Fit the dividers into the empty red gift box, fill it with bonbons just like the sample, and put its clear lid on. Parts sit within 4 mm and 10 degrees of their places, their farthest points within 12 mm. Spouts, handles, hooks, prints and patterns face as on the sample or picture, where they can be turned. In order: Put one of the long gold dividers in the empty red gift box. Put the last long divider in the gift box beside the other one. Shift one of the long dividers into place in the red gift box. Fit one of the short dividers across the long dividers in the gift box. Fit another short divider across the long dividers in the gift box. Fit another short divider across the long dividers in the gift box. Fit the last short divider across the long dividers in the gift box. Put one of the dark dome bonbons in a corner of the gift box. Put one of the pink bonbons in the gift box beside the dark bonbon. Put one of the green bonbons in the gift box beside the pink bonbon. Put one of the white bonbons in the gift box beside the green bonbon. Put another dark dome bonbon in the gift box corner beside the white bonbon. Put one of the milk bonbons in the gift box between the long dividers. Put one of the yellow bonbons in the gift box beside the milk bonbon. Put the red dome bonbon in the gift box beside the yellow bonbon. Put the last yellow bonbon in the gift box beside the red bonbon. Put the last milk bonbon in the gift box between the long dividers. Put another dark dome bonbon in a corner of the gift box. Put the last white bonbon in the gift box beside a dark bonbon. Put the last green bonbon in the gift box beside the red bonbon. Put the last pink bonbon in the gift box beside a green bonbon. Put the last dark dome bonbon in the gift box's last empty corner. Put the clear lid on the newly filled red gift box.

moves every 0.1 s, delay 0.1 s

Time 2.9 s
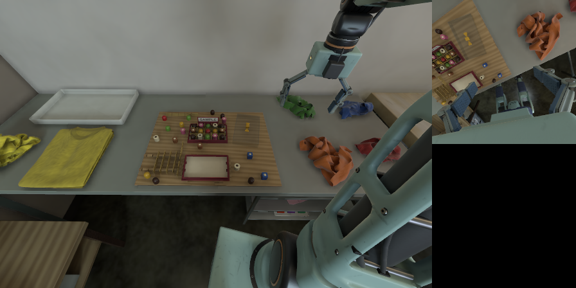C551 R574585356500600500598500478138e549502272

hold
B501502500
B503508500
B506515500
B508522500
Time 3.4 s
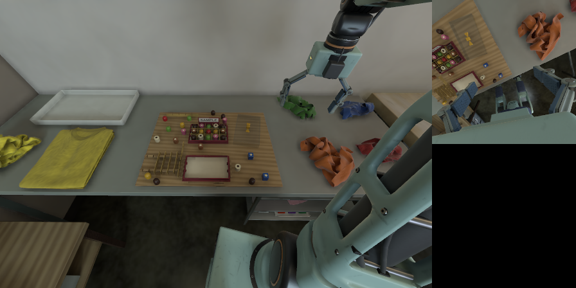C551 R574585356499600500598501478138e549502272

B510528500
B511531500
B512533500
B513533500
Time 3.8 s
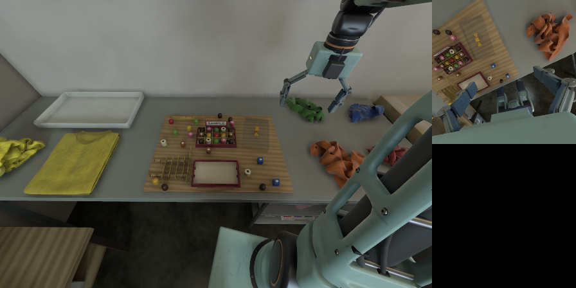C551 R574585356499600500598501478138e551502271

B512531500
B510526500
B508520500
B505514500
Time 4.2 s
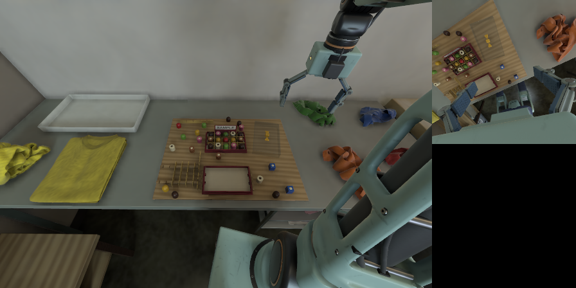C551 R575585356500600500598500478138e550501271

B502507500
hold
hold
hold
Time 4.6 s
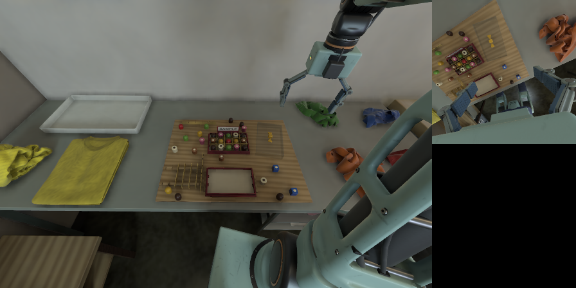C551 R574585356500600500598500478138e549502272

hold
hold
hold
R490505506500504500460
R479510513500508500460
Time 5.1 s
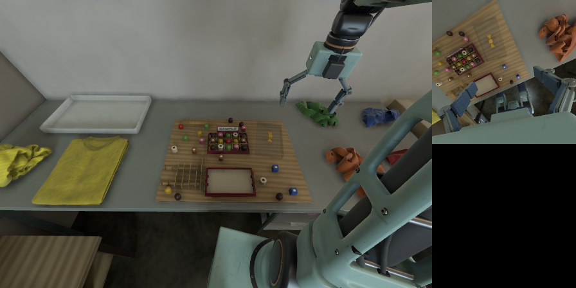C551 R574585356500600500598500478138e549502272

R468516520500512501460
R462519524501515501460
R458521525501516501460
R457520525501516501460
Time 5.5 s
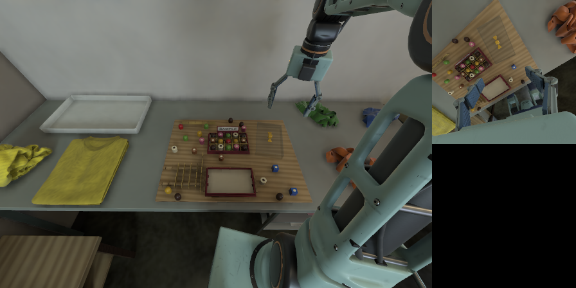C551 R562591363499600500592501461101e548503278

R457521526501516501460
R458521526501516501460
R458521525501516501460
R458521526501516501472
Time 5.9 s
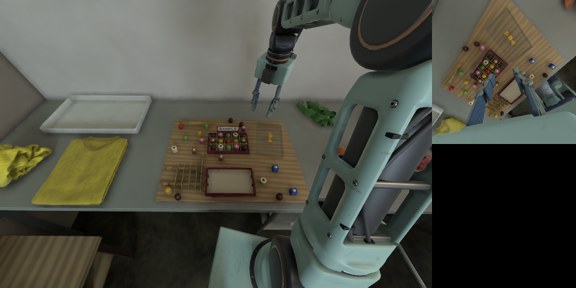C551 R543600374498600501580502440043e544507289

R459521526501516501500
R459522526502517501500
R459522525502516501500
R458522525502516501500
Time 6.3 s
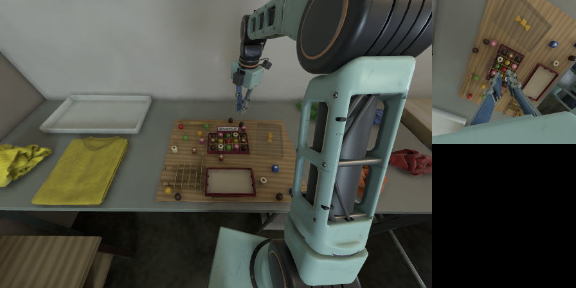C551 R525610386498600502563503422015e538514300

R458522526502517501500
R459522526501516501500
R458523526501516501500
R459524526502516500500
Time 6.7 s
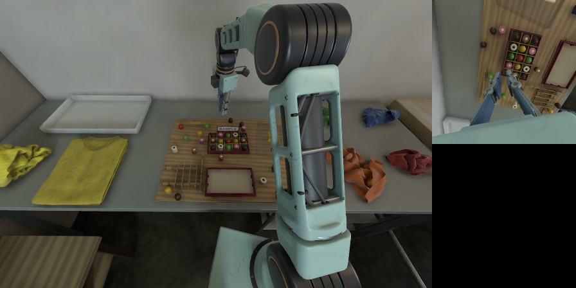C551 R507619397498600504542504410015e528524312

R459523524502516500500
R459524525502516501500
R463524524502514501500
R467522521502513500500
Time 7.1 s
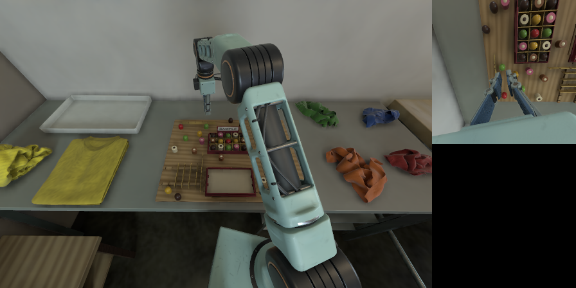C551 R489630407499600505519505402015e517540322

R474518516501511500500
R480515512501508501500
R487512509501505501500
R491510506501503500500
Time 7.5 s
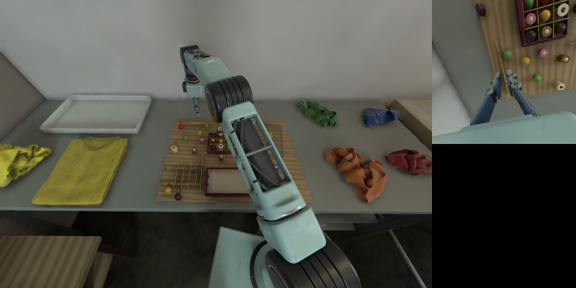C551 R477638414500600506503506400015e509558328

R495508504
R498507502
hold
hold
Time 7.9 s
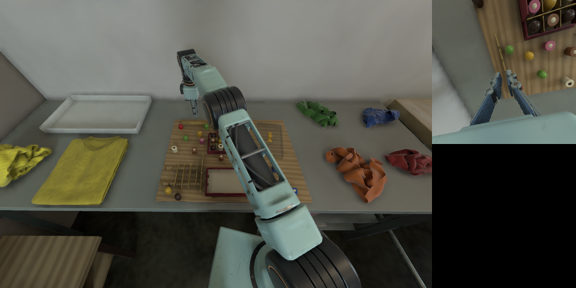C551 R474642416501600507500507400015e507565330

hold
R500500500500501500500
hold
hold
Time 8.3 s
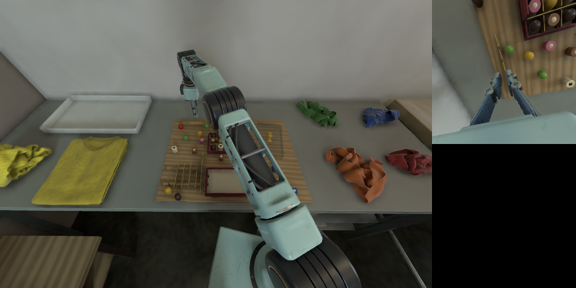C551 R474642416500600507500507400015e507565330

R501512500
R502523500
R502527500
R501523500
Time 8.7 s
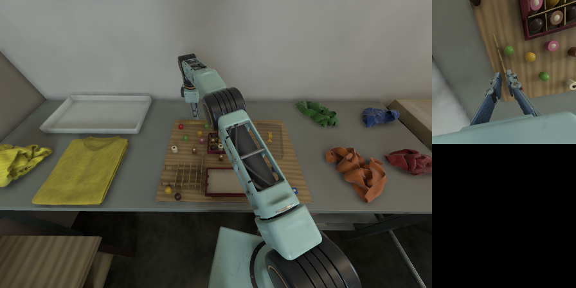C551 R475647416501600507500507400015e507566330

R500521500
R500518500
R500514500
R500509500
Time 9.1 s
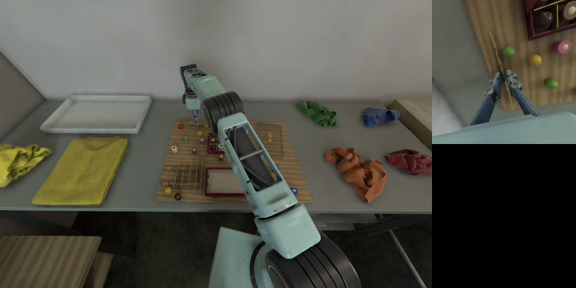C551 R475656416501600507500507400015e507569331

hold
hold
R500503501500500500485
hold
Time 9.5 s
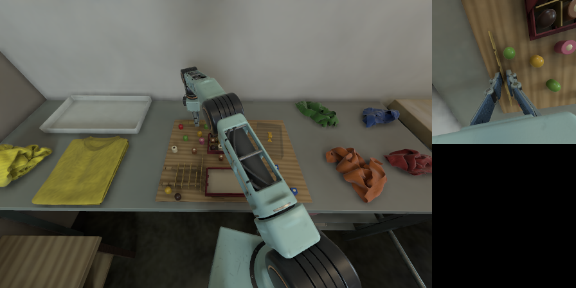C551 R475658416500600507500507400015e507570331

hold
hold
R500501500
hold
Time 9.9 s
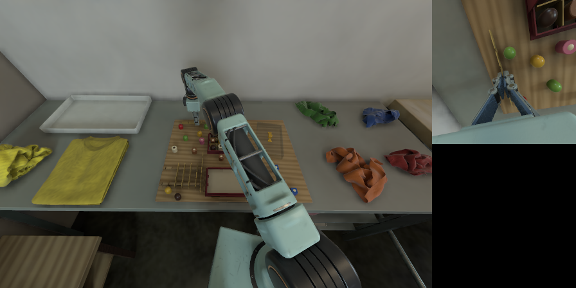C551 R475658416500600507500507400002e507570331

hold
hold
R500488500
R501474498
R505461488
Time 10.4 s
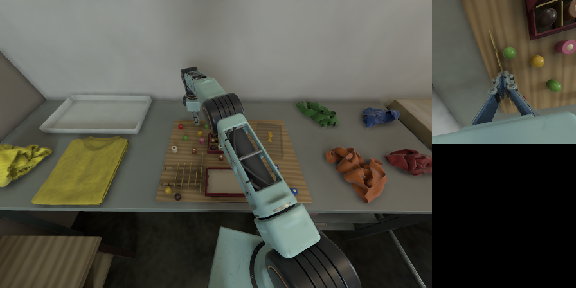C551 R475657416500600507500507400002e507569331

R511459475499500500500
R517465463
R521476455498499500500
R523486449
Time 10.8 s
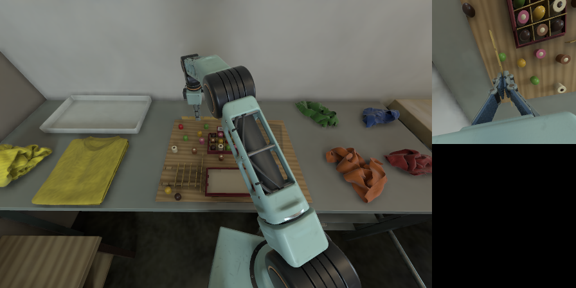C551 R479641407500600507499507400002e509546323

R523493448
R523497447497500499500
R525499446
R525502448497499500500
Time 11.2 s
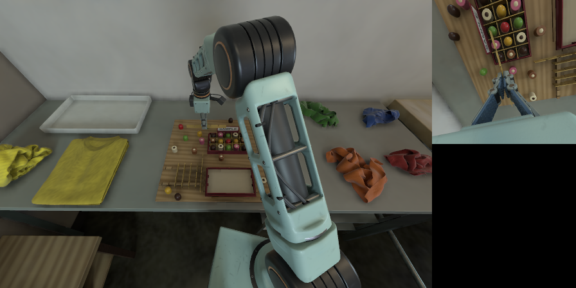C551 R489636385500600506500506400002e515524308

R524504449497499500500
R524507449
R524508447497500499500
R524510448
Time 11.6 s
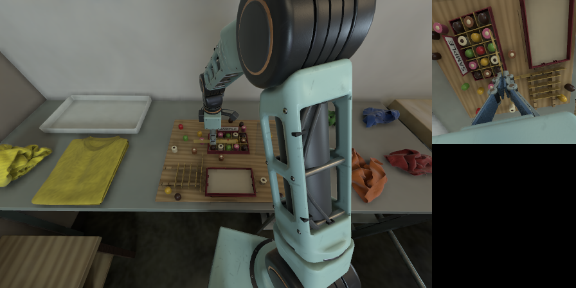C551 R500638362499600504501504400002e522513294

R523512451498499499500
R522514452498499500500
R519515458498500500500
R514516470
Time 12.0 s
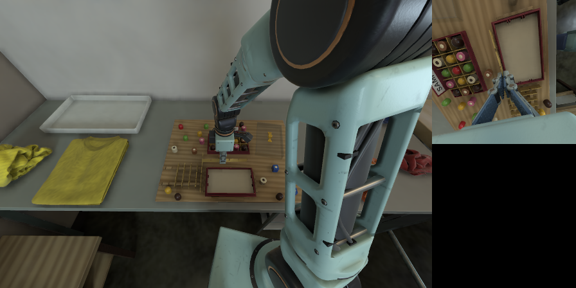C551 R510643341500600502502502400002e527506284

R508514482
R504511492
R501508498
R500506500
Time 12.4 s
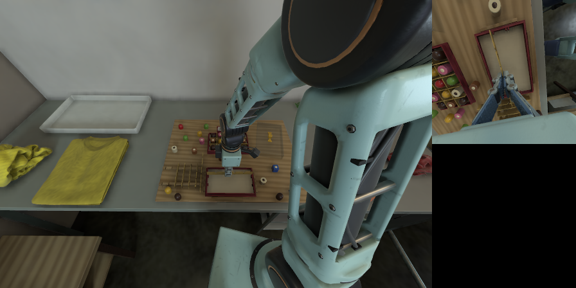C551 R514649332500600501502501400002e528506283

R500504500
R500503500
R500503500
hold
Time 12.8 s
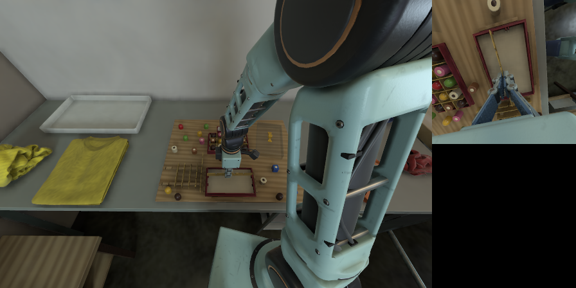C551 R514651332500600501502501400002e527507285

R500501500
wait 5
R500499501
R501499502500501501500
R502499503
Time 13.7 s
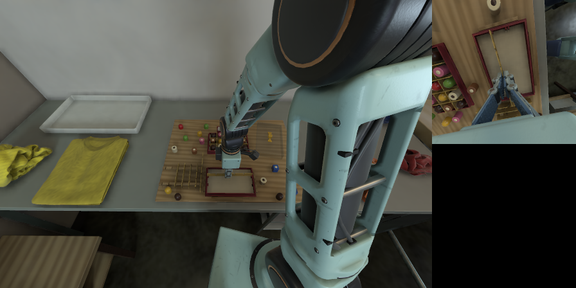C551 R514651332500600501502501400002e527507285

R502499503500502501500
R501499502
R501500501500501501500
R500502501
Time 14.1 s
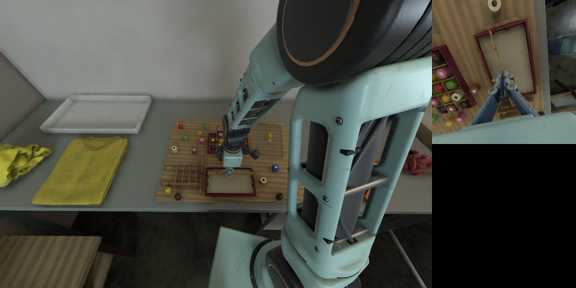C551 R515651333499600500499500400002e528507286

R500503500
R500503500
R500502500
R500503500
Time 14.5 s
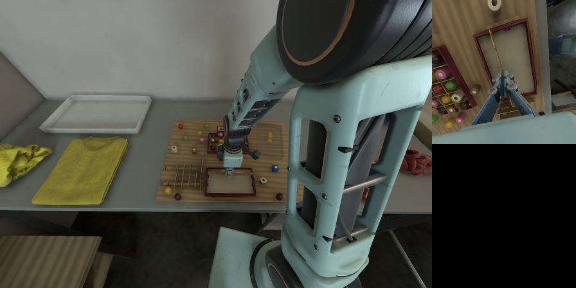C551 R515652333498600500499500400002e528507287

R500503500
R500503500
R500503500
R500504500
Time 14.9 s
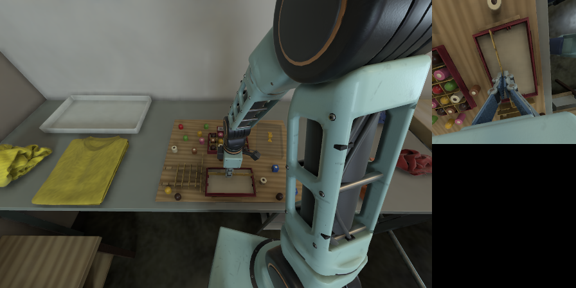C551 R515653333498600501499500400002e528508288

R500505500
R500505500
R500504500
R500504500
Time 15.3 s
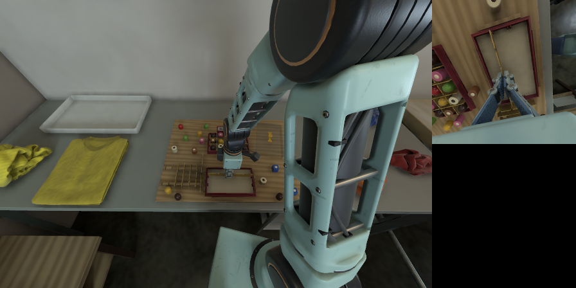C551 R515655333497600501499501400002e528509289

hold
R500500500500500500500
R500500499500500499500
hold
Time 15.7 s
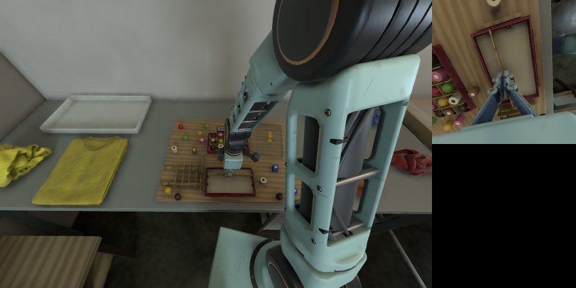C551 R515655333496600501499501400002e529509290

hold
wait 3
R501501500500500499500
R501502500
R501503500
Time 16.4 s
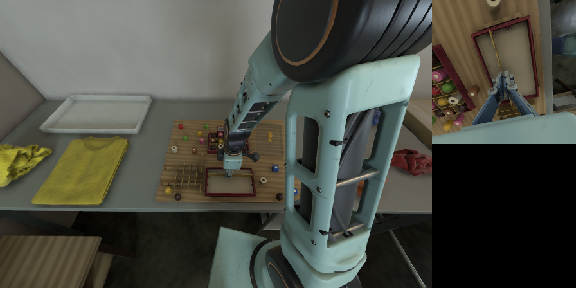C551 R515655333497600501499501400002e528509289

hold
R501504499
hold
R501504499
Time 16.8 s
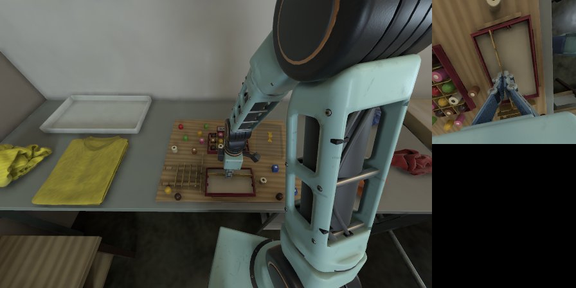C551 R515655333496600501499501400002e529509290

hold
hold
R500500500500500500500
hold
hold
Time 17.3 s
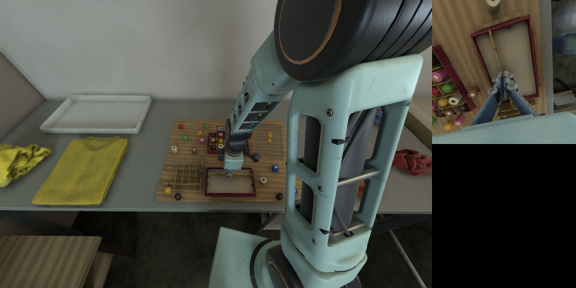C551 R515655333496600501498501400002e529508289

hold
R500500500500500500510
R500500500500500500509
hold
hold
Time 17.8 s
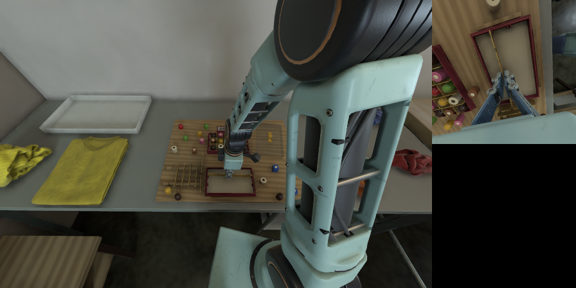C551 R515655333496600501499501400010e529509289

R500498500500500499500
R500492500499499498500
R499486500499497498500
R497485500500493499500
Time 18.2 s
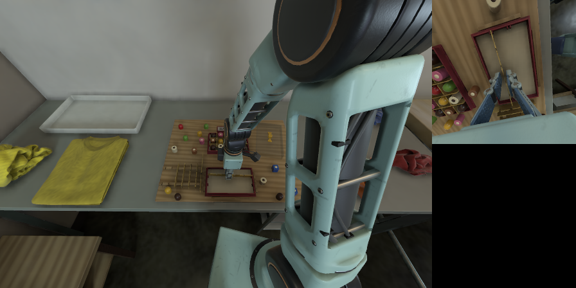C551 R515654333497600501499501400015e528508288

R493487500500488500500
R489490501500485500500
R488493502500483499497
R488494502500481500500
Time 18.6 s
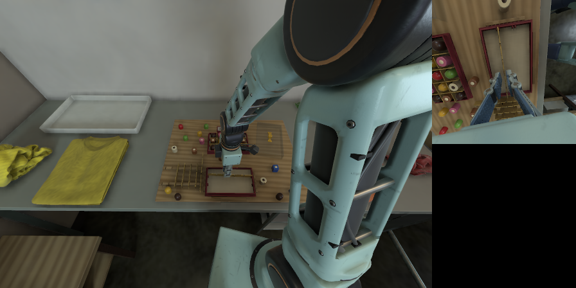C551 R512648333498600500515501401015e529506284

R488495501500481500500
R488496501500481500500
R488497501500481500500
R488498501500481500500
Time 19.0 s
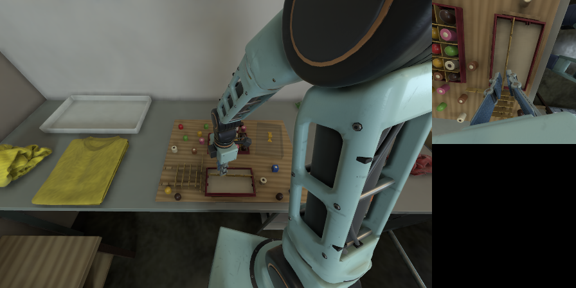C551 R507646334498600500543501410015e529506283

R488498501500481500500
R488498501500481500500
R488499501500481500500
R488499501500481500500
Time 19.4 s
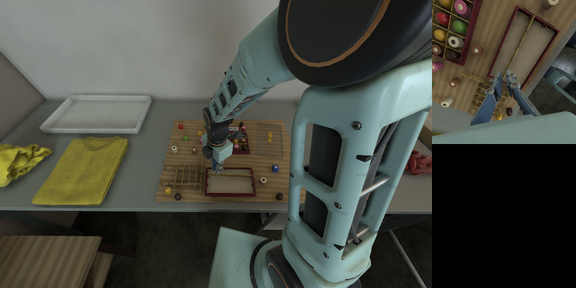C551 R502645334499600500567500426012e528506284

R488499502500482499500
R489500501500483500500
R489501501500484500500
R491500501500485500500
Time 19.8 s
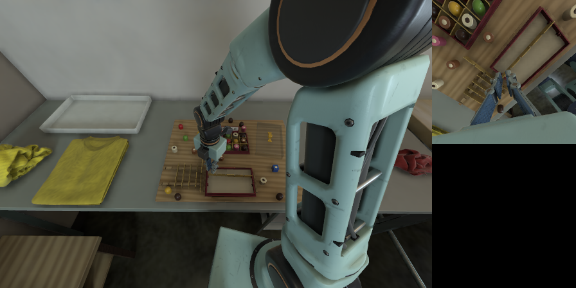C551 R497644334500600499584500446012e527507286

R491501501500487500500
R492501501500488500500
R493501501500489500500
R494501501501490500500
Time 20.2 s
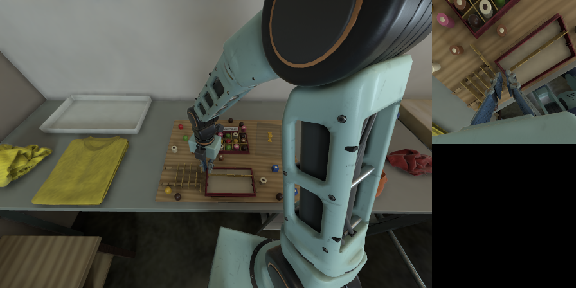C551 R493645335500600499594500465012e526508288

R495502500501491500500
R495502500500492500500
R495502501500492500500
R495502500500492500500
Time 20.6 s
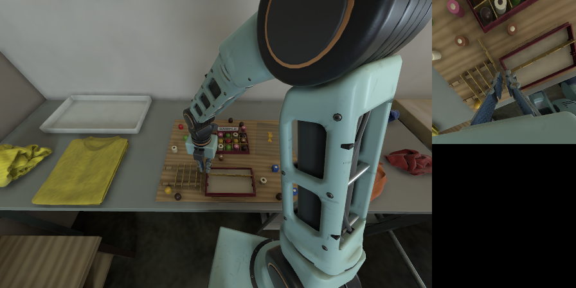C551 R490645335500600500598500479012e525509289

R495502500500493500500
R496502501500494500500
R496503501500494500500
R497503500500495500500
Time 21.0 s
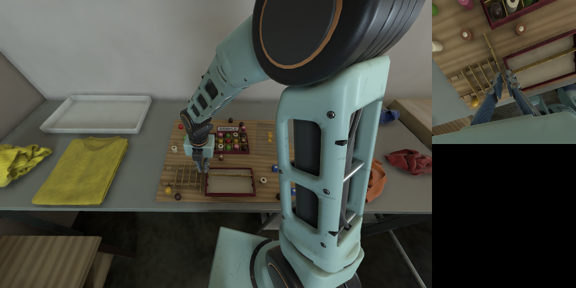C551 R488646335500600500599500490012e525510290

R497503500500495500500
R497504500500495500500
R497505500500496500500
R498506500
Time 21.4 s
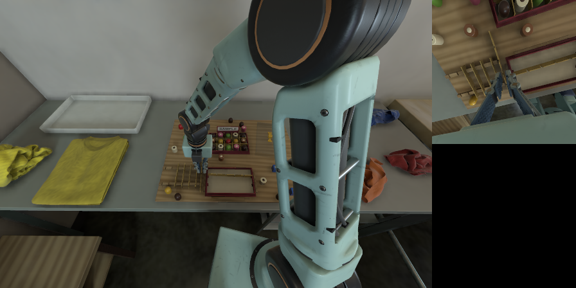C551 R487648335500600500600500498012e524511292

R499505500500499501500
R500503500
hold
hold
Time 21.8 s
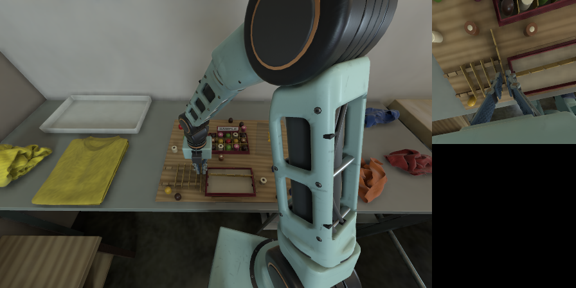C551 R486650335500600500600500500012e524512293

hold
hold
R501508503
R501514505
R501515504
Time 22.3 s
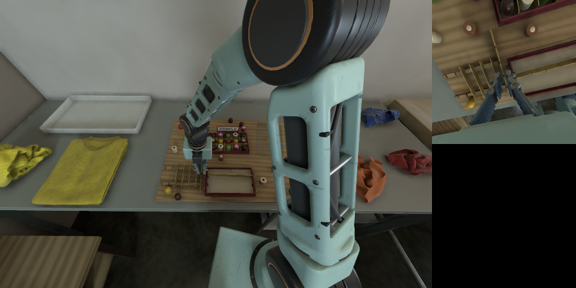C551 R486652336500600500600500500012e523512294

R501510502
R500505500
hold
hold
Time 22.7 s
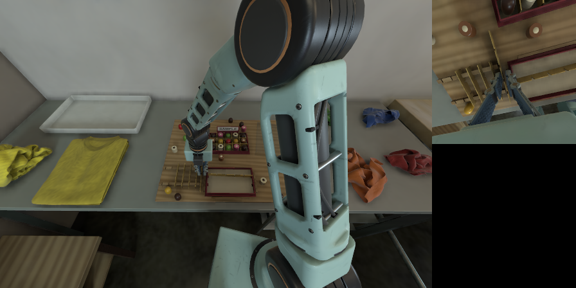C551 R487656337500600500600500500012e522515298

R500500500500500500488
hold
hold
hold
hold
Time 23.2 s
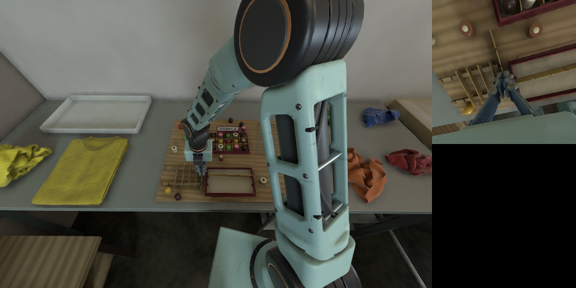C551 R487656337500600500600500500002e522515298

hold
hold
hold
R502490499500502500500
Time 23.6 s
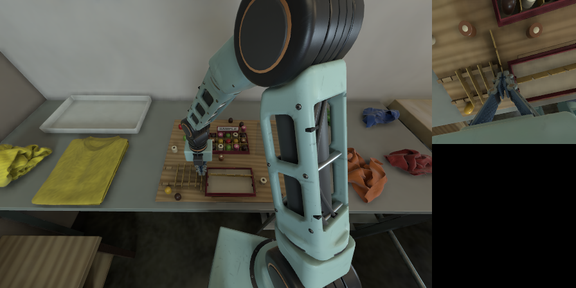C551 R487656337500600500600500500002e522515298

R503479499500504500500
R506477497500509500500
R509482495500515499500
R511487495500517499500
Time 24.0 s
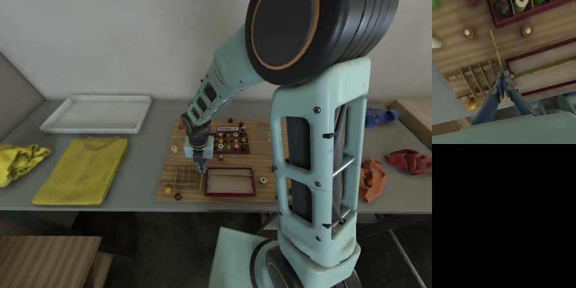C551 R488649336500600500600500493002e524511293

R511490495500518500500
R511493494500518500500
R511494494500518500500
R511495494499518500500
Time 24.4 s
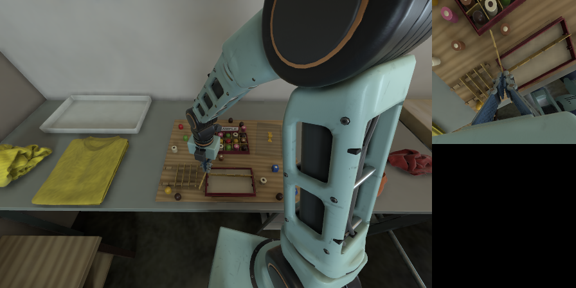C551 R493644334500600500594500466002e526507286

R512495495499518500500
R512496495500518500500
R511497494500518499500
R511498494500518499500
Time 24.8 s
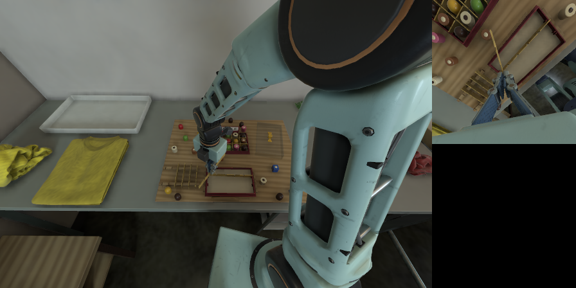C551 R498642331500600500581500442002e528505282

R511499494500519500500
R511499495500518500500
R511499495500518500500
R511500495500518500500
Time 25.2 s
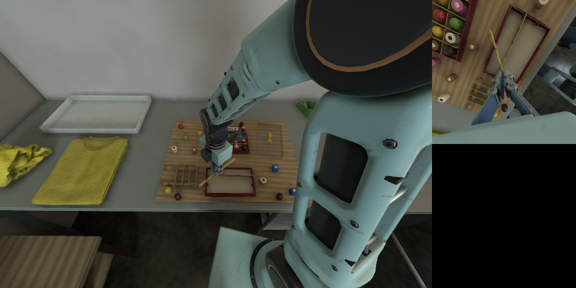C551 R503641329500600500563500422002e529504278

R512500494500518500500
R511501494500518500500
R511502494500518500500
R511503494500518500500
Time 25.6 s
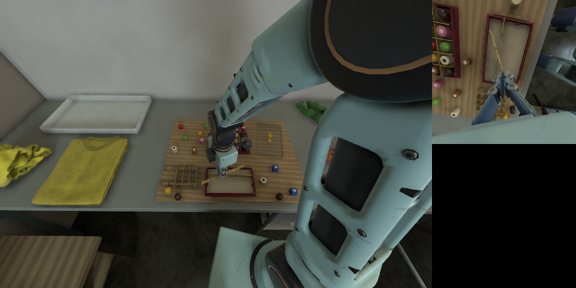C551 R507641327500600500539500408002e530503276

R511504495500518500500
R510505495500516500500
R509507496500514500500
R506509497500510500500
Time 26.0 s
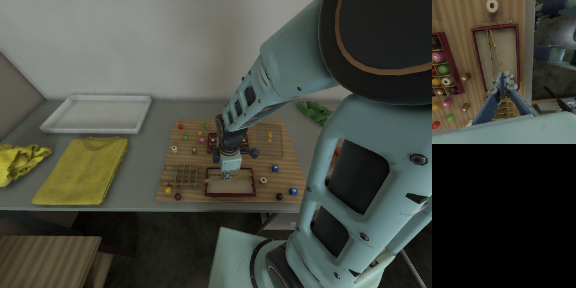C551 R512643324500600500514500401002e531502274

R504510498500507500500
R502508499
R501506499
R500505500
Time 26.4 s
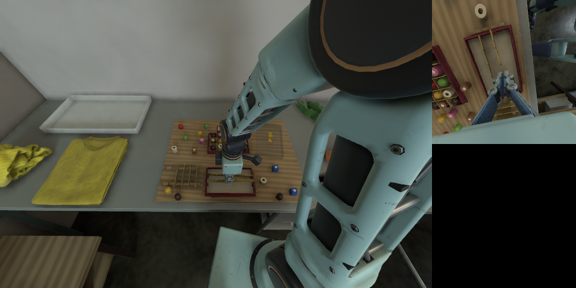C551 R514647323500600500502500400002e530503277

R500505500
R500504500
R500502500
R500501500
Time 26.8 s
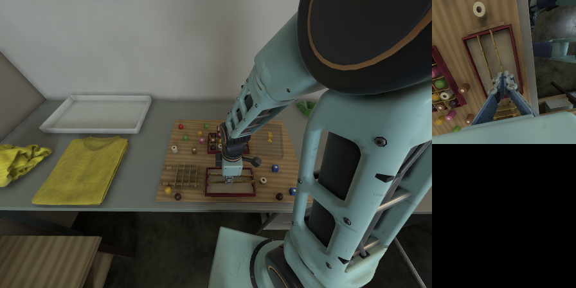C551 R514649323500600500502500400002e529504279

R500501500
hold
hold
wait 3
R500501500499501500500
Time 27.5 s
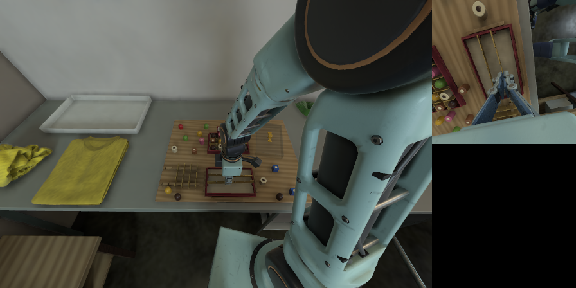C551 R514649323500600500502500400002e529504279

R500502500499503500500
R500502500
R500502500
R500502499
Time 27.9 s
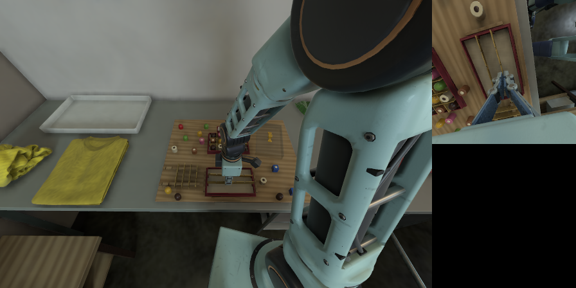C551 R514650323500600499500499400002e529505280

R500502500
R500502500
R500503500
R500503500
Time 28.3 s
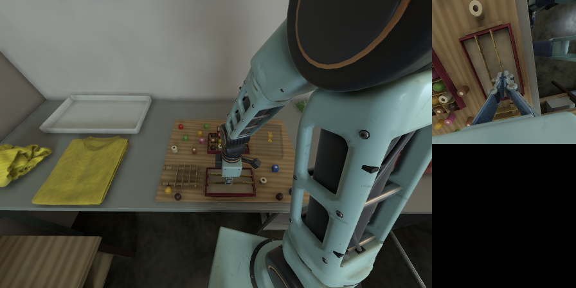C551 R514651323500600499500499400002e529505281

R500504500
R500504500
R500505500
R500504500
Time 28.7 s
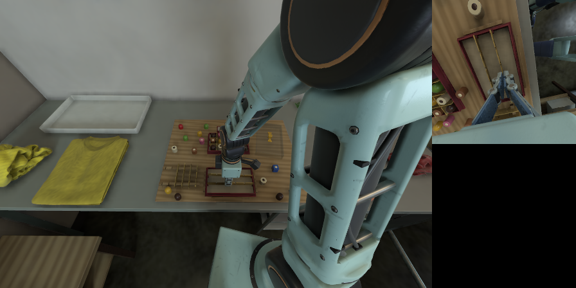C551 R514653323500600499500499400002e528506282

R500504500
R500503500
hold
hold
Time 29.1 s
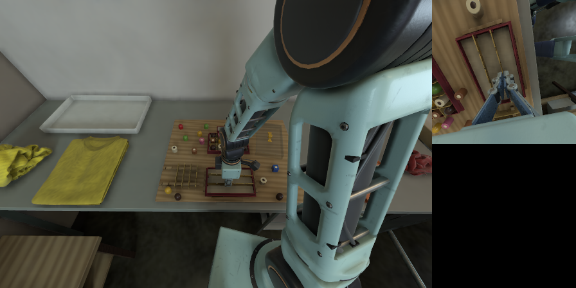C551 R514654323500600499500499400002e527506284

R500501500500500500510
R500501500500500500509
hold
hold
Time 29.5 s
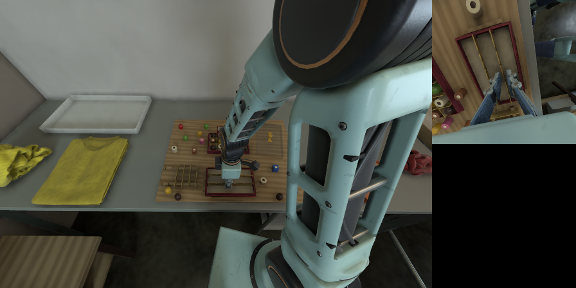C551 R514654323500600499500499400016e527506284

R500498500
R500492500
R500485501
R500481507501500501500
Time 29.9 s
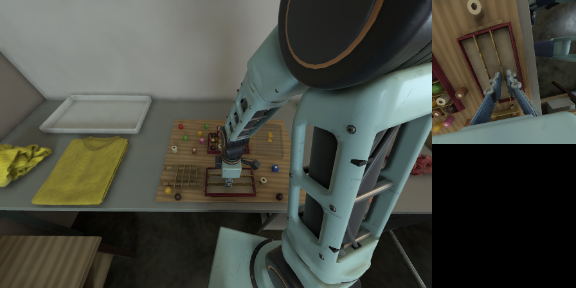C551 R514652323500600499500499400015e528506283

R501481514500500502500
R501487518500500503500
R501495517500500503497
R501501514500500503500
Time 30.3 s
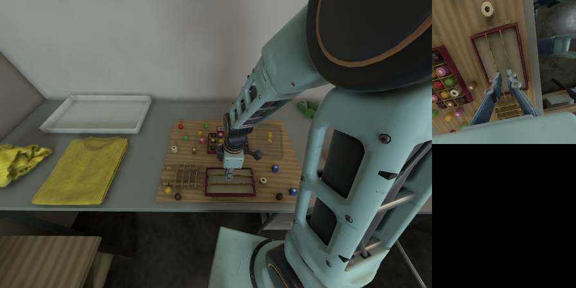C551 R514645329496600500500500400015e531504279

R500504510
R500506506
R500506502
hold
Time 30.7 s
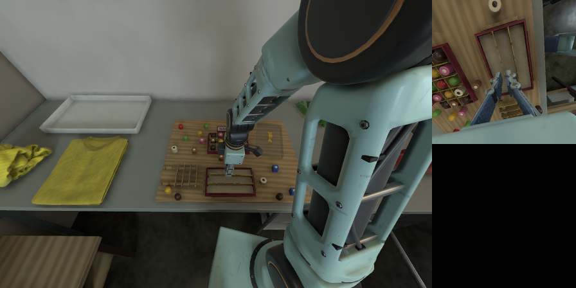C551 R515647333494600500500500400012e531505283

R500501500
hold
hold
hold
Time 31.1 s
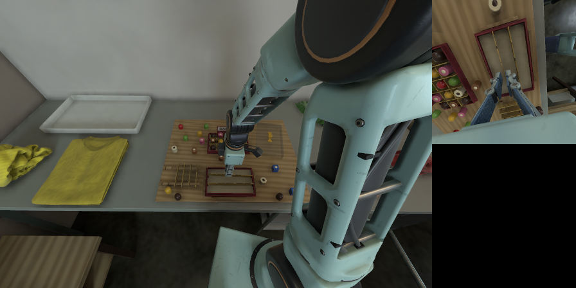C551 R515648333494600500500500400012e531506284

R500506500
R500512500
R500513500
R500510500
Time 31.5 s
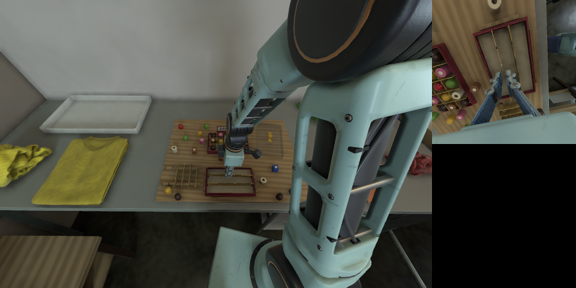C551 R515651333494600500500500400012e531507286

R500505500
hold
hold
R500500500500500501488
hold
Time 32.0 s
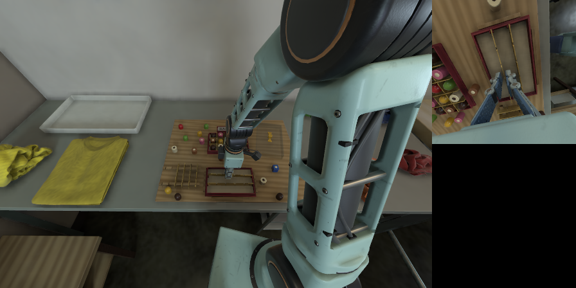C551 R515653333494600500500500400012e530508288

R500500500500500500500
hold
hold
hold
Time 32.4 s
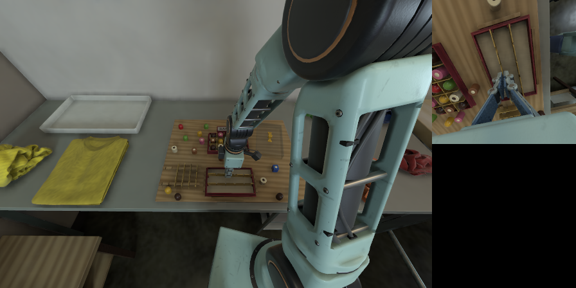C551 R515653333494600500500500400002e530508288

hold
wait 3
R500501500500500499500
R500502500500500497500
R499504500500500496500
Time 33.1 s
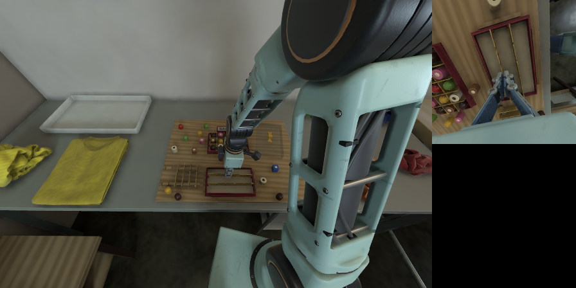C551 R514653333494600500500500400002e530508288

R499505500500500496500
R500500500500500501500
hold
hold
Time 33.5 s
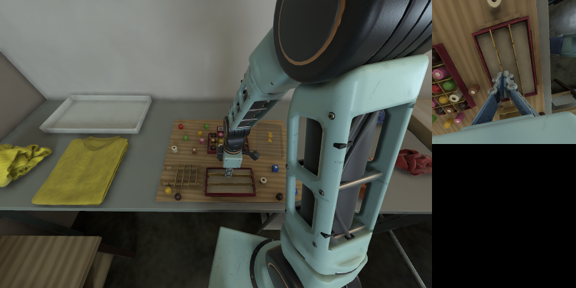C551 R515653333496600500499500400002e528508288

hold
hold
hold
hold
R499500499
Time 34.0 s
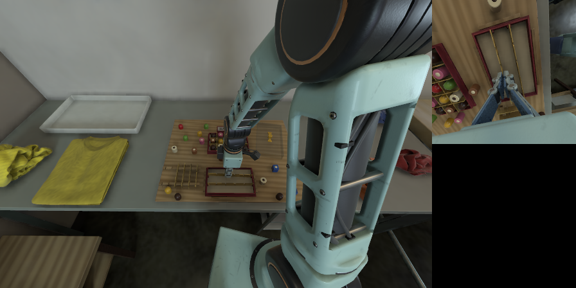C551 R515653333496600500500500400002e529508288

hold
hold
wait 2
R500500500500500500500
R499500500500500498500
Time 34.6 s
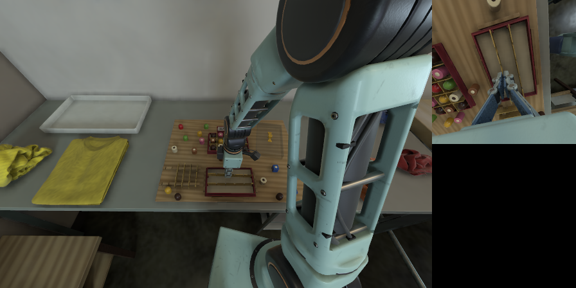C551 R514653333496600500500500400002e529508288

R499501500500500495500
R499502500500500495500
R499503500500500497500
R499504500
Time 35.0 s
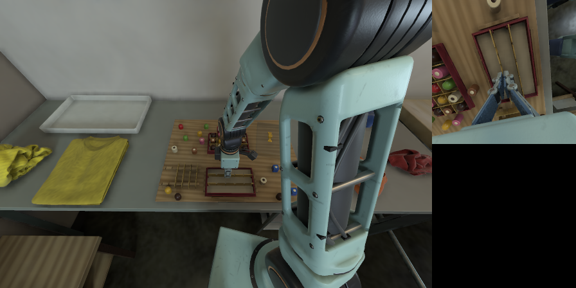C551 R514653333502600500500500400002e526508288

R500504500500500499500
R500503500
hold
R500501500
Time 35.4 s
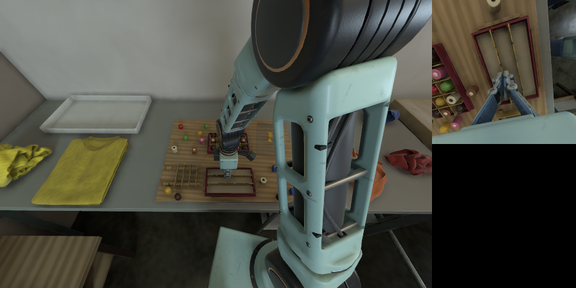C551 R514655333503600500500500400002e524509289

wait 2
R500501500500500501510
R500501500500500501509
hold
R500500500500500500500
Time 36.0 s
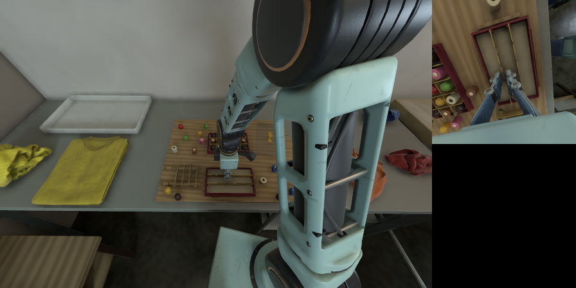C551 R514655333502600500500500400015e524509289

R500495500
R499486500
R497481500500496500500
R494483500500491500500
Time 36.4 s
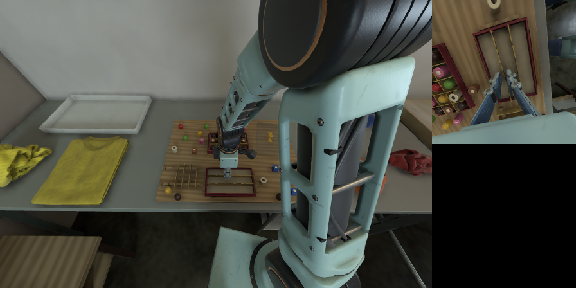C551 R514651333502600500500500400015e525508287

R490488501500486500500
R487491501500482500500
R485493501500480500500
R485494501500480500500
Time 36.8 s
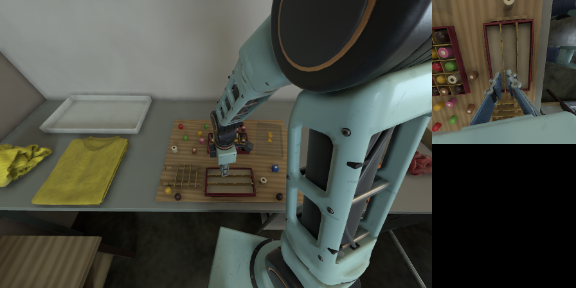C551 R509646333502600501523500403015e526506282

R486496500499481500500
R486497500499481501500
R486498501500481501500
R485498501500480501500
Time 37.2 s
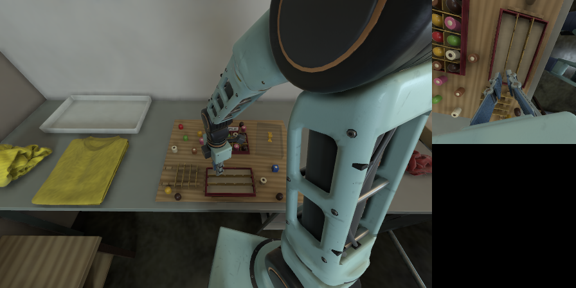C551 R503644333501600501550500413015e526506282

R485498501500480500500
R486499501500481500500
R486500500499481500500
R486500500499481500500
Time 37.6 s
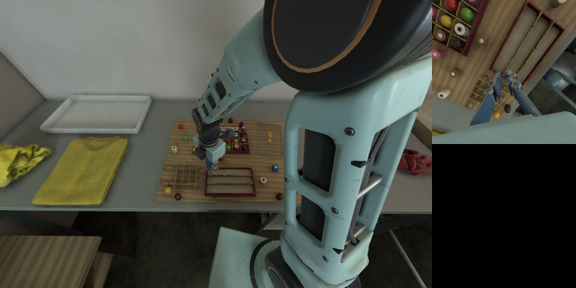C551 R496643333501600501573500432015e525506283

R486500501500481501500
R488501501500483501500
R489501500500485500500
R489502500500486500500
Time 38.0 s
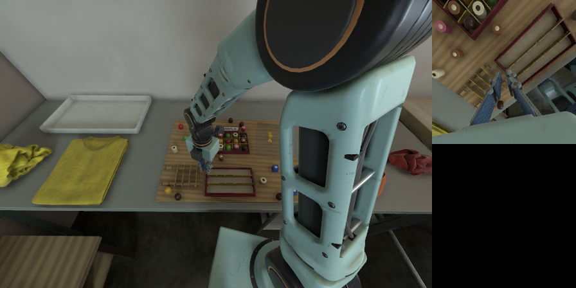C551 R491644334500600501589500454015e524507285

R490502500500487500500
R492502501499488500500
R492501501499489500500
R492502501500490501500
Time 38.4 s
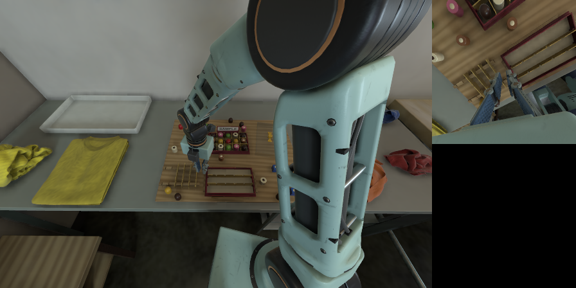C551 R487644334501600500596499472015e523509287

R493502500500491501500
R494503500500491500500
R494503500500492500500
R495503500500493500500
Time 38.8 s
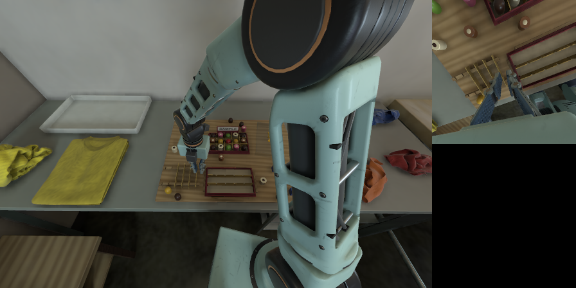C551 R484646334500600500599500486015e522510289

R496503500500494500500
R495503500500494500500
R495504501500494500500
R496505501500495500500
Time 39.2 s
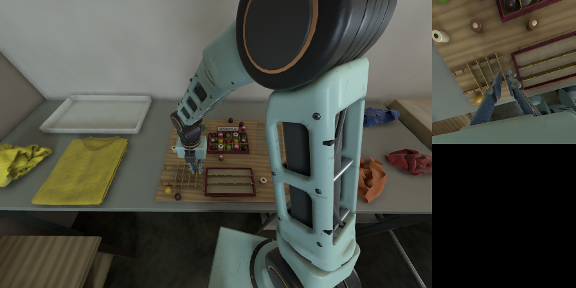C551 R481647334500600500600500495015e521511291

R498506500500497500500
R499506499500498500500
R500505499
R500503500
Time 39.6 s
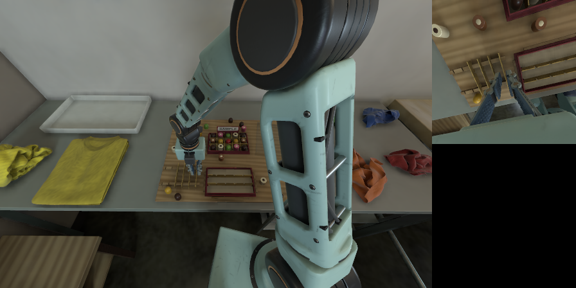C551 R481649334500600500600500500015e520512293

hold
hold
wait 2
R500508501
R500516502
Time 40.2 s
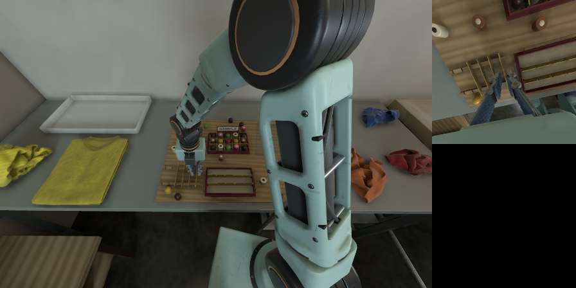C551 R481650334500600500600500500015e520512293

R500517501
R500512500
R500506499
hold
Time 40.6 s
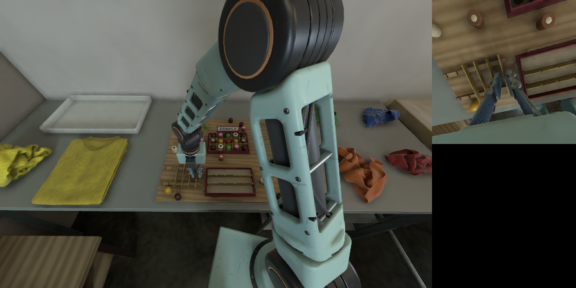C551 R481656334501600500600499500015e518515297

hold
R500500500500500500485
hold
hold
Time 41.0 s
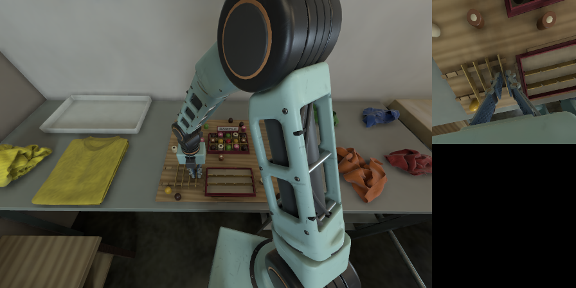C551 R481657334501600500600499500008e517516297

hold
hold
hold
hold
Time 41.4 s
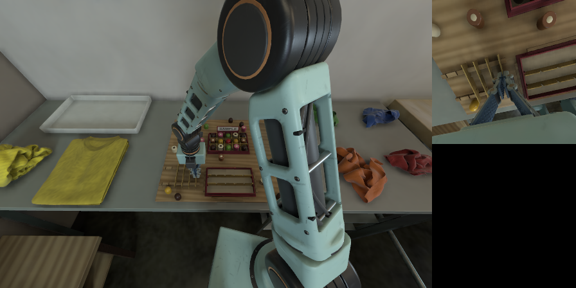C551 R481657334501600500600499500002e517516297

hold
R504488500
R510476499
R526472496
R542476494
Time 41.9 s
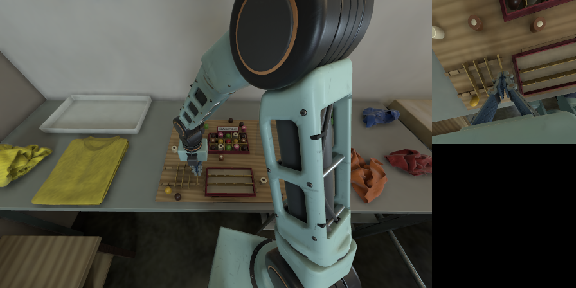C551 R484650334500600500600500500002e520513294

R551482493
R554488493
R555493493
R555497493
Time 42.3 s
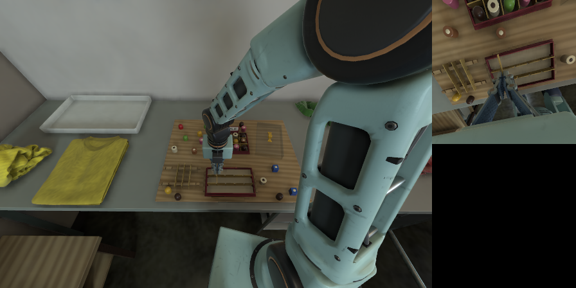C551 R506643331499600500600501500002e532505283

R554502493
R548506494
R535511496
R520512498
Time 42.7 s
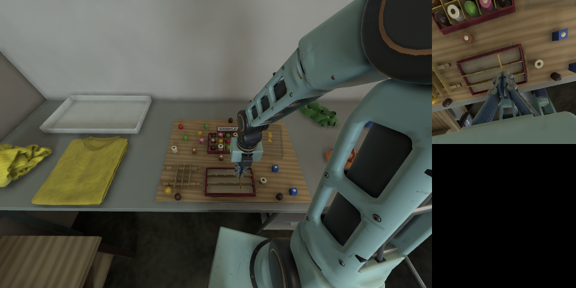C551 R528644328499600500600501500002e540503278

R509510499
R502506500
R500503500
R499502500
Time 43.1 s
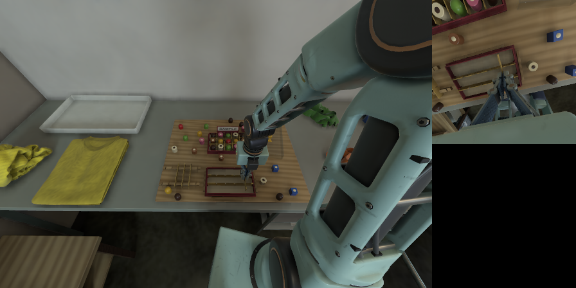C551 R531648328500600500600500500002e541504281

hold
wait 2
R500501500
R500503500
R499505500
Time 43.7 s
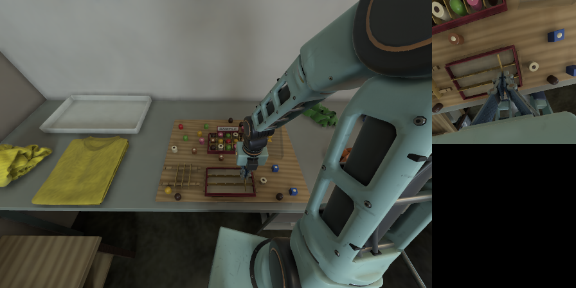C551 R531648328500600500600500500002e541504281

R499505500
R500505500
R500505501
R500505501
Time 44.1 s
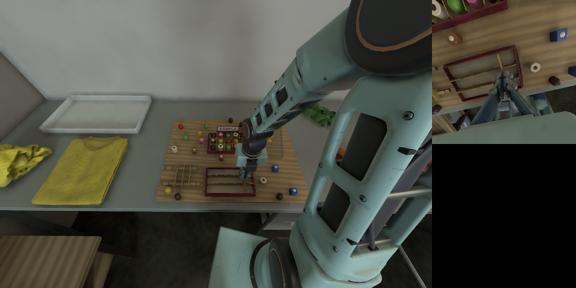C551 R531650328500600500600500500002e541505284

R500505500
R500505499
R500504500
R500504500
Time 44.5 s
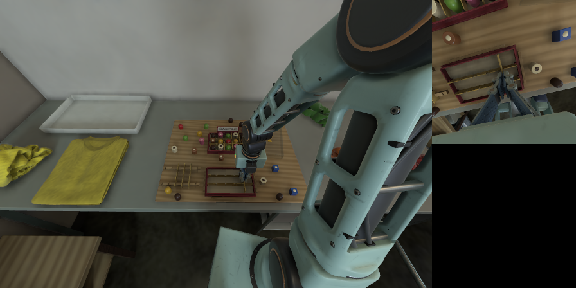C551 R531653328500600500600500500002e541506286

R500505500
R499506500
R499507500
hold
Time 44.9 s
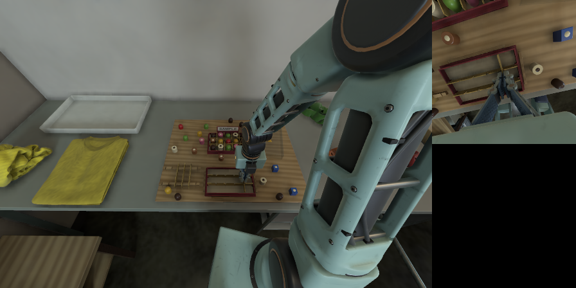C551 R531654328500600500600500500002e541506287

hold
hold
R500501500
hold
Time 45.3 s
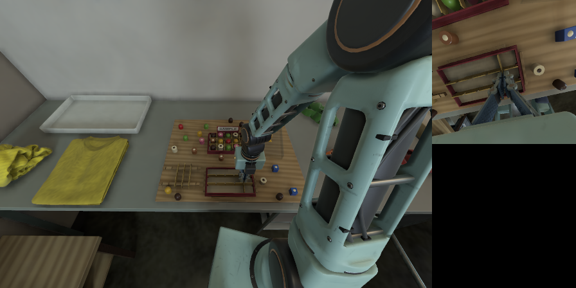C551 R531655328500600500600500500002e540507288

hold
hold
hold
R500501500500500500510
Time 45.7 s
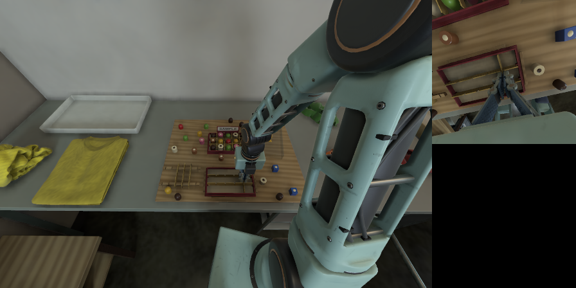C551 R531655328500600500600500500002e540507288

R500501500500500500509
hold
hold
R501495500
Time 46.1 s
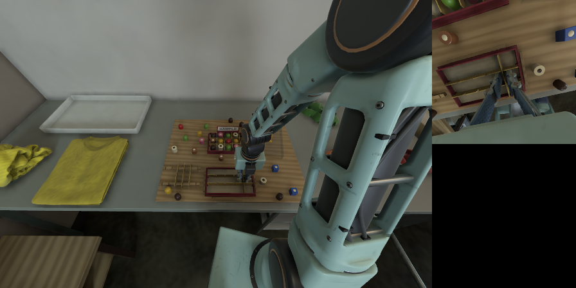C551 R531655328500600500600500500015e540507289

R500487500
R493481500
R480480502
R466483504
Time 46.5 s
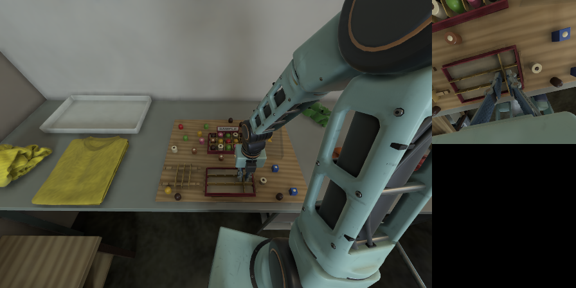C551 R530651328500600500600500500015e540505284

R455487505
R449492505
R446495506
R447498506500500501500
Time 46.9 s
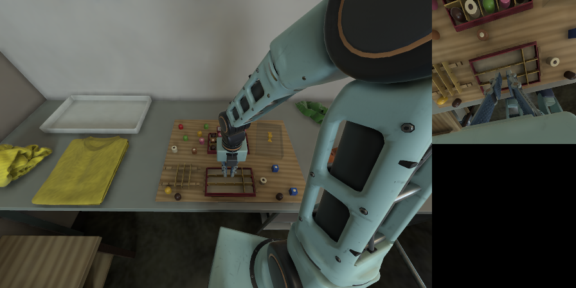C551 R512644330501600500600499500015e534504282

R448500506
R450502505
R454504505
R462505504
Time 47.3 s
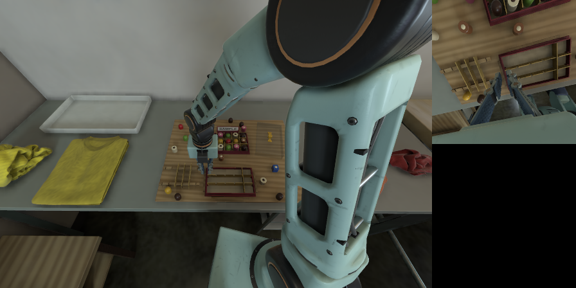C551 R489644332501600500600499500015e526508287

R472506503
R481507502
R487507502
R491508501
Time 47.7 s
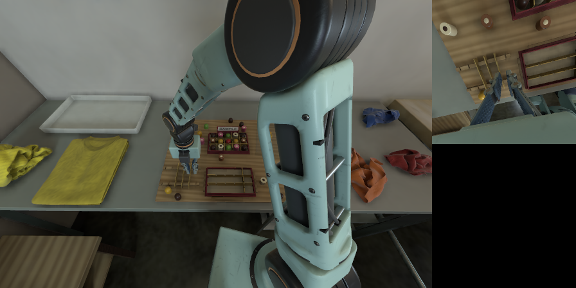C551 R476647334501600500600499500015e518512292

R495507501
R499505500
R500502500
hold
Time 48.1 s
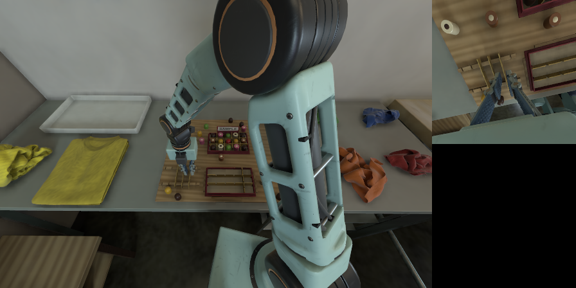C551 R473650334500600500600500500015e516514294

hold
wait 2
R500509500
R500517501
R500518501
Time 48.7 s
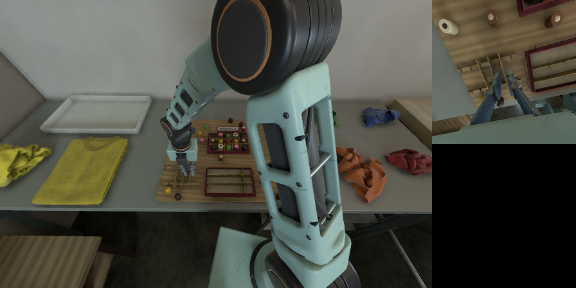C551 R473652334500600500600500500015e516515295

R500512501
R501506500
hold
R500500500
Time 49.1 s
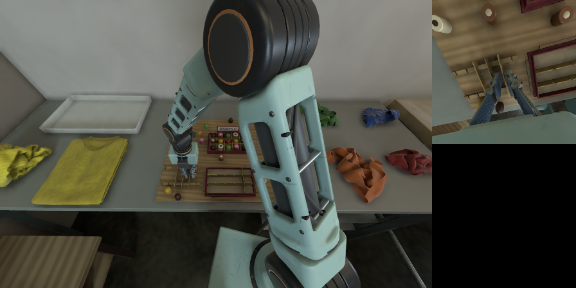C551 R474657334500600500600500500015e514517297

R500500500500500500485
hold
hold
hold
hold
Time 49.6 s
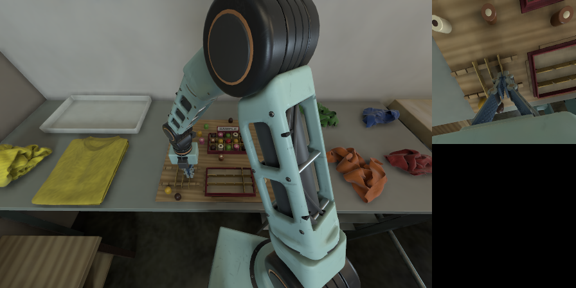C551 R474657334500600500600500500002e514517297

hold
hold
hold
R503489499
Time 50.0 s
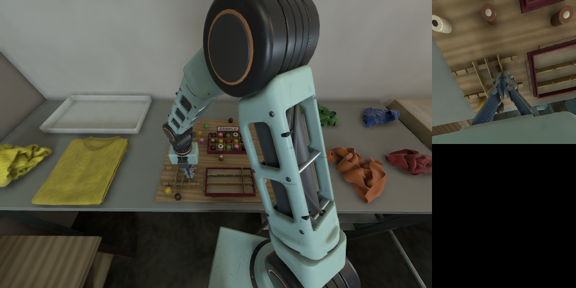C551 R474657334500600500600500500002e514517297

R508477499
R524472497
R539476494
R549481493
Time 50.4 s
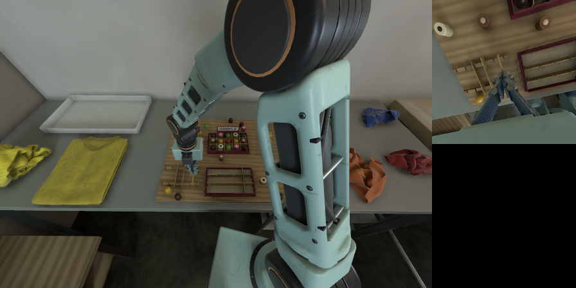C551 R481648333500600500600500500002e519512292

R552487493
R553493493
R554497493
R551502493
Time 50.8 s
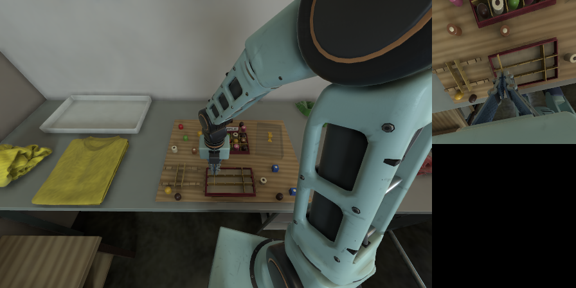C551 R503643331499600500600501500002e531505283

R545506494
R531510496
R518512498
R508510499
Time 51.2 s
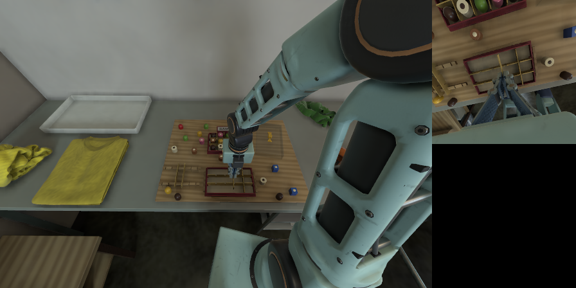C551 R520646328499600500600501500002e537504280

R502506500
R500503500
R500502500
hold
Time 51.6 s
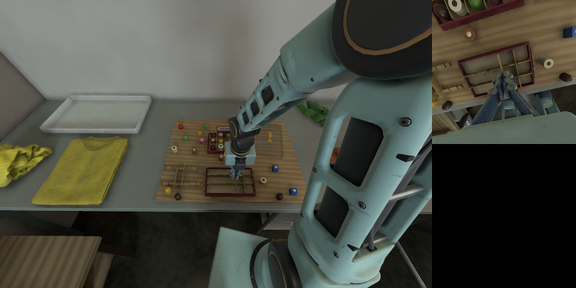C551 R521648328500600500600500500002e538505282

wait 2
R500501500
R500503500
R500504500
R500505500
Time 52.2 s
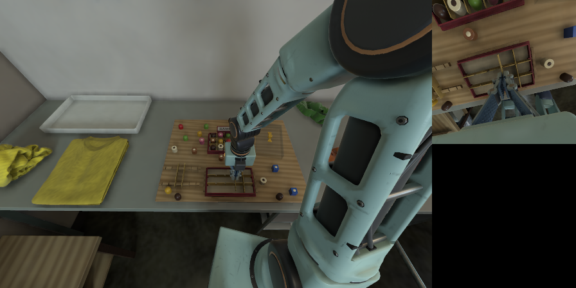C551 R521649328500600500600500500002e537505283

R500505500
R500505500
R500505500
R500505500
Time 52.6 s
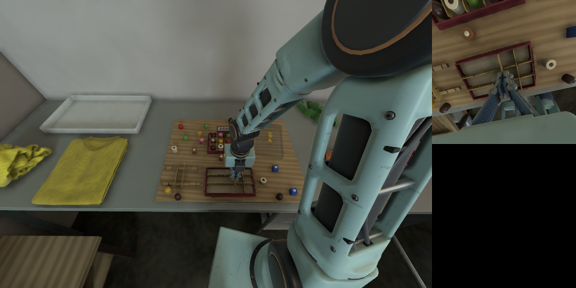C551 R521651328500600500600500500002e537506285

R500505500
R500505500
R500504500
R500504500
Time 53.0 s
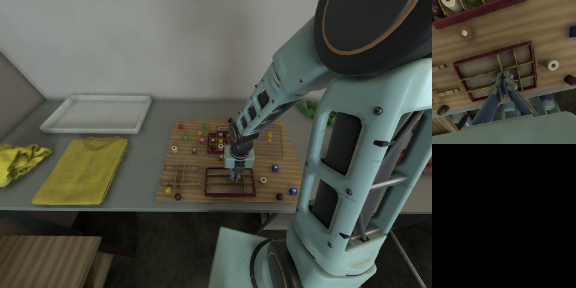C551 R521653328500600500600500500002e537507287

R500504500
R500504500
R500503500
hold
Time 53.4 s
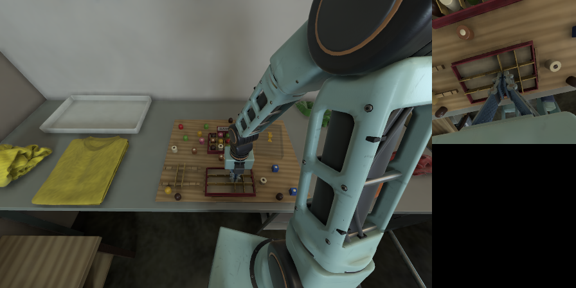C551 R521655328500600500600500500002e536507289

hold
R500501500500501500510
R500500500500501500509
hold
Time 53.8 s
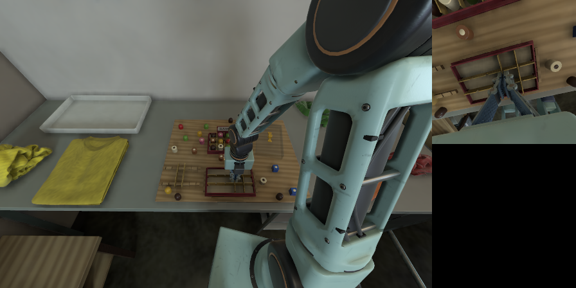C551 R521655328500600500600500499002e536508289

R500500500
R500499500
R500492500
R498484500
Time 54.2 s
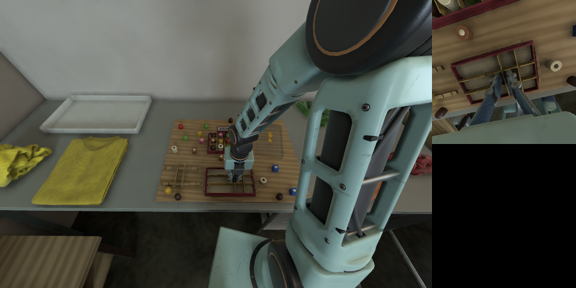C551 R521655328500600500600500499015e536508289

R488480501
R475481503
R461485505
R452489506
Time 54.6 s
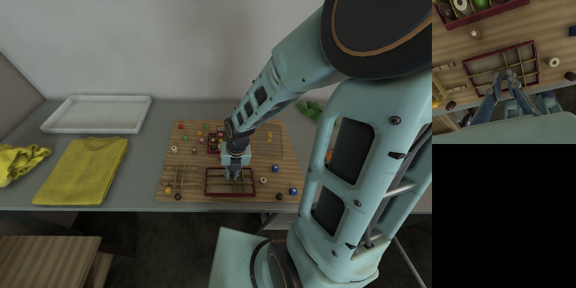C551 R516648329500600500600500499015e535505283

R448492506
R449496505
R449499506500499501500
R449501506e481511516
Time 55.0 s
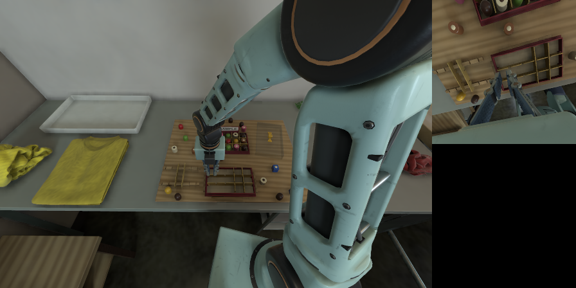C551 R495644331501600500600499499015e528507285

R453503505
R460505504
R469506503
R477507503
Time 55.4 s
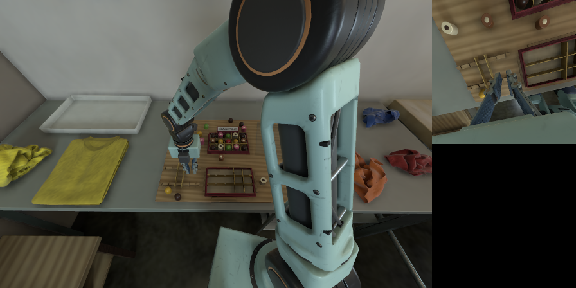C551 R475645333500600500600500500015e519512291

R485507502
R490507501
R495507501
R497507501
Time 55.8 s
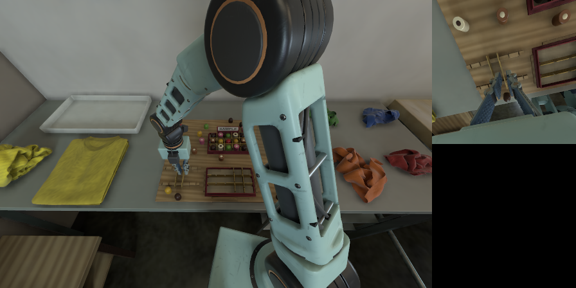C551 R467648334500600500600500500015e514515294

hold
hold
hold
hold
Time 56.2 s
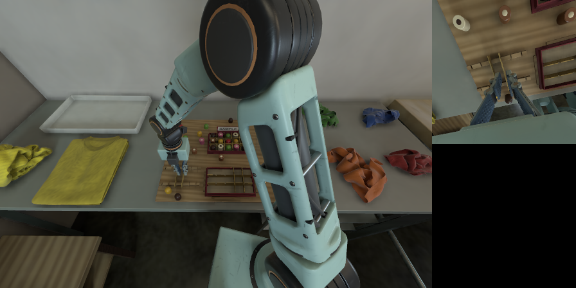C551 R466650334500600500600500500015e513516295

hold
R501509500
R501517501
R500517501
R500511500
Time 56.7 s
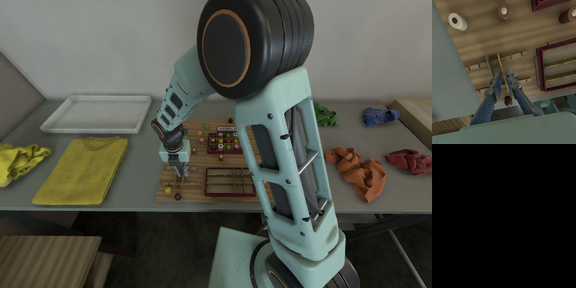C551 R467654334500600500600500500015e512518297

R500506499
hold
hold
R500500500500500500485
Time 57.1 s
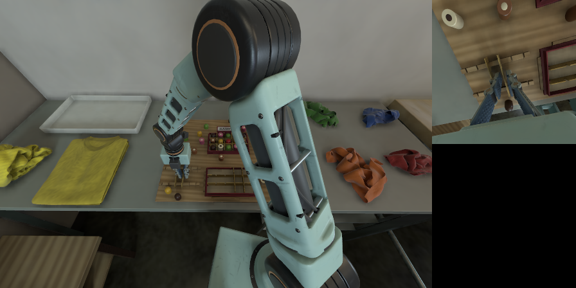C551 R466657334500600500600500500015e510519298

hold
hold
hold
hold
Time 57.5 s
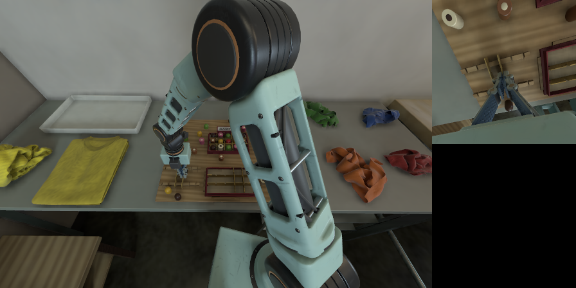C551 R466657334500600500600500500002e510519298

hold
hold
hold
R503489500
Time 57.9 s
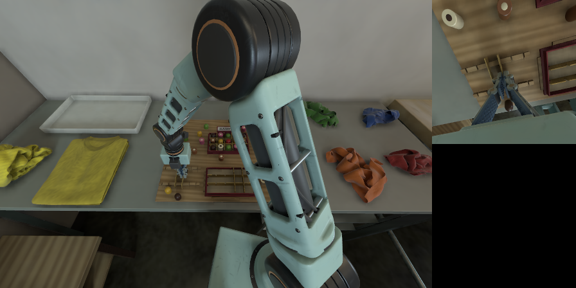C551 R466657334500600500600500500002e510519298

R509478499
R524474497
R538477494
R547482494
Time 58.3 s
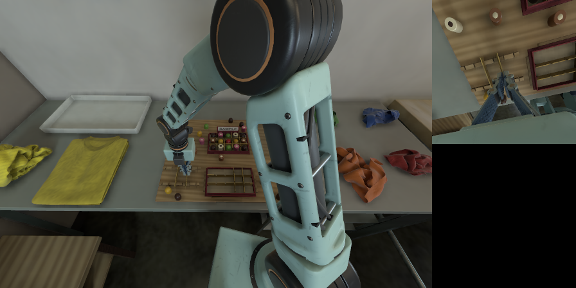C551 R474648333500600500600500500003e516514294

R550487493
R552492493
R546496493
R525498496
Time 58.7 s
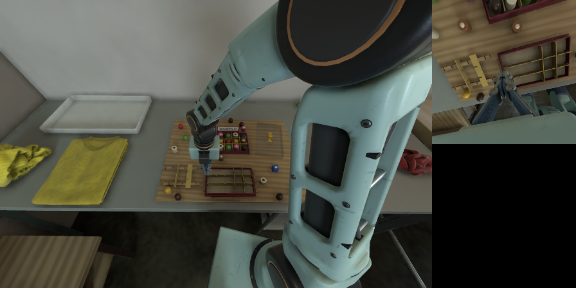C551 R495643330499600500600501500000e528507285

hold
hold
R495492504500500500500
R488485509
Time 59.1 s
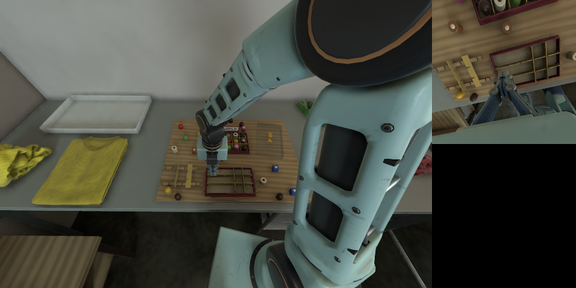C551 R499643330499600500600501500000e531505283

R473489518
R461500526500499499529
R457510530
R460515528500499499500
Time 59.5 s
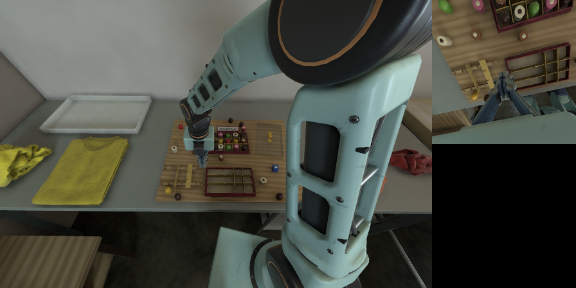C551 R486640339500600500600500501003e527508287

R469517521
R477517516501499501500
R486515510
R492512506
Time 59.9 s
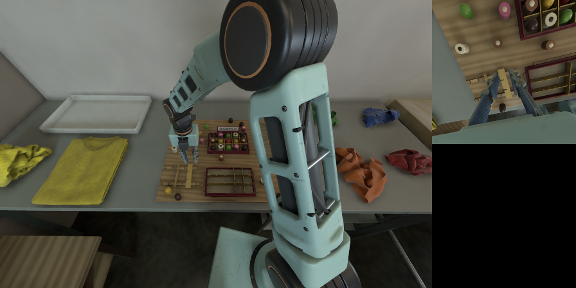C551 R473647347501600500600499502029e518517299

R496510503501500500500
R499508501
R500504500
R500501500
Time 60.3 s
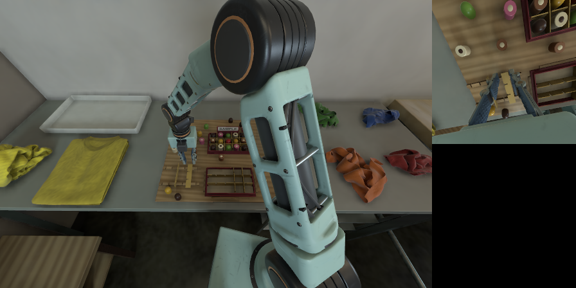C551 R472651348501600500600499502029e515520302

hold
hold
hold
R500508500
R500515500
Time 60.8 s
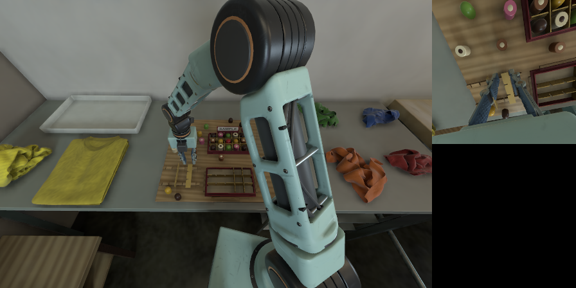C551 R472651348501600501600499502029e515520302

R500515500
R500510500
hold
R500502500
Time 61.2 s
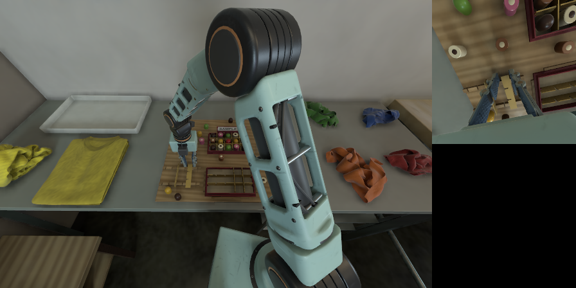C551 R472657348501600500600499502029e513522304

hold
R500500500500500500488
hold
hold
hold
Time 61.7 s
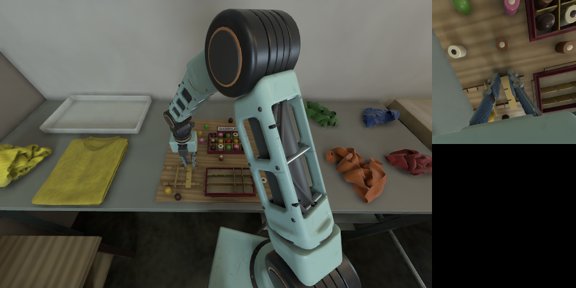C551 R472657348501600500600499502021e513523305

hold
R500500500500500500496
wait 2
R502490500
R506480502500502500500
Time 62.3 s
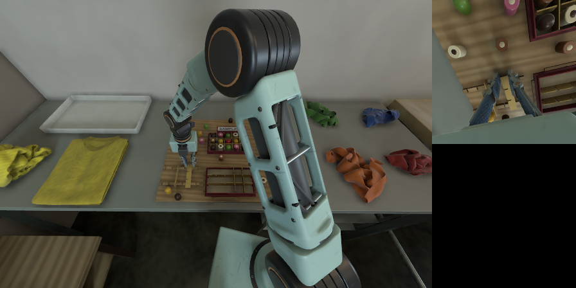C551 R472657348501600500600499502021e513523305

R519475506500507500500
R532477512499513500500
R542479516499517500500
R546483517499519500500
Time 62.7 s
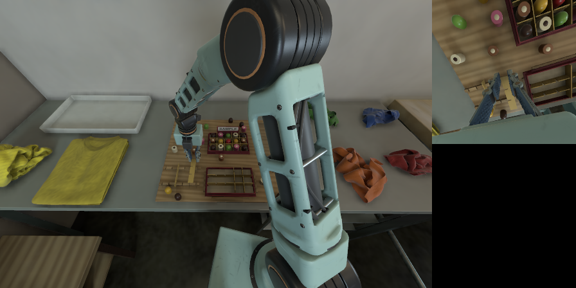C551 R480648351500600500600500492021e519517300

R547487517500519500500
R548489517500519499500
R547490517500519499500
R546491518500518500500
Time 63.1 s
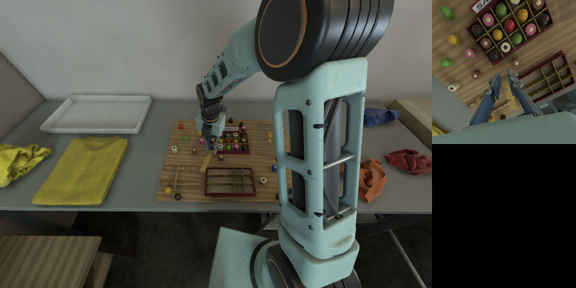C551 R500641359500600500593500464021e528514298

R547493517500518500500
R548494517500519500500
R547494518501519499500
R546495517501519499500
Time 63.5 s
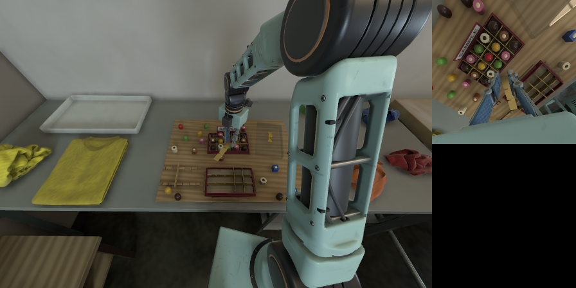C551 R520638366500600500580500439021e535513299

R545496517500519500500
R547497517500518500500
R547498518500518500500
R547498518501519499500
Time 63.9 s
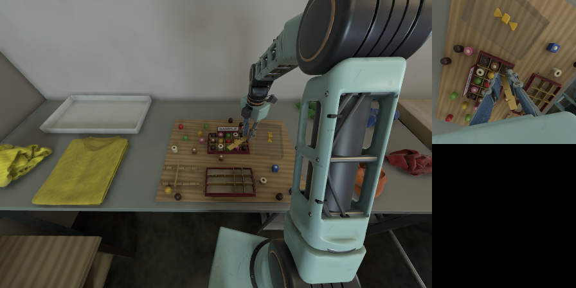C551 R540636374500600500559500420021e540515302

R547499518501519499500
R546501517501519500500
R546502517500519500500
R547503517500518500500
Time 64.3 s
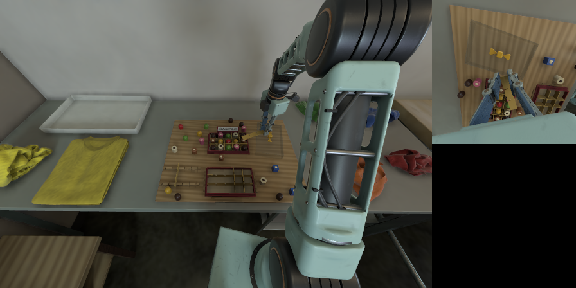C551 R561636382500600500534500406021e546519308

R547505517501519499500
R546507517501519499500
R546510517501518500500
R543514516501516500500
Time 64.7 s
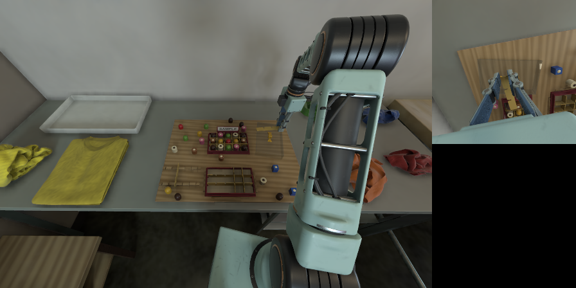C551 R581638389500600500506500400021e554528315

R536516513501514499500
R525517510501511499500
R516517507500507500500
R509515503500503500500
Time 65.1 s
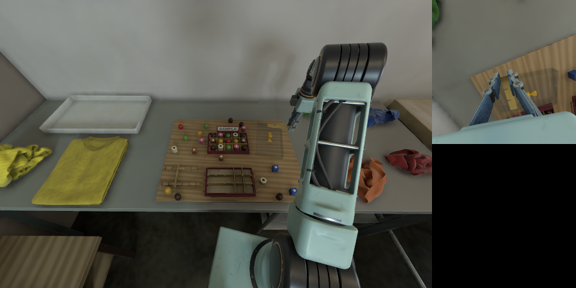C551 R597644395500600500485500401021e561538322

R504512501
R501509500501501499500
R500507500
R500506500500500500500
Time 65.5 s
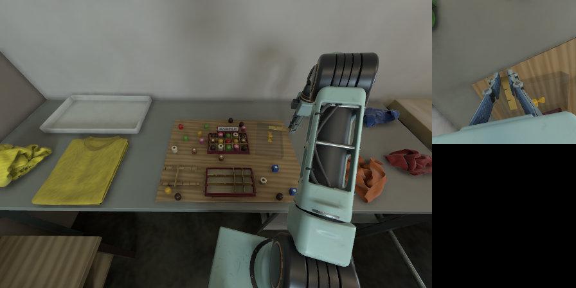C551 R599650396500600501481501402021e563542324

hold
hold
hold
R500500500500500500510
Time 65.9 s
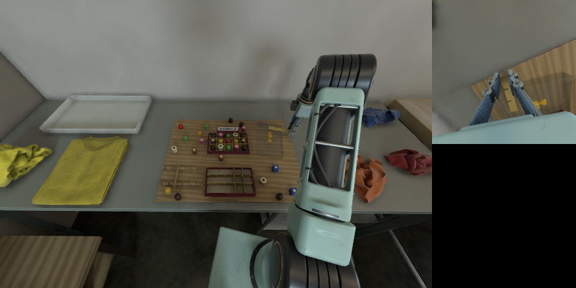C551 R599652396500600501481501402021e563543325

R500500500500500500508
hold
hold
hold
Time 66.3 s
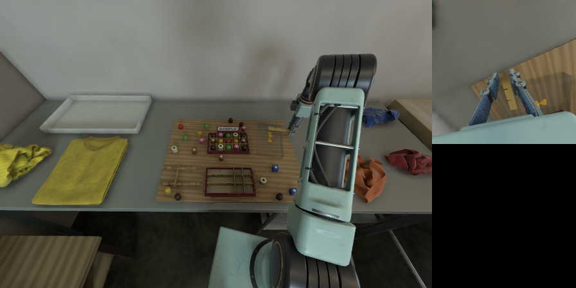C551 R599651396500600501481501402029e563543325

hold
R500492500501500500500
R500485500502500500500
R499486499504500499500
R499494499506500499500
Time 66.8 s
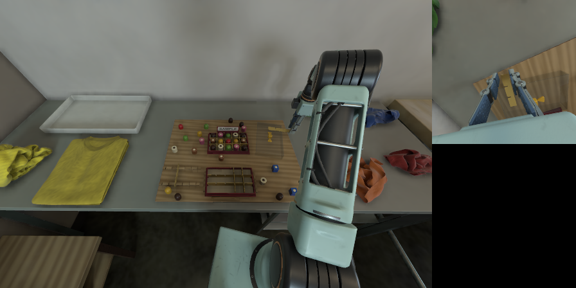C551 R599648396501600503481503402029e563540323

R498498499507500499500
R499498498507500499497
R498498498508500498500
R498499498509500498500
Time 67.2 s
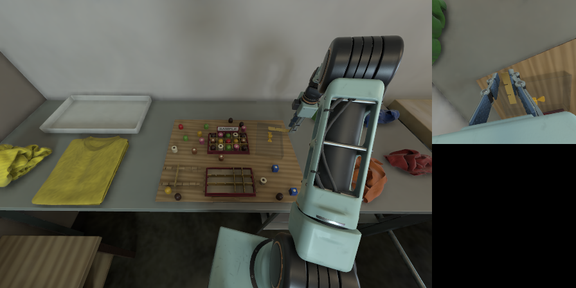C551 R599646395502599513482514403026e561534319

R497500498511500498500
R498500498512500498500
R497500497513500498500
R497501497514500497500
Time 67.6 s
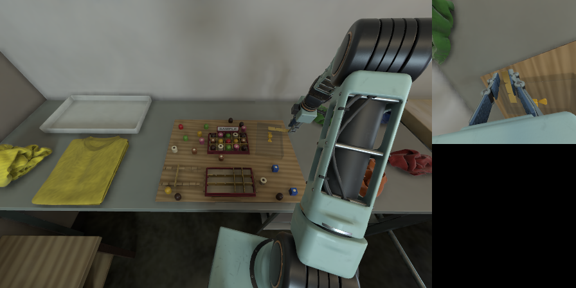C551 R598646394506595530482531406026e561526312

R496502497516499497500
R496502497517499497500
R498501496516500497500
R498501497515500497500
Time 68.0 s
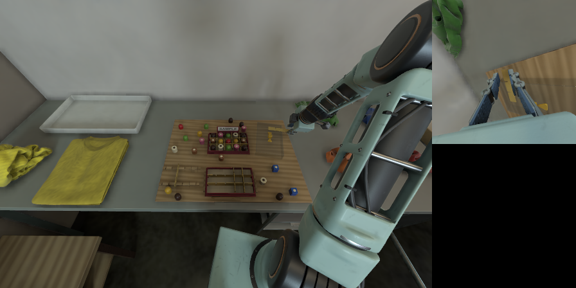C551 R596647393510585551484552416026e569521303

R498501498514500497500
R498501498513500498500
R497501499512499499500e534515485
R498501499510499499500
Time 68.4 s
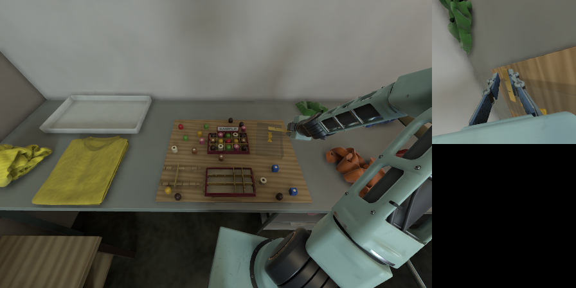C551 R595648391514573567487568428026e588525293

R498502499509500499500
R498502499508500499500e524517493
R498502499508500499500
R499502498507500499500
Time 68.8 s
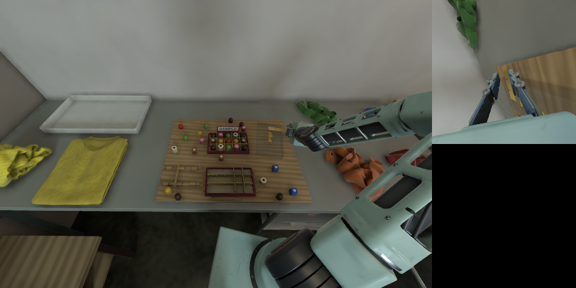C551 R595648391515563576488577438026e598531289

R498502498506499499500
R499502499506499499500
R499503499506500499500
R499502499505500499500
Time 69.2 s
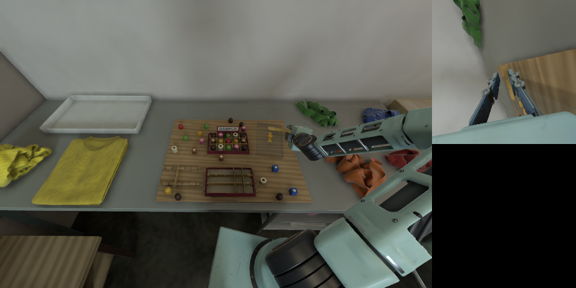C551 R594649390515556582490583445026e605537288

R498502499505500499500
R499502499504500499500
R499503499504500499500
R500503499504500499500
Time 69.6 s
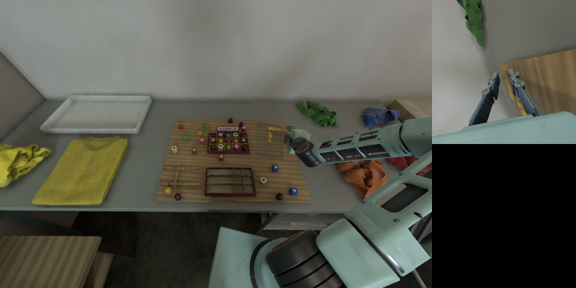C551 R594650390516550585491587451026e609542288

R500505499
R499505500502500500500
hold
R500502500
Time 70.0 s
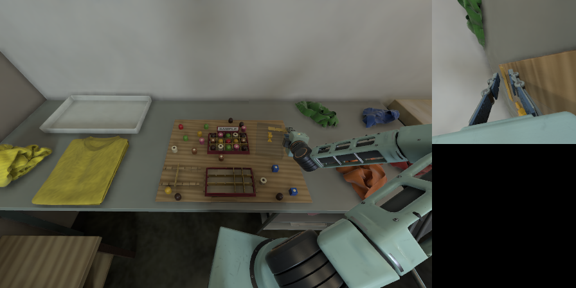C551 R593652389517546587491589454026e612547288

hold
R500500500
hold
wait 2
R502500504
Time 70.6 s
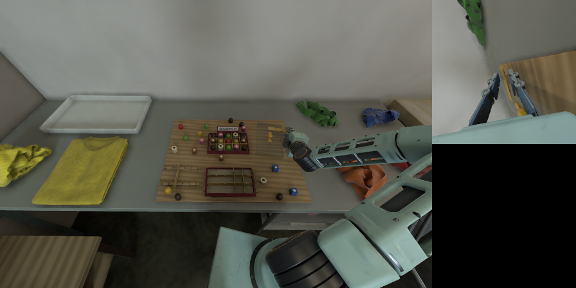C551 R593652389517546587491589455026e612547288

R503499508
R503500509
R502500508500499500500
R502500504
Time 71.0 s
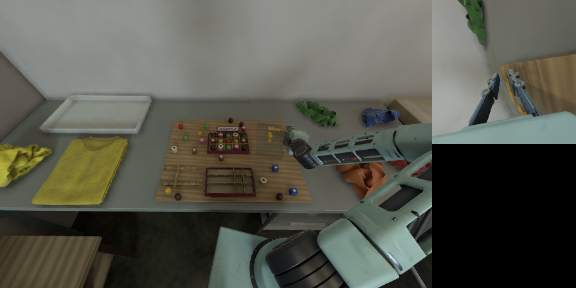C551 R594652392516546587491589454026e612547289

hold
R500499500
R500499500500500500474
R500500500
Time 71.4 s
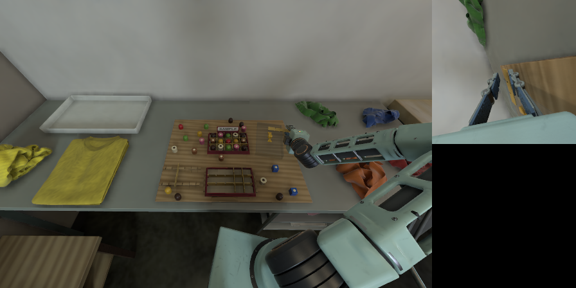C551 R595652393516546587492589455026e612548289

hold
hold
hold
hold
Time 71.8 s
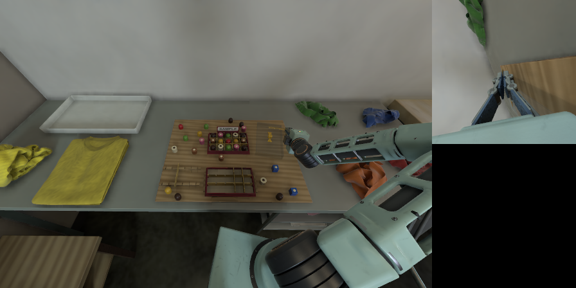C551 R595652393516546587492589455002e612548289

hold
hold
R499491500499500500500
R497483499499499500500
R490482494496494500500
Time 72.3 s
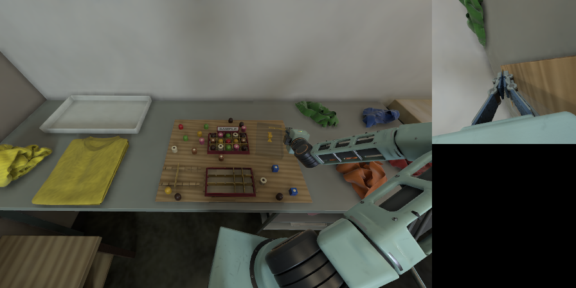C551 R595651393516547587492589454002e611546288

R483487488494489501500
R477491484491486501500
R473493483490484500500
R472494482490484500500
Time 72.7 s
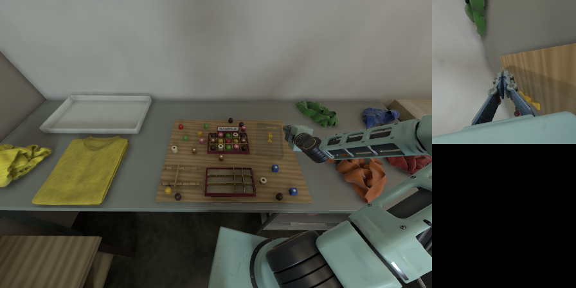C551 R588644389504554584498584446002e607536282

R473495482490484499500
R473496482490483499500
R472497482490483498500
R473498482490483497500
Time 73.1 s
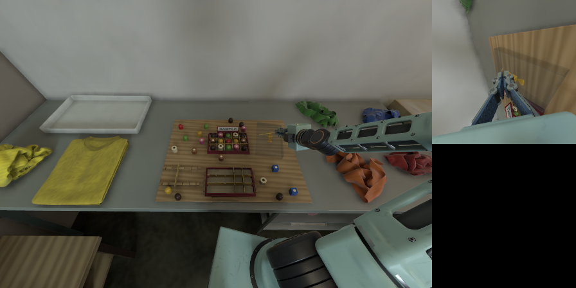C551 R576642381485566574514575435002e604528275

R472498482490483497500
R473498483490483496500
R473498483490484496500
R473498482491484495500
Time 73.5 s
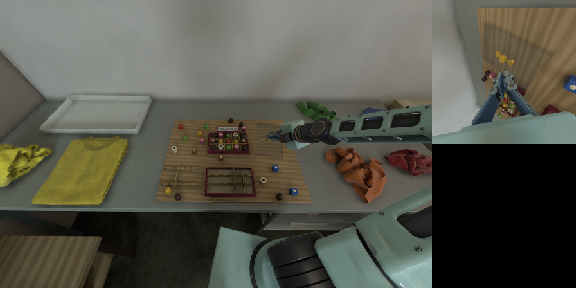C551 R564641373472577557534564431002e601524273

R473498482491483495500
R472499481491483494500
R473500482492483493500
R472500482493483493500
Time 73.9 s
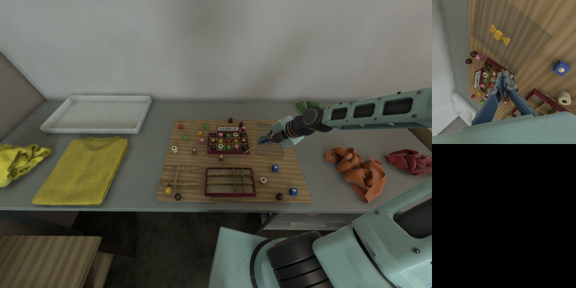C551 R552640365467586539556551435002e596521275

R473499482493484493500
R473499482493484492500
R473500483494484492500e482494513
R473501483494483491500e482496514
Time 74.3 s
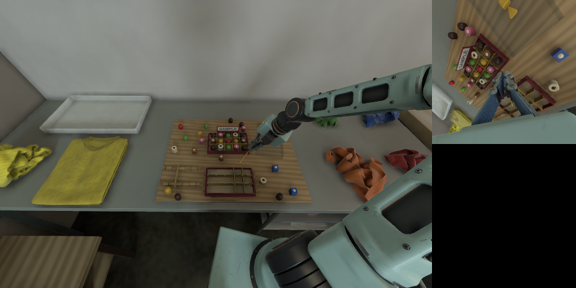C551 R540640357470593522576537446002e587517280

R475501482495483491500
R474501482496484491500
R473501482496484491500
R473502482496484490500
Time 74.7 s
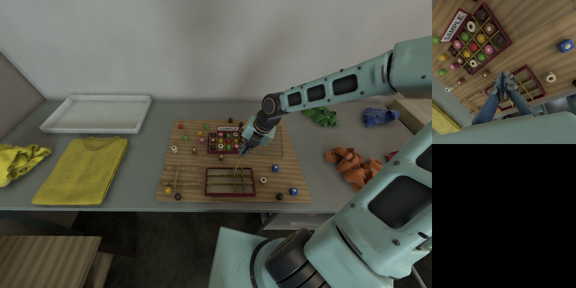C551 R529640349479597509591523465002e578514286

R474503483497484490500
R475504484498484491500
R478506485499486492500
R483508489500489494500
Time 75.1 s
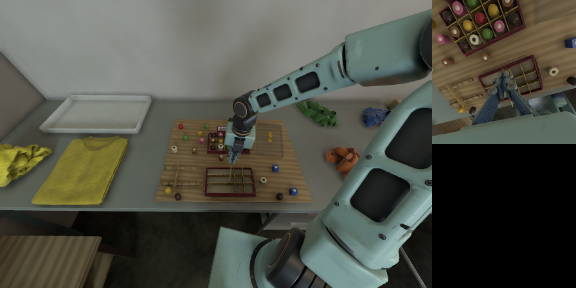C551 R517641342493600501599507488002e567513292

R488509492500493496500
R494507496499497498500
R498505499
R500503500
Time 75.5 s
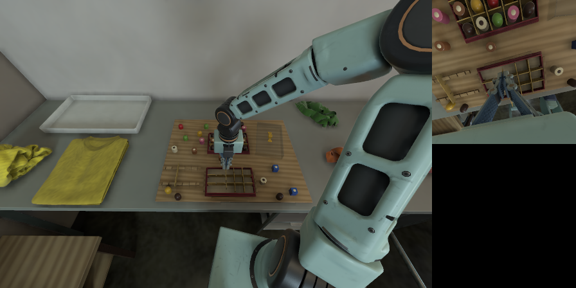C551 R512644338500600500600500500002e560513296

R500502500
hold
hold
hold
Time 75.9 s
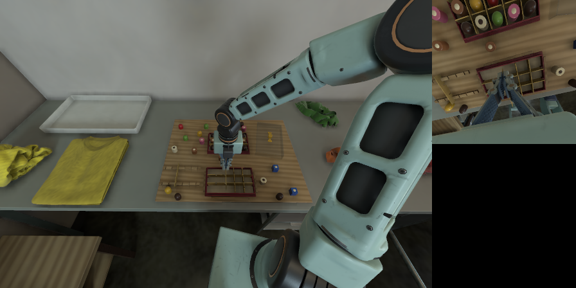C551 R512645338500600499600500500002e560514297

R500501500
R500503500
R500505500
R500506500
R500506500
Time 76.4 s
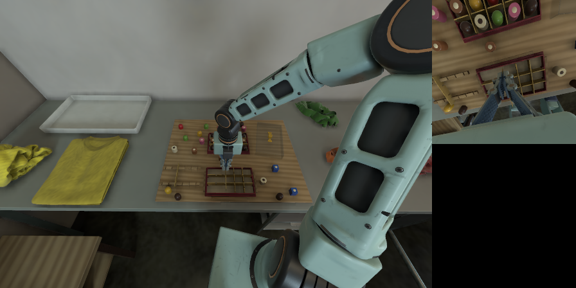C551 R512647338500600499600500500002e560514298

R500505500
R500505500
R500505500
R500505500e502503504
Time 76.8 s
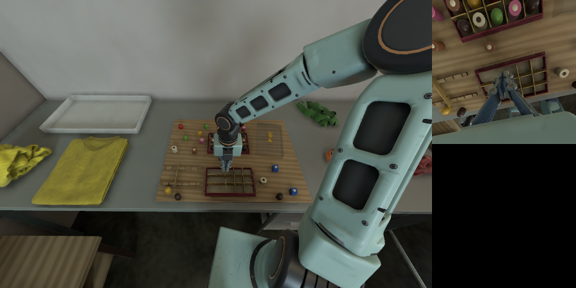C551 R512649338500600499600500499002e560516300

R500505500e502503504
R500505500e501502504
R500505500
R500505500
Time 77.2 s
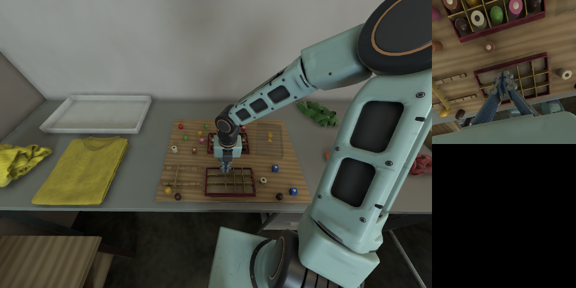C551 R512652338500600499600500500002e560517302

R500505500
R500505500
R500505500
R500506500
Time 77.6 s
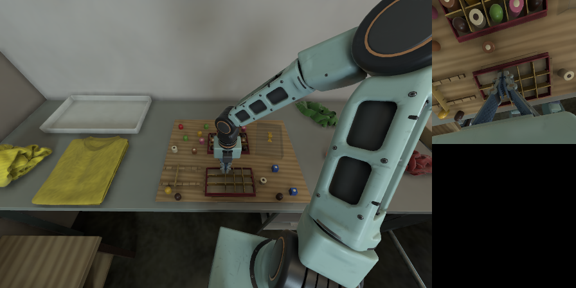C551 R512653338500600499600500499002e560518303

R500507500
R500499500
hold
hold
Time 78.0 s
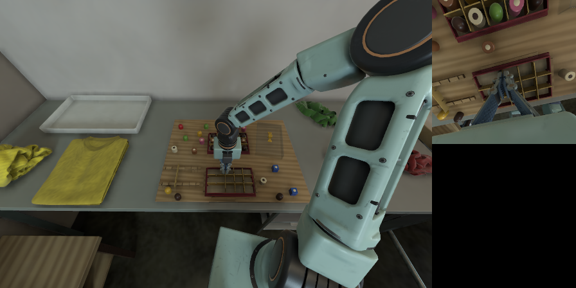C551 R512653338500600499600500499002e559518303

hold
hold
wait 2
R500500500500500500510
R500500500500500500504
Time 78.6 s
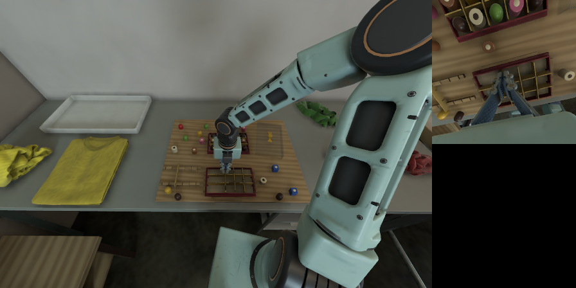C551 R512653338500600499600500499002e559518303

R500499500
R500493500
R500488499
R499489494
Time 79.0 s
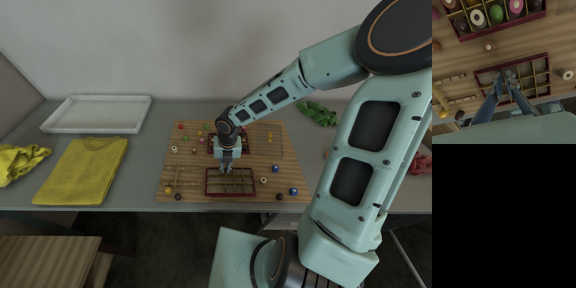C551 R512651338500600500600500500010e560517302

R498494489
R498498485
R498499484
R498499484
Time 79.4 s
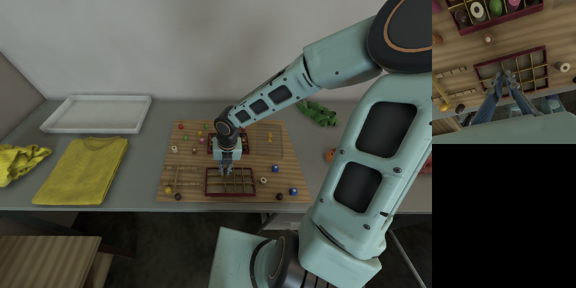C551 R511649333500600499600500499010e559514298

R498500486
R498500491
hold
R500500500500500500500
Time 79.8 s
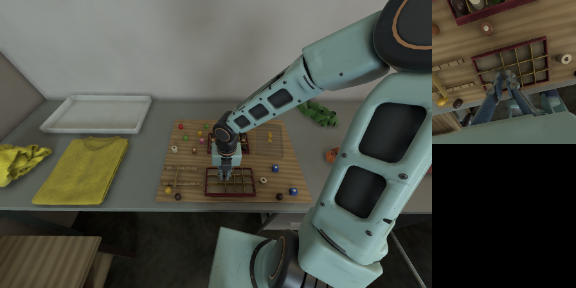C551 R510649328500600500600500500010e557512295

R500501500500500500490
R500500500
hold
hold
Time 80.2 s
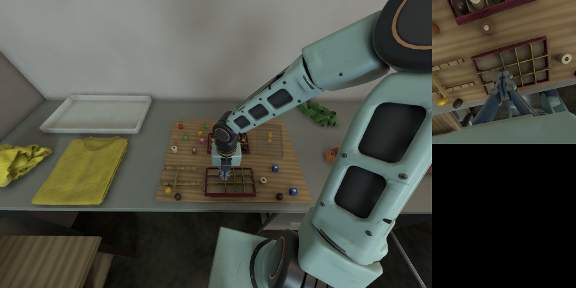C551 R510649328500600500600500500000e557512294

hold
hold
R500502500
R500504500
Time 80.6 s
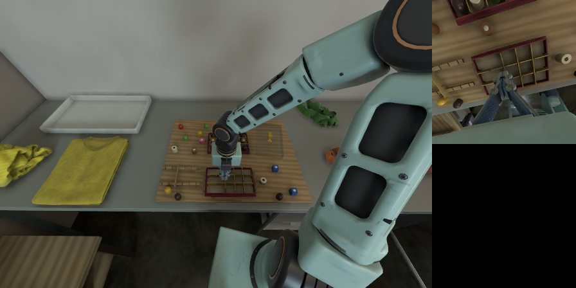C551 R510649328500600500600500500000e557512294

R500504500
R500504500
R500504500
R500505500
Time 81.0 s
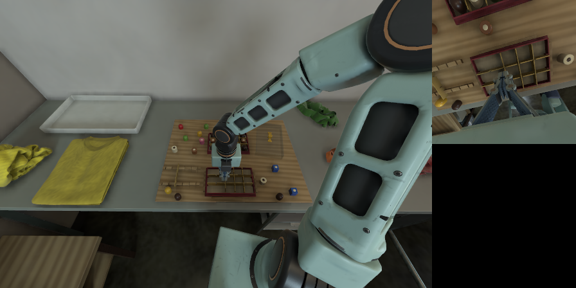C551 R510651328500600500600500499000e556512296

R500505500
R500504500
R500504500
R500504500
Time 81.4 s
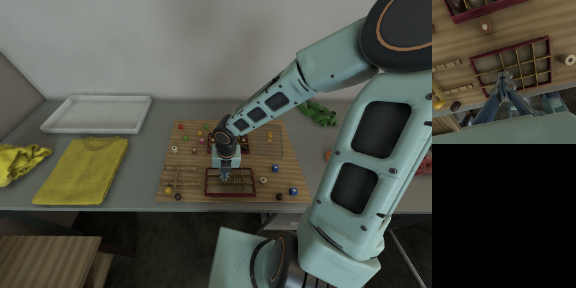C551 R510652328500600500600500500000e556513297

R500500500
hold
hold
hold
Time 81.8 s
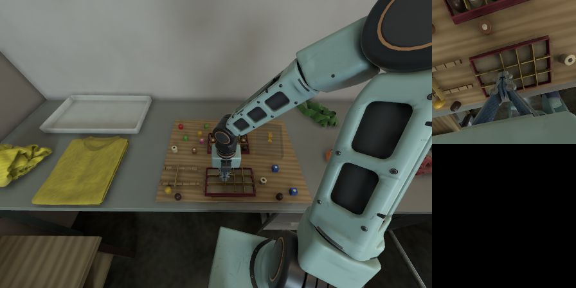C551 R510652328500600500600500500000e556513297

hold
hold
R495492501
R487484502
R472482504
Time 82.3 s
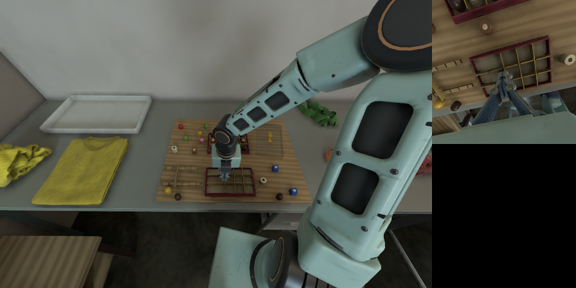C551 R510651328500600500600500500000e556512296

R458486505500499500515
R449491506
R448495506e476511521
R448498506e475515523
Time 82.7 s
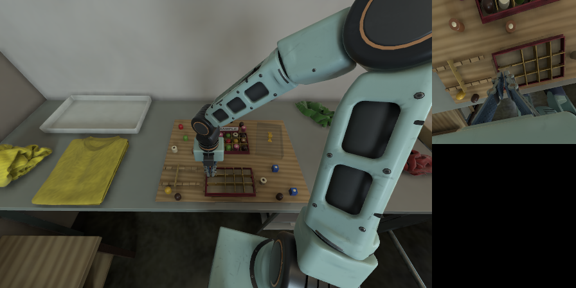C551 R493644330500600500600500500011e549513299

R448500507501500501500e473516522
R453504506
R459506505
R468507504
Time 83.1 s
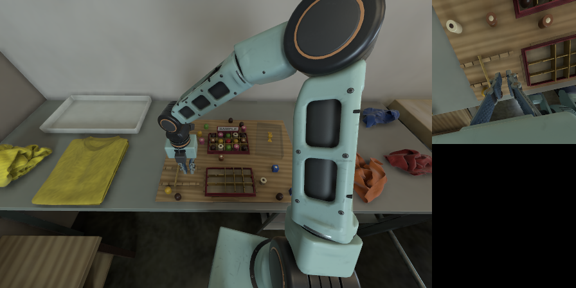C551 R472645333500600500600500500015e537520308

R476507503
R484507502
R490508502
R495507501
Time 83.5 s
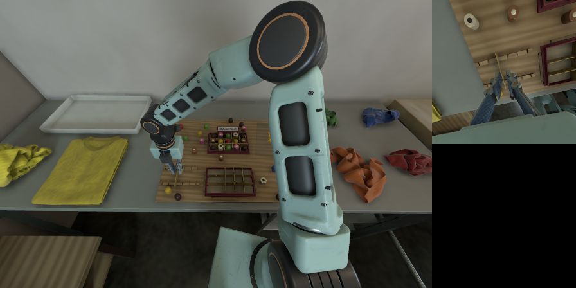C551 R461648334500600500600500500015e528525313

R498506500
R500504500
hold
hold
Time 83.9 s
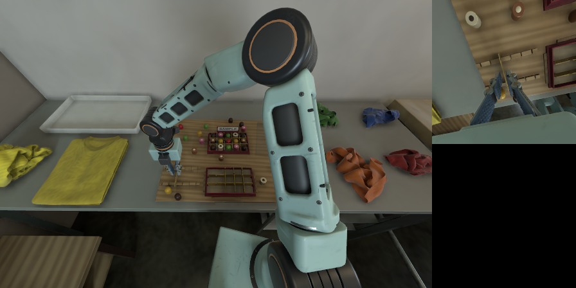C551 R459650334500600500600500500015e527527314

hold
hold
R500508500
R500516500
R500517500
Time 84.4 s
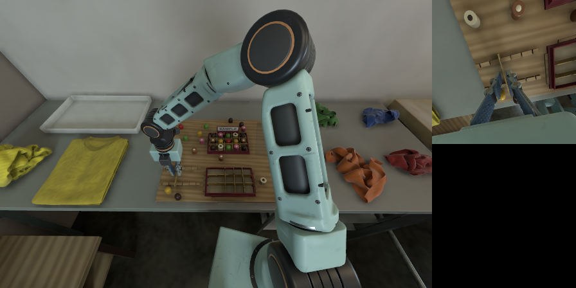C551 R459653334500600500600500500015e526527314

R500512500
R500505500
hold
hold
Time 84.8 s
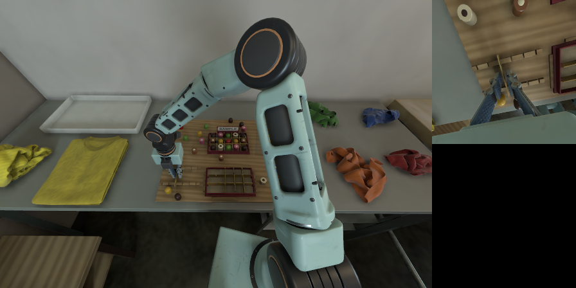C551 R459657334500600500600500500015e524530316

R500500500500500500485
hold
hold
hold
hold
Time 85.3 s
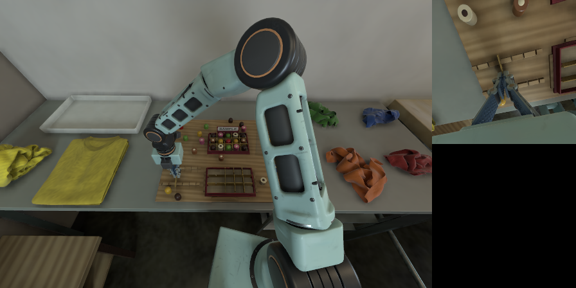C551 R459657334500600500600500500002e524530316

hold
hold
hold
R502490500e508496499
R507480499
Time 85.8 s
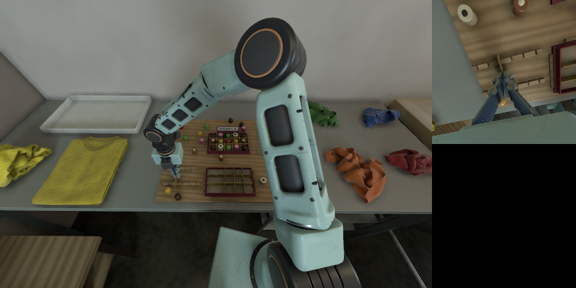C551 R459657334500600500600500500002e524530316

R522475497
R536476494
R544481493
R549486493
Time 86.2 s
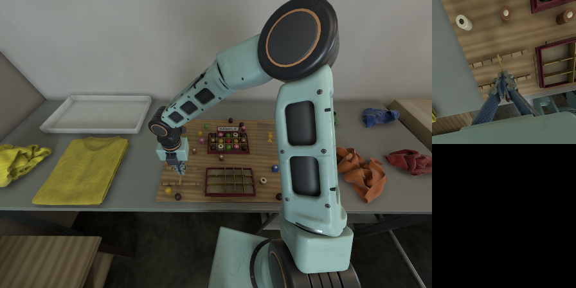C551 R468648333499600501600501500002e534522310

R549492493e532483478
R550496492e530486478
R546502493e524489480
R539506494e518493485
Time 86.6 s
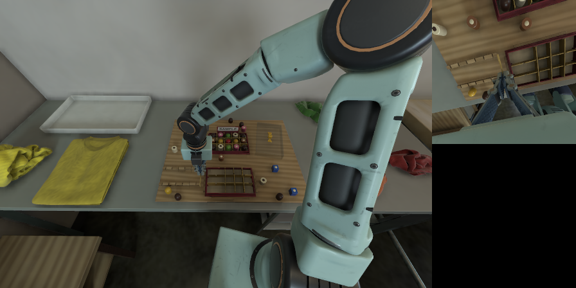C551 R489643330499600501600501500002e547513299

R527510496
R516511498
R506509499
R501506499
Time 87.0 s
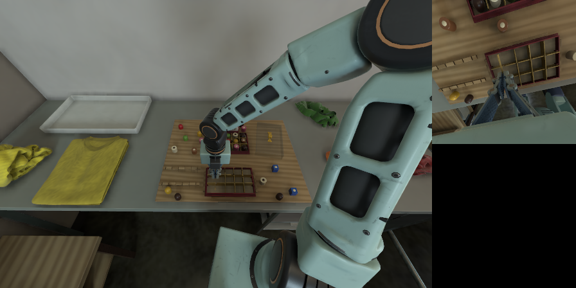C551 R502647328499600500600501500002e553512296

R500503500
R500502501
hold
R500500500
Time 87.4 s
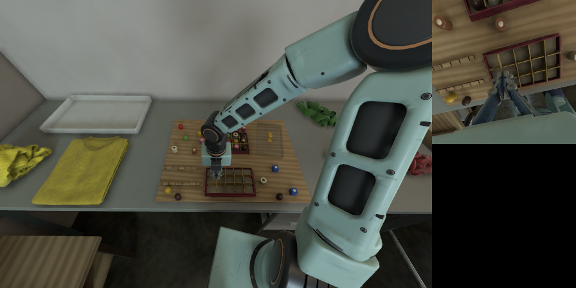C551 R502649328500600500600500500002e552512297

hold
hold
hold
R500500500500501500500
R500501500
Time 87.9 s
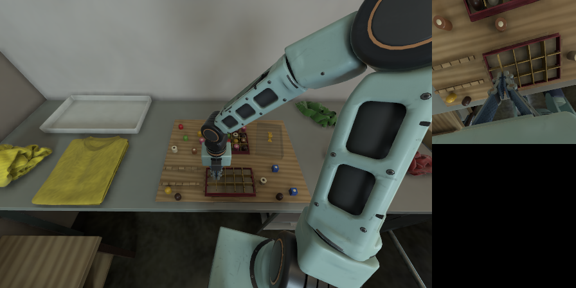C551 R502649328500600500600500500002e552512297

R500502500
R500504500
R500505500
R500505500
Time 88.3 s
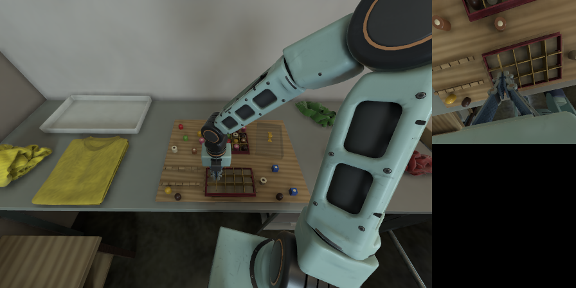C551 R502650328500600500600500499002e552513298

R500505500
R500505500
R500505500
R500505500
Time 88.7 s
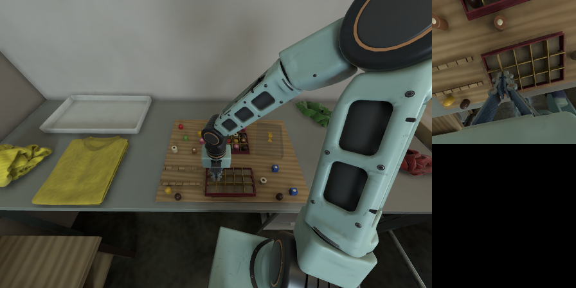C551 R502652328500600500600500499002e551514299

R500504500
R500504500
R500504500
R500504500
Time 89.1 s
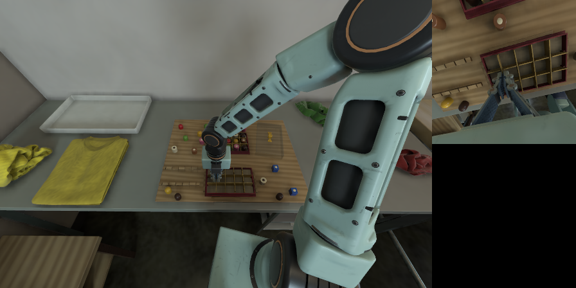C551 R502654328500600500600500499002e550515301

R500503500
hold
hold
hold
R500500500500500500510
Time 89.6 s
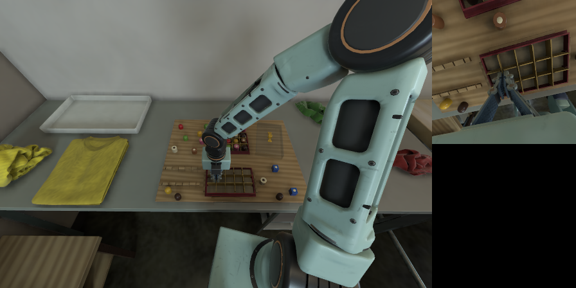C551 R502655328500600500600500499002e550515302

R500500500500500500509
hold
hold
R500495500
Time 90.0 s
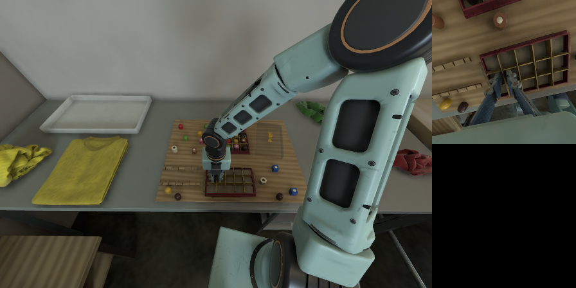C551 R502655328500600500600500499015e550515302

R500487500
R502481508500502500500
R505480523500506500500
R508482537499509500500e514504504
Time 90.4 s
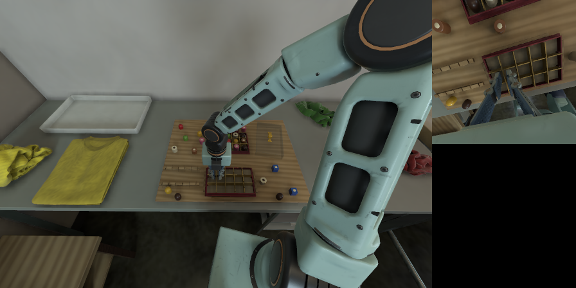C551 R503649331500600501600500497015e552513299

R510484546499511500500e514510511
R512486552500512500517e511512515
R512489554501513500500e507514517
R511491554501513500500e504516519
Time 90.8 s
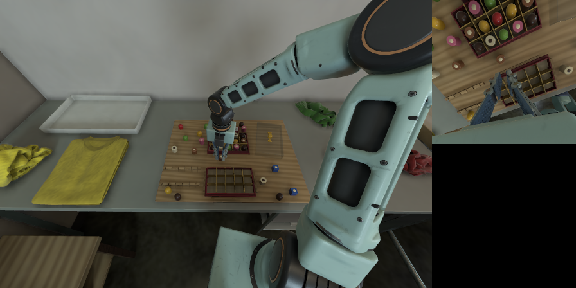C551 R507642351499600500598500480017e557517302

R511492554500513500500e502518521
R512493554501513500500e500519522
R512494555501513500500e498522523
R511496554501513499500e496524524
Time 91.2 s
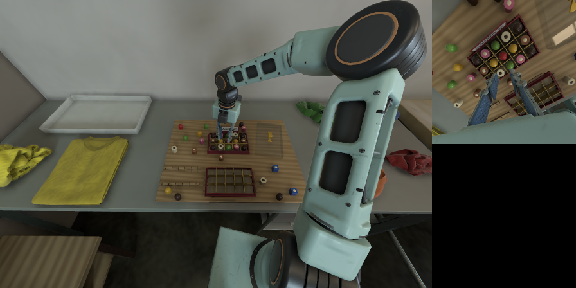C551 R512639374499600499592500461032e558525311

R511498555501513499500
R511500555501512500500
R512502556501513500500
R512505554502513500500
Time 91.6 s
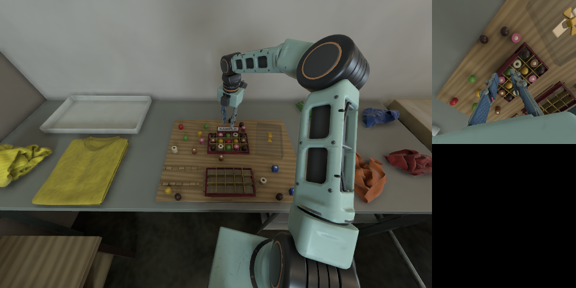C551 R517638398500600499583500445032e556537323

R510508551502512500500
R508511542501510500500
R506515532501507500500
R504515521502504499500
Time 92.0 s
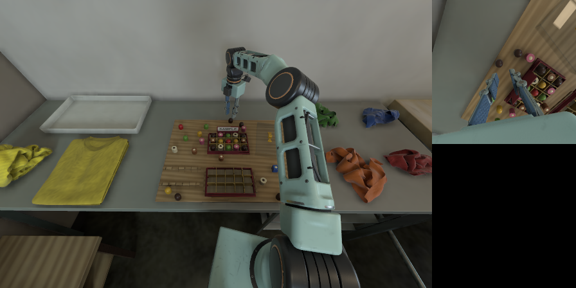C551 R521643418499600499573500432032e547556334

R502514512502503499500
R501512506
R500510503
R500506501
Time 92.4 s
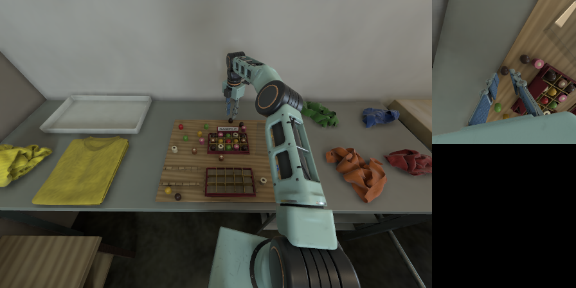C551 R522648422500600500570500429032e543566337

hold
hold
R500500500
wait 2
R501509499
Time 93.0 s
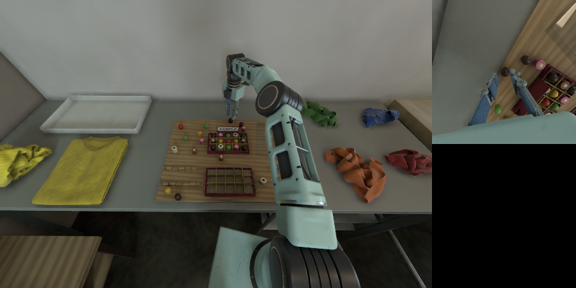C551 R522649422500600500570500429032e544566337

R501517498
R501516499
R501507500500500500492
hold
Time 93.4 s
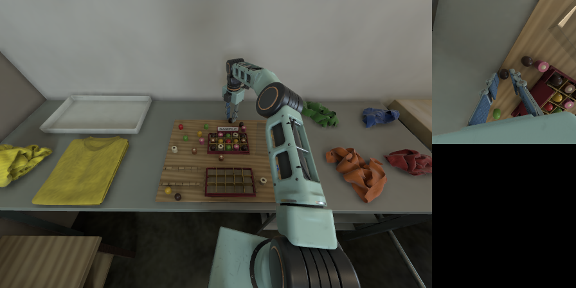C551 R523655422500600500570500429032e544568338

hold
hold
hold
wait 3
R500488500
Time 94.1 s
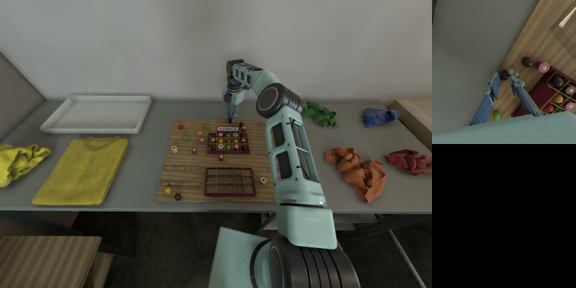C551 R523655422500600500570500429025e544568338

R499474498e503489497
R496463488
R493462476
R489466464
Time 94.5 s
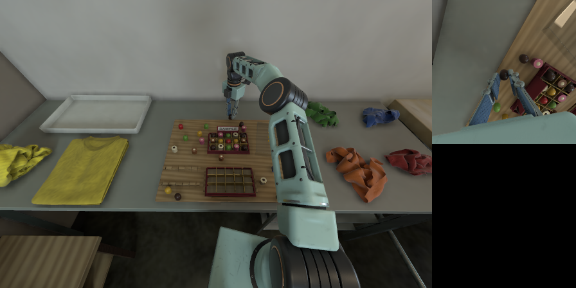C551 R522645420500600500570500429025e546561336

R487477455
R485487450
R484493448e511460472
R484497448e508467474
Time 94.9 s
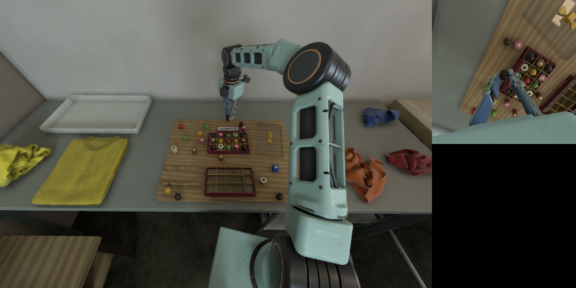C551 R517634402500600501570501429025e552539324

R485501448
R485503448
R484505448
R484507448
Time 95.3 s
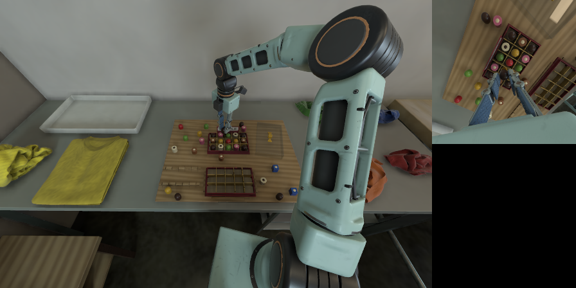C551 R510634380500600501570501429025e553525312

R484509449e496482479
R484510449e495485481
R485512451e492486483
R486513455e490489487
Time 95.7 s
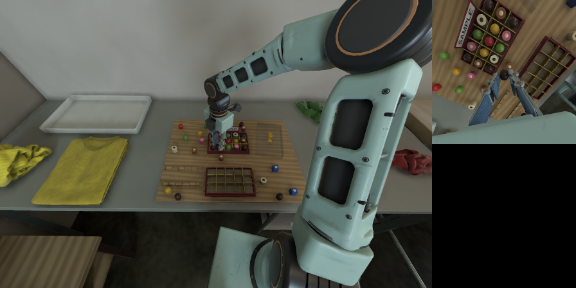C551 R503638357500600501570501429025e550516303

R488515461e491493491
R491515471
R494515480
R497514490
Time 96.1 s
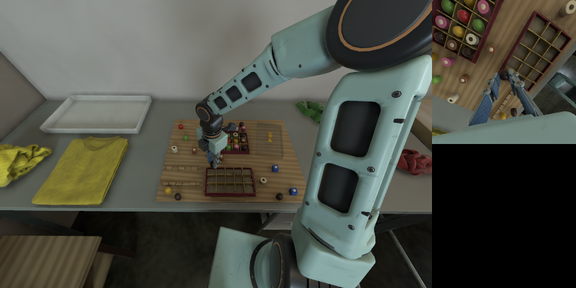C551 R498644340500600501570500429025e546512298

R499513496
R500511500
R500508500
R500504500
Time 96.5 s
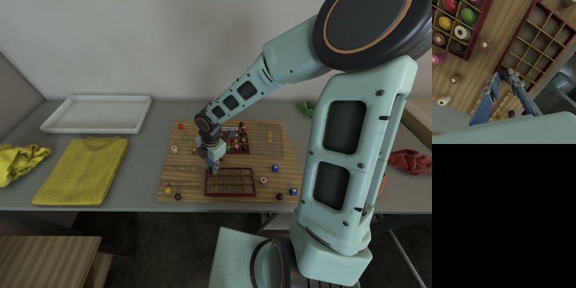C551 R497650338500600500570500429025e544514301

hold
hold
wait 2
R500500500500500500508
hold
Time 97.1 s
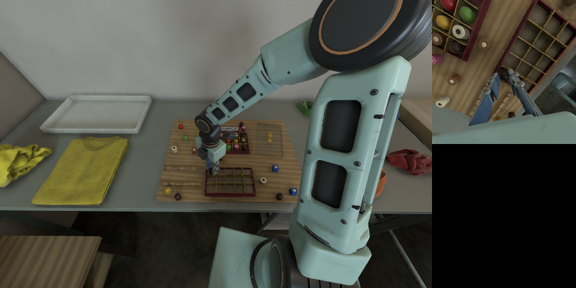C551 R497651338500600500570500429025e544515301

hold
hold
hold
hold
R499491503
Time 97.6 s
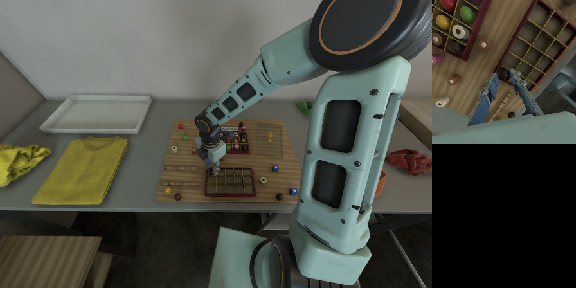C551 R497651338500600500570500429033e544515301

R498483508500501500500
R494482521500503500500
R489485535500506500500
R486490545500508500500e498516522
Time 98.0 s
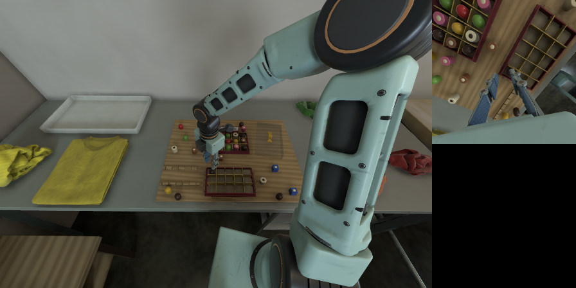C551 R496644344500600500568500427033e544514301

R485494548500508500500
R485499548500508500500
R484501548501508500500
R487504542501507500500
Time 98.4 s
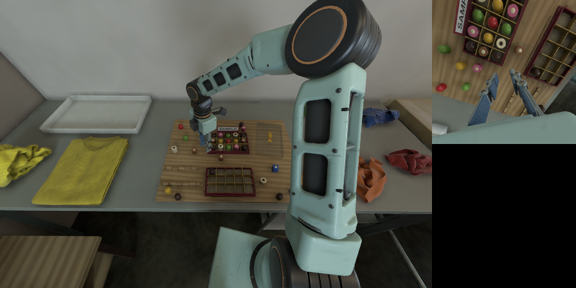C551 R489642365500600499558499419033e542522311

R489506537501506500500
R491508529501504501500
R494509521501503501500
R496508513501502500500
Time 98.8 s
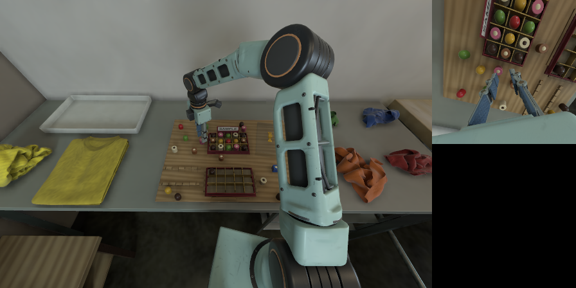C551 R485645379500600499552499415033e537532320

R497508508501502500500e498509507
R498507505
R500506503
R500503501
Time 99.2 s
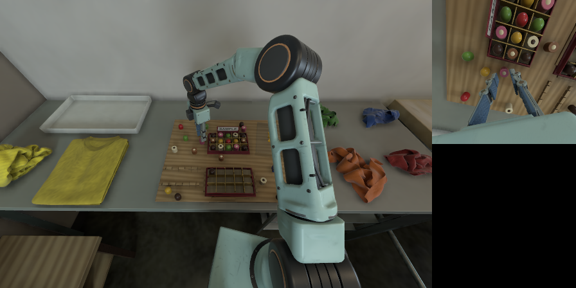C551 R484649382500600500550500413033e535537324

hold
hold
R500500500
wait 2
R501506499
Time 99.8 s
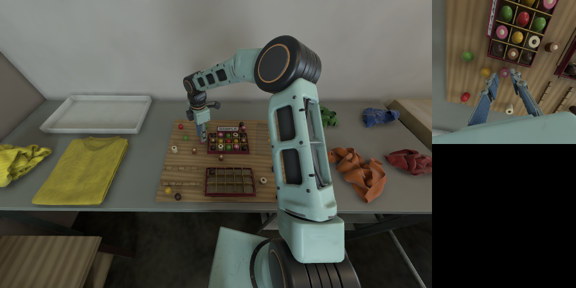C551 R484649383500600500550500413033e535537324

R501512499
R501511499
R500506500500500500492
hold
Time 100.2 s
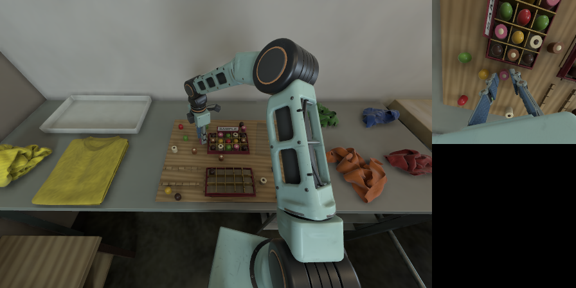C551 R484653382500600500550500413033e535539325

hold
hold
hold
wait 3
R501487497
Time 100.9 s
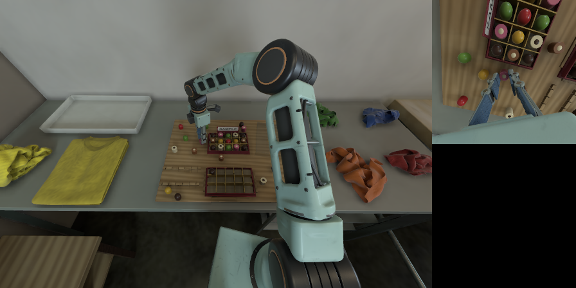C551 R484653382500600500550500413025e535539325

R504474493500499500500
R511469479500496500500
R519473465500494500500
R524481455500493500500e522466468
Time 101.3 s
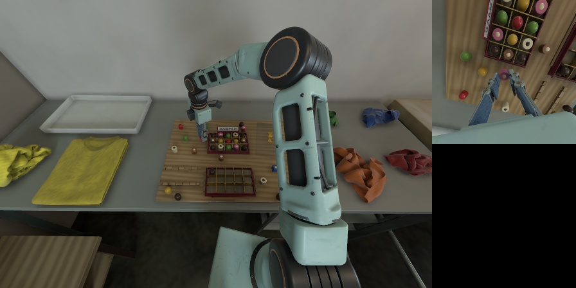C551 R486644378500600500552500415025e538532320

R526489450499492500500e522469466
R526496449499491500500e518472466
R525501450499491499500e514475467
R524506453499492499500e511481471
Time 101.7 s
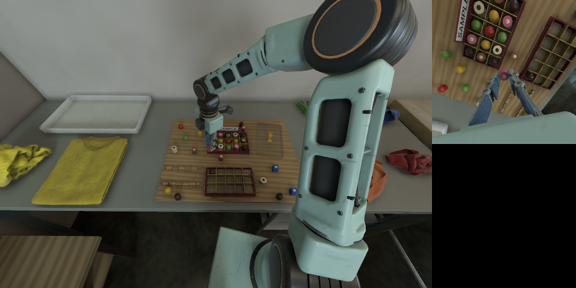C551 R497639358499600501562501421025e546517305

R522511457499493500500e508486477
R517515467499495500500
R510517480499497500500
R505518491
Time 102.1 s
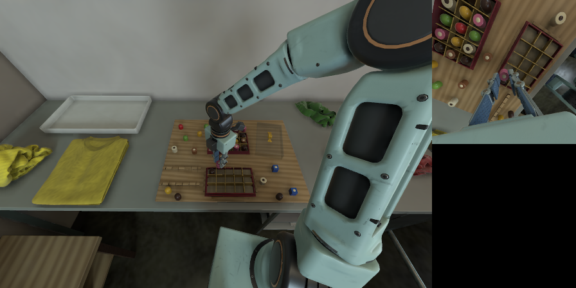C551 R506643340499600501570502428025e549510294

R502516497499499500500
R500512500
R500508500
R500505500
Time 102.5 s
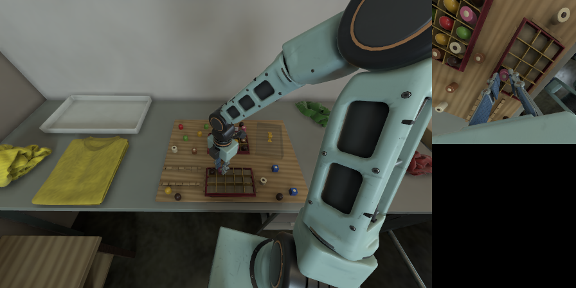C551 R507650337499600500571501429025e549512297

hold
hold
hold
hold
R500499500500500500507
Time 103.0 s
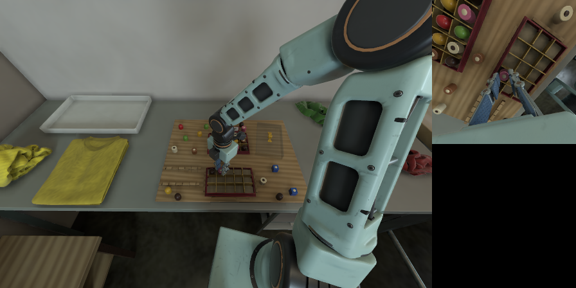C551 R507651337499600500571501429025e549513299

hold
hold
hold
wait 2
R499491503
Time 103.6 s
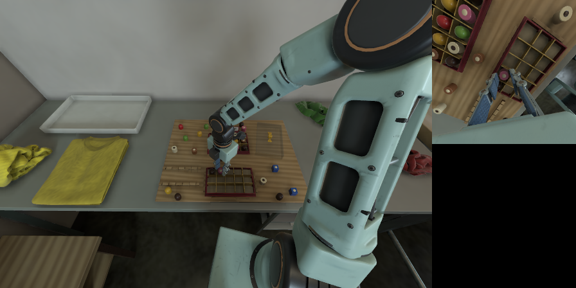C551 R507651337499600500571501429032e549513298

R498482509
R494478524
R490481538
R487484548e502516524
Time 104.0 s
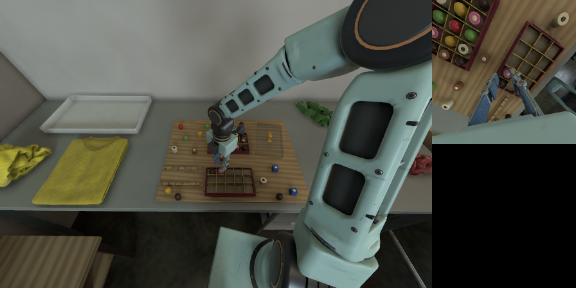C551 R506644343499600501571501429032e550512297

R486488552e500521529
R486491554e496524530
R486493552e492525530
R486495552e489527530
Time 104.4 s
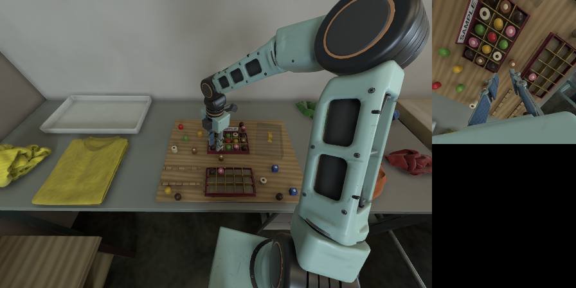C551 R500639364499600499571500429032e549520309

R486498554e486531530
R486501554e483535530
R486503552e481537528
R487508550e478541527
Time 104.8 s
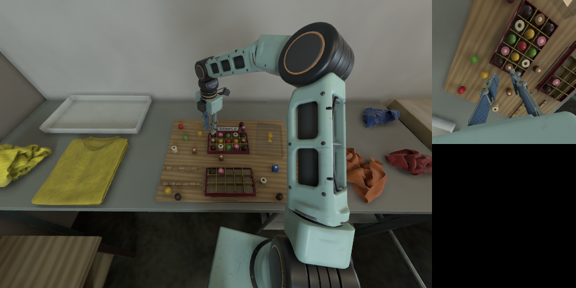C551 R494637387500600499571500430032e544534322

R488512544e476541523
R491515535e479536517
R494515524e485528512
R496514514
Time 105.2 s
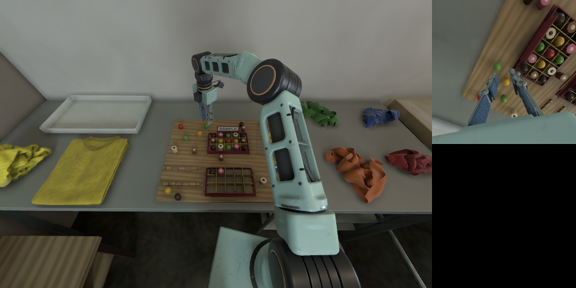C551 R489642405500600499571499430032e534552332

R498513508
R499510504
R500508501
R500504500
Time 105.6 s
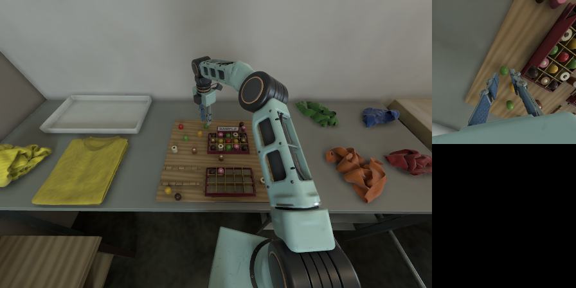C551 R488648409500600500571500430032e531559335

hold
hold
R500500500
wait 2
R500509501
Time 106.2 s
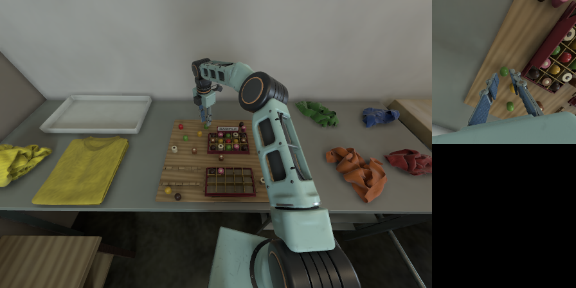C551 R488649409499600500571501430032e531559335

R500517501
R500516500
R500508500500501500492
R500502500
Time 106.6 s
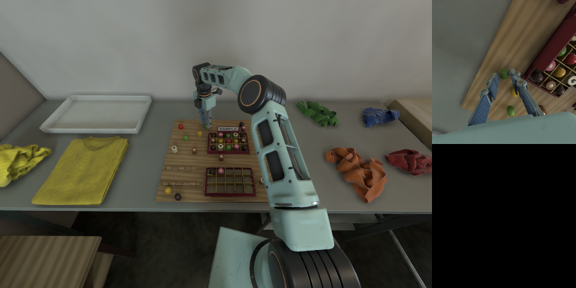C551 R488654409500600500571500430032e531561335

R500500500500500500500
hold
hold
hold
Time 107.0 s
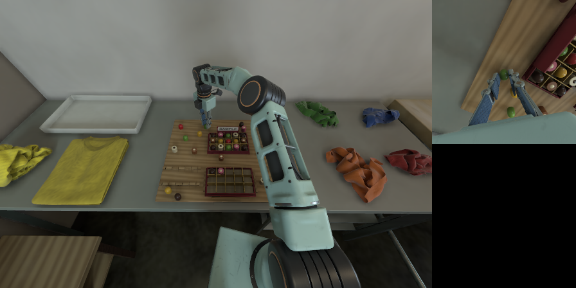C551 R488655409500600500571500429025e531562335

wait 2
R500488500
R501474497
R505465486
R511464473
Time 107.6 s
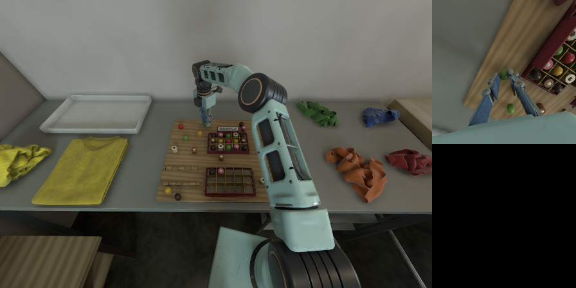C551 R488649409499600500571501429025e531558334

R515470462e528452478
R518481455e529455474
R519490452e526459472
R520494449e523462469
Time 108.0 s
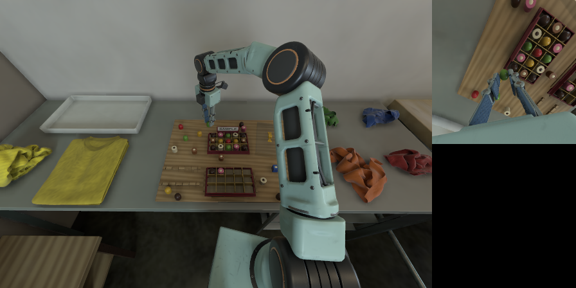C551 R494637394499600501571501429025e542538325

R520497449e519466469
R520501450e515470469
R519504450e512473469
R520506450e510476469
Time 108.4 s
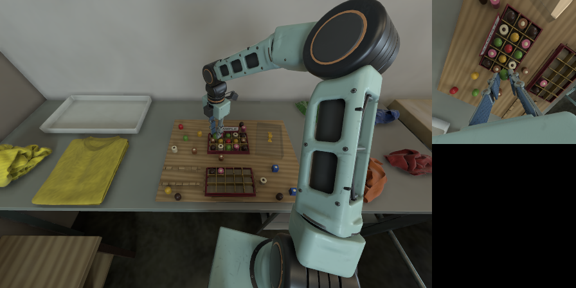C551 R503635373499600501571501429025e550522311

R519508450e508479470
R519511451e505481472
R517513456e503486477
R514514463e501490483
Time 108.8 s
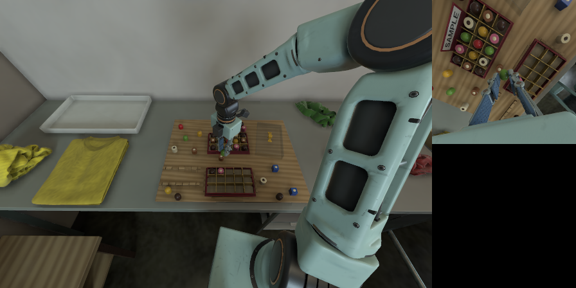C551 R511639351499600501570501429025e554513297

R511516471e500495491
R508516481e500500499
R504515491e500504506
R501513497e500505510
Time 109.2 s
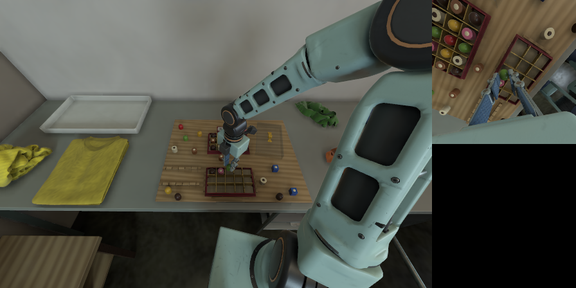C551 R516646338499600501570501429025e554510292

R500511500e499505509
R499508500e499504507
R500504500e500502503
Re500500501
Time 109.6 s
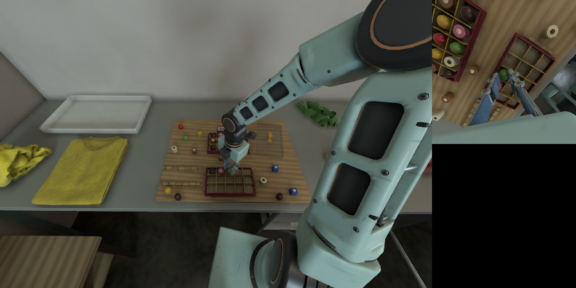C551 R517650337499600500570501429025e554512296

hold
hold
hold
R500500500500500500508
hold
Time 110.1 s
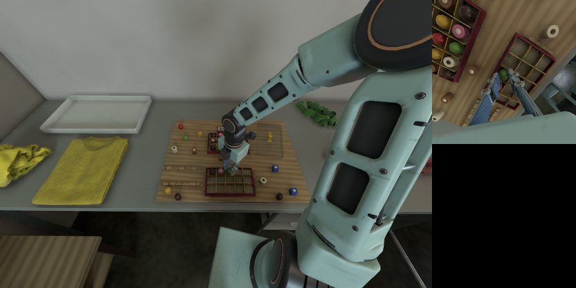C551 R517651337499600500570501429025e554512296

hold
hold
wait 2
R502491499
R508482498
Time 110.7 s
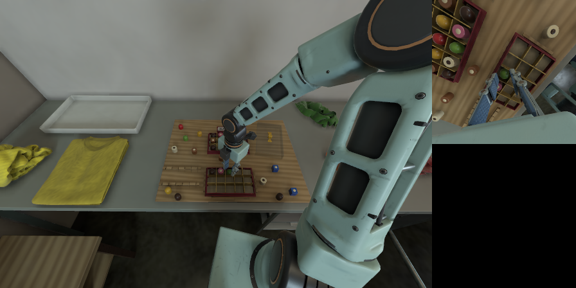C551 R517651338499600500570501429033e554512296

R523480493
R537483489
R546489487
R548495486499500499500e512493474
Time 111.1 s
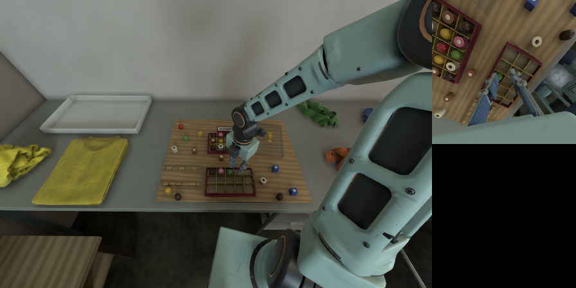C551 R526643335499600501570501429033e556507285

R544501487
R538504489
R529507491
R522508493
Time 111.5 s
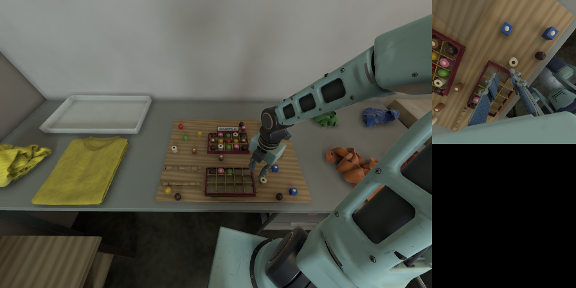C551 R545642330499600500571501429033e561504276

R513509496
R509509498
R504508499
R502506500
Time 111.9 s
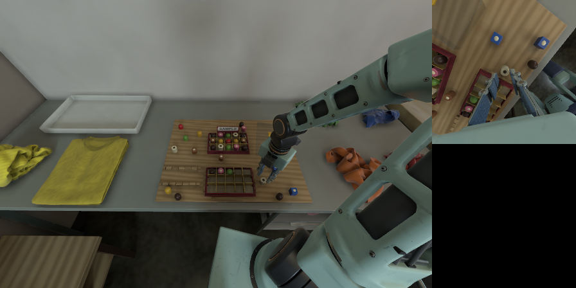C551 R552646327500600500570500429033e564505277

R500503500
R500501500
hold
hold
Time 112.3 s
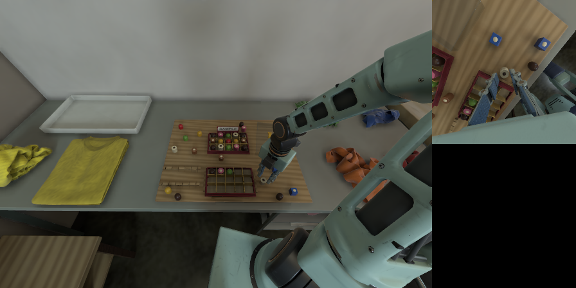C551 R552648327500600500570500429033e565506278

hold
R500507499
R499513499
R499511500
R500506500500500500492
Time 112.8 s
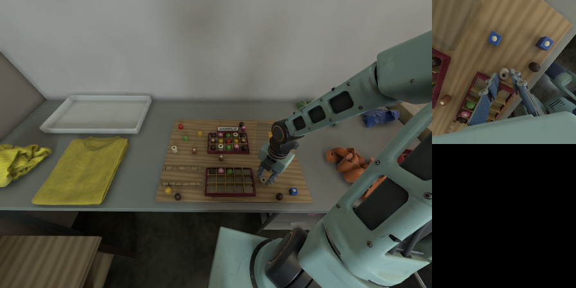C551 R552652327500600500570500429033e565507281

R500502500
hold
hold
hold
hold
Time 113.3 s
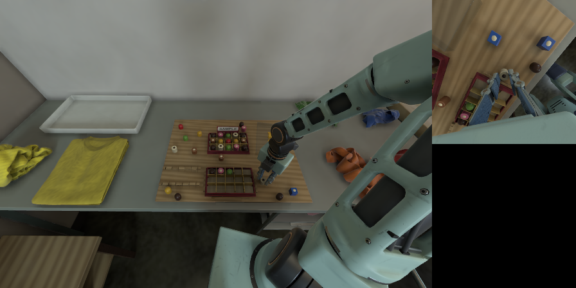C551 R552652327500600500570500429025e566508282

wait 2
R498486501
R493473503
R478469508e486490482
R462475515
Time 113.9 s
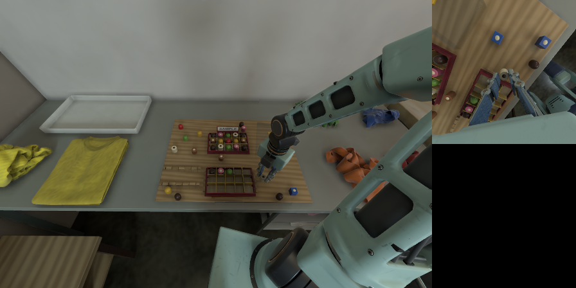C551 R550645328500600500570500429025e563505278

R454486520
R453499519
R464512515
R477519510
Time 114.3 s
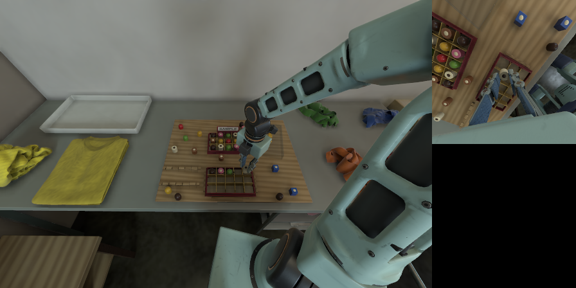C551 R531641336501600500570499429025e558506281

R489520505
R497516501
R500512500
R500509500
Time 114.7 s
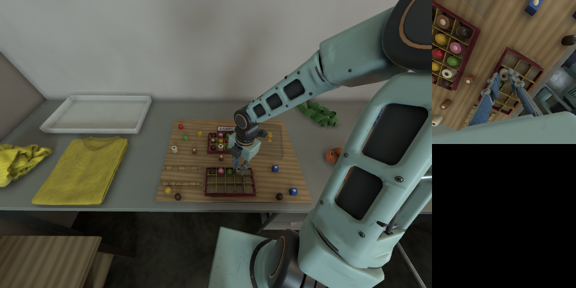C551 R526649337500600499570499429025e557510291

hold
hold
hold
hold
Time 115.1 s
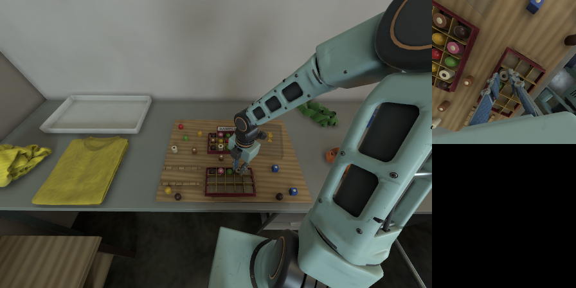C551 R526651337500600500570500429025e557511293

hold
R500500500500500500507
hold
hold
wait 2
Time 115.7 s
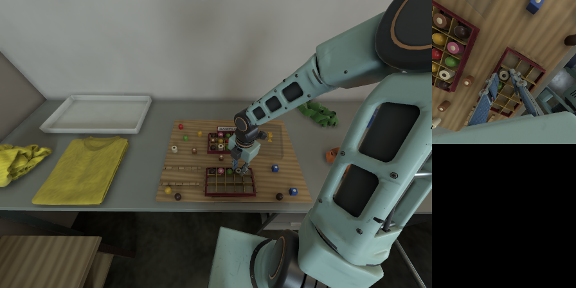C551 R526650337500600500570500429032e557511293

hold
R501491503500499500500
R502481509500498500500e506496490
R504478525500495500500e511501498
R506481541500492500500e513509511
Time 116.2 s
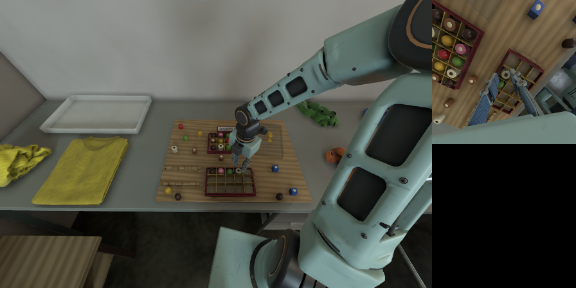C551 R527645341500600500572500431032e558510291

R507484551500490500500e514515520
R508488553500490500500
R508491554500489500500
R508493555501489500500
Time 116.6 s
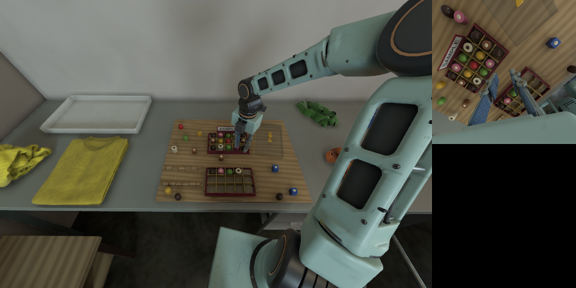C551 R530639362500600499582500442032e564516298

R508496555501489500500
R508497556501489500500e505532533
R508501556501489500500e503536533
R508503556501489500500e497538533
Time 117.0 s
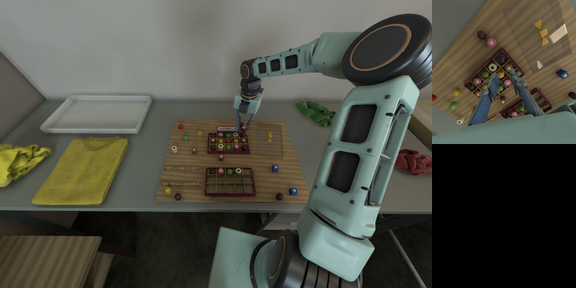C551 R533637386499600499590500457032e567528312

R507507552501490499500e493539531
R506511548502491499500
R505515537502493500500
R504515526501495500500
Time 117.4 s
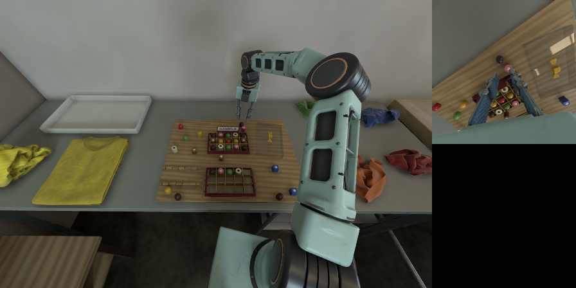C551 R537641407500600499595500470032e565546326

R502514516
R501514509502499500500
R500511504
R501508501501500500500
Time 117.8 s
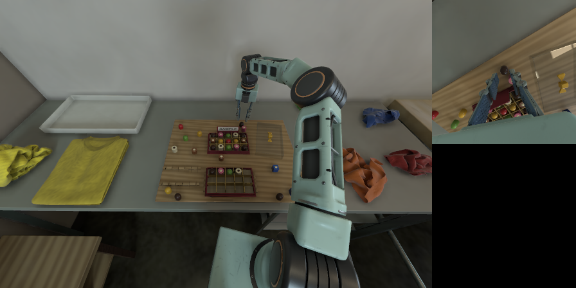C551 R537647413500600500597500474032e562555331

hold
hold
hold
hold
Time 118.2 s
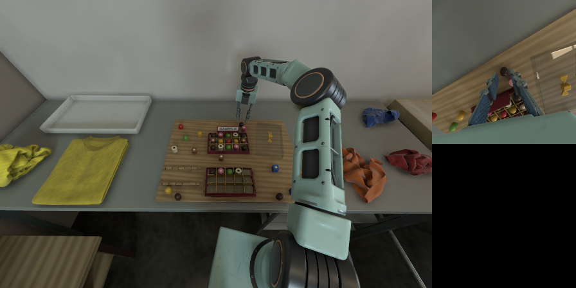C551 R538649414500600500596500474032e562556332

hold
R500509500
R500518500
R500516500
R500507500500500500492
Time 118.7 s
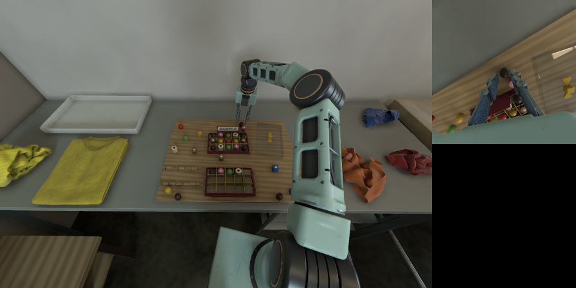C551 R537653414500600500596500474032e562558332

R500502500
hold
hold
hold
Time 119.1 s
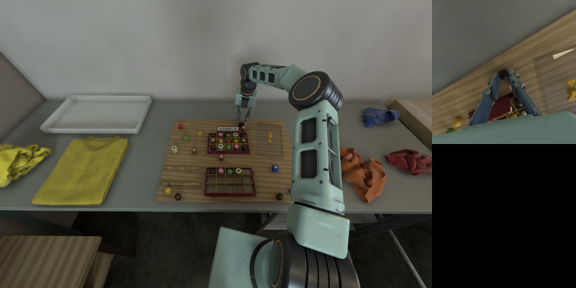C551 R538654414500600500596500474025e562558333

hold
hold
hold
R500500500500500500508
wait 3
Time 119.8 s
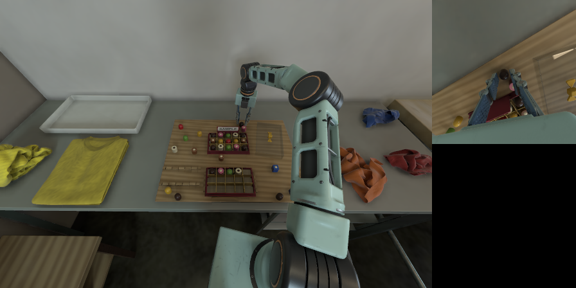C551 R538654414500600500596500474033e562558333

hold
hold
R500500500500500500491
hold
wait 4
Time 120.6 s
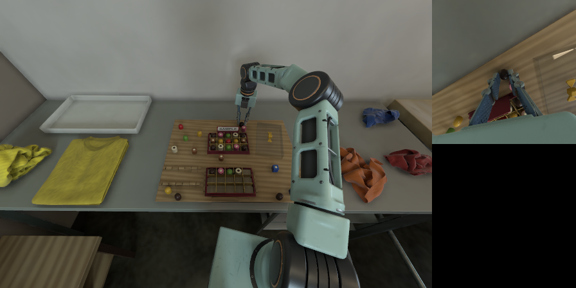C551 R538654414500600500596500474024e562558333

hold
R500488500
R500474498
R499461489500502500500
R499458477500504500500e510464480
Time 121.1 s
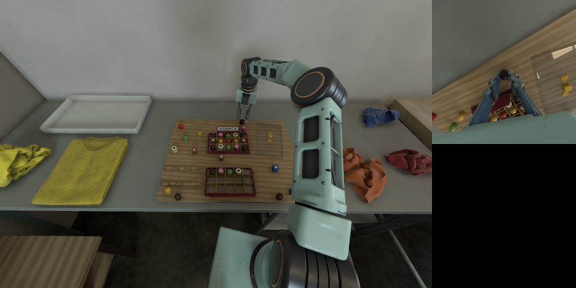C551 R537647413500600500596501473024e562555331

R499465464500507500500e515458473
R500476454499509500500
R499487448499510500500
R499494446499511500500
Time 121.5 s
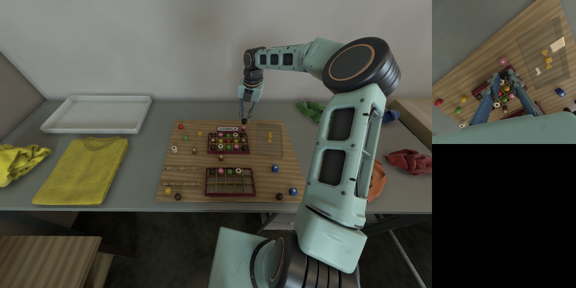C551 R537634397500600501593500463024e567538320

R499499444499511500500
R499503445499511500500e502471466
R498507446499510501500
R499509447499510501500
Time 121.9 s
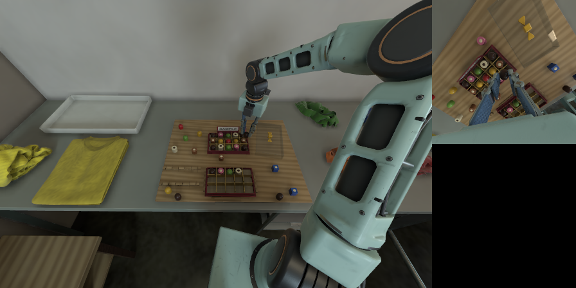C551 R537634373500600501585500448024e568521304

R499511448499511500500
R499514449499510500500
R499515453499509500500e493486479
R499516458499508500500
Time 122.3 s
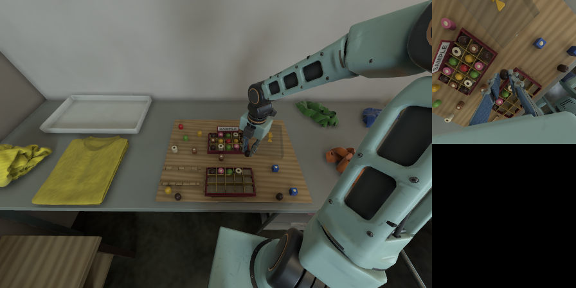C551 R536639350500600501576501436024e565511290

R499517469499506501500
R499517479499504501500
R500515490499502500500
R500513496
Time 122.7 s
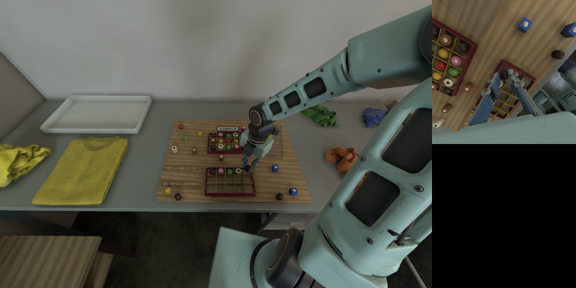C551 R536646338500600501571501429024e562509286

R500511499
R500508500
hold
hold
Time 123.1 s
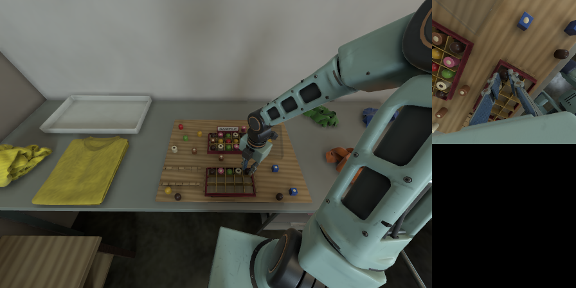C551 R536651337500600500571500429024e562511290

hold
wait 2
R500500500500500500508
hold
hold
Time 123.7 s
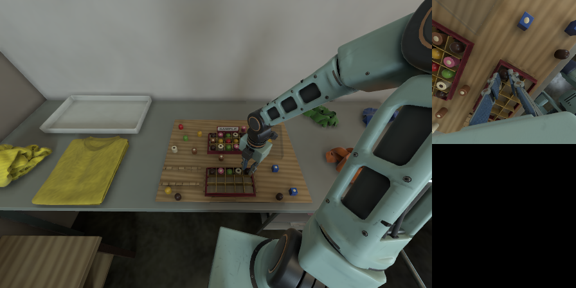C551 R536650337500600500571500429027e562511290

hold
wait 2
R497492502
R491484505
R476482511
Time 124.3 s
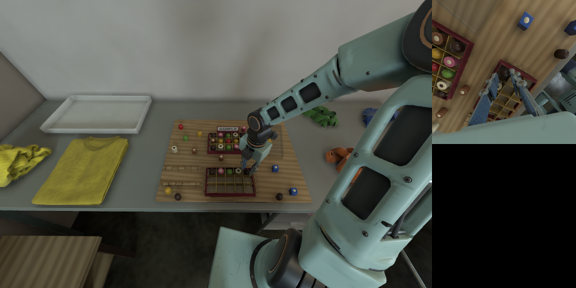C551 R535649338500600500571500429032e562510289

R462485519
R453491523e488509521
R451494525e487513527
R450497525e483515529
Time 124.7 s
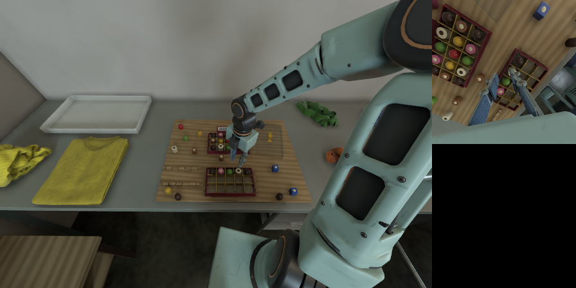C551 R521643345500600500571500429032e557511293

R450499524e480516529
R450501524e478518528
R450502525e476520528
R453504523e475521526
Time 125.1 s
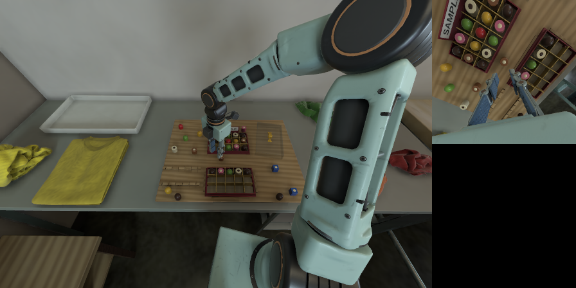C551 R499642355500600499571499429032e549518306

R458506521e476520522
R466507517e480518517
R475508513
R484507508
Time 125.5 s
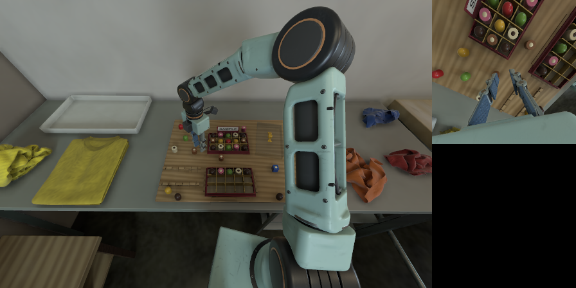C551 R481645364501600499571499429032e538528316

R489508505
R494507503
R497507502
R499504501
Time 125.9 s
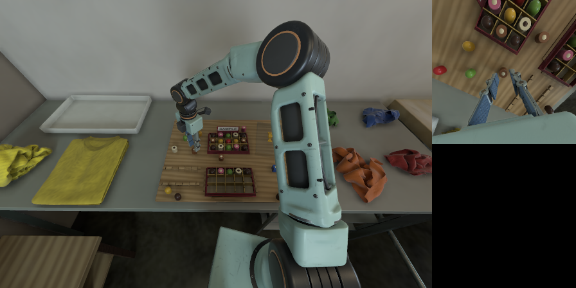C551 R476648367500600499571499429032e534532319

hold
hold
hold
hold
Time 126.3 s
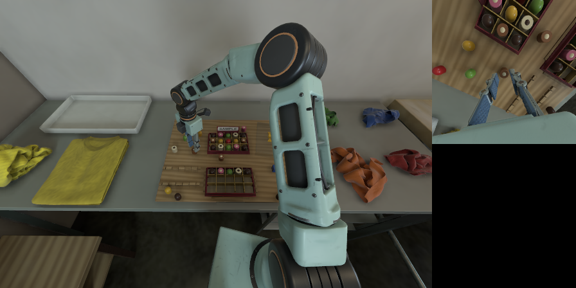C551 R476649367500600500571500429032e534532320

R500506500
R500512499
R499511499
R499506500500500500492
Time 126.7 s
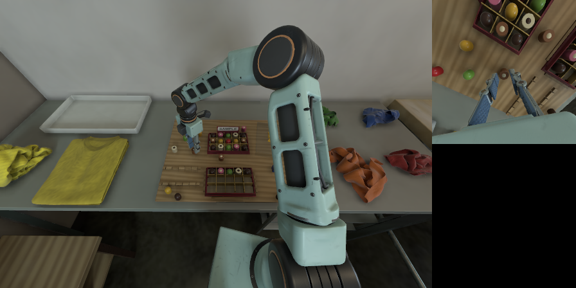C551 R476652367500600500571500429032e533533320

hold
hold
R500500500
hold
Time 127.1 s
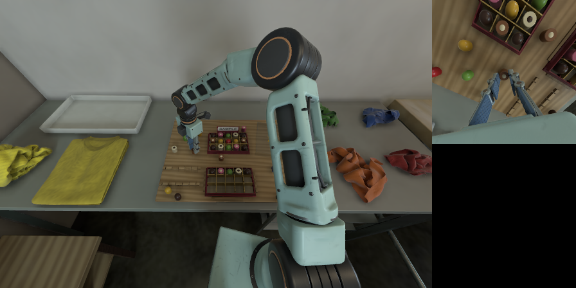C551 R475653367500600500571500429025e533534321

hold
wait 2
R502489498
R504477493
R511473480
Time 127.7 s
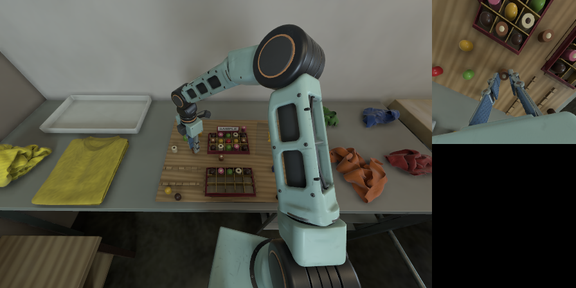C551 R476650366500600500571500429025e533533320

R519476467e518470473
R523481459e520469469
R525488456e516471467
R526495455e513474466
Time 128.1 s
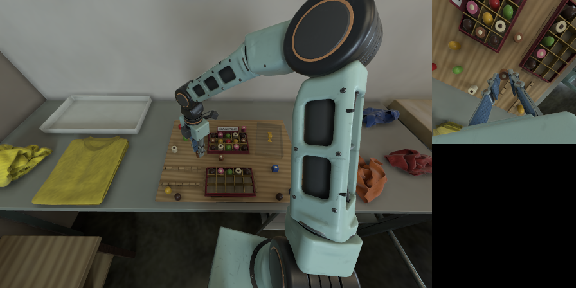C551 R484640352500600501571501429025e540520309

R525500455e510478468
R523505459e507483473
R519509466e504489480
R513514476e501496493
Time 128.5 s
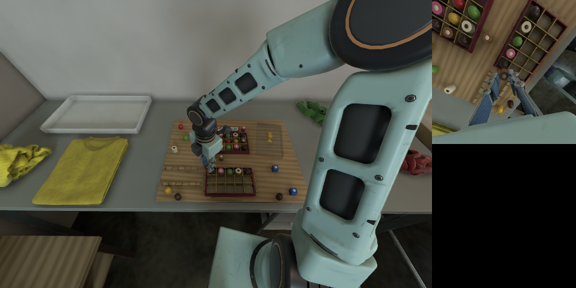C551 R495641333500600501571501429025e544510295

R508517486e499502504
R503517494
R501514498
R500510500
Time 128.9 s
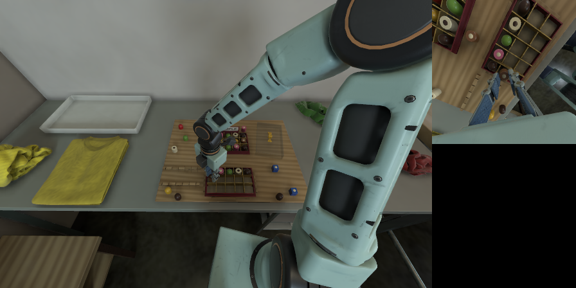C551 R497648328500600500571500429025e544510294

R500507501
R500504501
hold
hold
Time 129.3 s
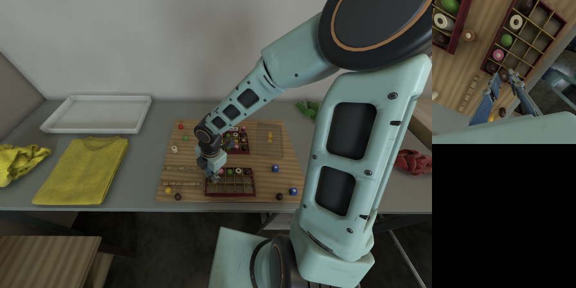C551 R498650328500600500571500429025e543512297

hold
hold
R500500500500500500508
hold
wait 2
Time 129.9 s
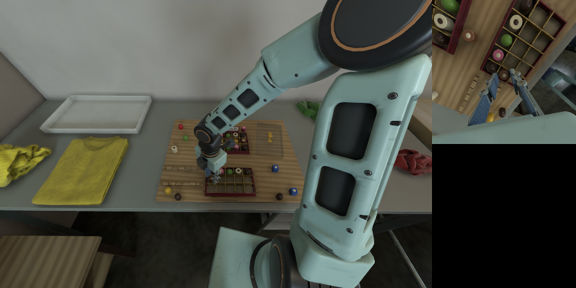C551 R498650328500600500571500429033e543512297

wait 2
R497491499
R492483498
R479482495
R465485491
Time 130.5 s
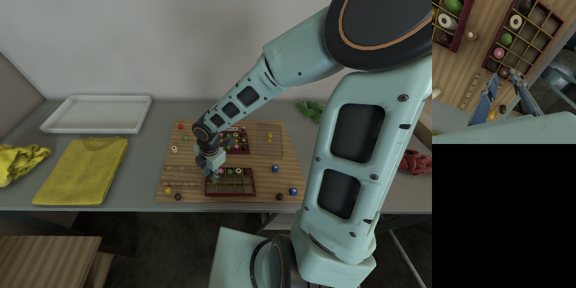C551 R496647328500600500571500429033e543510294

R455490490
R452494489e479507510
R452499488e477510513
R452502488e474511513
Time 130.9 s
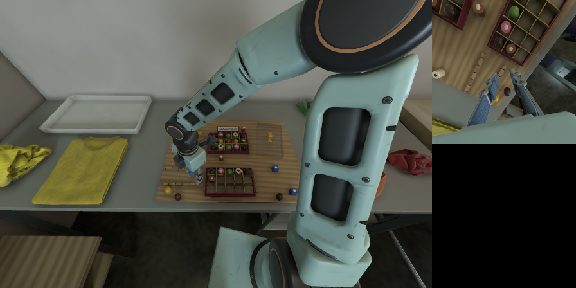C551 R479642323500600500571500429033e535511295

R458504490e475511511
R465506492e478510509
R474507494e482509508
R480508495e485508506
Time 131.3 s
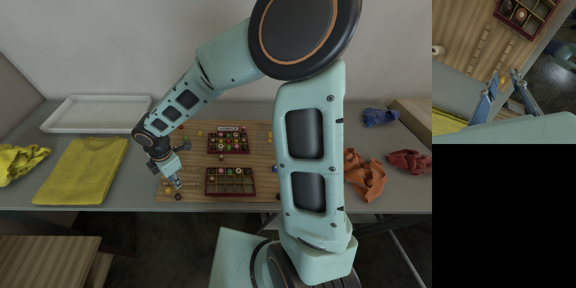C551 R460643319501600500571499429033e524516300

R487508497e490507505
R491508498
R495507499
R498506499
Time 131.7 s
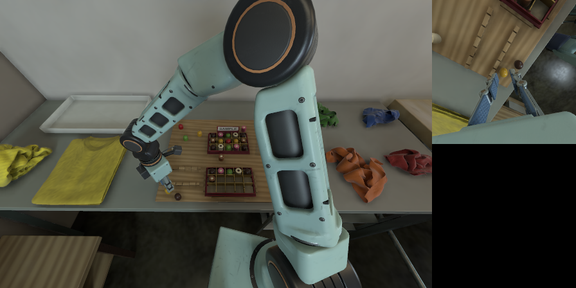C551 R454647317501600500571499429033e519519303

R500504500
hold
hold
hold
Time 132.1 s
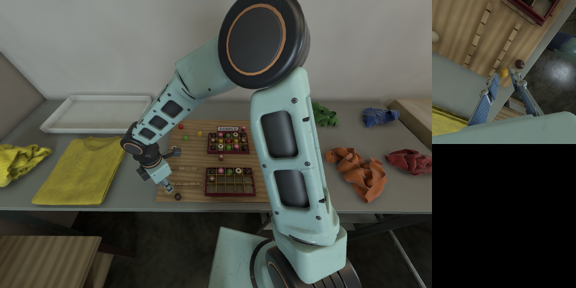C551 R453649317500600500571500429033e518520303

hold
R499509500
R498517500
R498515499
R500507500501500500491
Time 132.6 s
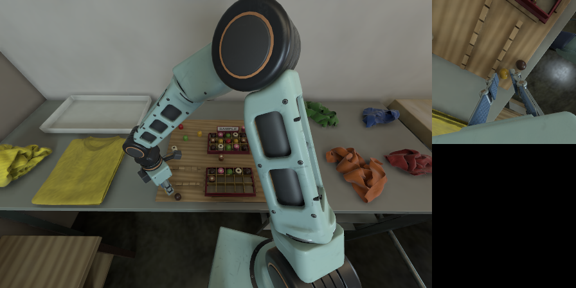C551 R453653317501600500571499429033e516522305

hold
hold
hold
R500500500
hold
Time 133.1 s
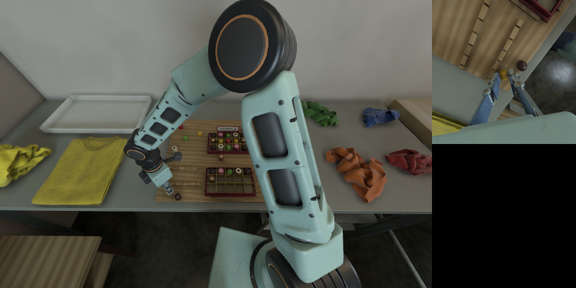C551 R453654317500600500571500429024e515522305

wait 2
R502489500
R506477501
R520472504
R535475507e534480486
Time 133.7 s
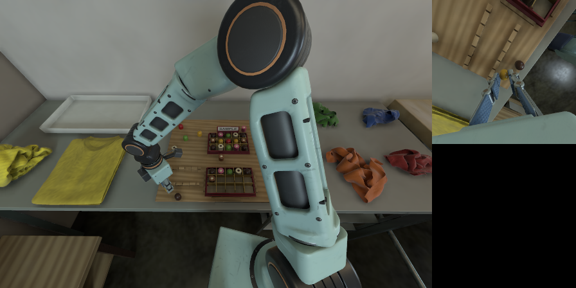C551 R455648317500600501571500429024e517520303

R545480509e537481485
R549487510e534484483
R550494510e530487483
R551498510e527489484
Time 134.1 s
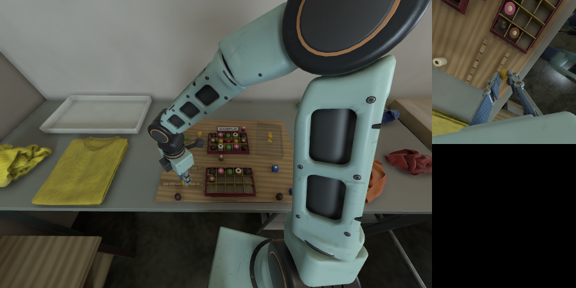C551 R474640321500600501571501429024e532511295

R551501510e524491486
R551504510e521494488
R545507509e517497492
R538509508e514500497
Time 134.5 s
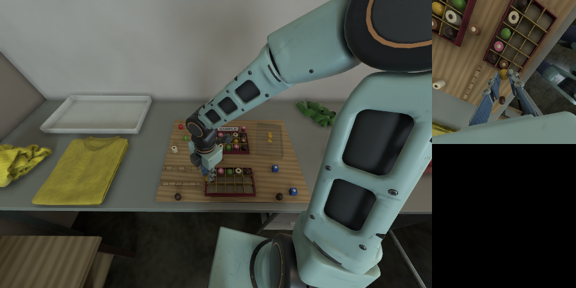C551 R496641326499600500571501429024e543507289

R528511506
R518514503
R509514501
R502512500500500499500
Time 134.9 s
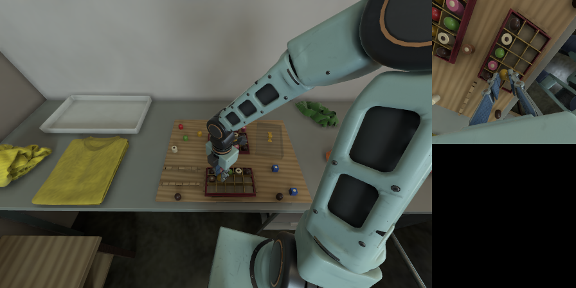C551 R507647328500600500571501429024e548508289

R500510500
R500507501
R501504500
R500501500
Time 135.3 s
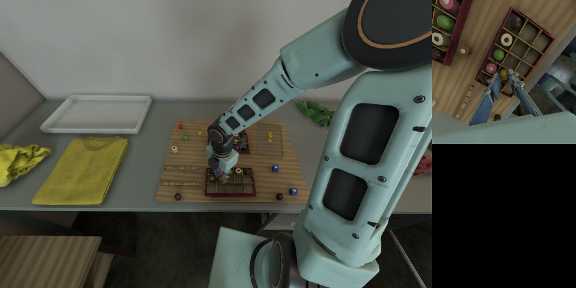C551 R507650328500600500571500429024e547510293

hold
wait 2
R500500500500500500508
hold
hold
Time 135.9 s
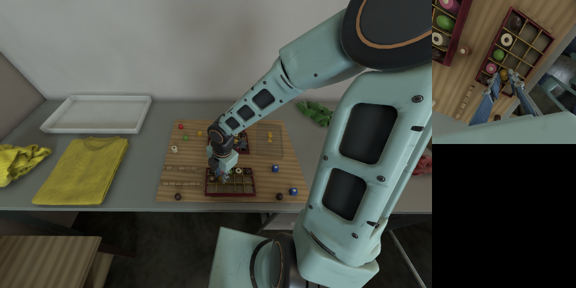C551 R507651328500600500571500429027e547510293

hold
hold
hold
R498492502
R495485507500498500500
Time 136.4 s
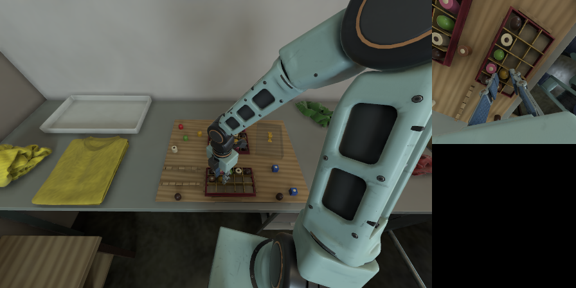C551 R507650328500600500571500429032e547510293

R487484520501494499500
R479488532501491499500
R472492540501489499500e498516528
R471494543501488499500
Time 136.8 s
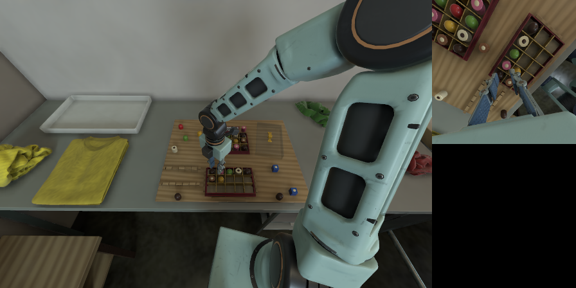C551 R500644338501600501577500437032e547511295

R470495545501488499500
R470497545502488500500
R470498545502487500500
R470499544503487500500
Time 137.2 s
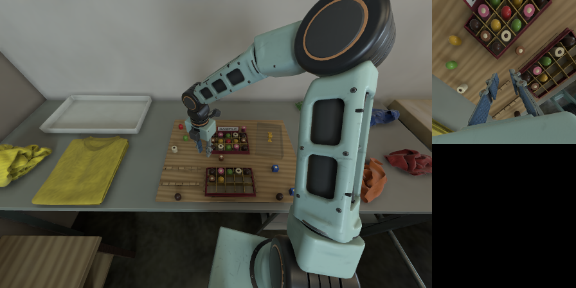C551 R487642357502600503588500452032e544520309

R470500544503488500500
R470500544503488499500e482531526
R470501545502487499500
R470502544502488500500
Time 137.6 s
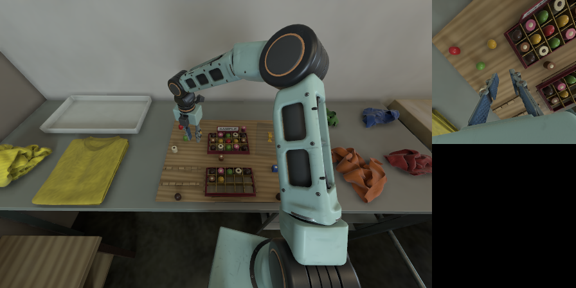C551 R474643376503600505595499469032e536533321

R470502544503488501500
R470503543503488501500
R473505541503489500500
R476506536503490500500
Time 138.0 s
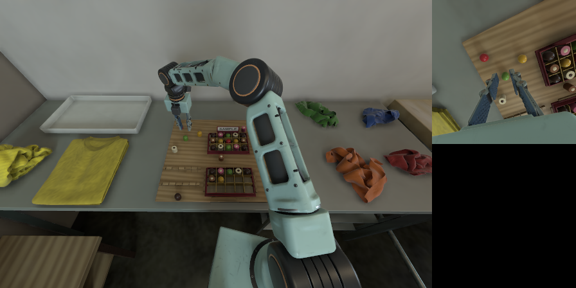C551 R462644395501600507599500487032e524549329

R481506528502492500500
R486505521502494501500
R490506515502496501500
R493506511502498500500
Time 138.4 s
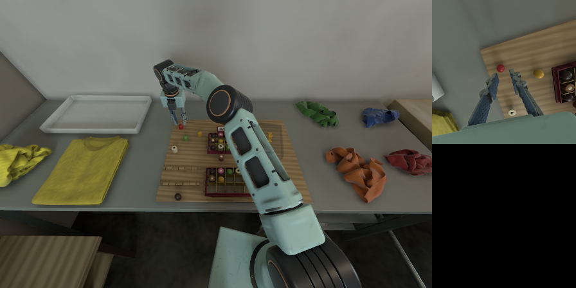C551 R454647406500600509600500498032e511565332

R495506506501499500500
R498506503501499500500
hold
R500501501
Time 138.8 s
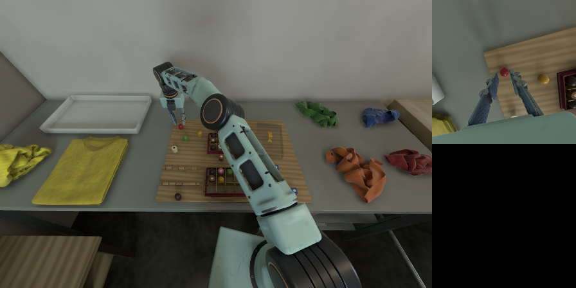C551 R453649408500599510600500500032e507571331

hold
hold
hold
hold
R500509501
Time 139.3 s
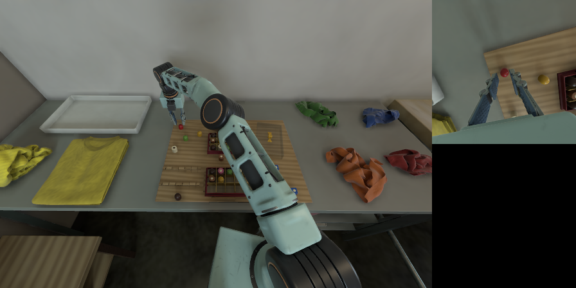C551 R453649408500599511600500500032e507571331

R500517501
R500515501
R500507501500500500491
hold
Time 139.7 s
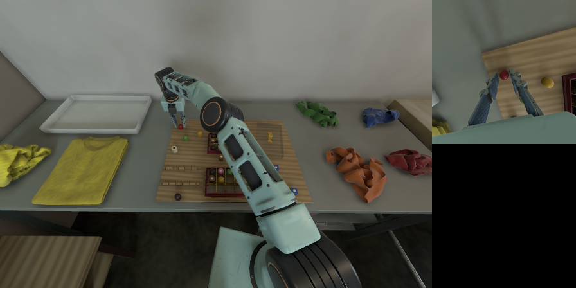C551 R453655408500599511600500500032e506574332

R500501500
hold
hold
hold
hold
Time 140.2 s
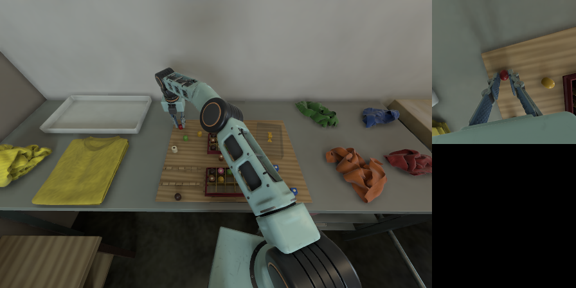C551 R453655408500599511600500500024e506574332

hold
R501489498
R503478496500501500500
R511474487500504500500
R518477477500506500500e536454499
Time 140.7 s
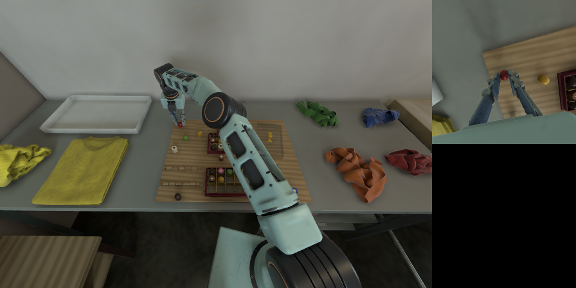C551 R454649407500599511600500498024e508570332

R525480469500509500500e542450495
R529484462499510500500
R531489459499511500500
R533492457499512500500
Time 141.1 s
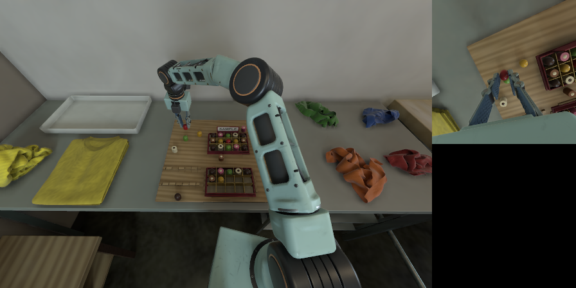C551 R465641393502599511599500485024e524549329

R534494457499512500500
R533496457499512500500
R533498458498511500500e522470475
R533499457498511500500e520472474
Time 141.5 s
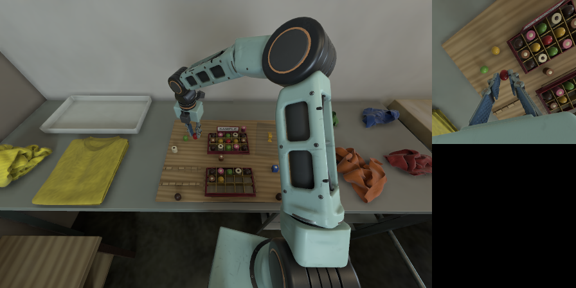C551 R479639375503599511595501468024e536530318

R533500458499512500500e516473472
R532501457499512499500
R531502458499511499500
R532504458499511500500
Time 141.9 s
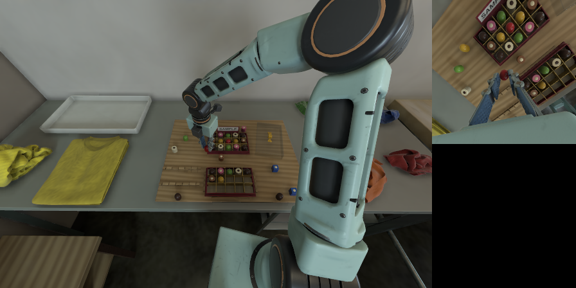C551 R493639357505599510588501452024e544518305

R533505458499512500500
R533506458499512500500
R530507462499511499500
R526509467499509499500
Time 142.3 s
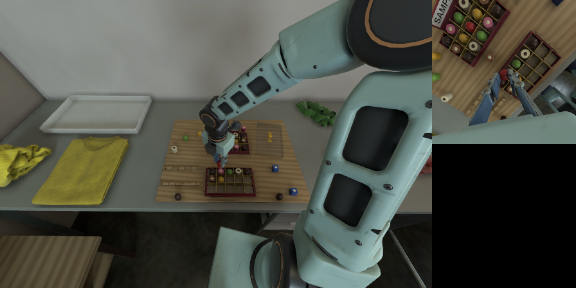C551 R508641338506599510578501437024e546508290

R520511474499507500500e503495488
R515512480499506500500
R510512488
R504513495
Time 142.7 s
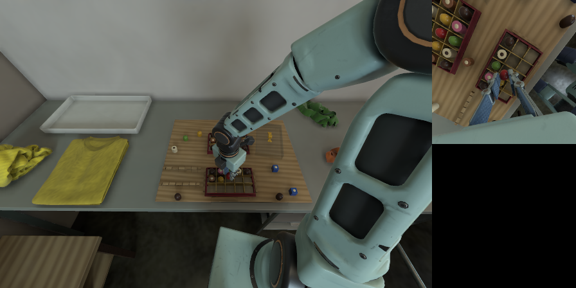C551 R516646328507599508571501429024e546505284

R500512499
R500509500
R500505500
hold
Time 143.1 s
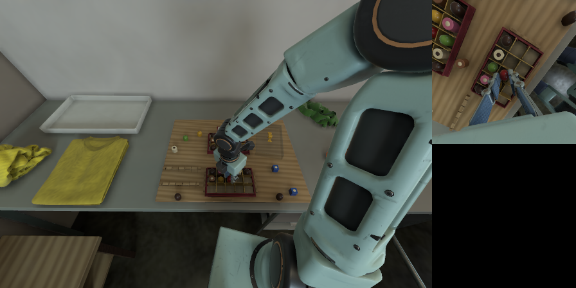C551 R516650327508599508571500429024e545507287

hold
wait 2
R500500500500500500508
hold
hold
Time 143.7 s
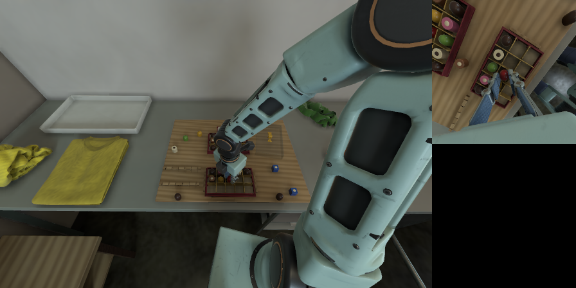C551 R516650327508599508571500429026e545507288

hold
hold
hold
R498492503
R495484509
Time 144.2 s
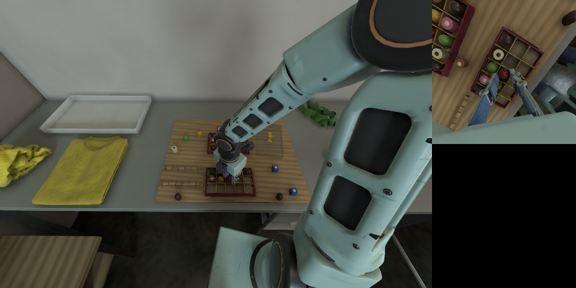C551 R516650327508599508571500429032e545507288

R488483523499501501500
R481487537
R477491546498500501500
R474494548498500502500e503521536
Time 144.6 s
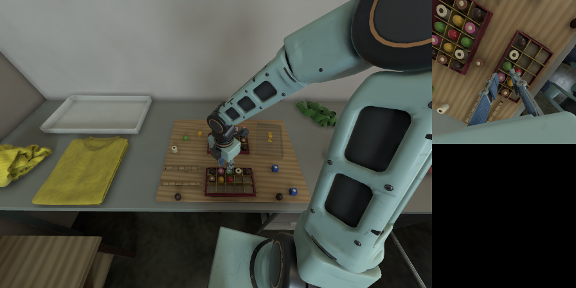C551 R510643339507600506570500429032e546508290

R474496549499500502500e501524537
R475498549499500502500e497525535
R474499549e493527535
R474500549500500502500
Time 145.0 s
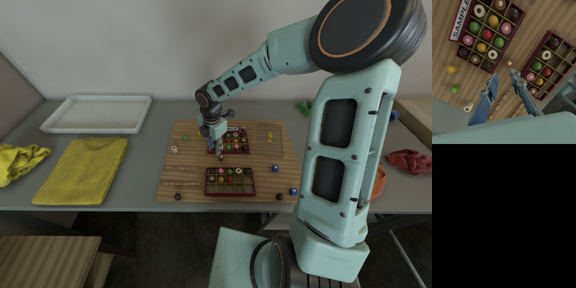C551 R499642360504600503570499429032e547518306

R474502549500500502500
R475503548500500502500
R476505545500500502500
R478506541500500502500
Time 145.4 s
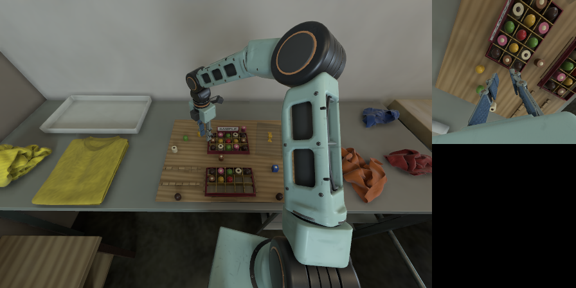C551 R488643381502600501570499429032e541532320

R483507532500500501500
R487507523
R491507517501500501500
R494507512
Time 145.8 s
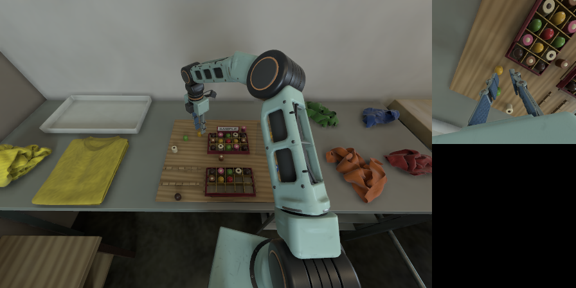C551 R481646393501600500570499429032e533545329

R497506507
R498505503
R499503501
hold
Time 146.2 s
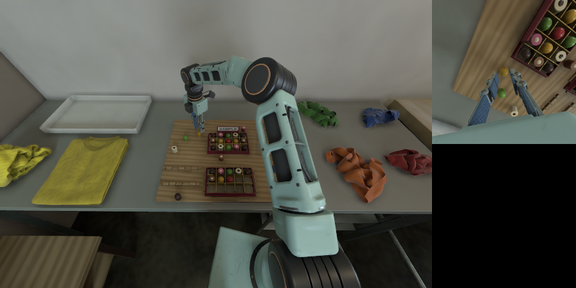C551 R480649396500600500570500429032e531549330

hold
hold
hold
R500510500
R500518500e502510505
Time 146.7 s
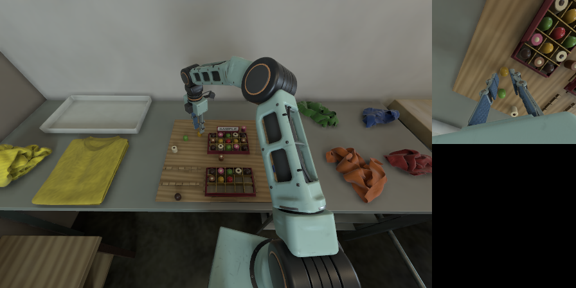C551 R480649396500600500570500429032e531549330

R500516500
R501507500500500500491
hold
hold
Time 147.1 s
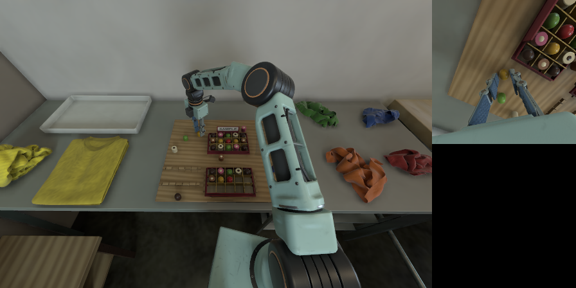C551 R480655396500600500570500429030e532552332

hold
hold
hold
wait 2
R501488498
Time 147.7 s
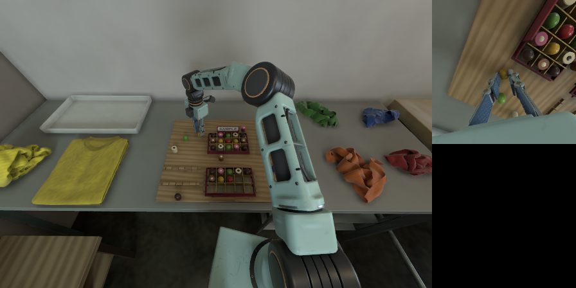C551 R480655396500600500571500429024e532552332

R504477494
R512472482
R521475469
R527480461
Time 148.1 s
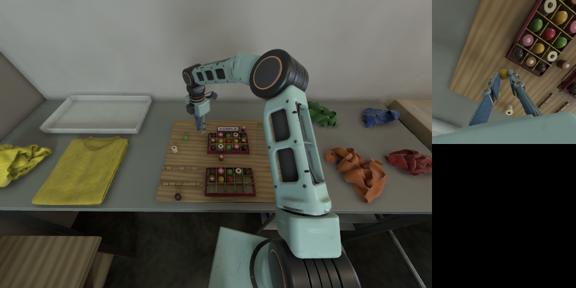C551 R484646390500600500571500429024e535545328

R529486457
R529492456e526467472
R530495455e524471471
R530497455
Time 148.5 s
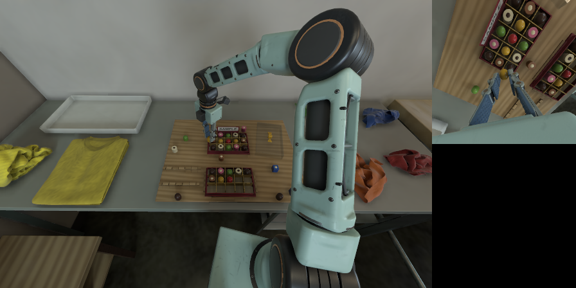C551 R496640372500600501570501429024e546527316

R531499454
R531500455
R530502456
R530504455
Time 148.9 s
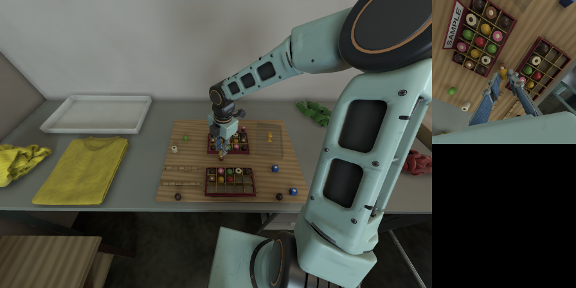C551 R509639353500600501570501429024e553515301

R530506456e507484468
R527507460e506488473
R523509465
R517511473
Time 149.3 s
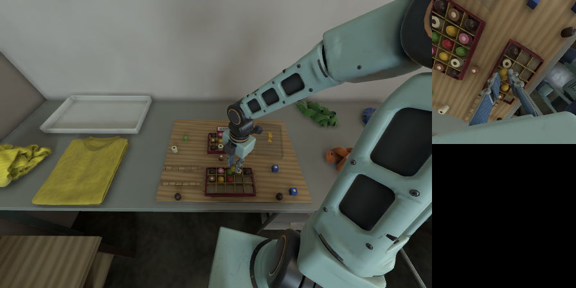C551 R521642335499600501570501429024e556507287

R513513481
R507513491
R502513497
R500510500
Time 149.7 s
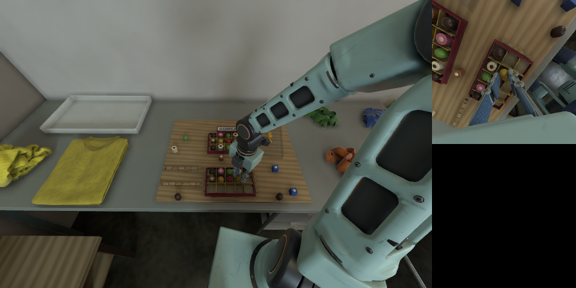C551 R526648328500600501570501429024e556506284

R500508500
R500504500
hold
hold
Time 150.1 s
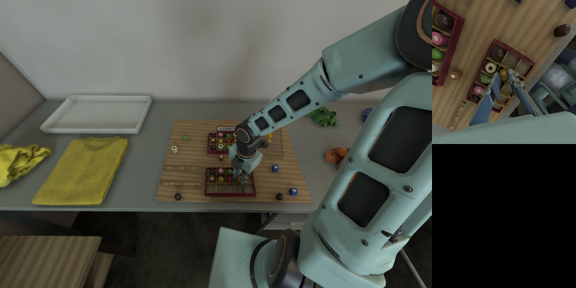C551 R526650328500600500570500429024e556508287

hold
hold
R500500500500500500508
hold
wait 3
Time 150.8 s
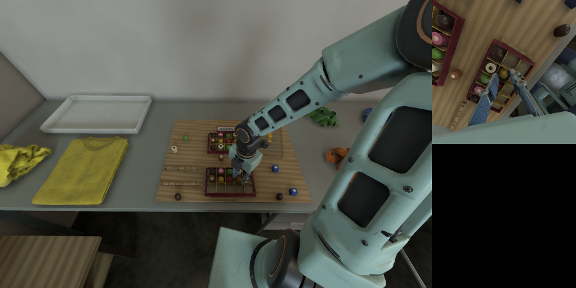C551 R526650328500600500570500429032e556508287

hold
R498489504500499500500
R494480511500497500500
R485479525500493499500
R476485539499490500500
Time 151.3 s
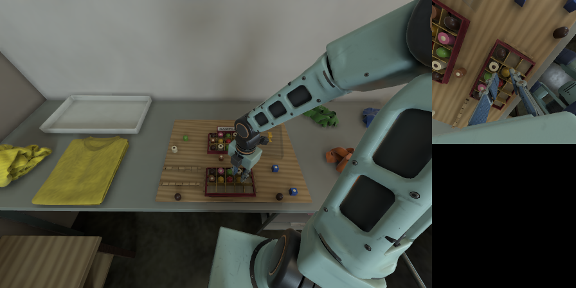C551 R525646330500600501572501430032e556507285

R471493546499489500500e505520536
R473500545500489500500e503523539
R478505537501490500500
R483509528501492500500
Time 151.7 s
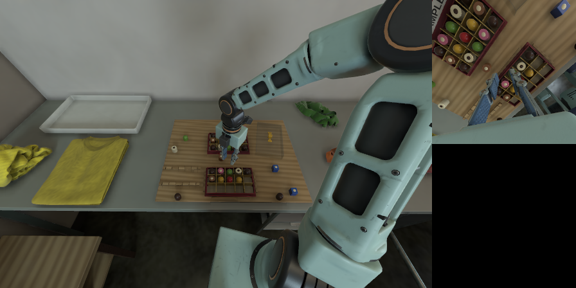C551 R514642347500600499582499442032e557514298

R488511519501495501500
R493510511
R497509505501499500500
R499508502
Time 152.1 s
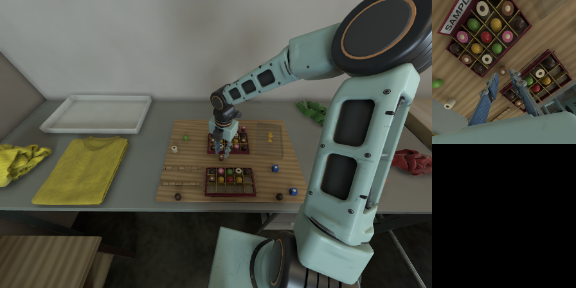C551 R508646356500600499586500449032e556520307

hold
hold
R500500500
hold
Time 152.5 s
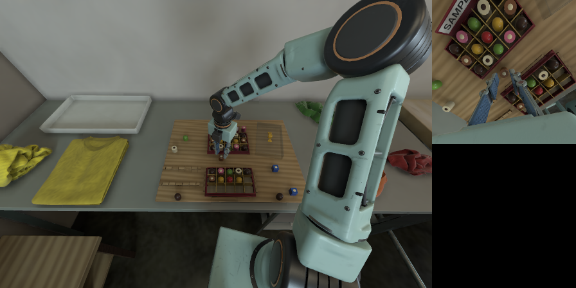C551 R508648357500600500586500450032e555521309

hold
hold
R500506500
R500512500
R500512500
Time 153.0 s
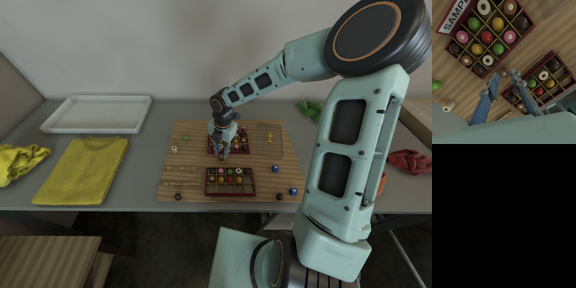C551 R508649357500600500586500450032e555522309

R500507500500500500492
hold
hold
hold
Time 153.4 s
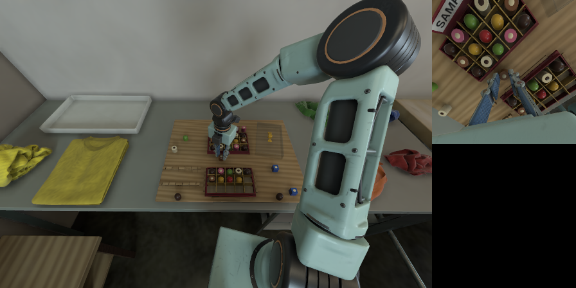C551 R508653357500600500587500450025e554523311

hold
hold
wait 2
R502490498
R505479495500501500500
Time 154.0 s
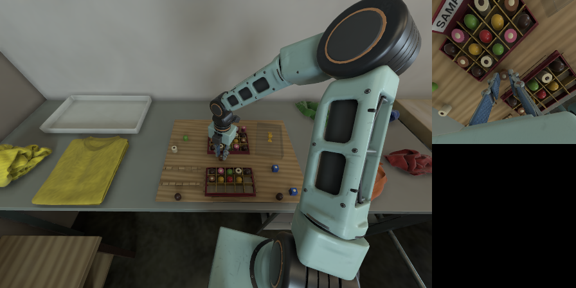C551 R508652357500600500587500450024e554523311

R515474484500504500500e511481474
R525476474500507500500
R531482467500508500500
R532489464499509500500
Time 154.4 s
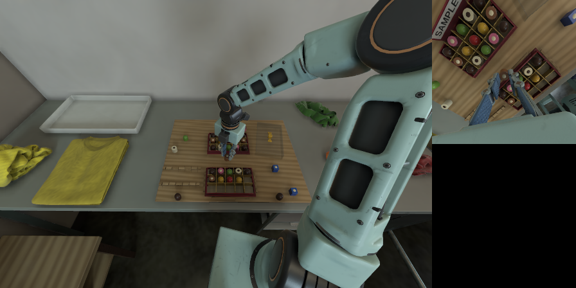C551 R516642349500600501583501444025e558515300

R533496464499509500500
R533500465499509500500
R529505469499508500500
R524509475499507499500
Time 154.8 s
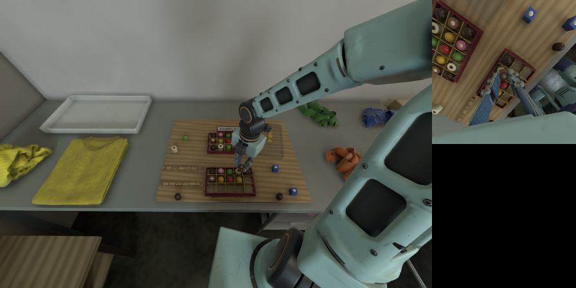C551 R530640334500600501574501433025e558506282

R516514484499504499500
R508516492500502500500e507505509
R502516496
R501513499
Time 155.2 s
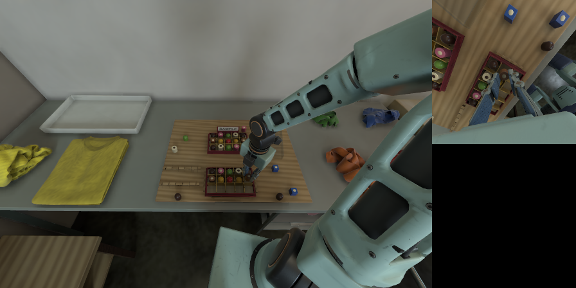C551 R536646328500600501571501429025e559505280

R500509500
R500506500
R500504500
hold
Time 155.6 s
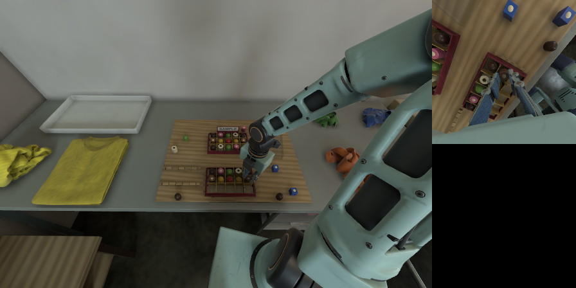C551 R536650328500600500571500429025e560507284

hold
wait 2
R500500500500500500508
hold
hold
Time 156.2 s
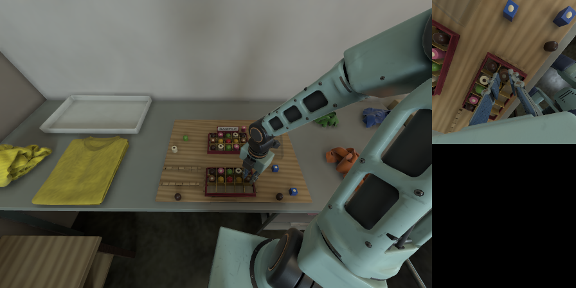C551 R536651328500600501571500429027e560507285

hold
hold
hold
R497492499
R491484498
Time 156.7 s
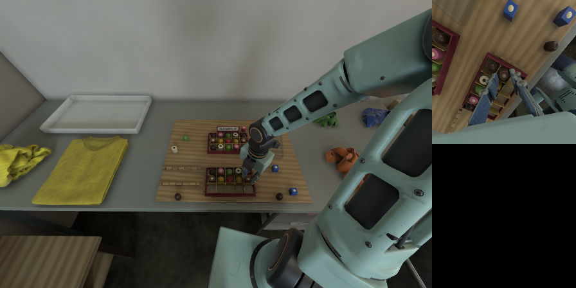C551 R536650328500600500571500429033e560507284

R477483494
R462486491
R453491489
R450494488e484500505
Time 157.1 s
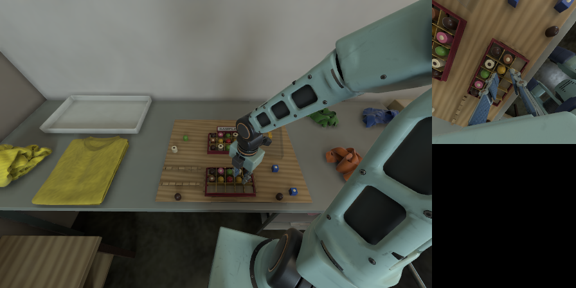C551 R524643325500600501571500429033e555504279

R448496488
R448498488
R448499489
R448501488
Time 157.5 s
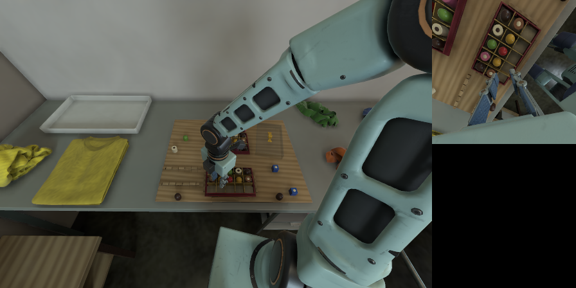C551 R501642319501600501571500429033e546504282

R448502488
R448503488e478511521
R453505489
R460506491
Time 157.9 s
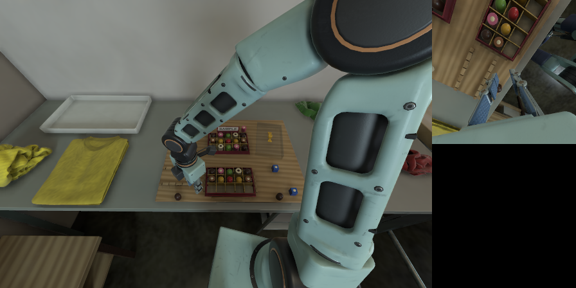C551 R479643314501600500571499429033e536508290

R468506493
R476507494
R484507497
R489507498
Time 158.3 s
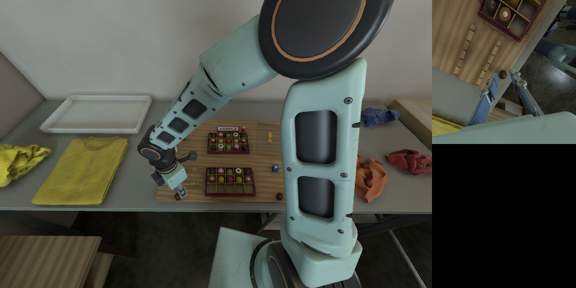C551 R466646311501600500571499429033e527513296

R494507499500500501500
R497506499
R499503500
R500501500
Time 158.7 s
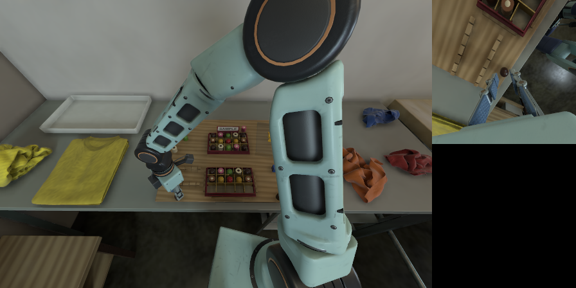C551 R464648310500600500571500429033e524515298

hold
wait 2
R500509499
R499517499
R499515500
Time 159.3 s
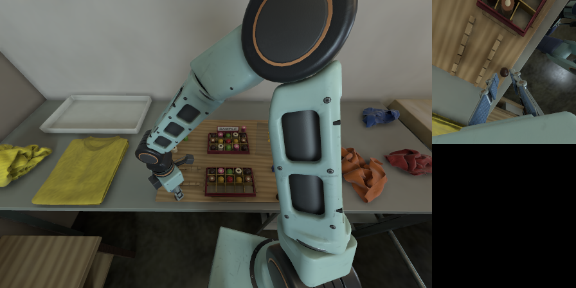C551 R464650310500600500571500429033e523515299

R500507500500500500491
hold
hold
hold
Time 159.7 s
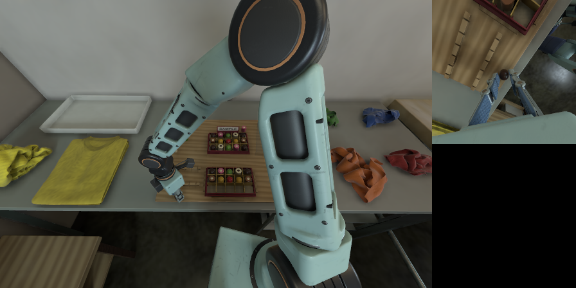C551 R464654310500600500571500429025e520517301

hold
hold
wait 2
R503489501
R508477502e519488490
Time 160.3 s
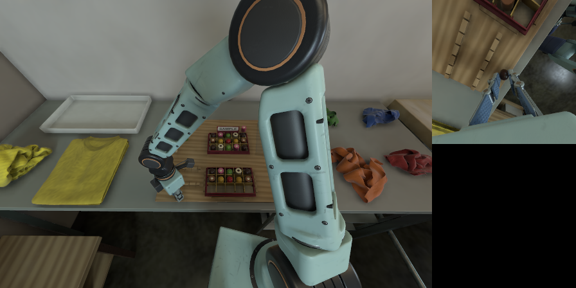C551 R464654310500600500571500429024e521517301

R523473505
R538476509
R547482511
R550490512
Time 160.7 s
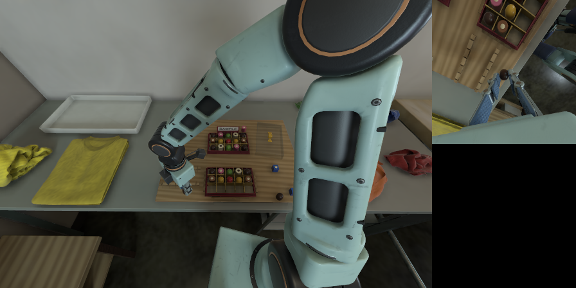C551 R476643313500600500571500429024e531510294

R545499511e524492487
R539504509e519497494
R529510507
R518514504
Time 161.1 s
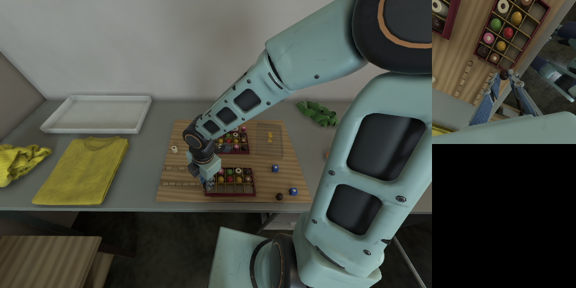C551 R494643318499600500571501429024e543506287

R509515502
R503513501
R500511500
R500508500
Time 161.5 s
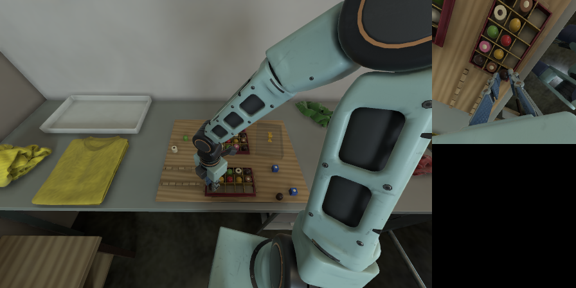C551 R497649318500600500571500429024e543508291

R500504500
hold
hold
hold
hold
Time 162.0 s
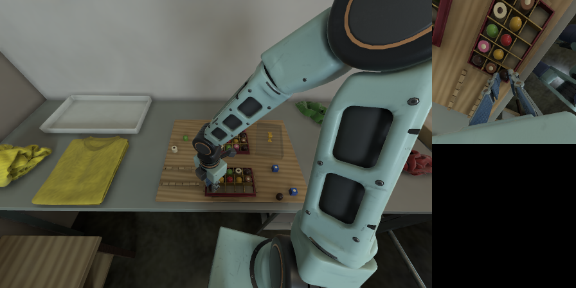C551 R497650318500600500571500429024e542509292

R500500500500500500508
hold
hold
hold
hold
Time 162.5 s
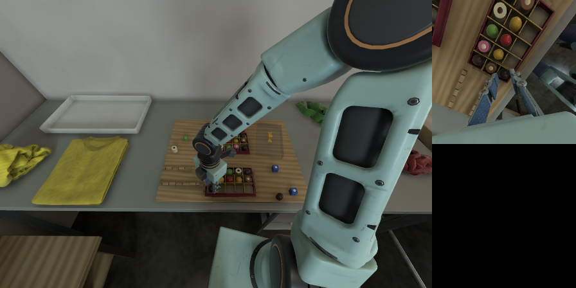C551 R497650318500600500571500429032e542509292

hold
R497491503
R493483508
R482482520
R471486533
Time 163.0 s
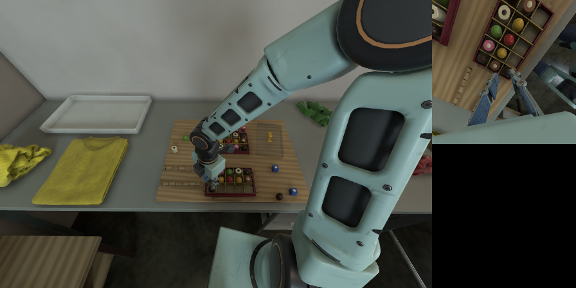C551 R495646321500600500571500429032e543508291

R464491540
R462495541e488522534
R462497541e485525534
R462499542e482526531
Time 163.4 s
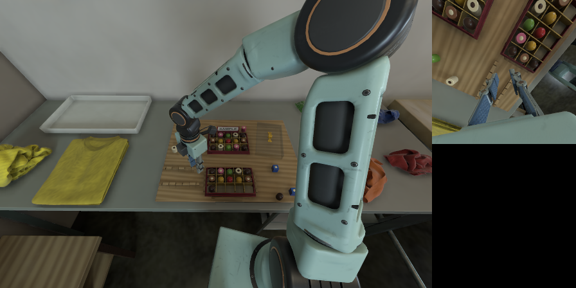C551 R480642338500600499571499429032e539515302

R461501542e478527529
R461502542e476530527
R463504540e475531524
R467506536e476530520
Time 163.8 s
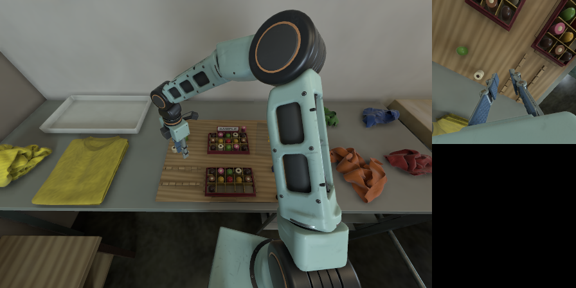C551 R463643356501600499571499429032e530527315

R473507530501501501500
R481508522
R487507515
R491507510
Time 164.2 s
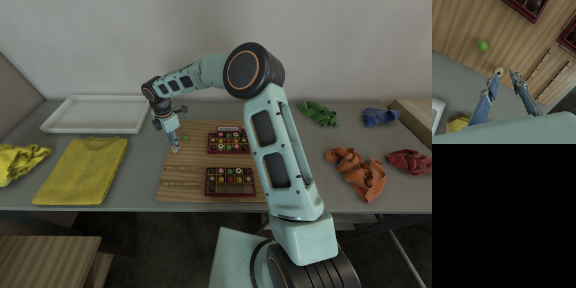C551 R453646367501600499570499429032e520540323

R495508506
R497507503
hold
R500501500
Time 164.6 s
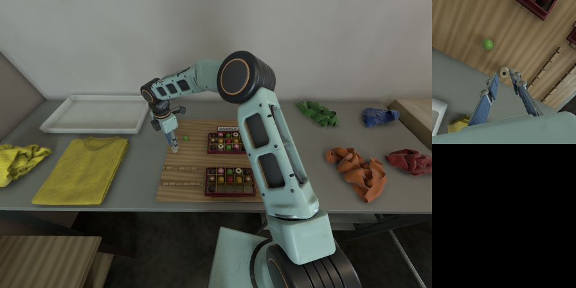C551 R451649369500600499570499429032e518543324

hold
hold
hold
R501506500
R502512500
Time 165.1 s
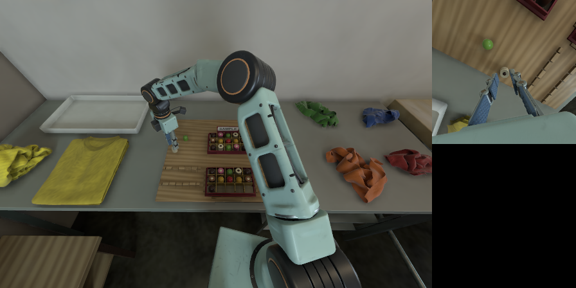C551 R451649369500600500570500429032e518543324

R501511499
R500506499500500500492
hold
hold
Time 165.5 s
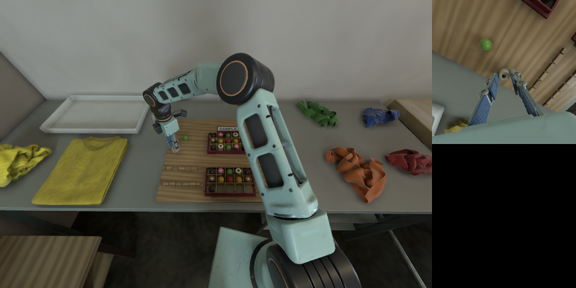C551 R451653369500600500570500429031e517545325

hold
hold
hold
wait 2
R502488498
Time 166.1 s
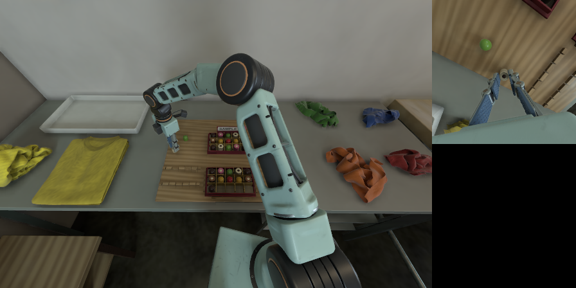C551 R451653369500600500570500429025e517545325

R507476494
R519472483e521472487
R531476472e530464482
R539481465e533461476
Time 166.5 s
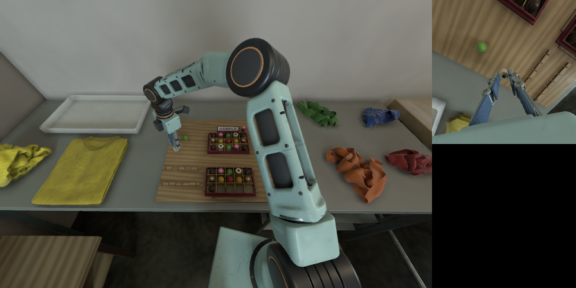C551 R457644364500600500570500429025e522538322

R541487462e531464473
R542493461e529468471
R542496461e526471470
R542498460e523473468
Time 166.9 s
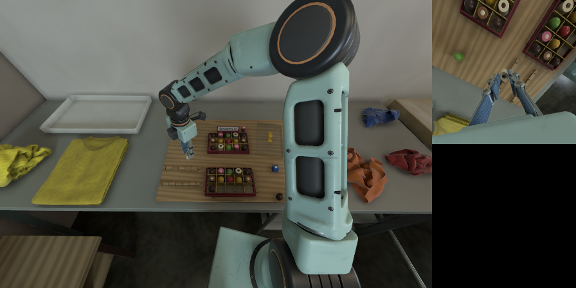C551 R474639348499600501570501429025e535522310

R543500461e520475466
R543502461e518478465
R541504463e514482466
R538507465e510485469
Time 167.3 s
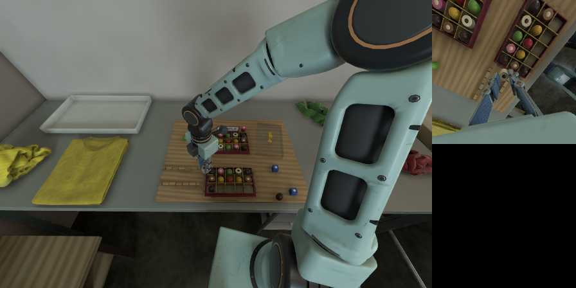C551 R493639331499600501570501429025e544510295

R535510468e507489474
R526513476
R517516485
R508516493
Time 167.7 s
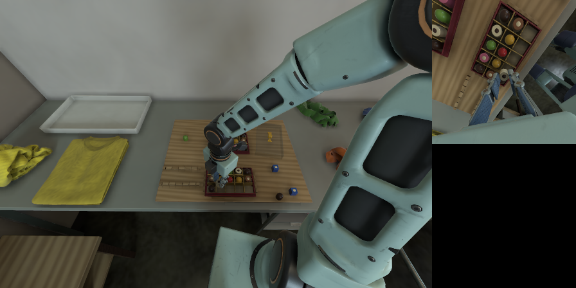C551 R506644320499600500570501429025e548505283

R502515497
R499511500
R500508501
R500504501
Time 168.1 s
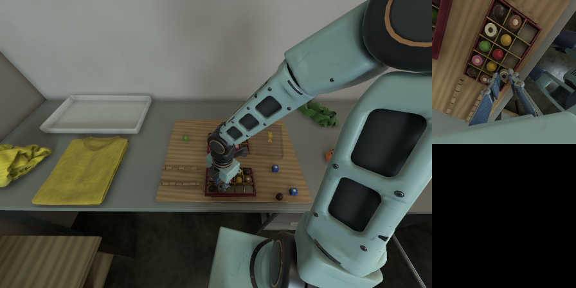C551 R507650318500600500570500429025e547507288

hold
hold
R500500500
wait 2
R500500500500499500508
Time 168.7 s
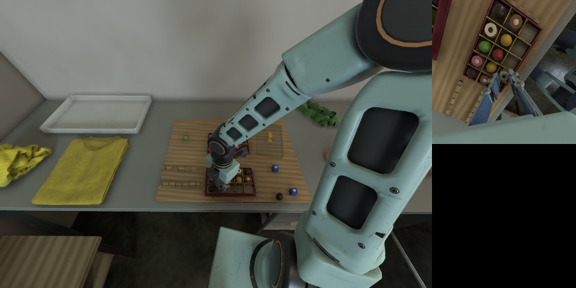C551 R507650318500600500570500429025e547507289

hold
hold
hold
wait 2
R498492502
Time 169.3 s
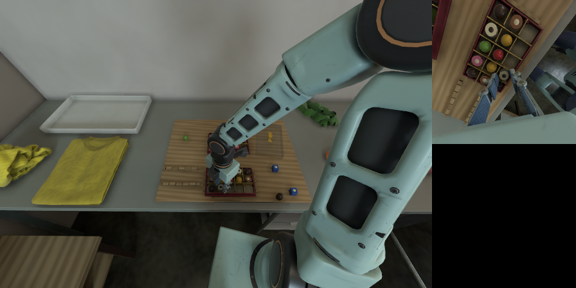C551 R507651318500600500571500429033e547507289

R495485507
R488484519
R481488531
R475491540
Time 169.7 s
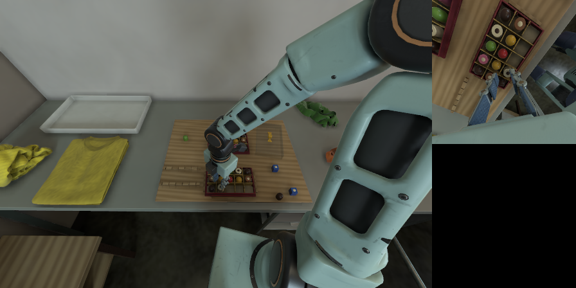C551 R504645323500600500571500429033e547507288

R472493543e497518533
R472496543e495520534
R472497544e491521532
R472498544e488523530
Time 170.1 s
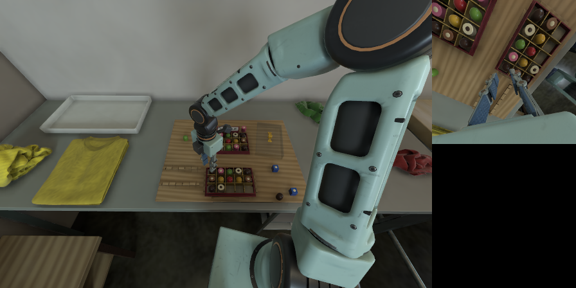C551 R493642340500600499571499429033e546514301

R472499545e486524529
R472501544e484525527
R472501543e482527526
R471503544e479530525
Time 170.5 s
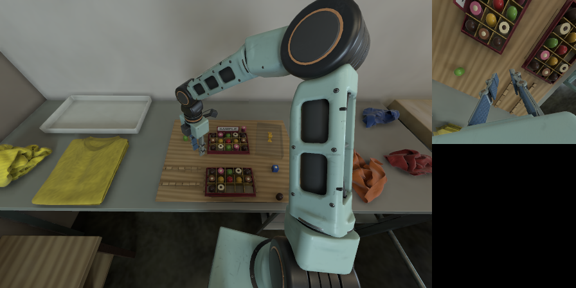C551 R481642359500600499571499429033e540525314

R472504544e478531523
R475505539e478531520
R479506533e480528515
R483506527e483524511
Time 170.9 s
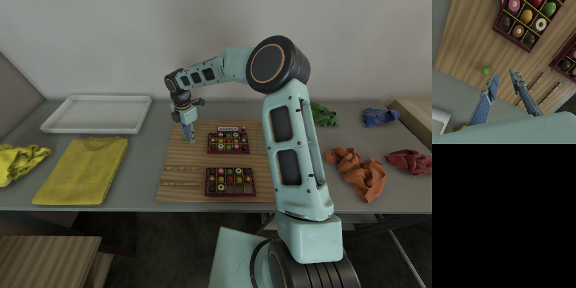C551 R469644377500600499571499429033e530539324

R487506520
R492506514
R494507510
R497507506
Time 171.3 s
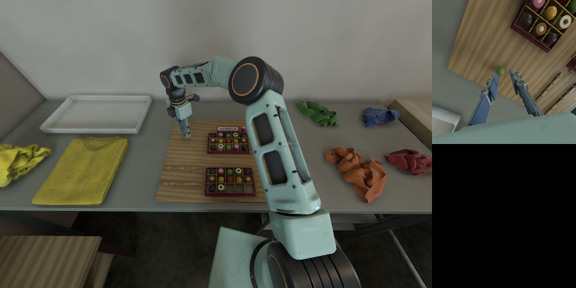C551 R463647386500600499571499430033e523549329

R498506502
hold
hold
R500500500
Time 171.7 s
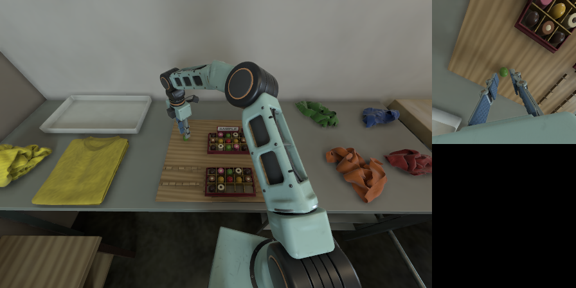C551 R462649388500600500571500429033e522551330

hold
hold
hold
R499509501
R499517501
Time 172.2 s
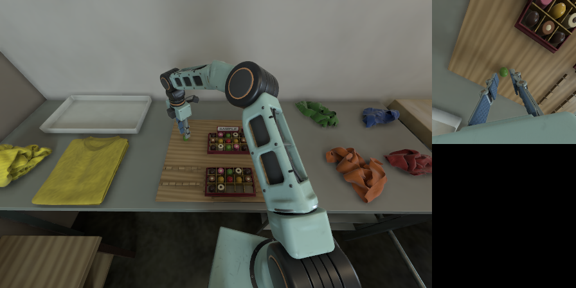C551 R462649388500600500571500429033e522551330

R500515500
R501508500500501500491
hold
R500501500500500500500
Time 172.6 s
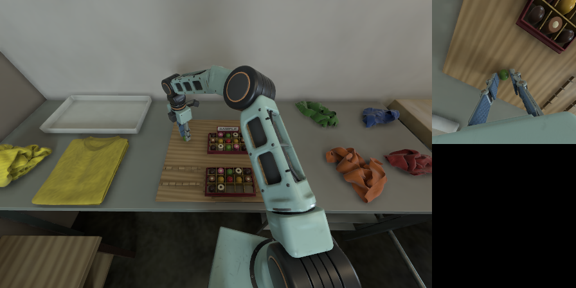C551 R462655388500600500570500429029e521553331

hold
hold
hold
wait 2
R501488498
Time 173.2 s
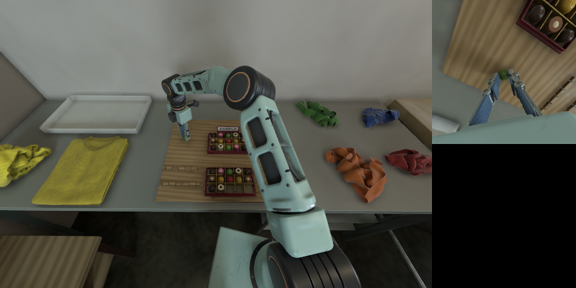C551 R462655388500600500571500429024e521553331

R505476494
R515471481
R525474468e530459482
R532480460e534457478
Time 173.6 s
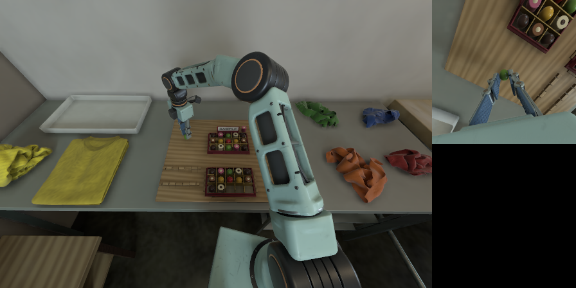C551 R467646382500600500570500429024e525545327

R534486456e532459474
R534491455e528463471
R534494455e525468470
R535497455e522470469
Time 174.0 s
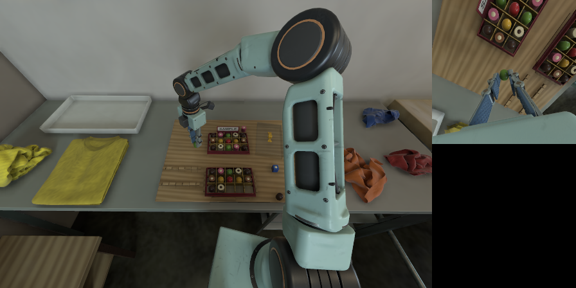C551 R481640364500600501570501429024e539527316

R535498455e519473467
R535500455e517475466
R535502455e514477465
R534503455e511480465
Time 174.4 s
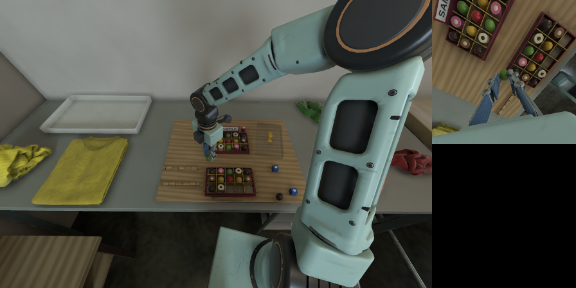C551 R496639344499600501570501429024e547514301

R534505456
R533508458
R529510463499500499500
R522511472
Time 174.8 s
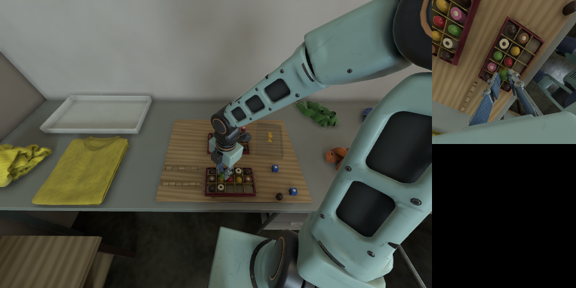C551 R511642326499600501570501429024e551506285

R515513480
R508514489
R503514496
R500512500
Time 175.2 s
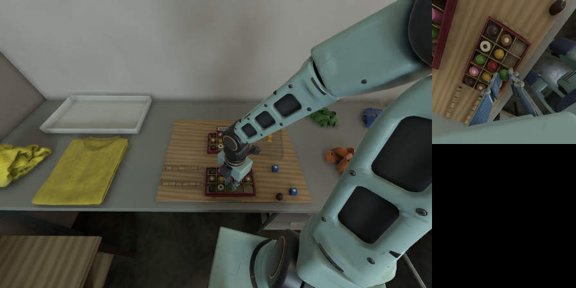C551 R517647318500600500570500429024e550504281

R500509500
R500504500
hold
hold
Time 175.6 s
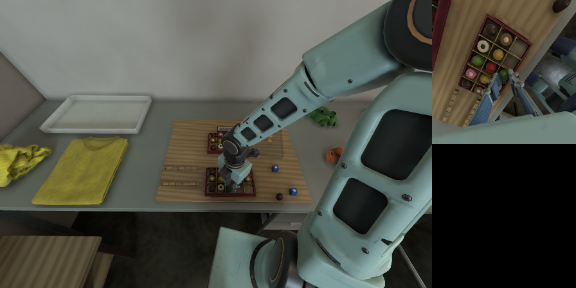C551 R517651318500600500570500429024e550506285

hold
hold
R500500500500500500508
hold
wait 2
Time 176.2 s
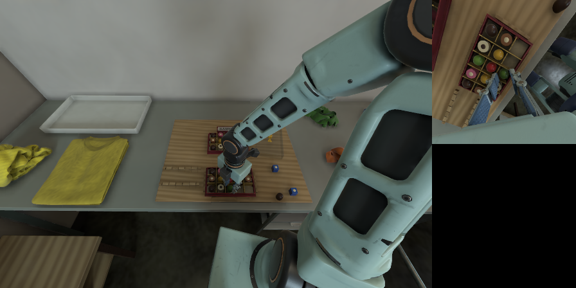C551 R517650318500600500570500429032e550506285

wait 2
R501491504
R503483511500499500500
R507480525500497500500e513500495
R511480541500496500500
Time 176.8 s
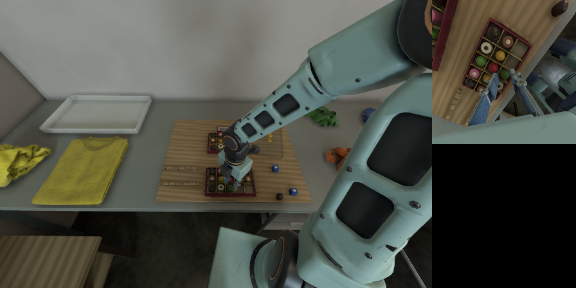C551 R517647320500600500571500429032e551505283

R514483550499496500500
R514486553500496500500
R514489553500495500500
R514490553501495500500e517518526
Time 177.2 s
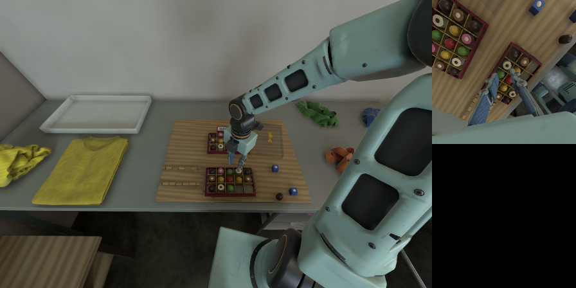C551 R522639340500600499575500434032e559509288

R514492554501496500500e516520527
R515494554501496500500e513522528
R515496555501495499500e510524530
R515498555501495499500e507527530
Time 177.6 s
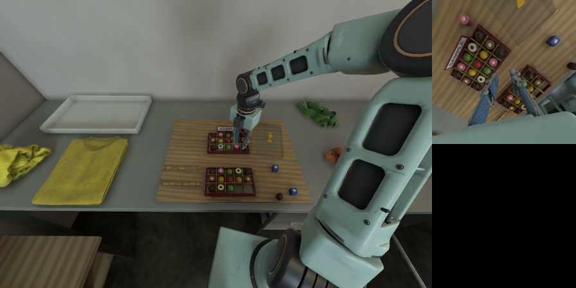C551 R529635364499600499580500439032e566518300

R514501556501495500500e505530531
R514504554501496500500e502532531
R513509552501496500500e499534531
R512514546501496500500e497535528
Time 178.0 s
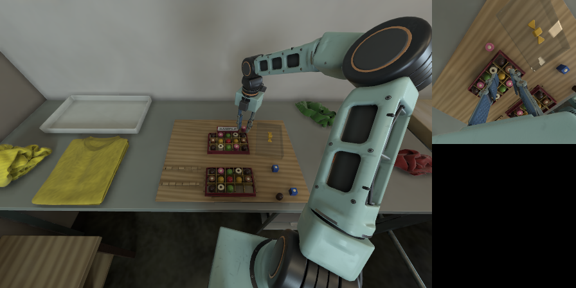C551 R535636388500600499584500445032e568531314

R510518535502497499500e497530522
R506519524502498500500e497523516
R502517514e498515510
R501515506501499500500
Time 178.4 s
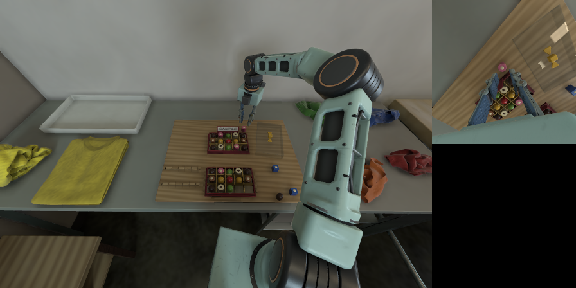C551 R539643403500600499586500449032e567545325

R500511502
R499509501
hold
hold
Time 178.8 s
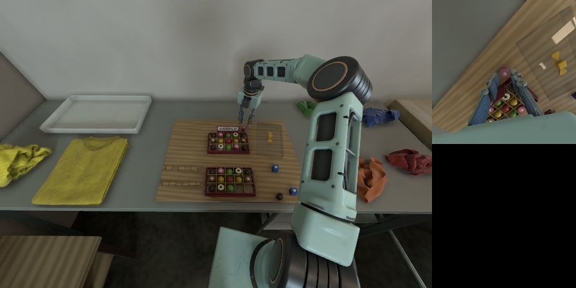C551 R540648405500600500587500450032e567548327

hold
hold
hold
R501506499
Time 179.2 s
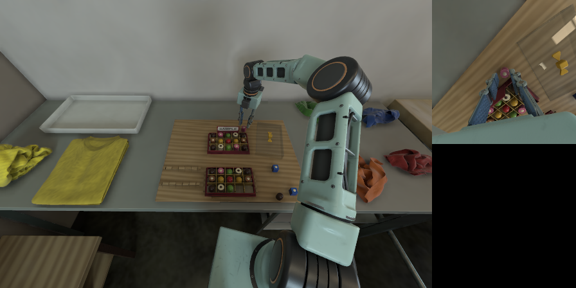C551 R539649405500600500587500450032e567548327

R501512499
R500511499
R500506499500500500492
R500502500
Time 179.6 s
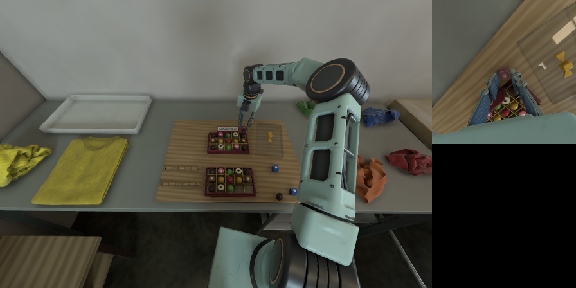C551 R540652404500600500587500450032e567549327

R500501500
hold
hold
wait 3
R500488500
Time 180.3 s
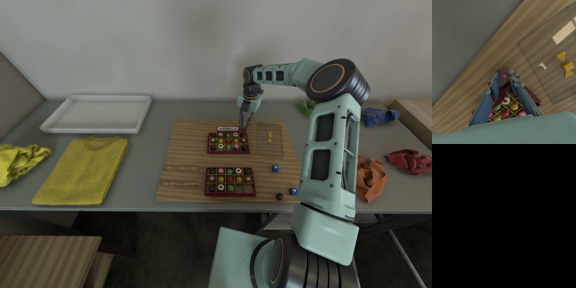C551 R540653404500600500587500450025e567549327

R500473499
R499458492500501500500
R497454482500502500500e504469480
R495460468500503500500e506463472
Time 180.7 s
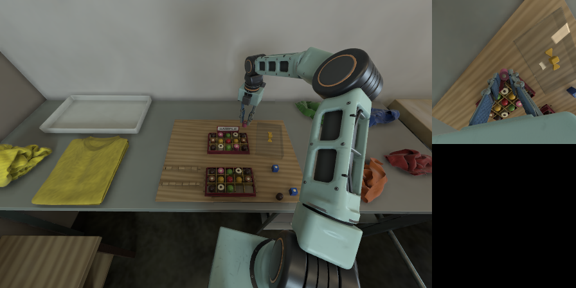C551 R539640402500600500586500449025e567543324

R494471457500504500500e505461466
R492481449499504500500e503462463
R491489446499504500500e501465463
R491497445499505500500e498468464
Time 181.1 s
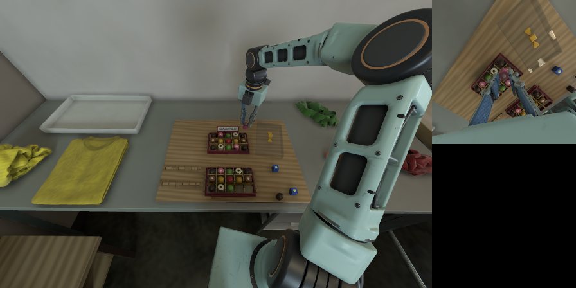C551 R536628383500600501583500445025e569527310

R491502444499505500500e494471464
R492506445499505500500e492475466
R491508446499505501500
R491510445499505501500
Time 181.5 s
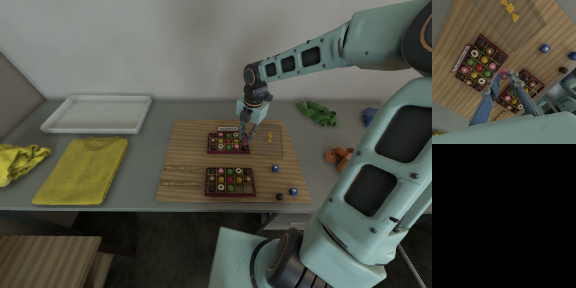C551 R533629359500600501579500438025e566513293

R492512446499504500500
R492515446499504500500
R492517449499505500500
R492519453499505500500e488493483
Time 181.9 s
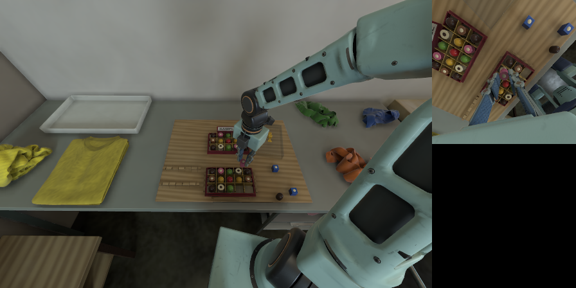C551 R529635336500600501574501433025e558505279

R493520458499503501500
R496520469499502501500
R497520480
R498518491499501500500
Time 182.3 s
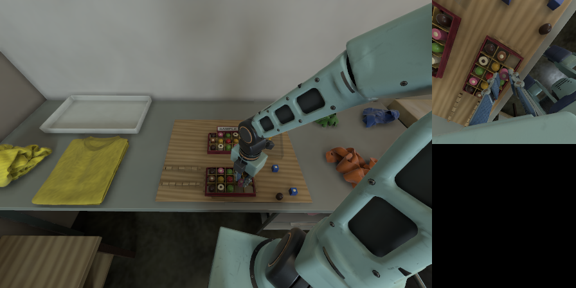C551 R527644320500600501571501430025e554502274

R499515498
R499511500
R500508500
R500504500
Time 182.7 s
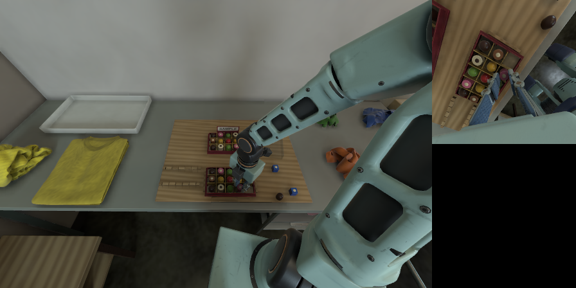C551 R526650318500600500571500429025e555505280

hold
hold
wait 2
R500500500500500500507
hold
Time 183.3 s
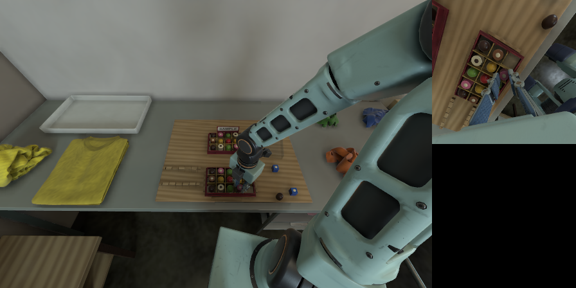C551 R526650318500600500571500429025e555505282

hold
hold
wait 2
R504490501
R510481501
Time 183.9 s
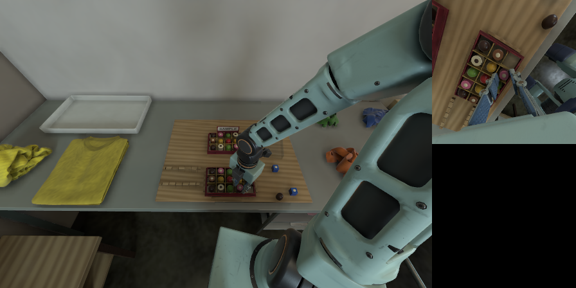C551 R526650318500600500571500429032e555505282

R526480501
R542484500499500501500
R551490497498500501500e510496477
R552496493498500501500
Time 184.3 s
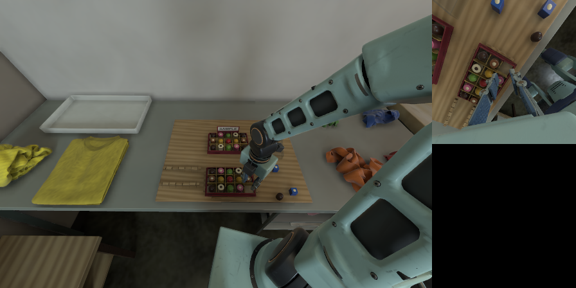C551 R537643319499600500571501429032e555502269

R550501490
R544504488499500500500
R535506488
R525508490
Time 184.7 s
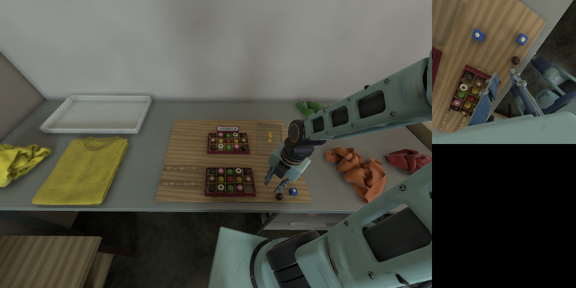C551 R558642315497600498571501429032e561502264

R516509493
R511509496
R505508498
R502506499
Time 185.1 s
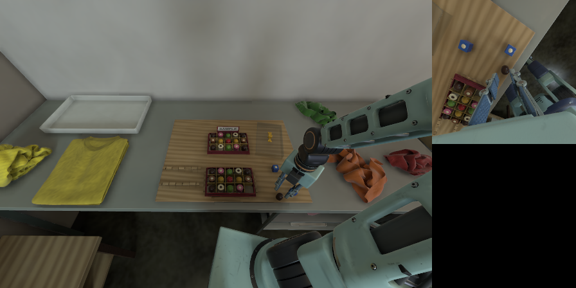C551 R566646312497600498571500429032e566503264

R500504500
hold
hold
hold
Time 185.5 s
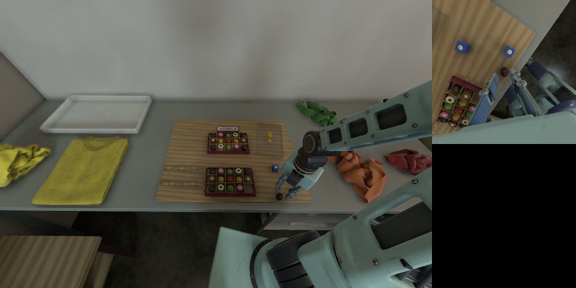C551 R567648312498600498571500429032e567504266

hold
R499508500
R498516499
R498515499
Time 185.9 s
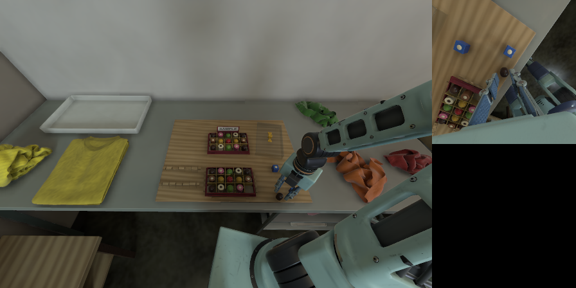C551 R566650312498600498571500429032e568504267

R499508500500500500492
hold
hold
hold
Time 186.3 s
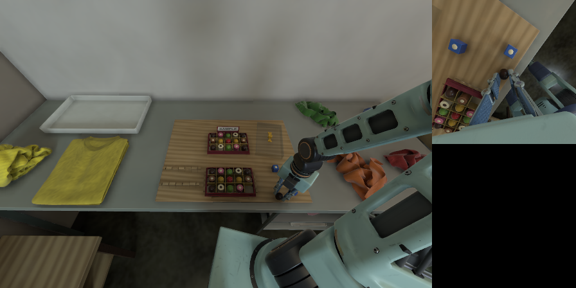C551 R566654312498600498571500429024e571506271

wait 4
R500500500500500500508
hold
hold
hold
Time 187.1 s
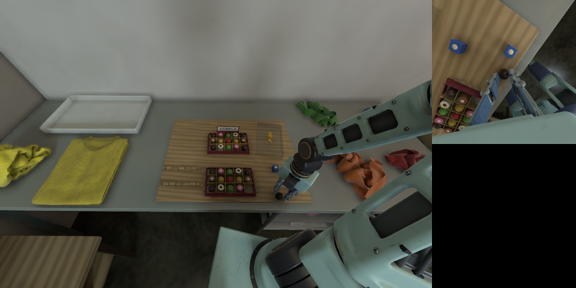C551 R566654312498600498571500429032e571506271

hold
hold
R500500500500500500491
hold
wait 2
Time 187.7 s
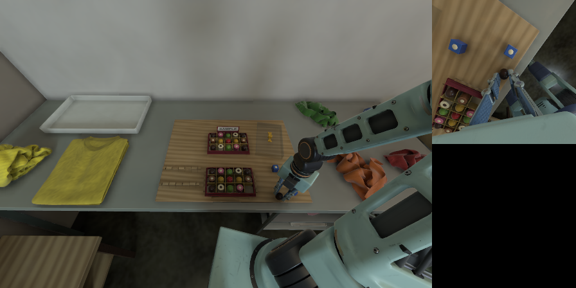C551 R566654312498600498571500429024e571506271

hold
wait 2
R497490501
R492480503
R478476507e479490485
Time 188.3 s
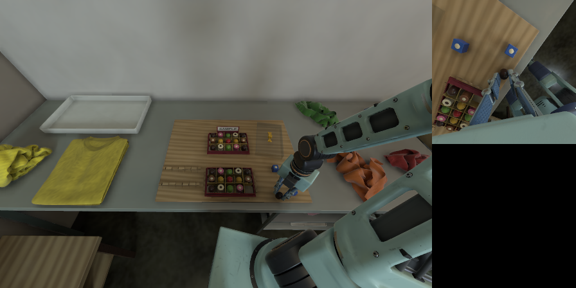C551 R565651312498600498571500429024e570505270

R465479511e477492492
R458484513
R456491511
R460498509
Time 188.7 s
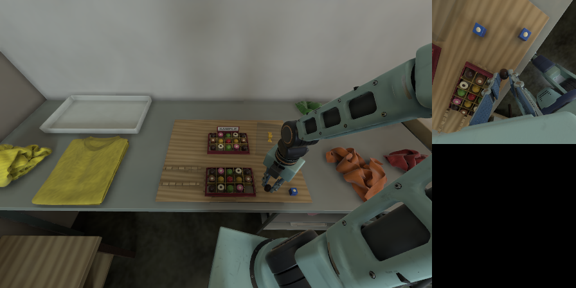C551 R550642316499600498571500429024e559502266

R467504505
R475510503
R485514502
R493514501
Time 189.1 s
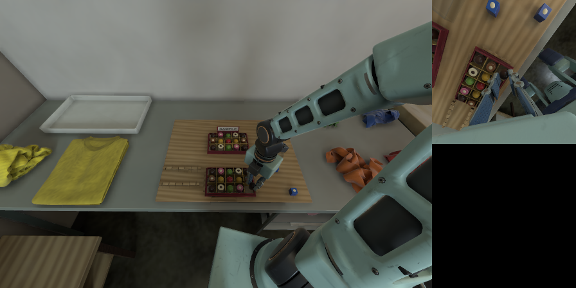C551 R537645318498600497571499429023e558503272

R498512501
R500509500
R500507500
R500504500
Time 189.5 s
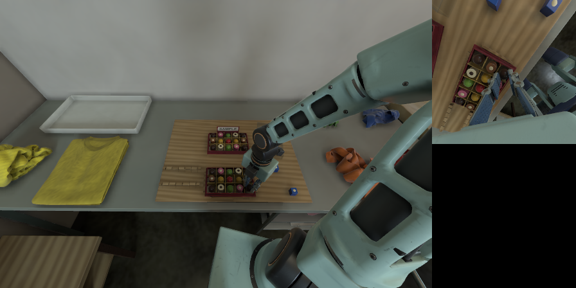C551 R536650318498600497571500429024e560505278

hold
hold
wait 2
R500500500500500500509
hold
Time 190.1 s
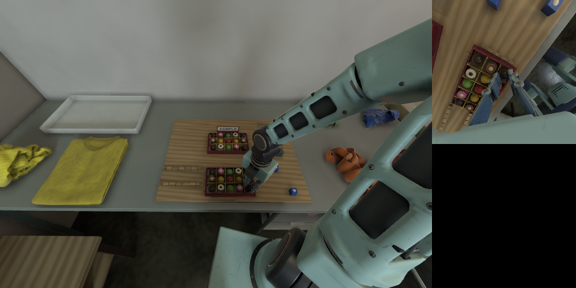C551 R536650318498600498570500429023e560505280

hold
hold
hold
hold
R501492503500499500500
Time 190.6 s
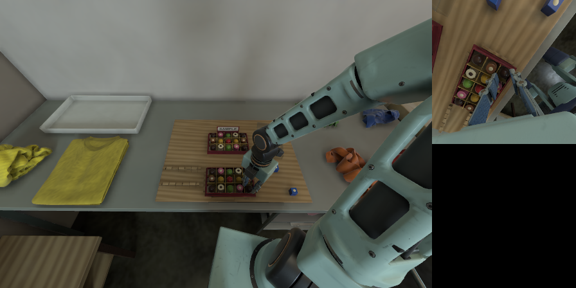C551 R536650318498600498570500429033e560505280

R504483508500498500500
R512481521500495500500e508499491
R518483536501491500500e518506503
R522487544500489499500e524511513
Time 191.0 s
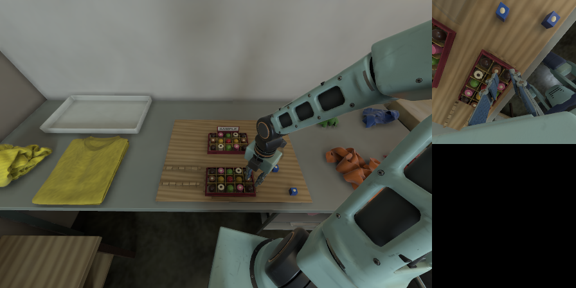C551 R539644325498600498574500433033e561504276

R524490547500488499500
R524493548501488500500
R524494548501488500500
R524495548501488499500
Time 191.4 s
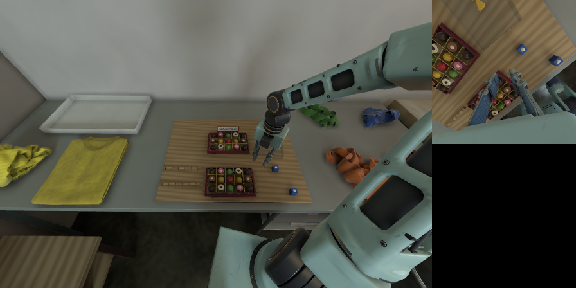C551 R549640345498600498585500448033e572510283

R524496548501488499500e520522524
R524497549502487499500e520525524
R524499549502487499500e517526525
R521502543501489499500e513525524
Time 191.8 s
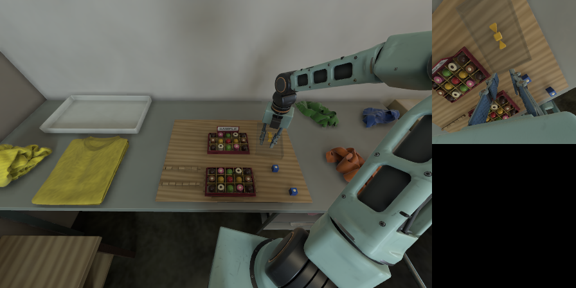C551 R560638366499600499594500465033e581520294

R519503539501490499500
R515504531502492500500
R511505523502495500500
R508505516501496499500
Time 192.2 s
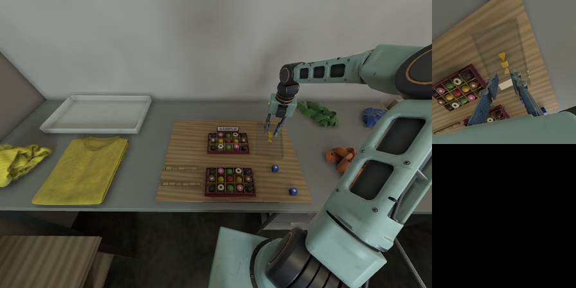C551 R567640382499600499598501478033e586531303

R505506511
R502506506501499500500
R501506502501499500500
R501504501
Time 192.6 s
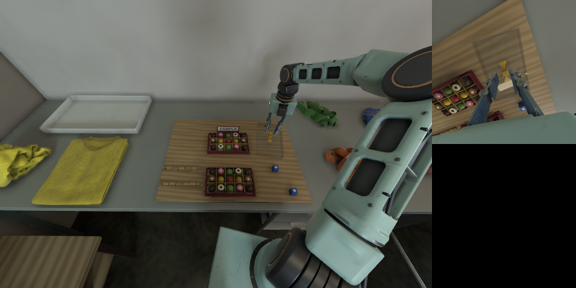C551 R569642386500600500598500481033e586535307

hold
hold
hold
hold
R500508499
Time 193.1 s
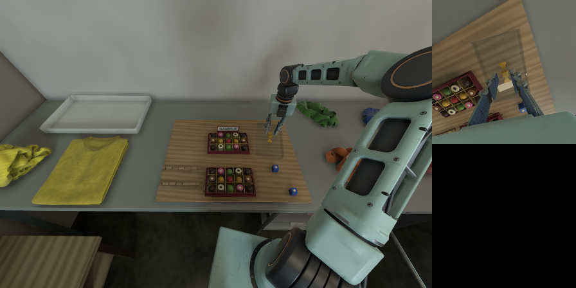C551 R569643386500600500598500482033e587536308

R501516498
R501516498
R500511499
R499506500
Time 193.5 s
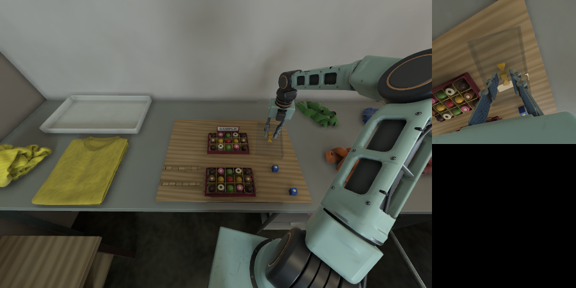C551 R570649385500600500598500482033e587537309

hold
hold
R500499500500501500482
hold
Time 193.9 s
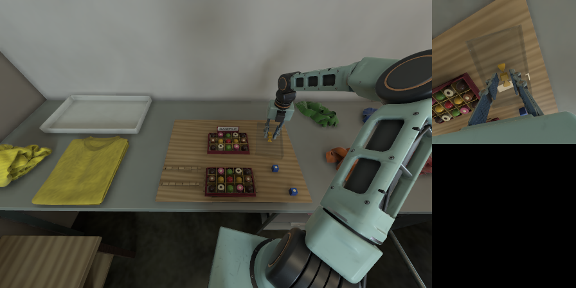C551 R570650385500600500598500481032e587538309

R500500500500500500500
hold
hold
hold
R499488498500501500495e501495495
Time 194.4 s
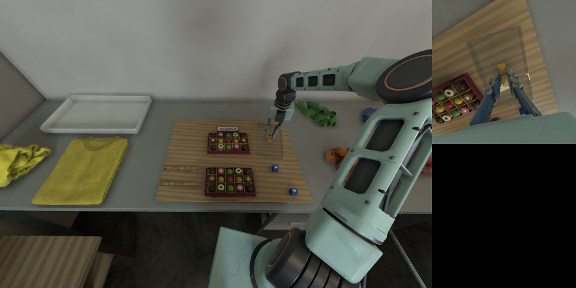C551 R570649385500600500598500481019e587538309

R496476495500503500500e498487490
R487471486500509500500e492478485
R479476477500516500500
R475482473500519500500
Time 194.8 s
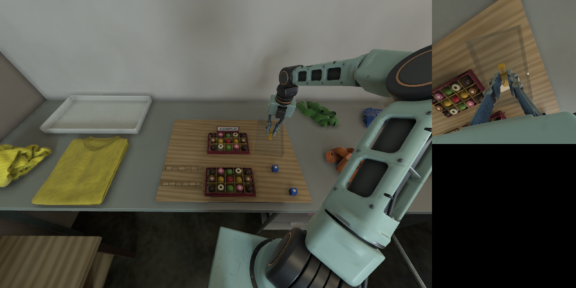C551 R567641382500600500597500474019e586532305

R474487472499519500500
R474492472499519501500
R474494473500519501500
R475495472500519500500
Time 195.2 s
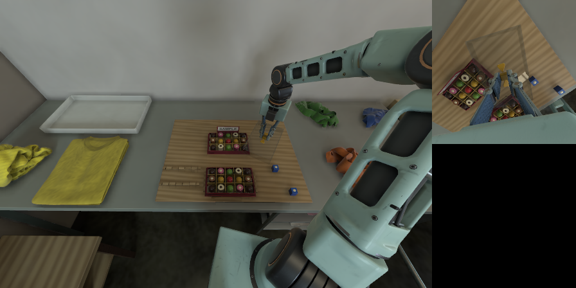C551 R556635370500600500585500448019e577520297

R475497472499519500500e483484485
R474498472499519501500
R474498472500520501500
R474499472500520500500
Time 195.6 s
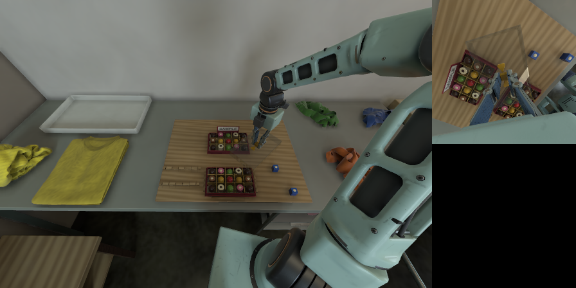C551 R545634358500600500567500426019e569513290

R474500472499519500500
R475502473499519501500
R475502473500519501500
R475503473500518500500
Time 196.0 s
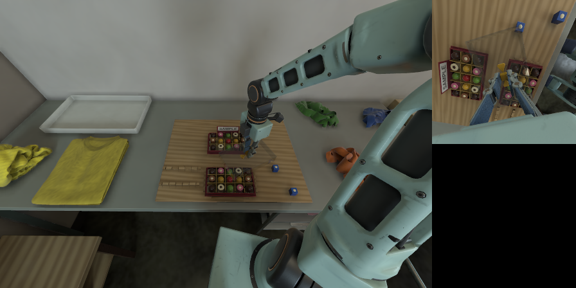C551 R534634346500600500542500409019e559507284

R475504474500518500500
R479505478500516500500
R483505481499513501500
R486505485499510501500
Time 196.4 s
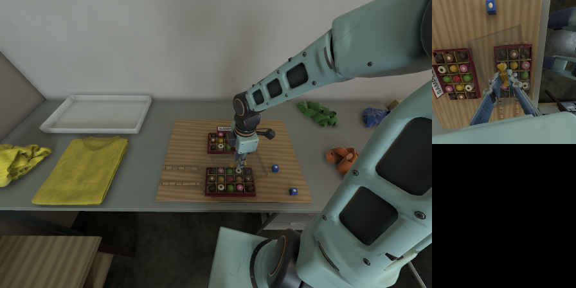C551 R524635335501600501517501401019e551503278

R489505488500509500500
R491505490500507500500e498500501
R493505492500505500500
R495507495500503501500
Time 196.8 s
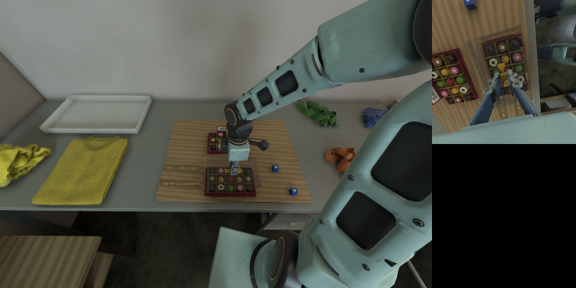C551 R518638330501600500503500400019e548503278

R496507497500502501500
R498507499
R500506499
hold
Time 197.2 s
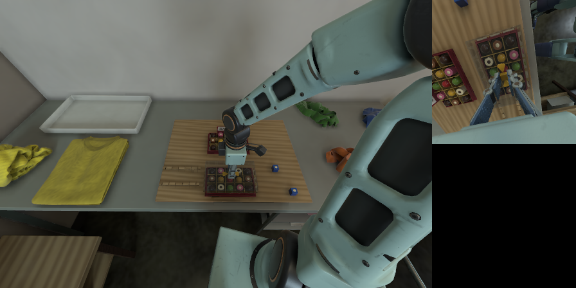C551 R517641328500600500500500400019e548504280

hold
hold
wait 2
R500501500
R500504500500501500500
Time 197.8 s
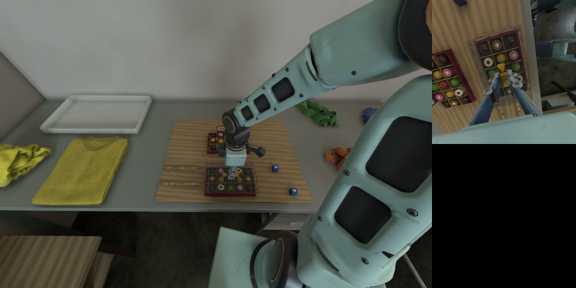C551 R517641328500600500500500400019e548504280

R501505500
R501505500
R500504500
R499504500
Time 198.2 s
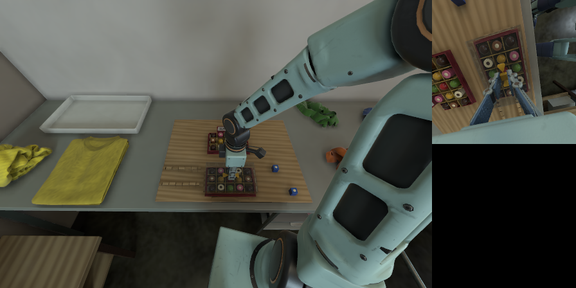C551 R517643328500600500499500400019e549505282

R500505500
R500505500
R500505500
R500505500
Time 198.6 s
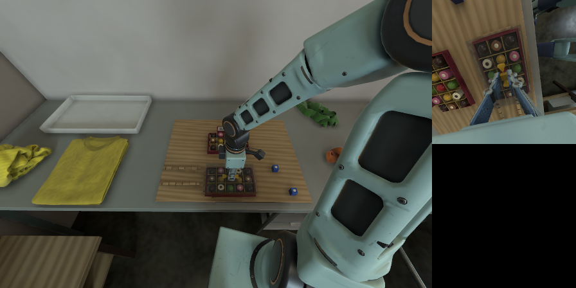C551 R517645328500600500499500400019e549505284

R500506500
R500506501
R500505501
hold
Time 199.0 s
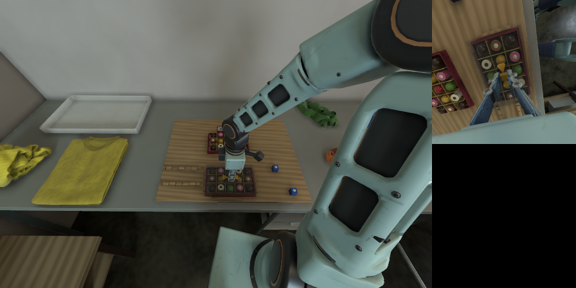C551 R517648328500600500499500400019e549506287

R500500500
hold
hold
hold
hold
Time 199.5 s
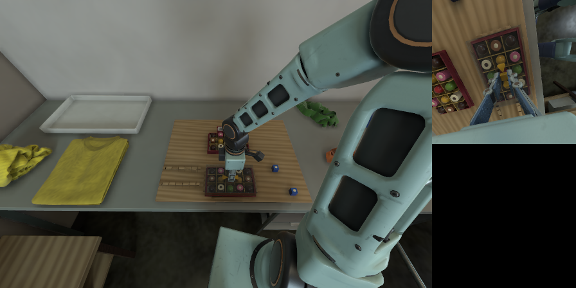C551 R517648328500600500499500400019e549506286

hold
R500501500
R500503500
R500504500
R500506500
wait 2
R500503500
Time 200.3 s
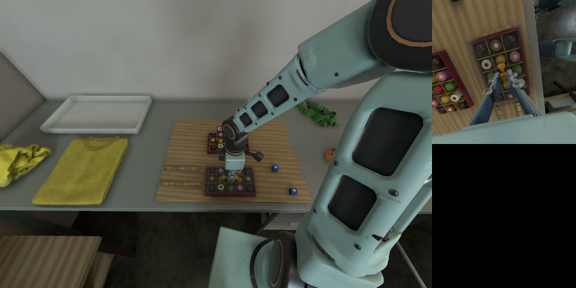C551 R517648328500600500499500400019e548507287

R500501500500500500522
R500500500
hold
hold
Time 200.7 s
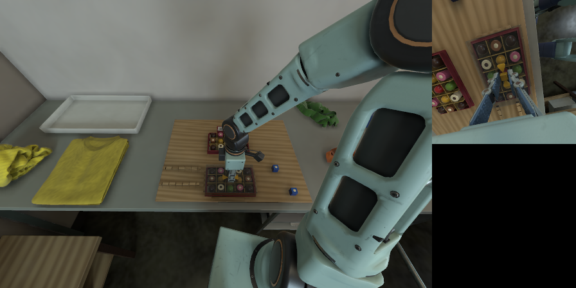C551 R517648328500600500499500400028e548506286

hold
hold
R500499500
R500494500
R500487500500500500540
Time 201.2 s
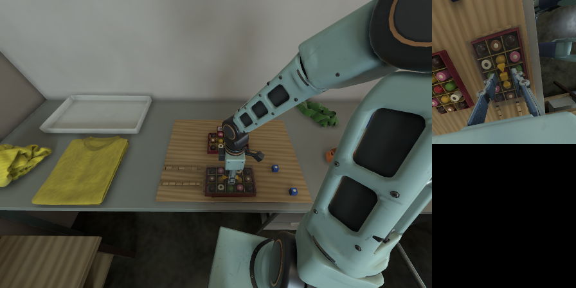C551 R517648328500600500499500400041e548506286

R500476500500500500540
R501466500500500499540
R501457500500500499540
R500454500499500500540
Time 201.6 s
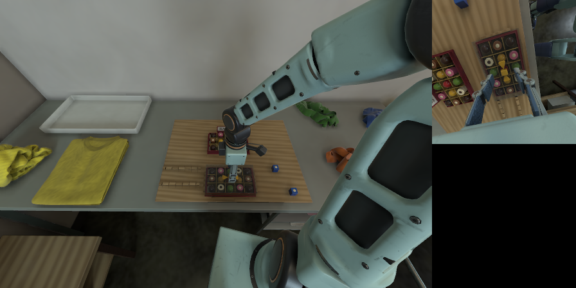C551 R517637328500600501499501400062e547502276

R500462499499500500540
R500475499499500500540
R500487500499500500534
R500496501
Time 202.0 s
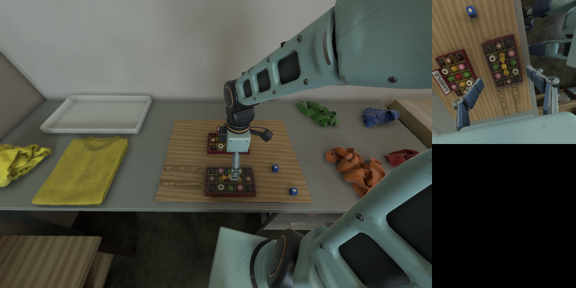C551 R517621328500600500499500400118e540499261

R500500501500500500500
hold
hold
hold
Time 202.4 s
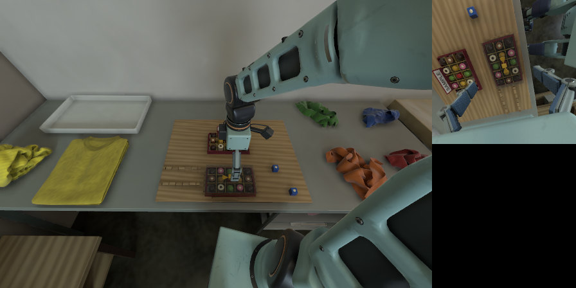C551 R517620328500600500499500400138e540499260

hold
hold
hold
hold
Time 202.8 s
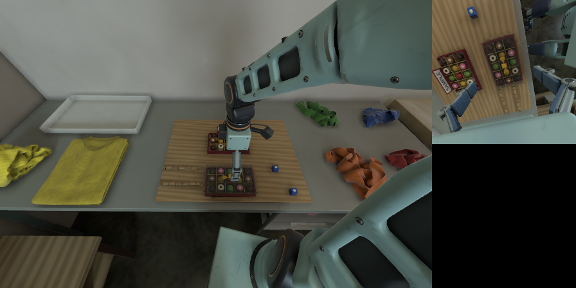C551 R517620328500600500499500400138e540499260

hold
hold
hold
hold
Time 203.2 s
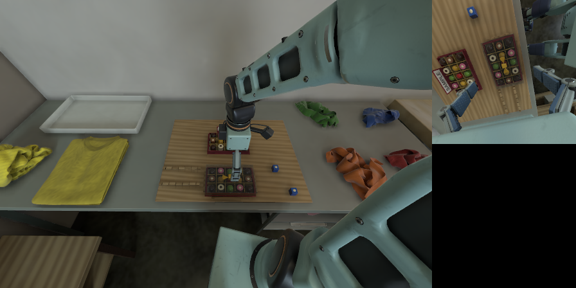C551 R517620328500600500499500400138e540499260

done
